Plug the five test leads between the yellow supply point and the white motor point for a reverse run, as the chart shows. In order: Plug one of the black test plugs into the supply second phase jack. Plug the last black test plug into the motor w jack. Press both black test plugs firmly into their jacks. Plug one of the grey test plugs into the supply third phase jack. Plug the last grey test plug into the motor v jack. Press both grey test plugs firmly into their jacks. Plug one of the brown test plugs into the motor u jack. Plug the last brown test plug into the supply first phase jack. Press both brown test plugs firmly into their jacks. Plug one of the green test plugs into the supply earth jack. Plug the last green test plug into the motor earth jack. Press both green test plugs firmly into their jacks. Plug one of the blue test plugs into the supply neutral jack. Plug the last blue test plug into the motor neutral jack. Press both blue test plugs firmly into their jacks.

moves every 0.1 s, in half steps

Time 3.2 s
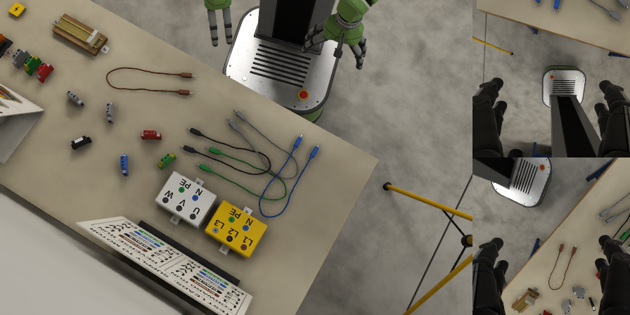C573 R492796433500600500517500401126t518426647i518574647m482574647r482426647e503761504 L568802410497600498404497529126t518574647i518426647m482426647r482574647e599765478

R501500502 L501500502
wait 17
R498500501498498501500 L498500501t500499500i500501500m500501500r500499500
R493506498495492508500t500506500i500494500m500494500r500506500 L489504500495504498500t500494500i500506500m500506500r500494500
R490512495491488516500t500512500i500489500m500489500r500511500 L477508496488508496500t500488500i500512500m500512500r500488500
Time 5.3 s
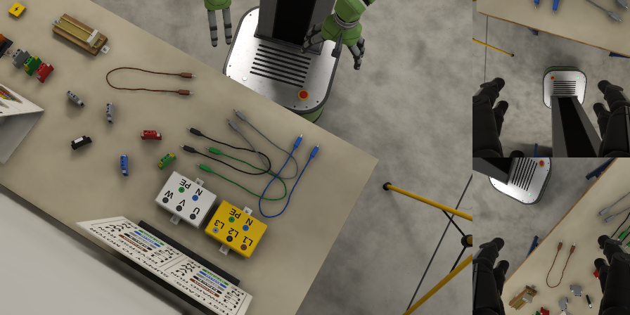C573 R491797432497600497520498402125t518429647i518570647m482570647r482430647e503763504 L566802410498600496405499531125t518570647i518430647m482430647r482570647e599765478

R488512492486484520500i500489500m500489500r500511500 L463514493478510498500t500488500i500512500m500512500r500488500
R489508489483484517500t500509499i500489499m500489499r500511499 L450520491471514498500t500491500i500511500m500511500r500489500
R496498489485490510500t500506500i500489500m500489500r500511500 L444524493466514500500t500494500i500511500m500511500r500489500
R502490489485498501500t500505500i500489500m500489500r500511500 L442524494464514505500t500495500i500511500m500511500r500489500
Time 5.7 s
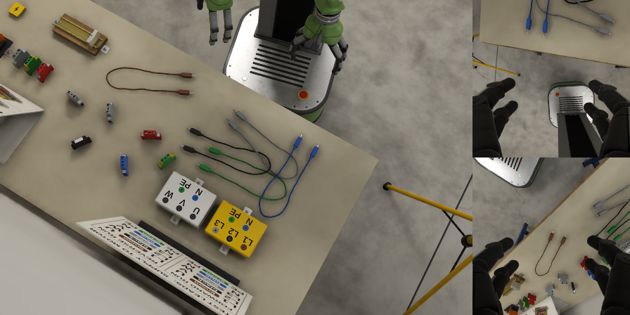C573 R489798429488598486529490405099t518441647i518556647m482556647r482444647e503770507 L555807407497597475408508539098t518558647i518444647m482444647r482556647e601774478

R505486492489502498500t500506500i500488500m500488500r500512500 L445520497465514509500t500495500i500511500m500511500r500489500
R508484493490502495500t500507500i500489499m500489499r500511499 L447518501464514512500t500494500i500511498m500511498r500489498
R508484493492500497500t500508500i500489494m500489494r500511494 L451516506465512515500t500493500i500511494m500511494r500489494
R509484495490500497500t500508500i500488489m500488489r500512489 L454516509466512517500t500492500i500512489m500512489r500488489
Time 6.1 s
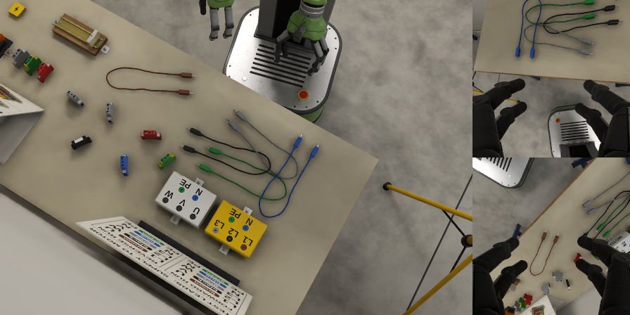C573 R490795427490597479528482406076t518450647i518542644m482542644r482458644e503772507 L544810407486587452411511545076t518551647i518459643m482459643r482541643e608781482

R507482495490500497500t500508498i500487485m500487485r500513485 L459512509468514517500t500491499i500513486m500513486r500487486
R505484496490500497500t500509495i500489489m500489489r500511489 L461510510468514518500t500491495i500511489m500511489r500489489
R504484494493500498500t500509492i500490494m500490494r500510494 L464508512470514522500t500491491i500510494m500510494r500490494
R506486493493500498500t500510488i500497498m500497498r500503498 L468506512471516524500t500491488i500503498m500503498r500497498
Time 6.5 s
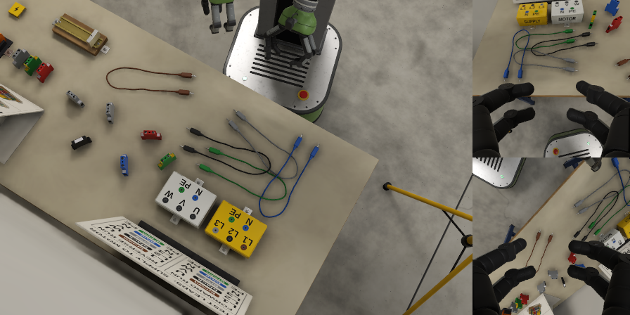C573 R491791426491596473528476407051t518461641i518528631m482528631r482472631e503773507 L535812409470571437415509552051t518539641i518472631m482472631r482528631e618783485

R507486495492500497500t500511488i500496499m500496499r500504499 L473504513471516524500t500489488i500503499m500503499r500497499
R507486497492500497500t500510492 L476504511472516523500t500490492
R506486498492500497500t500508496 L481502512479516519500t500492496i500502500m500502500
R503490497t500500503i500492497m500492497r500508497 L486500509484512515500t500499502i500509497m500509497r500491497
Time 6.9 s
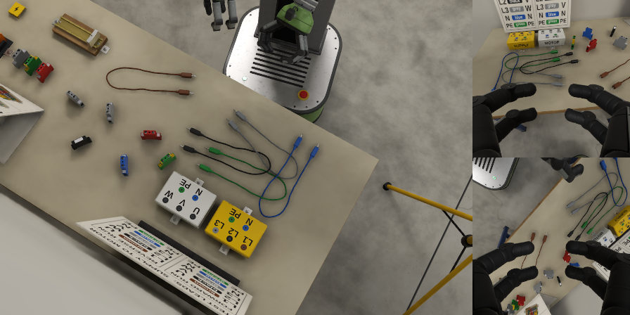C573 R493788425493594467527470409036t518473631i518525630m482525630r482475630e503774507 L530812411453554430420507559037t518527631i518474630m482474630r482526630e628782488

Rt500494503i500500501m500500501r500500501 L493498505491506510500t500498500i500501500m500501500r500499500
R500498500t500500499i500501501m500501501r500499501 Lt500498499
Rt500504497 L500500500500502500500
hold
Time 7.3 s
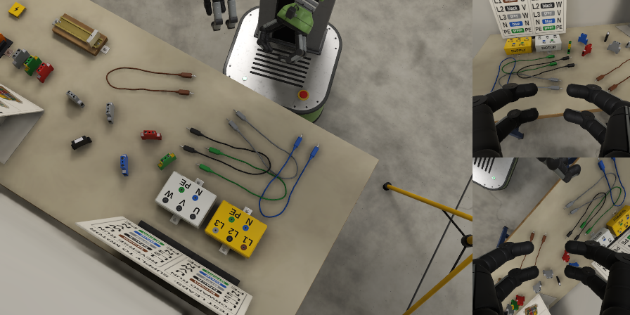C573 R493788424494594467527470409036t518473631i518525631m482525631r482475631e503774507 L529812411450551430421506561034t518525630i518475630m482475630r482525630e630782488

hold
Rt500501500 B501500499
B508504490
B522511473
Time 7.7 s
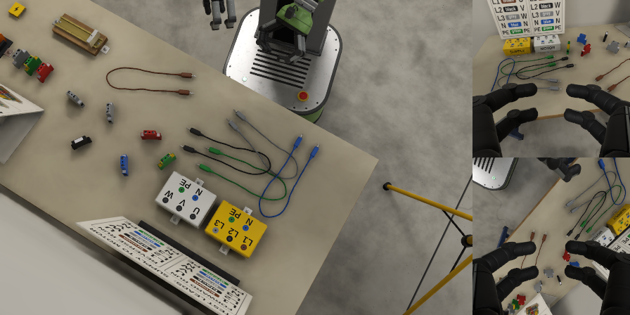C573 R491788425493594467525470408035t518474630i518525631m482525631r482475631e503774506 L527811410449551431422506563034t518525630i518475630m482475630r482525630e629782487

B536517456
B546521445
B549522442
B545520447
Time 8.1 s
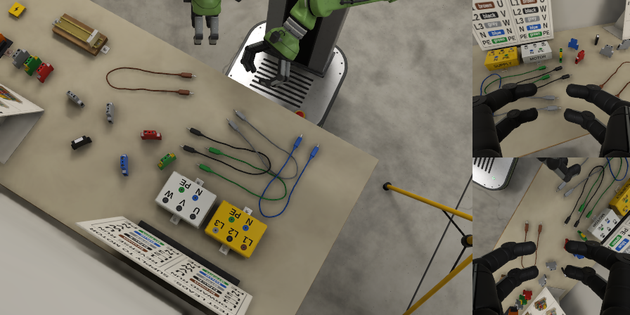C573 R483788415488594469513470405035t518475630i518525631m482525631r482475631e505774494 L517812396440551439431506573034t518525630i518475630m482475630r482525630e627782457

B534515459
B519509476
hold
hold
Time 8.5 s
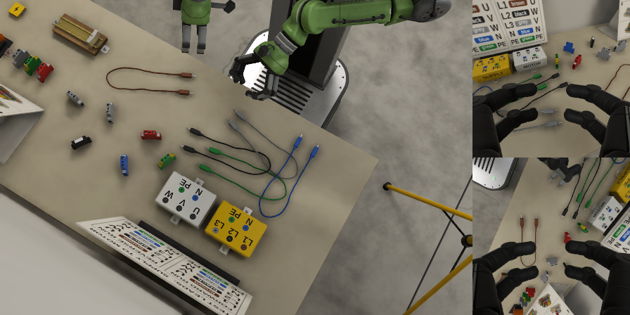C573 R477788410486594470505470405035t518475630i518525631m482525631r482475631e506774489 L509812388435551444438506578034t518525630i518475630m482475630r482525630e625782440

hold
hold
hold
hold
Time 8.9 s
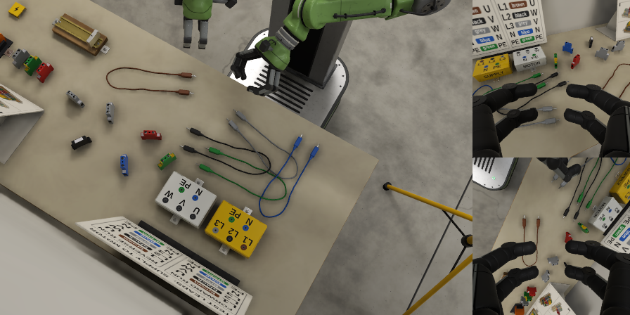C573 R477788411486594469505470405035t518475630i518525631m482525631r482475631e506774489 L509812390435551444438506578034t518525630i518475630m482475630r482525630e625782441

R498502494
hold
hold
hold
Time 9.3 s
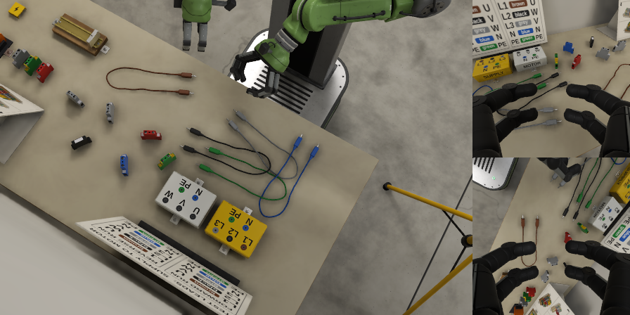C573 R477788411486594470505470405035t518475630i518525631m482525631r482475631e506774489 L509812389435551444438506578034t518525630i518475630m482475630r482525630e625782441

R501500502 L501500502
R500510500e500510500 L500510500e500510500
R499526498e500526500 L499526498e500526500
R499542498e500540500 L499542498e500540500
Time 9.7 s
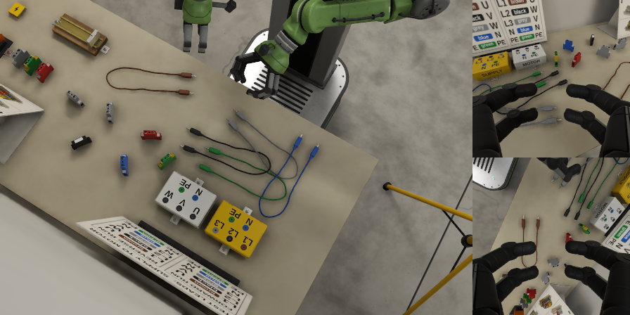C573 R477792411486594470505470405035t518475630i518525631m482525631r482475631e506777489 L509816389435551444438506578034t518525630i518475630m482475630r482525630e625784441

R500550500e501548502 L500548500e500544500
R501548502e501548502 L501548502e500546500
R501540502e499544498 L501540502e500546500
R501526502e499530498 L501526502e500536500
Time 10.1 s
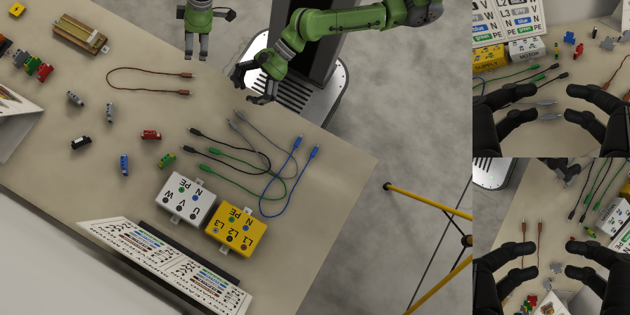C573 R477802411486594470505470405035t518475630i518525631m482525631r482475631e506786489 L509825389435551444438506578034t518525630i518475630m482475630r482525630e625794441

hold
hold
hold
hold
hold
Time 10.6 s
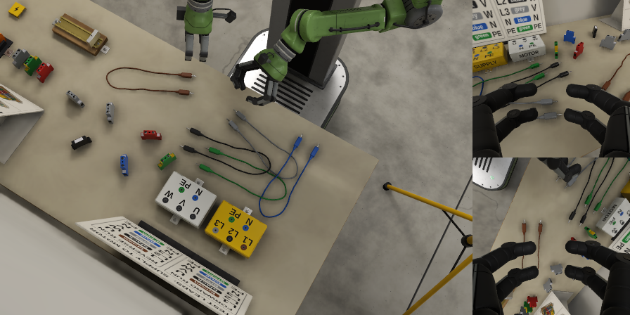C573 R477802411486594470505470405035t518475630i518525631m482525631r482475631e506788489 L509826389435551444438506578034t518525630i518475630m482475630r482525630e625796441

L499510492492500507500
R502498499 L496522484484502515500
R504498499 L489538489483512517500
R504498499498500501500 L482550498482522515500
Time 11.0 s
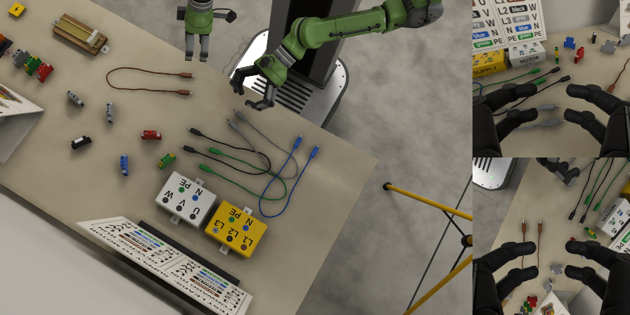C573 R477802411486594470505470405035t518475630i518525631m482525631r482475631e506788489 L508830387429541442440508579034t518525630i518475630m482475630r482525630e626797443

R504498500 L475556503482528513500
R504496500 L475554503483530511500
R504498499497502499500 L478540493486524508500
R502498499 L481518484486516509500
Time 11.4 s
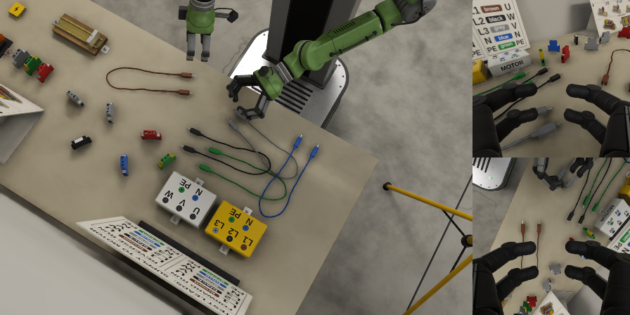C573 R478801410486594468505469405035t518475630i518525631m482525631r482475631e506788489 L502840387417529453455514588034t518525630i518475630m482475630r482525630e621798448

R502498499 L483506479488512509500
R502496499 L481506477488512507500
R503496497498500501500 L460504468489520504500
R505496496 L436502456489528504500
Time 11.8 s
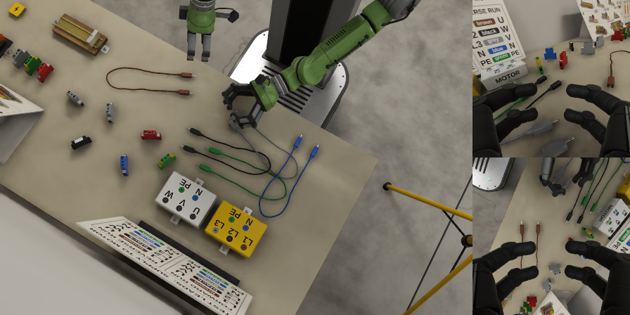C573 R479801410486593468504468405035t518475630i518525631m482525631r482475631e506788489 L497841381411519459463520591034t518525630i518475630m482475630r482525630e608794447

R504496494497500499500 L428502457497534497500
R502498495497500499500 L430502462505534490500
R503498497496500500500 L440502465510534486500
R504496499 L450502465511532483500
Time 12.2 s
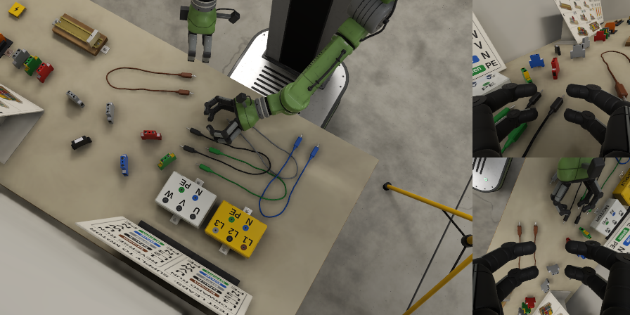C573 R479800409486593466504466406035t518475630i518525631m482525631r482475631e506789489 L482842373404523482487520597034t518525630i518475630m482475630r482525630e590791434

R504496499 L461498466511530479500
R504496499498498501500 L469494465511530479500
L478490464511530479500
R504498500 L483486461509530479500
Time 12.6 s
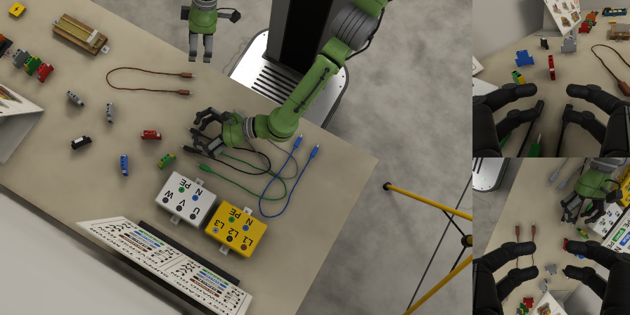C573 R480800408486592464505464407035t518475630i518525631m482525631r482475631e506789489 L475841366407537505511513599034t518525630i518475630m482475630r482525630e577786418

R504498500497500499500 L486482463508532482500e443454411
L487480466508532482500e445454412
R502498499e500500500 L486482475509524484500e455474432
R504498500 L486490486510518486500
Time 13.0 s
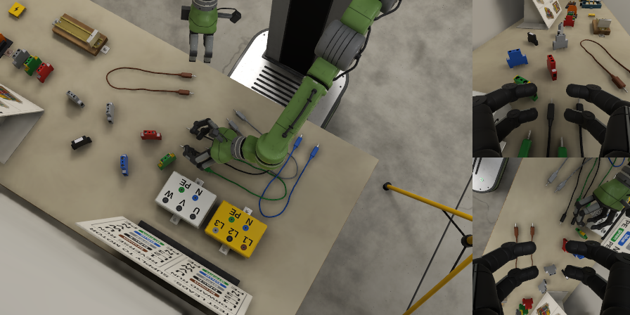C573 R480800408486592463505463407035t518475630i518525631m482525631r482475631e506790489 L472838360416547527532504595034t518525630i518475630m482475630r482525630e566779401

L492494495505510492500
hold
Re499498498 L501500504499500498500e501508502
hold
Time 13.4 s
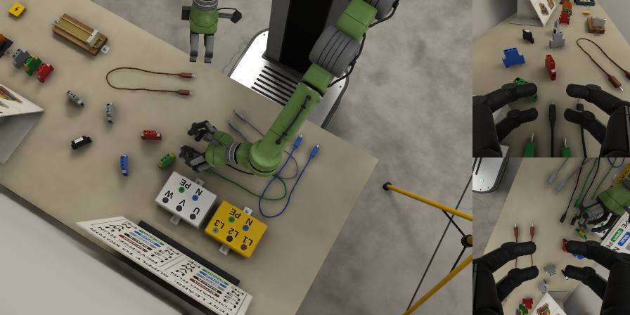C573 R480799408487592463505464407035t518475630i518525631m482525631r482475631e506789489 L471838359419550532536500593034t518525630i518475630m482475630r482525630e563778397

hold
hold
hold
Lm500508503r500492503
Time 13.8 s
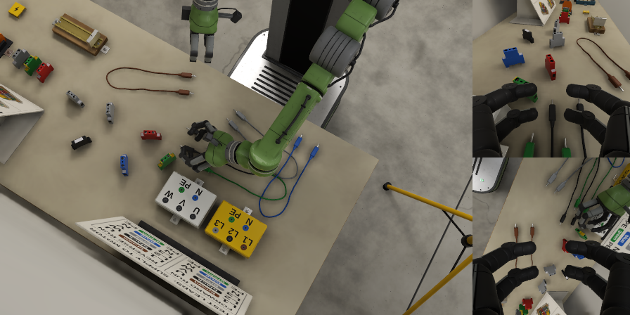C573 R480799408487592463505464407035t518475630i518525631m482525631r482475631e506789489 L471838359419550532536500593034t518525630i518475630m482475630r482525630e563778397

R501498502
Lm500508503r500492503
Lm500508503r500492503
Lm500508502r500492502
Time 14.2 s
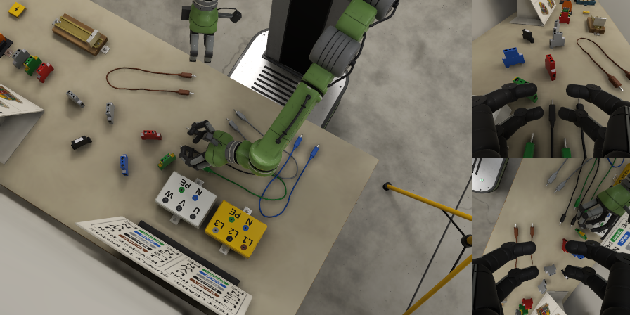C573 R480799408487592463505463407035t518475630i518525631m482525631r482475631e506789489 L471838359419550531536500593034t518525630i518475630m482483634r482517634e563778397

Lm500507502r500493502
Lm500503503r500497503
Lm500500504r500500504
Lm500498504r500502504
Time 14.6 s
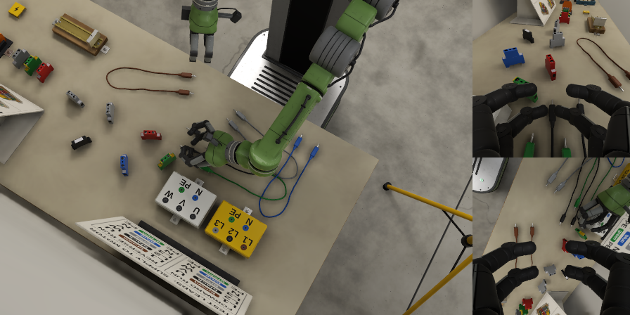C573 R480799408487592463505463407035t518475630i518525631m482525631r482475631e506789489 L471838359419550531536500593034t518525630i518475630m482488639r482512639e563778397

Lm500496504r500503504
Lm500495504r500504504
Lm500495504r500505504
Lm500495504r500505504
Lm500495504r500505504
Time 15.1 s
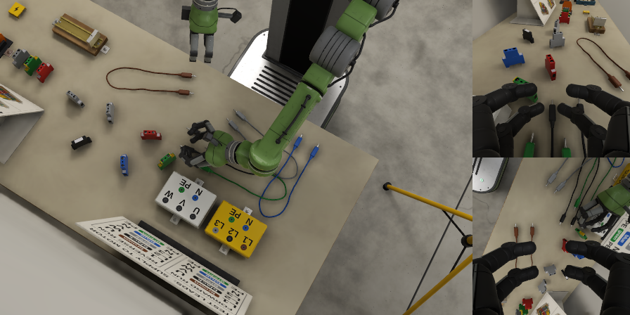C573 R480799408487592463505463407035t518475630i518525631m482525631r482475631e506789489 L471838359419550531536500593034t518525630i518475630m482482644r482518644e563778397

hold
L503498501
hold
hold
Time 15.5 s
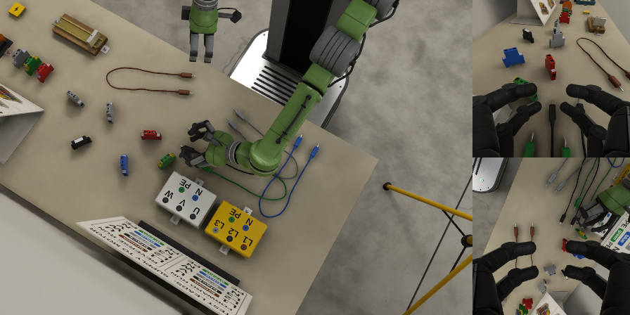C573 R480799408487592463505463407035t518475630i518525631m482525631r482475631e506789489 L471838359419550531536500593034t518525630i518475630m482478647r482521647e564778397

L501498502
hold
L501510504
L501534508500498500500
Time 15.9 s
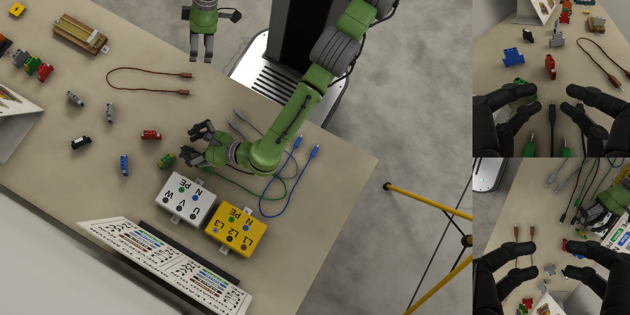C573 R480799408487592463505463407035t518475630i518525631m482525631r482475631e506789489 L471839359419550531536500593034t518525630i518475630m482478647r482521647e563778397

L501548508
L502546506
L501536502
L501532502
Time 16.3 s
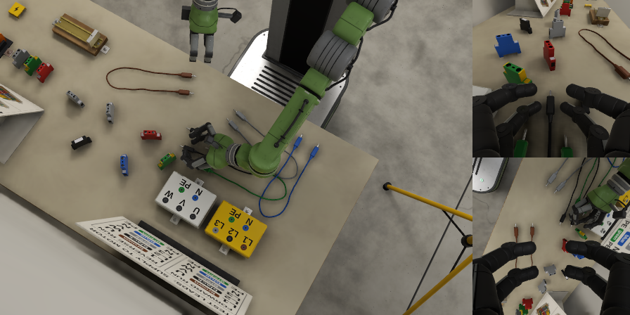C573 R480799408487592463505463407035t518475630i518525631m482525631r482475631e506789489 L471848360419550531536500593034t518525630i518475630m482478647r482521647e562781396

L501522502
hold
Lr500498500
Lr500497500
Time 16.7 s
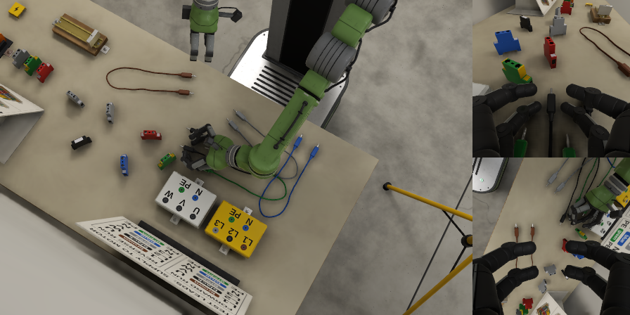C573 R481799408486592463505463407035t518475630i518525631m482525631r482475631e506789489 L471849360419549531535500594034t518525630i518475630m482478647r482522647e561782395

Lm500501500
L503508503r500496500
L504498505m500501499r500495499
L503496503r500494499
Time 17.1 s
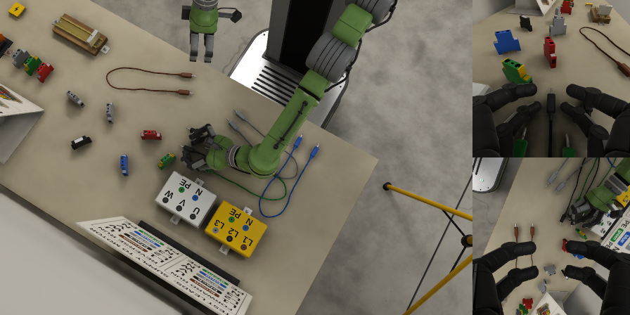C573 R480799408487592463505463407035t518475630i518525631m482525631r482475631e506789489 L471849360419550531535500593034t518525630i518475630m482479647r482520647e562782395

L501494502
L501494502r500500501
Lr500503500
Lm500499500r500504500
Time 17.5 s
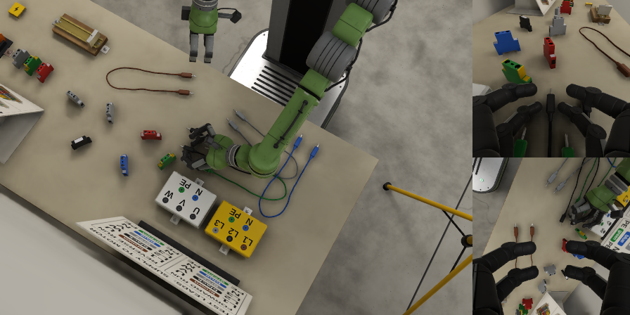C573 R480799408487592463505463407035t518475630i518525631m482525631r482475631e506789489 L471849360419550531536500593034t518525630i518475630m482480646r482518646e562782396

Lm500514497r500483493
Lm500517494r500482493
Lm500517494
Lm500518492r500484493
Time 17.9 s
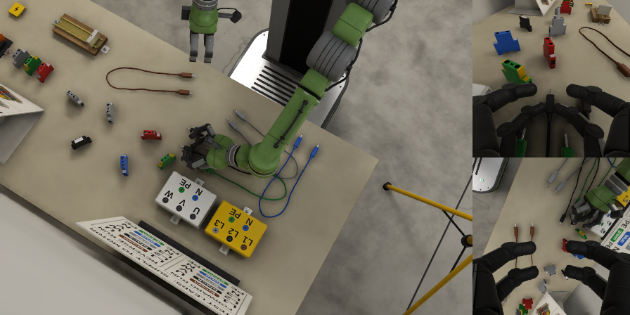C573 R480799408487592463505463407035t518475630i518525631m482525631r482475631e506789489 L471849360419550531536500593034t518525630i518475630m482486645r482510643e562782396

Lr500483491
hold
hold
Lm500517492r500484492
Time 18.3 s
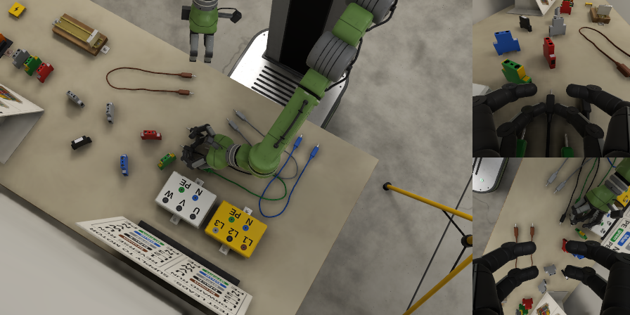C573 R480799408487592463505463407035t518475630i518525631m482525631r482475631e506789489 L471849360419550531536500593034t518525630i518475630m482487644r482510643e562782396

hold
hold
L501484502
L501464502
L503442501
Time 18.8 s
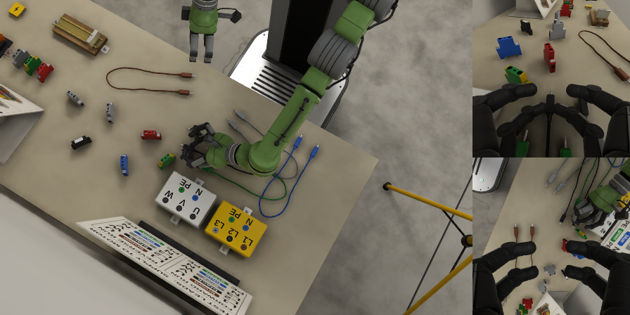C573 R480799408487592463505464407035t518475630i518525631m482525631r482475631e506789489 L471844360419550531535500594034t518525630i518475630m482487644r482510643e563781397

R503500503498498501500 L503430501
R506502500498494501500 L509438495493508503500
R507504497499492503500 L515454488485518506500
R511506496501490504500 L520458486480524503500
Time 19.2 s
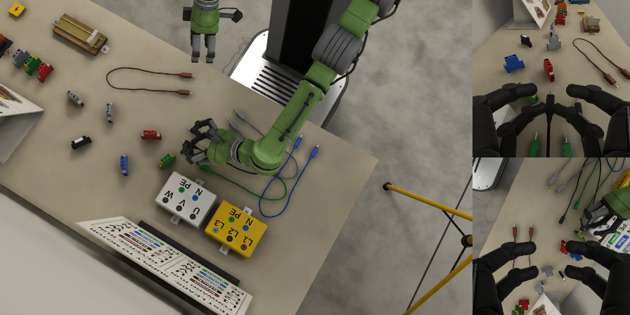C573 R481800407487592462509463408035t518475630i518525631m482525631r482475631e506790489 L473833358421551533543508590034t518525630i518475630m482487644r482510643e565777398

R513506495501488504500 L521452488475524503500
R513506495500488504500 L521448492472524500500
R514506497498486505500 L521450499471524498500
R514506497500486504500 L522450502470522494500
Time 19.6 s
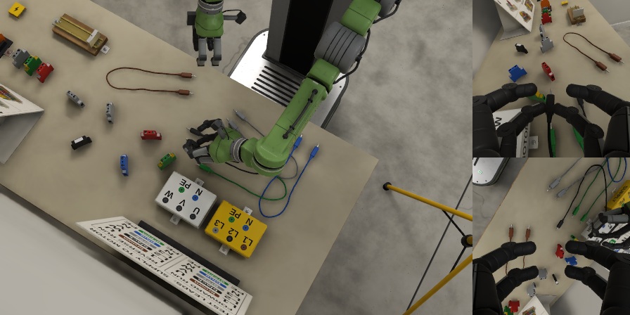C573 R484802406488591461519463409035t518475630i518525631m482525631r482475631e506791490 L478823357427558535557525578034t518525630i518475630m482487644r482510643e566773398

R514506497499488503500 L520454503472518494500
R510504498 L511470502481510496500
L505490502493504498500
hold
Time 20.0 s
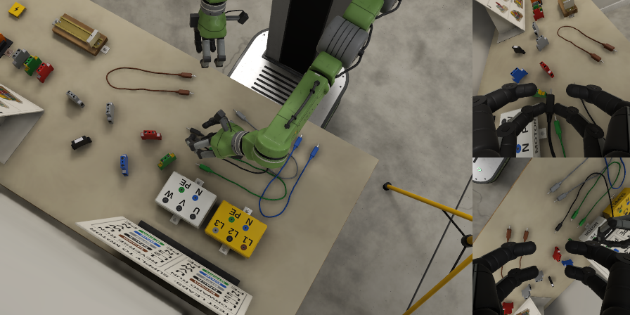C573 R486802405489591460523463410035t518475630i518525631m482525631r482475631e506792490 L480818357431564533563532571034t518525630i518475630m482487644r482510643e567771400

L500498500
R501500502501498502500 L503496501497502499500
R506502500501494502500 L510480503488506496500
R512506498499490503500 L519464504474508493500
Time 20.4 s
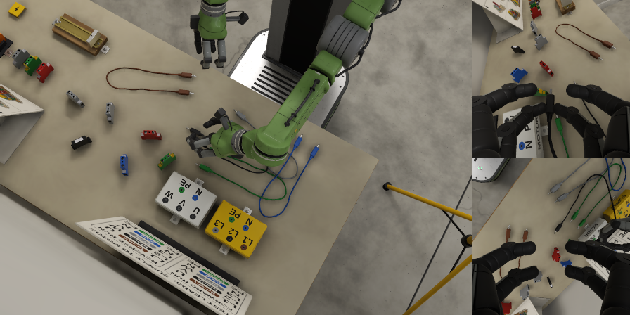C573 R486803405489591460525464410035t518475630i518525631m482525631r482475631e506792490 L481816357432566532564533569034t518525630i518475630m482487644r482510643e567771401

R514506497500488504500 L522458502466508489500
R516506496500486504500 L524460502465506486500
R516506496498486505500 L525458497466504485500
R513508495497486503500 L525460493467502487500
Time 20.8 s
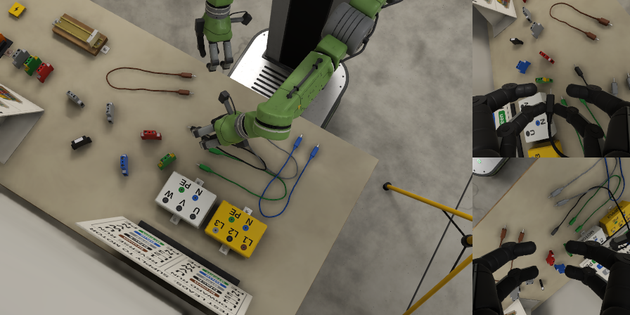C573 R489805404490590458536464414035t518475630i518525631m482525631r482475631e506793491 L486807356440579514571544555034t518525630i518475630m482487644r482510643e570768407

R513508495499488503500 L526462490465498488500
R513508495500488504500 L526464490465496486500
R516506496498486505500 L527462487465494486500
R516506496497486503500 L528462485467494487500
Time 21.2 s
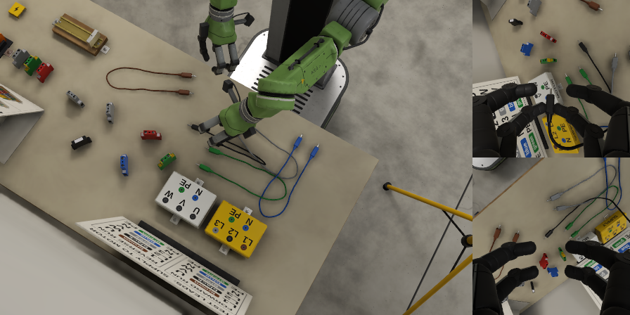C573 R492806402491590456545464418035t518475630i518525631m482525631r482475631e505794492 L492800352448585491574550545034t518525630i518475630m482487644r482510643e572768413

R516508496499488503500 L530462482467494487500
R513508495500488504500 L529462480466494485500
R513508495498486505500 L531460480466494483500
R516508496497486503500 L531460480466494483500
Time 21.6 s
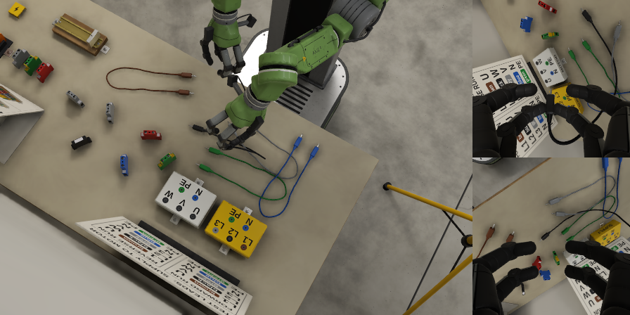C573 R495808401493589455554465423035t518475630i518525631m482525631r482475631e505795493 L499792347458585468578551536034t518525630i518475630m482487644r482510643e574770417

R516506496497488503500 L531458480468494482500
R516506496497488503500 L530456478469494482500
R514506497497488503500 L529452476469494480500
R514508497499488503500 L530452478470494477500
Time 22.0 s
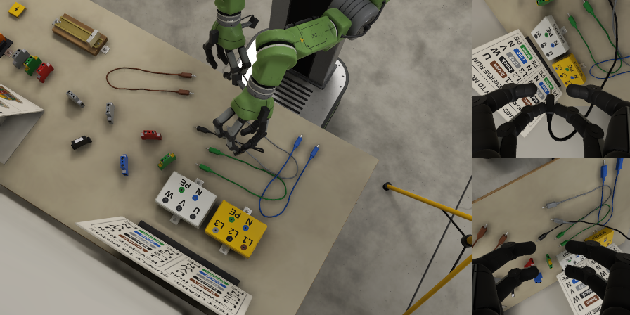C573 R498810400495588453561465429035t518475630i518525631m482525631r482475631e505796494 L505782341472580448583548528034t518525630i518475630m482487644r482510643e573770418

R513508495500488504500 L530448478473494474500
R515508494498488505500 L529446480475494473500
R516506496497488503500 L527440481476494471500
R514506497497488503500 L525438486478496470500
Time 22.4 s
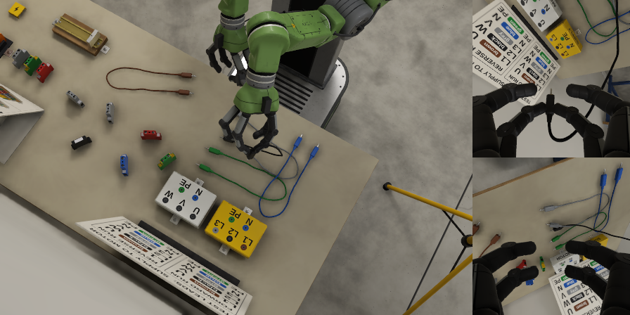C573 R500812398497587451568466435035t518475630i518525631m482525631r482475631e505797494 L512770336490574433591534524034t518525630i518475630m482487644r482510643e569768417

R514506497497488503500 L524434489482496468500
R514506497497488503500 L524432491483494466500
R514508497497488503500 L523426493485494465500
R514508497497488503500 L523424498488494464500
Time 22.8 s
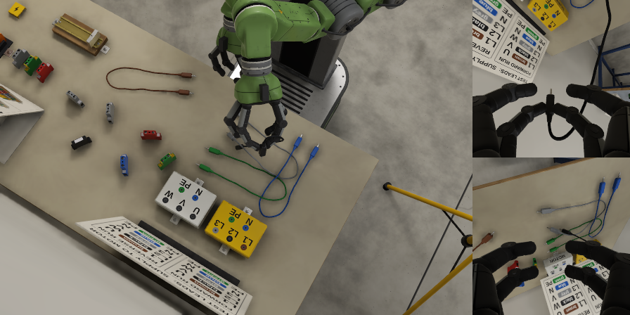C573 R503813397499586450574467442035t518475630i518525631m482525631r482475631e504798495 L517755334509565425596514524034t518525630i518475630m482487644r482510643e562763415

R515506499497488503500 L522420502493494464500
R515508501497488503500 L522418507495494464500
R515508499497488503500 L521418509497494463500
R515508499497488503500 L521418509499494464500
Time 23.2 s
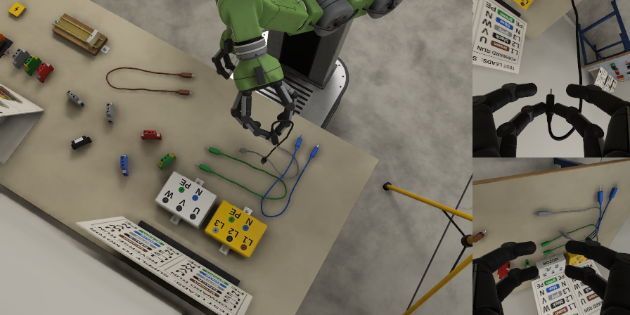C573 R506815396501585448579468448035t518475630i518525631m482525631r482475631e504798497 L521740334527559424596492527034t518525630i518475630m482487644r482510643e554754412

R513508501497490503500 L519420510504496464500
R514508503496490501500 L515426511505496464500
R511506502496490501500 L510440509506496470500
R509504501497492503500 L506456504505498479500
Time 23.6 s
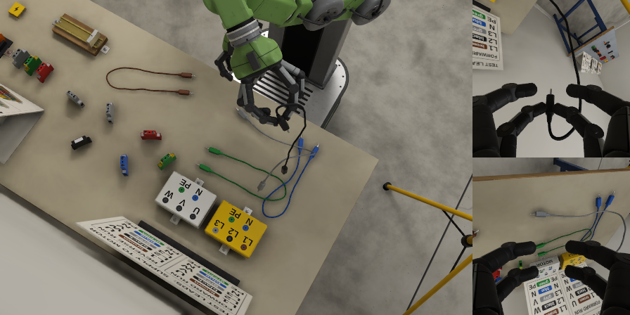C573 R508817396503584446584468456035t518475630i518525631m482525631r482475631e504799499 L524724336544552427589466529034t518525630i518475630m482487644r482510643e547744410

L505478502502500489500
hold
hold
hold
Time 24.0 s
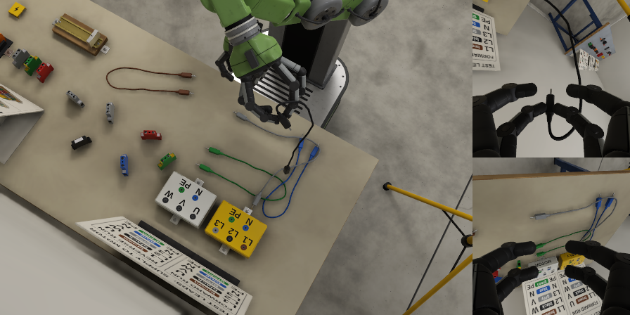C573 R509817396503584446585469457035t518475630i518525631m482525631r482475631e504799499 L525722336546551427588463529034t518525630i518475630m482487644r482510643e546742409

hold
hold
hold
hold
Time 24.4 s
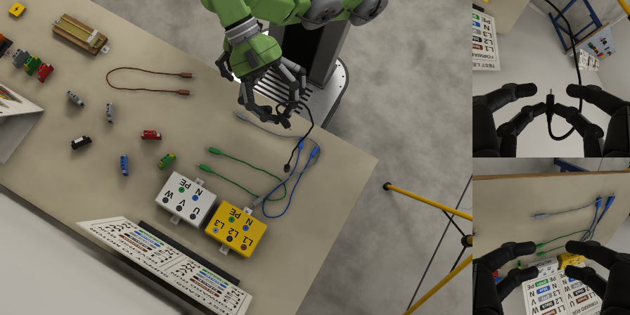C573 R509817396503584446585469457035t518475630i518525631m482525631r482475631e504799499 L525722336546551427588463529034t518525630i518475630m482487644r482510643e546742409

hold
hold
hold
hold
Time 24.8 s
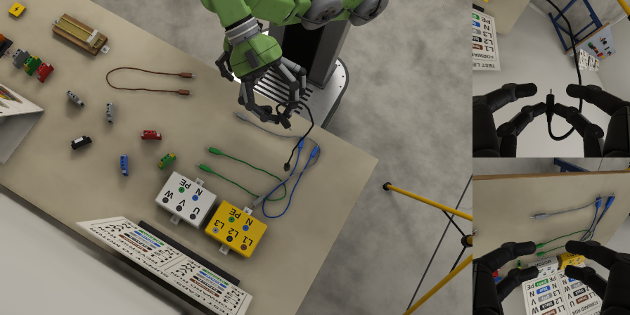C573 R509817396503584446585469457035t518475630i518525631m482525631r482475631e504799499 L525722336546551427588463529034t518525630i518475630m482487644r482510643e546742409

hold
hold
hold
hold
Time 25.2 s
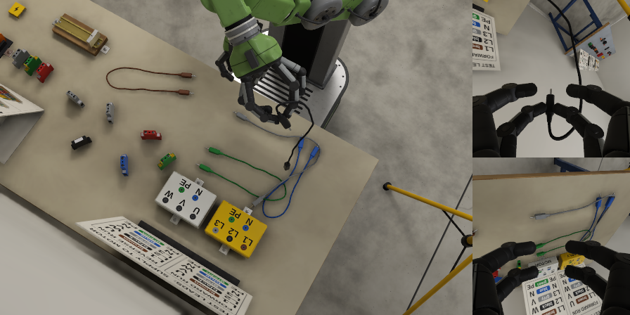C573 R509817396503584446585469457035t518475630i518525631m482525631r482475631e504799499 L525722336546551427588463529034t518525630i518475630m482487644r482510643e546742409

hold
hold
hold
hold
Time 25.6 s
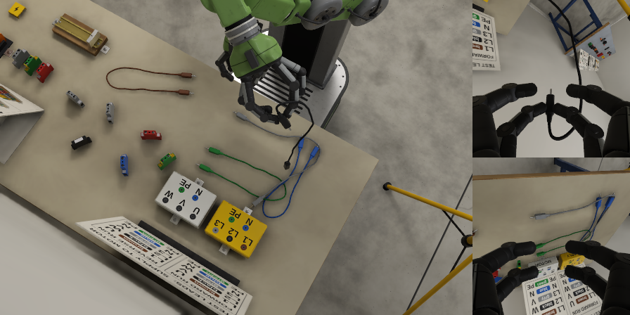C573 R509817396503584446585469457035t518475630i518525631m482525631r482475631e504799499 L525722336546551427588463529034t518525630i518475630m482487644r482510643e546742409

hold
hold
hold
R512506481500490506500
R522512457499480513500
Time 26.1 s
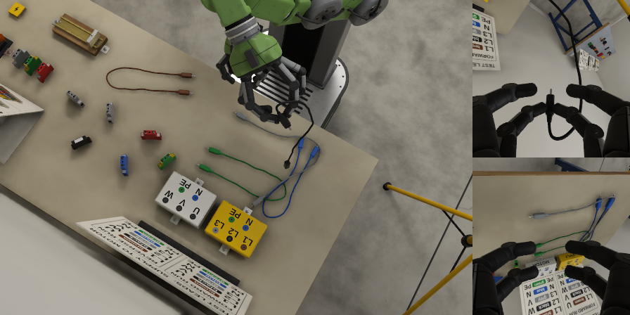C573 R510818393503584446587471461035t518475630i518525631m482525631r482475631e503799498 L525722336546551427588463529034t518525630i518475630m482487644r482510643e546742409

R530516439498472518500
R533518434497470520500
R536518431498468522500
R536516433498468522500
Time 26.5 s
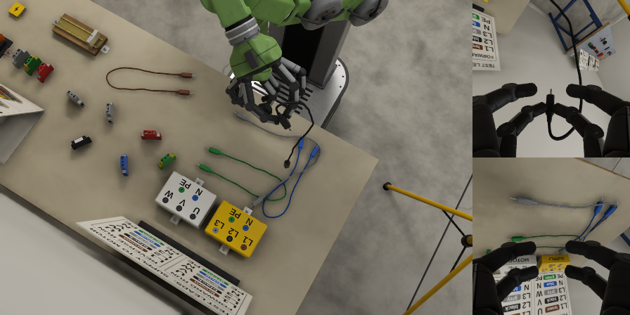C573 R517822379502584446597485482035t518475630i518525631m482525631r482475631e504800485 L525722336546551427588463529034t518525630i518475630m482487644r482510643e546742409

R536514433498468522500
R537514435498470522500
R532512443498474518500
R522508457499480513500
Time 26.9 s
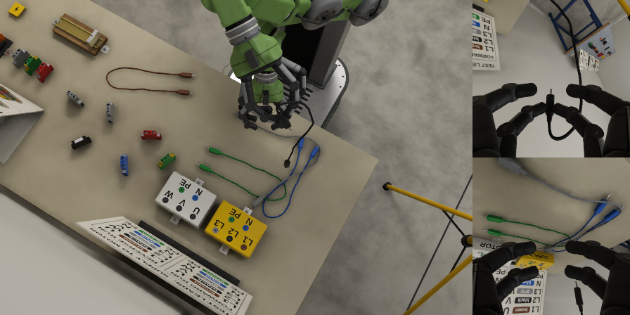C573 R523825367501584446600498500035t518475630i518525631m482525631r482475631e507800471 L525722336546551427588463529034t518525630i518475630m482487644r482510643e546742409

R511504479 L501498502
R505500496499496503500
hold
hold
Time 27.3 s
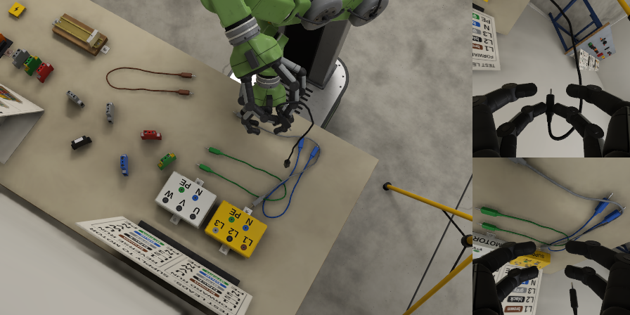C573 R524825364501584445600502505035t518475630i518525631m482525631r482475631e508800469 L525722336546551427588463529034t518525630i518475630m482487644r482510643e546742409

hold
hold
Rm500492503r500508503
hold
Rm500492503r500508503
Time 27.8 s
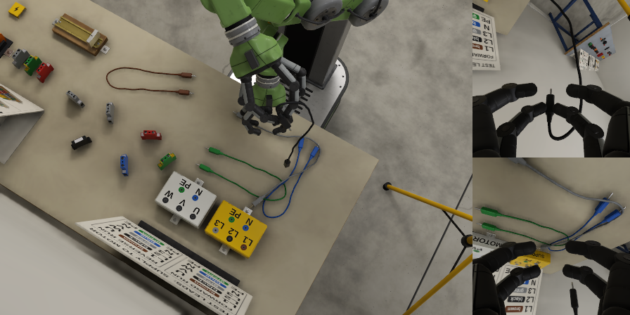C573 R524825364501584445600502505035t518475630i518525631m482521633r482479633e508800469 L525722336546551427588463529034t518525630i518475630m482487644r482510643e546742409

R501498502m500492503r500508503
Rm500492503r500508503
hold
Rm500498503r500502503
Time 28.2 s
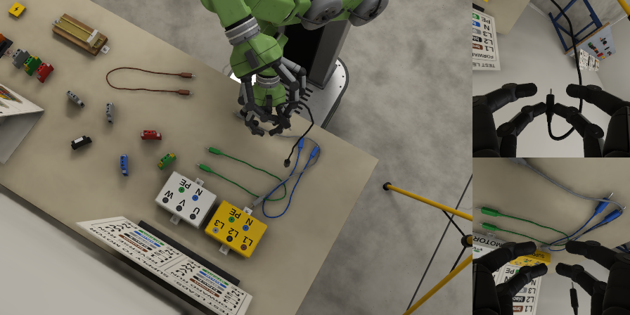C573 R524825364501584445600502505035t518475631i518525631m482512637r482488637e508800469 L525722336546551427588463529034t518525630i518475630m482487644r482510643e546742409

Rm500501504r500499504
Rm500503504r500497504
Rm500504504r500496504
Rm500504504r500496504
Rm500504504r500496504
R504496499m500505504r500495504
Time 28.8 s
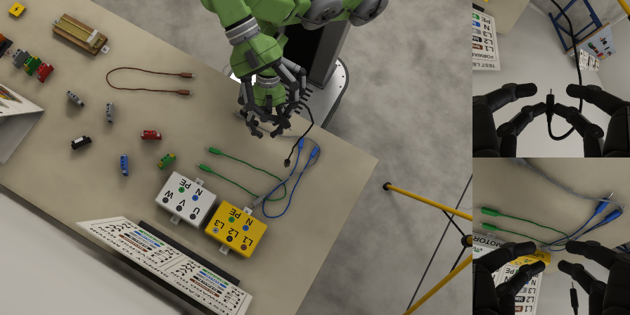C573 R524825364501584445600502505035t518475630i518525631m482517644r482483644e508800469 L525722336546551427588463529034t518525630i518475630m482487644r482510643e546742409

R516484481502500499500
R531472463
R537464452502500499500
R540464453503500497500
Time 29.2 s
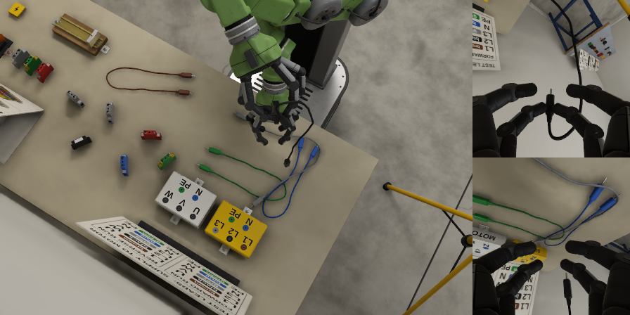C573 R529821357502584446600501505034t518475631i518525631m482521646r482479646e510797460 L525722336546551427588463529034t518525630i518475630m482487644r482510643e546742409

R540462453
R535464457501500497500
R522476474
R508490493500500500500
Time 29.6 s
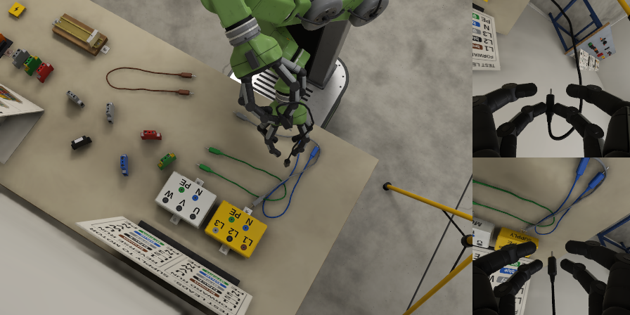C573 R536814349503585448600499505034t518475631i518525631m482521646r482479646e514792449 L525722336546551427588463529034t518525630i518475630m482487644r482510643e546742409

hold
hold
hold
hold
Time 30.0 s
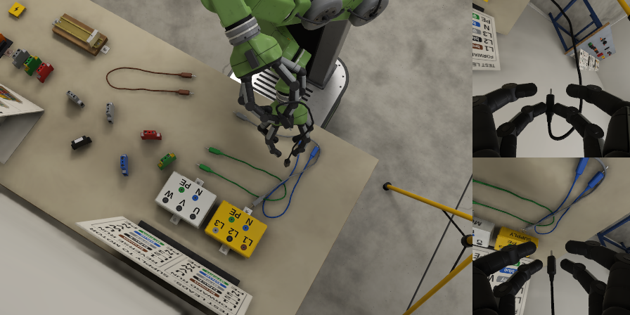C573 R536814348503585448600499505035t518475631i518525631m482521646r482479646e515792449 L525722336546551427588463529034t518525630i518475630m482487644r482510643e546742409

R499502503
R498502501497500499500
R499500487
R503498473
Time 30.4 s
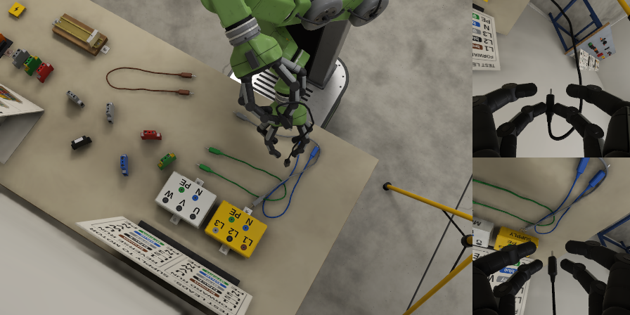C573 R536815347503585447600499505035t518475631i518525631m482521646r482479646e514792449 L525722336546551427588463529034t518525630i518475630m482487644r482510643e546742409

R503496473
R502498482
R501498491
hold
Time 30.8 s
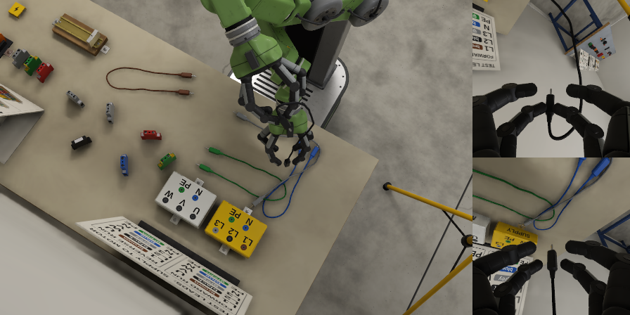C573 R536814342503585447600499505035t518475631i518525631m482521646r482479646e515790445 L525722336546551427588463529034t518525630i518475630m482487644r482510643e546742409

hold
hold
hold
hold
Rm500486497r500514497
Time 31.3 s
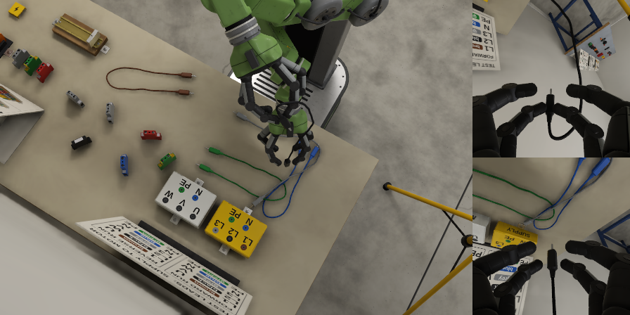C573 R536814343503585447600499505035t518475631i518525631m482521646r482479646e515790445 L525722336546551427588463529034t518525630i518475630m482487644r482510643e546742409

Rm500482494r500518494
Rm500482493r500518493
Rm500482492r500518492
Rm500483491r500517491
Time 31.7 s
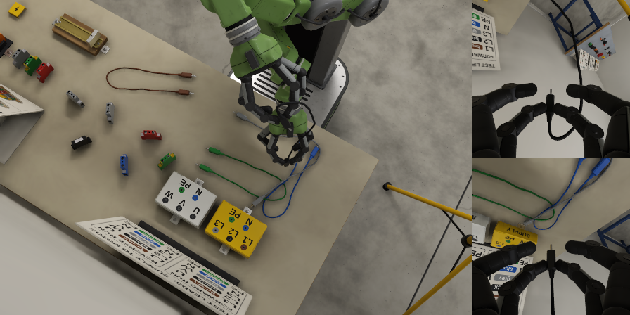C573 R536814343503585447600499505035t518475631i518525631m482512644r482488644e515790445 L525722336546551427588463529034t518525630i518475630m482487644r482510643e546742409

hold
hold
Rm500483492
hold
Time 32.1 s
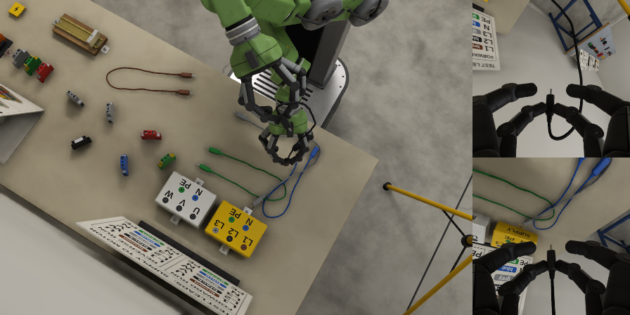C573 R536814343503585447600499505035t518475630i518525631m482512644r482489644e515790445 L525722336546551427588463529034t518525630i518475630m482487644r482510643e546742409

hold
hold
hold
R501498504
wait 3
R478498493499504498500e499498498 L491524486505502502500e492514486
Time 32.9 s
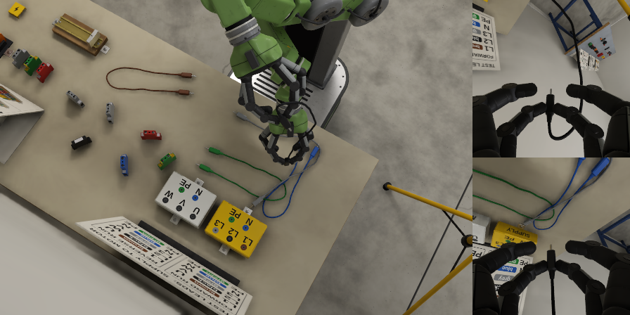C573 R536814343503585447600499505035t518475630i518525631m482512644r482489644e515790445 L525722336546551427588463529034t518525630i518475630m482487644r482510643e546742409

R453500484497510497500 L480550469510506505500e492520479
R432504479497514497500e490502495 L474570454515510507500e501522474
R419506477497516497500 L476576447519514510500
R411508480496518495500 L481580445519516512500
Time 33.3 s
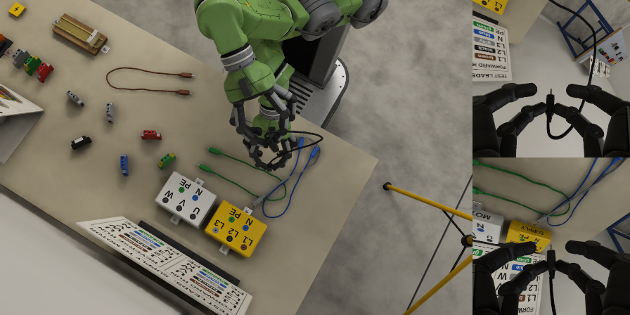C573 R523815338500584445600497496035t518475630i518525631m482512644r482489644e511790444 L520736327538561430591465520034t518525630i518475630m482487644r482510643e546746404

R409510485496518495500 L486582447520518514500
R410508489497520497500 L487582449519518516500
R410506489497522499500 L485584450516518515500
R415504490500522500500 L482586453516518513500
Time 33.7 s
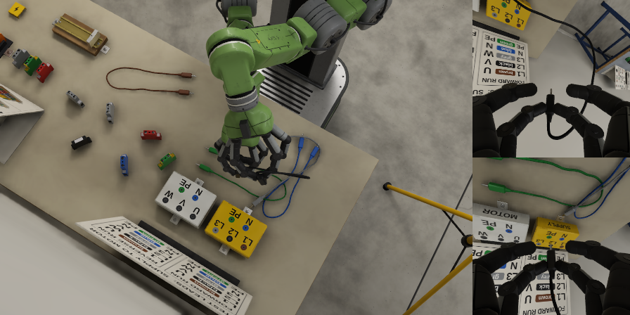C573 R506817336496583444598494484035t518475630i518525631m482512644r482489644e505791443 L517752317525572435596471506034t518525630i518475630m482487644r482510643e549751398

R418500488502522499500 L481588456514516514500
R424498486502524499500 L481590460512514515500
R426496485503524501500 L479592463511514513500
R430492484505522502500 L480592469511514511500
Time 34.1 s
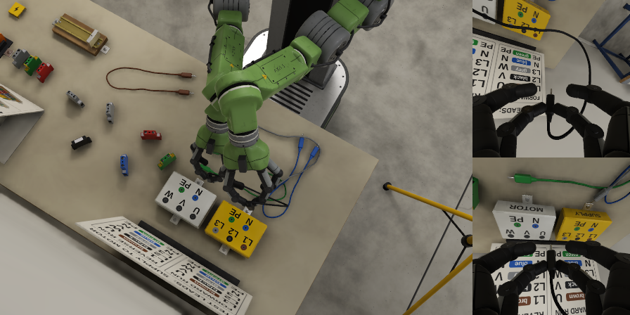C573 R486817332486584447594493465035t518475630i518525631m482512644r482489643e501789439 L511774306510581442598481491034t518525630i518475630m482487644r482510643e552757394

R432488483505522502500 L479594474509514512500
R431488481505522502500 L479596478508514514500
R430488479505522502500 L476596481508514514500
R430486479505524502500 L475598486508514514500
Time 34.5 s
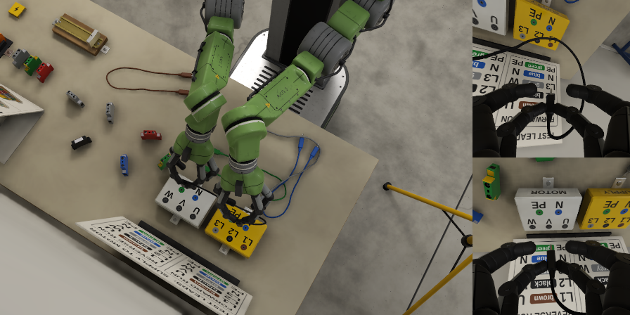C573 R471815328477585453587496451035t518475630i518525631m482512644r482489643e496783431 L506794301498585448598491481034t518525630i518475630m482487644r482510643e555764391

R435486482505522502500 L476594488508514514500
R448486486505518502500 L480580493504510511500
R464494490503514503500 L483562496503508507500
R481520496 L490558502
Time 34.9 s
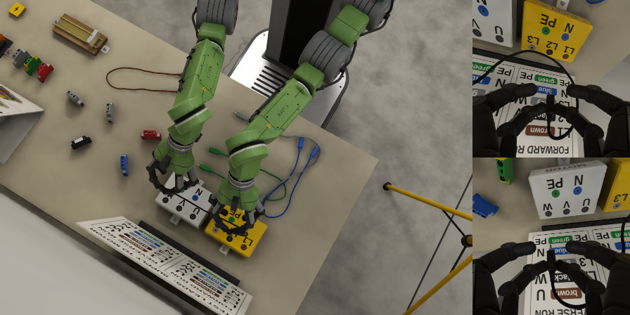C573 R459814324470587460579500439035t518475630i518525631m482512644r482489643e493776423 L501812299488587452596499474034t518525630i518475630m482487644r482510643e556770390

R494548502501504502500 L497560503
R501562504 L501564504
R503564503 L501564502498500501500
R501560504 L501560502
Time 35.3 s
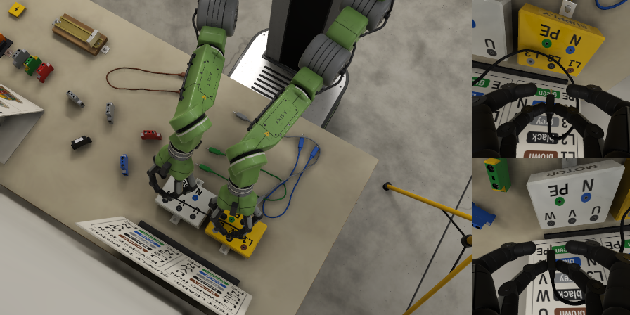C573 R459825324469587461578501438035t518475630i518525631m482512644r482489643e493779424 L501825299487587452596500473034t518525630i518475630m482487644r482510643e556774390

R501552504 L501550504
R499530503 L501528504
L501510504
hold
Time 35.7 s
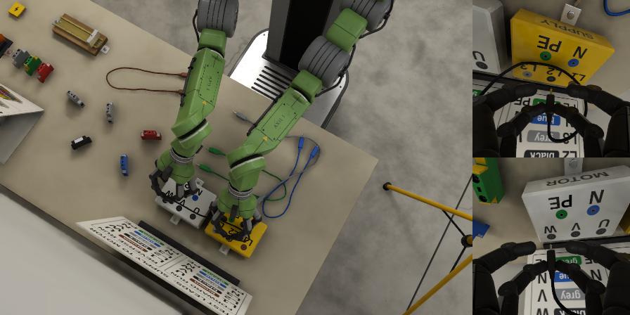C573 R459833324469587461578501438035t518475630i518525631m482512644r482489643e493781425 L501833298487587452596500473034t518525630i518475630m482487644r482510643e557777391

R501496504
hold
hold
R501512502499500496500e497488499 L502510506501500502500e502492499
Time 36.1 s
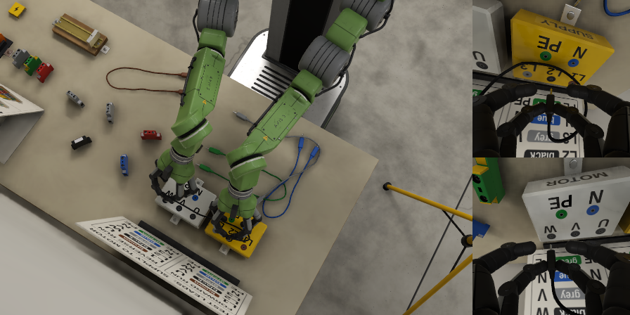C573 R459833324469587461578500438035t518475630i518525631m482512644r482489643e493781425 L501833299486587452596500473034t518525630i518475630m482487644r482510643e557777391

R500522500496500495500 L504520509502500506500e505498502
R500516500 L503520507e504502500
R501508504 L501512504e499506498
R501502502 L501504502
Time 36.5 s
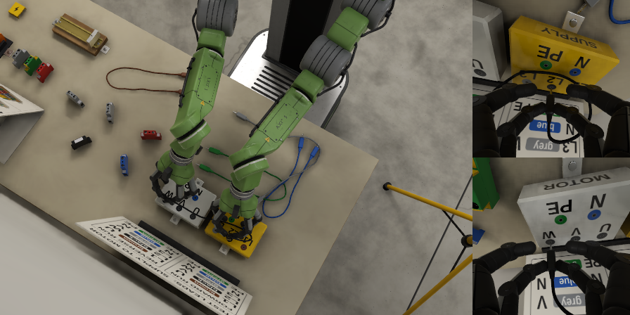C573 R459836324471587460578498438035t518475630i518525631m482512644r482489643e493781425 L501837299485587453596503473034t518525630i518475630m482487644r482510643e558777391

R501508502 L501504502
R501510502 L501506502
R501508504 L501508502
R501506504 L501506504
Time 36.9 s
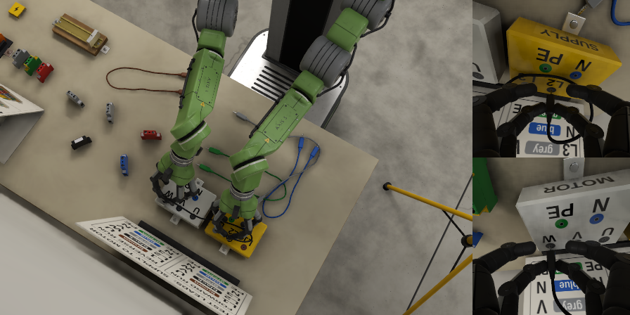C573 R459838324470587460578498438035t518475630i518525631m482512644r482489643e493781425 L501838299484587453596503473034t518525630i518475630m482487644r482510643e557777391

hold
L501502502
hold
L501502502
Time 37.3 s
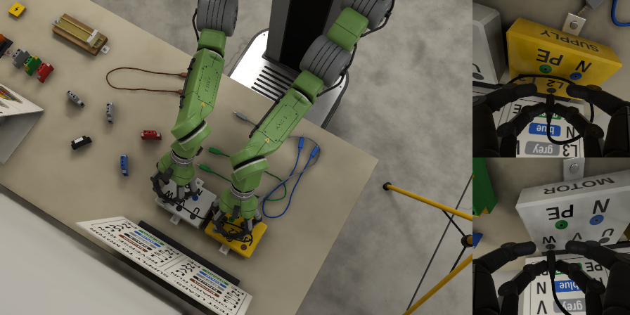C573 R459839324470587460578498438035t518475630i518525631m482512644r482489643e493781425 L501839300484587453596503473034t518525630i518475630m482487644r482510643e557778391

R501506502 L501506502
R501512502 L501512502
R501514502 L501516502
R501514502 L501516502
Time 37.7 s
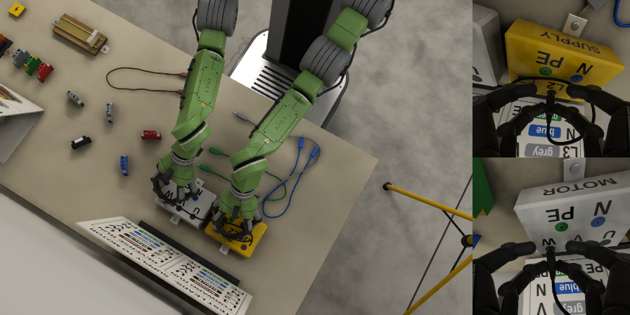C573 R459840323470586459578498438035t518475630i518525631m482512644r482489643e493781425 L501840299484586452596503473034t518525630i518475630m482487644r482510642e557778391

R501514504
hold
hold
Lm500490499r500508498
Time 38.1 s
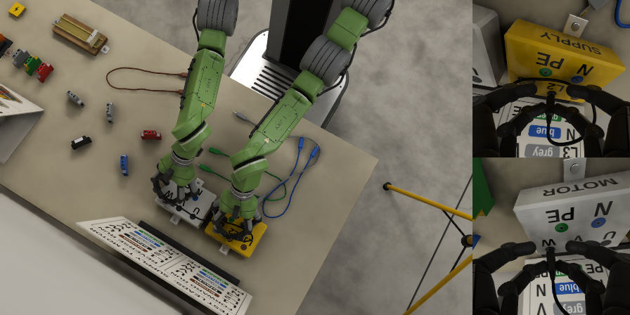C573 R459840323470586459578497438035t518475630i518525631m482512644r482489643e493781425 L501840300484586452596503473034t518525630i518475630m482487644r482510642e557778391

Lm500492498
Lm500492498r500508498
L500500500m500492500r500512500
Lm500497503r500507504
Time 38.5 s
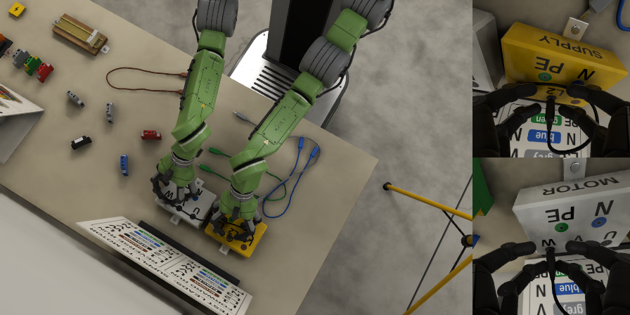C573 R459840323470586459578497438035t518475630i518525631m482512644r482489643e493782425 L501842300485587453596502473034t518525630i518475630m482477642r482520640e557778391

Lm500501503r500501504
Lm500503503r500496503
Lm500502502r500498503
Lr500500503
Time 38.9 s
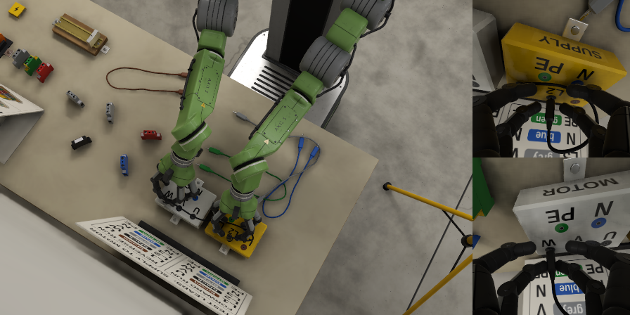C573 R459840323470586459578497438035t518475630i518525631m482512644r482488643e493782425 L501842300484587453596503473034t518525630i518475630m482478646r482520645e557778391

hold
hold
Rm500509499r500491499
Rm500508498r500492498
Rm500508498r500492498
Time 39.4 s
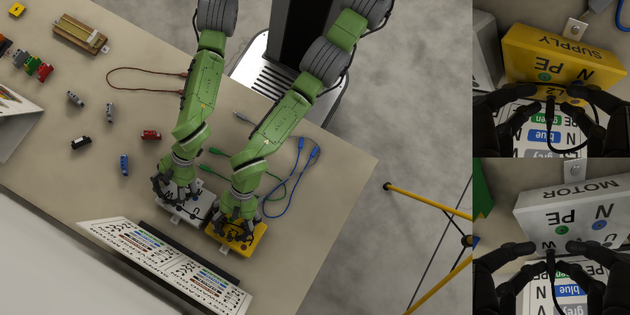C573 R459841324470586459578498438035t518475630i518525631m482514643r482486642e493782425 L501842300485587453596503473034t518525630i518475630m482478646r482521647e557778391

Rm500511500r500489500
Rm500505503r500495503
Rm500501503r500500503
Rm500497503r500504503
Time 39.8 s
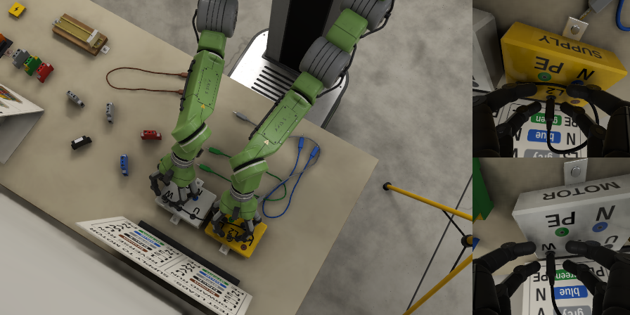C573 R459842324471587460578498438035t518475630i518525631m482524644r482477643e493782425 L501842300484587453596503473034t518525630i518475630m482478646r482521647e557778391

Rm500498502r500502503 L501498502
Rm500499502
hold
Rr500500501
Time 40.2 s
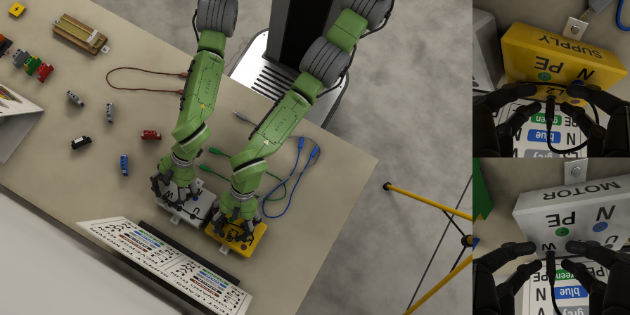C573 R459842324471587460578498438035t518475631i518525631m482522647r482478646e493782425 L501842299485587453596503473034t518525630i518475630m482478646r482521647e557778391

hold
R499494503 L501494502
R499478503 L500476500498500501500
R499462503501500502500 L499458496
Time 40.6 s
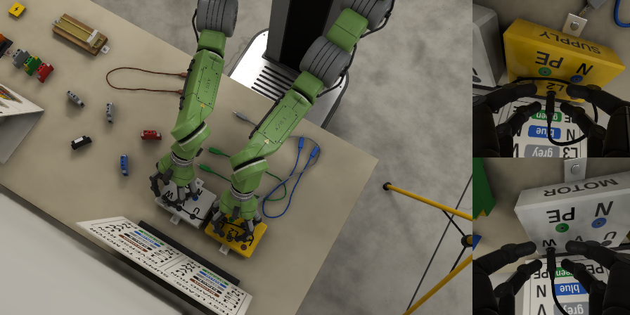C573 R459839324470587460578498438034t518475631i518525631m482522647r482478647e493782425 L501839299484586452596503473034t518525630i518475630m482478646r482521647e557778391

R500464504 L499462498
R501476504 L500474500
R501488502 L501488502
hold
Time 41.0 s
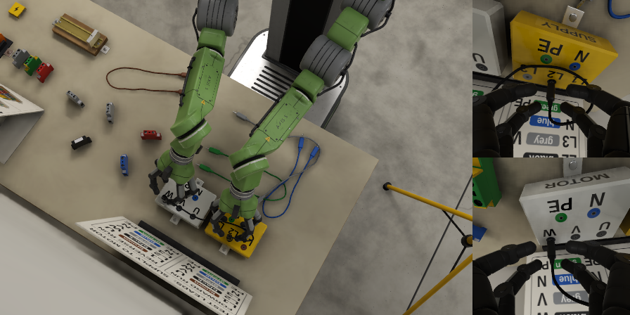C573 R459835324470587460578499438035t518475631i518525631m482522647r482478647e493781425 L501834299484586452596503473034t518525630i518475630m482478646r482521647e557776391

hold
hold
Lm500509500r500490500
Lm500512500r500487499
Lm500512499r500487498
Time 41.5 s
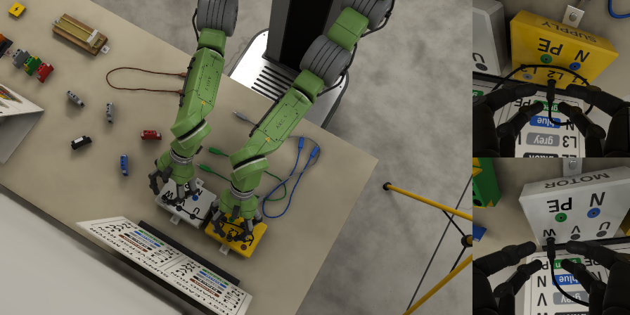C573 R459835324470587460578499438035t518475631i518525631m482522647r482478647e493781425 L501834299484586452596503473034t518525631i518475630m482484646r482515647e557776391

Lm500512498r500489497
hold
Lr500496499
hold
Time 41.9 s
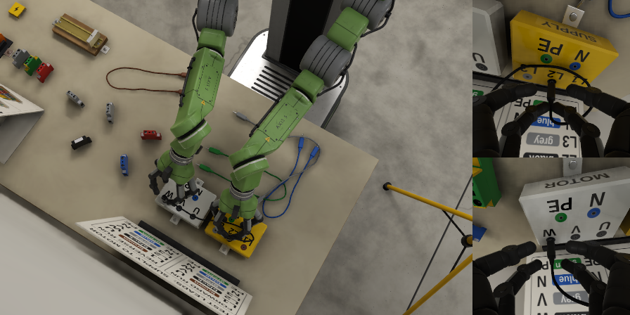C573 R459835324470587460578499438035t518475631i518525631m482522647r482478647e493781425 L501834299484586452596503473034t518525630i518475630m482491646r482509646e557776391

hold
hold
Rm500491500r500509500
Rm500488499r500512499
Rm500487498r500513498
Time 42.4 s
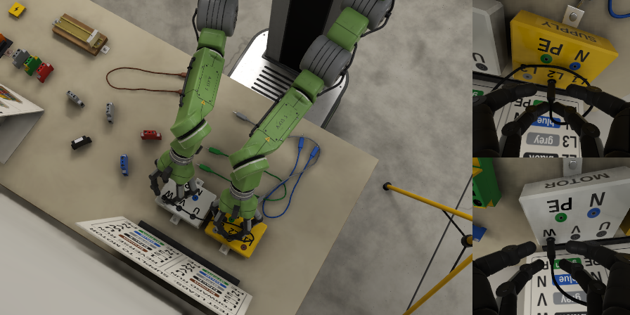C573 R459835324470587460578499438035t518475631i518525631m482516647r482484647e493781425 L501834299484586452596503473034t518525630i518475630m482491646r482509646e557776391

Rm500488498r500511498
hold
Rm500495499r500505499
hold
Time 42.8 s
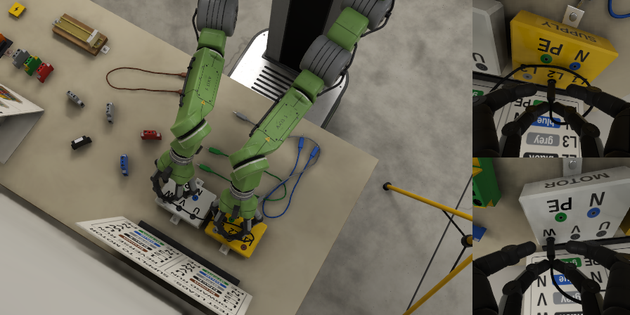C573 R459835324470587460578499438035t518475631i518525631m482508646r482491646e493781425 L501834299484586452596503473034t518525630i518475630m482491646r482509646e557776391

hold
hold
R501506502 L500508504
R501514504 L500516504
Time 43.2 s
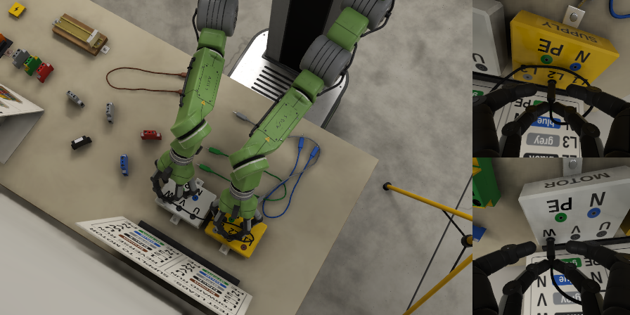C573 R459835324470586460578499438035t518475631i518525631m482508646r482491646e493781425 L501835299484586452596503473034t518525630i518475630m482491646r482509646e557776391

R501520504501500497500 L501522504
R501528504m500495498r500507497 L501530504r500492497
R499532503m500492497r500511496 L501536502r500489496
R501536502m500489495r500514494 L503538501r500485494
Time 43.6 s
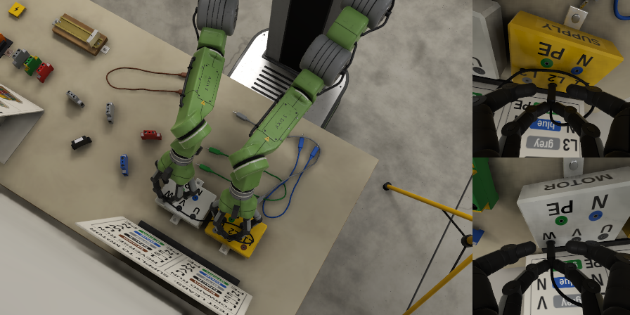C573 R459837324470586459578498438035t518475630i518525631m482508646r482491645e492781424 L501837299484585450596503473034t518525630i518475630m482491646r482508645e557777391

R501534504m500485493r500516493 L501534504
R501530504m500483492 L501530504506500498500m500508498r500485494
R501510504m500483491 L501510504m500513496r500485494
R501492504m500482491 L501492504m500514495
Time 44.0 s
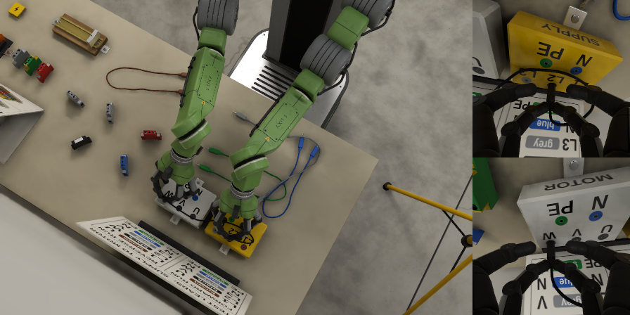C573 R459837324470586459578498438035t518474630i518525631m482508646r482491645e493781424 L501836299484586451596503473034t518525630i518475630m482491646r482508645e557777390

R501488504 L501490504m500515495r500484493
Rm500495498r500506498 Lm500512496
Rm500492497r500510497 Lm500507497
Rm500489495r500513495 L502496506m500505498r500491496
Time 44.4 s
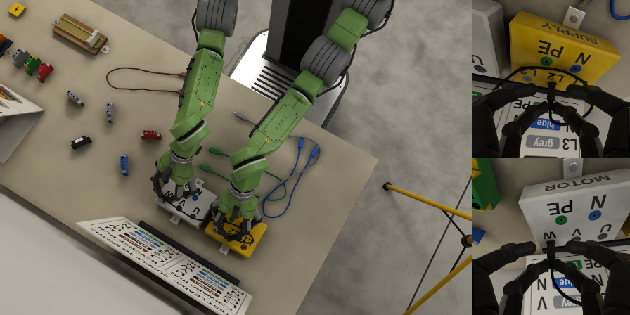C573 R459836324471587461578498438035t518475631i518525631m482508646r482492646e493781425 L501836299484586452596503473034t518525630i518475630m482490646r482508646e557777391

Rm500485493r500516492 Lr500494498
Rm500482491r500518491 Lr500496498
Lr500496498
Lm500489500r500511500
hold
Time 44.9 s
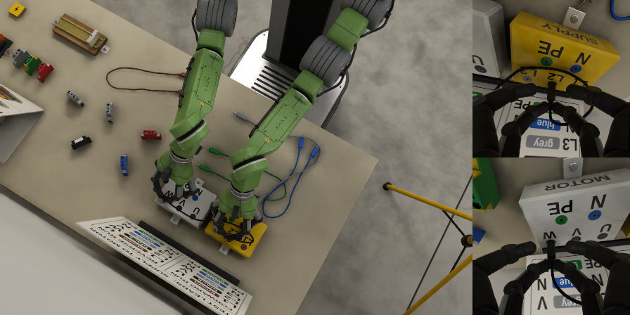C573 R459836324471587461578498438035t518475631i518525631m482508646r482492646e492781425 L501836299484587452596503473034t518525630i518475630m482490646r482508646e557777391

Lr500512501
hold
hold
Lm500499500
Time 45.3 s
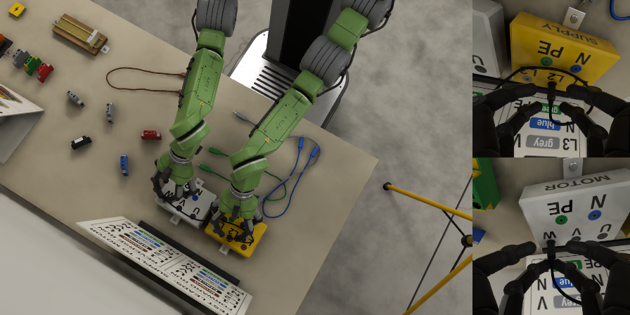C573 R459836324471587461578498438035t518475631i518525631m482508646r482492646e493781425 L501836299484587452596503473034t518525630i518475630m482480646r482520647e557777391

hold
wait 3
Rm500510500r500491499
Rm500508499
hold
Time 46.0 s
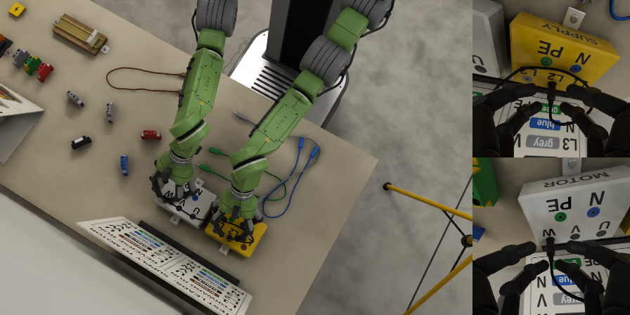C573 R459835323471587460578498438035t518475631i518525631m482514645r482487645e492781425 L501836299484587452596503473034t518525630i518475630m482479646r482521647e557777391

R502502506m500511500r500489500
Rm500507501r500492501
Rm500505501r500495501
Rm500501501
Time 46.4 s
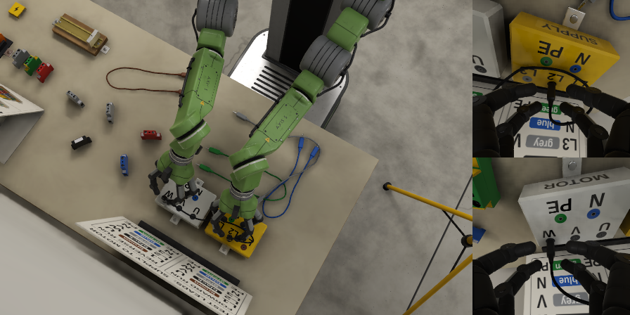C573 R459836324471587460578498438035t518474630i518525631m482521646r482478646e493781425 L501836299484587452596503473034t518525630i518475630m482479646r482521647e557777391

Rr500500501
hold
hold
R503482507 L501482508
R507462512 L503462514
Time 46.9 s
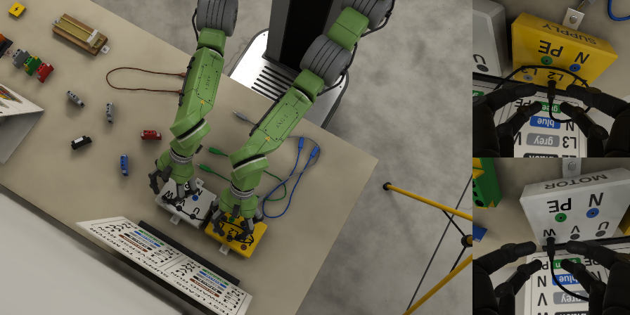C573 R459833324471587460578498438035t518475631i518525631m482521647r482478647e493781425 L501833299484586452596503473034t518525630i518475630m482479646r482521647e558776391

R513440518 L506440521
R514430525 L508424527
R487444528501502502500 L505416526501498502500
R460468530 L502416523502494506500
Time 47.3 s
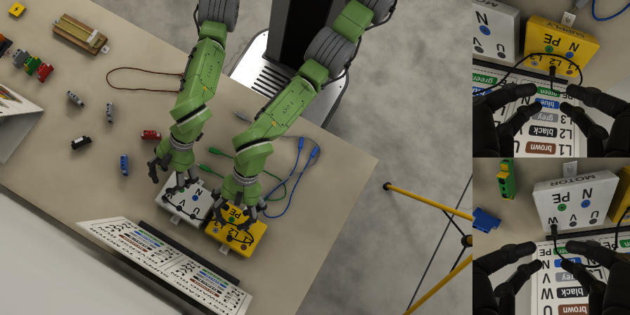C573 R458822329470587460578499437035t518475631i518525631m482521647r482478647e493781428 L503818304484586452597504474034t518525630i518475630m482479646r482521647e560774395

R443484530502504499500 L501410530505490509500
R442488528501504497500 L504410544509488514500
R459496522500502496500 L510426565515484518500
R480500514500500494500 L517454583520478518500
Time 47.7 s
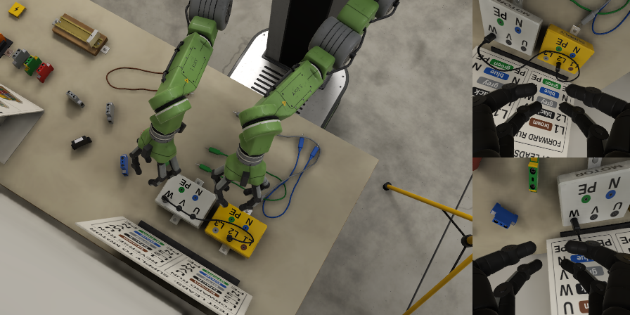C573 R449820333471588461577497436035t518475631i518525631m482521647r482478647e489782431 L503803312479587456597514483034t518525630i518475630m482479646r482521647e562770399

R490498508500498494500 L521486588523476517500
R495496504500498494500 L519512583528478517500
R495496504500498494500 L513536574532478516500
R495498504500498494500 L507552564531478514500
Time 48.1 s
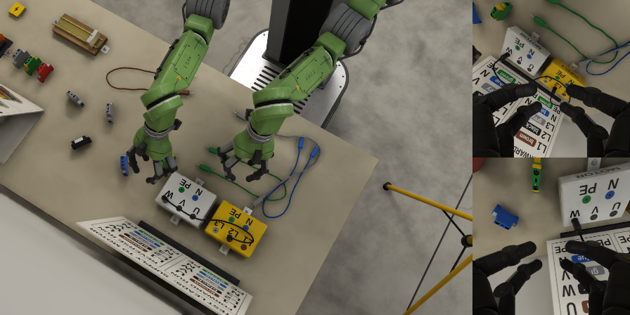C573 R447820335476589461577493437035t518475631i518525631m482521647r482478647e487781431 L507805332474592470596529506034t518525630i518475630m482479646r482521647e569770407

R498498501498498494500 L504566554530478512500
R500500500498498494500 L501568547528478513500
R501498502499498496500 L500556539525482510500
R501498504499498496500 L501540530518488508500
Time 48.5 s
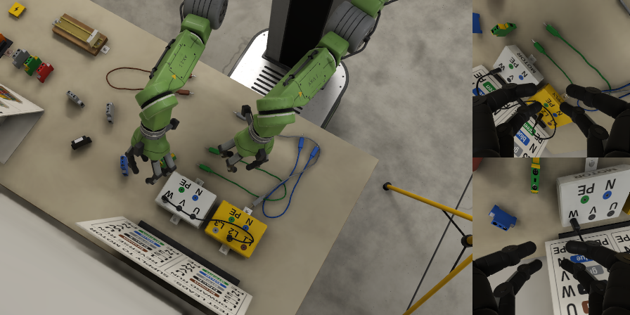C573 R447820334480589460578490438035t518475631i518525631m482521647r482478647e485781431 L507818341470594484591533525034t518525630i518475630m482479646r482521647e572773411

L502520516510494505500
hold
R501498502
L501498502500500500500
Re499492496 Le497506497
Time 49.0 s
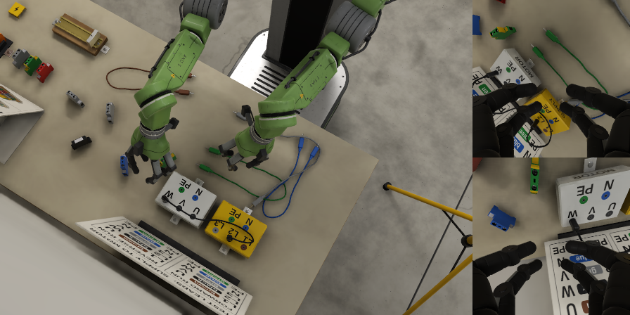C573 R447820334481589459578489439035t518475631i518525631m482521647r482478647e485781431 L507820342469594486590533527034t518525630i518475630m482479646r482521647e572773411

R501488502e499484496 L501490502e497498497
R501474502e499474496 L499474503e497480497
R501458502e498464494 L501458502e497466497
R501456504e498460494 L501456502e497462497
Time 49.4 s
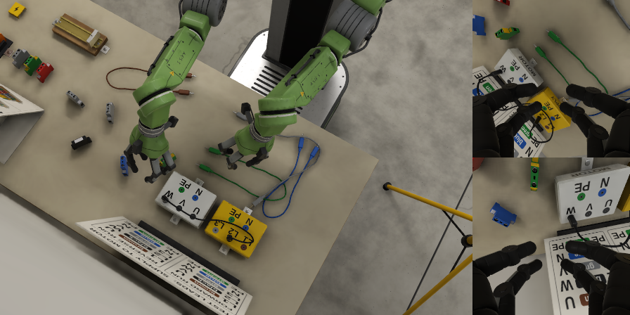C573 R447816334481589459578489439035t518475631i518525631m482521647r482478647e485776431 L506816342469594486590533528034t518525630i518475630m482479646r482521647e572770411

R501458504e499460496 L501460502e499462496
R501462502e499462496 L501462502e499464498
R501462502e498464494 L501462502e499466498
R501466502e499466496 L501466502e499468498
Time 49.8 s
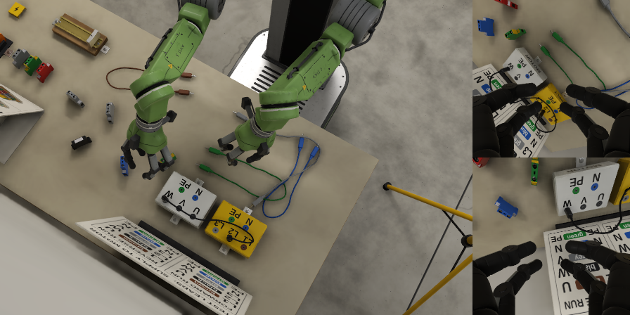C573 R447807334481589459578489439035t518475631i518525631m482521647r482478647e485769431 L507807342469594486590533527034t518525630i518475630m482479646r482521647e572762411

R501468502e499466496 L501468502e499468498
R501468502e499466496 L501468504e499468498
R501468504e499466496 L501468504e499468498
R501468504e499466498 L501468502e499468498
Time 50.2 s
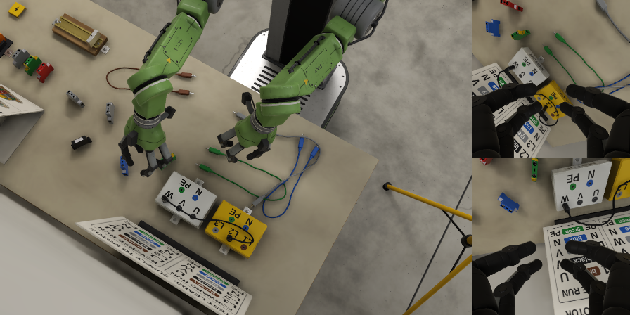C573 R447800334481589459578489439035t518475631i518525631m482521647r482478647e485762431 L507800342469594486590533527034t518525630i518475630m482479646r482521647e572755411

R501478504e499468498 L501478502e499472498
R501490502
hold
L501498502
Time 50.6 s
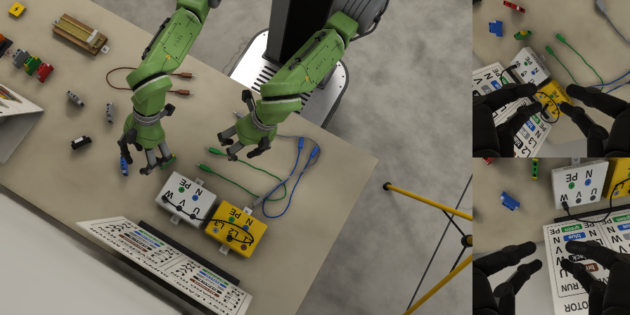C573 R447798335481589459578489439035t518475631i518525631m482521647r482478647e485758431 L507798342469594486590533528034t518525630i518475630m482479646r482521647e572752411

hold
hold
L501512515510496505500
L501526525520492507500
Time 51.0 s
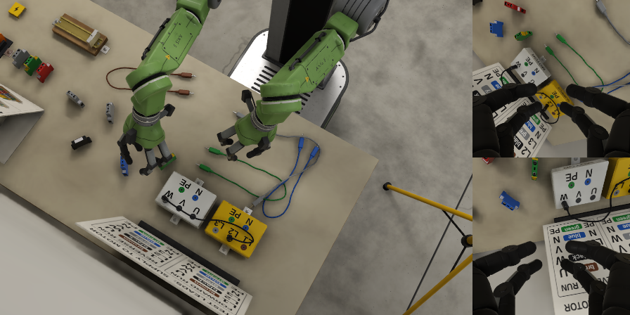C573 R447797334481589459578489439035t518475631i518525631m482521647r482478647e485758431 L506798343468594488590534529034t518525630i518475630m482479646r482521647e573752411

L502536533525490510500
L501540536528488513500
L502542538533488513500
R501498502502500499500 L502542538532488511500
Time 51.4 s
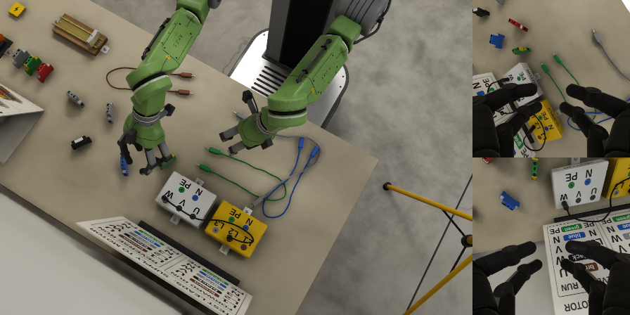C573 R447797334481589459578489439035t518475631i518525631m482521647r482478647e485758431 L506807350461592505584533543034t518525630i518475630m482479646r482521647e574753411

L502540538532488511500
R501496502499498498500 L502540540530488512500
L505540541530488512500
L506540543532488511500
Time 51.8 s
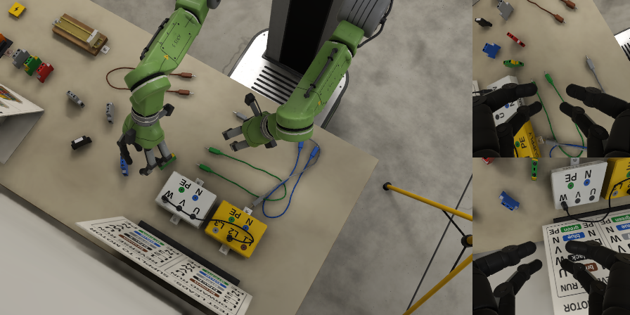C573 R447797334482590459579488439035t518475631i518525631m482521647r482478647e485758431 L506816359453585522577528558034t518525630i518475630m482479646r482521647e576755412

L505538541530488512500
R499498503 L506538543531488514500
L506540543531488514500
L506540545530488512500
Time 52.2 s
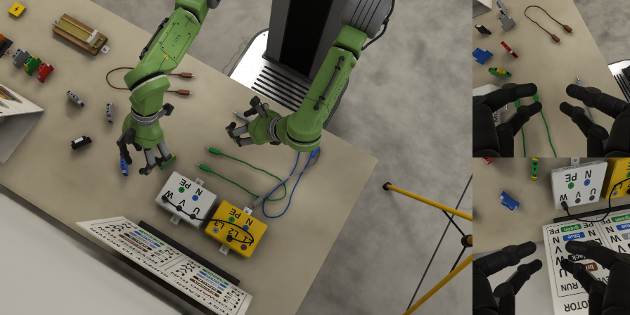C573 R447797334482590459579488439035t518475631i518525631m482521647r482478647e485758431 L507824368443574535569520570034t518525630i518475630m482479646r482521647e578758412

R501498502499500498500 L506538545530486512500
L507538547530486512500
L508538548530486512500
L510536548530484510500
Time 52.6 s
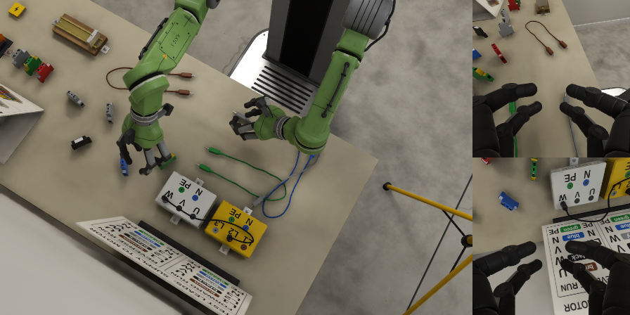C573 R447797334483590459579487439035t518475631i518525631m482521647r482478647e484757431 L508832378433560544560508580034t518525630i518475630m482479646r482521647e580762414

L510530543525486510500
L507522536518490508500
L503510520508494503500
hold
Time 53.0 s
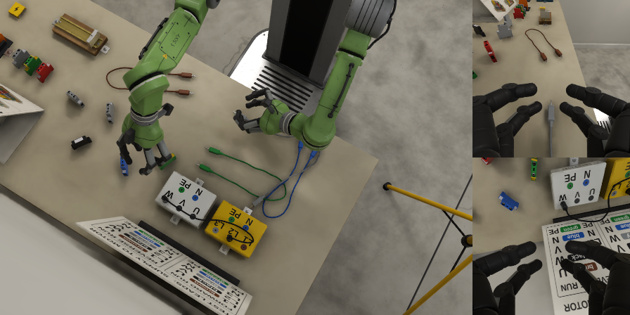C573 R447797334483590459579487439035t518475631i518525631m482521647r482478647e484757431 L509836384427550546553500585034t518525630i518475630m482479646r482521647e582765416

L501498502500500500500
hold
L501504502
L501526504
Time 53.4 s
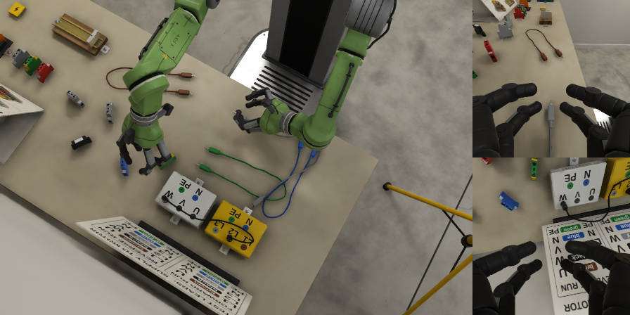C573 R447797334483590459579487439035t518475631i518525631m482521647r482478647e484757431 L509837384427550546553500585034t518525630i518475630m482479646r482521647e582765416

L501546504
L501550504
L501542502
L501530502
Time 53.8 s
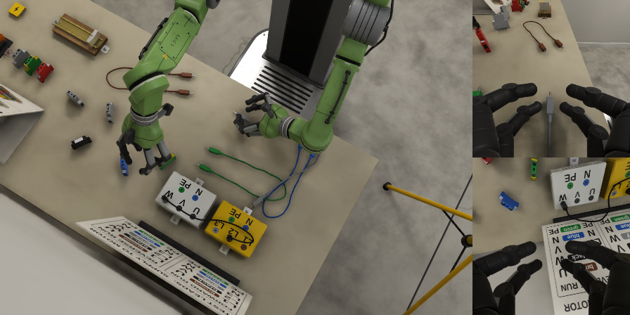C573 R447797334483590459579487439035t518475631i518525631m482521647r482478647e484757431 L509846385427550546553500585034t518525630i518475630m482479646r482521647e580769412

L501518502
L501508502
hold
hold
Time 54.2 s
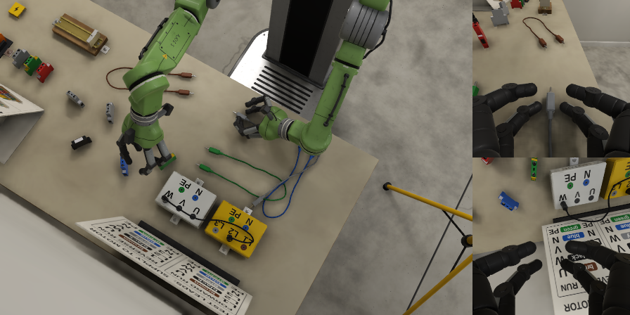C573 R447797334483590459579487439035t518475631i518525631m482521647r482478647e484757431 L509849385427550546553500585034t518525630i518475630m482479646r482521647e580769411

hold
Lm500515497r500485496
Lm500518494r500482493
Lm500518493r500482493
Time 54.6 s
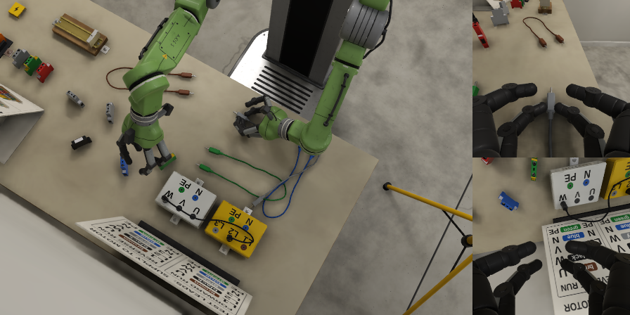C573 R447797334483590459579487439035t518475631i518525631m482521647r482478647e484757431 L509849385427550546553500585034t518525630i518475630m482487645r482512645e580769411

Lm500518491r500483491
Lr500483491
hold
Lr500483492
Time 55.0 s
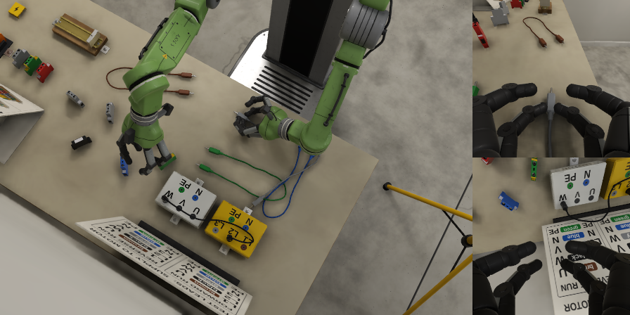C573 R447797334483590459579487439035t518475631i518525631m482521647r482478647e484757431 L509849385427550546553500585034t518525630i518475630m482488644r482511643e580769411

hold
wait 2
L501484502
L501466502
L501442502
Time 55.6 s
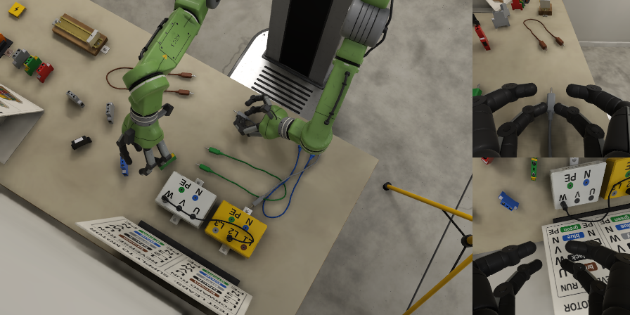C573 R447797334483590459579487439035t518475631i518525631m482521647r482478647e484757431 L509846385427550546553500585034t518525630i518475630m482488644r482511644e580768413

R504498505 L501428504
R511500513500498500500 L509422501509506501500
R520502520498496501500 L520422497518512502500
R530504527497494499500 L530414482518514497500
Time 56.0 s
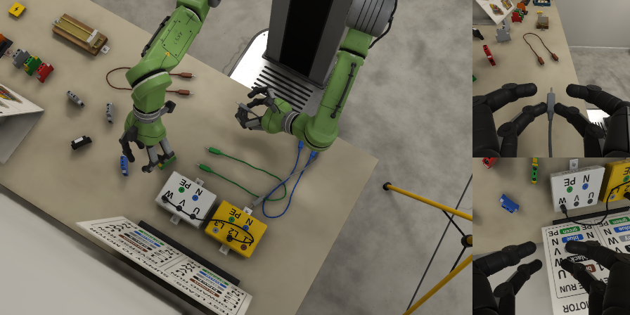C573 R449797336483589459579487441035t518475631i518525631m482521647r482478647e486759433 L511830385428548551556495583034t518525630i518475630m482488644r482511644e582762415

R532504528497494499500 L535414474512514493500
R523502521498496501500 L527444481506510493500
L512478493
hold
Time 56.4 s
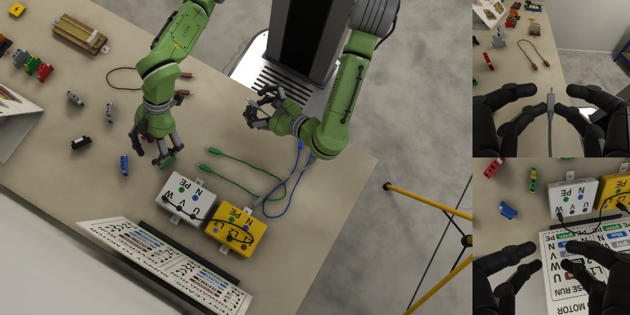C573 R454798340484589457581487443035t518475631i518525631m482521647r482478647e488763438 L517819381434547558561489579034t518525630i518475630m482488644r482511644e581756411

hold
hold
hold
R515500518498496501500 L518462480495504491500e499486492
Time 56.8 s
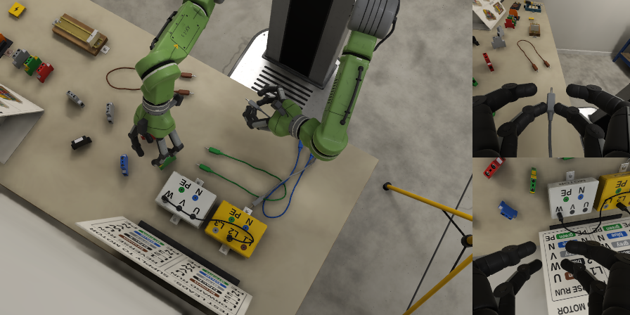C573 R453798340485589457581486443035t518475631i518525631m482521647r482478647e488763438 L517819381434547558561488578034t518525630i518475630m482488644r482511644e581756410

R532500533498494501500 L538430458488508481500e501474487
R538502539498492501500e512510521 L542422448482508475500e499468485
R535502536498492501500e517526534 L537434450477508472500e497474486
R531502531496494500500 L526442450473506474500e494484489
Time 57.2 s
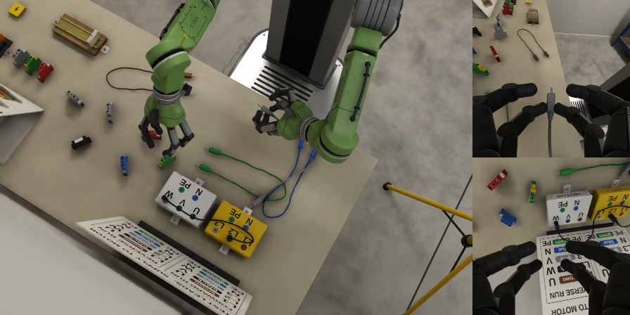C573 R460798347486588455584486448035t518475631i518525631m482521647r482478647e492767445 L525805371445564555563488577034t518525630i518475630m482488644r482511644e581751409

R528502528497496499500e506516515 L518448452471506475500e492490490
R524500525498496501500e513508527 L513452455471504475500e490490491
R523502528498494501500e513508529 L511454455470504477500e488490492
R523502528498494501500e511510528 L508458459469504480500e488490492
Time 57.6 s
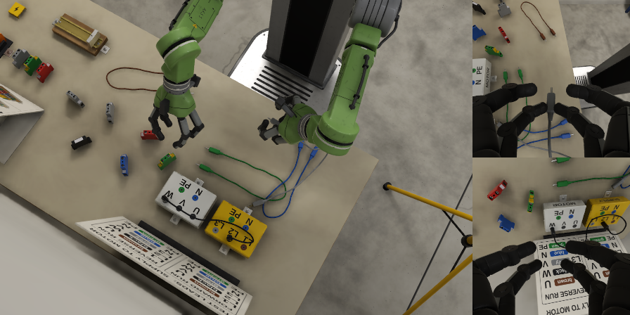C573 R466799352488587453586485451035t518475631i518525631m482521647r482478647e495770451 L528796360460582540564493577034t518525630i518475630m482488644r482511644e580749407

R524500525e505504513 L504458460467504480500e487492494
R524500523498496501500 L500456461467502480500
R521500522498496501500 L498458462467502480500
R519498523497496499500 L497456463467504480500
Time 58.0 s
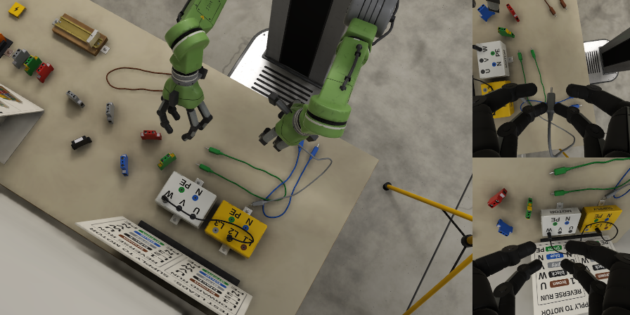C573 R471799356489587451587485454035t518475631i518525631m482521647r482478647e497772457 L529787350473594520565502576034t518525630i518475630m482488644r482511644e577747406

R519498523499494498500 L495454464466504483500
R520500524500494500500 L491452465466506483500
R520498524498496501500 L490452468466506483500
R521498522498496501500 L491452469466506483500
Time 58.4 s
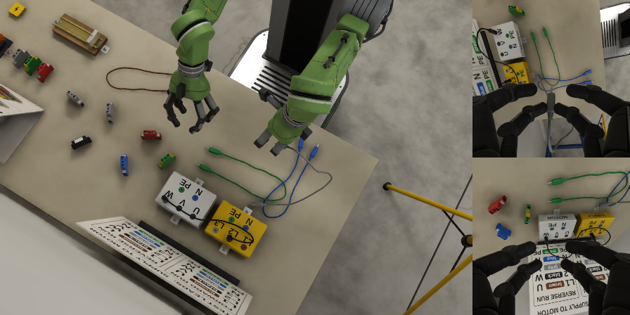C573 R475799361491586450589485457035t518475631i518525631m482521647r482478647e499774462 L527778342486599497569512572034t518525630i518475630m482488644r482511644e573746405

R521500522500496500500 L489450472466506483500
R522500524500494500500 L487446473466506483500
R522498524498494501500 L488446475468508482500
R522498524 L487444477469508482500
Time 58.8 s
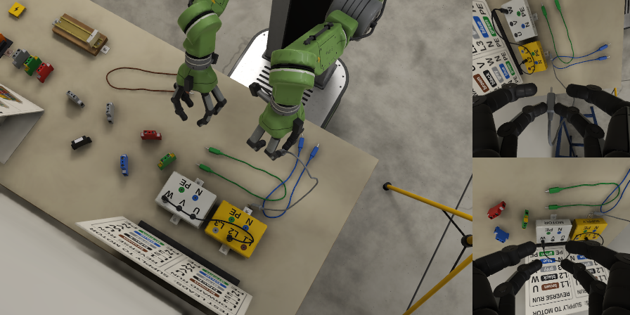C573 R479799365492586449591485460035t518475631i518525631m482521647r482478647e500775467 L525767334497596473574520564034t518525630i518475630m482488644r482511644e567746404

R522498524498496501500 L488442481469508480500e471490502
R522498524499494498500 L489442483470508477500e474486504
R523500526499494498500 L491442486472510476500e472488504
R523498526498494501500 L490440491473510474500e467492502
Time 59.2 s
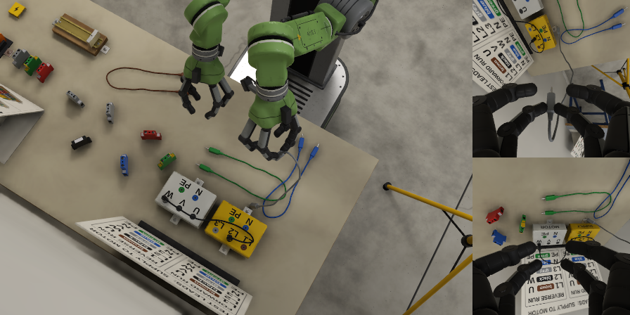C573 R484799370494585448592484464035t518475631i518525631m482521647r482478647e502775473 L523755330509588453581520554034t518525630i518475630m482488644r482511644e561743405

R524498525498494501500e503504514 L491438493475508473500e463498499
R524498525500494500500 L493438494478508470500
R523498526500494500500 L497436497480508469500
R525498527500494500500 L498436501483508466500
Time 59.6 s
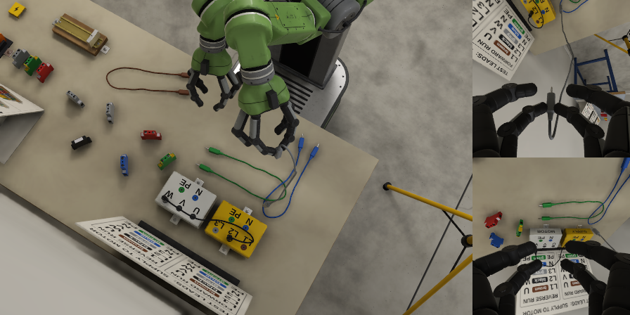C573 R488799375496585448593484467035t518475631i518525631m482521647r482478647e503776478 L522743328522577440587512547034t518525630i518475630m482488644r482511644e554742404

R525498527498494501500 L500434504485508465500
R525496527498494501500 L501432508488506464500
R526496529500494500500 L504430511490504463500
R528498528499494498500 L505426513493504464500
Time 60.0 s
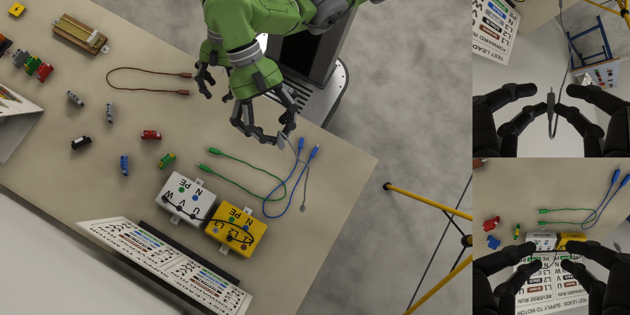C573 R494798381498585447595485472035t518475631i518525631m482521647r482478647e504776484 L522727328538562431590491542034t518525630i518475630m482488644r482511644e547738404

R528498530499494498500 L508420516495506464500
R530496534500492500500 L512412521497506465500
R532496535500490500500 L514408525498506467500
R529496532500492500500 L514418525499506475500
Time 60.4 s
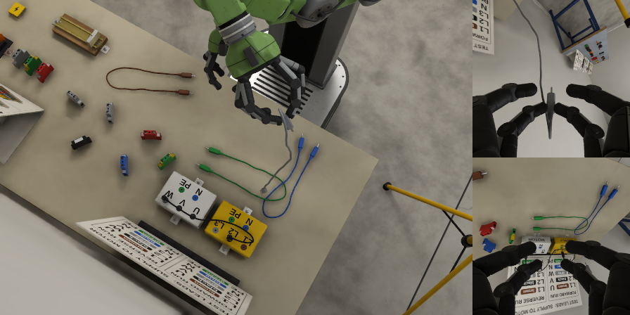C573 R499798386501584446596484476035t518475631i518525631m482521647r482478647e505776491 L524711331549551429587471539034t518525630i518475630m482488644r482511644e541731405

R522498524500494500500 L512436521498506484500
R511498513 L509466514
L506488504
hold
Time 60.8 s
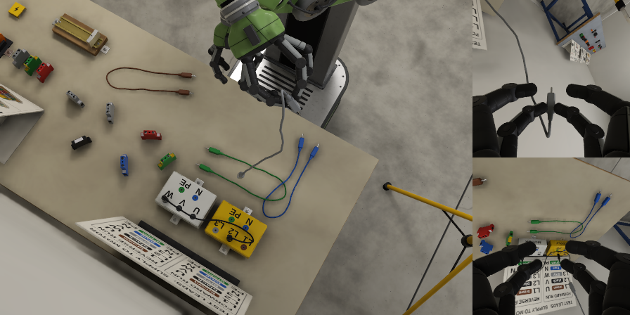C573 R503797390503584446597484480035t518475631i518525631m482521647r482478647e505776494 L526700335551545427585463536034t518525630i518475630m482488644r482511644e540728406

hold
hold
hold
R503498503
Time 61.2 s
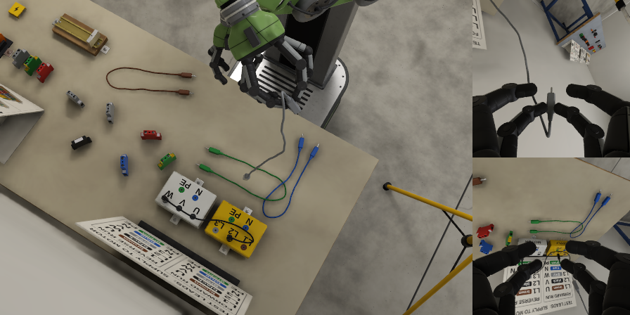C573 R503797390503584446597484480035t518475631i518525631m482521647r482478647e505776494 L526700334551545427585463537034t518525630i518475630m482488644r482511644e540728406

R505498502 L504500505
hold
hold
hold
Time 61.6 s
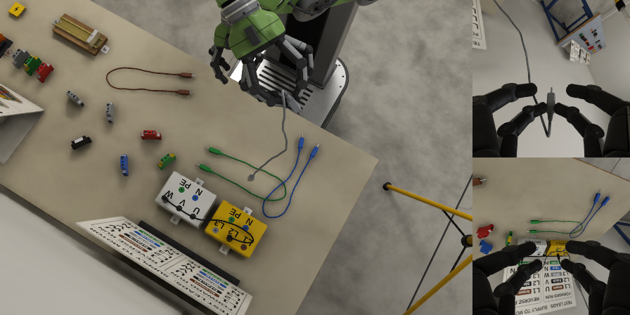C573 R503797390503584446597484480035t518475631i518525631m482521647r482478647e505776494 L526700335551545427585463537034t518525630i518475630m482488644r482511644e540729406

hold
R501502502 L503500501
R501510502e500512500 L503508501
R503524501e499526498 L503524503e497526497
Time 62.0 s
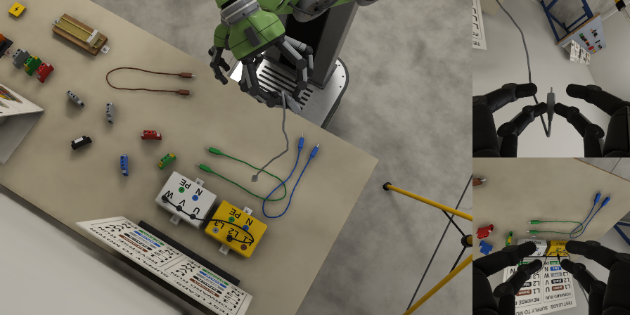C573 R503798390503584446597484480035t518475631i518525631m482521647r482478647e505776494 L526700335551545427585463537034t518525630i518475630m482488644r482511644e540729406

R503538501e499542498 L503540503e497542497
R503550501e499554498 L501550502e497552499
R501558502e501556502 L501558502e500556500
R501560502e500552504 L503560501e503556501
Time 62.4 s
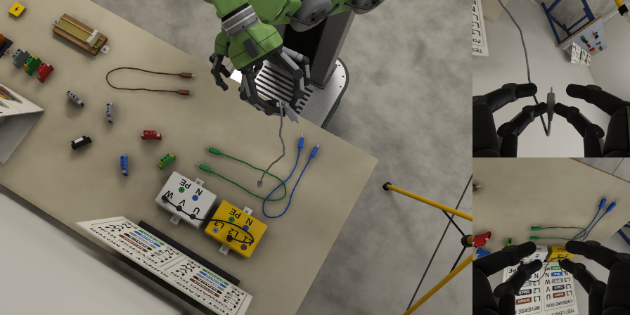C573 R503809390503584446597484480035t518475631i518525631m482521647r482478647e505787494 L526712335551545427585463537034t518525630i518475630m482488644r482511644e540740406

R503554501e501548502 L503552501e502552499
R503546501e499546498 L503544503e499546498
R503534501e500544496 L503532503e497536497
R503518501e500530494 L503518501e497522497
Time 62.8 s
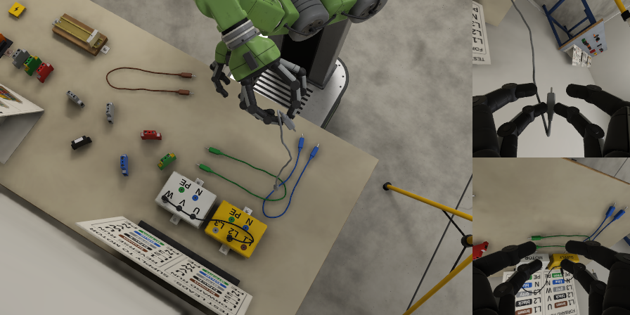C573 R503819390503584446597484480035t518475631i518525631m482521647r482478647e505797495 L526722335551545427585463537034t518525630i518475630m482488644r482511644e540750406

hold
hold
hold
hold
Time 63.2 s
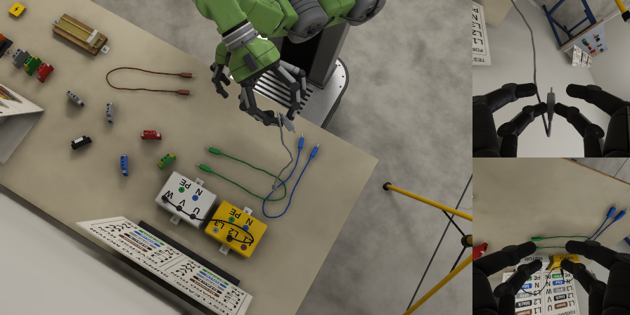C573 R503820390503584446597484480035t518475631i518525631m482521647r482478647e505798494 L526722335551545427585463537034t518525630i518475630m482488644r482511644e539751406

hold
hold
hold
hold
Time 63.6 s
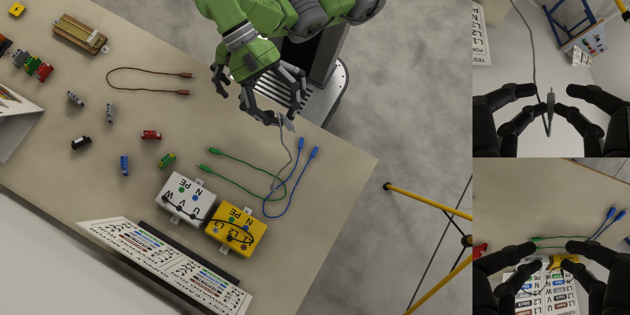C573 R503820390503584446597484480035t518475631i518525631m482521647r482478647e505798494 L526722335551545427585463537034t518525630i518475630m482488644r482511644e539751406

hold
hold
hold
hold
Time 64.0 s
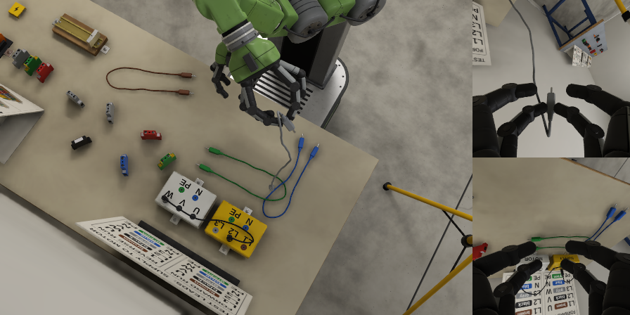C573 R503820390503584446597484480035t518475631i518525631m482521647r482478647e505798494 L526722335551545427585463537034t518525630i518475630m482488644r482511644e539751406

hold
hold
hold
hold
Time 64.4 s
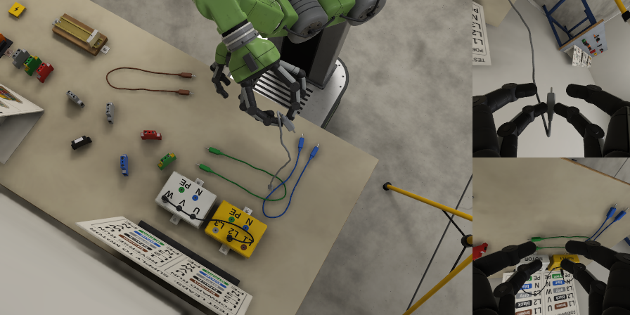C573 R503820390503584446597484480035t518475631i518525631m482521647r482478647e505798494 L526722335551545427585463537034t518525630i518475630m482488644r482511644e539751406

hold
hold
hold
hold
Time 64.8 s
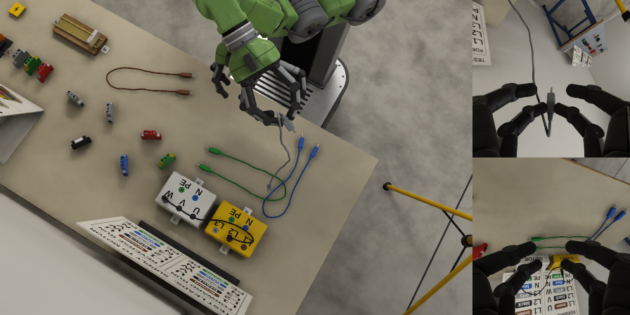C573 R503820390503584446597484480035t518475631i518525631m482521647r482478647e505798494 L526722335551545427585463537034t518525630i518475630m482488644r482511644e539751406

hold
hold
hold
hold
hold
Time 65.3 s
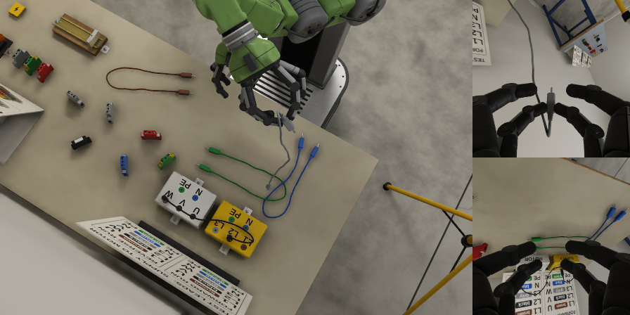C573 R503820390503584446597484480035t518475631i518525631m482521647r482478647e505798494 L526722335551545427585463537034t518525630i518475630m482488644r482511644e539751406

R505506474501494502500
R511512444502490506500
R517516425505486507500
R519518416507484506500
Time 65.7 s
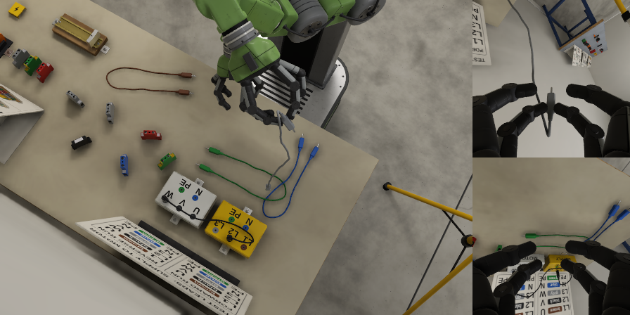C573 R505822381503586448598487486035t518475631i518525631m482521647r482478647e504799484 L526722335551545427585463537034t518525630i518475630m482488644r482511644e539751406

R522516412507484506500
R525514414505484509500
R526512415506484511500
R526510417506484511500
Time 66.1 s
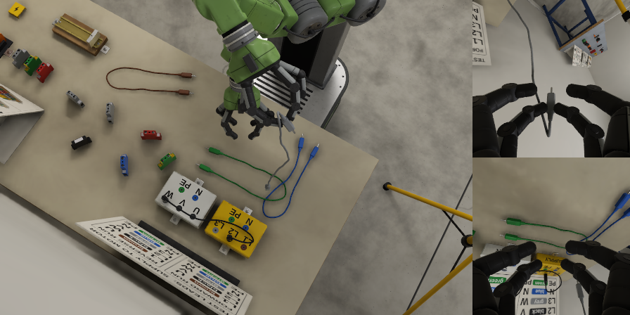C573 R509826364504588453600493495035t518475631i518525631m482521647r482478647e505797463 L526722334551545427585463537034t518525630i518475630m482488644r482511644e539751406

R522506429505486509500
R516504447505488507500
R509502473
hold
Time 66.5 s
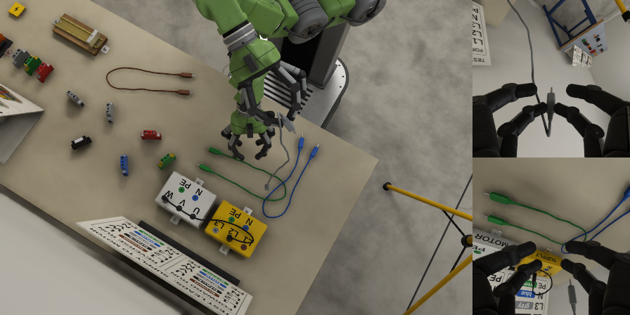C573 R513827350503591458600499505035t518475631i518525631m482521647r482478647e506793451 L526722334551545427585463537034t518525630i518475630m482488644r482511644e539751406

hold
hold
R501498502
hold
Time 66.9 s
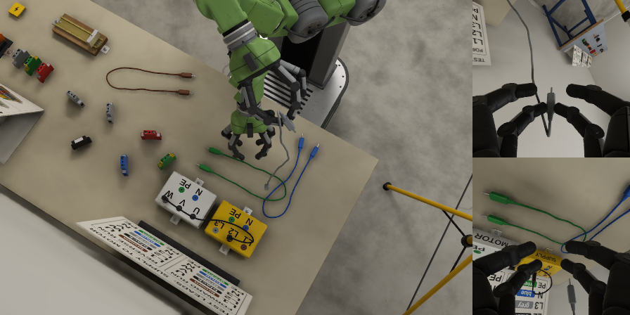C573 R513827350504590457600498505035t518475631i518525631m482521647r482478647e506793451 L526722335551545427585463537034t518525630i518475630m482488644r482511644e539751406

R499500498
hold
hold
hold
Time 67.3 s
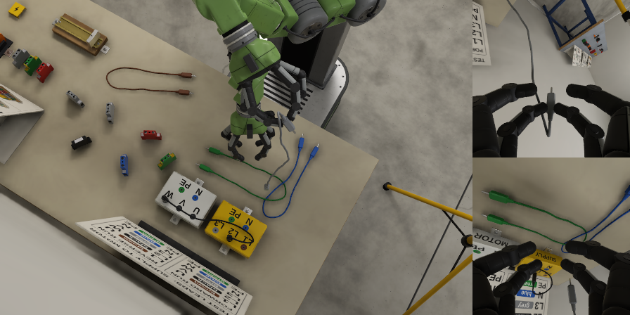C573 R513827350504590457600498505035t518475631i518525631m482521647r482478647e506793451 L526722334551545427585463537034t518525630i518475630m482488644r482511644e539751406

R514488482
R528478461501500502500
R534472453
R536474454503500501500
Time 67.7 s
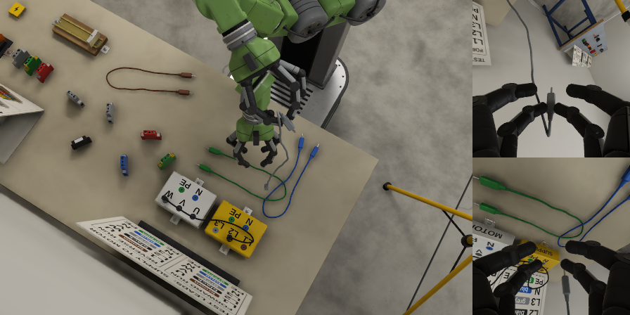C573 R516825345503591458600499505035t518475631i518525631m482521647r482478647e508789443 L526722335551545427585463537034t518525630i518475630m482488644r482511644e539751406

R534474455
R531474458
R519482476500500500500
R508490493
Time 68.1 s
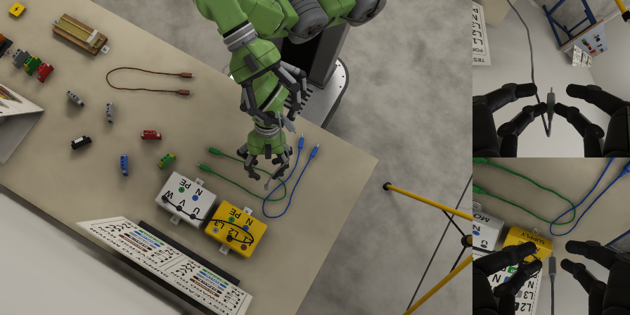C573 R523819335502591459600499505035t518475631i518525631m482521647r482478647e511783434 L526722334551545427585463537034t518525630i518475630m482488644r482511644e539751406

hold
hold
R499500503
hold
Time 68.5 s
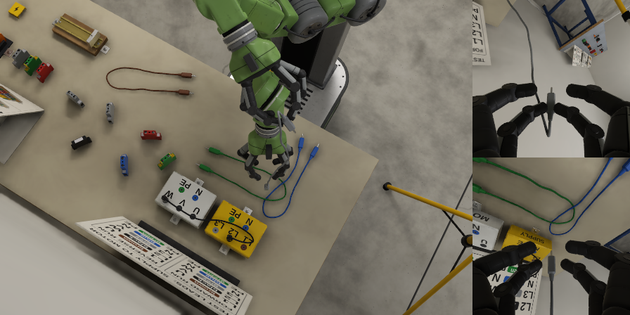C573 R523819335502591459600499505035t518475631i518525631m482521647r482478647e511783434 L526722335551545427585463537034t518525630i518475630m482488644r482511644e539751406

hold
R499500503
hold
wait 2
R503500501
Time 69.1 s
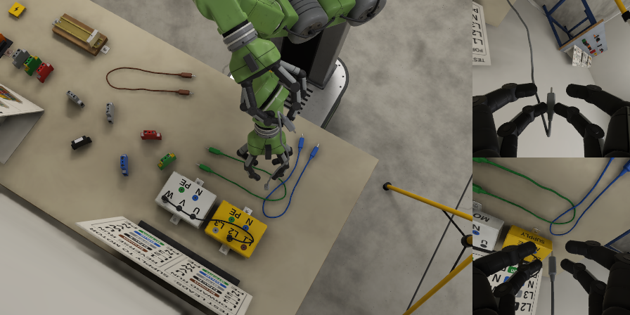C573 R523820335502591459600499505035t518475631i518525631m482521647r482478647e511783434 L526722335551545427585463537034t518525630i518475630m482488644r482511644e540751406

R503500497499500498500
R503502484
R502502471
R502500471
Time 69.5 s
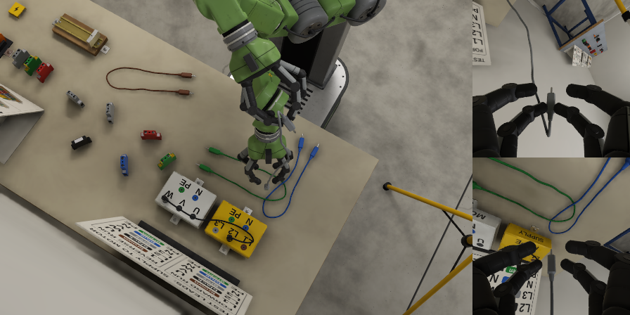C573 R523820331503591459600499505035t518475631i518525631m482521647r482478647e512782431 L526722335551545427585463537034t518525630i518475630m482488644r482511644e539751406

R501500480
hold
R500498500
hold
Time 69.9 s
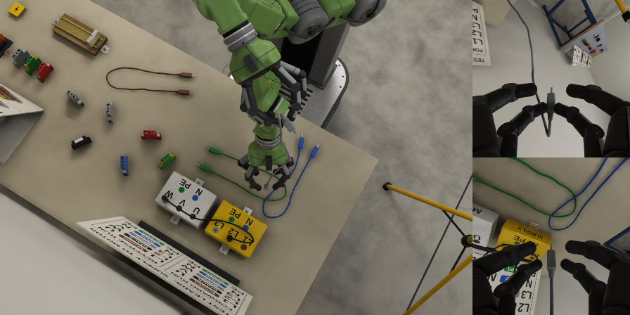C573 R524821328503591459600498505035t518475631i518525631m482521647r482478647e512780429 L526722334551545427585463537034t518525630i518475630m482488644r482511644e540751406

hold
hold
hold
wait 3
Rm500485497r500514498
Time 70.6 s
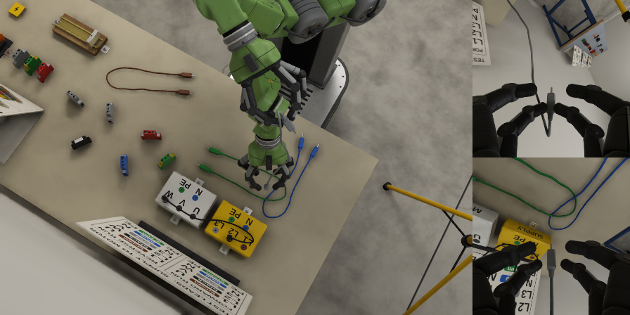C573 R523820328503591459600499505035t518475631i518525631m482521647r482478647e512780429 L526722334551545427585463537034t518525630i518475630m482488644r482511644e540751406

Rm500482493r500518493
Rm500482493r500518493
Rm500483492r500518492
Rm500483491r500517491
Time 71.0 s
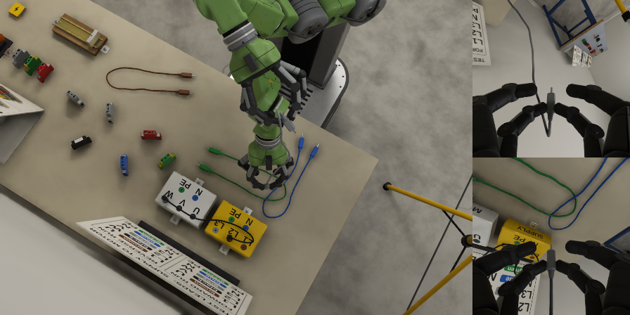C573 R523820328503591459600499505034t518475631i518525631m482511644r482488644e512780429 L526722335551545427585463537034t518525630i518475630m482488644r482511644e540751406

hold
hold
Rr500517492
hold
hold
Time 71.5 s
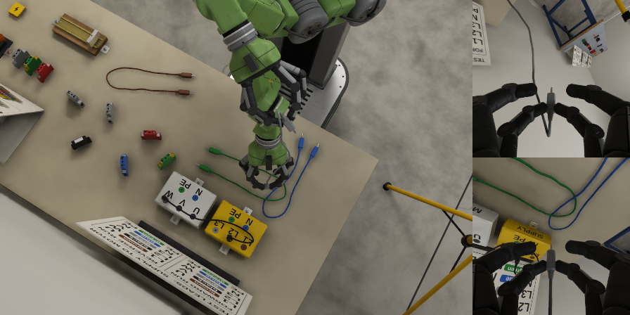C573 R523820328503591459600499505035t518475630i518525631m482511643r482487644e512780429 L526722335551545427585463537034t518525630i518475630m482488644r482511644e539751406

R489494506497502499500 L498510490506508500500
R476488509497506497500 L493522475515518499500
R466482513497508497500 L491532465519526499500
R464478513496510495500 L491536460521528499500
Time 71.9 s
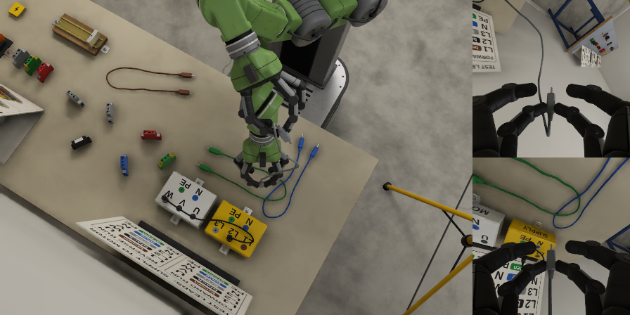C573 R519818329503590457600497501035t518475630i518525631m482511643r482487644e510782431 L524727330543551426588460524034t518525630i518475630m482488644r482511644e542752404

R463474514494510496500 L493540458521530499500
R460470513494510496500 L491542460521530499500
R459466511494510496500 L490546461522530500500
R459466509494512496500 L488548462522530500500
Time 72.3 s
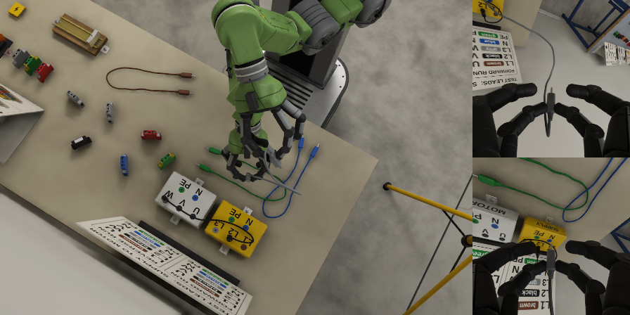C573 R511812332503588453600493494035t518475630i518525631m482511643r482487644e506783434 L522736320528562427590457498034t518525630i518475630m482488644r482511644e546753399

R458466503495512498500 L487552464520532501500
R457468499496512500500 L483558466519532504500
R456470496496514501500 L482562468519532504500
R455472494498514501500 L482564468519532504500
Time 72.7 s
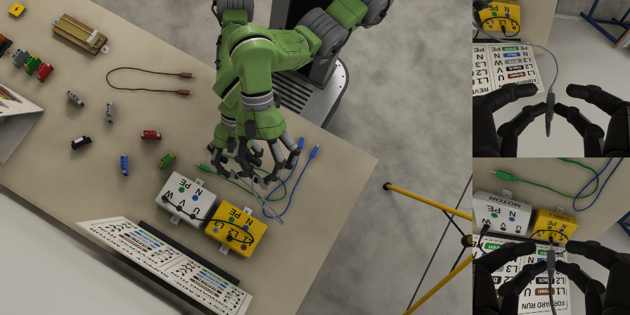C573 R503806332500586450599492486035t518475630i518525631m482511643r482487644e503782434 L518747313513572431588460474034t518525630i518475630m482488644r482511644e551756395

R452474491498514501500 L480568471517532506500
R450476487499516503500 L479572472517532506500
R449482485499516503500 L479574474517532506500
R448486486500516504500 L480574476515532507500
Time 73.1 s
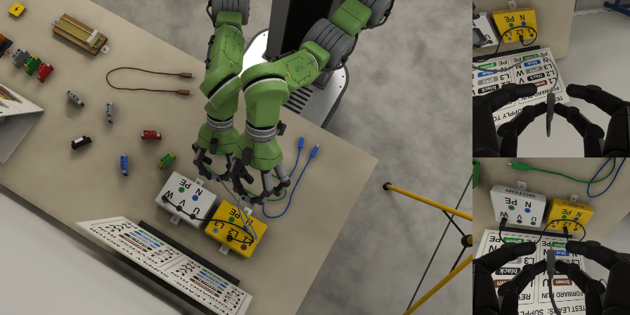C573 R491801328493586449596493474035t518475630i518525631m482511643r482487644e500779431 L513765306493581442579469447034t518525630i518475630m482488644r482511644e555760391

R448490486500516504500 L481576477516532509500
R448492486500514504500 L481576479516532509500
R448500488499514503500 L482576481514532510500
R451508489499516503500 L481580484512532510500
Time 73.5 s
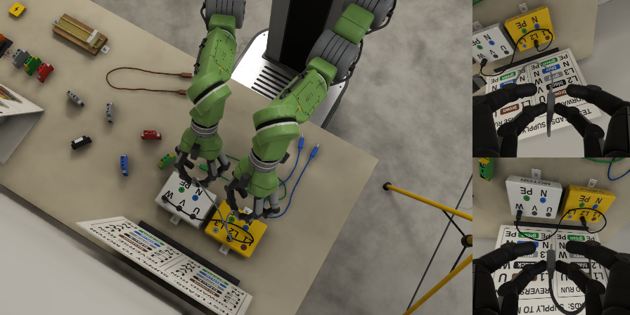C573 R479800325485586451593495464035t518475630i518525631m482511643r482487644e497776427 L508782301476587456565481427034t518525630i518475630m482488644r482511644e559764387

R453516490501516504500 L479582489512532510500
R459524488501514504500 L474582495513532512500
R467534487503514503500 L468588501513532512500
R475542486503514503500 L464590507511528513500
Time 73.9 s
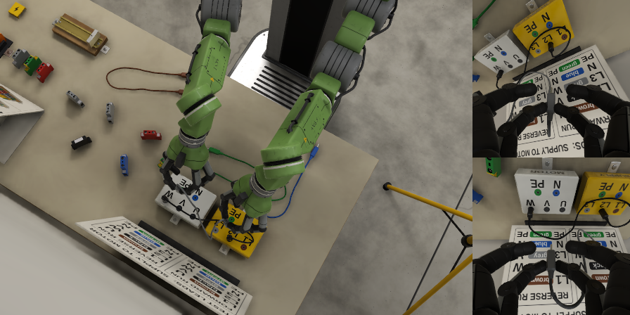C573 R470806322478586454589498454035t518475630i518525631m482511643r482487644e495775424 L502800300461588472547493412034t518525630i518475630m482488644r482511644e562768382

R487538488503510503500 L464578513508522510500
R495534491501508504500 L472562515507514506500
R499542498 L483554513503508503500
R501556502 L495560508
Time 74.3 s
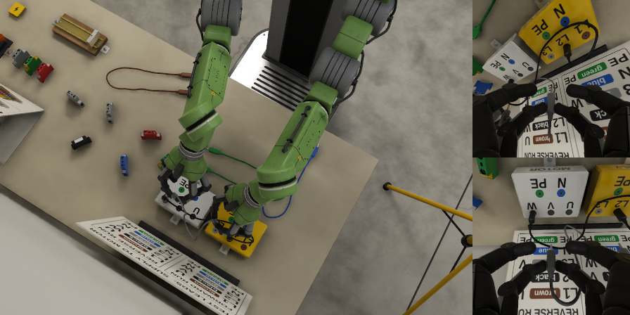C573 R468815319474587457586500448035t518475630i518525631m482511643r482487644e496775422 L496815302454587482537500407034t518525630i518475630m482488644r482511644e561772381

R501564504 L500564504
R501564504 L500564504
R500560504 L501560504
R499550503 L501550502
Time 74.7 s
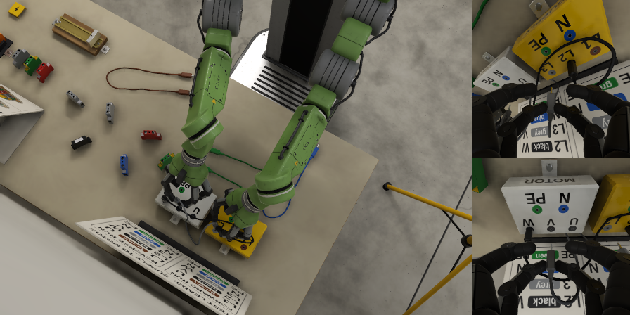C573 R468827319474587457586501448035t518475630i518525631m482511643r482487644e496778423 L496827302454587482536500407034t518525630i518475630m482488644r482511644e562776382

R501528502 L501528502
R501508504 L501508504
hold
hold
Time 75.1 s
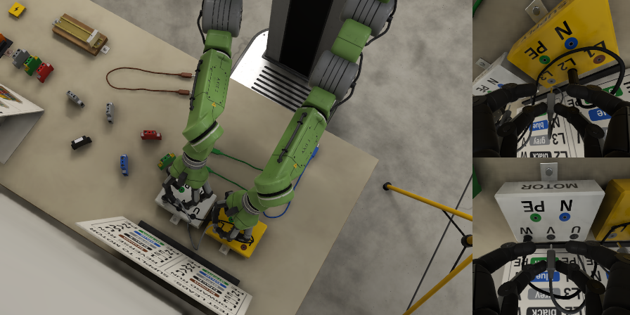C573 R468832319474586457586500449035t518475630i518525631m482511643r482487644e496779423 L496833302454587482537500407034t518525630i518475630m482488644r482511644e562777382

hold
hold
L498498501
L496498501
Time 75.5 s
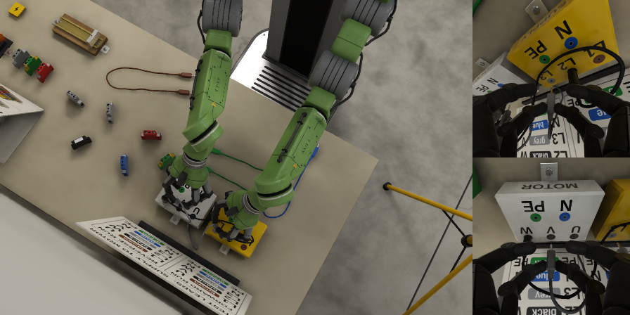C573 R468832319474586457586500449035t518475630i518525631m482511643r482487644e496779423 L496833302454587482537500407034t518525630i518475630m482488644r482511644e562777382

hold
hold
hold
R500506500500508500500 L501508504500498500500
R499512496500516500500 L501518504503496501500
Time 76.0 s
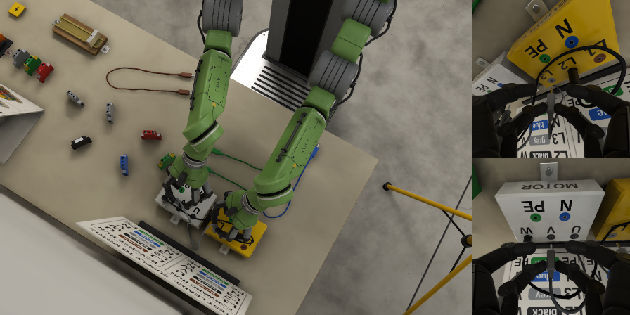C573 R468832319474586457585500448035t518475630i518525631m482511643r482487644e496779423 L495833302454587482537500407034t518525630i518475630m482488644r482511644e561777382

R500514494500518500500 L501516504
R500514496500518500500 L501504502500498500500
R500512500500512500500
R499508503
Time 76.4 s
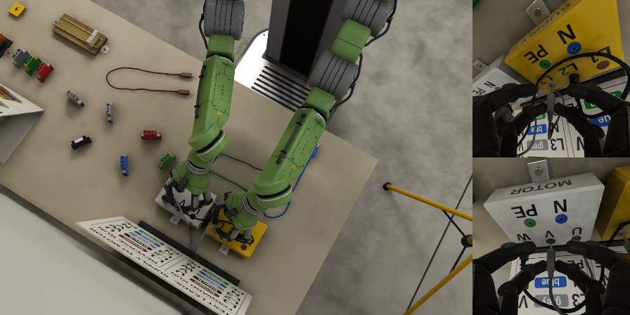C573 R468836318468587461578500437035t518475630i518525631m482511643r482487644e497776419 L496836302454587482539501408034t518525630i518475630m482488644r482511644e561778382

R500506504 L500500504
R500504504 L500506504
R500508504 L499510503
R501510502 L501512502
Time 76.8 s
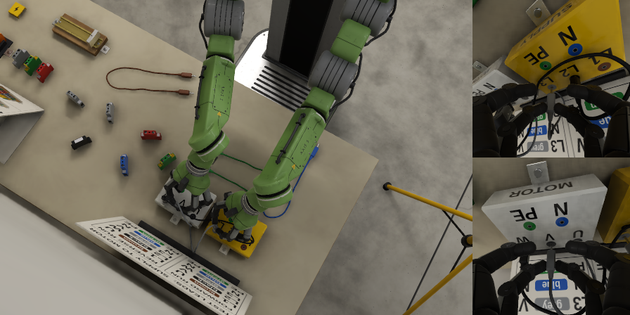C573 R468838318468586461578500437035t518475630i518525631m482511643r482487644e497776419 L495837302454587482539501408034t518525630i518475630m482488644r482511644e561778382

hold
hold
R500502504 L500502504
hold
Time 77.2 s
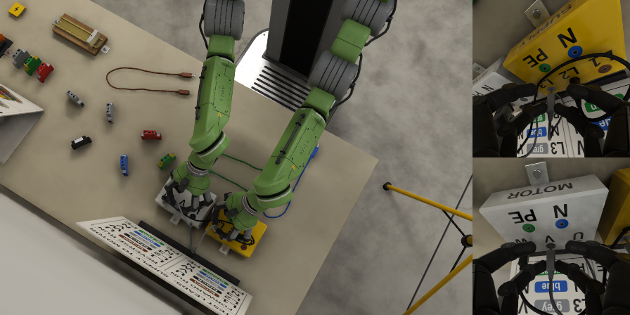C573 R468839318468586461578500437035t518475630i518525631m482511643r482487644e497776419 L496838302454587482539501408034t518525630i518475630m482488644r482511644e561778382

L499502503
R501508504 L499508503
R501512504 L498514501
R500516504 L499518503
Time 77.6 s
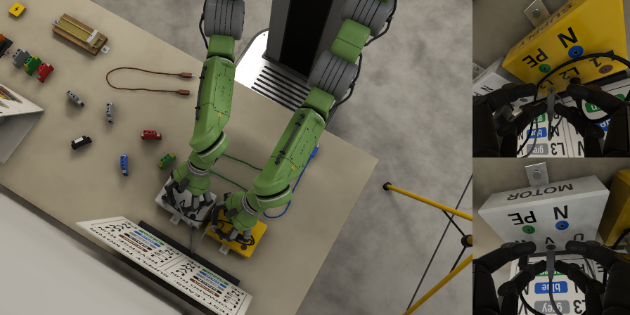C573 R468840318468586461578500437035t518475630i518525631m482511643r482487644e497776419 L495838302454587481539501408034t518525630i518475630m482488644r482511643e561778382

R499516503 L501520504
R499516503502500499500 L501518504
hold
hold
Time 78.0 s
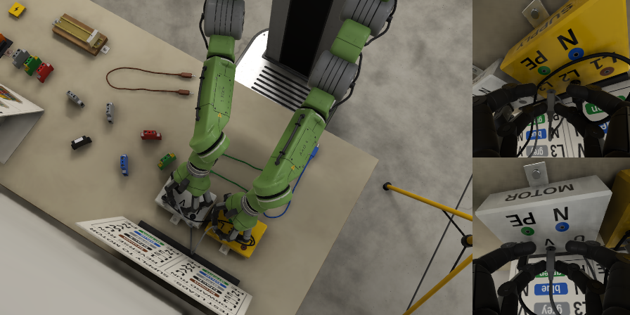C573 R468840318468586460578500437035t518475630i518525631m482511643r482487644e497775418 L495839302453586481539500408034t518525630i518475630m482488644r482511643e561778381

Lm500497499r500503499
Lm500492498r500508498
Lm500492498r500508498
Lm500491499r500508498
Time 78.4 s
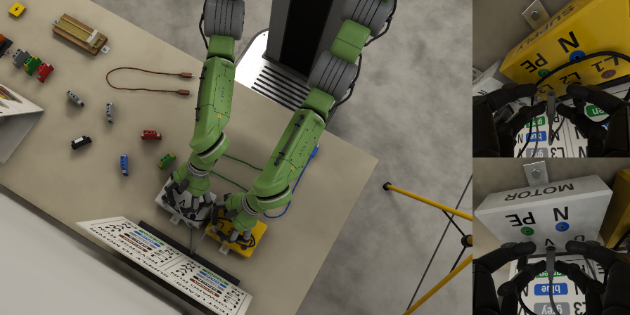C573 R468840317468586460578500437035t518475630i518525631m482511642r482487644e497775418 L495840302454587481539501408034t518525630i518475630m482484642r482515642e561778381

Lm500494502r500508502
Lm500498504r500504504
Lr500501503
Lr500501503
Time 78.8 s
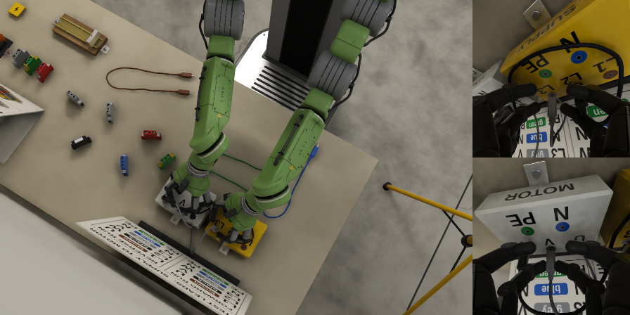C573 R468840317468586460578500437035t518475630i518525631m482511642r482487644e497775418 L495841302454587481539501408034t518525630i518475630m482477645r482521644e561778381

hold
hold
hold
Rm500508498r500491499
Rr500492498
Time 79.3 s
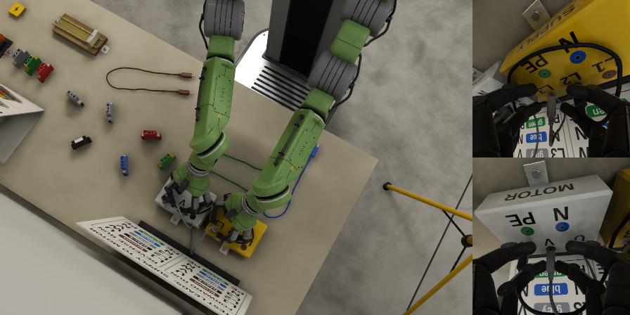C573 R468840317468586461578500437035t518475630i518525631m482511642r482487643e497775418 L495841302454587481539501408034t518525630i518475630m482478646r482521645e561778381

Rm500508498r500492498
R499500503m500510499r500490499
Rm500508501r500486502 Lr500501501
Rm500505502r500482504
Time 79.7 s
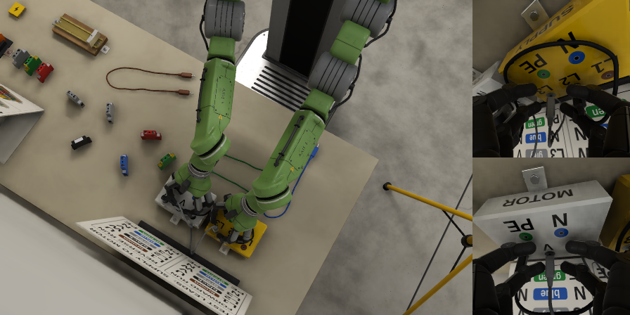C573 R469842318468587462578501437035t518475630i518525631m482522640r482482640e497775418 L495841302454587481539501408034t518525630i518475630m482478646r482521645e561778382

Rr500483504 Lr500503502
Rm500500501r500489503
Rm500499500r500495503
Rr500501503 Lr500500499
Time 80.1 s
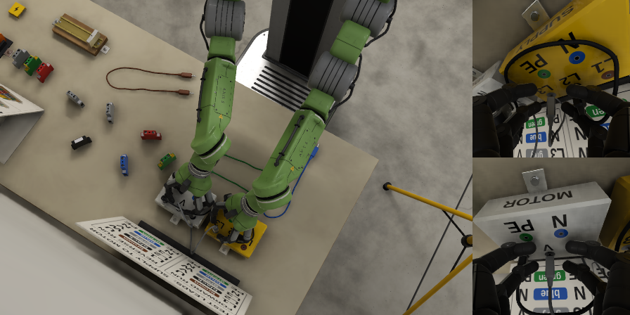C573 R469842318468587462577501437035t518475630i518525631m482523642r482474644e497776418 L495841302454587482538501408034t518525630i518475630m482478646r482523647e561778381

Rr500506503 Lr500499498
Rr500509502 Lr500498497
Rr500510500 Lr500498497
Rr500507497
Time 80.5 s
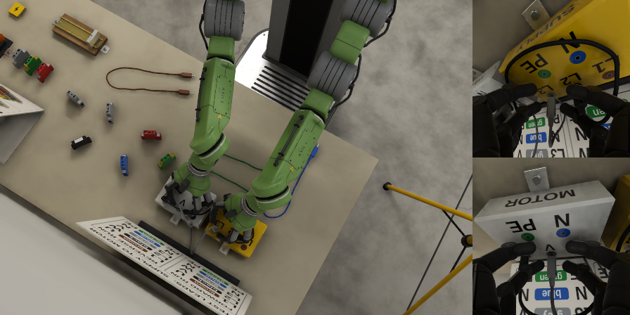C573 R468842318468587462577501437035t518475631i518525631m482523642r482483646e497776418 L495841302454587482538501408034t518525630i518475630m482478646r482520644e561778381

Rr500500497 Lr500499500
R498484501500496500500r500492498 L499490503503498497500r500501502
R494466502500490500500r500492498 L496470501507494489500r500501503
R491458505498482501500r500491498 L494460500512492481500r500502503
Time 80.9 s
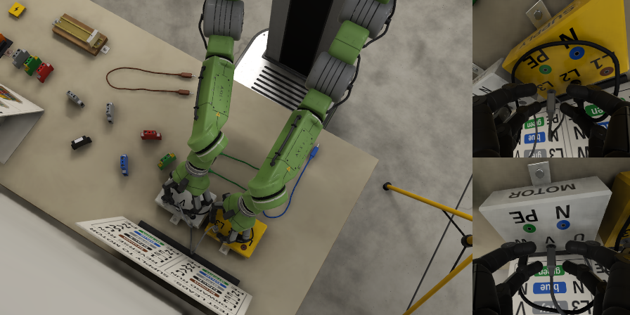C573 R468838318470586460580501441035t518475631i518525631m482523642r482479642e497776419 L495838302459590483541502409034t518525630i518475630m482478646r482521646e559776381

R492468507498478501500m500499502r500495501 L494462500514490475500
R496482506500482500500m500499503r500500503 L497476503510490477500r500500501
R499492503500490500500m500497503r500504503 Lm500500501
Rm500498503r500504503 L501496504
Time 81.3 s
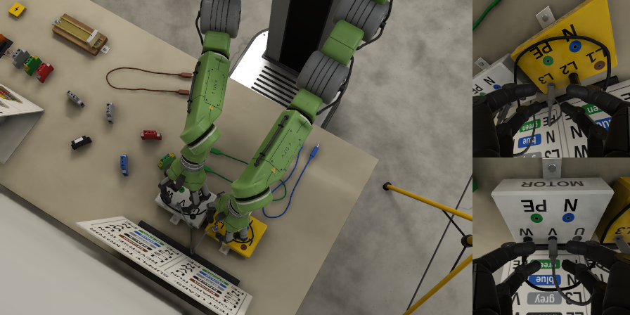C573 R467835318474586457586501450035t518475630i518525631m482522645r482477644e495778422 L494834302472595487546502411034t518525630i518475630m482478646r482522647e553767376

Rm500499502r500502502
hold
Rr500501501
R499498503 Lm500509500r500491500
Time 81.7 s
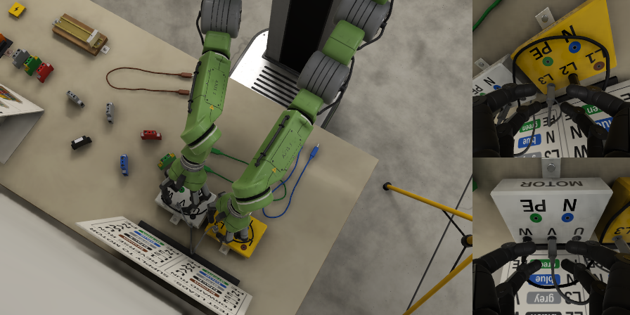C573 R467835318474586457586501449034t518475631i518525631m482522646r482478646e495778422 L495834302471595487546502411034t518525630i518475630m482478647r482521647e553767376

Lm500513499r500487498
Lm500513498r500487498
Lm500512497r500489497
Lm500507498
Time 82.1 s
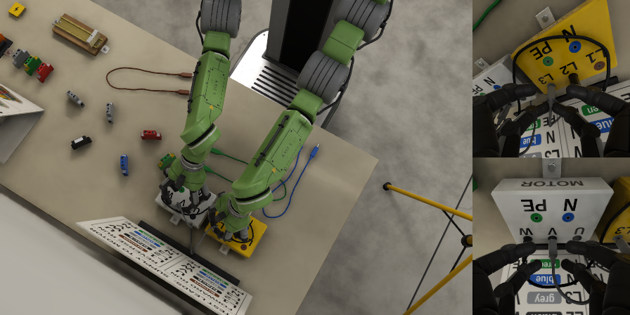C573 R467835318474586457586501449035t518475631i518525631m482522646r482478647e495778422 L495834302472595487546502411034t518525630i518475630m482491646r482509645e553767376

hold
Lm500507498r500493498
Lm500511496r500489497
Lm500515494r500486495
Lm500517492r500485494
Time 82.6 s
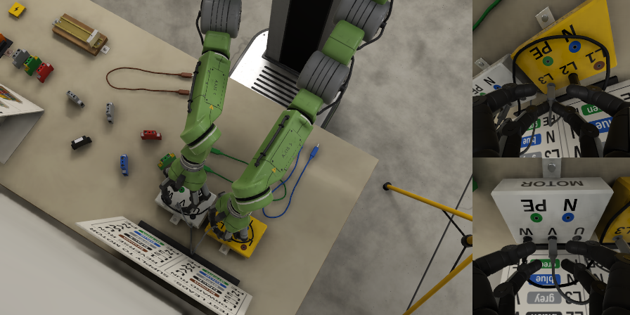C573 R467835318474586457586501449035t518475631i518525631m482522646r482478647e495778422 L495834302471595487546502411034t518525630i518475630m482491646r482508646e553767376

Lm500518491r500483492
Lr500482491
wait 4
L502500506
hold
hold
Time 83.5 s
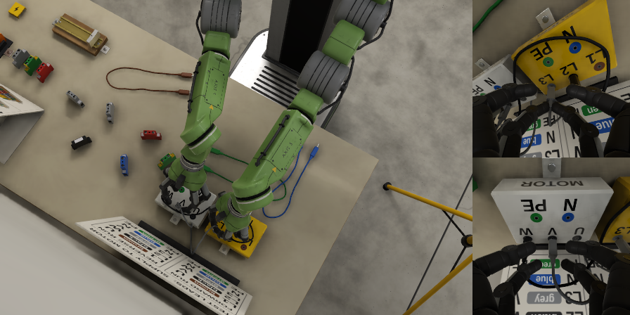C573 R467835318474586457586501449035t518475631i518525631m482522646r482478647e495778422 L495834302471595487546502411034t518525630i518475630m482491646r482508646e554767376

hold
Rm500488499r500513499
hold
Rm500488499r500513498
Rm500490498r500510498
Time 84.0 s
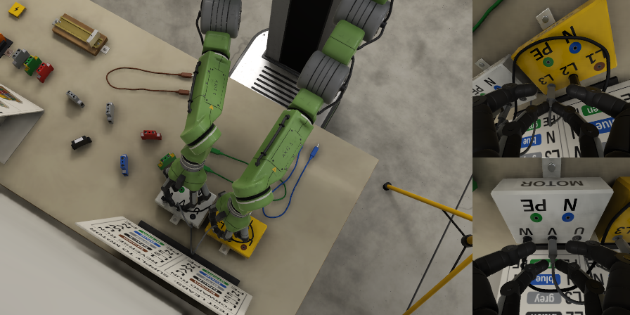C573 R467835318474586457586501449035t518475631i518525631m482511646r482490646e495778422 L495834302471595487546502411034t518525630i518475630m482491646r482508646e554767376

hold
Rr500504499
Rm500493498
Rm500489497
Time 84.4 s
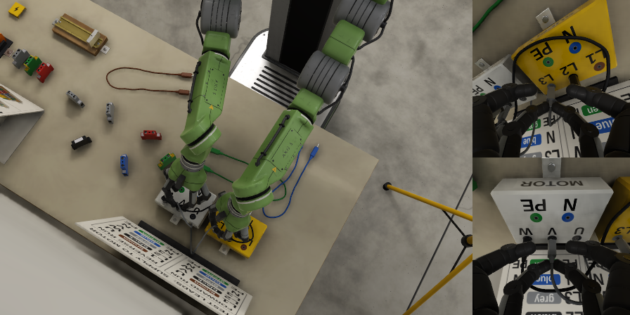C573 R467835318474586457586501449035t518474631i518525631m482508646r482493645e495778422 L495834302471595487546502411034t518525630i518475630m482491646r482508646e554767376

Rm500486495
Rm500485494
Rm500483491
Rm500486492
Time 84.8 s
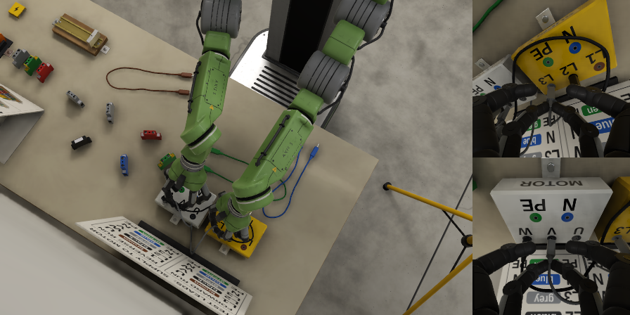C573 R467835318474586457586501450035t518475631i518525631m482504645r482491646e495778422 L495834302471595487546502411034t518525630i518475630m482491646r482508646e554767376

Rm500489493r500505498
R501498504m500493495r500509497
R506498504502502499500m500498498r500513495 L499496503501502497500
R508502503m500499499r500516493 L500500504
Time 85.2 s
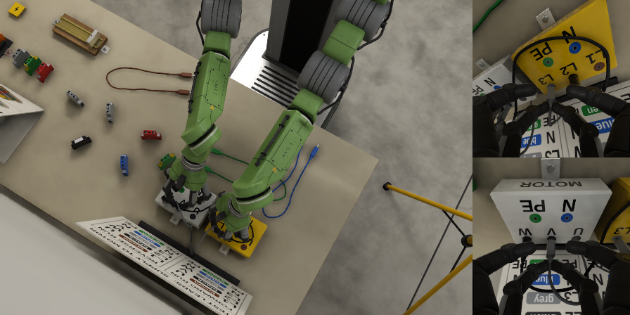C573 R468835318474586457586501449035t518475630i518525631m482505645r482493645e495778422 L495834302472595488545502411034t518525630i518475630m482491646r482508646e553767376

R506510504m500499499r500516492 L500510504
R502518506r500516491 L501518504
R502528506m500494499 L502526506m500506497r500495497
R502536506m500491499r500514492 L502532506m500509495r500492496
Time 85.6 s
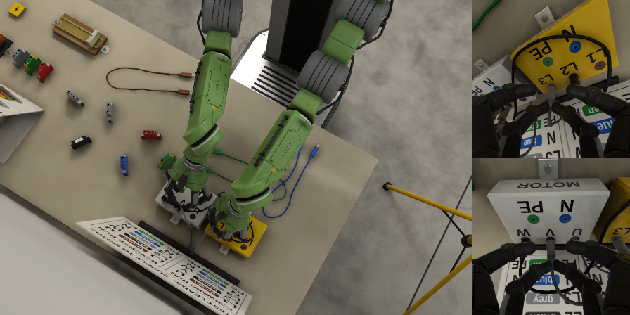C573 R468835318473586456586501449035t518474630i518525631m482508644r482497644e496778421 L494835302471595487545501411034t518525630i518475630m482491646r482508646e553767375

R500544506m500489499r500512493 L502540506m500513493r500490494
R501546508m500490500r500510494 L501538504m500516492r500486493
R500544511r500510495 Lr500484493
R499524509m500490499r500505498 L504518505m500515494r500486495
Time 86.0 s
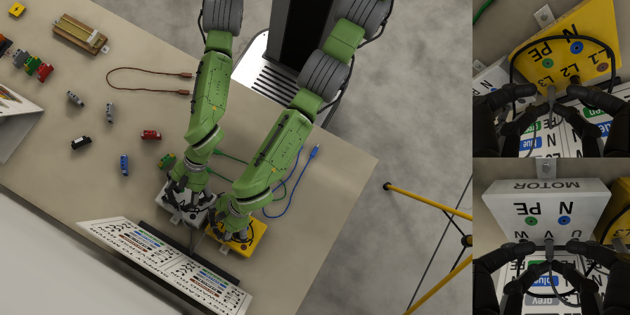C573 R468836317473585455586500449035t518475630i518525631m482505645r482494644e495778421 L494836302470594486545501411034t518525630i518475630m482492644r482509644e553767375

R499502509r500503499 L504496505
R499494509r500503499 L504488505
Rm500493496 Lm500505499r500494499
R501496508m500496496r500504499 Lm500509497r500490497
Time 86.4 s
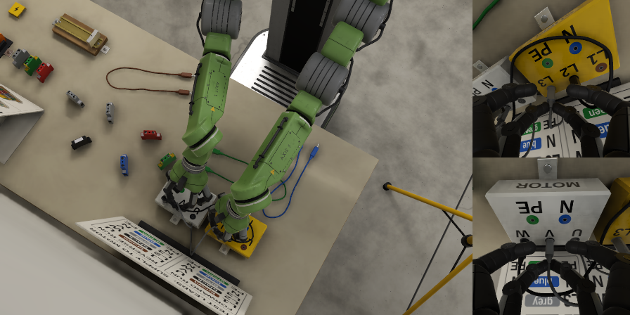C573 R468836317474586457586501449035t518475631i518525631m482503646r482491646e496778422 L494836302472595488545502411034t518525630i518475630m482491646r482508645e553767375

Rm500501498 L503490507m500513496r500487496
Rm500500498 Lm500515494r500485494
Rm500500499 Lm500509496r500483492
Lm500505497r500482491
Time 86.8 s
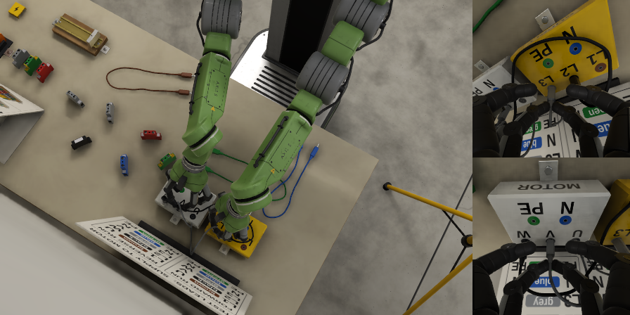C573 R468836318474587458586501449035t518475631i518525631m482506645r482493646e496778422 L495835302472595488545502411034t518525630i518475630m482492647r482508647e553767376

Lm500491499r500507498
Lm500490500r500509499
Lm500489500r500509499
Lr500512501
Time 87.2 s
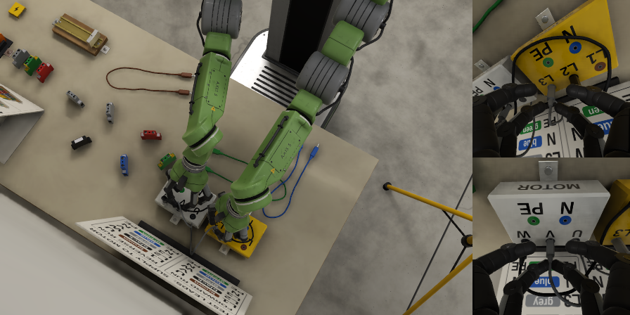C573 R468836318474587458586501449035t518475631i518525631m482506645r482492646e496778422 L495834302472595488545502411034t518525630i518475630m482483646r482514645e553767376

L501500504r500508501
Lm500498500r500505501
hold
hold
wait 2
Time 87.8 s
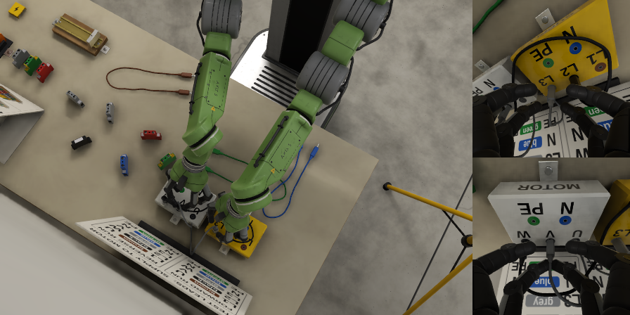C573 R468836318474587458586501449035t518475630i518525631m482506645r482493646e496778422 L495835302472595488545502411034t518525630i518475630m482479646r482522646e553767376

Rm500512501r500489500
hold
Rm500512501r500488500
Rm500508501r500492501
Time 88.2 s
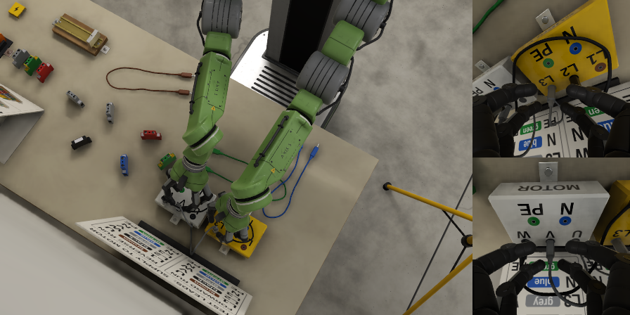C573 R468836318474587458586501449035t518475630i518525631m482517646r482482646e496778422 L495835302472595488545502411034t518525630i518475630m482479646r482522646e553767376

Rm500505501
hold
hold
hold
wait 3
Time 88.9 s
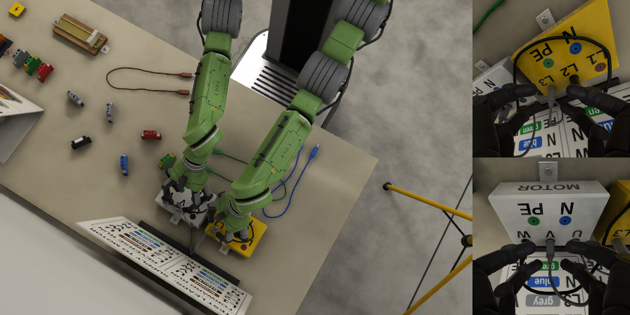C573 R468836318474587458586501449035t518475631i518525631m482521647r482479647e496778422 L495835302472595488545502411034t518525630i518475630m482479646r482522646e553767376

R500498504
hold
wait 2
R504480509 L504480505
R508462514 L508460505
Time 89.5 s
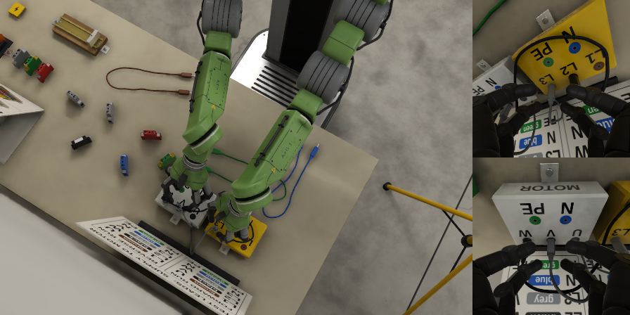C573 R468833319474587458586501449035t518475631i518525631m482521647r482479647e496779423 L495832302472595488545502411034t518525630i518475630m482479646r482522646e553767376

R512438521 L512438508e507500502
R509428524e502500506 L514422510e508492503
R484440519506506493500 L508424503498500501500
R454460513514514486500 L499434496496500501500
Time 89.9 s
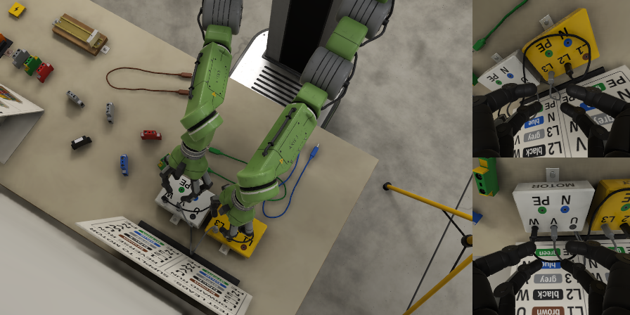C573 R469822323474588459585500448035t518475631i518525631m482521647r482479647e496779424 L497819303472595487545501411034t518525630i518475630m482479646r482522646e555766377

R437472513518520480500 L495440491496500501500
R438480522521522477500 L493442492496500500500
R450484532520520475500 L496448495496500500500
R464488541520520475500 L497452499496500500500
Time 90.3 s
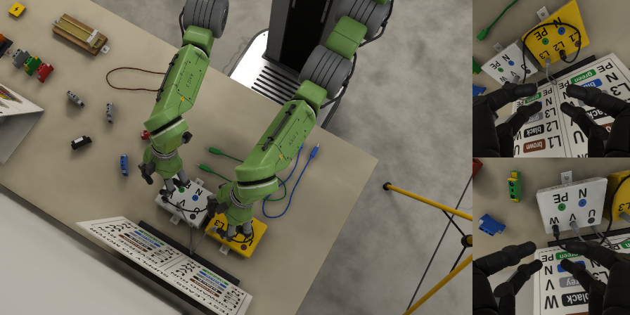C573 R456818328486596477575495434035t518475631i518525631m482521647r482479647e487768418 L496807301472594484545498411034t518525630i518475630m482479646r482522646e554761377

R478496549522518474500 L500462500496500500500
R486502552522518474500 L500468500496500501500
R493508556524518474500 L500478500496500501500
R498512556525516476500 L498482501496500500500
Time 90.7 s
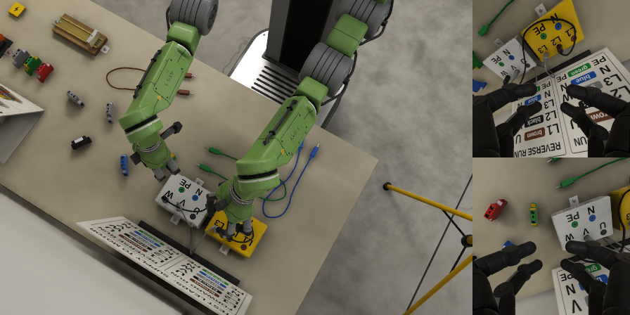C573 R454819339503600494564493424035t518475631i518525631m482521647r482479647e480762416 L496801300471594481545496411034t518525630i518475630m482479646r482522646e554759377

R501512559525516476500 L498488501
R505514564524516474500 L500490500497500499500
R506512566524516474500 L501492502
R507512570524516474500 L499494503496498500500
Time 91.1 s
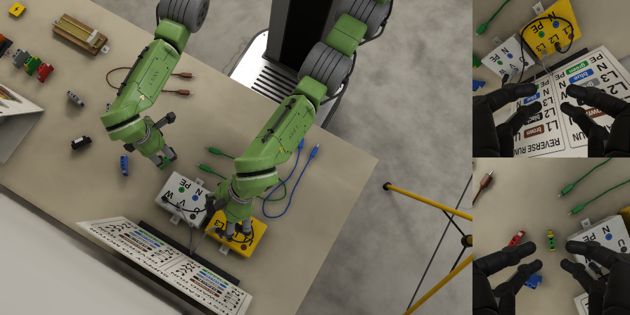C573 R455822352522597510554496416035t518475631i518525631m482521647r482479647e474760417 L495799300472594479545494411034t518525630i518475630m482479646r482522646e553758377

R506512573522516474500 L501496502
R504514578522518474500 L501496502496498500500
R501516581522518473500 L501494502
R500518585519520471500 L501494502497500499500
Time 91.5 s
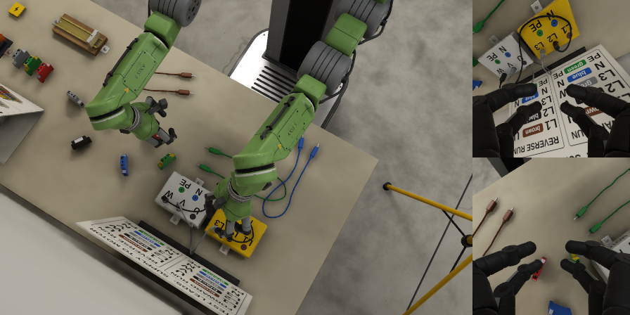C573 R456825368542589520542500409035t518475631i518525631m482521647r482479647e469761422 L495798299472593476546491412034t518525630i518475630m482479646r482522646e553759378

R501524594515522473500 L503494501496500500500
R502530602511522472500 L501494502496498500500
R508534606507524474500 L501496504496498500500
R513536606504526477500 L503496501496498500500
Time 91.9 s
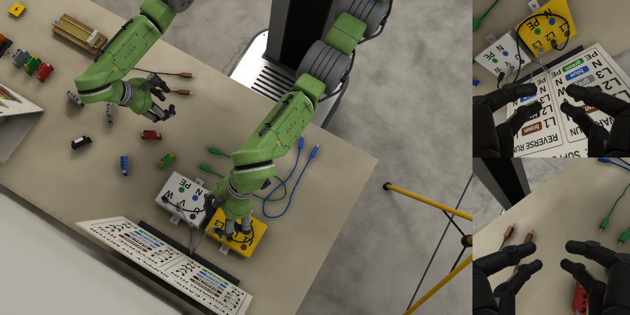C573 R457832389561577516525500403035t518475631i518525631m482521647r482479647e467768436 L495798299473593473547488413034t518525630i518475630m482479646r482522646e553760379

R522536607503528480500
R527530605502528482500 L503498501496498500500
R532520601500530483500
R534510594501532485500 L500498500496500500500
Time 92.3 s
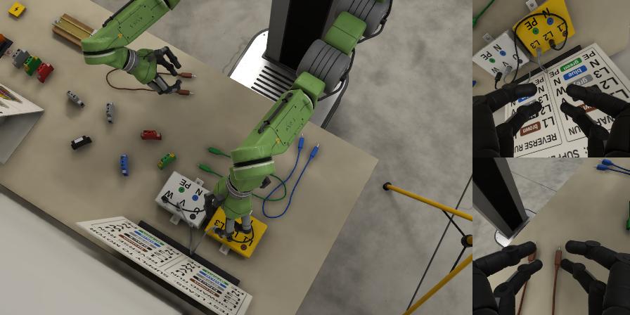C573 R463837410572569500503498400035t518475631i518525631m482521647r482479647e474776457 L495798299474592471548486413034t518525630i518475630m482479646r482522646e553761379

R530502572503528486500 L500498500497500499500
R520498546503520490500
R510498522502510495500
hold
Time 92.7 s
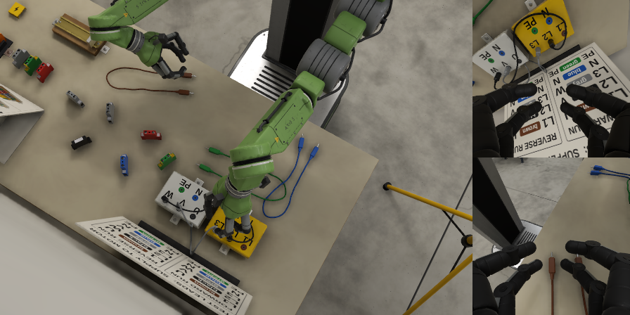C573 R467837419576565491490499401035t518475631i518525631m482521647r482479647e480776467 L495798299474592470548485413034t518525630i518475630m482479646r482522646e553761379

L503498501
hold
hold
R501498504500500500500
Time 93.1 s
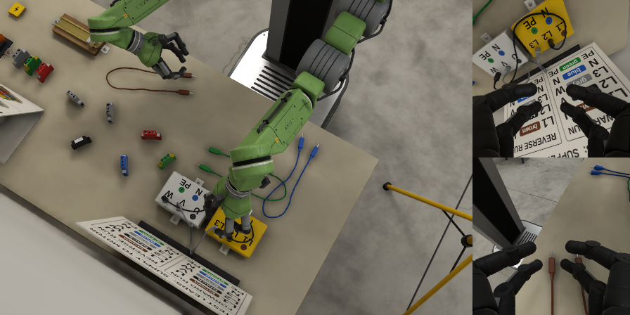C573 R466837418576565492490500401035t518475631i518525631m482521647r482479647e480776467 L495797299474592470548485414034t518525630i518475630m482479646r482522646e553761379

hold
L504498500
hold
L503498501
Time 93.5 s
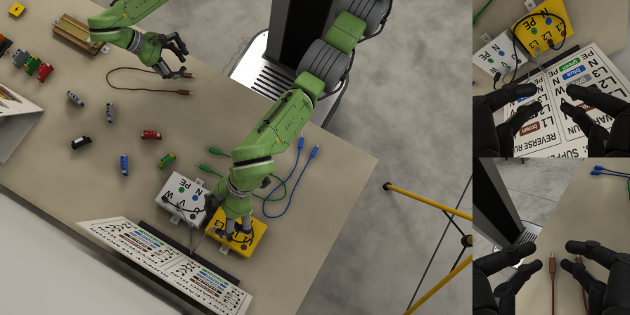C573 R466837419576565492490500401035t518475631i518525631m482521647r482479647e480776467 L495797299474592470548485413034t518525630i518475630m482479646r482522646e553761379

hold
hold
R502524499
R502548499501502497500
R502552499e491534493
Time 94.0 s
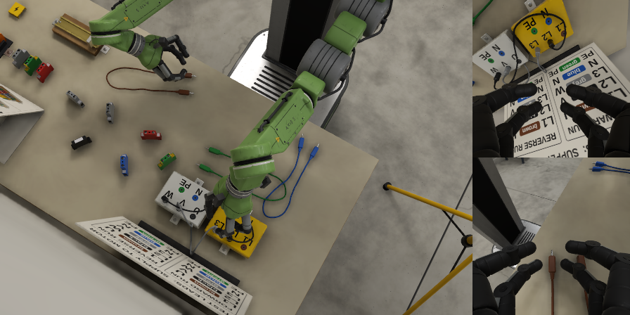C573 R467842418577564492490500401035t518475631i518525631m482521647r482479647e479780466 L495797299474592470548485414034t518525630i518475630m482479646r482522646e553761379

R500542500
R503528501499500503500
R503518501
hold
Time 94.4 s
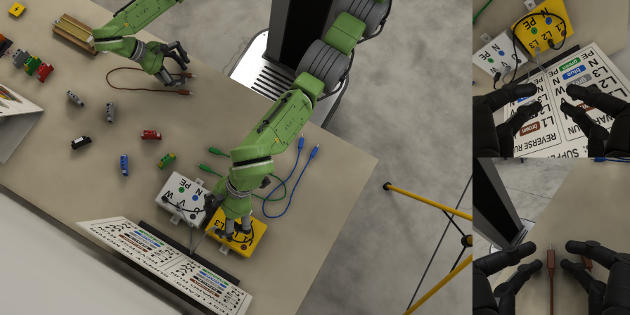C573 R466849418577564492489500401035t518475631i518525631m482521647r482479647e479784466 L495797299474592470548485413034t518525630i518475630m482479646r482522646e553761379

hold
R501498502
hold
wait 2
R503498501
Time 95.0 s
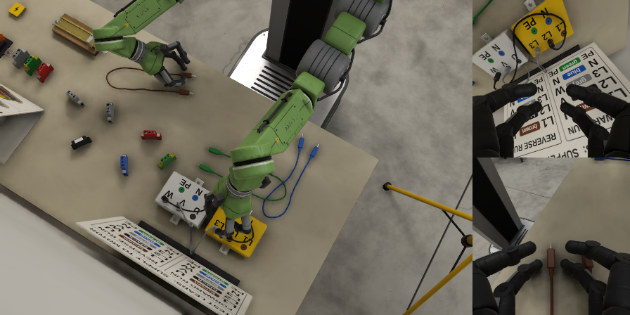C573 R466849418576564492489500401035t518475631i518525631m482521647r482479647e479784466 L495797299474592470548485413034t518525630i518475630m482479646r482522646e553761379

R504500500
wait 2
Rm500501500
hold
Rm500485496r500514498
Rm500484495r500516495
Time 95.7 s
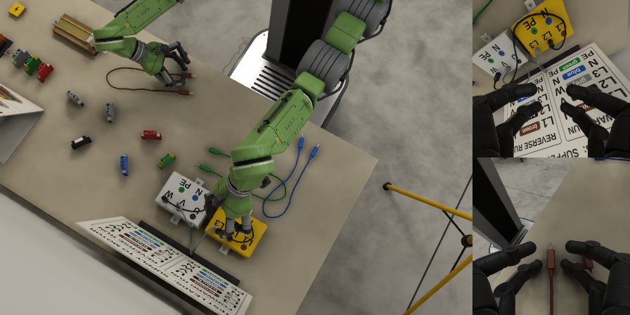C573 R467849418576564492489500401035t518475630i518525631m482521647r482479647e479784466 L495797299474592470548485413034t518525630i518475630m482479646r482522646e553761379

Rm500486496r500514496
Rr500508497
hold
hold
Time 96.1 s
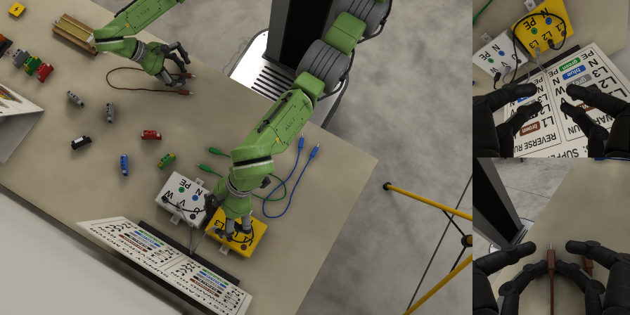C573 R467850418576564492489500401035t518475631i518525631m482512645r482487645e479785466 L495797299474592470548485413034t518525630i518475630m482479646r482522646e553761379

hold
hold
Rm500492497
hold
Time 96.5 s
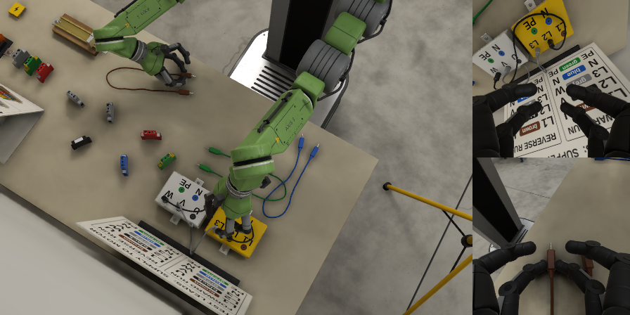C573 R467850418576564492489500401035t518475630i518525631m482512645r482487645e479785466 L495797299474592470548485413034t518525630i518475630m482479646r482522646e553761379

hold
R501482502
R501464502
R503442501
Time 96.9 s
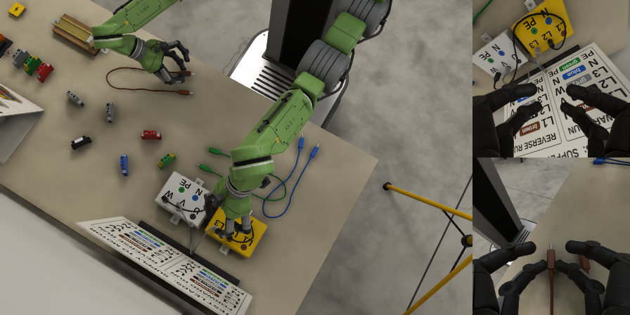C573 R467845418576564492489500401035t518475630i518525631m482512645r482487645e479783466 L495797299474592470548485413034t518525630i518475630m482479646r482522646e553761379

R502432499501500502500 L503498503
R493452494502502510500e506470500 L509502507498504501500
R487478483501506521500e511492502 L515508511498506501500
R494478466502512527500e526508505 L522514517501510502500e506510504
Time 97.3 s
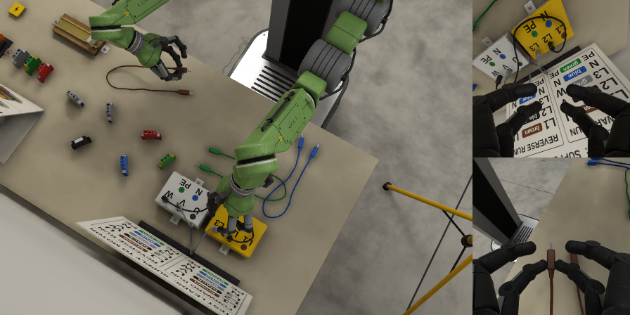C573 R465837416571570491487500401035t518475630i518525631m482512645r482487645e482777467 L496798300473592470546485413034t518525630i518475630m482479646r482522646e554763381

R507460450503518531500e517506504 L526516522501512502500e523522515
R523438442502522527500 L531516525499514503500
R535422440498522524500 L531516525499514503500
R541410444493520520500 L526514522501514502500
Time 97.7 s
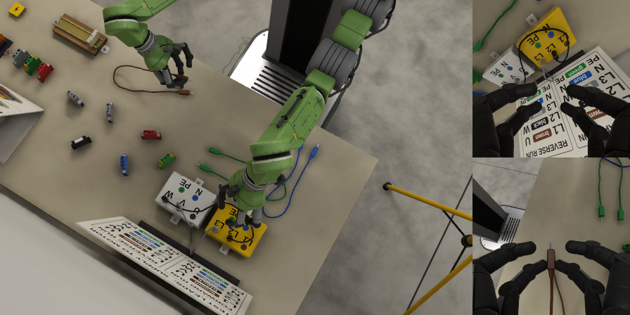C573 R469823403551584482472496404035t518475630i518525631m482512645r482487645e490778469 L502802305469591473536485408034t518525630i518475630m482479646r482522646e559769385

R537412452489516517500e523510504 L522514519500510500500e510506505
R524444472493510509500 L513508512500506500500
hold
L499498503
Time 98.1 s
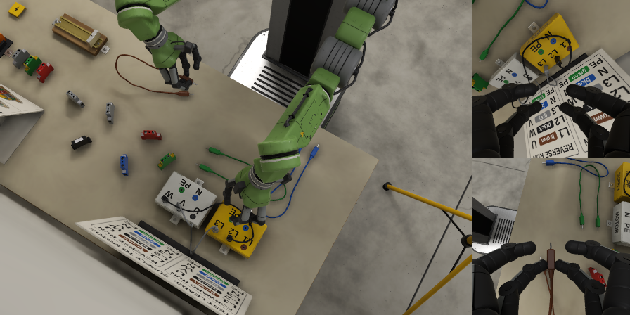C573 R473813397544586475466490406035t518475630i518525631m482512645r482487645e493779470 L505804307468591474533485407034t518525630i518475630m482479646r482522646e562771387

hold
hold
R503498503 L503498503
R506488500496500501500 L506498504
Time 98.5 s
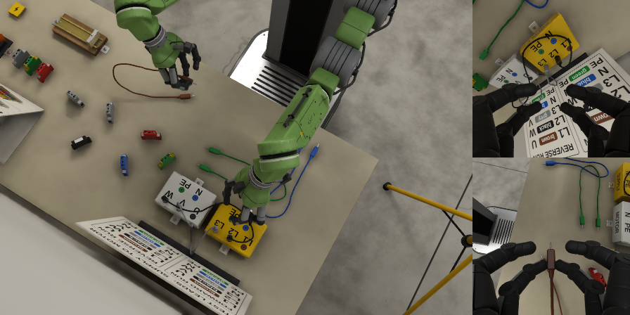C573 R472814397545586475466490406035t518475630i518525631m482512645r482487645e493779470 L504804307468591474533485407034t518525630i518475630m482479646r482522646e562770387

R518454485490504508500 L511504511500504500500
R529418470484506515500 L517508517500508500500
R535398468479506517500 L522512519499510503500
R534394472475504518500 L523510521499510503500
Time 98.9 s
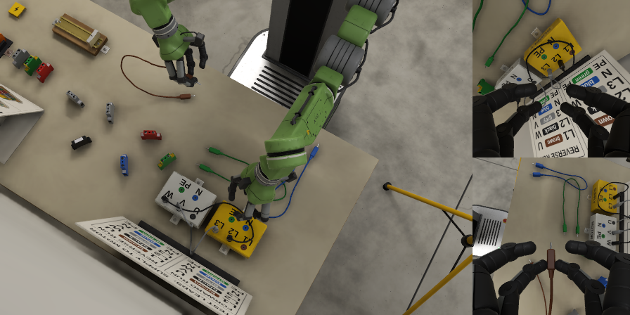C573 R477799392536586465465478409035t518475630i518525631m482512645r482487645e495779471 L507806310466591476528485405034t518525630i518475630m482479646r482522646e565773389

R530394478471500520500 L521510522501510502500
R527394481468496518500 L519510521500508500500
R524396484468494518500 L518510519500508500500
R523400487469494520500 L518508519501508502500
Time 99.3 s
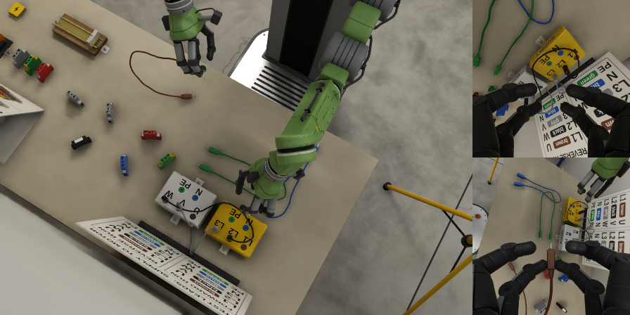C573 R483774386523580445472451417035t518475630i518525631m482512645r482487645e496777470 L512808314463590478522485404034t518525630i518475630m482479646r482522646e568776393

R521404492470492522500 L520510520501508502500
R519408495470490522500 L520510520500508500500
R518414495470488522500 L518508519500508500500
R518420495472486523500 L516508520501508502500
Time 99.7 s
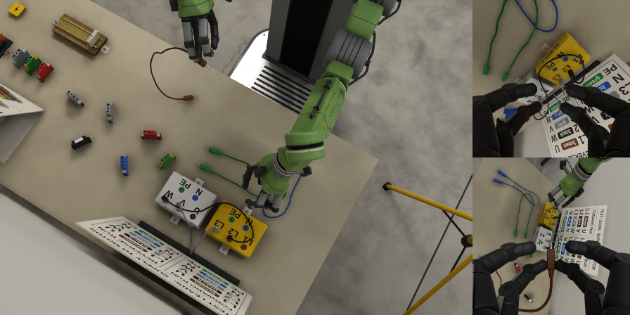C573 R487755384515570430488431429035t518475630i518525631m482512645r482487645e496775467 L516810318462590480516485402034t518525630i518475630m482479646r482522646e571778396

R516424496475484524500 L516508520501508502500
R515428494476484526500 L518508519499508503500
R514434492478482526500 L518508519498508501500
R515438490478480527500 L519508521500508500500
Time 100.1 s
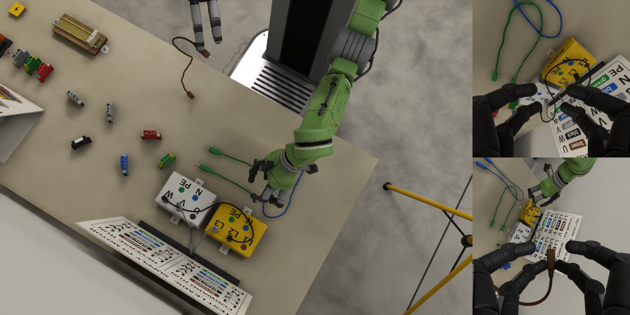C573 R490740382512560421511420441035t518475630i518525631m482512645r482487645e495772463 L519812322459590482511485402034t518525630i518475630m482479646r482522646e574781400

R515442488480480527500 L519506521501508502500
R516450485485478527500 L519508521501508502500
R516458481489476528500e498486488 L517508521500508500500e509516514
R519464476491474527500 L517508521500506500500
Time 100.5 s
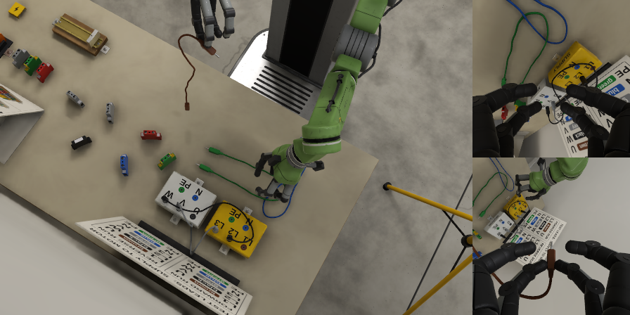C573 R493730378515554417536419453035t518475631i518525631m482512645r482487646e495767459 L523814326458589484505485401034t518525630i518475630m482479646r482522646e577783403

R520470473493472526500 L519508521501506502500
R521474471497472525500 L519508521501508502500
R523482470498470524500 L517508521501508502500
R525488471500470522500 L517508521500508500500
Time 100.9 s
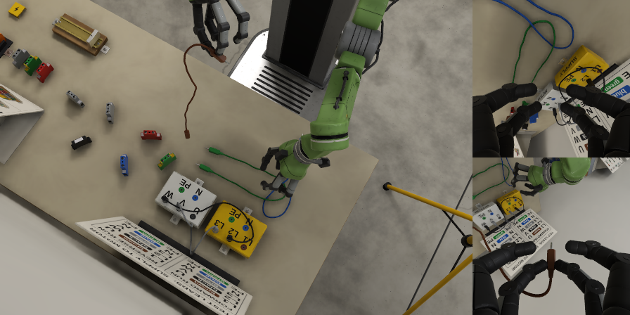C573 R498726371522556420559427465035t518475631i518525631m482512645r482487646e494761452 L526816330456589487500485401034t518525630i518475630m482479646r482522646e579785407

R525492471503468520500 L518506519500508500500
R524494474505468519500 L518506519501506502500
R526496477505466518500 L516506520499506503500
R526496479504466516500 L514506520500506500500
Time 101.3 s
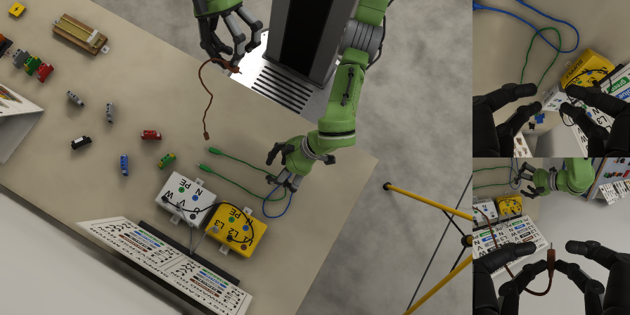C573 R503725365532563429575438479035t518475631i518525631m482512645r482487646e493754445 L530818334454588489496485401034t518525630i518475630m482479646r482522646e581787410

R524494484506466515500 L516504520500506500500
R522490490506466515500 L516504520501508502500
R519486495503464514500 L516506520501508502500
R517484500501466513500 L513504518498506501500
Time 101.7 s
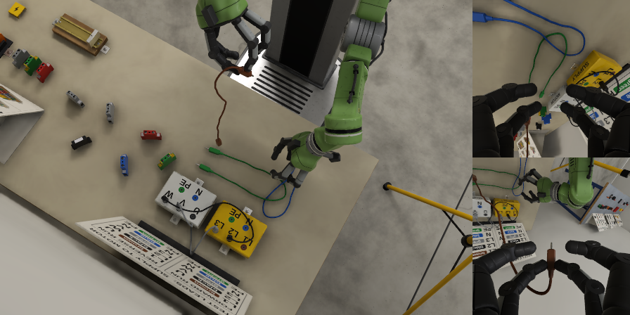C573 R508723362542569442585447498035t518475631i518525631m482512645r482487646e493746440 L533819338453588491491485402034t518525630i518475630m482479646r482522646e583788413

R512482504497472510500 L512504515498504501500
R507482506497478508500 L509502512500504500500
L505500509
hold
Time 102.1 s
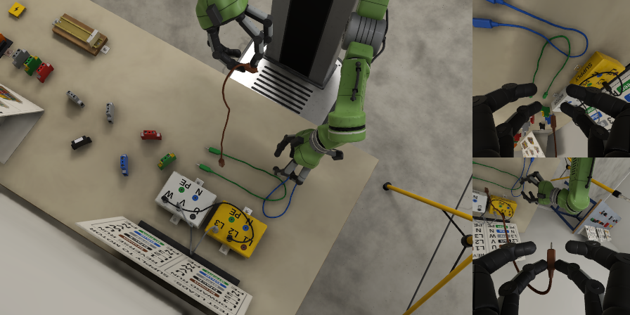C573 R510721363546571446586451510035t518475631i518525631m482512645r482487646e492740438 L535819340453588492489485402034t518525630i518475630m482479646r482522646e584788415

R500498504500500500500
hold
hold
hold
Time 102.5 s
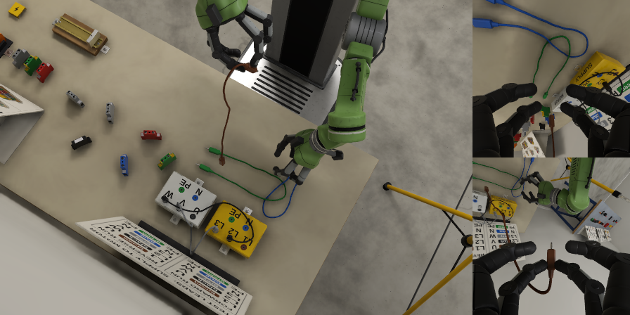C573 R510721363546571447586451510035t518475631i518525631m482512645r482487646e492740438 L535819339453588492489485402034t518525630i518475630m482479646r482522646e584788415

hold
L499500503
R500500504 L496500501
hold
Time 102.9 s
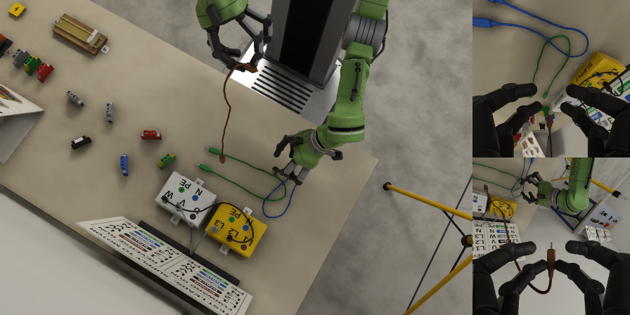C573 R510721363546571447586451510035t518475631i518525631m482512645r482487646e492740438 L534820339453588492489485402034t518525630i518475630m482479646r482522646e584788415

hold
R499498503
hold
hold
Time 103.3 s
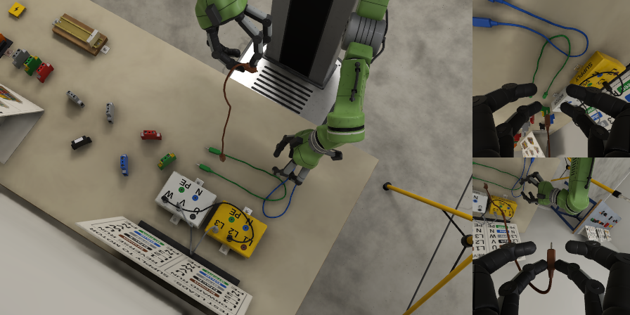C573 R509721363546571447586451510035t518475631i518525631m482512645r482487646e492740438 L534820339453588492489485402034t518525630i518475630m482479646r482522646e584788415

hold
hold
hold
hold
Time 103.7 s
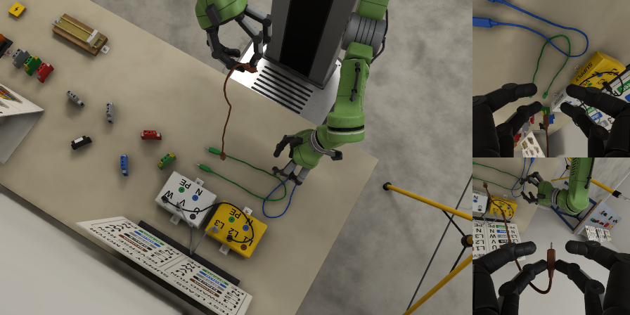C573 R509721363546571447586451510035t518475631i518525631m482512645r482487646e492740438 L534820339453588492489485402034t518525630i518475630m482479646r482522646e584788415

hold
hold
hold
hold
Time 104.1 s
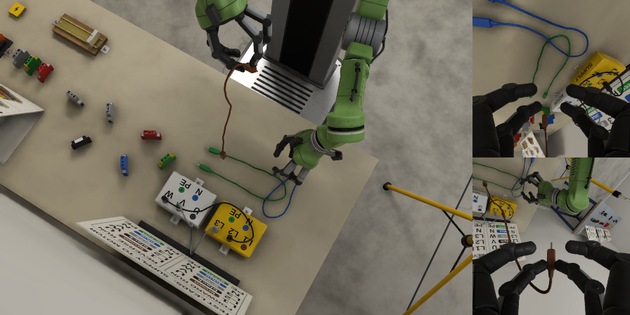C573 R509721363546571446586451510035t518475631i518525631m482512645r482487646e492740438 L534820339453588492489485402034t518525630i518475630m482479646r482522646e584788415

hold
hold
hold
hold
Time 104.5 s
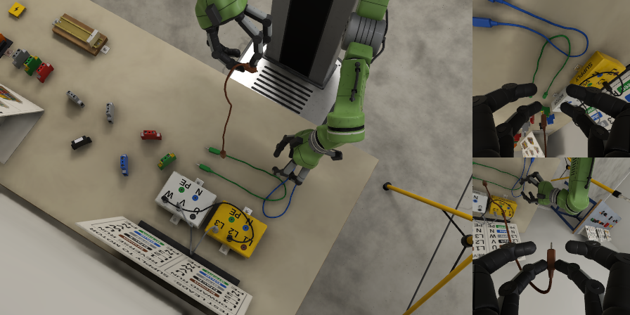C573 R509721363546571446586451510035t518475631i518525631m482512645r482487646e492740438 L534820339453588492489485402034t518525630i518475630m482479646r482522646e584788415

hold
hold
hold
hold
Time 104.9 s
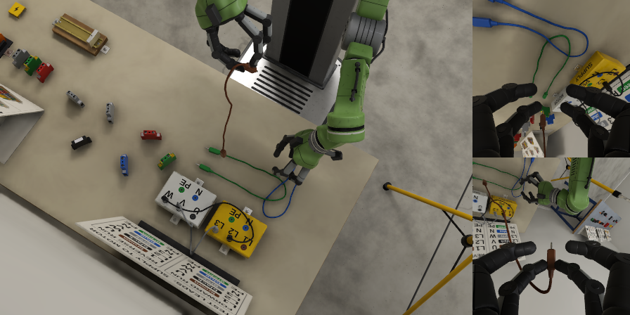C573 R509721363546571446586451510035t518475631i518525631m482512645r482487646e492740438 L534820339453588492489485402034t518525630i518475630m482479646r482522646e584788415

hold
hold
hold
hold
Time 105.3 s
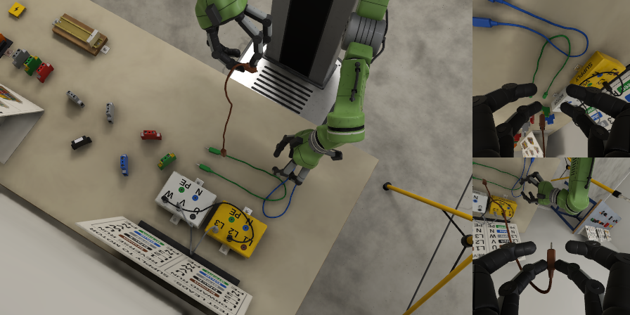C573 R509721363546571446586451510035t518475631i518525631m482512645r482487646e492740438 L534820339453588492489485402034t518525630i518475630m482479646r482522646e584788415

hold
hold
hold
hold
hold
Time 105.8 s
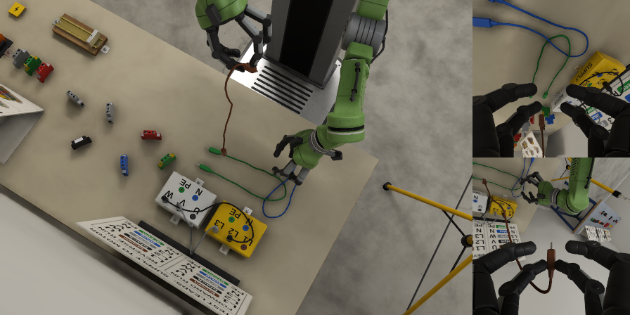C573 R509721363546571446586451510035t518475631i518525631m482512645r482487646e492740438 L534820339453588492489485402034t518525630i518475630m482479646r482522646e584788415

hold
hold
hold
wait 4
L499500503501502502500
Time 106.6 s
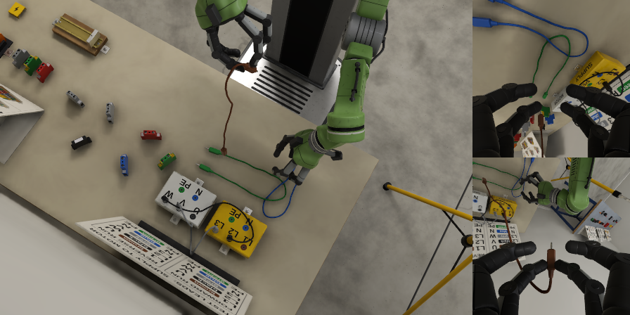C573 R509721363546571446586451510035t518475631i518525631m482512645r482487646e492740438 L534820339453588492489485402034t518525630i518475630m482479646r482522646e584788415

L481506501503510503500
L463514497508518503500
L447518496510524505500
L441520497514528508500
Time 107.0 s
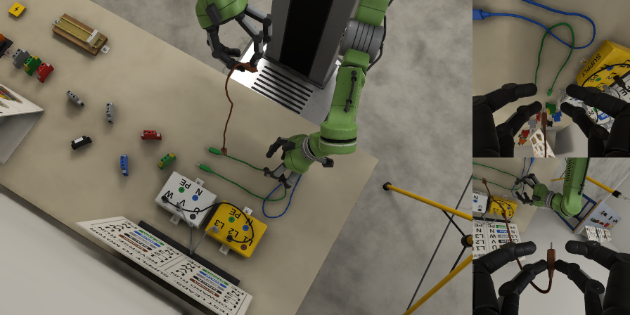C573 R509721363546571446587451509035t518475631i518525631m482512645r482487646e492740438 L527822339451587502478489403034t518525630i518475630m482479646r482522646e581787409

L438520500514530508500
L442518500511530507500
L451514501509524507500
L465508503507518506500
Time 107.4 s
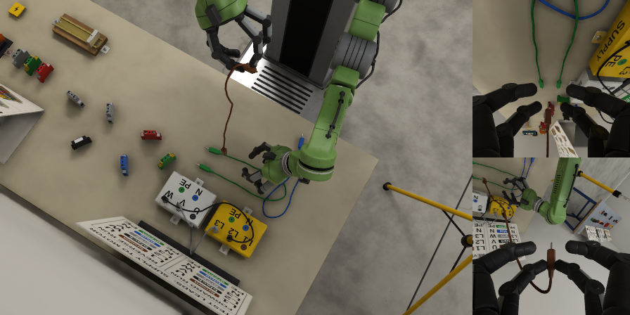C573 R509721363546571446586451509035t518475631i518525631m482512645r482487646e492740438 L516826339449584519460496409034t518525630i518475630m482479646r482522646e575784398

L480504503503510503500
hold
hold
hold
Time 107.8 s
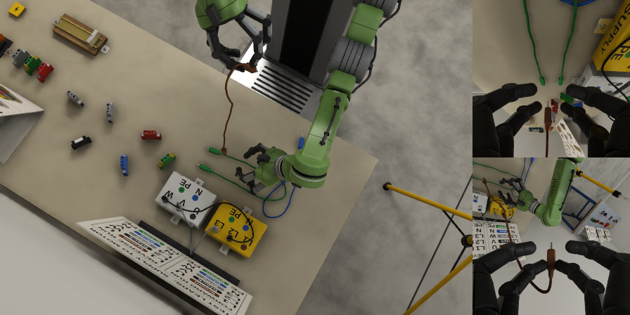C573 R509721363546571446586451510035t518475631i518525631m482512645r482487646e492740438 L512827339449582525454498411034t518525630i518475630m482479646r482522646e574783395

L476490522499498498500
L453482539498498494500
L448486539
L459494528
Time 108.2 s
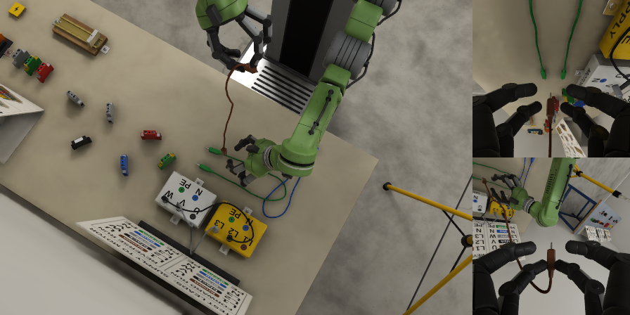C573 R509721363546571447586451509035t518475631i518525631m482512645r482487646e492740438 L505825345451584523455498411034t518525630i518475630m482479646r482522646e571783399

L472498517
L483500511
L493500505
hold
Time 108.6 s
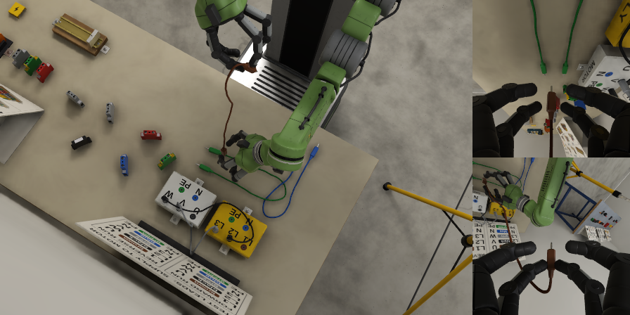C573 R509721363546571447586451510035t518475631i518525631m482512645r482487646e492740438 L501825347451584523455498411034t518525630i518475630m482479646r482522646e570784399

hold
hold
L498500505
L496500506
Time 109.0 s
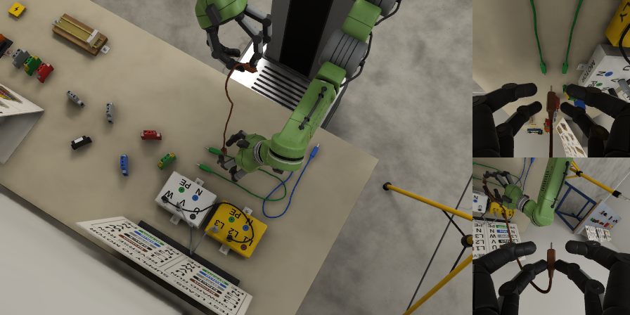C573 R509721363546571446586451510035t518475631i518525631m482512645r482487646e492740438 L501825347451584523455498411034t518525630i518475630m482479646r482522646e570784399

L498500505
hold
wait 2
Lm500515497r500487498
Lm500518494r500482494
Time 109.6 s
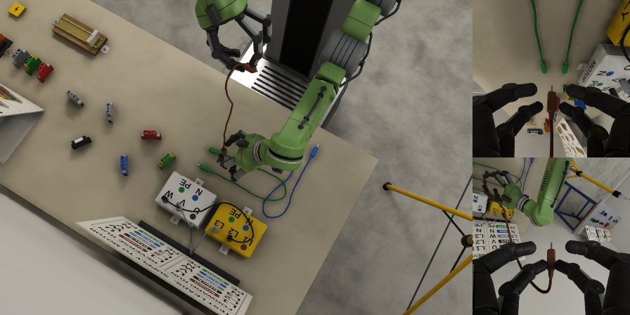C573 R509721363546571446586451510035t518475631i518525631m482512645r482487646e492740438 L500826348451584523455498411034t518525630i518475630m482481646r482520646e570784400

Lm500518493r500483494
Lm500517491r500482492
Lm500517491r500483491
hold
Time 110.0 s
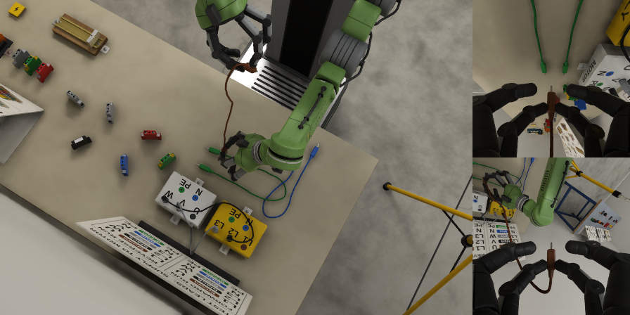C573 R509721363546571446586451510035t518475631i518525631m482512645r482487646e492740438 L500826348451584523455498411034t518525630i518475630m482489644r482512644e570784399

hold
Lr500483492
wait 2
R493520481500506504500 L505490492500496500500
R486542458499512509500 L509480479501490502500
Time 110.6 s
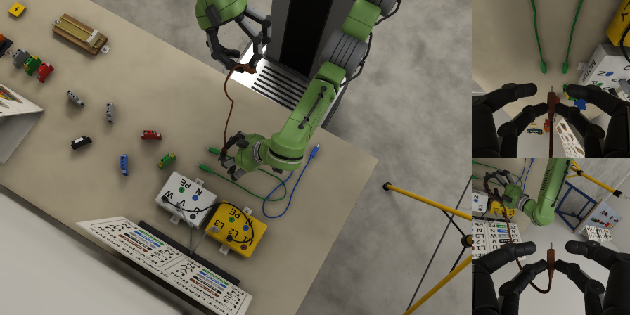C573 R509722362545571446587452508035t518475631i518525631m482512645r482487646e492741438 L501825347450584523456498410034t518525630i518475630m482489644r482512644e570784399

R481560445501516513500 L515468466499486503500
R477568440502518512500 L517458461499482503500
R476574443503520514500 L519450459499480503500
R474576448503522514500 L520448456499480503500
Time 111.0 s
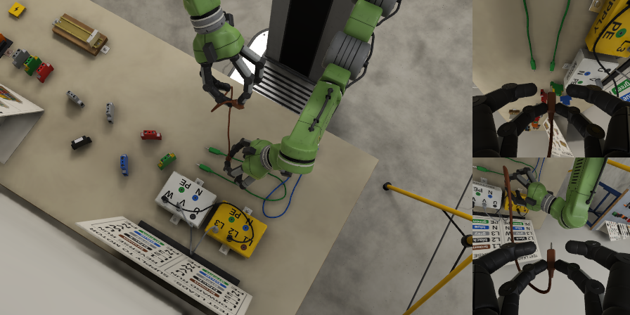C573 R504735350533575443591458498035t518475631i518525631m482512645r482487646e494749433 L503818340447583517466497406034t518525630i518475630m482489644r482512644e571781397

R471578453503524514500 L521448454499478503500
R468582456505524513500 L520452452499478503500
R467582457505524513500 L518458451499478503500
R468584456505524513500 L516464447499476503500
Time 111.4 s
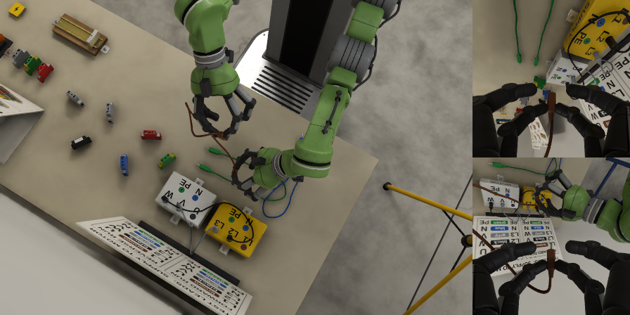C573 R497754338514580442593469479035t518475631i518525631m482512645r482487646e496757431 L508807328443582507483496402034t518525630i518475630m482489644r482512644e572777392

R468584456504524516500 L515468445499476503500
R469584458504524516500 L517474442499476503500
R470582460502522516500 L515480443499476503500
R468584461500522517500 L514486441500476500500
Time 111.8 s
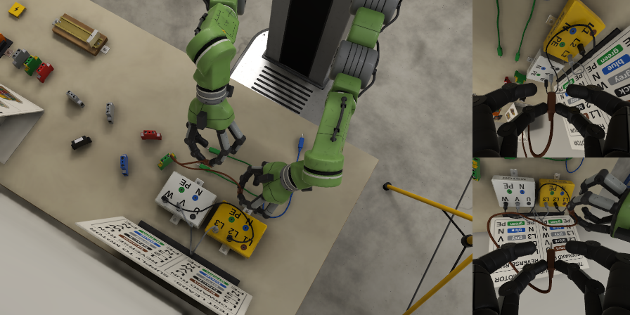C573 R489772329495583444591480463035t518475631i518525631m482512645r482487646e499763428 L511802314441581496500496400034t518525630i518475630m482489644r482512644e573774387

R471586462500522517500 L512492442500476500500
R471586462498522518500 L512500442500476500500
R473588463497522516500 L511512444500474500500
R475590467497520516500 L509520450502474499500
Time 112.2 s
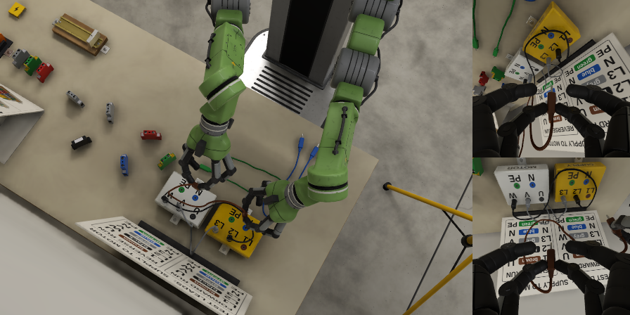C573 R483791320477581446585490449035t518475631i518525631m482512645r482487646e501769425 L514802301443581487518497402034t518525630i518475630m482489644r482512644e572771381

R478592470497518516500 L504532456504476499500
R482590475497516516500 L503542463504478499500
R487576482498514511500 L500544472502482499500
R492562490497510510500 L500542483502486499500
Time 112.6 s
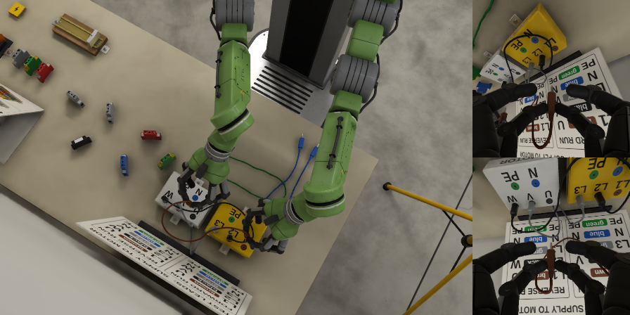C573 R478810314463578450579499439035t518475631i518525631m482512645r482487646e503773422 L515811292446582481533500406034t518525630i518475630m482489644r482512644e572771377

R497558497 L498546494
R499562503 L499556503
R500562504 L500564506
R500564504 L500566504
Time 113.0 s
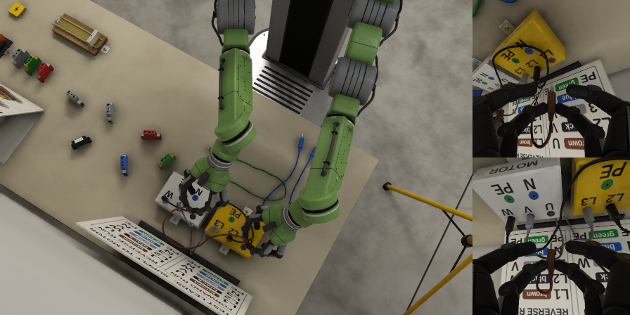C573 R478823313459576450578500438035t518475631i518525631m482512645r482487646e504777422 L514822291446582480536501407034t518525630i518475630m482489644r482512644e571775377

R500562504 L500560504
R499552503 L500550504
R499526503 L500528504
R500508504
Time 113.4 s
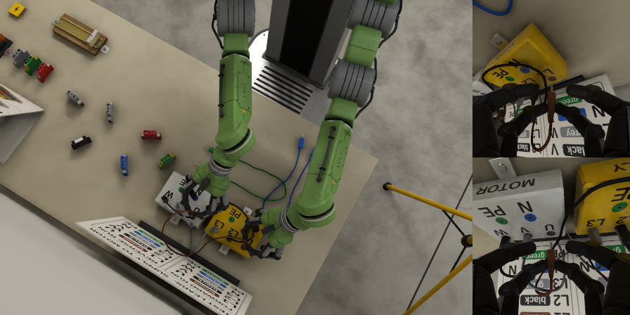C573 R478833313460576450578500438035t518475631i518525631m482512645r482487646e504778422 L514833291446582480536501407034t518525630i518475630m482489644r482512644e571778378

hold
hold
hold
L501498502
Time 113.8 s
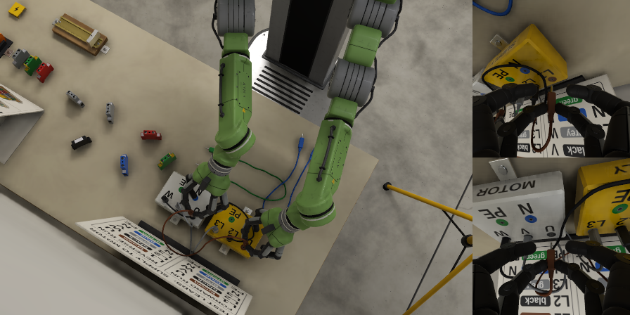C573 R478834313460576449578500438035t518475631i518525631m482512645r482487646e504779422 L514833291446582480536500407034t518525630i518475630m482489644r482512644e572778378

R499504503 L498504501
R501514502 L493512498
R501516502 L491516499
L494512500
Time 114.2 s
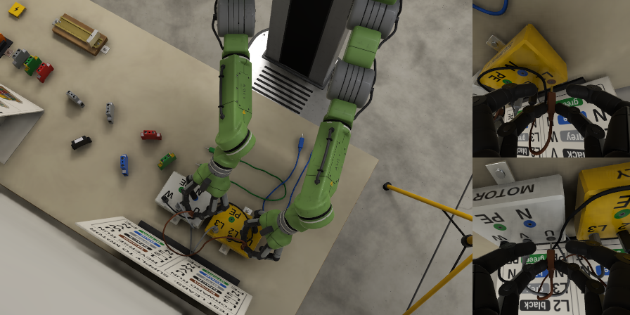C573 R478836313460576450578500438035t518475631i518525631m482512645r482487646e504779422 L513836290446582480536501407034t518525630i518475630m482489644r482512644e571778377

R499502503 L497508503
R499504503 L500506504
R499508503 L500506504
R499510503 L499508503
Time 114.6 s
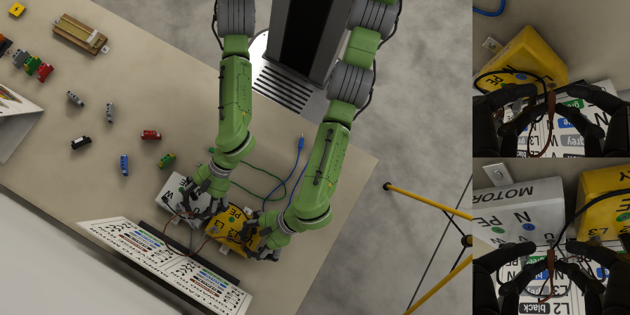C573 R478837313460576450578500438035t518475631i518525631m482512645r482487646e504779421 L513838290446582480536500407034t518525630i518475630m482489644r482512644e571778376

R500510504 L499508503
hold
hold
hold
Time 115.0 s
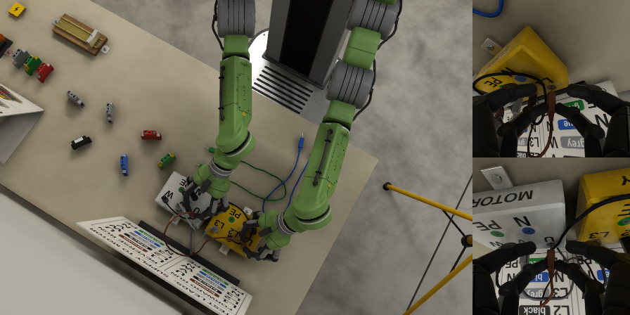C573 R478839313460576449578500438035t518475631i518525631m482512644r482487645e504779421 L513839290446582480536500407034t518525630i518475630m482489643r482512644e571778376

hold
hold
R499506503 L501506504
R499512503 L501512504
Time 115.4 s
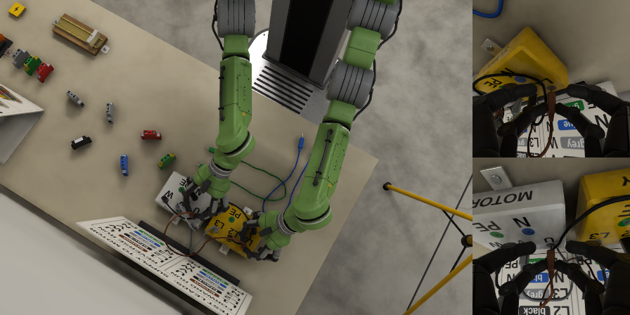C573 R478839313460576449578500438035t518475630i518525631m482511644r482487645e504779421 L513839290446582480536500407034t518525630i518475630m482489643r482512644e571778376

R499516503 L501516504
R499516503 L500516504
R497514503 L500514504
hold
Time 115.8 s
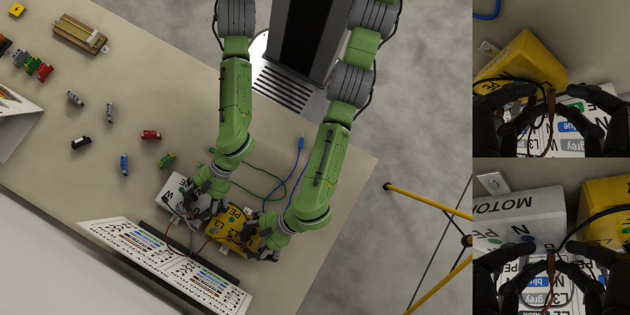C573 R478841313459576449578500438035t518475630i518525631m482511644r482487645e504778421 L513840290446581479536500407034t518525630i518475630m482489643r482512643e571778376

hold
hold
R499498503 L500512506
R499492503
R499486503
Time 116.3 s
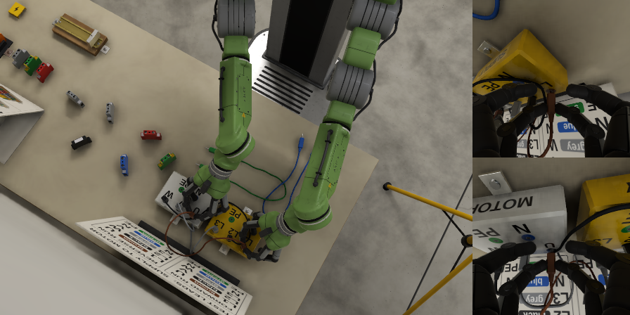C573 R478841313460576450578500438035t518475630i518525631m482512645r482487645e504779421 L513840290446581479536500407034t518525630i518475630m482489643r482512643e571778376

R498480501
R500482500500500500500
hold
hold
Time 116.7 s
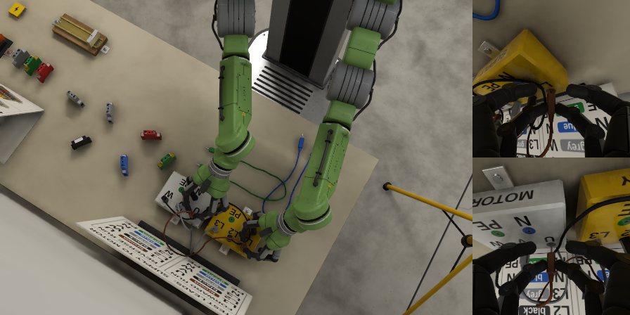C573 R478839313460577450578500438035t518475631i518525631m482512645r482487646e504778421 L513840290446581479536500407034t518525630i518475630m482489643r482512643e571778376

hold
hold
hold
R498500501
hold
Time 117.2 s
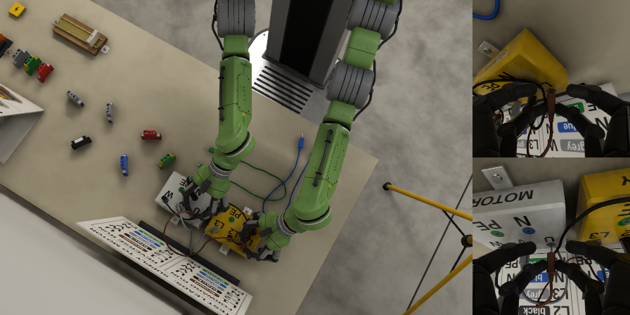C573 R478839313460577450578500438035t518475631i518525631m482512645r482487646e504778421 L513840290446581479536500407034t518525630i518475630m482489643r482512643e571778376

hold
hold
R498502501
hold
R499498503
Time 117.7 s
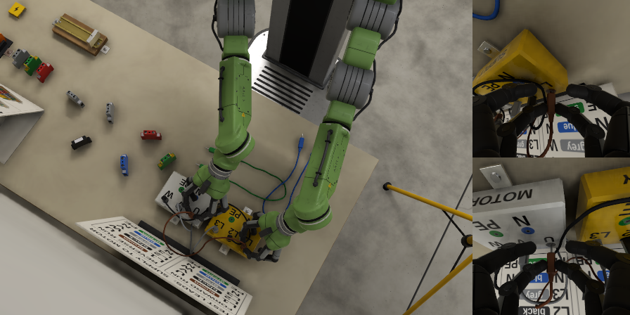C573 R478839313460576450578500438035t518475630i518525631m482512645r482487646e504778420 L513840290446581479536500407034t518525630i518475630m482489643r482512643e571778376

R499494503
R504496499
R510500492
R518502480
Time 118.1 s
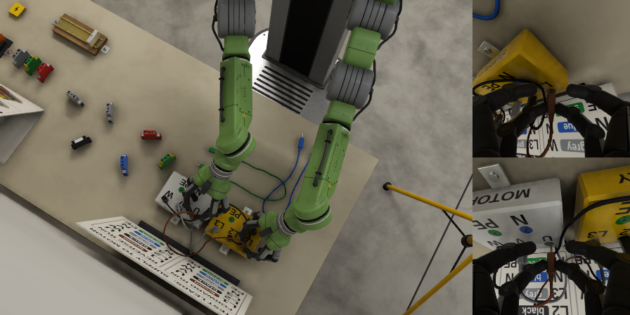C573 R479839312460577450578500438035t518475630i518525631m482512645r482487646e504777419 L513840290446581479536500407034t518525630i518475630m482489643r482512643e571778376

R522498473
R507496491
R490496514
R479496529
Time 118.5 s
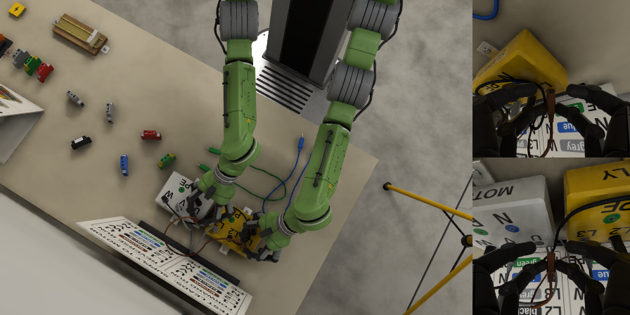C573 R481839310460577450578501438035t518475630i518525631m482512645r482487646e505774417 L513840290446581479536500407034t518525630i518475630m482489643r482512643e571778376

R478494527
R486498518 L500510506
hold
hold
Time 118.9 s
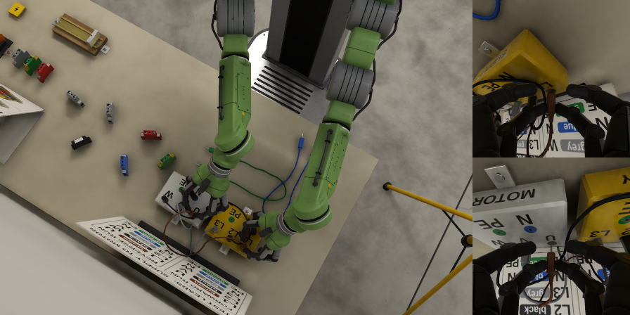C573 R478838313460577450578500438035t518475630i518525631m482512645r482487646e504779421 L513840290446581479536500407034t518525630i518475630m482489643r482512643e571778376

hold
hold
R501498504
R501500504
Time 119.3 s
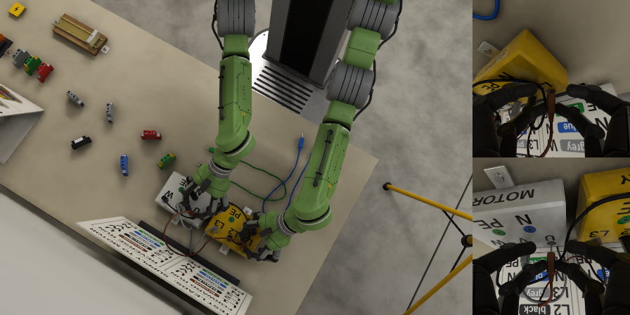C573 R478838313460577450578500438035t518475630i518525631m482512645r482487646e504779421 L513840290446581479536500407034t518525630i518475630m482489643r482512643e571778376

R501504504
R501506502
R501508502
R499510503
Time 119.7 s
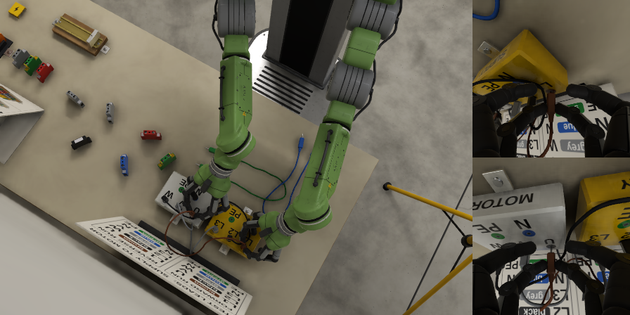C573 R478840313460577450578500438035t518475630i518525631m482512645r482487645e504779421 L513840290446581479536500407034t518525630i518475630m482489643r482512643e571778376

hold
R499504503
hold
hold
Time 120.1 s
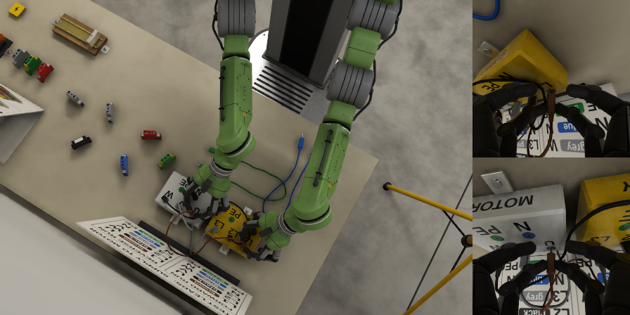C573 R478840313460576450578500438035t518475630i518525631m482512645r482487645e504779421 L513840290446581479536500407034t518525630i518475630m482489643r482512643e571778376

R498508501
R498514501
R498516501
R499516503
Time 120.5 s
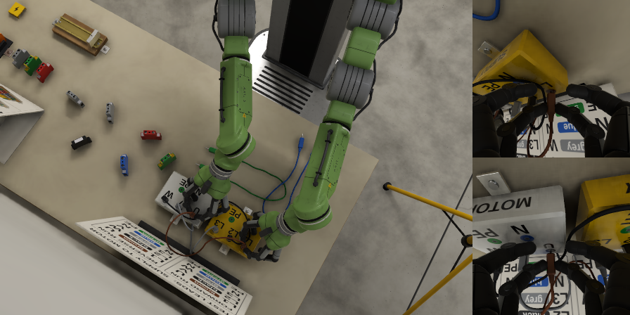C573 R478841313459576449578500438035t518475630i518525631m482511644r482487645e504778420 L513840290446581479536500407034t518525630i518475630m482489643r482512643e571778376

hold
hold
hold
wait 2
Lm500491499r500509499
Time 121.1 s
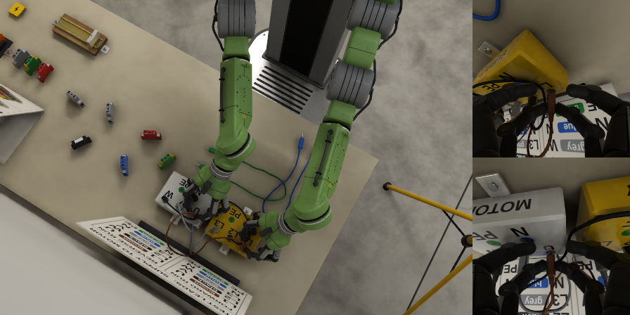C573 R478842313460576449578500438035t518475630i518526631m482511644r482487645e504778420 L513840290446581479536500407034t518525630i518475630m482489643r482512643e571778376

Lm500492498r500508498
Lm500492498r500508498
Lm500489500r500511499
Lm500494503r500505503
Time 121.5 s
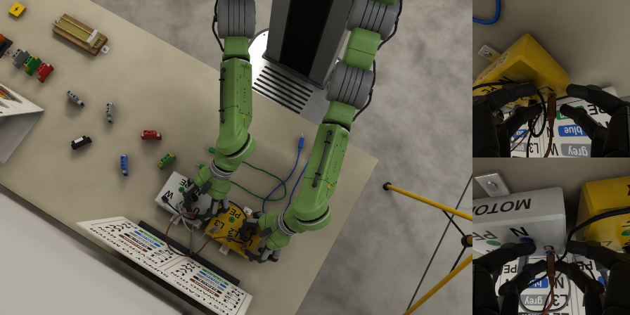C573 R478842313460576450578500438035t518475630i518526631m482511644r482487645e504778420 L513842291446582480536501407034t518525630i518475630m482478641r482522641e571779376

Lm500499503r500500503
R498510505 Lm500503503r500496503
Lm500502503r500497503
hold
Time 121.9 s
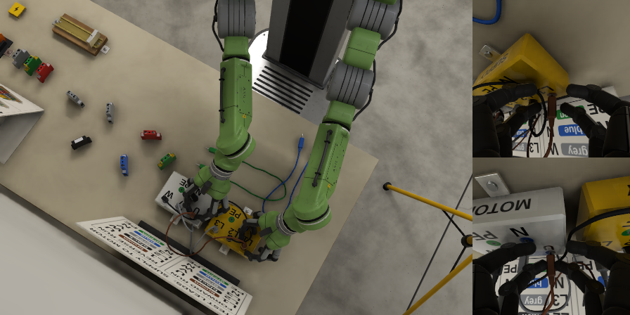C573 R478842313459576449578500438035t518475630i518526631m482511644r482487645e504778420 L513842291446582480536500407034t518525630i518475630m482478646r482521646e571779376

Lm500500502
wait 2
Rm500510500r500491500
Rm500509498r500491499
Rr500492498
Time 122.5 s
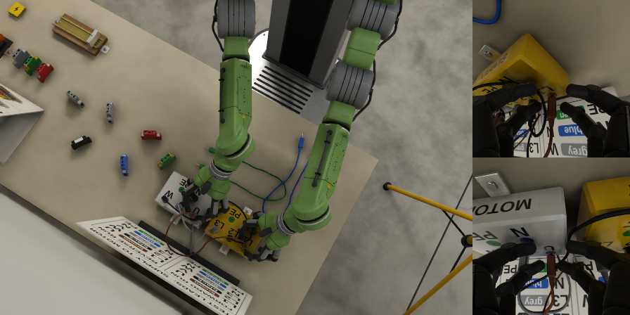C573 R478842313460576450578501438034t518475629i518526631m482517643r482481645e504778420 L513842291446582480536500407034t518525630i518475630m482479647r482521646e571779376

Rt500500501m500509500r500493500
Rm500504501r500498501
Rm500502502r500500501
hold
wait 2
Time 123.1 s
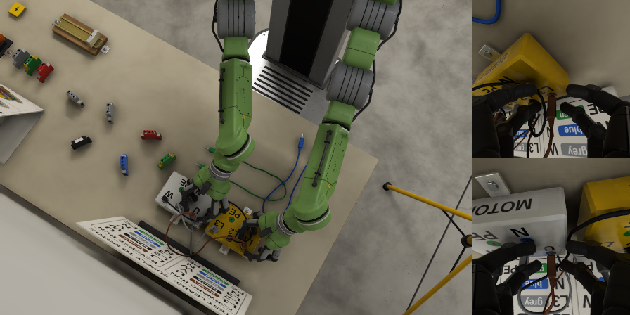C573 R478842313460576450578501438035t518475629i518526631m482521644r482478645e504778420 L513842291446582480536500407034t518525630i518475630m482479647r482521646e571779376

R500486504 L501480502
R497470503499500498500 L500462500
R496462501 L501464502
R500474504m500500501r500501501 L500474504
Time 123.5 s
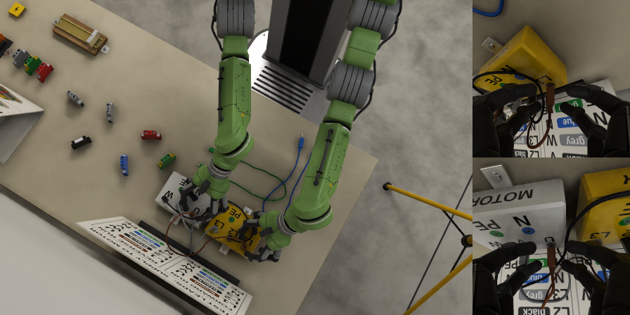C573 R478838313460577450578500438035t518475630i518526631m482521644r482478645e504779421 L513837290446582480536500407034t518525630i518475630m482479647r482521646e571778377

Rm500500502
R499496503
R499498503r500500501
hold
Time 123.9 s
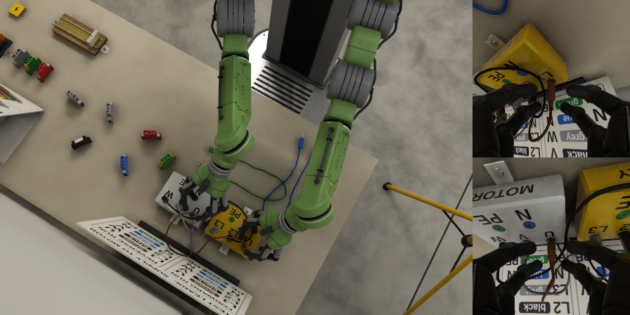C573 R478837313460577450578500438035t518475630i518526631m482521646r482479646e504778421 L513835290446582480536500407034t518525630i518475630m482479647r482521646e571778377

Lm500508500r500490500
Lm500512499r500488499
Lm500513498r500487498
Lm500513497r500489497
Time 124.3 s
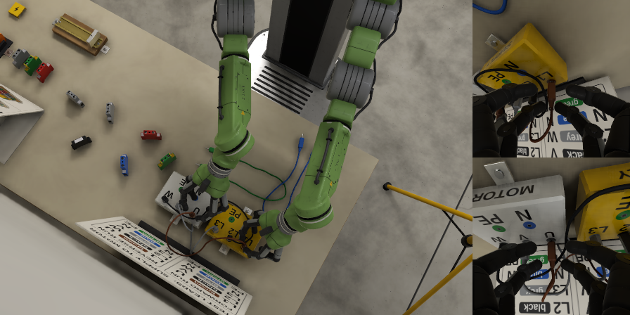C573 R478837313460577450578500438034t518475630i518526631m482521646r482478647e504779422 L513835290446582480536500407034t518525630i518475630m482486647r482511646e571778377

Lr500493498
hold
Lm500506498r500496499
hold
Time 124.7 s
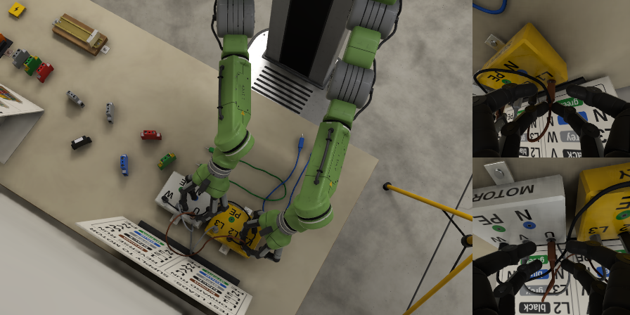C573 R478837313460577450578500438035t518475630i518526631m482521646r482478647e504779422 L513835290446582480536500407034t518525630i518475630m482490646r482508645e571778377

hold
hold
Rm500488500r500512499
hold
Rm500488499r500512499
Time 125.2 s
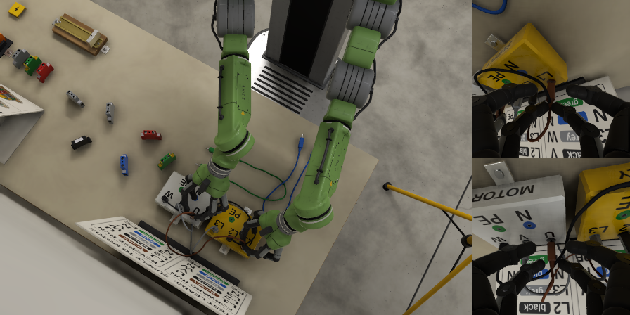C573 R478837313460577450578500438035t518475630i518526631m482515647r482486646e504779422 L513835290446582480536500407034t518525630i518475630m482490646r482508645e571778377

Rm500490498r500510498
Rr500512497
Rr500514496
Rm500494498r500515495
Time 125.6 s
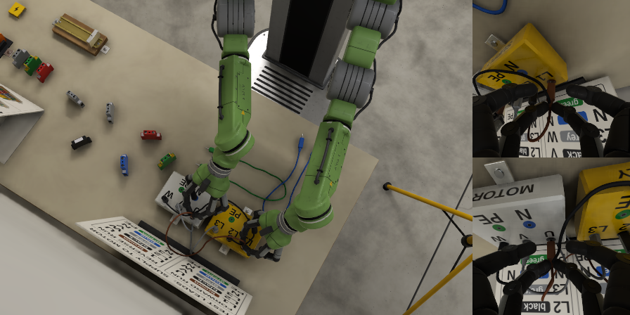C573 R478836313460577450578500438035t518475630i518526631m482510646r482492646e504779422 L513835290446582480536500407034t518525630i518475630m482490646r482508645e571778377

Rm500490496r500516493
Rm500485493r500517491
Rm500482491
Rr500516492
Rr500515492
hold
R499498503 L501496502
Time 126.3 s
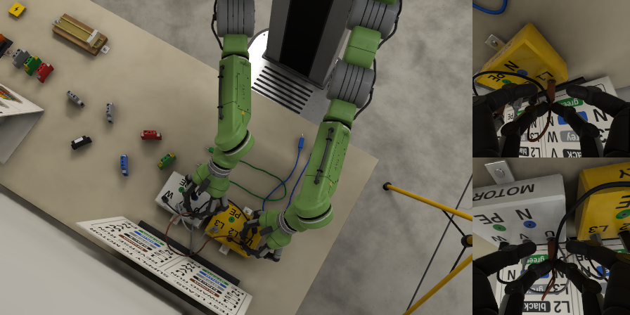C573 R478836313460577450578500438035t518475630i518526631m482510646r482493646e504779422 L513835290446582480536500407034t518525630i518475630m482490646r482508645e571778377

R496498501
R496504501 L501504502
R499512503 L501510504
R500520504 L501518504
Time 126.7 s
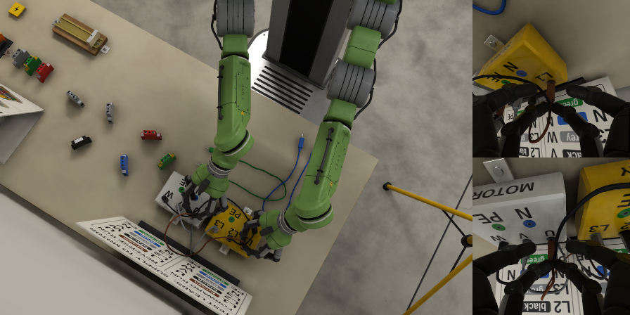C573 R477836313460576449578500438035t518475630i518526631m482510646r482493646e504778421 L513836290446582479536500407034t518525630i518475630m482490646r482507645e571778376

R500528504 L501526504
R500536504m500493498r500504498 L501532502m500509497r500495498
R498536501m500488495r500506496 L501538502m500514495r500492498
R497536503m500485494r500509495 L501532502m500515494r500489496
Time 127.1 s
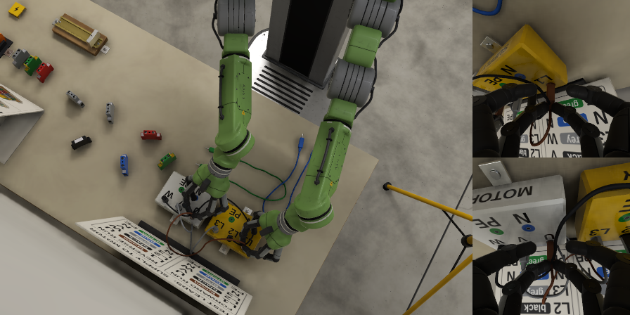C573 R478838312459575448578499438035t518475630i518526631m482509645r482491645e504778420 L513837290445581478536499407034t518525630i518475630m482490646r482508645e571778375

R497532503m500485494r500513494 L501528504r500486495
R496512506r500515494 L501508504m500516493
R496494506r500514495 L501490504
R497490503 L501488504
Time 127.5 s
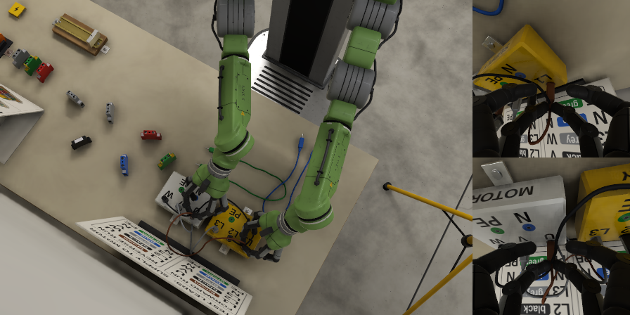C573 R478838313460576449578500438035t518475630i518526631m482509646r482492645e504779421 L513837290446582480536501407034t518525630i518475630m482490646r482507646e571778376

Lm500510496r500495497
R498492505m500494498r500506498 Lm500515494r500496498
Rm500491496r500509497 L500492506m500514494r500497498
Rm500487494r500513495 Lm500508497
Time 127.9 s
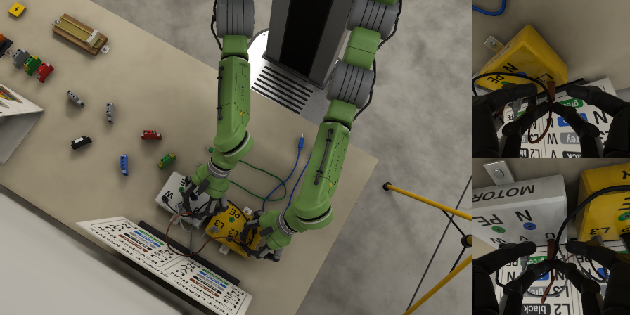C573 R477837313460577450578500438035t518475630i518526631m482509646r482492646e503779421 L513836290447582480536501407034t518525630i518475630m482491646r482509646e571778377

Rm500484492r500508497 Lm500490500r500511501
Rm500482491r500509496 Lr500511501
Rr500511494 Lm500489500r500512501
Rr500514493 Lm500493500
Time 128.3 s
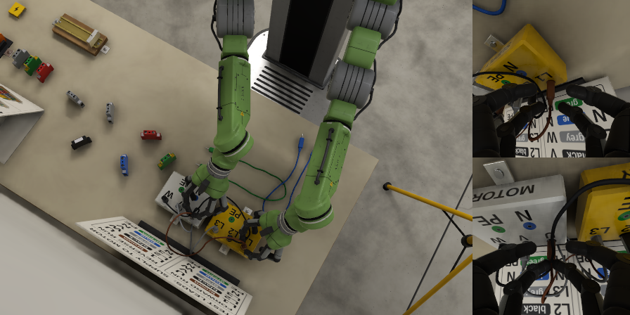C573 R477837313460577450578500438035t518475630i518526631m482508646r482492646e503779421 L514836290446582480536500407034t518525630i518475630m482482646r482519647e571778377

Rr500516492 Lm500496500
Rr500518491
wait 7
L500496504
hold
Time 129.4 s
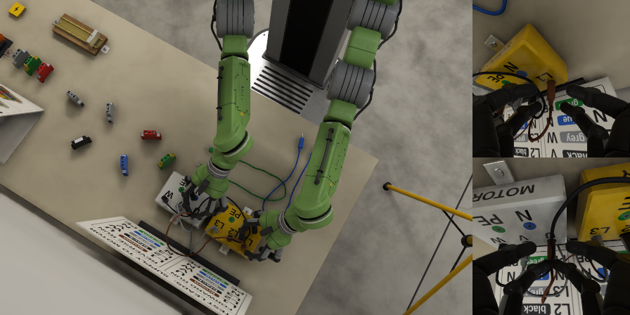C573 R477837313460577450578500438035t518475630i518526631m482509646r482492646e503779421 L514836290446582480536500407034t518525630i518475630m482479646r482521647e571778377

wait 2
Rm500509499r500492499
hold
Rm500508499r500492499
Rm500511501r500488501
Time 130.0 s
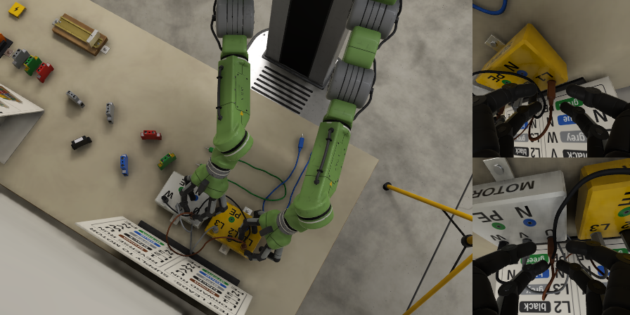C573 R477836312460577450578500438035t518475630i518526631m482515645r482486645e503778421 L513836290446582480536500407034t518525630i518475630m482479646r482521647e571778377

Rm500506501r500492501
hold
Rm500501501r500498501
Rr500500501
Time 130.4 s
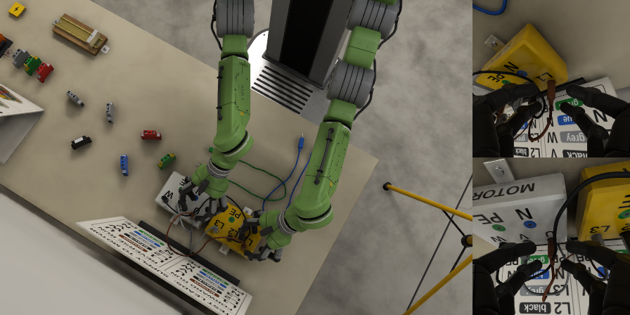C573 R477837313460577450578500438035t518475630i518526631m482521647r482478646e503778421 L513836290446582480536500407034t518525630i518475630m482479646r482521647e571778377

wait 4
R500498504
hold
R500496504
hold
hold
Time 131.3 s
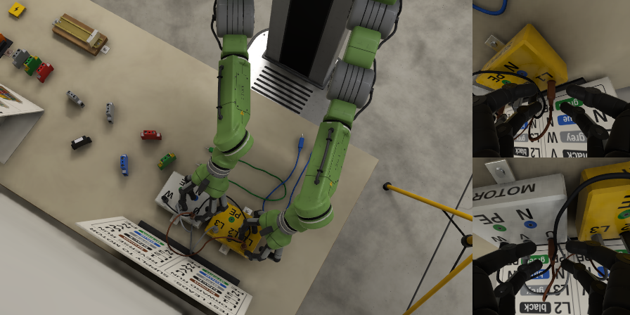C573 R477837313460577450578500438035t518475630i518526631m482521647r482479647e503779422 L513836290446582480536500407034t518525630i518475630m482479646r482521647e571778377

R505482509 L505482507
R511464517 L512462508
R518442525 L521440511
R520428529 L530432516502498499500
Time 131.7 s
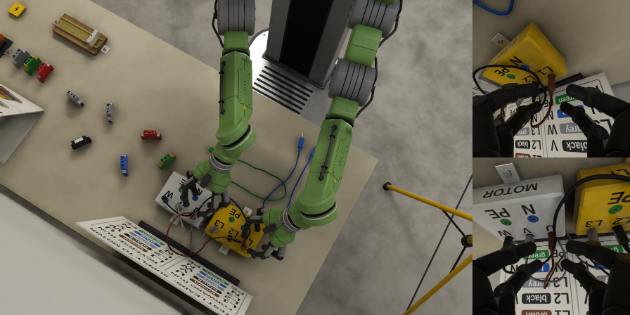C573 R479830315460577450578500438035t518475630i518526631m482521647r482479647e504781425 L516829291446582480536500407034t518525630i518475630m482479646r482521647e572778379

R512424515 L536456523509492501500
R504430499497502499500 L539492528517484500500
R498432490497502497500 L535516536526480501500
R498436490499502496500 L529520542530478501500
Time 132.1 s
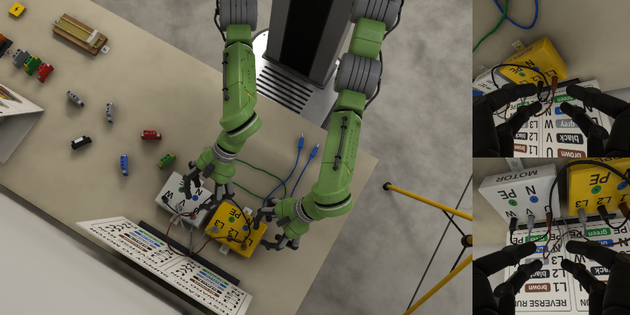C573 R481817317460576449578498438035t518475630i518526631m482521647r482479647e505778425 L523824296448583482543508410034t518525630i518475630m482479646r482521647e576778382

R497444493499500496500 L521520550531476503500
R499454496499500496500 L512518555531476503500
R500462500498500494500 L504518556531478503500
R500468500500500494500 L497516555530478501500
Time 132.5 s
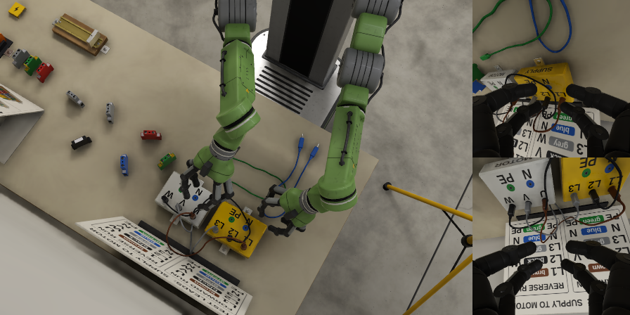C573 R481805314463577448578495437035t518475630i518526631m482521647r482479647e504774423 L527830308448585494559530425034t518525630i518475630m482479646r482521647e578780387

R498476501 L490516553532478501500
R498482501500498496500 L487514550533478502500
R500488500500498496500 L481512546531476503500
R500488500500498496500 L478510545530476501500
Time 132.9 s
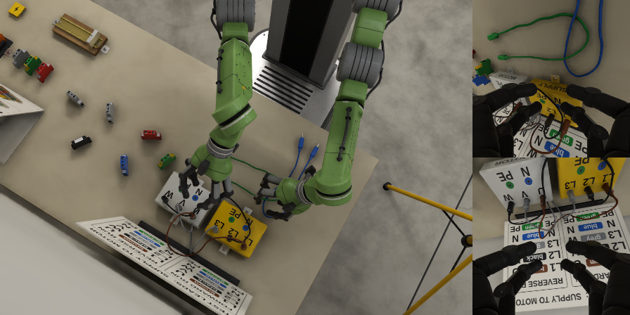C573 R481802314466578448578493438035t518475630i518526631m482521647r482479647e504772422 L525833317448585503569545443034t518525630i518475630m482479646r482521647e578780390

R501490502502500495500 L475508542530476501500
R500492504502500495500 L474508540530476501500
R499494503 L472506534529476502500
R499496503500498496500 L472504532529476502500
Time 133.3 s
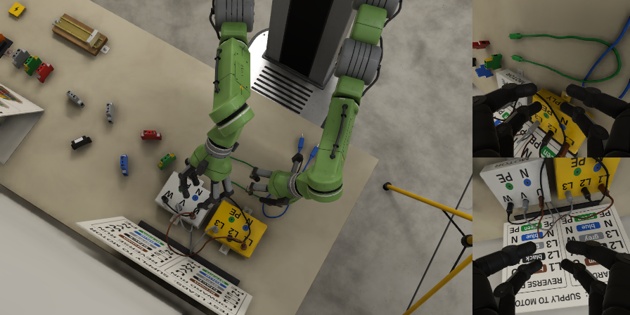C573 R481800314469580449578491438035t518475630i518526631m482521647r482479647e503770421 L519835326445583513577556470034t518525630i518475630m482479646r482521647e576779392

R499496503500498496500 L470504528530476501500
R500494504502498495500 L469502527530476499500
L468502523528474500500
R501496502500500496500 L467500521528474500500
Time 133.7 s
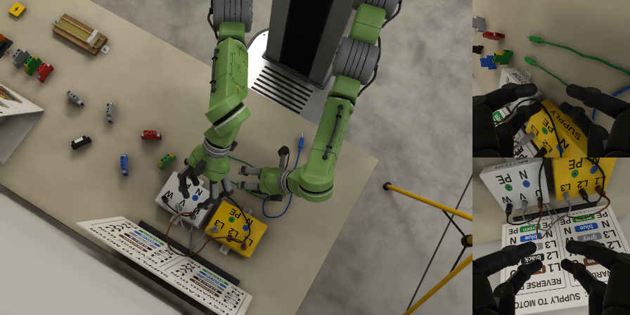C573 R482800314472582449579489439035t518475630i518526631m482521647r482479647e502769420 L512836331442579520580560498034t518525630i518475630m482479646r482521647e575777392

R501496504500500496500 L467500521530474499500
R500494504502498495500 L467500521530474501500
R499494503502498495500 L468500518529476502500
R499494503 L468500517528476500500
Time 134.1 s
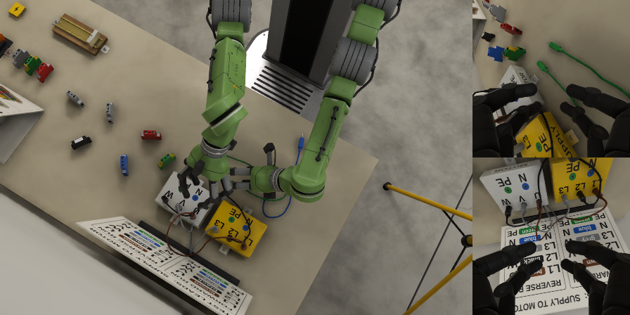C573 R482799314475583450579487440035t518475630i518526631m482521647r482479647e501768419 L506836335438574526578557526034t518525630i518475630m482479646r482521647e573776391

R500496504500500496500 L468498517530476499500
R500496504500498496500 L470500518530476499500
R499494503500498496500 L472500515530476499500
R500496504502498495500 L470500518530476499500
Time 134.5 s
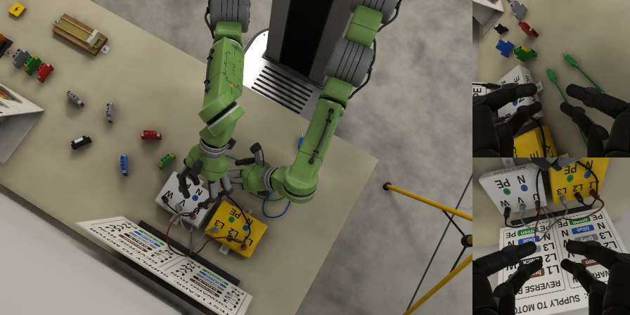C573 R482799314478584451579485440035t518475630i518526631m482521647r482479647e500768419 L499836338433568530572548551034t518525630i518475630m482479646r482521647e570775389

L470500518530476499500
R501498504500500496500 L472500517530476499500
R501498504502500495500 L472500517532478499500
R500498504502498495500 L473500519532478499500
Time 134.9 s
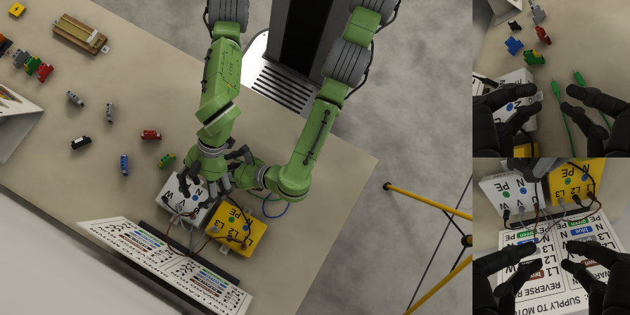C573 R482798314481585451579484440035t518475630i518526631m482521647r482479647e500767419 L493837341429563532563535569034t518525630i518475630m482479646r482521647e568774388

L473500519532478501500
R499498503500498496500 L474500516532478499500
L473500514532478499500
R500496504503498497500 L473500514530478499500
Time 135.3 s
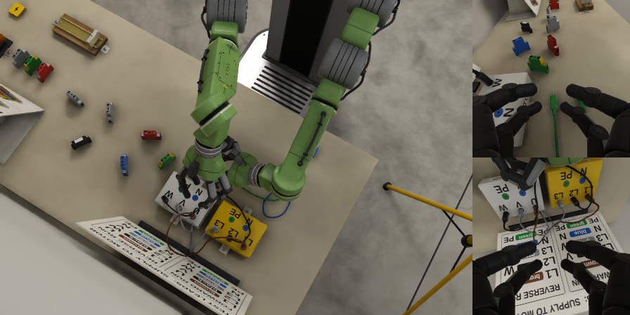C573 R482798314484586452579482441035t518475630i518526631m482521647r482479647e499766418 L487837345424555535549513586034t518525630i518475630m482479646r482521647e566773387

L479498512525482499500
R501496504501500497500 L484496508519486499500
L491498505
R500498504499500498500 L497498503
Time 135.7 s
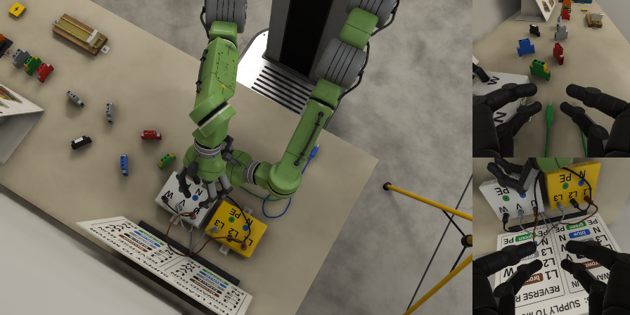C573 R482798314486587453579482441035t518475630i518526631m482521647r482479647e498765418 L483837346420550534540500592034t518525630i518475630m482479646r482521647e565773388

L499498503500500500500
hold
R501498502 L501502504
L503524503500498500500
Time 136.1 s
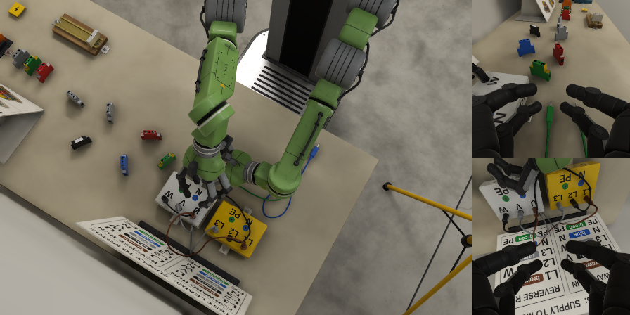C573 R482798314486587453579481442035t518475630i518526631m482521647r482479647e498765418 L483837346420550534540500592034t518525630i518475630m482479646r482521647e565773387

L505546502
L503550503
L501540502
L501528504
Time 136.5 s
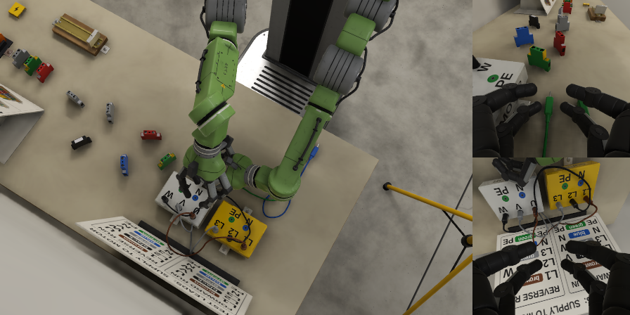C573 R483798314486587453579481442035t518475630i518526631m482521647r482479647e498765418 L483847346420550534539500592034t518525630i518475630m482479646r482521647e564777385

L501518504
R500498504
L499500503
hold
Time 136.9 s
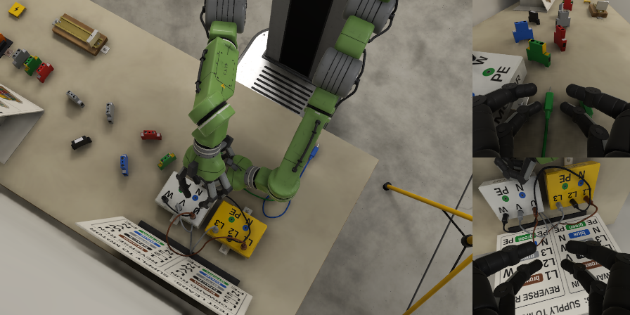C573 R483798314486587453579481442035t518475630i518526631m482521647r482479647e498766418 L483849346420550534539500592034t518525630i518475630m482479646r482521647e564777384

hold
Lm500509500r500492500
Lm500518494r500482493
Lm500518493r500482493
Lm500518492r500482492
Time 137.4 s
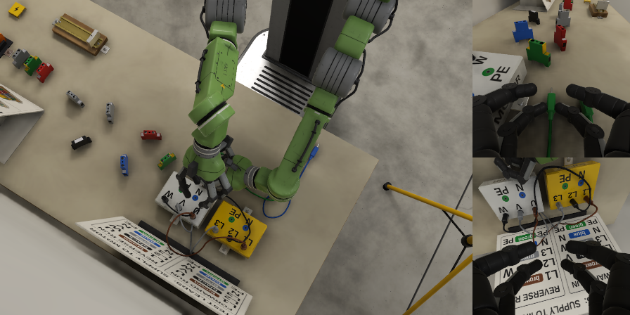C573 R482798314486587453579481442035t518475630i518526631m482521647r482479647e498765418 L483849346420550534539500592034t518525630i518475630m482488645r482513645e564777384

Lm500517491r500483491
Lm500517491
hold
hold
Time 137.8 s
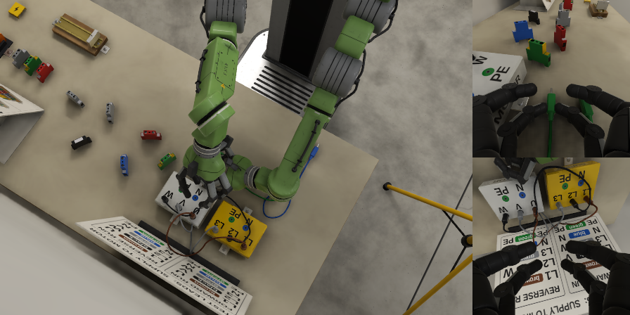C573 R482798314486587453579481442035t518475630i518526631m482521647r482479647e498765418 L483849346420550534539500592034t518525630i518475630m482489644r482512644e564777384

Lm500517492r500483492
hold
hold
L501482504e503506507
L501464502e509510518
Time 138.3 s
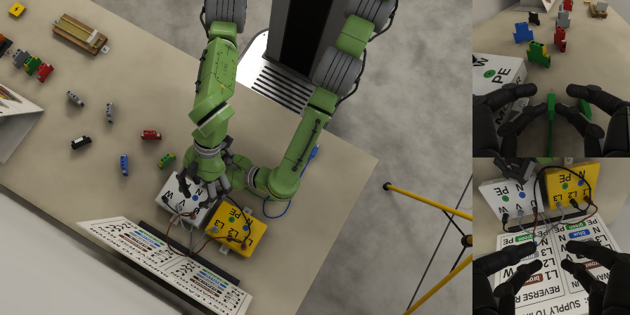C573 R482798314486587453579481442035t518475630i518526631m482521647r482479647e498765418 L483848346420550534539500592034t518525630i518475630m482489644r482512644e564778385

L501442502e512512525
Re499500498 L501430504e513502523
R496494506 L510438503494506507500
R491492510497500499500 L517454500486512514500
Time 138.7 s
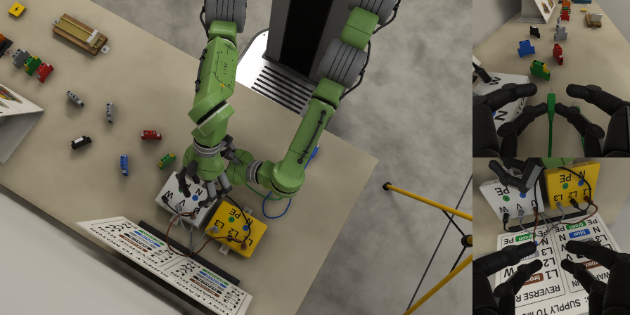C573 R482798315486587453579481442035t518475630i518526631m482521647r482479647e498766418 L485835346420549534541504591034t518525630i518475630m482489644r482512644e568779390

R488492513497498497500 L523458498479518519500
R486490514497498497500 L525452499476520522500
R487488516497498497500 L528450500476520520500
R487490518497498497500 L529450504475520518500
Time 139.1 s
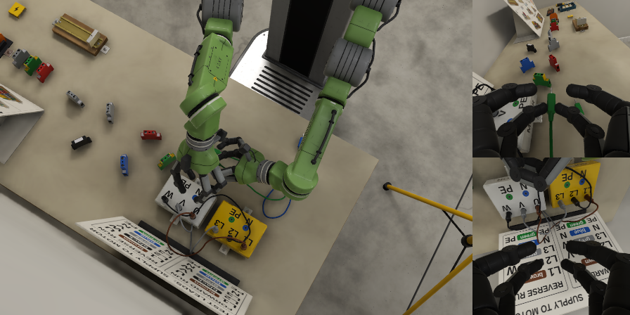C573 R479796317489586451579478443035t518475630i518526631m482521647r482479647e496768420 L490825345418544537551526582034t518525630i518475630m482489644r482512644e571779391

R490490519497498497500 L531448503472520517500
R492492518497498497500 L530452506473520514500
R494494513 L519470504482512509500
L505488502
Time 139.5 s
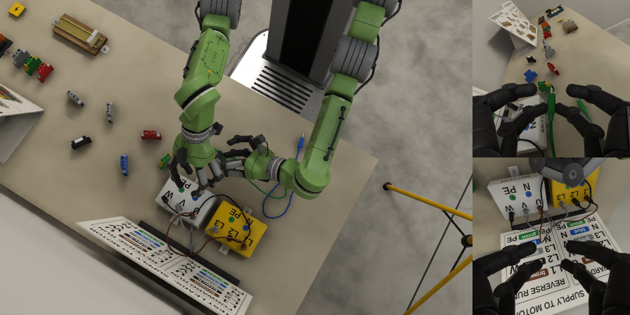C573 R478795320491586449580475445035t518475630i518526631m482521647r482479647e495770423 L495817346418543539556543571034t518525630i518475630m482489644r482512644e574778393

hold
hold
hold
hold
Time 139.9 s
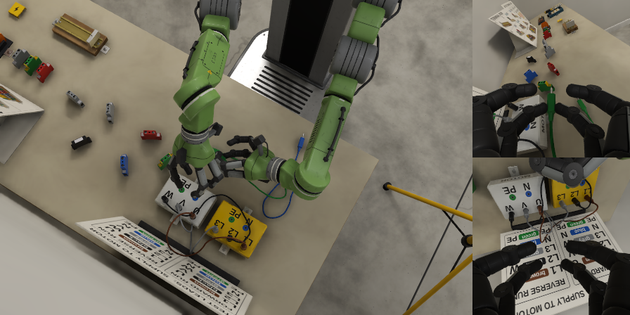C573 R478795320491586449579476444035t518475630i518526631m482521647r482479647e495769423 L495817345418542539556543571034t518525630i518475630m482489644r482512644e574778393

R498496511 L515478505487508505500
R496496519497498499500 L530462506476516509500
R498498524497498497500 L537454507468520510500
R501498525497496497500 L537458507467518508500
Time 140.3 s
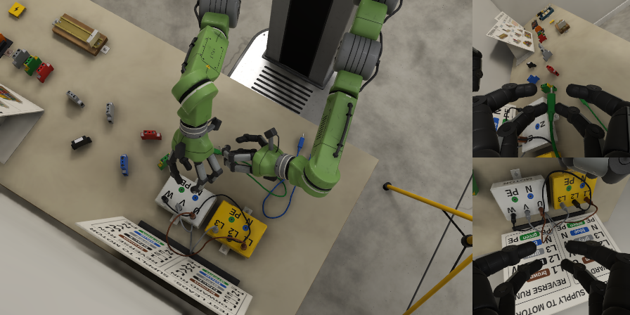C573 R478795323493585448580474446035t518475630i518526631m482521647r482479647e494771425 L501810346420545540560558556034t518525630i518475630m482489644r482512644e576777394

R503500525 L540460504467518508500
R507502525497498499500 L542464503466518506500
R511504524497498499500 L542468503466516506500
R514506527497496499500 L544470503465516505500
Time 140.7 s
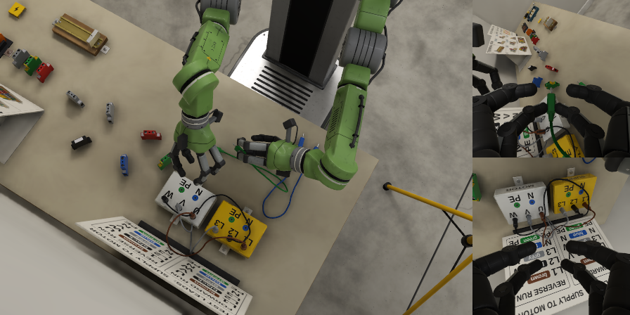C573 R479795327494584446580472448035t518475630i518526631m482521647r482479647e495775430 L509804346422550537561570536034t518525630i518475630m482489644r482512644e579776398

R517506528497496499500 L545472500465514505500
R520508529497496499500 L546474497465514503500
R522510530 L548476497464512501500
R527512531500496500500 L547476495464512501500
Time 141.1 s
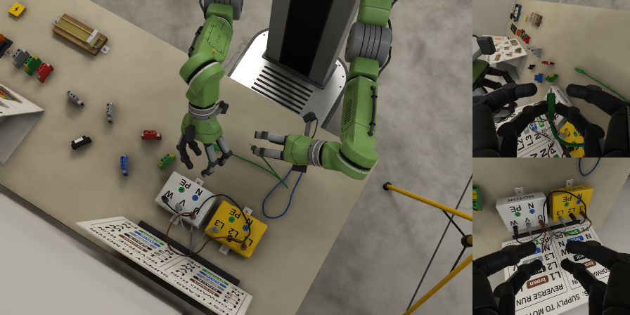C573 R484798333496583445582471450035t518475630i518526631m482521647r482479647e497780435 L521798345424558529562578507034t518525630i518475630m482489644r482512644e583775401

R529512532498496501500 L547476493464512501500
R530514534498496501500 L548476490464510501500
R532514535 L548476490463508499500
R535514536500496500500 L547474489463508499500
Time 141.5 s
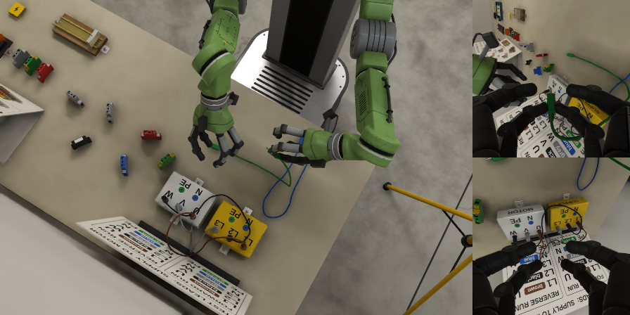C573 R491800340497583444583471453035t518475630i518526631m482521647r482479647e500784442 L531794342425564518561577481034t518525630i518475630m482489644r482512644e586775404

R536514538500496500500 L547472489463508497500
R536516540500494500500 L546470487463506497500
R536514540 L544466486463506497500
R538514539498496501500 L542464486464504495500
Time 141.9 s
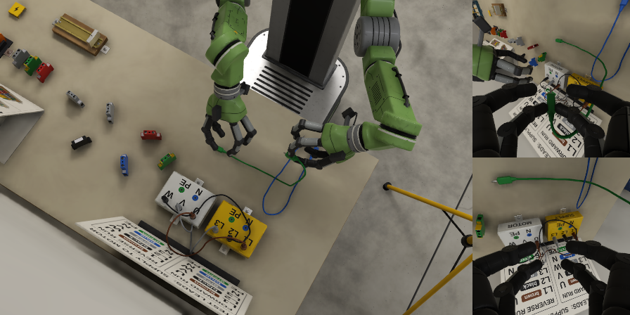C573 R499804348499583444585471456035t518475630i518526631m482521647r482479647e502788450 L541787338427568503561568458034t518525630i518475630m482489644r482512644e588776406

R537514542498494501500 L540460487464502495500
R538516543500494500500 L537456486462502495500
R538514543500494500500 L535450485461502493500
R537514542 L531446486462500491500
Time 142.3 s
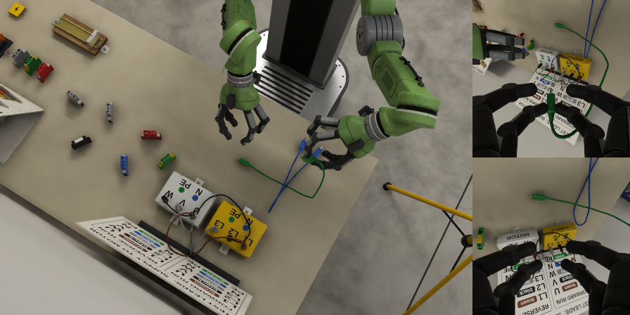C573 R507807356501582443587471459035t518475630i518526631m482521647r482479647e505792459 L549778334430570485563551441034t518525630i518475630m482489644r482512644e590776408

R535514542500494500500 L527440486463498493500
R533514543502494499500 L523434487463498493500
R534512545502494499500 L517428487462498491500
R532510544500494500500 L511424489464496490500
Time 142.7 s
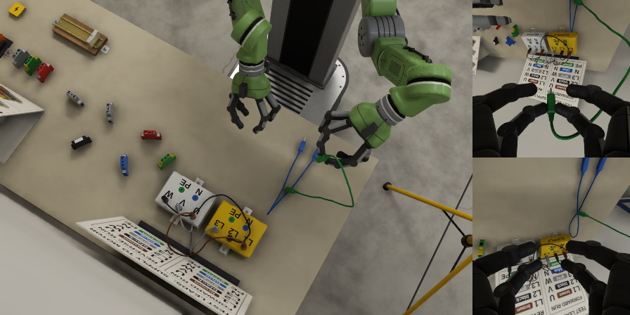C573 R514810364502582443588471462035t518475630i518526631m482521647r482479647e506795467 L553766330434568468566532432034t518525630i518475630m482489644r482512644e591776407

R532512546499494498500 L506418493464496490500
R532512546499494498500 L500410496462496491500
R534512545501492497500 L493406498462496491500
R535510547502492499500 L485404501463494488500
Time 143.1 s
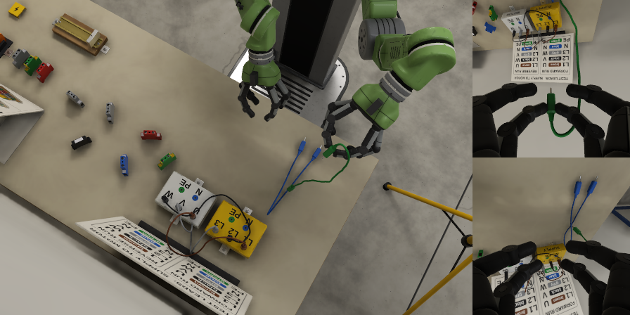C573 R522813374506582444590470467035t518475630i518526631m482521647r482479647e506796476 L553745328441560446570505429034t518525630i518475630m482489644r482512644e590773403

R536512549502492499500e494500541 L477402507463494488500e478480465
R537512552501492497500e490500542 L470402511465494488500
R541512557501490497500e487502545 L462414512468492482500
R542514561501490497500e485502546 L458428514473492478500
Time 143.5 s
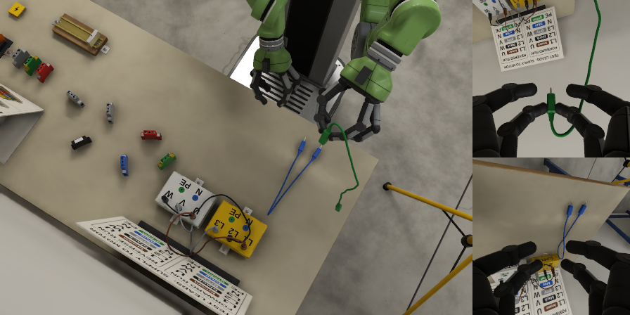C573 R531815385510583445591470472035t518475630i518526631m482521647r482479647e504797485 L547726329450551430572480434034t518525630i518475630m482489644r482512644e584768397

R534512551502490499500e486500537 L464456513481494479500
R523508538502492499500e488500526 L476480511488496481500
R514504520e494500513 L489496506
Re498500505 L499498503499498496500
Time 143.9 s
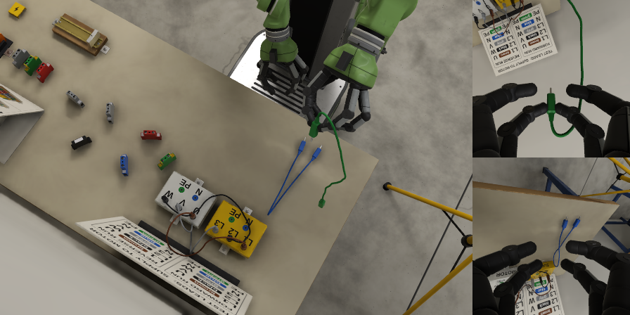C573 R535817392513583446592470476035t518475630i518526631m482521647r482479647e502797491 L543722330457551425571468438034t518525630i518475630m482489644r482512644e576764395

L503500501
hold
hold
hold
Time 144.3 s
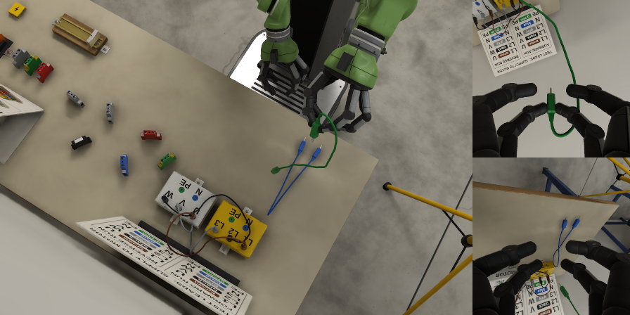C573 R535817391513583446592470476035t518475630i518526631m482521647r482479647e502797491 L543722330458551425572468438034t518525630i518475630m482489644r482512644e576764395

hold
hold
hold
hold
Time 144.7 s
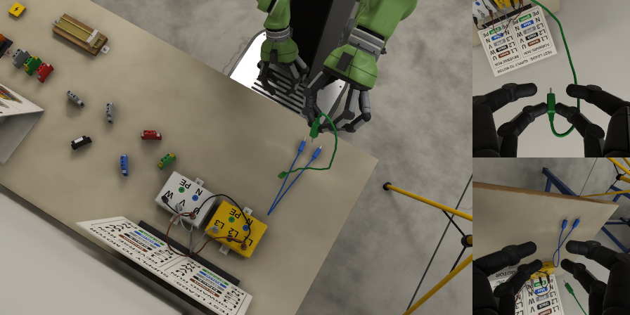C573 R535817391513583446592470476035t518475630i518526631m482521647r482479647e502797491 L543722330458551425572468438034t518525630i518475630m482489644r482512644e576764395

hold
hold
hold
hold
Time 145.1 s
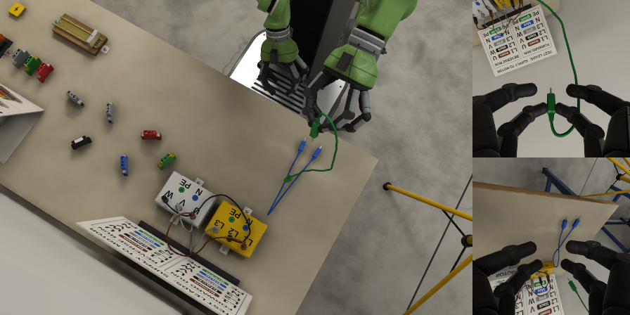C573 R535817391513583446592470476035t518475630i518526631m482521647r482479647e502797491 L543722330458551425572468438034t518525630i518475630m482489644r482512644e576764395

hold
hold
hold
hold
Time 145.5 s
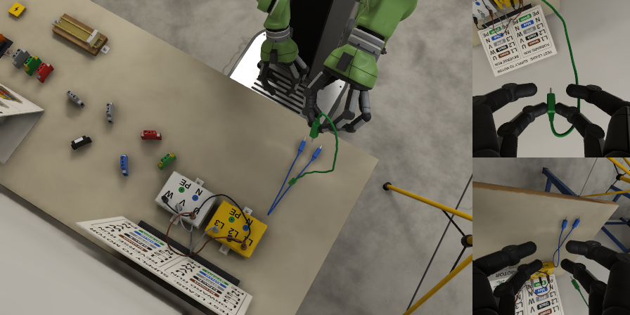C573 R535817391513583446592470476035t518475630i518526631m482521647r482479647e502797491 L543722330458551425572468438034t518525630i518475630m482489644r482512644e576764395

hold
hold
hold
hold
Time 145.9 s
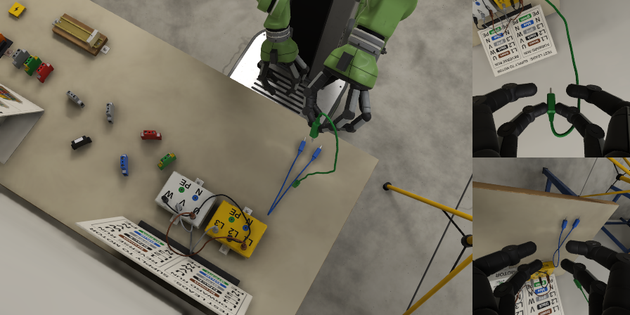C573 R535817391513583446592470476035t518475630i518526631m482521647r482479647e502797491 L543722330458551425572468438034t518525630i518475630m482489644r482512644e576764395

hold
hold
hold
hold
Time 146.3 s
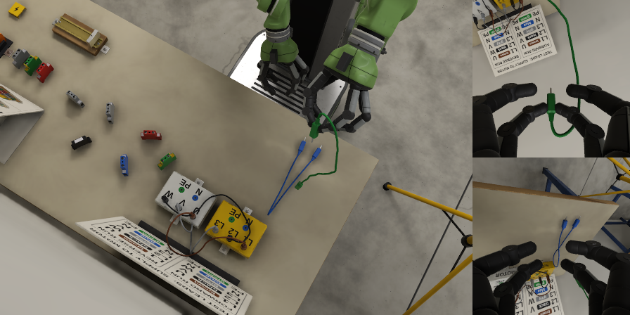C573 R535817391513583446592470476035t518475630i518526631m482521647r482479647e502797491 L543722330458551425572468438034t518525630i518475630m482489644r482512644e576764395

hold
hold
hold
hold
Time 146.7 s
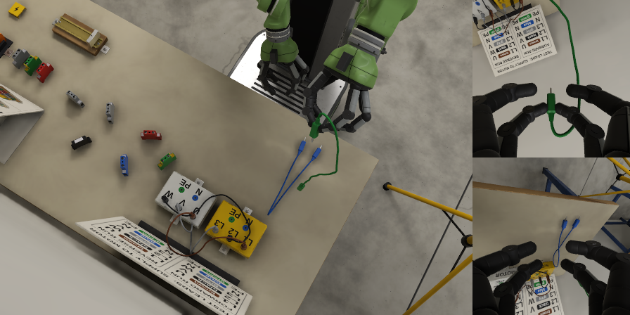C573 R535817391513583446592470476035t518475630i518526631m482521647r482479647e502797491 L543722330458551425572468438034t518525630i518475630m482489644r482512644e576764395

hold
hold
hold
hold
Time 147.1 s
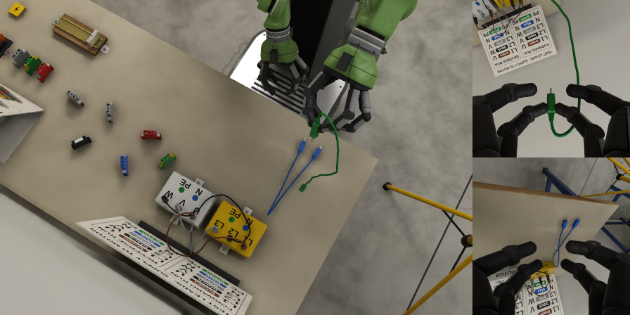C573 R535817391513583446592470476035t518475630i518526631m482521647r482479647e502797491 L543722330458551425572468438034t518525630i518475630m482489644r482512644e576764395

hold
hold
hold
hold
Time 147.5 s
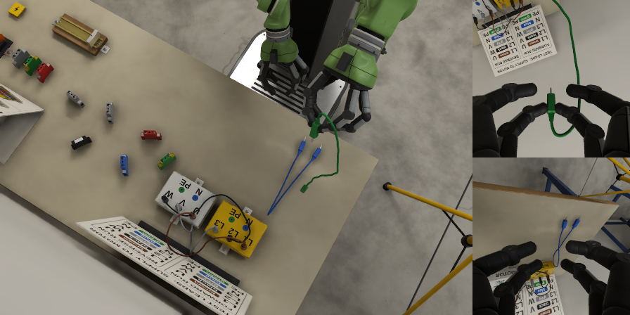C573 R535817391513583446592470476035t518475630i518526631m482521647r482479647e502797491 L543722330458551425572468438034t518525630i518475630m482489644r482512644e576764395

hold
hold
hold
hold
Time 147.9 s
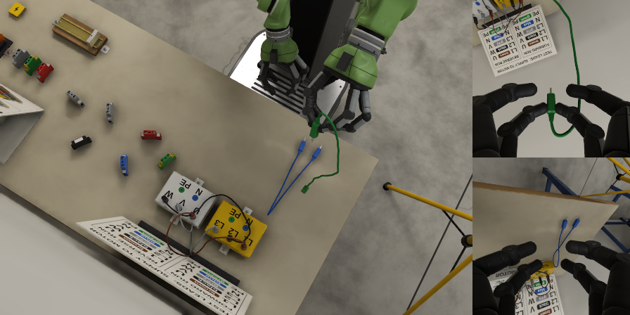C573 R535817391513583446592470476035t518475630i518526631m482521647r482479647e502797491 L543722330458551425572468438034t518525630i518475630m482489644r482512644e576764395

hold
hold
hold
hold
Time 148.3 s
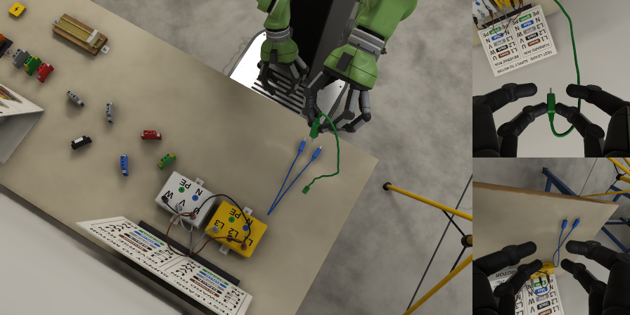C573 R535817391513583446592470476035t518475630i518526631m482521647r482479647e502797491 L543722330458551425572468438034t518525630i518475630m482489644r482512644e576764395

hold
hold
hold
hold
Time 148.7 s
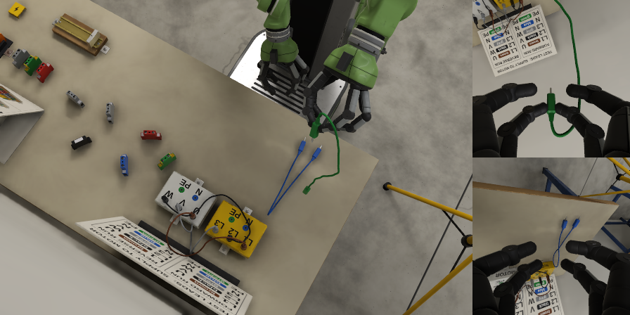C573 R535817391513583446592470476035t518475630i518526631m482521647r482479647e502797491 L543722330458551425572468438034t518525630i518475630m482489644r482512644e576764395

hold
hold
R496502500497494510500
R490504495493488520500
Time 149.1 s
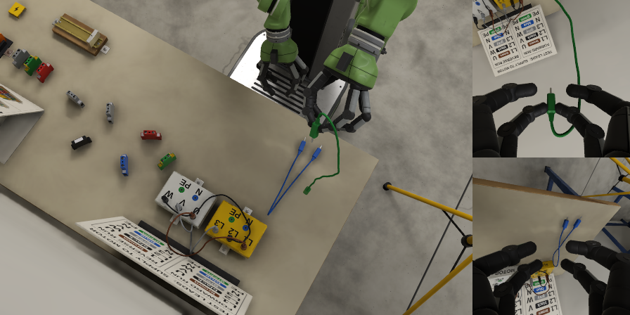C573 R534817391511583445594474479035t518475630i518526631m482521647r482479647e502797491 L543722330458551425572468438034t518525630i518475630m482489644r482512644e576764395

R488506492490482525500
R488508490489478528500
R488510490490478530500
R489508489490478530500
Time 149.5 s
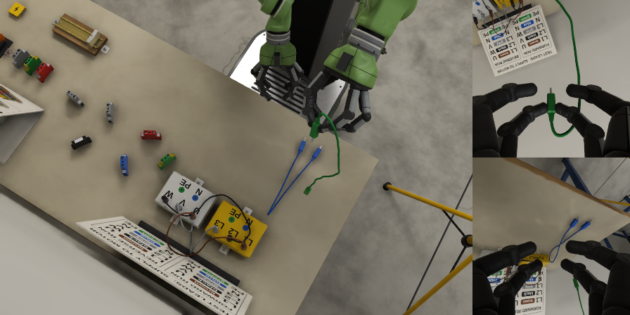C573 R531819388503580441600493495035t518475630i518526631m482521647r482479647e501797491 L543722330458551425572468438034t518525630i518475630m482489644r482512644e576764395

R492508490490476530500
R492508490492476529500
R492510490492476529500
R494508489492476529500
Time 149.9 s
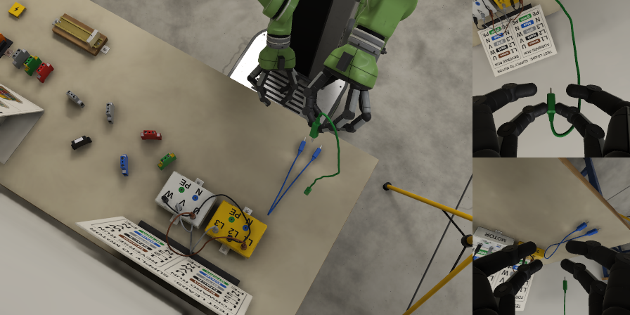C573 R529821385497577436598514513035t518475630i518526631m482521647r482479647e500797492 L543722330458551425572468438034t518525630i518475630m482489644r482512644e576764395

R495508491492476531500
R495508491492478529500
R494510489492478529500
R494510489492476529500
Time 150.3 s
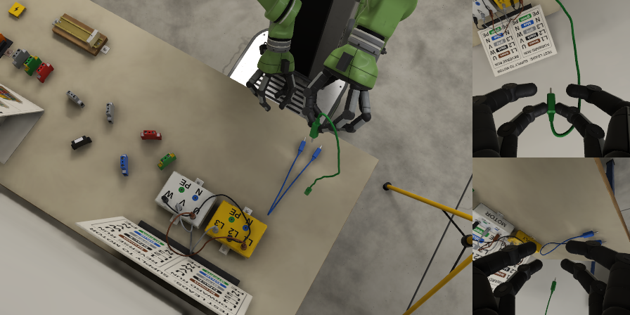C573 R528823383492572431589536528035t518475630i518526631m482521647r482479647e500797493 L543722330458551425572468438034t518525630i518475630m482489644r482512644e576764395

R496508491494476530500
R496508491494476530500
R496508489492476531500
R494508489492478531500
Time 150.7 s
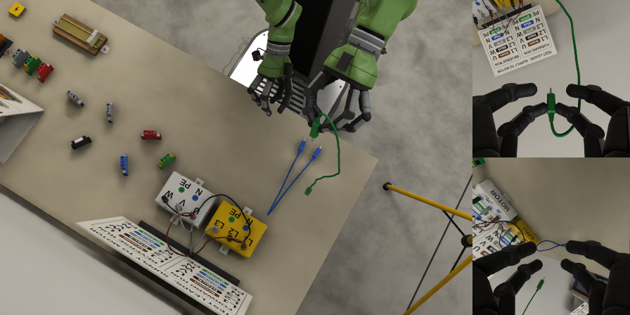C573 R527825380490567426572556540035t518475630i518526631m482521647r482479647e499798493 L543722330458551425572468438034t518525630i518475630m482489644r482512644e576764395

R494508489492478531500
R496508489494478528500
R496506489494478530500
R494506489492478531500
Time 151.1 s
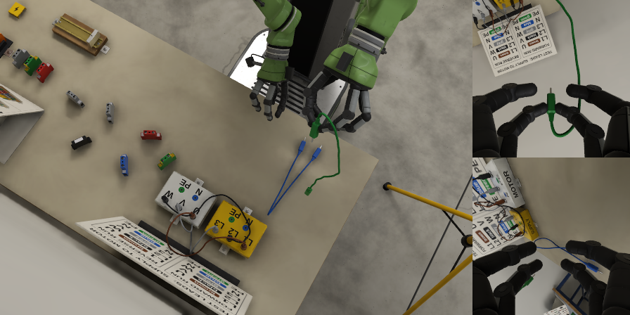C573 R526826377488561422551572548035t518475630i518526631m482521647r482479647e499798494 L543722330458551425572468438034t518525630i518475630m482489644r482512644e576764395

R494506489492478531500
R495506491492480531500
R496504489492480531500
R496504489493480533500
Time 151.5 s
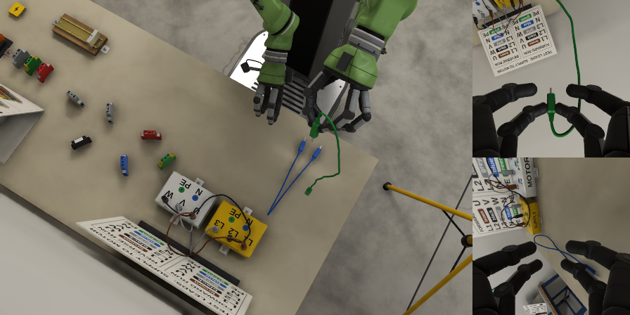C573 R525828374487554417526583550035t518475630i518526631m482521647r482479647e499799495 L543722330458551425572468438034t518525630i518475630m482489644r482512644e576764395

R496504489493480533500
R496504491491480531500
R496502489491480531500
R496500489493482533500
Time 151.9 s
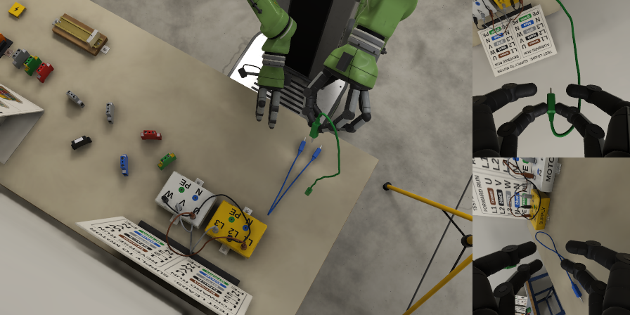C573 R524828371488546412498588547035t518475630i518526631m482521647r482479647e498799496 L543722330458551425572468438034t518525630i518475630m482489644r482512644e576764395

R496500489493482533500
R496500491491482533500
R498500490491482533500
R498500490491482533500
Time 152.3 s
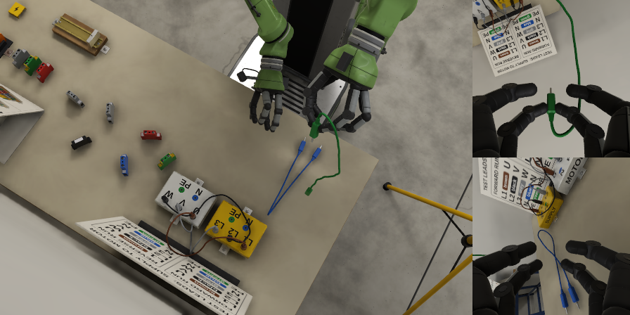C573 R523828369488539409474587541035t518475630i518526631m482521647r482479647e499800496 L543722330458551425572468438034t518525630i518475630m482489644r482512644e576764395

R498498490491482531500
R498498490491482531500
R501498491491482533500
R501498491491482533500
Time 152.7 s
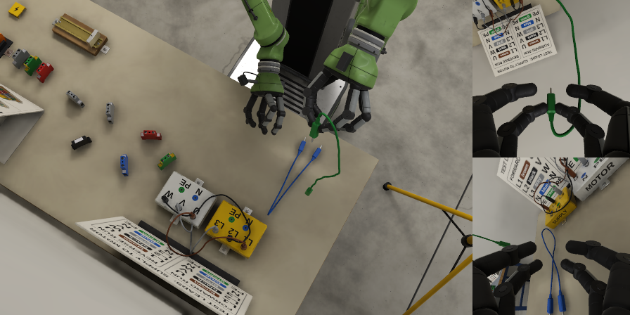C573 R523828366492531405448580531035t518475630i518526631m482521647r482479647e499800496 L543722330458551425572468438034t518525630i518475630m482489644r482512644e576764395

R501498491491484533500
R503498490491484533500
R505496492491484533500
R503496492491484533500
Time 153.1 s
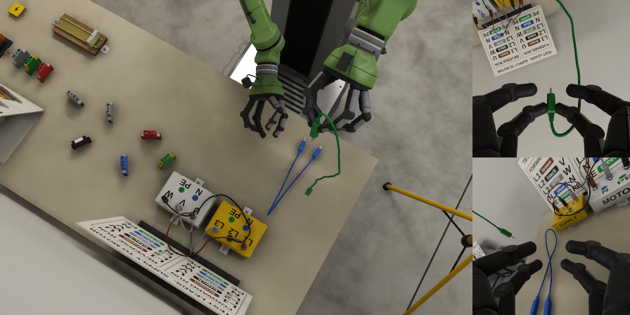C573 R524827363498524403425564517035t518475630i518526631m482521647r482479647e500801496 L543722330458551425572468438034t518525630i518475630m482489644r482512644e576764395

R505496492491482533500
R506496493491482533500
R506496493491484531500
R508496493489484532500
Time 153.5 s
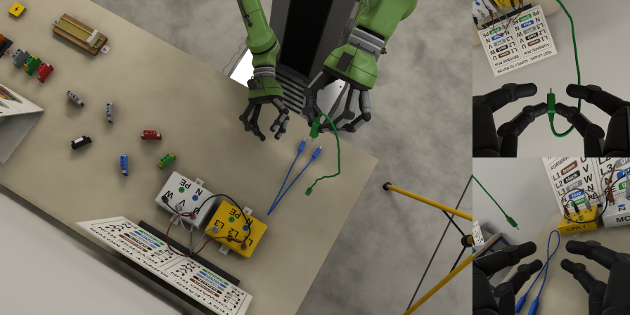C573 R525827361505517402410544503035t518475630i518526631m482521647r482479647e501801496 L543722330458551425572468438034t518525630i518475630m482489644r482512644e576764395

R508496493489482534500
R509498495491482533500
R511498494491484533500
R511498494491484533500
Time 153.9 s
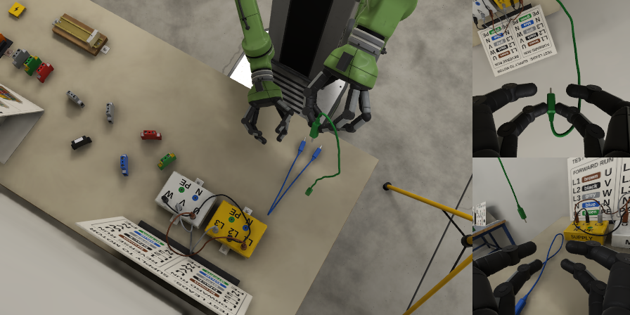C573 R527826360512514402403524491035t518475630i518526631m482521647r482479647e502801494 L543722330458551425572468438034t518525630i518475630m482489644r482512644e576764395

R511498494491484533500
R511498494492484531500
R507500497494490519500
hold
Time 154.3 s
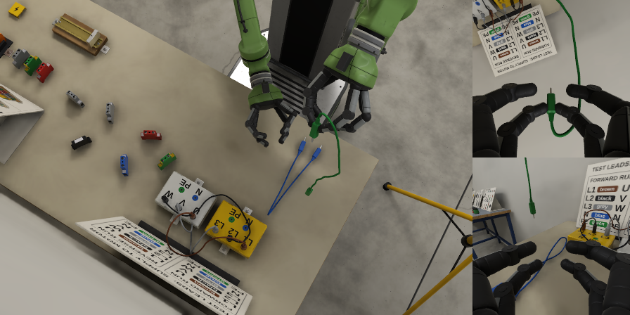C573 R529826358520512403402502480035t518475630i518526631m482521647r482479647e503801493 L543722330458551425572468438034t518525630i518475630m482489644r482512644e576764395

hold
hold
R504498499497492514500
R509500496494486528500
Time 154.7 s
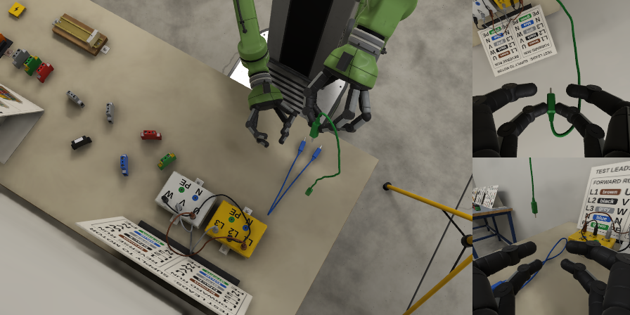C573 R530826358522512403403495477035t518475630i518526631m482521647r482479647e503801492 L543722330458551425572468438034t518525630i518475630m482489644r482512644e576764395

R511500496491484533500
R512500493491482531500
R511502494491482533500
R511502496489482534500
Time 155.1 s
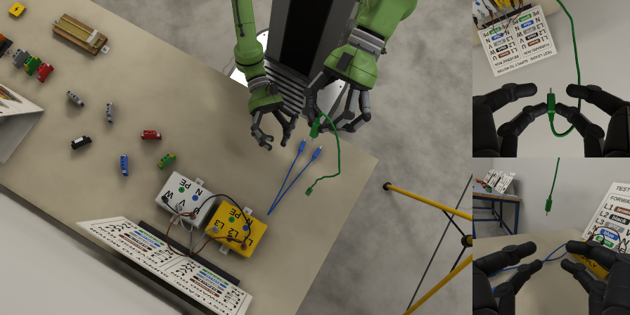C573 R533827356532512406411470466035t518475630i518526631m482521647r482479647e503801490 L543722330458551425572468438034t518525630i518475630m482489644r482512644e576764395

R511502496491482533500
R509502496491482533500
R509502495491484533500
R509504495491484533500
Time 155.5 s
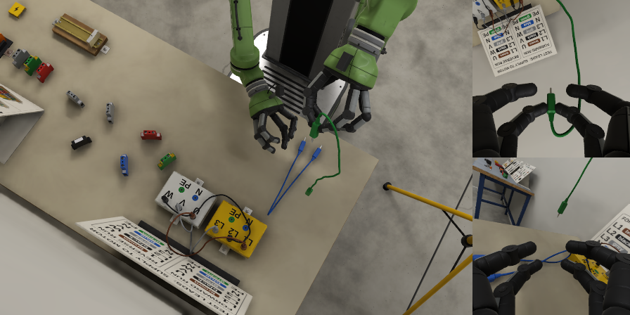C573 R535828355540515409426447459035t518475630i518526631m482521647r482479647e504801487 L543722330458551425572468438034t518525630i518475630m482489644r482512644e576764395

R507504495491482533500
R505502496491482533500
R505502496491482531500
R505502496491482531500
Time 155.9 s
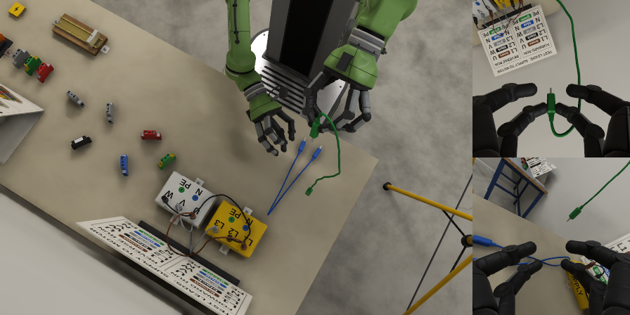C573 R536829354547519414446429454035t518475630i518526631m482521647r482479647e504801484 L543722330458551425572468438034t518525630i518475630m482489644r482512644e576764395

R504502494491482533500
R502502495491482533500
R502502495491482531500
R500502496491482531500
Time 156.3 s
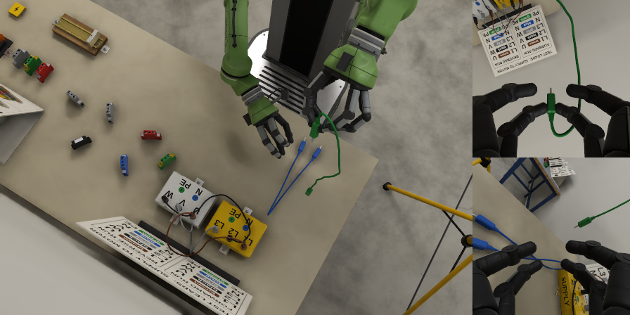C573 R537830352553526419471416454035t518475630i518526631m482521647r482479647e504801480 L543722330458551425572468438034t518525630i518475630m482489644r482512644e576764395

R500502496489482532500
R499498496489482532500
R499500496491480531500
R498498494491480531500
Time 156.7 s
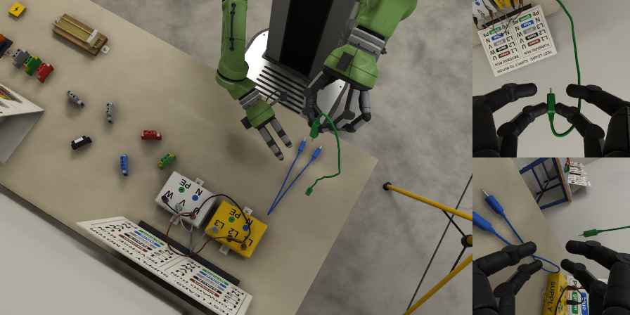C573 R537830351557533425498409459035t518475630i518526631m482521647r482479647e504801476 L543722330458551425572468438034t518525630i518475630m482489644r482512644e576764395

R496498495489482532500
R496496495489482532500
R496496495488480530500
R494496496490480530500
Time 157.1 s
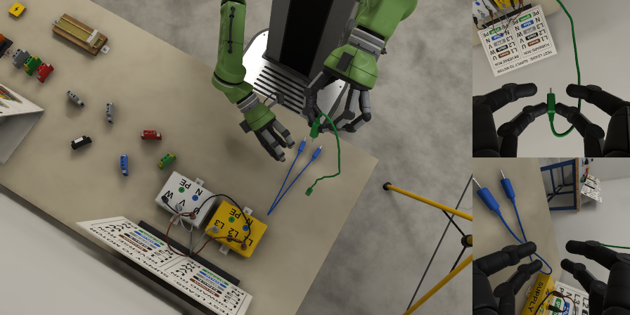C573 R536830350559540430524408469035t518475630i518526631m482521647r482479647e504800471 L543722330458551425572468438034t518525630i518475630m482489644r482512644e576764395

R493496494488480530500
R493496494488480530500
R494494496488478530500
R494494496488478530500
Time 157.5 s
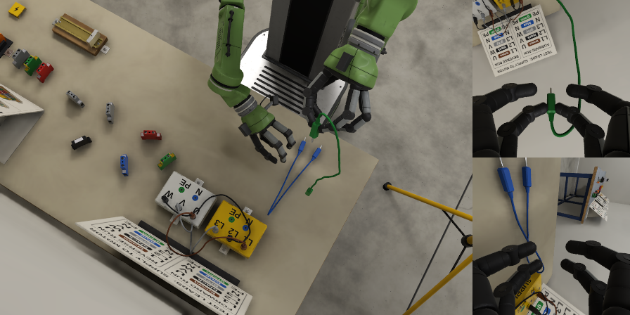C573 R534829348560547435548414482035t518475630i518526631m482521647r482479647e503799467 L543722330458551425572468438034t518525630i518475630m482489644r482512644e576764395

R493492494488478530500
R492492495490478530500
R492490495487478528500
R492492497487478528500
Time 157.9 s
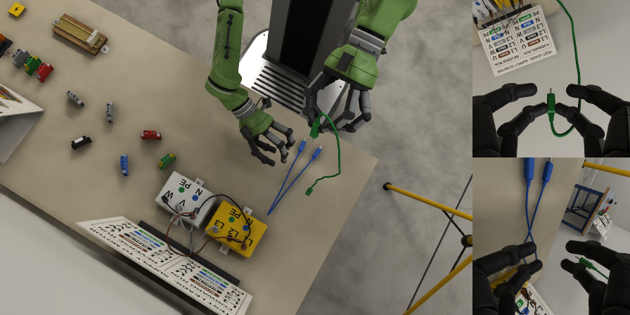C573 R533828347559554440567426499035t518475630i518526631m482521647r482479647e502798462 L543722330458551425572468438034t518525630i518475630m482489644r482512644e576764395

R494490496487478528500
R493490494487478528500
R492490495487478528500
R492490495489478528500
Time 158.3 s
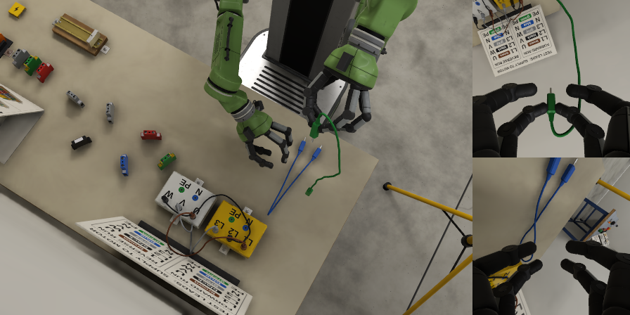C573 R531827346556561444580442517035t518475630i518526631m482521647r482479647e502796458 L543722330458551425572468438034t518525630i518475630m482489644r482512644e576764395

R493488494489476528500
R493488494489476528500
R493490494489476528500
R492490495489476528500
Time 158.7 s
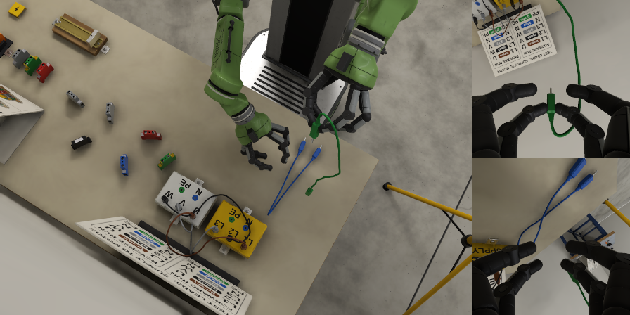C573 R530825344553568449585461536035t518475630i518526631m482521647r482479647e502794453 L543722330458551425572468438034t518525630i518475630m482489644r482512644e576764395

R492490495489476528500
R492492495489476528500
R491492493489476528500
R491492493490476530500
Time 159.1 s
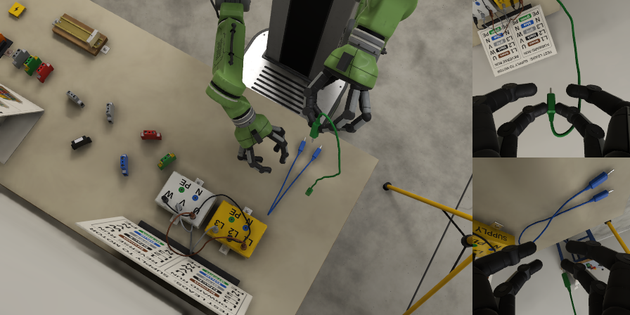C573 R527824342547574452583482553035t518475630i518526631m482521647r482479647e502792449 L543722330458551425572468438034t518525630i518475630m482489644r482512644e576764395

R491492493490476530500
R491494493491476527500
R491494493494480524500
R492496497496486519500
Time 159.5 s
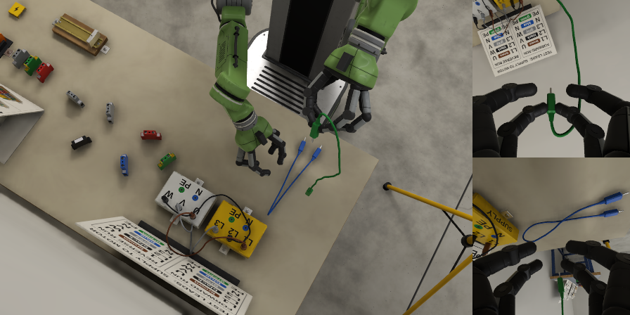C573 R525823340540580455575500566035t518475630i518526631m482521647r482479647e503790444 L543722330458551425572468438034t518525630i518475630m482489644r482512644e576764395

R496498500497492510500
hold
R499498503
hold
R504496499
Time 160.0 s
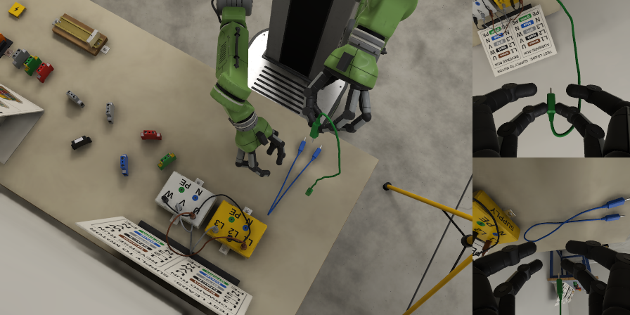C573 R525823340539581455573503568035t518475630i518526631m482521647r482479647e503790444 L543722330458551425572468438034t518525630i518475630m482489644r482512644e576764395

R522490485501502502500
R542482471
R555476464501500502500
R557474463500500504500
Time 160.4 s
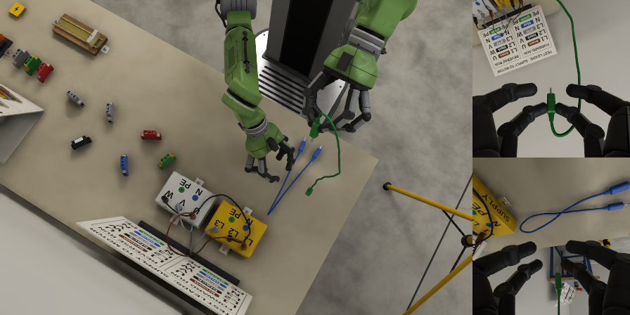C573 R532820335538581456573503568035t518475630i518526631m482521647r482479647e506786438 L543722330458551425572468438034t518525630i518475630m482489644r482512644e576764395

R556474462
R551478466501500502500
R533484481
R511492496
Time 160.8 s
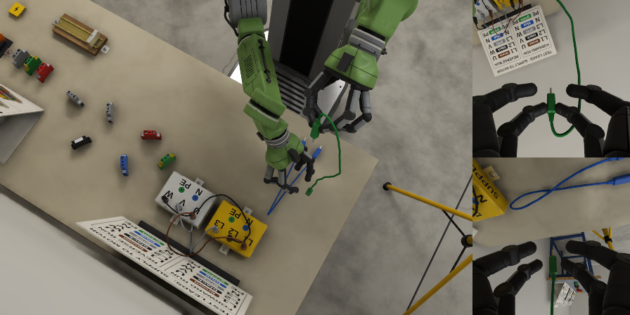C573 R542816327536582456573504568035t518475630i518526631m482521647r482479647e511781430 L543722330458551425572468438034t518525630i518475630m482489644r482512644e576764395

hold
hold
hold
R498498505498500501500
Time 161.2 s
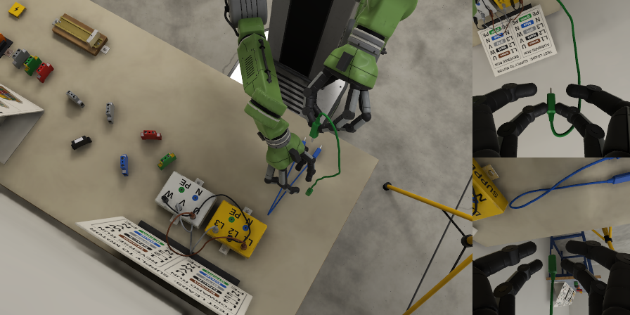C573 R542816327536582456574504568035t518475630i518526631m482521647r482479647e511781430 L543722330458551425572468438034t518525630i518475630m482489644r482512644e576764395

R500500504
R509500495
R519498482
R518498480
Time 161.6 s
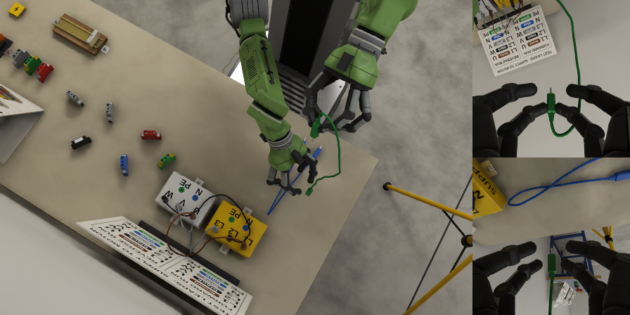C573 R544816326536582456573505568035t518475630i518526631m482521647r482479647e512780429 L543722330458551425572468438034t518525630i518475630m482489644r482512644e576764395

R512498487
hold
R503496501
hold
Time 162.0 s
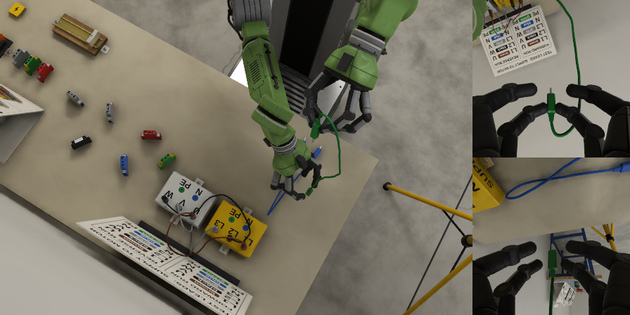C573 R546816323536582456573505568035t518475630i518526631m482521647r482479647e513778427 L543722330458551425572468438034t518525630i518475630m482489644r482512644e576764395

hold
Rm500492500r500510500
Rm500482493r500518493
Rm500482493r500518493
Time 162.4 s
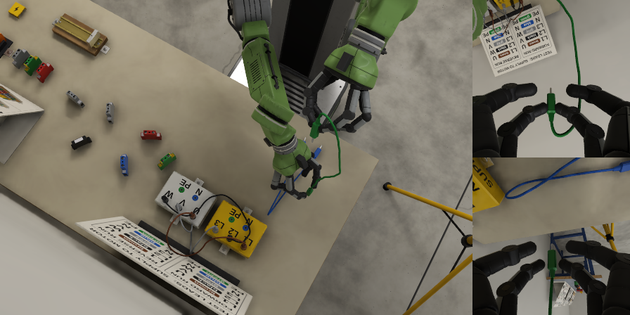C573 R546816323536582456573505568035t518475630i518526631m482515646r482486646e513778427 L543722330458551425572468438034t518525630i518475630m482489644r482512644e576764395

Rm500482492r500518492
Rm500483491r500517491
hold
hold
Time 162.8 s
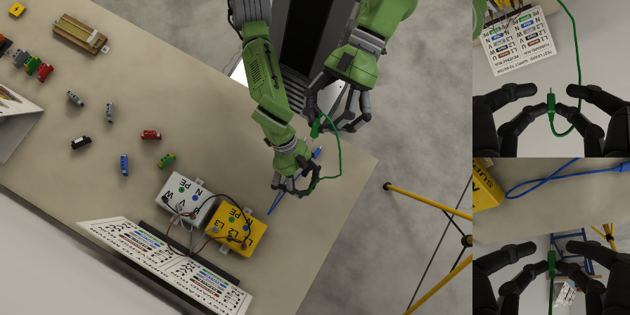C573 R546816323536582456573505568035t518475630i518526631m482512644r482489644e513778427 L543722330458551425572468438034t518525630i518475630m482489644r482512644e576764395

Rm500483492
hold
hold
hold
R474490504500504500500 L487524494506504498500
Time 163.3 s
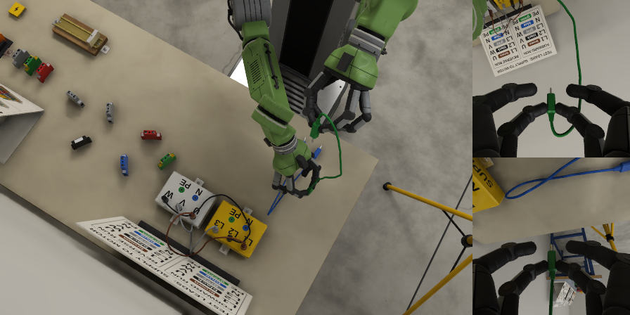C573 R546816323536582456573505568035t518475630i518526631m482512644r482489643e513778427 L543722330458551425572468438034t518525630i518475630m482489644r482512644e576764395

R446480505500506500500 L474554482511506496500
R430472507497508499500 L463574476515508494500
R423470510497508499500 L458582475518508495500
R418466510499510498500 L458586475519510495500
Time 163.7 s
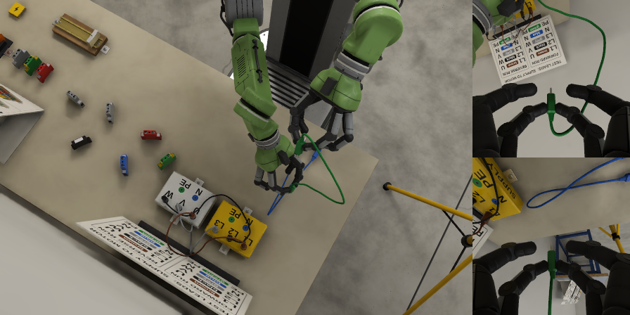C573 R533811324534581453577505564035t518475630i518526631m482512644r482489643e508779429 L536737325456560433567472431034t518525630i518475630m482489644r482512644e574770395

R418464510499510498500 L461586476518510495500
R419468512500510500500 L464586477518508495500
R417472512498510501500 L464588477518508495500
R416474510497510499500 L462588478518508495500
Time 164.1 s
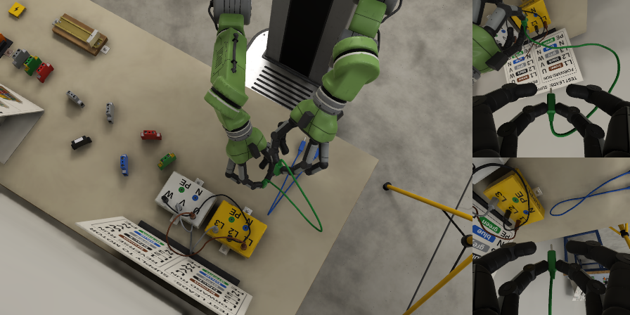C573 R516805326531581450582505558035t518475630i518526631m482512644r482489643e501779431 L528756319454570445561480424034t518525630i518475630m482489644r482512644e573775395

R416478509499510498500 L462588480516508496500
R414482509500512500500 L463590482515508494500
R412486510500512500500 L463590482515508494500
R413492512500512500500 L464588484513506495500
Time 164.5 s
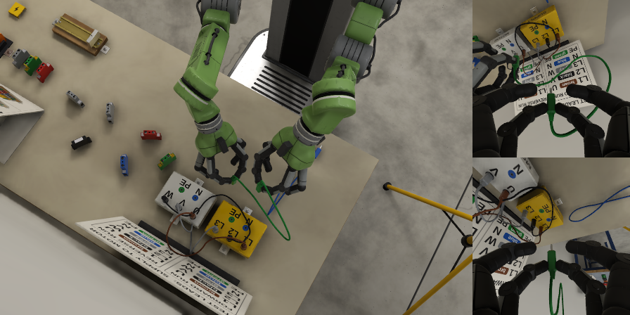C573 R497801328527580447586505551035t518475630i518526631m482512644r482489643e494778432 L520776315454578457556487418034t518525630i518475630m482489644r482512644e571780394

R413498512499512498500 L462588484514506497500e487522488
R413508514501512497500 L463590486514508497500
R414518516504512499500 L463590486513508495500
R420532515504512499500 L463588488511506496500
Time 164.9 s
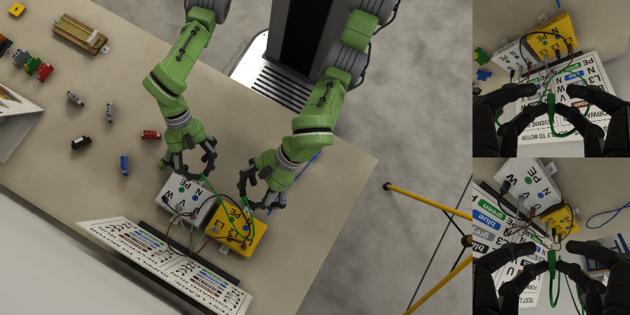C573 R479803330524581446590503543035t518475630i518526631m482512644r482489643e487779433 L512795312455583468551494414034t518525630i518475630m482489644r482512644e569783391

R427544517504512499500 L469588491511504496500
R442544518504510499500 L477574496509504496500
R459542516503508501500 L485560499506502498500
R478548510 L492556501
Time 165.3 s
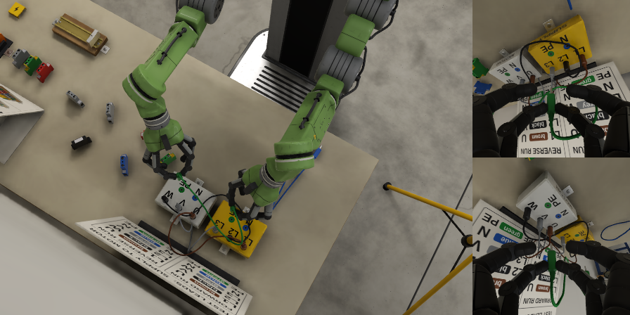C573 R466812333521582446593501537035t518475630i518526631m482512644r482489643e483781435 L506812310457587475548499413034t518525630i518475630m482489644r482512644e567785390

R494558507500502500500 L499560503500500500500
R501564502 L503564503
R501566502500500500500 L503564501
R501560502 L500560500
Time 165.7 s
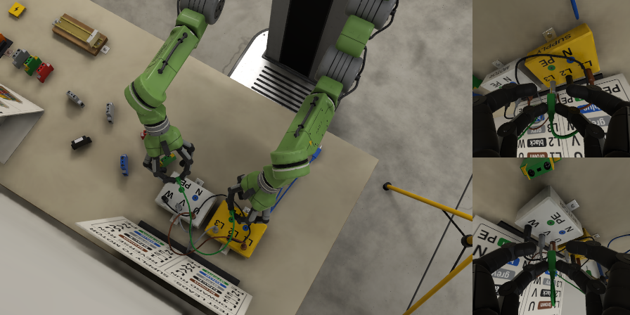C573 R465824333521582446593500536035t518475630i518526631m482512644r482489643e483785437 L506824310457587476548499412034t518525630i518475630m482489644r482512644e568789392

R501550502 L501550502
R501528502 L501528504
hold
R501498504
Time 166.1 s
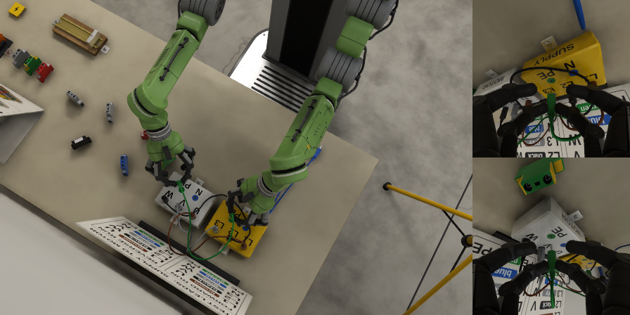C573 R465833333521582447593500536035t518475630i518526631m482512644r482489643e484787438 L506833310457587476548499412034t518525630i518475630m482489644r482512644e568791393

L501498502
hold
hold
hold
R503498501 L502498499
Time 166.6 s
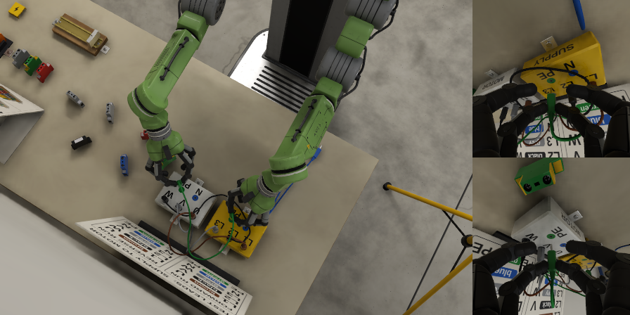C573 R465833333520582446593500536035t518475630i518526631m482512644r482489643e484787438 L506833310457587475548499413034t518525630i518475630m482489644r482512644e568791393

R503498501
L501498502
hold
hold
R500504500e498486494 L499510503e499488498
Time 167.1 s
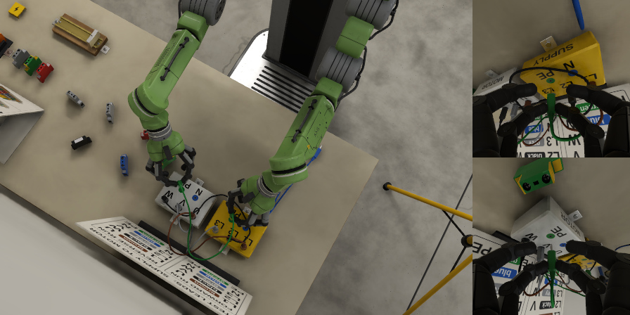C573 R465833333520582446593500536035t518475630i518526631m482512644r482489643e484787437 L506833310457587475548499413034t518525630i518475630m482489644r482512644e568791393

R500512500 L497520503
R500516500 L497516503
R500516500 L501508502
R499510498 L501502502
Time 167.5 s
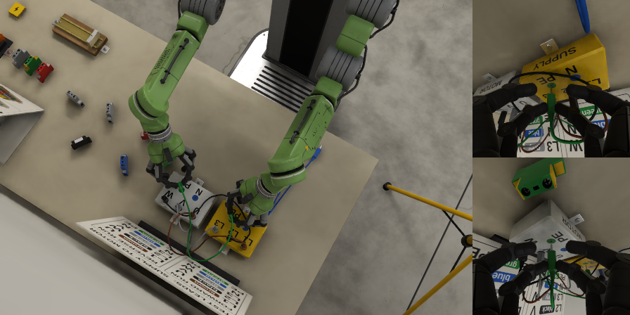C573 R465836333521582447593500536035t518475630i518526631m482512644r482489643e483785437 L505836310457587475548499412034t518525630i518475630m482489644r482512644e568790393

R501510502 L501506502
R501510504 L501510502
R501510504 L501510502
R501506502
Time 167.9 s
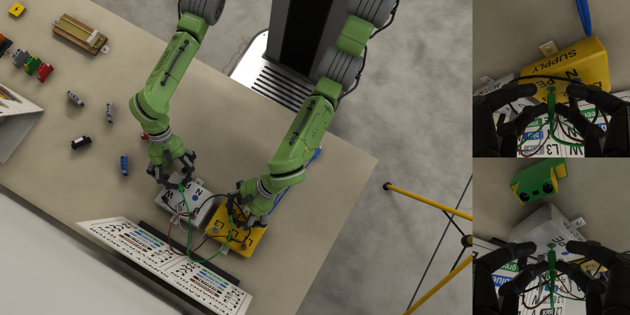C573 R465838333521582446593500536035t518475630i518526631m482512644r482489643e483786437 L505838310457587475548499413034t518525630i518475630m482489644r482512644e568791394

R501502502
hold
L501502502
L501504502
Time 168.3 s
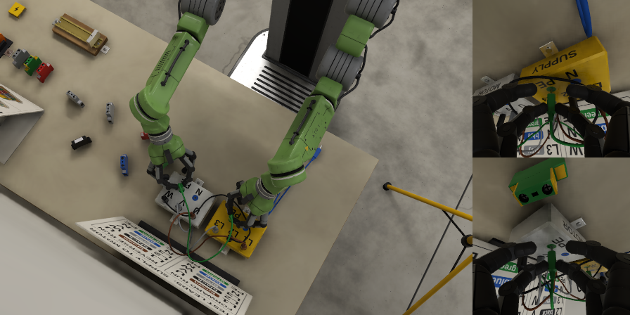C573 R465839333521582446593500536035t518475630i518526631m482512644r482489643e483786437 L505838310457587475548499413034t518525630i518475630m482489644r482512644e569791394

R501506502 L501508502
R501512502 L501514502
R501516502 L501518504
R501516502 L501520504502500499500
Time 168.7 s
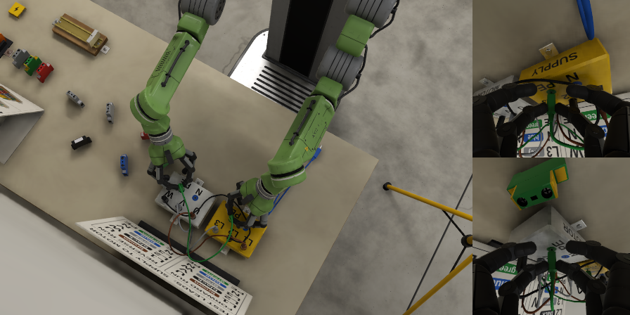C573 R465840332521582446593501536035t518475630i518526631m482512644r482489643e483786437 L505840310456586475548499412034t518525630i518475630m482489643r482512644e569791394

R501514502502500499500
L501514502
hold
hold
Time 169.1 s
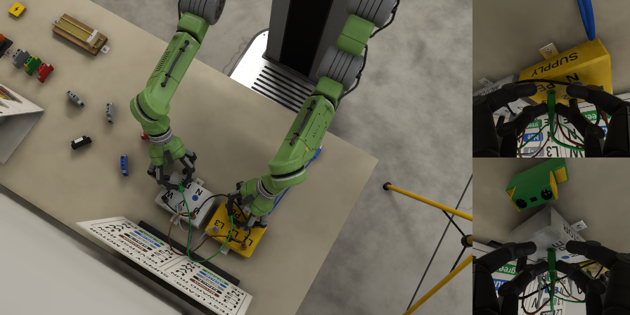C573 R465840332521581446593500536035t518475630i518526631m482512643r482489643e483786437 L505840310456586475548499413034t518525630i518475630m482489643r482512644e569791394

Lm500497499r500503499
Lm500492498r500508498
Lm500492498r500508498
Lm500492498r500508498
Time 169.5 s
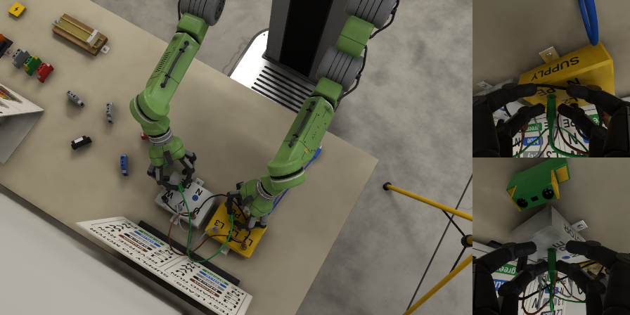C573 R465841332521581446593500536035t518475630i518526631m482512643r482489643e483786437 L505842310456587476548500412034t518525630i518475630m482484641r482517642e569791394

Lm500492502r500507502
Lm500497504r500502504
Lm500501503r500498503
Lm500502503r500498503
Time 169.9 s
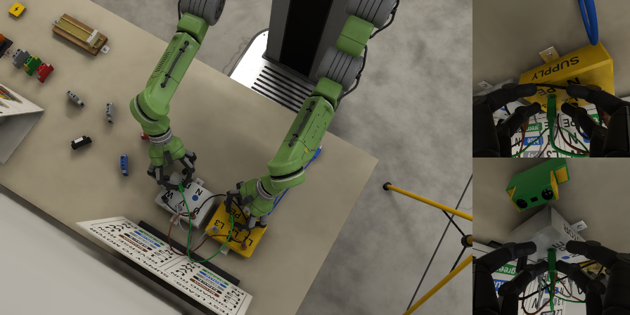C573 R465841332521581446593500536035t518475630i518526631m482512643r482489643e483786437 L505842310456587476548500412034t518525630i518475630m482479644r482522645e569791394

Lm500501502
hold
Lm500500501
hold
Rm500503499r500497499
Rm500508498r500492498
Rm500508498r500492498
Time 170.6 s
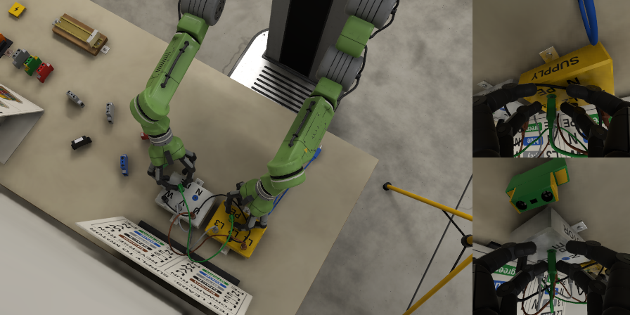C573 R465842333521582447593500536035t518475630i518526631m482514642r482486642e483786437 L505842310457587476548500412034t518525630i518475630m482479646r482522646e569791394

Rm500509498r500492497
Rm500506502r500492502
Rm500501504r500497504
Rm500497503r500502503
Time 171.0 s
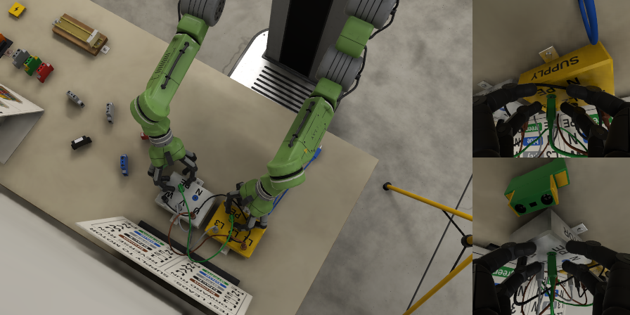C573 R465842332521582447593500536035t518475630i518526631m482523643r482477642e483786437 L505842310457587476548500412034t518525630i518475630m482479646r482522646e569791394

Rm500498503r500503503
Rr500501503
Rm500501502
hold
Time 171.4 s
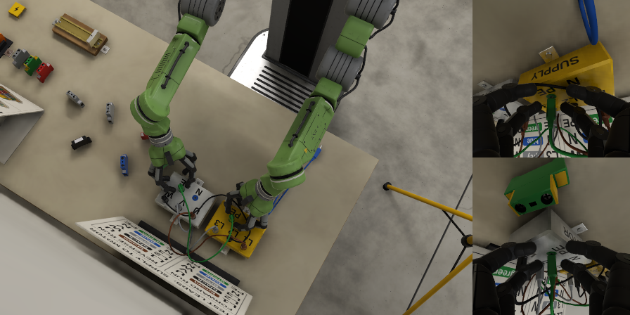C573 R465842332521582447593500536035t518475630i518526631m482521646r482479646e483786437 L505842310457587476548500412034t518525630i518475630m482479646r482522646e569791394

hold
R502478499 L501476502
R501462497 L498458501
R501464497 L498460501
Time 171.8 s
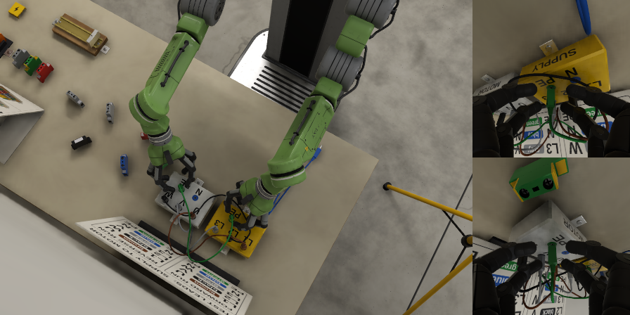C573 R465837332521582447593500536035t518475630i518526631m482522647r482479647e483785436 L505837310457587475548500413034t518525630i518475630m482479646r482522646e568791393

R503480501 L499476503
R501488502 L500488500
hold
hold
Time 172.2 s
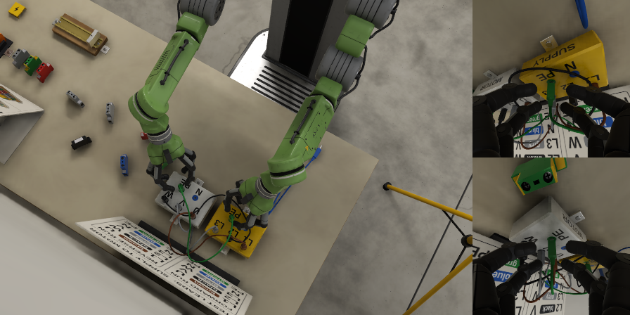C573 R465835332521582447593500536035t518475630i518526631m482522647r482479647e483785436 L505835309457587476548500412034t518525630i518475630m482479646r482522646e568790393

hold
L501498504
hold
Lm500512499r500488499
hold
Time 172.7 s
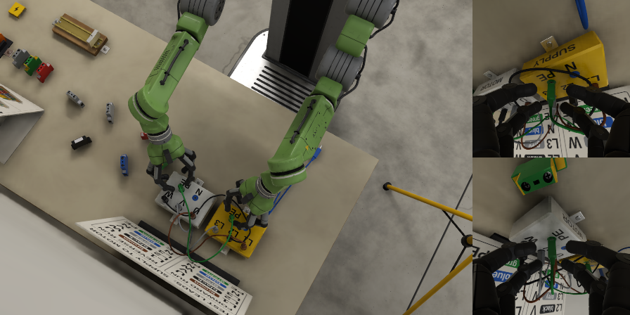C573 R465835332521582447593500536035t518475630i518526631m482522647r482479647e483785436 L505834310457587476548500412034t518525630i518475630m482479646r482521646e568790393

Lm500512499r500488499
Lm500510498r500490498
hold
Lr500495499
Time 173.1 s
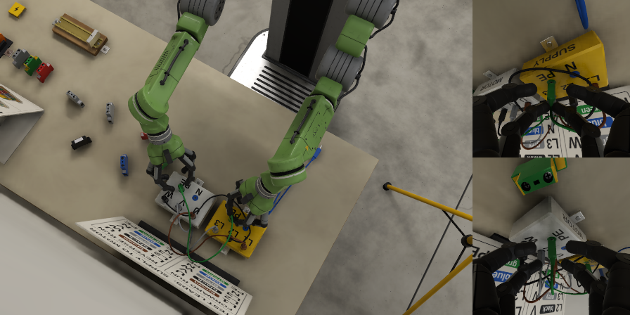C573 R465835332521582447593500536035t518475630i518526631m482522647r482479647e483785436 L505835310457587476548500412034t518525630i518475630m482491646r482509645e568790393

hold
hold
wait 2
Rm500488499r500512499
hold
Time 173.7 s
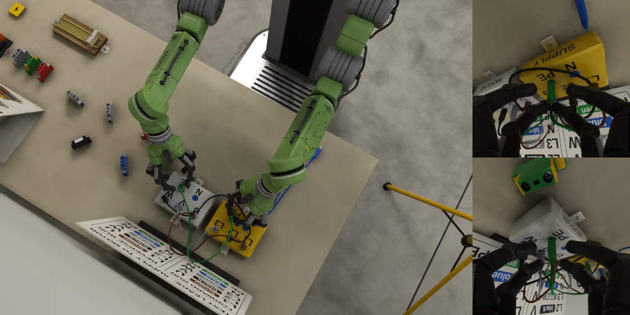C573 R465835332521582447593500536034t518476631i518526631m482517646r482483646e483785436 L505834310457587476548500412034t518525630i518475630m482491646r482509646e568790393

Rm500488499r500513499
Rm500490498r500510498
hold
hold
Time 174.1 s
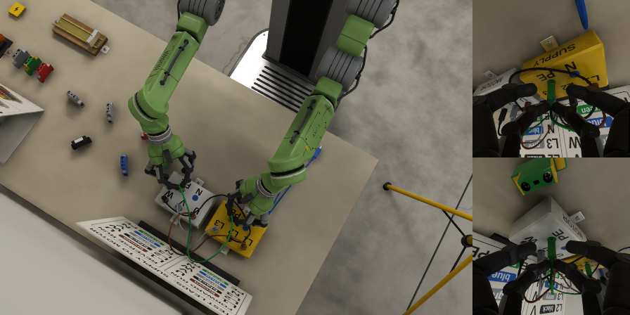C573 R465835332521582447593500536035t518475630i518526631m482509646r482492646e483785436 L505834310456587476548500412034t518525630i518475630m482491646r482509646e568790393

hold
hold
hold
R501506502 L501506502
R503514501499500498500 L500516500499500498500
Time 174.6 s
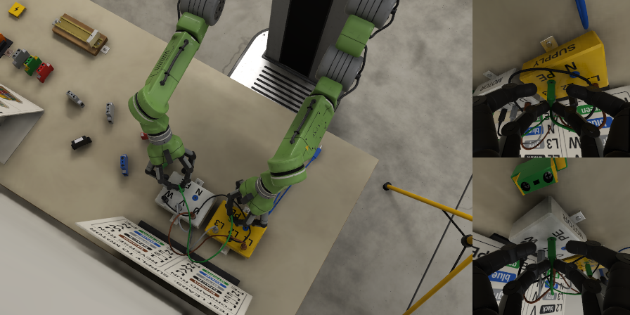C573 R465836332521582446593500536035t518475630i518526631m482509646r482492646e483785436 L505835309456587475548499412034t518525630i518475630m482491646r482509646e568790393

R501520502m500493498 L501522502
R501528502m500489496 L501530504
R501534502m500485494 L501536504m500509497
R501536502m500484494 L503540501m500513496r500494499
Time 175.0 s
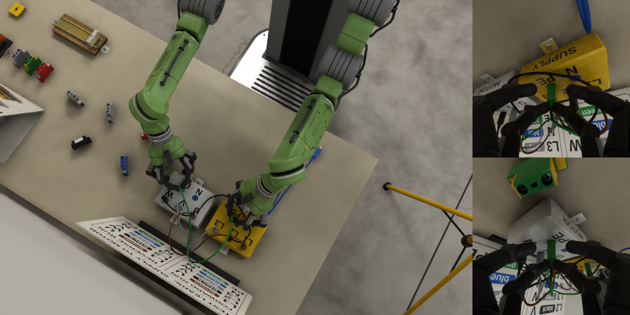C573 R465837331522581445593500536035t518475630i518526631m482509645r482491645e483785436 L505837310456586474548498412034t518525630i518475630m482491645r482509645e568790393

Rm500484493r500508498 L502534499m500514496r500493498
R499530503r500512497 L503528501r500488497
R499512503r500513496 L503510501m500514495r500486496
R499492503r500513496 L503492501m500515494
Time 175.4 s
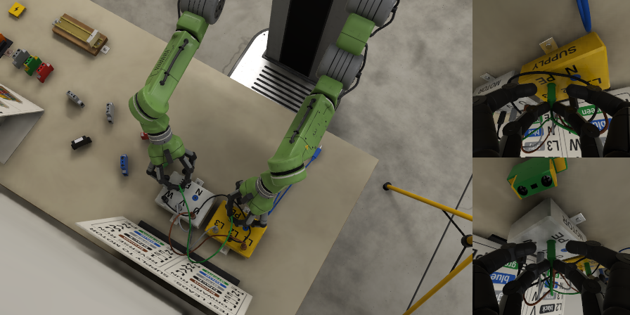C573 R465837332522581445593499536035t518475630i518526631m482509646r482492646e483785436 L505836309456586474548499412034t518525630i518475630m482492646r482509646e568790393

R501490502r500514495 L503490501m500517492r500487495
Rm500483492r500511496 Lm500518491r500493497
R501494504m500482491r500506498 L501496504r500495497
Rr500505498 Lm500513493
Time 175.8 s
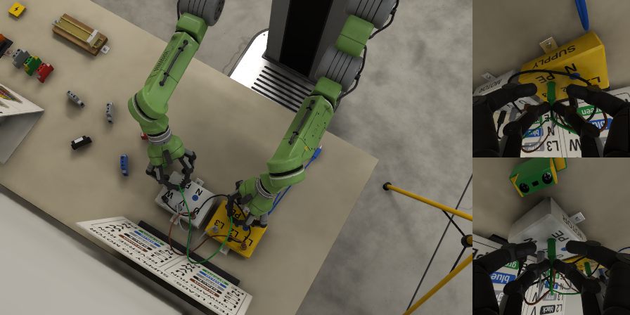C573 R465836332522582447593499536035t518475630i518526631m482509646r482491646e483785436 L505836309457587475548499412034t518525630i518475630m482493646r482510646e568790393

Rr500504498 Lm500506497r500495498
Rm500488494 Lm500504498
Rm500485493 Lm500490500r500511500
Rm500483491 Lm500489500
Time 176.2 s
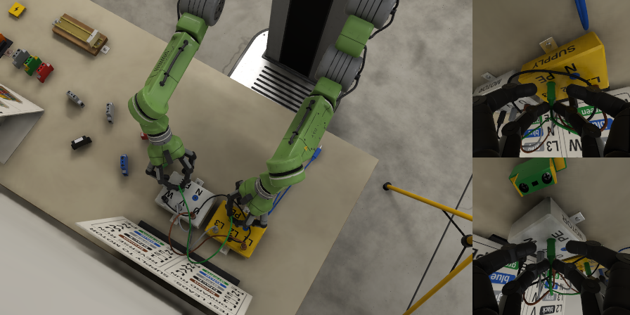C573 R465836332522582447593499536035t518475630i518526631m482508646r482490646e483785436 L505836309457587475548499412034t518525630i518475630m482489646r482513646e568790393

Rm500482491 Lm500489500
Lm500492501
hold
hold
hold
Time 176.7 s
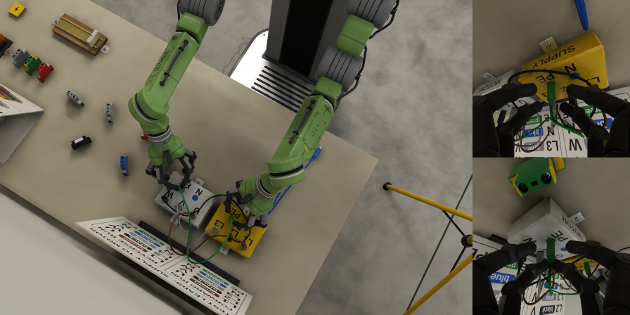C573 R465836332522582447593499536035t518475630i518526631m482507646r482490646e483785436 L505835309457587475548499413034t518525630i518475630m482480647r482521646e568790393

hold
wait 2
Rm500509499r500489501
hold
Rm500509499
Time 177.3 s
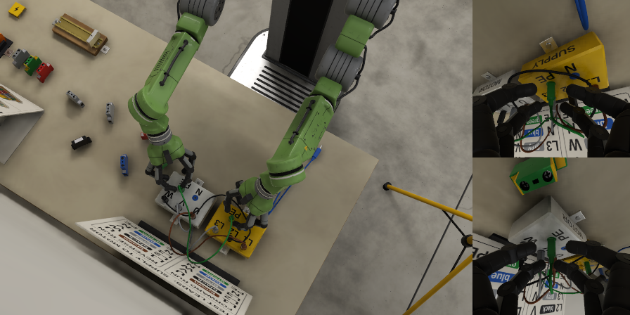C573 R465836331521582446593499536035t518475630i518526631m482511645r482484647e483785436 L505836309457587475548499412034t518525630i518475630m482479647r482521646e568790393

Rm500512501r500495500
Rm500508502
Rm500505502
hold
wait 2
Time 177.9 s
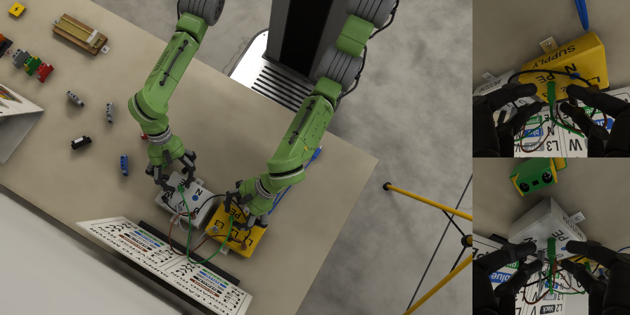C573 R465836332521582447593499536035t518475630i518526631m482521647r482479647e483785436 L505836309457587475548499412034t518525630i518475630m482479647r482521646e568790393

R499482509 L506482504
R496464517 L512462508
R492442524 L519440512
R486432531 L525432520
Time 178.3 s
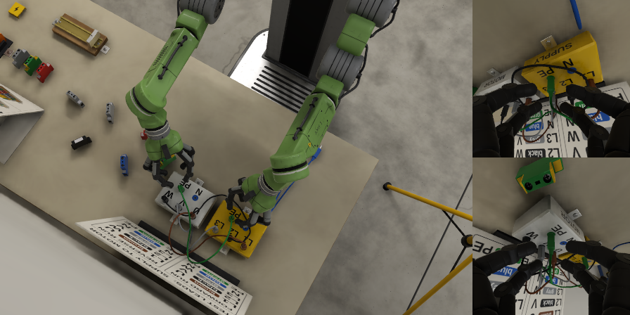C573 R464830334521582446593499536035t518475630i518526631m482521647r482479647e483785438 L507829311457587475548499413034t518525630i518475630m482479647r482521646e569789394

R468452534501500504500 L534454534501500497500
R451482534505504507500 L544490549505498492500
R440496533506506511500 L558508557510496486500
R440498533508508514500 L568510555511492483500
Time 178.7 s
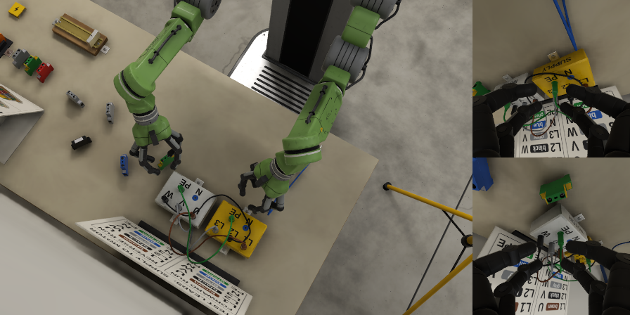C573 R455823341516584448594503534035t518475630i518526631m482521647r482479647e481784441 L517824319462590477550499413034t518525630i518475630m482479647r482521646e573791400

R459496526507510519500 L571506539513488478500
R482492515508510521500 L566504522513484473500
R497492508510508522500 L563502513515482473500
R498494505510508522500 L560502511516480475500
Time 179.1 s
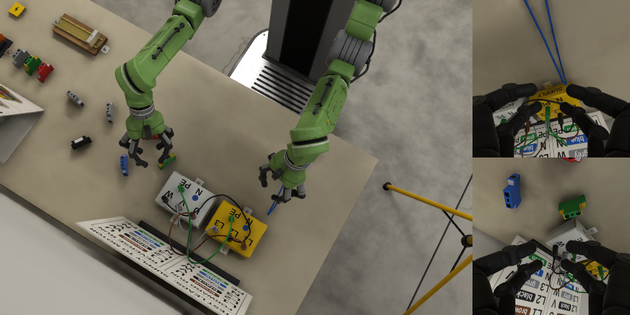C573 R449823345501588453595514528035t518475630i518526631m482521647r482479647e483784442 L531825325480596482559497419034t518525630i518475630m482479647r482521646e575790403

R499494503507508519500 L551500511513484478500
R500496504505506513500 L538500509509488484500
L520500507505492490500
R501498504
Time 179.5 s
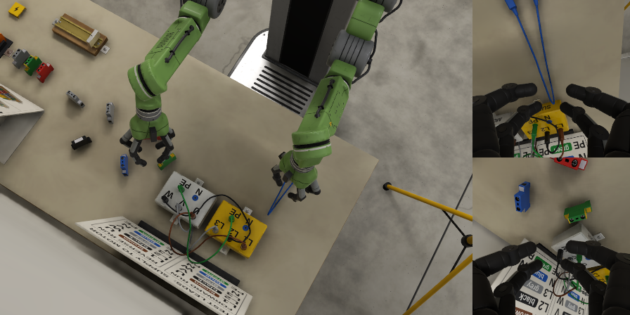C573 R448822345491590456594522525035t518475630i518526631m482521647r482479647e485784441 L540826327493599488566496425034t518525630i518475630m482479647r482521646e575787402

hold
hold
hold
hold
R501500504
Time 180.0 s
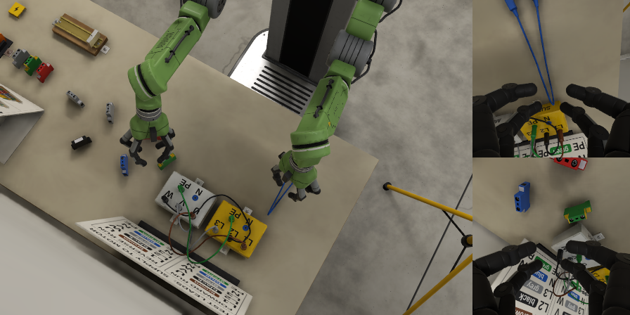C573 R448822345491590457594522525035t518475630i518526631m482521647r482479647e485784441 L540826327494599488566495425034t518525630i518475630m482479647r482521646e575787402

hold
hold
hold
R501496502 L501494502
R501484502e499484496 L501482502e501490497
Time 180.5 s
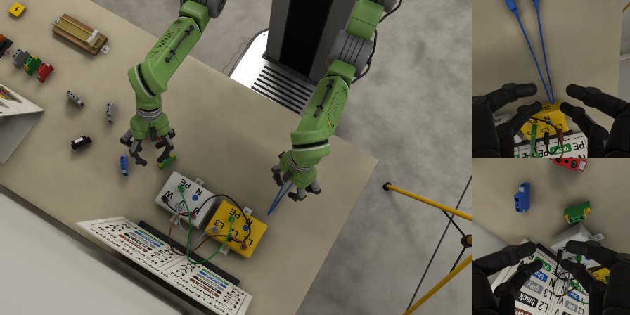C573 R448822346491590457594522525035t518475630i518526631m482521647r482479647e485784441 L540825327494599488566495425034t518525630i518475630m482479647r482521646e575787401

R501466502e498470494 L501466502e500476496
R501454502e498462494 L501454502e498466494
R501458502e498464494 L501460504e499466496
R501464502e499466496 L501466502e499468498
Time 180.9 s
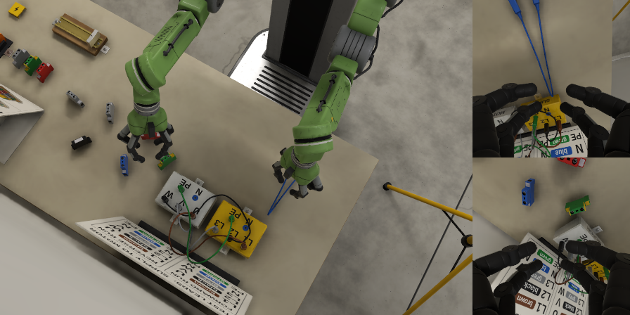C573 R448814345491589456594522525035t518475630i518526631m482521647r482479647e485778441 L540818327493599488566495425034t518525630i518475630m482479647r482521646e574781401

R501470504e499468496 L501470502e499468498
R501468502e499468496 L501468502e499468498
R501470502e499468496 L501468502e499470498
R501468502e499468496 L501468502e499470498
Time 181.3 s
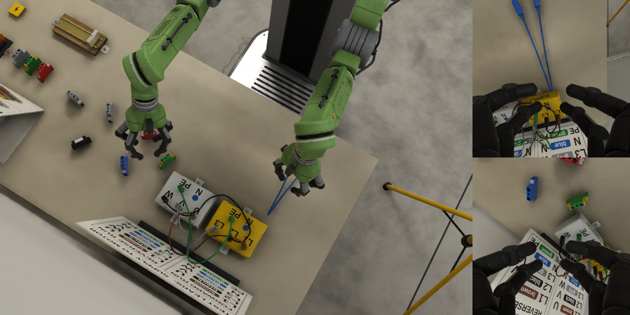C573 R448808345491590457594522525035t518475630i518526631m482521647r482479647e485771441 L540811327494599488566495425034t518525630i518475630m482479647r482521646e574774401

R501470504e499470496 L501468502e501468497
R501468504e499468496 L501468502e499470498
R501468502e499468496 L501470502e502470499
R501476502e499470498 L499476503e502472499
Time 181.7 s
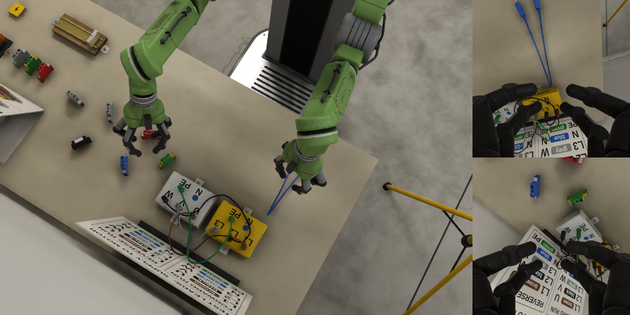C573 R448801345491590456594522525035t518475630i518526631m482521647r482479647e485765441 L540804327493599488566495425034t518525630i518475630m482479647r482521646e574768401

Re502478499 Le503482501
hold
hold
L501498502
hold
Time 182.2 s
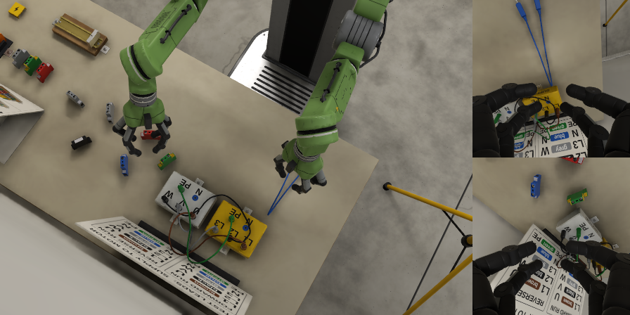C573 R448800346491590457594522525035t518475630i518526631m482521647r482479647e485762441 L540804327493599488566495425034t518525630i518475630m482479647r482521646e574766401

B500502498
B500508486
B499518468
B499528452
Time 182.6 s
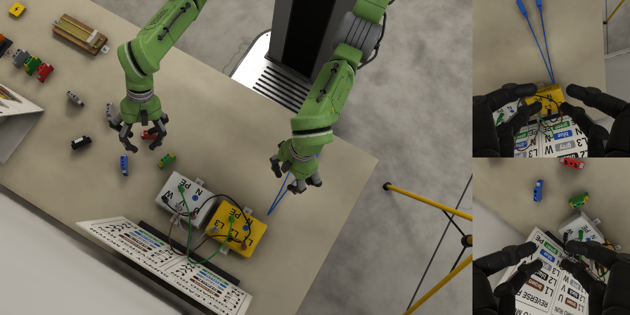C573 R445800349489590457595522521035t518475630i518526631m482521647r482479647e487762443 L535803327493599488563495422034t518525630i518475630m482479647r482521646e574766399

R506496500501500502500 B499533445
B499533446
R506498498 B498526457
B499515475
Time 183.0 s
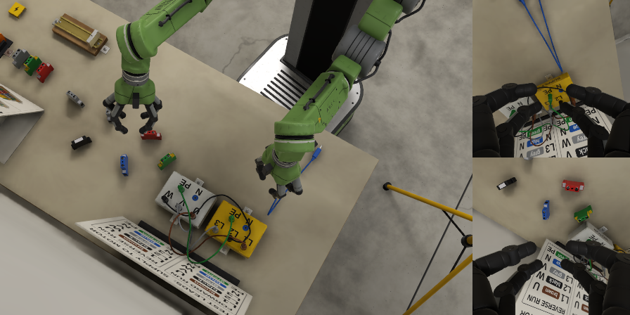C573 R440800359482590459597523508035t518475630i518526631m482521647r482479647e494762447 L527804324491599489551495414034t518525630i518475630m482479647r482521646e574766391

hold
hold
hold
hold
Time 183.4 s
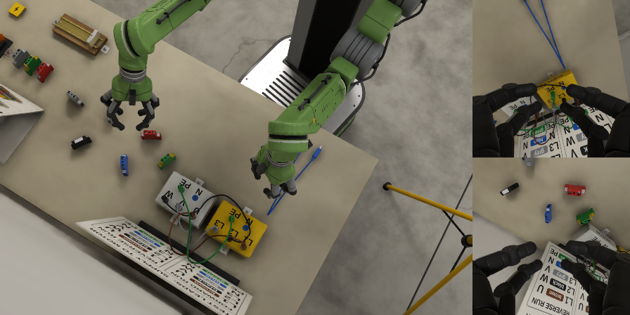C573 R438801362482590460597522505035t518475630i518526631m482521647r482479647e494762448 L523803325491599489549495413034t518525630i518475630m482479647r482521646e573766390

hold
L510500498501500502500
hold
hold
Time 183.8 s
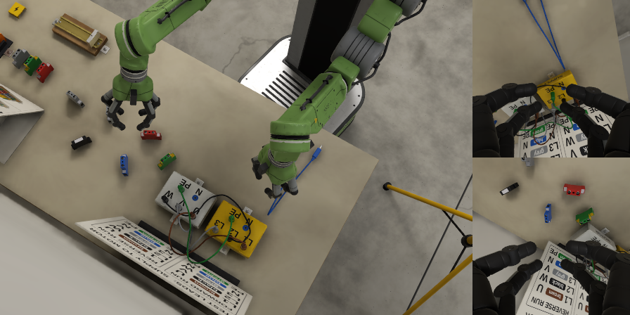C573 R439800361481590460597523505035t518475630i518526631m482521647r482479647e495762448 L525804324491599490549496413034t518525630i518475630m482479647r482521646e574766390

hold
hold
L509516507507498491500
L521534509515494484500
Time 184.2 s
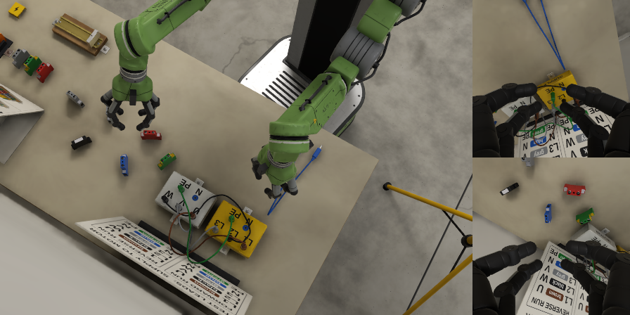C573 R438800361482590460597522505035t518475630i518526631m482521647r482479647e495762447 L525805325493599491549496413034t518525630i518475630m482479647r482521646e573765390

R503496501501500502500 L530548512520492480500
R503496501501502502500 L535550512523492476500
R503498503501502502500 L536552516524490474500
L535550519522488474500
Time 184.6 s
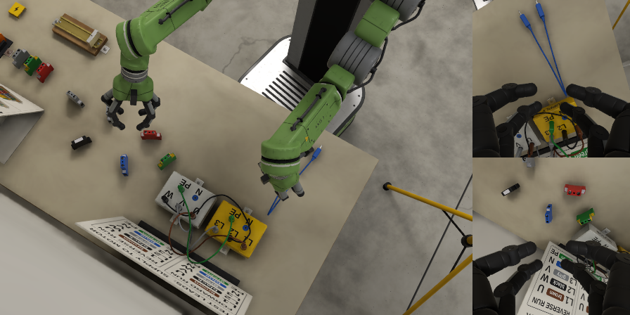C573 R439800361480590460597523504035t518475630i518526631m482521647r482479647e495762448 L531814327508600506554501416034t518525630i518475630m482479647r482521646e571763385

L535548525523488476500
R501496504501500502500 L537544529523488476500
L537542531523488476500
R501498502501502502500 L538540533523486476500
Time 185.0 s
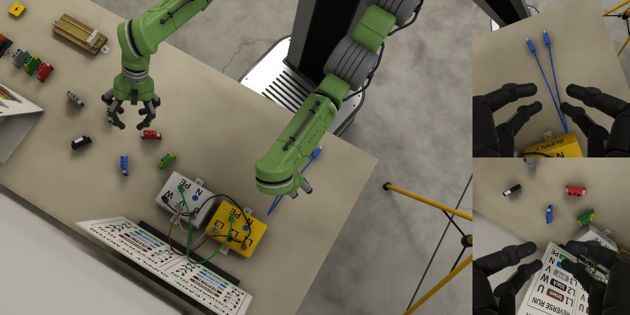C573 R439800362479590461597524505035t518475630i518526631m482521647r482479647e495762448 L540826334526593526563505422034t518525630i518475630m482479647r482521646e568760380

R501498502 L539536536523486476500
L542534542521484477500
R501498504503500501500 L543532546521482477500
R501498504 L545528551521482477500
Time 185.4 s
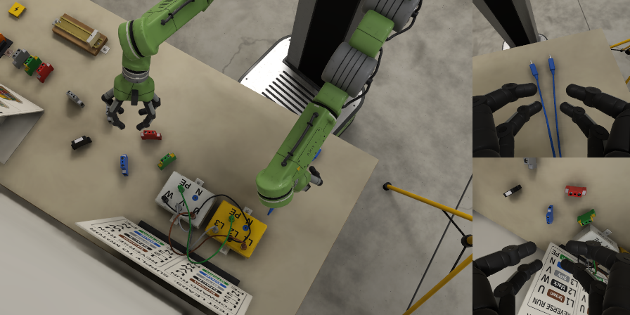C573 R439800362478590462597525504035t518475630i518526631m482521647r482479647e495762447 L549833342537581545572505431034t518525630i518475630m482479647r482521646e567758376

R503496501501502502500 L547522557519482478500
L551518560519482476500
R501498504 L545508551516486479500
R500498504 L536500540511490485500
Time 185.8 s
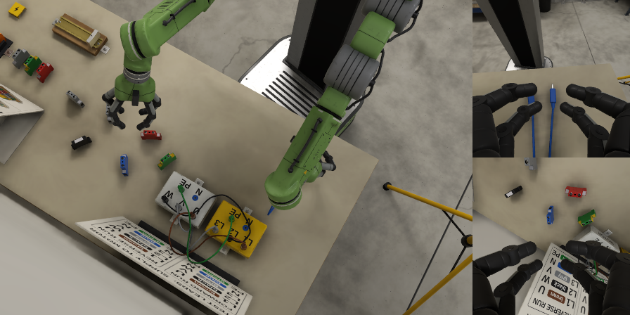C573 R439799362477590462597526503035t518475630i518526631m482521647r482479647e496762447 L559837354543568560581501441034t518525630i518475630m482479647r482521646e568757374

L522498524507494491500e504500500
L508498510503498497500
hold
R501498502501500502500
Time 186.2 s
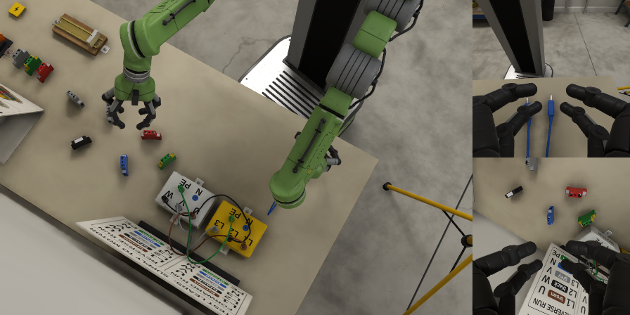C573 R439799362477590462597526503035t518475630i518526631m482521647r482479647e496763447 L562837357544564563582500443034t518525630i518475630m482479647r482521646e569757374

hold
hold
hold
L501498504
hold
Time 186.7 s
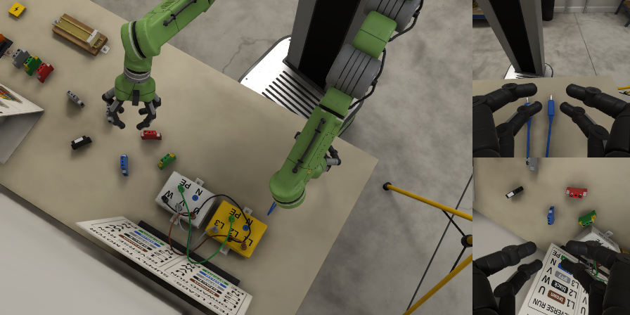C573 R439799362477590463596526503035t518475630i518526631m482521647r482479647e496763447 L562837357544564563582500443034t518525630i518475630m482479647r482521646e569757374

R501496504
hold
R501498502
hold
hold
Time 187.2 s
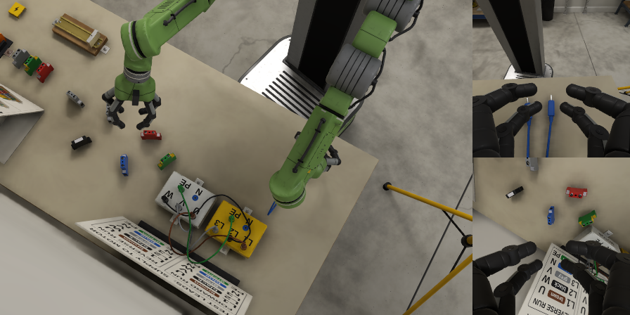C573 R439799362477590463596526503035t518475630i518526631m482521647r482479647e496763447 L562837357544564563582500443034t518525630i518475630m482479647r482521646e569757375

L503524503
L505548502500498500500
L505552502
L503540501
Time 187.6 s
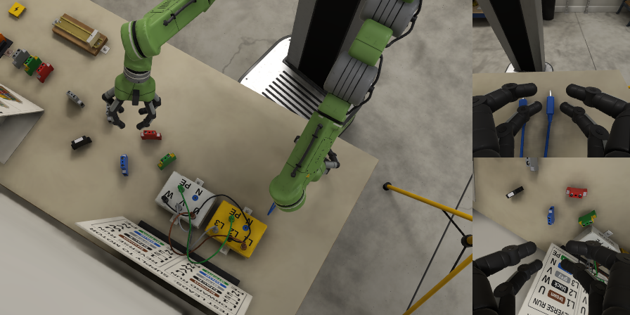C573 R439799362477590463596526503035t518475630i518526631m482521647r482479647e496763447 L562846357543564564583500444034t518525630i518475630m482479647r482521646e568762373

L501528502
L501518502
L501508502
hold
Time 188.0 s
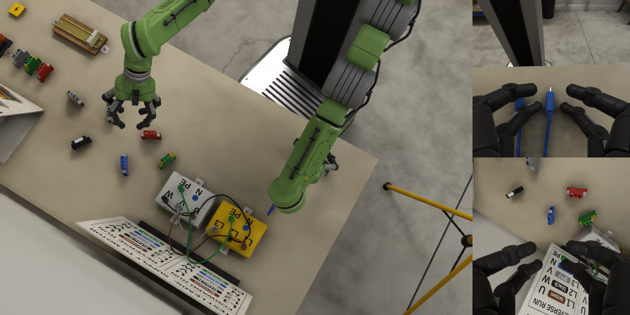C573 R439799362477590463596526503035t518475630i518526631m482521647r482479647e496763447 L562849356543564564583500444034t518525630i518475630m482479647r482521646e567765371

hold
hold
Lm500499499
Lm500499500r500486497
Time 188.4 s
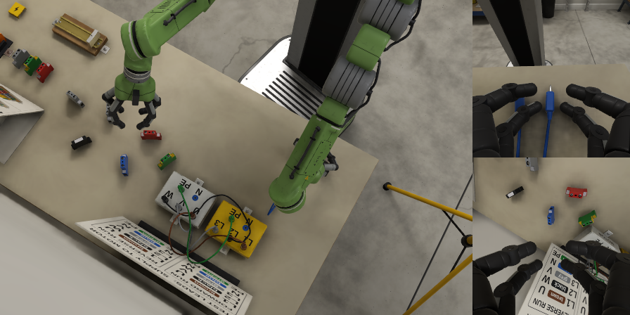C573 R439799362477590463596526503035t518475630i518526631m482521647r482479647e496763447 L562849356543564563583500444034t518525630i518475630m482479646r482521646e567765372

Lm500510501r500482494
Lm500518493r500483494
Lr500484493
Lr500484492
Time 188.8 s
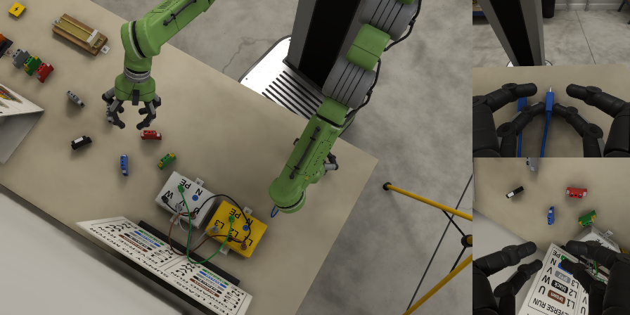C573 R439799362477590463596526503035t518475630i518526631m482521647r482479647e496763447 L562849356543564563583500444034t518525630i518475630m482485645r482509643e568765372

hold
hold
Lm500514494r500486493
hold
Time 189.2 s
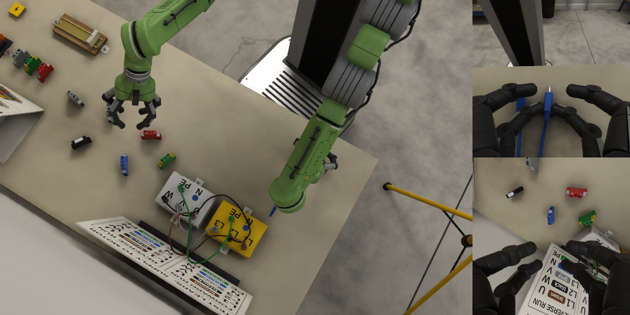C573 R439799362477590463596526503035t518475630i518526631m482521647r482479647e496763447 L562849356543564563583500444034t518525630i518475630m482483645r482507642e567765372

Lm500515494
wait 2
L501484504
L500466504
L501442504
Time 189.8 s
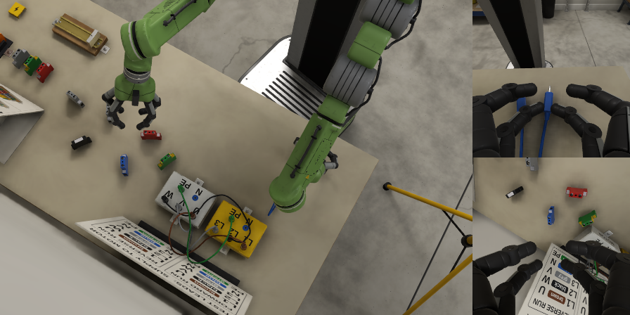C573 R439799362477590463596526503035t518475630i518526631m482521647r482479647e496763447 L562846356543564563583500444034t518525630i518475630m482483645r482507642e568763373

R504498505 L500430504498500501500
R523506509497502499500 L487448499491502504500
R543516512497506499500 L476476492481506505500
R556522513497506499500 L475486486475512507500
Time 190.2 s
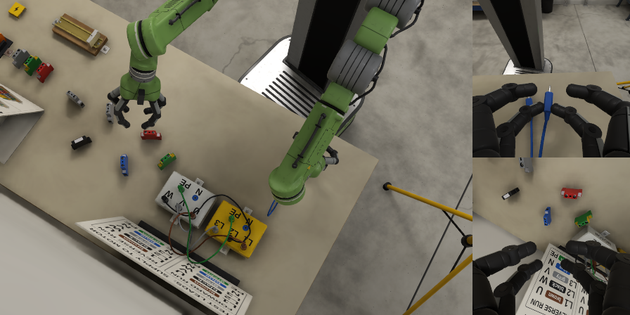C573 R443801363476590462597526501035t518475630i518526631m482521647r482479647e499765449 L560837355543570557582498442034t518525630i518475630m482483645r482507642e570758378

R561524513496506500500 L483484483474520510500
R561524515495506498500 L492476479474526510500e514508544
R558522518497506497500e518508519 L500470478476528509500e516500541
R556518517497506497500e528520528 L503464480479530508500e514496537
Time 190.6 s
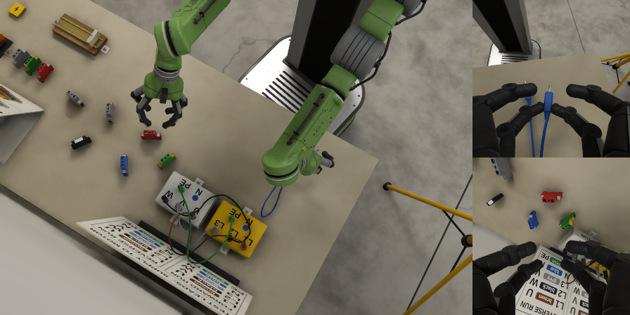C573 R455806366476589461597525496035t518475630i518526631m482521647r482479647e506769456 L557832350545582535571491430034t518525630i518475630m482483645r482507642e573759388

R554520518496506500500e529522532 L504462481482532505500
R552518519495504498500 L504454481484534504500
R548514518497504497500 L504452483486532503500
R530510512 L503468490492520501500
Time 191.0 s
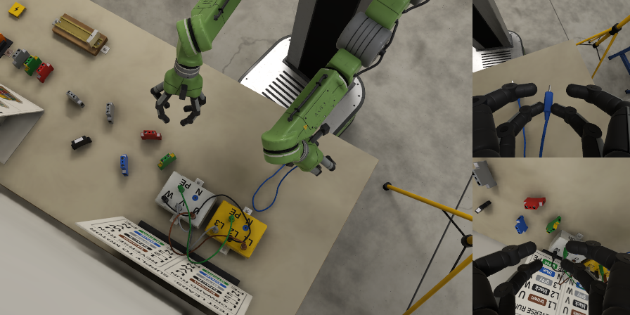C573 R466810369475588460597523492035t518475630i518526631m482521647r482479647e512773463 L558823345548587514553484417034t518525630i518475630m482483645r482507642e577759396

Le501480504
Re499502496 L500498500500500500500e497480497
hold
hold
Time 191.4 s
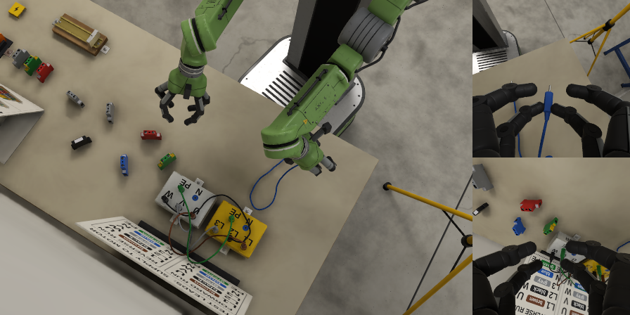C573 R468810369476588460597523492035t518475630i518526631m482521647r482479647e513773464 L558822344548587512551483415034t518525630i518475630m482483645r482507642e577757396

hold
R524504512497502499500 L500474496494514502500
R544510520497504497500 L498450488489528506500
R552514525497504497500 L494436485489534511500
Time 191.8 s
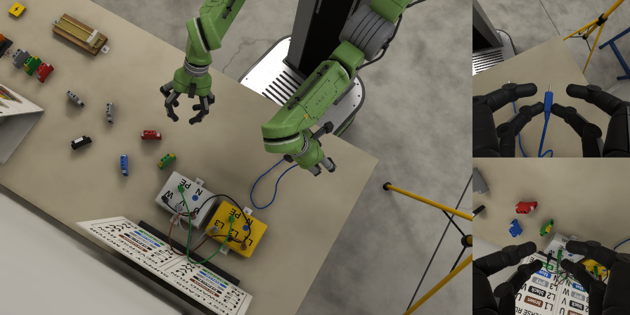C573 R472812371476588459597522490035t518475630i518526631m482521647r482479647e515774467 L558817343547588504542481411034t518525630i518475630m482483645r482507642e579757399

R550512526497504497500 L492434486490536512500
R548514525496504495500 L488432485490534514500
R547514523496504495500 L484434485492532514500
R545512523496502495500 L481434484492530518500
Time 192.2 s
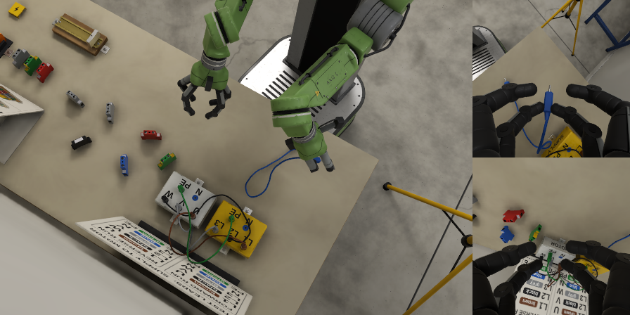C573 R481814375477587457597519487035t518475630i518526631m482521647r482479647e519776475 L555805339538592489524479405034t518525630i518475630m482483645r482507642e582757404

R543510524497502497500 L481434484493530520500
R541508523497502497500 L482434486491528523500
R539508524498502494500 L478434487490526525500
R536508523498502494500 L478432487490526525500
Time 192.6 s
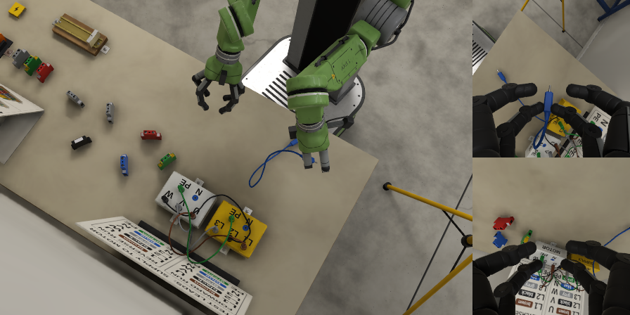C573 R491816380479587456597516484035t518475630i518526631m482521647r482479647e521776482 L550789335516596475505474403034t518525630i518475630m482483645r482507642e585756406

R534508521498502494500 L478432487488526524500
R534506521496502495500 L476430488486524525500
R534506521496502495500 L477428490484522525500
R532504522499502496500 L477424491484522525500e503504497
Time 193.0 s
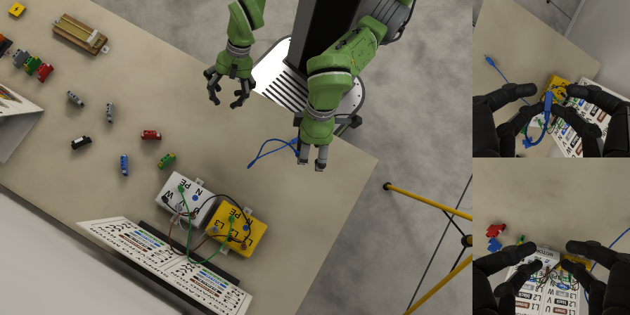C573 R497818384481587454598513483035t518475630i518526631m482521647r482479647e522776488 L544777332497594466494466406034t518525630i518475630m482483645r482507642e586755407

R530504523499502496500e501502513 L480422493482522526500e498512490
R529504521498500494500e502494527 L481418494481520524500e498510488
R530504523498500494500 L480414497480520525500
R532504522498502494500 L478412500478518526500
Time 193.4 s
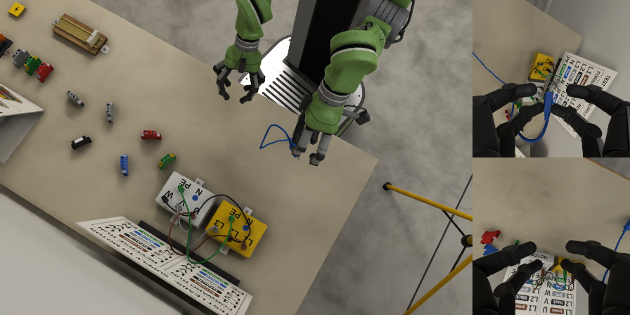C573 R505819389483587453598509481035t518475630i518526631m482521647r482479647e523776494 L538757330471585456487451414034t518525630i518475630m482483645r482507642e586757405

R533504524498502494500 L480408503477518524500
R533502526497502493500 L478402509477516524500
R534502528497502493500 L475400512478514526500
R537502529497500493500e498494518 L470400516480510527500e486496475
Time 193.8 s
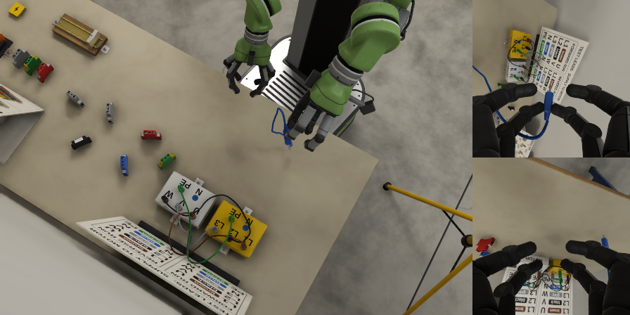C573 R512820394487587452598504479035t518475630i518526631m482521647r482479647e522775500 L533737330452570447488435425034t518525630i518475630m482483645r482507642e586755403

R537504529496500491500e497496516 L467404519481508524500e480494471
R531502525496502491500e494492530 L467420519488504519500e481490479
R525502520497500493500e495490526 L472442515495500515500
R514500514e497494514 L485468510497498510500
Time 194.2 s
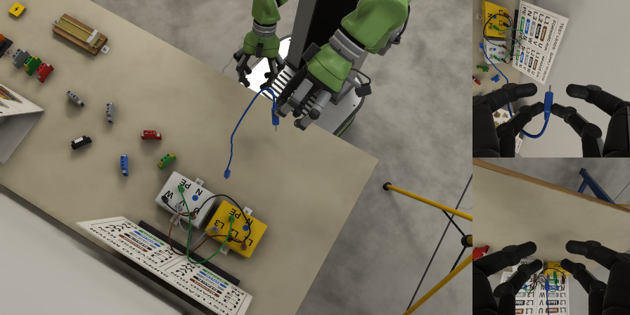C573 R518820399491586450598498479035t518475630i518526631m482521647r482479647e521773506 L526720334441557443495427432034t518525630i518475630m482483645r482507642e582753399

Re498500505 L495490504
L501500502
hold
R502500499
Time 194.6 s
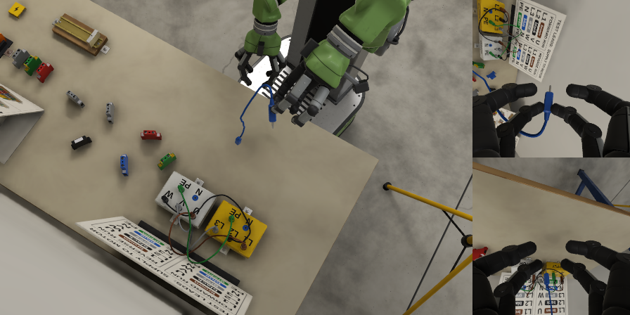C573 R519820399492586450598497479035t518475630i518526631m482521647r482479647e521773507 L525719334440555442497426432034t518525630i518475630m482483645r482507642e581753398

hold
hold
L503500503
hold
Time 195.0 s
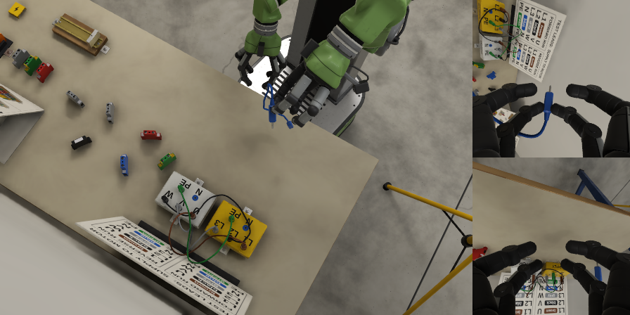C573 R519821399492586450598497479035t518475630i518526631m482521647r482479647e521773507 L525719334440556442497426432034t518525630i518475630m482483645r482507642e581753398

hold
hold
hold
hold
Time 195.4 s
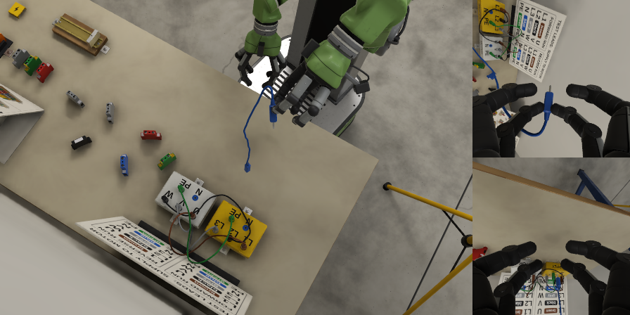C573 R519821399492586450598497479035t518475630i518526631m482521647r482479647e521773507 L525719334440556442497426432034t518525630i518475630m482483645r482507642e582753399

hold
hold
hold
hold
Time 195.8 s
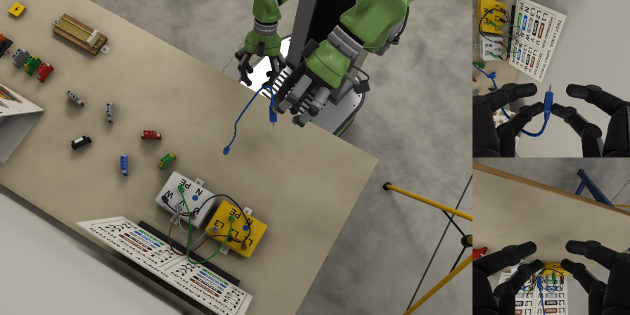C573 R519821399492586450598497479035t518475630i518526631m482521647r482479647e521773507 L525719334440556442497426432034t518525630i518475630m482483645r482507642e582753399

hold
hold
hold
hold
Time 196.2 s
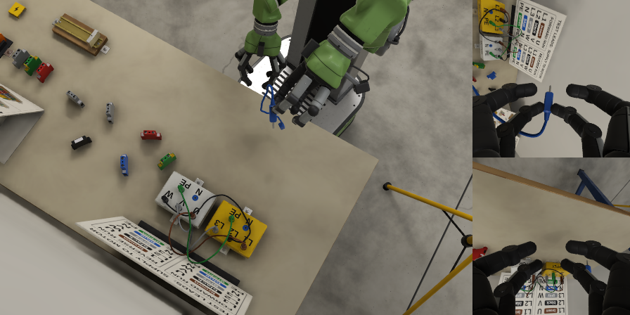C573 R519821399492586450598497479035t518475630i518526631m482521647r482479647e521773507 L525719334440556442497426432034t518525630i518475630m482483645r482507642e582753399

hold
hold
hold
hold
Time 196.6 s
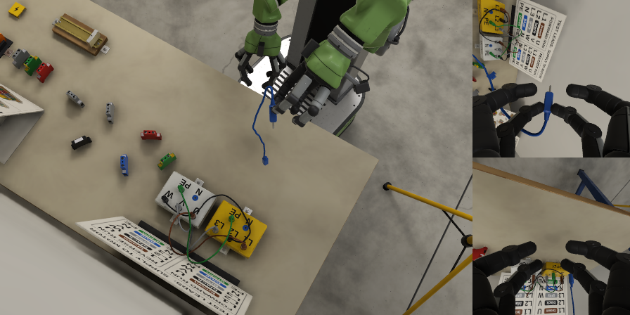C573 R519821399492586450598497479035t518475630i518526631m482521647r482479647e521773507 L525719334440556442497426432034t518525630i518475630m482483645r482507642e582753399

hold
hold
hold
hold
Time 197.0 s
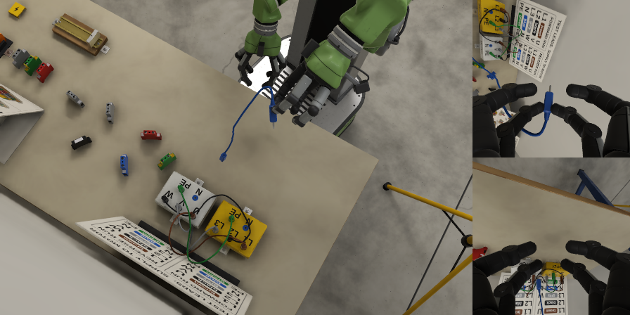C573 R519821399492586450598497479035t518475630i518526631m482521647r482479647e521773507 L525719334440556442497426432034t518525630i518475630m482483645r482507642e582753399

hold
hold
hold
hold
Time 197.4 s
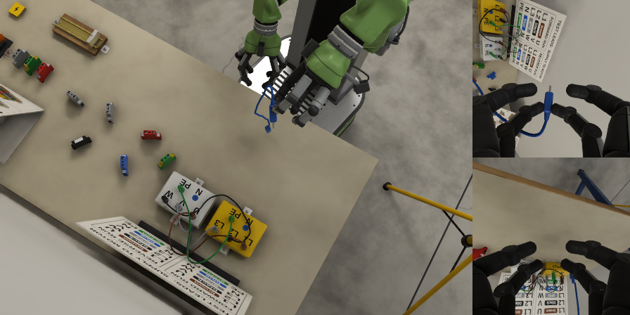C573 R519821399492586450598497479035t518475630i518526631m482521647r482479647e521773507 L525719334440556442497426432034t518525630i518475630m482483645r482507642e582753399

hold
hold
hold
hold
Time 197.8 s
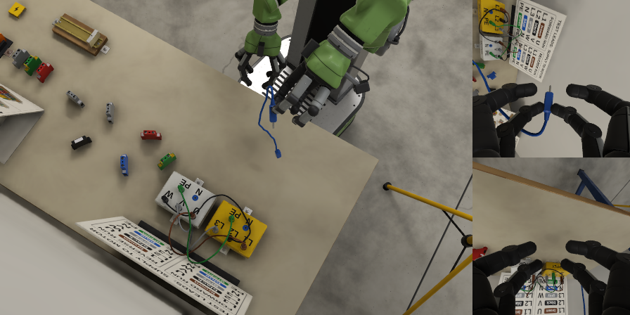C573 R519821399492586450598497479035t518475630i518526631m482521647r482479647e521773507 L525719334440556442497426432034t518525630i518475630m482483645r482507642e582753399

hold
hold
hold
hold
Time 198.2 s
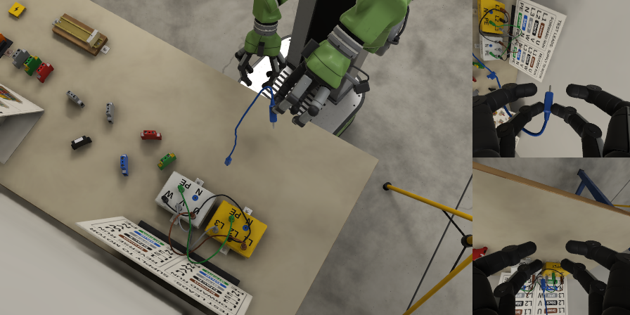C573 R519821399492586450598497479035t518475630i518526631m482521647r482479647e521773507 L525719334440556442497426432034t518525630i518475630m482483645r482507642e582753399

hold
hold
hold
hold
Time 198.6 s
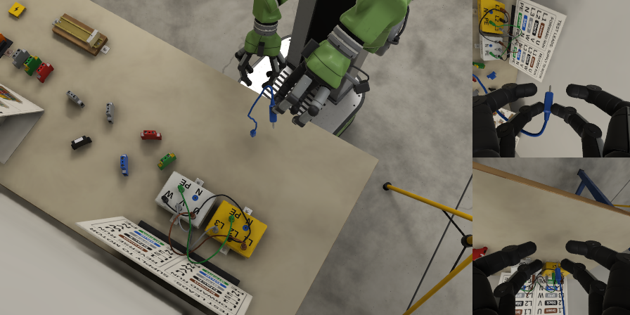C573 R519821399492586450598497479035t518475630i518526631m482521647r482479647e521773507 L525719334440556442497426432034t518525630i518475630m482483645r482507642e582753399

hold
hold
R494504485500490500500
R490508468503476501500
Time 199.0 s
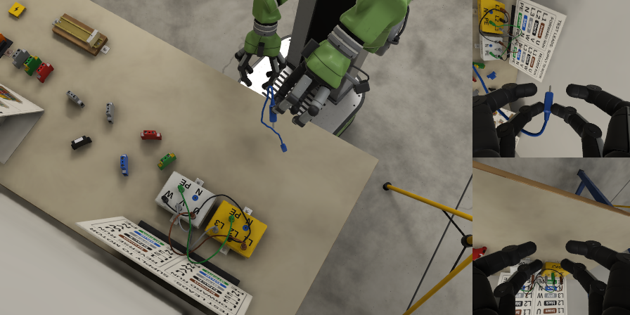C573 R519821398493586450598497482035t518475630i518526631m482521647r482479647e521774506 L525719334440556442497426432034t518525630i518475630m482483645r482507642e582753399

R486512456502468499500
R484512453502464499500
R482514453500462500500
R480514454497462499500 L501498502
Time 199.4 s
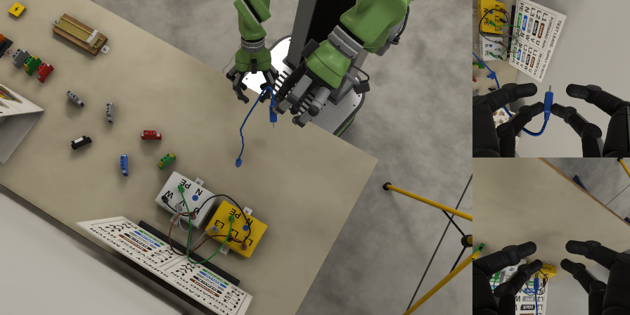C573 R516824388506587451600497507035t518475630i518526631m482521647r482479647e523776495 L525719334440556442497426432034t518525630i518475630m482483645r482507642e582753399

R479514457497462499500
R480514458497464499500
R483510466496468500500
R486508475496476500500
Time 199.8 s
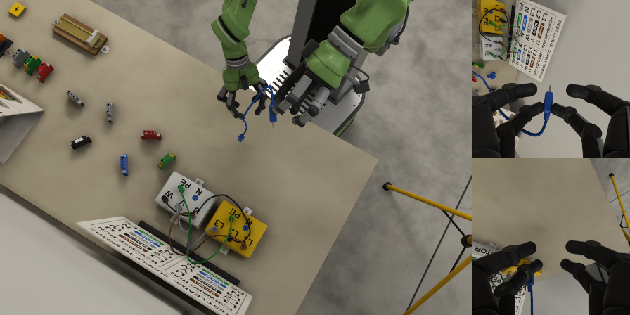C573 R512827379520586453594496533035t518475630i518526631m482521647r482479647e521778482 L525719334440556442497426432034t518525630i518475630m482483645r482507642e581753398

R494504489498488501500
R499500498500496500500
hold
hold
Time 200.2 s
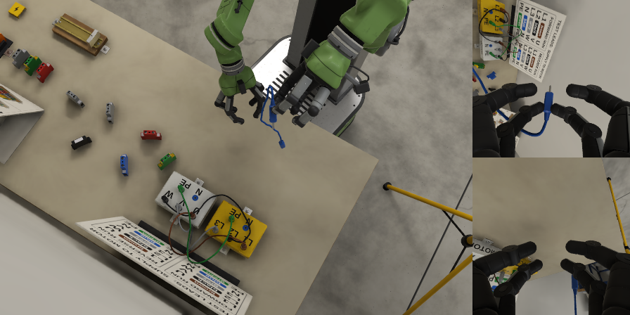C573 R511828377523586454592496539035t518475630i518526631m482521647r482479647e520778480 L525719334440556442497426432034t518525630i518475630m482483645r482507642e582753399

hold
hold
hold
hold
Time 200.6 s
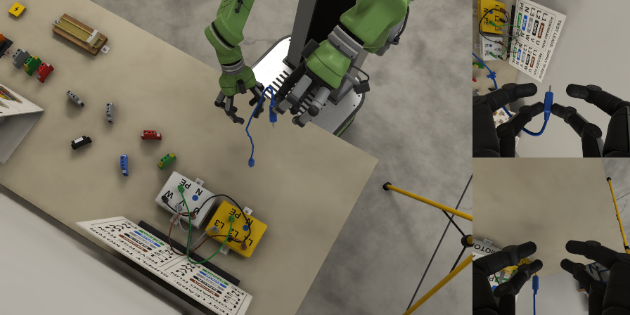C573 R511828377523586454592496538035t518475630i518526631m482521647r482479647e520778480 L525719334440556442497426432034t518525630i518475630m482483645r482507642e582753399

hold
hold
hold
hold
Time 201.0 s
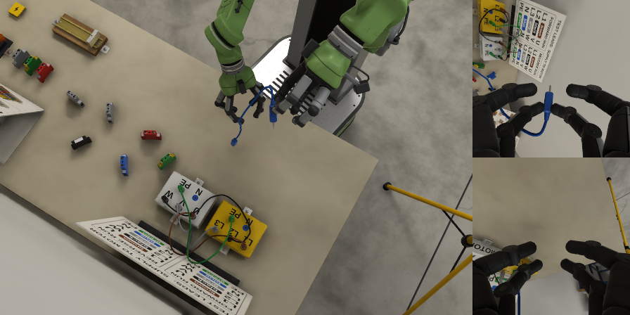C573 R511828377523586454592496538035t518475630i518526631m482521647r482479647e520778480 L525719334440556442497426432034t518525630i518475630m482483645r482507642e582753399

hold
hold
hold
hold
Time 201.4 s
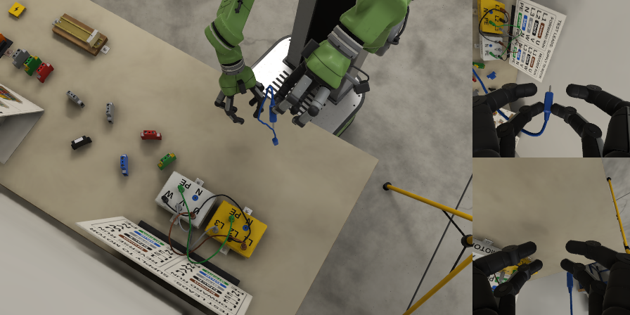C573 R511828377523586454592496538035t518475630i518526631m482521647r482479647e520778480 L525719334440556442497426432034t518525630i518475630m482483645r482507642e582753399

hold
hold
hold
hold
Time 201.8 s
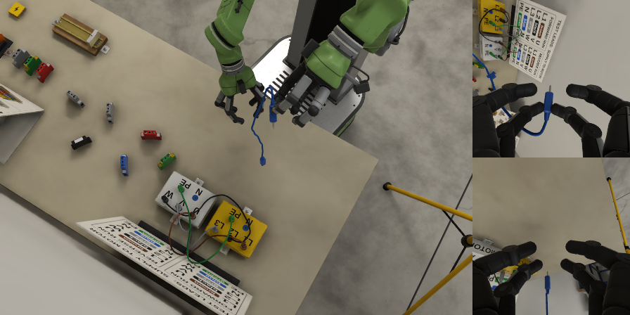C573 R511828377523586454592496538035t518475630i518526631m482521647r482479647e520778480 L525719334440556442497426432034t518525630i518475630m482483645r482507642e582753399

hold
hold
hold
hold
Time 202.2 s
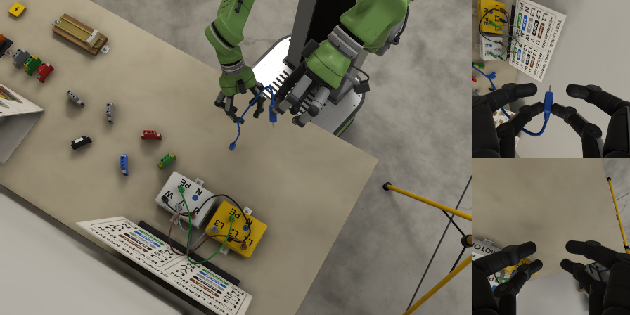C573 R511828377523586454592496538035t518475630i518526631m482521647r482479647e520778480 L525719334440556442497426432034t518525630i518475630m482483645r482507642e582753399

hold
hold
hold
hold
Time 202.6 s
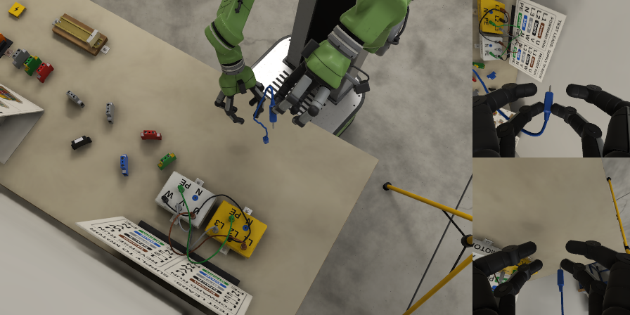C573 R511828377523586454592496538035t518475630i518526631m482521647r482479647e520778480 L525719334440556442497426432034t518525630i518475630m482483645r482507642e582753399

hold
hold
hold
hold
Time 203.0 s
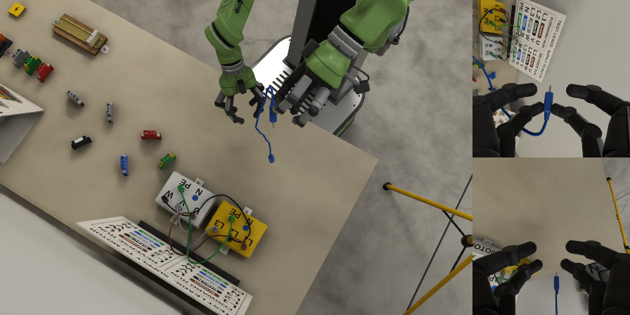C573 R511828377523586454592496538035t518475630i518526631m482521647r482479647e520778480 L525719334440556442497426432034t518525630i518475630m482483645r482507642e582753399

hold
hold
hold
hold
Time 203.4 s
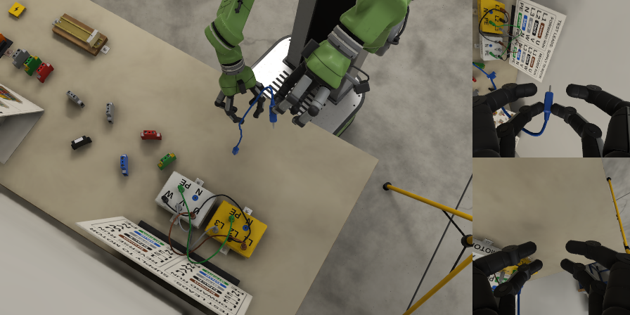C573 R511828377523586454592496538035t518475630i518526631m482521647r482479647e520778480 L525719334440556442497426432034t518525630i518475630m482483645r482507642e582753399

hold
hold
hold
hold
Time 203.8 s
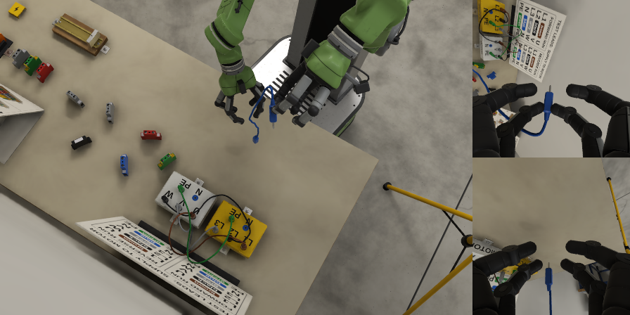C573 R511828377523586454592496538035t518475630i518526631m482521647r482479647e520778480 L525719334440556442497426432034t518525630i518475630m482483645r482507642e582753399

hold
hold
hold
hold
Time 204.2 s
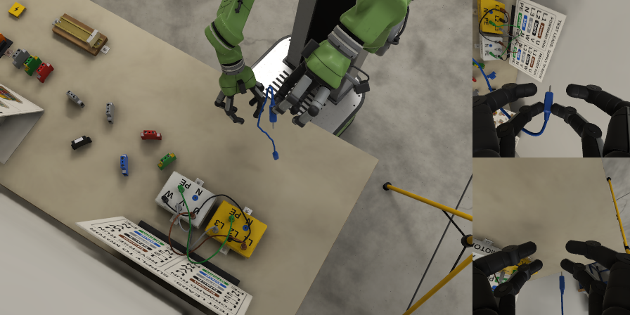C573 R511828377523586454592496538035t518475630i518526631m482521647r482479647e520778480 L525719334440556442497426432034t518525630i518475630m482483645r482507642e582753399

hold
hold
hold
hold
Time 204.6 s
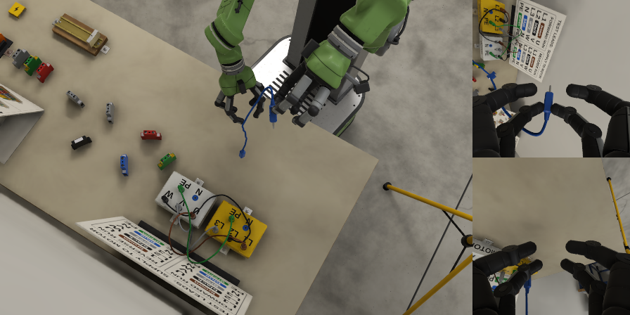C573 R511828377523586454592496538035t518475630i518526631m482521647r482479647e520778480 L525719334440556442497426432034t518525630i518475630m482483645r482507642e582753399

hold
hold
hold
hold
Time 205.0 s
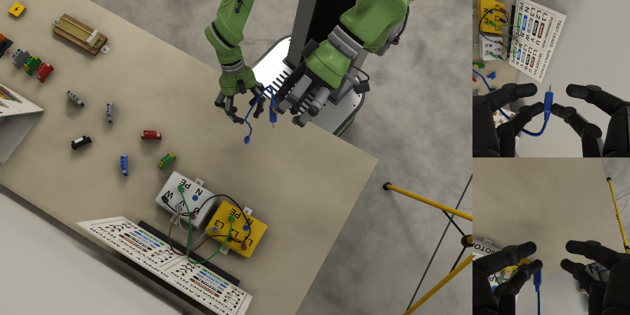C573 R511828377523586454592496538035t518475630i518526631m482521647r482479647e520778480 L525719334440556442497426432034t518525630i518475630m482483645r482507642e582753399

hold
hold
hold
hold
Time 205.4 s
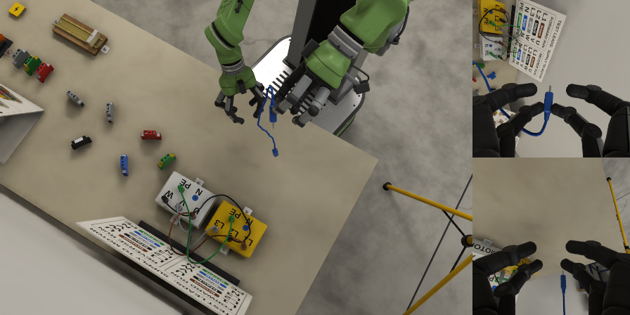C573 R511828377523586454592496538035t518475630i518526631m482521647r482479647e520778480 L525719334440556442497426432034t518525630i518475630m482483645r482507642e582753399

hold
hold
hold
hold
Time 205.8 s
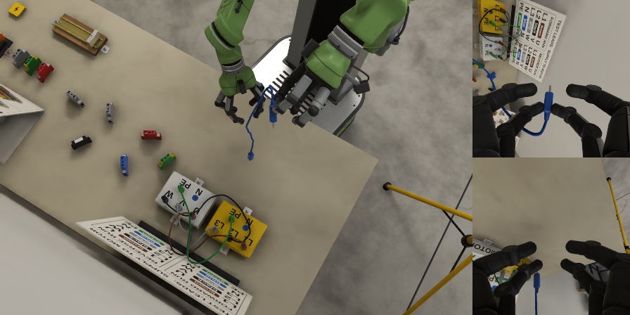C573 R511828377523586454592496538035t518475630i518526631m482521647r482479647e520778480 L525719334440556442497426432034t518525630i518475630m482483645r482507642e582753399

hold
hold
hold
hold
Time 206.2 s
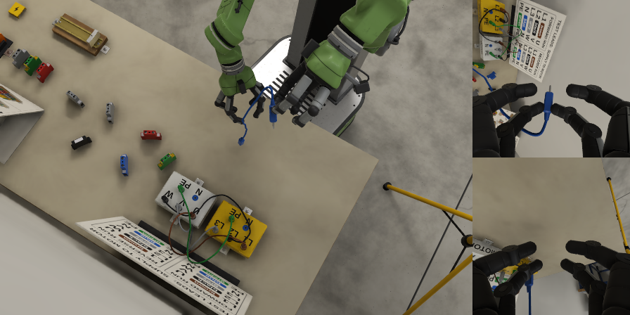C573 R511828377523586454592496538035t518475630i518526631m482521647r482479647e520778480 L525719334440556442497426432034t518525630i518475630m482483645r482507642e582753399

hold
hold
hold
hold
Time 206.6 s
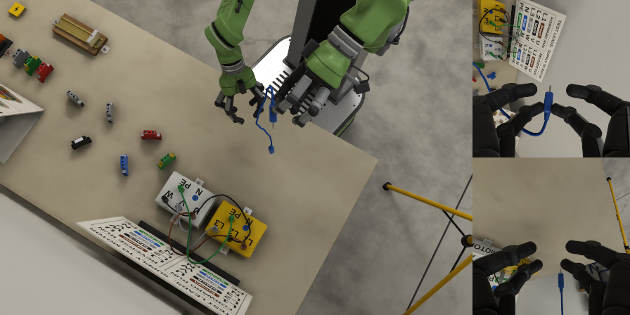C573 R511828377523586454592496538035t518475630i518526631m482521647r482479647e520778480 L525719334440556442497426432034t518525630i518475630m482483645r482507642e582753399

hold
hold
hold
hold
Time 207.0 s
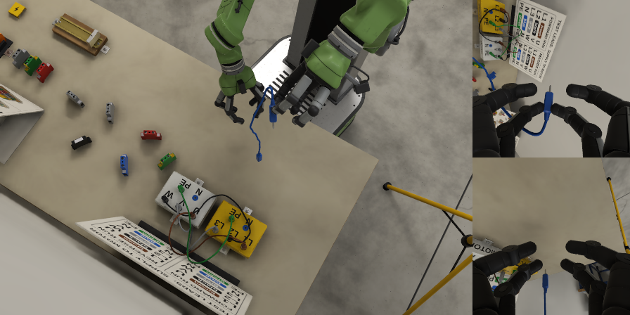C573 R511828377523586454592496538035t518475630i518526631m482521647r482479647e520778480 L525719334440556442497426432034t518525630i518475630m482483645r482507642e582753399

hold
hold
hold
hold
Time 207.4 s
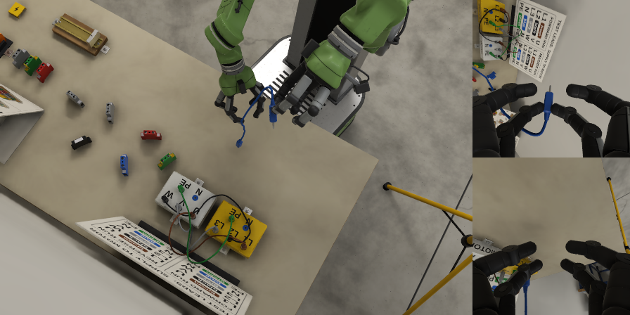C573 R511828377523586454592496538035t518475630i518526631m482521647r482479647e520778480 L525719334440556442497426432034t518525630i518475630m482483645r482507642e582753399

hold
hold
hold
hold
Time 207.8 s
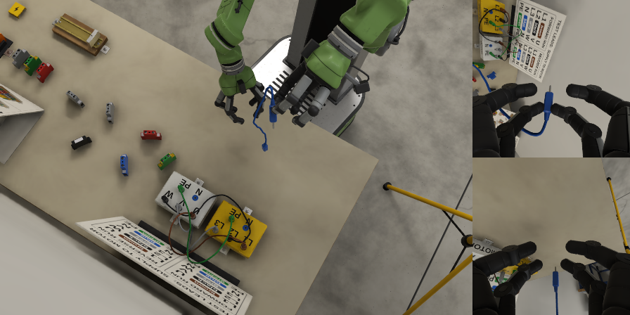C573 R511828377523586454592496538035t518475630i518526631m482521647r482479647e520778480 L525719334440556442497426432034t518525630i518475630m482483645r482507642e582753399

hold
hold
hold
hold
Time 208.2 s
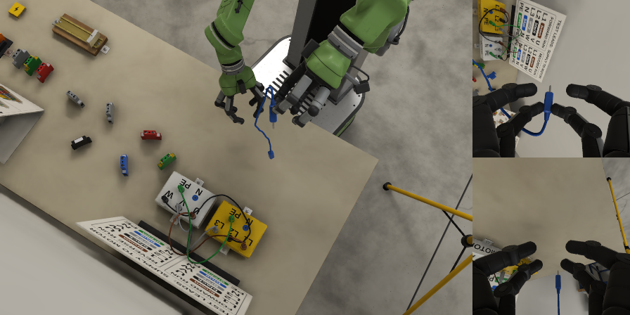C573 R511828377523586454592496538035t518475630i518526631m482521647r482479647e520778480 L525719334440556442497426432034t518525630i518475630m482483645r482507642e582753399

hold
hold
hold
hold
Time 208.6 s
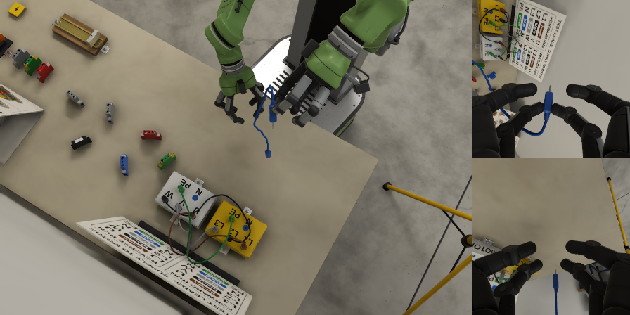C573 R511828377523586454592496538035t518475630i518526631m482521647r482479647e520778480 L525719334440556442497426432034t518525630i518475630m482483645r482507642e582753399

hold
hold
hold
hold
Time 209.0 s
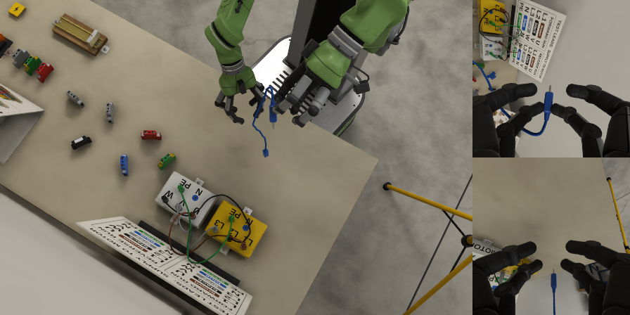C573 R511828377523586454592496538035t518475630i518526631m482521647r482479647e520778480 L525719334440556442497426432034t518525630i518475630m482483645r482507642e582753399

hold
hold
hold
hold
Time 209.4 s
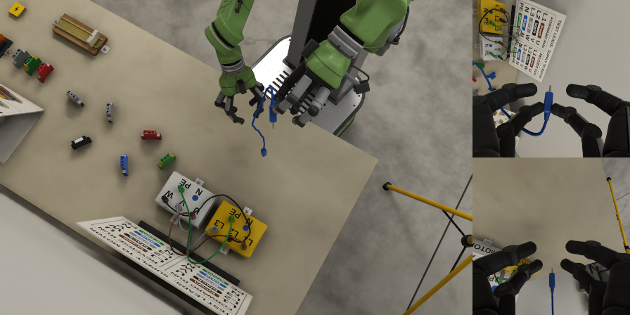C573 R511828377523586454592496538035t518475630i518526631m482521647r482479647e520778480 L525719334440556442497426432034t518525630i518475630m482483645r482507642e582753399

hold
hold
hold
hold
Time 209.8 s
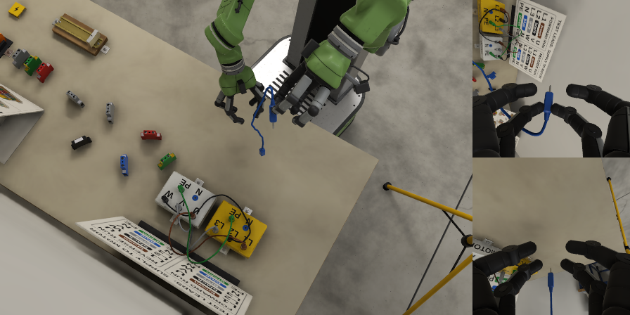C573 R511828377523586454592496538035t518475630i518526631m482521647r482479647e520778480 L525719334440556442497426432034t518525630i518475630m482483645r482507642e582753399

hold
hold
hold
hold
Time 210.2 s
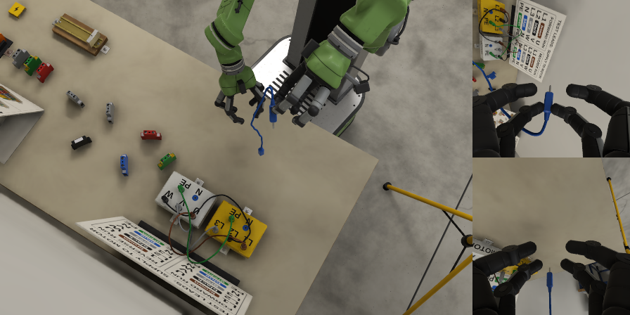C573 R511828377523586454592496538035t518475630i518526631m482521647r482479647e520778480 L525719334440556442497426432034t518525630i518475630m482483645r482507642e582753399

hold
hold
hold
hold
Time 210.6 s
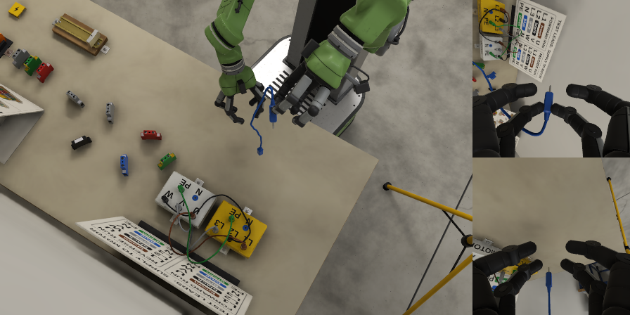C573 R511828377523586454592496538035t518475630i518526631m482521647r482479647e520778480 L525719334440556442497426432034t518525630i518475630m482483645r482507642e582753399

hold
hold
hold
hold
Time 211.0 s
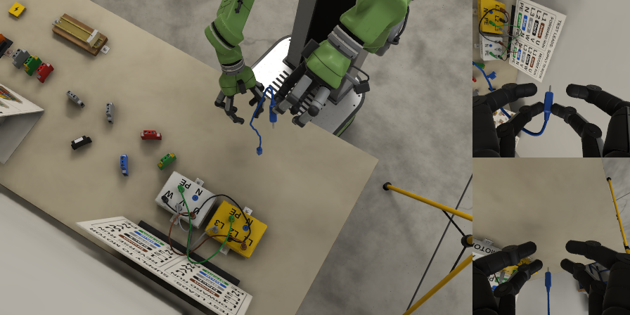C573 R511828377523586454592496538035t518475630i518526631m482521647r482479647e520778480 L525719334440556442497426432034t518525630i518475630m482483645r482507642e582753399

hold
hold
hold
hold
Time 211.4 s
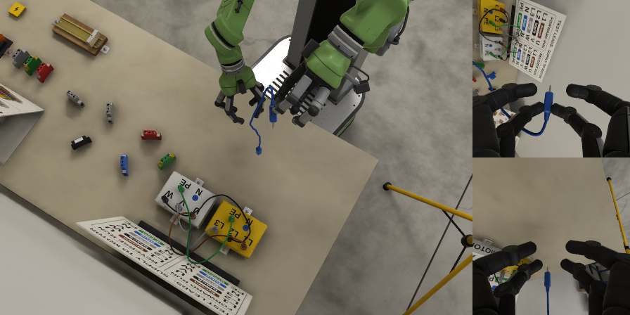C573 R511828377523586454592496538035t518475630i518526631m482521647r482479647e520778480 L525719334440556442497426432034t518525630i518475630m482483645r482507642e582753399

hold
R508498469498500501500
R514496437496500501500
R519494420496500501500
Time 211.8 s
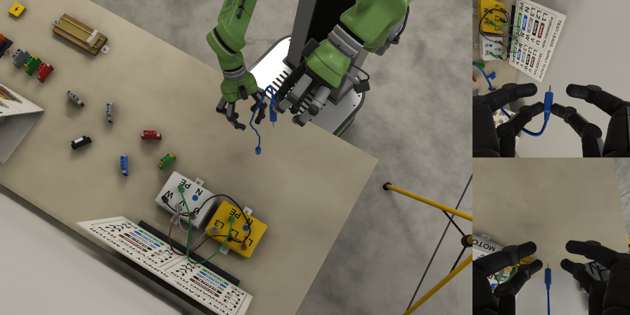C573 R512827373522585453592497538035t518475630i518526631m482521647r482479647e519778475 L525719334440555442497426432034t518525630i518475630m482483645r482507642e582753398

R520494422496500501500
R518494440
R517496459
R514496475
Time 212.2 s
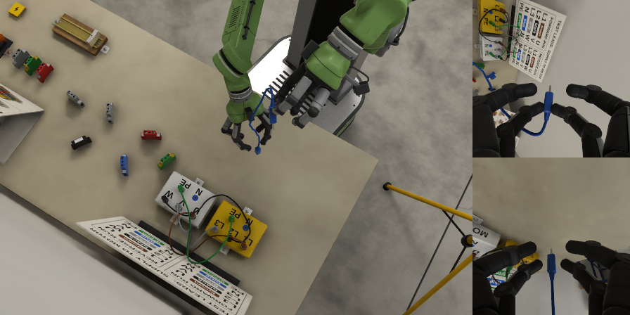C573 R515827358522585452592498539035t518475630i518526631m482521647r482479647e517776463 L525719334440556442497427432034t518525630i518475630m482483645r482507642e582753399

R508496486
R502498495
hold
hold
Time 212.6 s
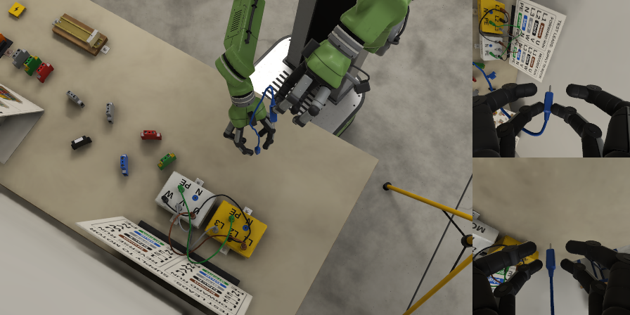C573 R517826355522585451592498539035t518475630i518526631m482521647r482479647e517776461 L525719334440556442497426432034t518525630i518475630m482483645r482507642e582753399

hold
R500500504
R496500506
hold
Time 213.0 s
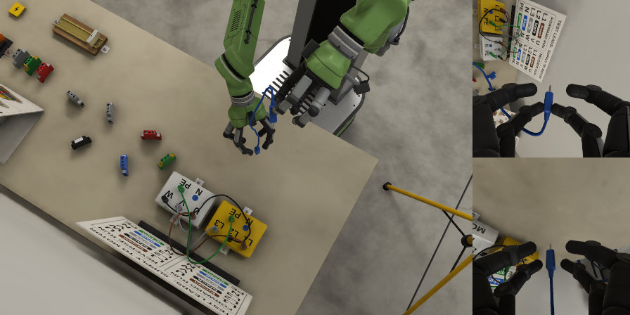C573 R516827355522585451592498539035t518475630i518526631m482521647r482479647e517776461 L525719334440556442497427432034t518525630i518475630m482483645r482507642e582753399

hold
hold
Rm500486498r500515497
Rm500482493r500518493
Rm500482493r500518493
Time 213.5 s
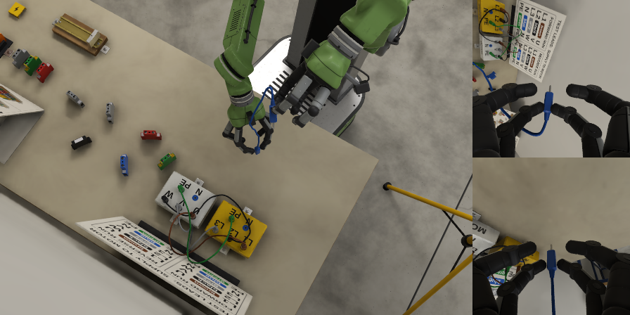C573 R516827355522585451592498539035t518475630i518526631m482513646r482488645e517776461 L525719334440556442497427432034t518525630i518475630m482483645r482507642e582753399

Rm500482492r500518492
Rm500482491r500517491
hold
hold
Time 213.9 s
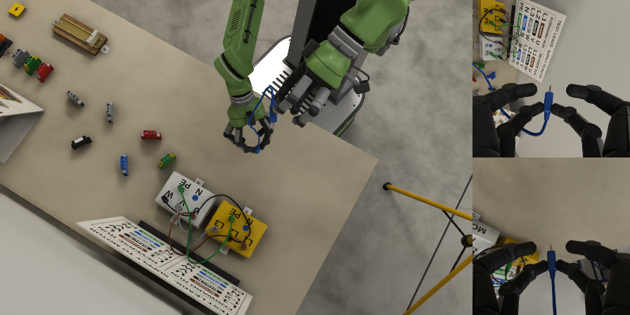C573 R516827355522585451592498539035t518475630i518526631m482512645r482489644e517776461 L525719334440556442497427432034t518525630i518475630m482483645r482507642e582753399

hold
hold
R492488495500508500500 L492524486509500501500
R479476484500516500500 L484550470515500501500
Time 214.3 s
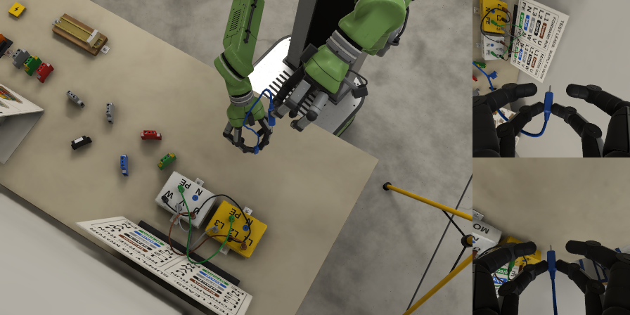C573 R516826355521585451593498537035t518475630i518526631m482512644r482489643e517776461 L525720333440557444497428431034t518525630i518475630m482483645r482507642e582753398

R472468476501522502500 L482572458521500499500
R469466473503526501500 L486584456523500500500
R468462472503526501500 L488592462524498502500
R467462474501526502500 L492592467525498503500
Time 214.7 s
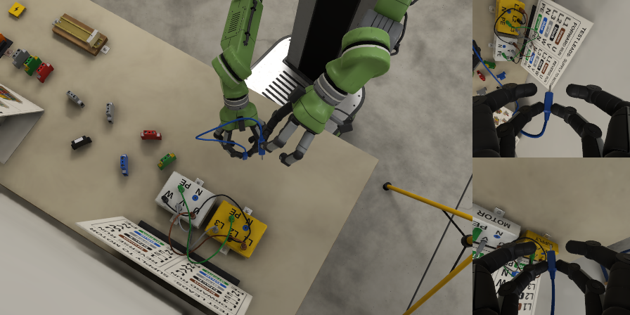C573 R508818348510586449598499518035t518475630i518526631m482512644r482489643e516773456 L521741323440566455498443418034t518525630i518475630m482483645r482507642e582757396

R467460476501528502500 L492592469525498503500
R469460475500528500500 L493592471525498503500
R469460475498526501500 L491594471523496504500
R467462476499526503500 L491594471523496504500
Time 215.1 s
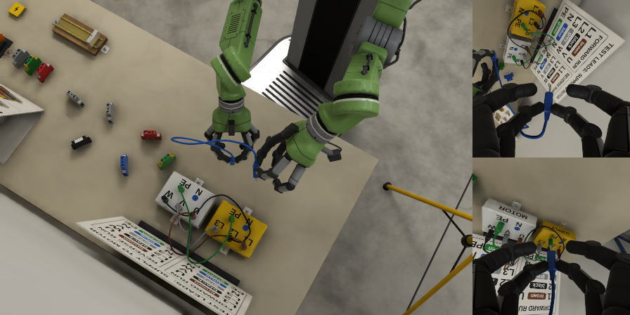C573 R500810342500585448600499498035t518475630i518526631m482512644r482489643e515770451 L519761316439572467500458409034t518525630i518475630m482483645r482507642e583761394

R466462472501528502500 L493596471523496504500
R465464470501528502500 L493594471523496504500
R463470469499528503500 L493594471523496504500
R460476468499528503500 L493596471523496504500
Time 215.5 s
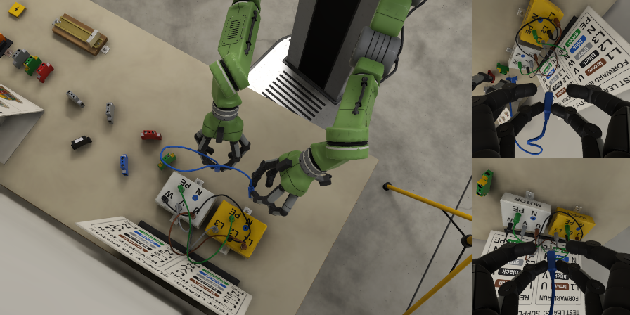C573 R492804335488585449597500477035t518475630i518526631m482512644r482489643e514765443 L517782310438575479504476403034t518525630i518475630m482483645r482507642e583764390

R457488467500530500500 L495596474523494504500
R456502468500530500500 L495596476523494504500
R455522472502530499500 L495596481520494503500
R459538477502528499500 L496594484520494503500
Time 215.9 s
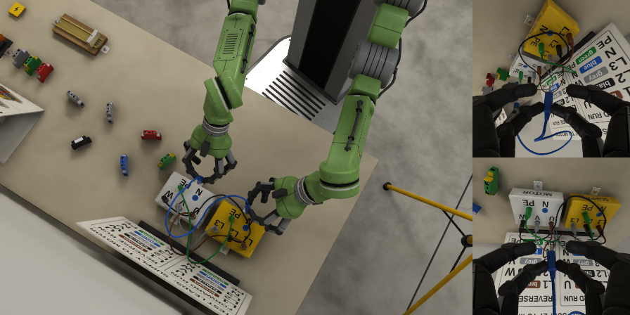C573 R483806328478586454590500457035t518475630i518526631m482512644r482489643e512760434 L516803304436576489508493401034t518525630i518475630m482483645r482507642e582766384

R469544486502522499500 L498580490516494503500
R479544495500514500500 L500562494511494502500
R490548502500508500500 L502556499
R498558505 L501558504
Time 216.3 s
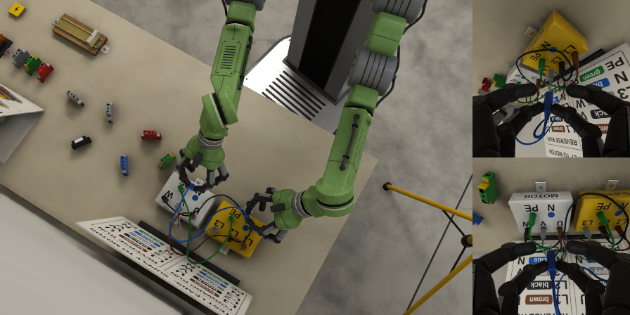C573 R479817327474587458586500448035t518475630i518526631m482512644r482489643e511758429 L516818303436576493511501401034t518525630i518475630m482483645r482507642e581768380

R501564504 L500564504499500498500
R501564504 L499564503
R499560503 L501560502
R500552504 L501550504
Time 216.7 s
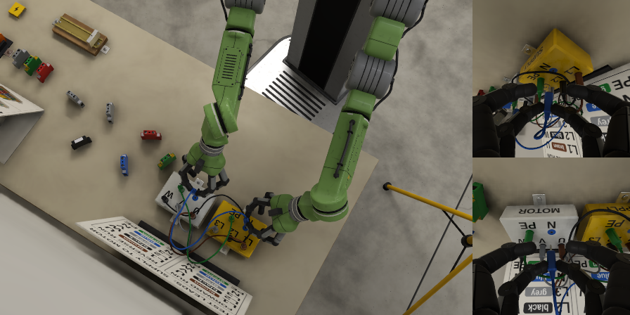C573 R479829327474587458586500448035t518475630i518526631m482512644r482489643e510760428 L516830303436577494511501401034t518525630i518475630m482483645r482507642e581770379

R501528504 L501528504
hold
hold
L500496504
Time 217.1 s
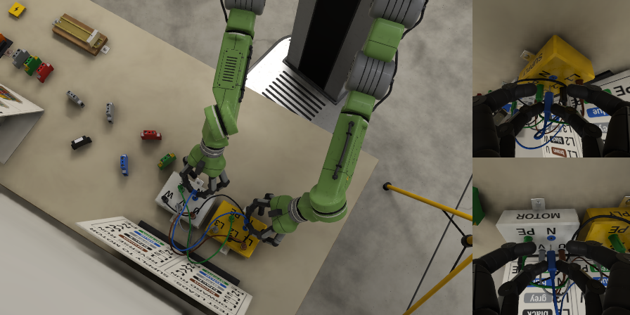C573 R479833327474587457586500448035t518475630i518526631m482512644r482489643e510760427 L516834303436577493511500401034t518525630i518475630m482483645r482507642e581770379

hold
R499498503
R496498501 L499498503
L497496503
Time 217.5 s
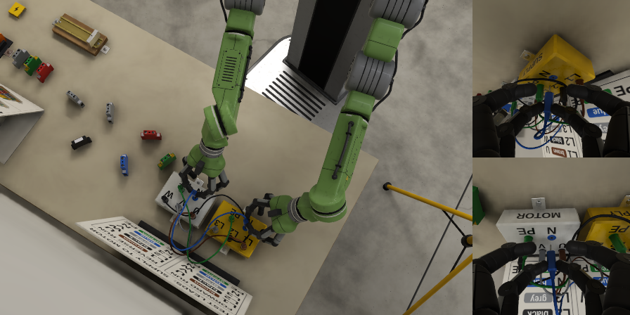C573 R478833326474587457586500448035t518475630i518526631m482512644r482489643e510760427 L516834303436577493511500401034t518525630i518475630m482483645r482507642e581770379

hold
hold
hold
R501502502497508499500 L502508495505500502500
R502506499497516497500 L502518489510500503500
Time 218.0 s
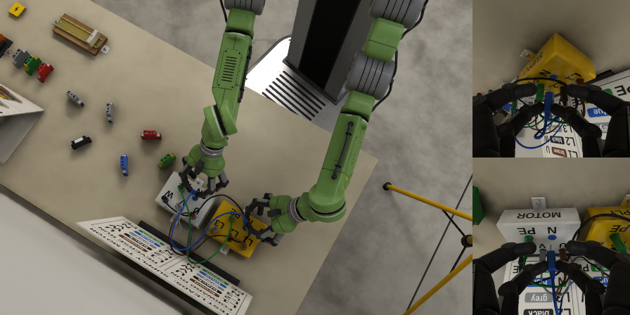C573 R478833327473586457585500447035t518475630i518526631m482512644r482489643e510760427 L515834303436576494511502401034t518525630i518475630m482483645r482507642e581770378

R504508499499520496500 L501512491
R503506497499518498500 L499504498502500499500
R504506499497518499500
R504506500497518497500
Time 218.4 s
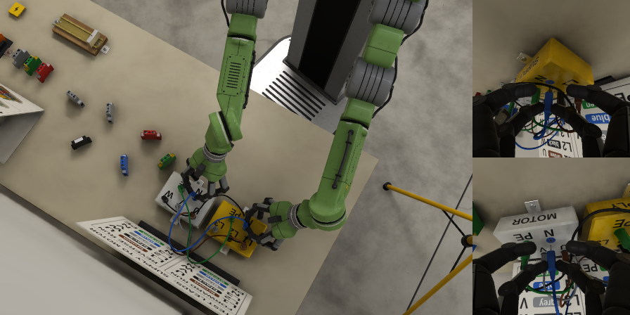C573 R479835325469587460576498436035t518475630i518526631m482512644r482489643e511757423 L515836301436576497511505401034t518525630i518475630m482483645r482507642e580769374

R503504503497512499500 L500500504
R500506504 L501504504
R500506504 L501506502
R499506503 L499506503
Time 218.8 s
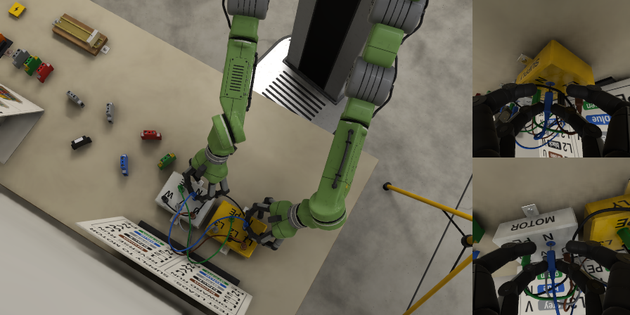C573 R479837325468586461573497432035t518475630i518526631m482512644r482489643e511756421 L516837301436576497511505401034t518525630i518475630m482483645r482507642e580769374

R501506502 L499508503
R501508504 L501508504
L501504504
R500502506
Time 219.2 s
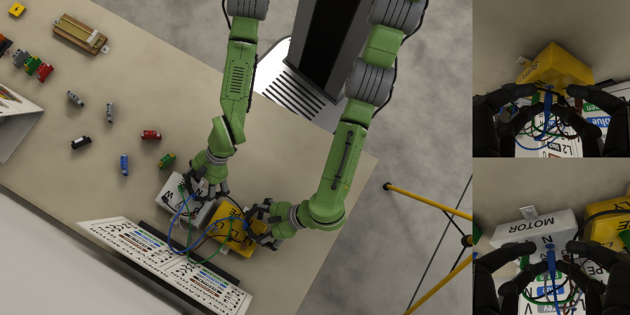C573 R479838325468586461573496432035t518475630i518526631m482512644r482489643e511755420 L516839301435576497511505401034t518525630i518475630m482483645r482507642e580769374

hold
hold
L501496502
L501492504500500500500
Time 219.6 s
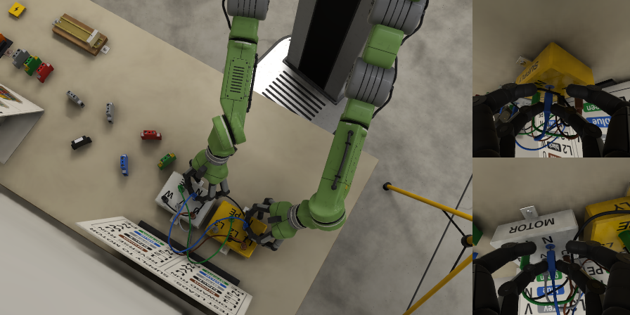C573 R479839325468586461573496432035t518475630i518526631m482512644r482489643e511755420 L516839301435576497511505401034t518525630i518475630m482483645r482507642e580769374

L501490504
hold
L499494503
hold
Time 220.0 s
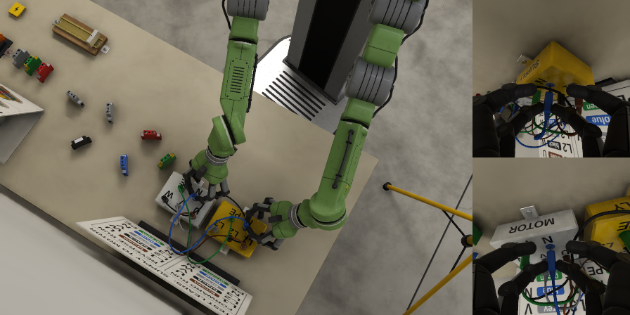C573 R479839325468586461573496432035t518475630i518526631m482512644r482489643e511755420 L516838301435576497511505401034t518525630i518475630m482483645r482507642e580769374

hold
hold
L499496503
L497496503
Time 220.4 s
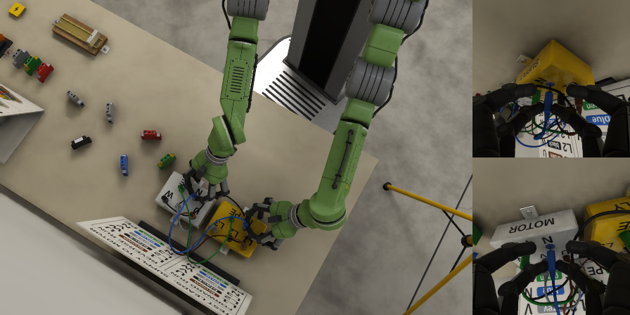C573 R479839325468586461573496432035t518475630i518526631m482512644r482489643e511755420 L516837301435576497511505401034t518525630i518475630m482483645r482507642e580769374

L497500503
L499504503
L501508502
L501508502
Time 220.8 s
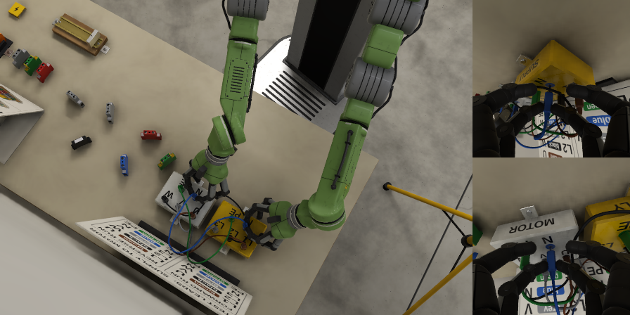C573 R479839325468586461573496432035t518475630i518526631m482512644r482489643e511755420 L515838301435576497511505401034t518525630i518475630m482483645r482507642e580769374

L500506504
L500504504
hold
L499502503502500499500
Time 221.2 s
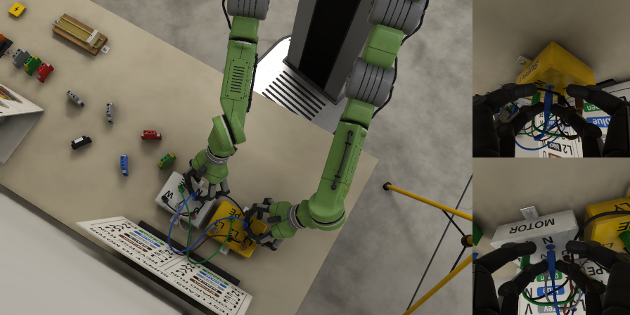C573 R479839325468586461573496432035t518475630i518526631m482512644r482489643e511755420 L515839301435576497511505401034t518525630i518475630m482483645r482507642e580769374

hold
hold
hold
L501506504
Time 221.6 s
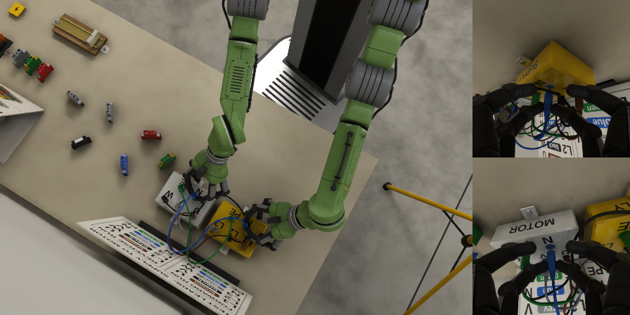C573 R479839325468586461573497432035t518475630i518526631m482512644r482489643e511755420 L515839301435576497511506401034t518525630i518475630m482483645r482507642e579768373

L501510504
L501510504
hold
hold
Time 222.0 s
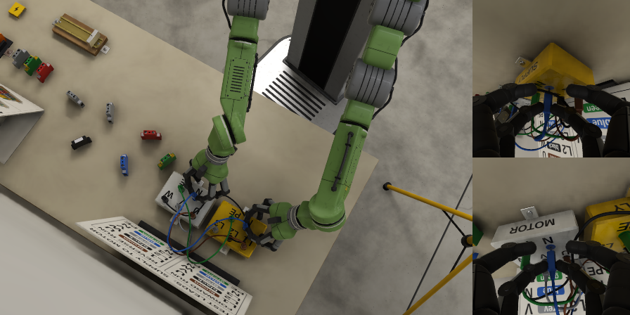C573 R479839325468586461573496432035t518475630i518526631m482512644r482489643e511755420 L515839301435576497511505401034t518525630i518475630m482483645r482506641e579768373

hold
hold
R499506503 L500510504
R500512504 L500514504
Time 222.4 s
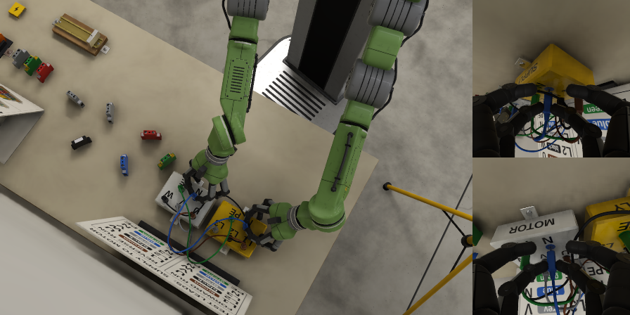C573 R479839325468586461573496432035t518475630i518526631m482512644r482489643e511755420 L515840301435576497511506401034t518525630i518475630m482483645r482506641e579768372

R500516506 L502520506
R500516504 L502522506
L500518504
hold
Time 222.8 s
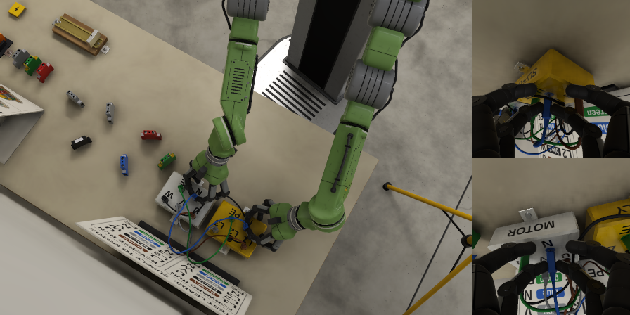C573 R479840325467586460573496432035t518475630i518526631m482512644r482489642e511753418 L515842301435576497511505401033t518524629i518475630m482483645r482506641e579768372

hold
hold
R500510506
hold
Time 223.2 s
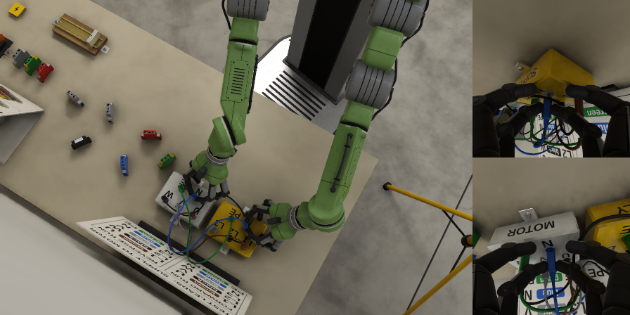C573 R479840325467586460573496432035t518475630i518526631m482512644r482489642e511753418 L515842301435576497511505401033t518524629i518475630m482483645r482506641e579768372

hold
hold
hold
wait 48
Lt500501500m500495500r500512502
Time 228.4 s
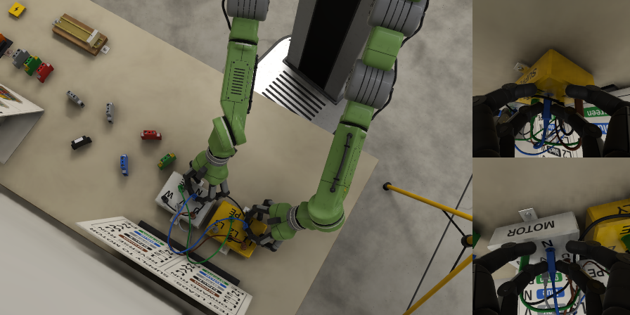C573 R479840325467586460573496432035t518475630i518526631m482512643r482489642e511753418 L515842301435576497511505401033t518524629i518475630m482483645r482506641e579768372

Lt500500501m500493500r500511501
Lt500500501m500490500r500510500
L500508504t500500501m500494500r500512500
Lm500501500r500509501
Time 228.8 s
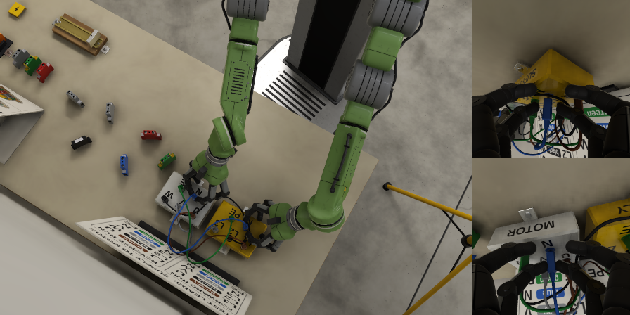C573 R479841325467586460573496432035t518475630i518526631m482512643r482489642e511753418 L515842301435576497511505401033t518523628i518475630m482474645r482517642e579768372

Lm500504500r500506502
Lm500505500
hold
hold
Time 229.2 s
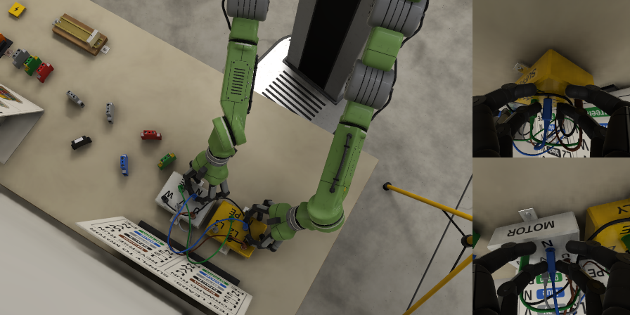C573 R479841325467586460573496432035t518475630i518526631m482512643r482489642e511753418 L515842301435576497511505401033t518524628i518475630m482479645r482522643e579768371

Rm500502499r500498499
Rm500508498r500492498
Rm500508498
Rm500508498r500492498
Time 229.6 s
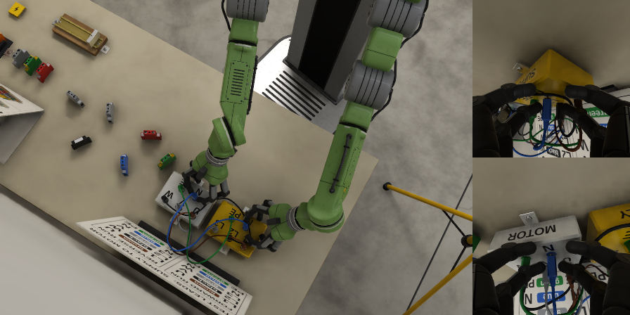C573 R479842325468586461573497432035t518475630i518526631m482518641r482483640e511753418 L515842301436576497511505401033t518523628i518474630m482479645r482522643e579768372

Rm500508502r500491502
Rm500503504r500497504
Rm500499503r500502503
Rm500498503r500503503
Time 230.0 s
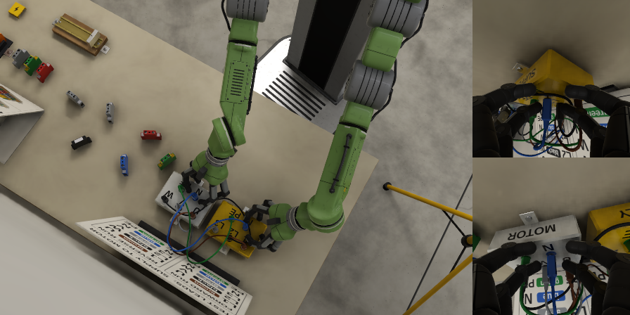C573 R479842325468586461573497432035t518475630i518526631m482522645r482479643e511753418 L515842301435576497511505401033t518523628i518474630m482479645r482522643e579768372

Rr500501503
hold
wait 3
R500498506
hold
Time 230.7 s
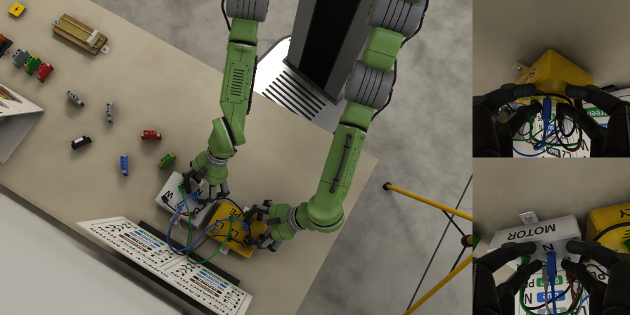C573 R479842325468586461573497432035t518475630i518526631m482522646r482479646e511753418 L515842301435576497511505401033t518523628i518474630m482479645r482522643e579768372

hold
R501498502
hold
R501494502 L499504509
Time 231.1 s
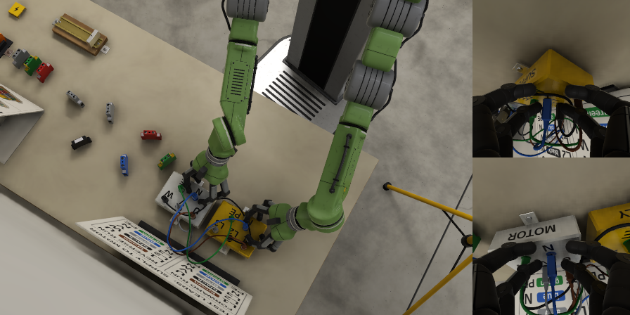C573 R479842326468586461573497432035t518475630i518526631m482522646r482479646e511753418 L515842301435576497511505401033t518523628i518474630m482479645r482522643e579768372

R499478503501500497500 L496486512501502502500
R499460503 L493466515498504501500
R500462504 L493460509494508502500
R500474506 L498472507492510501500m500500501r500499502
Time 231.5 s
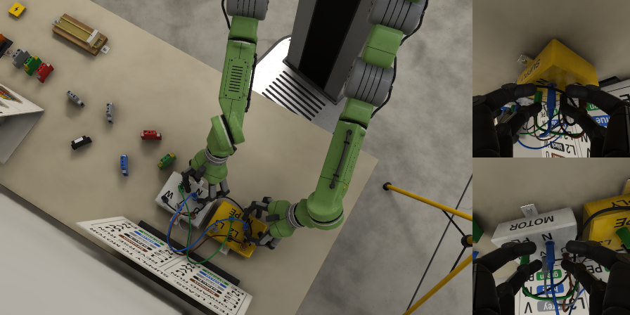C573 R479836325469587462573496432035t518475630i518526631m482522646r482479646e511755422 L514838302435576498508503400034t518524629i518475630m482479645r482522643e580769375

R501486504
Lr500499502
L501500502m500500501
Lr500500501
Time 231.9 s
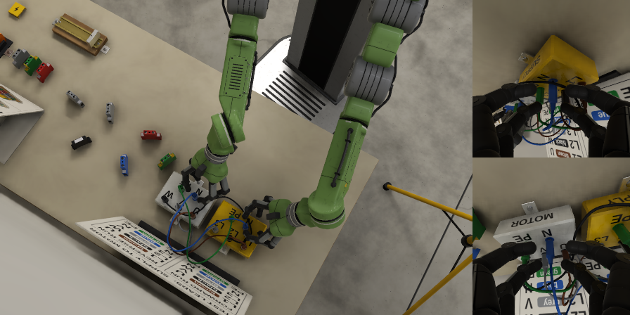C573 R480835325469587462573496432035t518475630i518526631m482522646r482479646e511755422 L514836302435576498505501400033t518524630i518475630m482479646r482522646e580769375

Lm500509500r500491501
Lm500512499r500489500
Lm500513498r500488499
Lm500511498r500488498
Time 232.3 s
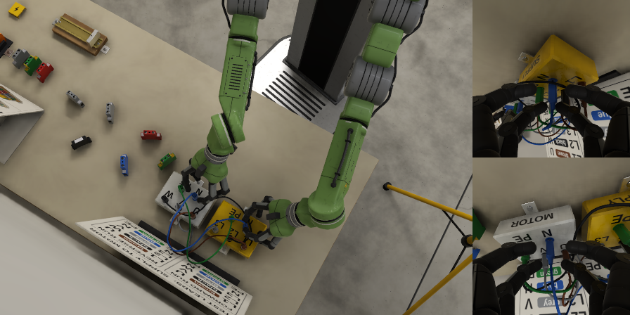C573 R479835325469587462573496432035t518475630i518526631m482522646r482479646e511755422 L514836302435576498505501400033t518524630i518475630m482487646r482514646e580769375

R500498504
Lr500491498
Lr500487495
Lr500483492
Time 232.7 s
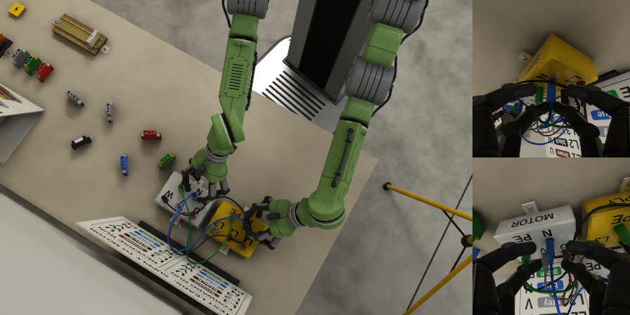C573 R479835325469587462573496432035t518475630i518526631m482522646r482479646e511756422 L514836302435576497505501400034t518524630i518475630m482491646r482509647e580769375

Lr500482491
hold
Lr500482491
hold
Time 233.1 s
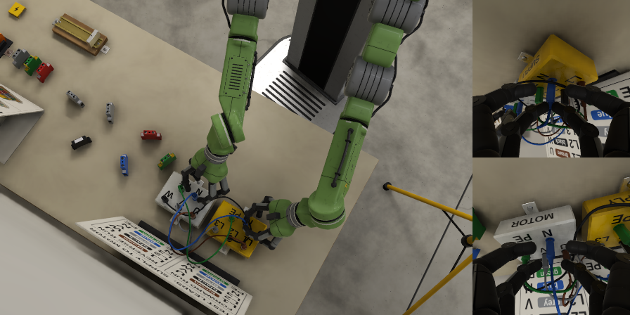C573 R479835325469587462573496432035t518475630i518526631m482522646r482479646e511756422 L514836302435576497505501400033t518524630i518475630m482490646r482508646e580769375

hold
Rm500491500r500508500
Rm500488499r500512499
Rm500488499r500512499
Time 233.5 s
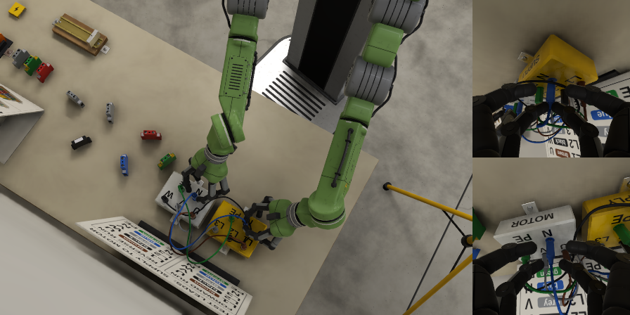C573 R479835325469587462573496432034t518476631i518526631m482518646r482482646e511756422 L514836302435576497505501400033t518524629i518475630m482490646r482508646e580769375

Rm500488498r500512498
hold
Rm500495499
hold
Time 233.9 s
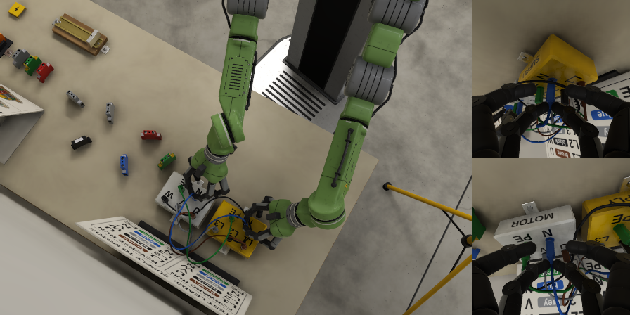C573 R479835325469587462573496432035t518475630i518526631m482509646r482491646e511756422 L514836302435576497505501400033t518524629i518475630m482490646r482508646e580769375

hold
hold
L499496503499502498500
R500500504501502502500 L499496498497502499500
R500506504 L499502498497502499500
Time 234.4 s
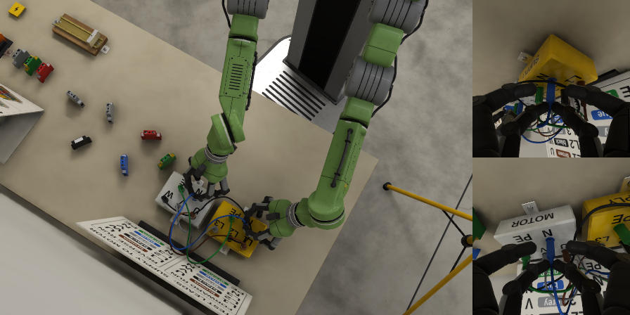C573 R479835325468587462573497431035t518475630i518526631m482509646r482491646e511755422 L514836302435576497504500400033t518524629i518475630m482490646r482507646e580769375

R501514504 L500510500r500482491
R502520506 L499520503m500508498
R500528506r500506498 L501528504m500513496
R500536506r500510496 L502536506m500515495
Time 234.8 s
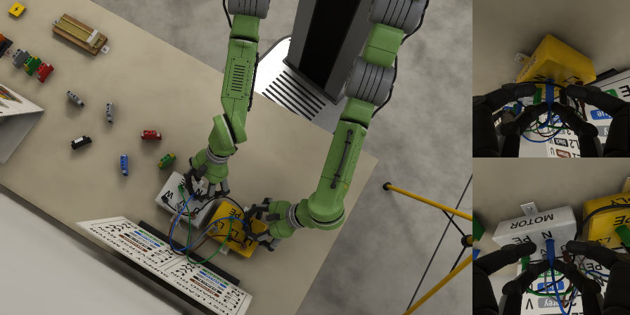C573 R479837325467586461572497431035t518475630i518526631m482509645r482491646e511754419 L514837301434575497504499400034t518524630i518475630m482490646r482507646e579768373

R498534505r500514495 L500542506
R500534506m500494498 L500536504
R500530506m500490497r500513496 L500532504m500515494
R500512506m500487496r500513497 L498512505
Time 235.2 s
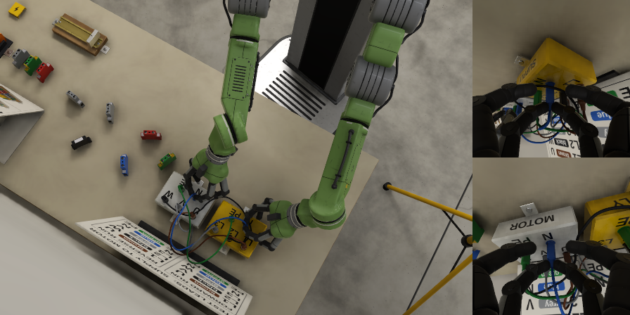C573 R479837325466585460572496431035t518475630i518526631m482509645r482492645e511752417 L514838301433575496504498400034t518524630i518475630m482490645r482507646e579768372

R500492506m500487497r500512497 L498494505
R502490506m500486496r500513497 L497490503m500507498r500496497
R501492504m500484493r500515494 Lm500512497r500493496
Rm500491496r500517492 Lm500514496r500492495
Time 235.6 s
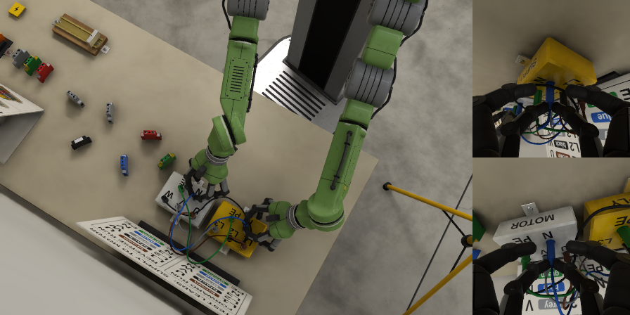C573 R479836325467587463572497431035t518475630i518526631m482508647r482492647e512755421 L514837301435576498504500400034t518524630i518475630m482491646r482508646e579769374

Rm500494497r500518491 Lm500514495r500492496
Rm500495497 Lm500513495r500494497
Rm500495497 Lm500506497r500494498
Lm500490500r500511500
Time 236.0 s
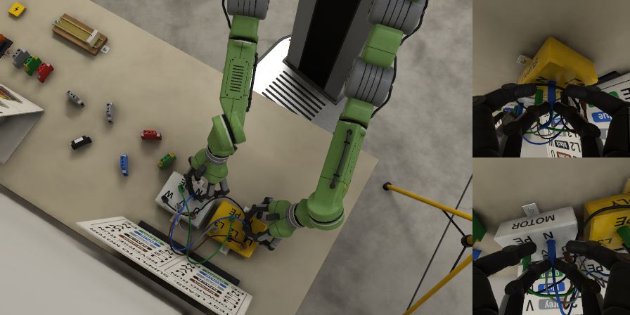C573 R479836325468587463572497431035t518475630i518526631m482510647r482493646e511755421 L514837302435576498504500400033t518524630i518475630m482493646r482510646e579769374

Lm500492499
Lm500491499
Rr500515492 Lm500490501
Rr500514492
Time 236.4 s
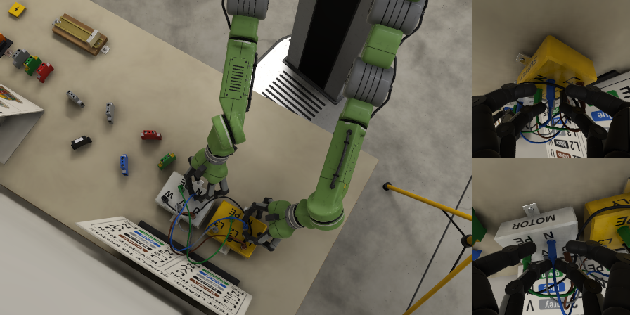C573 R479836325468587463572497431035t518475630i518526631m482511647r482494646e511754421 L514837301435576497504500400034t518524630i518475630m482484645r482520646e579769374

Lm500495501
Rr500513493 L501498504
hold
Rr500512493
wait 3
Rr500513493
L501498504
Rr500514492
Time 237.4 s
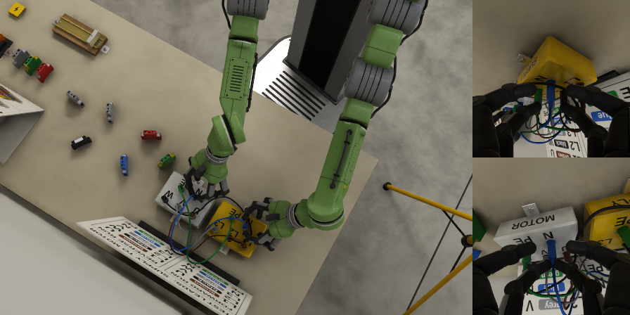C573 R479836325468587463572497431035t518475630i518526631m482511646r482493646e511754421 L514837302435576497504500400033t518524630i518475630m482479646r482521646e579769374

hold
Rr500515492
hold
Rm500511500r500498497
Rr500491499
Rr500491499
Rr500489500
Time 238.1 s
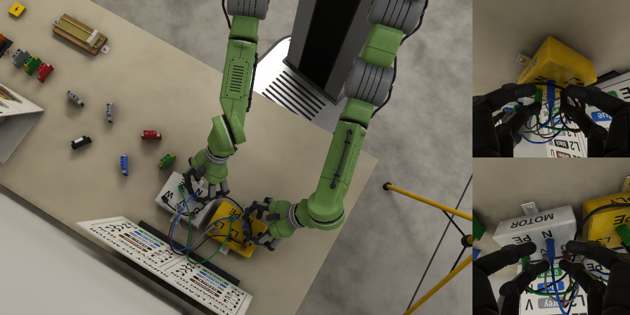C573 R479836325468587462572497431035t518475630i518526631m482520646r482488644e511754421 L515837302435576497504500400033t518524630i518475630m482479646r482521646e580769374

Rr500490501
Rr500493502
hold
Rr500499501
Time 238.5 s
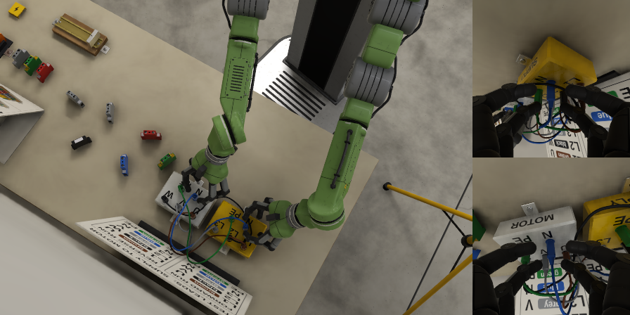C573 R479836325468587462572497431035t518475630i518526631m482521646r482478646e511754421 L514837302435576497504500400033t518524630i518475630m482479646r482521646e579769374

hold
hold
R504480509 L508482503
R508462514 L517462504
R514440520 L528440506
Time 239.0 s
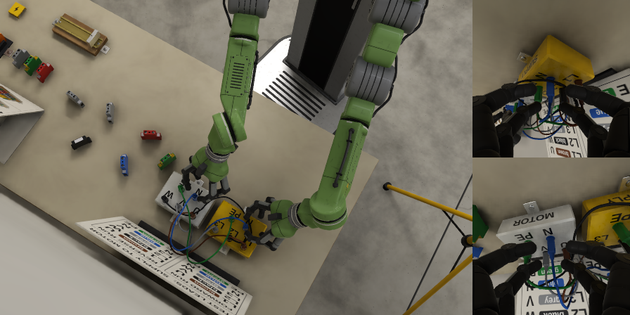C573 R480832326468587462572497431035t518475630i518526631m482521646r482478646e512756424 L516833301435576497504500400033t518524630i518475630m482479646r482521646e581769376

R517424523498500501500 L536432505
R511420513 L542444499499500498500
R503424501499502503500 L547466493499498496500
R499420496497502503500 L553472488497498497500
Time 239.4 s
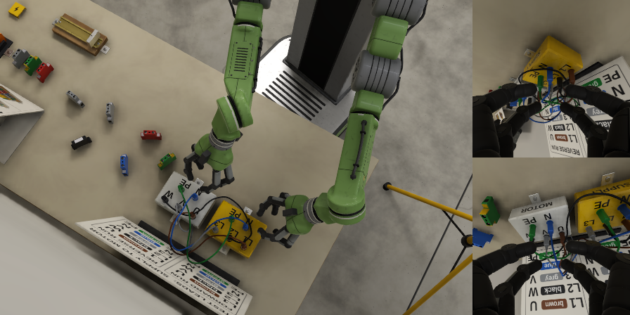C573 R482818329467586461572497431035t518475630i518526631m482521646r482478646e514757429 L524823302436577496504499400033t518524630i518475630m482479646r482521646e584769378

R498416501496502501500 L558464491496500495500
R500420517 L555444503493502492500
R503434535498502501500 L546428519490502491500
R507450553497500499500e505518536 L524418536486504492500
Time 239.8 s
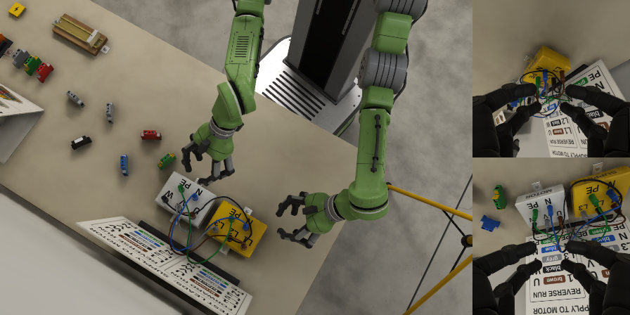C573 R482801331466585460572496430035t518475630i518526631m482521646r482478646e515756433 L536812300440580492504493400033t518524630i518475630m482479646r482521646e588768382

R508460559 L505416547486504492500
R508468559501500497500 L483424556488506492500
R508472555501500497500 L471434558491506493500
R506478545501498497500 L470450552493506494500
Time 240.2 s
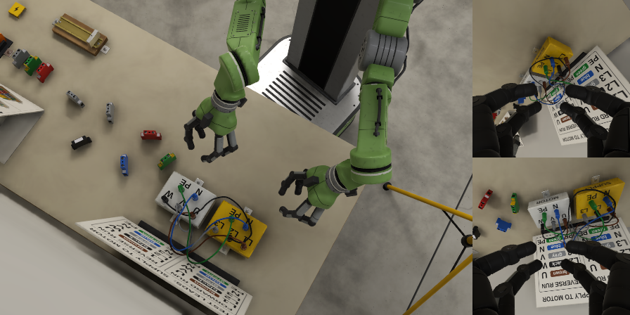C573 R484793343467585459572494431035t518475630i518526631m482521646r482478646e516760442 L535796311444582486501484401033t518524630i518475630m482479646r482521646e588767392

R504484533501498497500 L477462541496504495500
R503492518 L486478525497504497500
R501498508
hold
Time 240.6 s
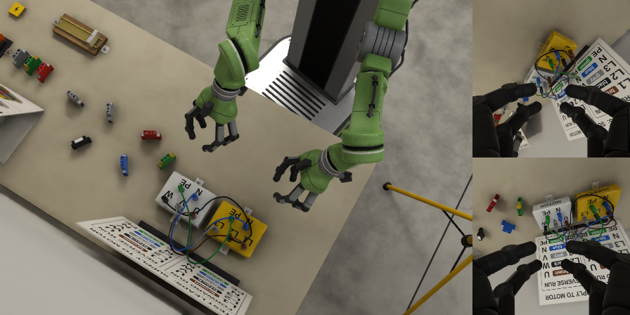C573 R485791347468586459573494431035t518475630i518526631m482521646r482478646e516761446 L532791316446583485498481402033t518524630i518475630m482479646r482521646e587766395

hold
hold
hold
hold
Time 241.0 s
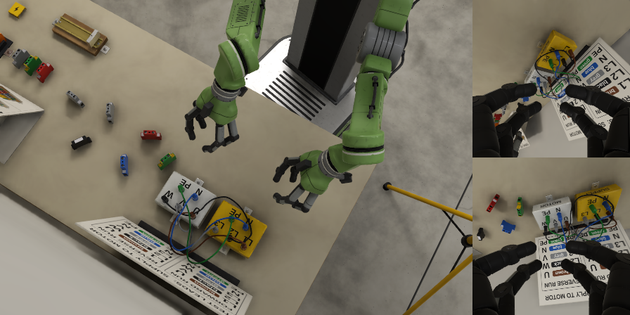C573 R485791347468586459572494431035t518475630i518526631m482521646r482478646e516761446 L532792316446583485498481402033t518524630i518475630m482479646r482521646e587766395

hold
hold
hold
hold
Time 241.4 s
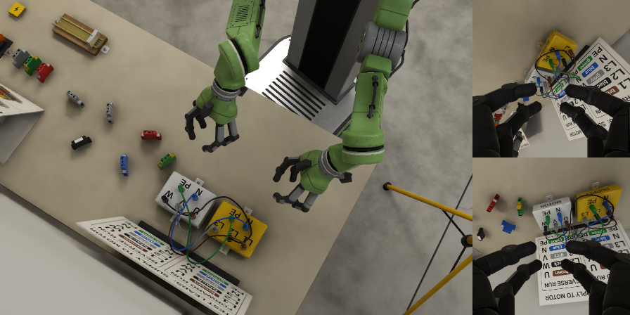C573 R485791347468586459572494431035t518475630i518526631m482521646r482478646e516761446 L532792316446583485498481402033t518524630i518475630m482479646r482521646e587766395

hold
hold
hold
hold
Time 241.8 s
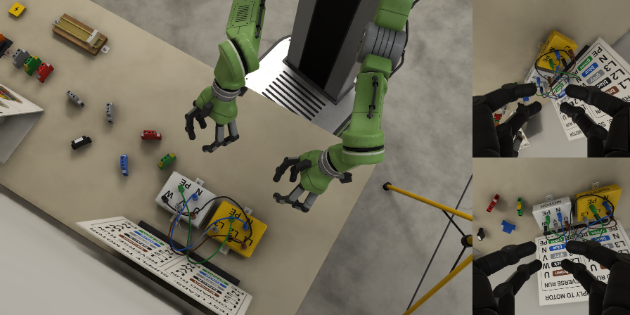C573 R485791347468586459572494431035t518475630i518526631m482521646r482478646e516761446 L532792316446583485498481402033t518524630i518475630m482479646r482521646e587766395

done
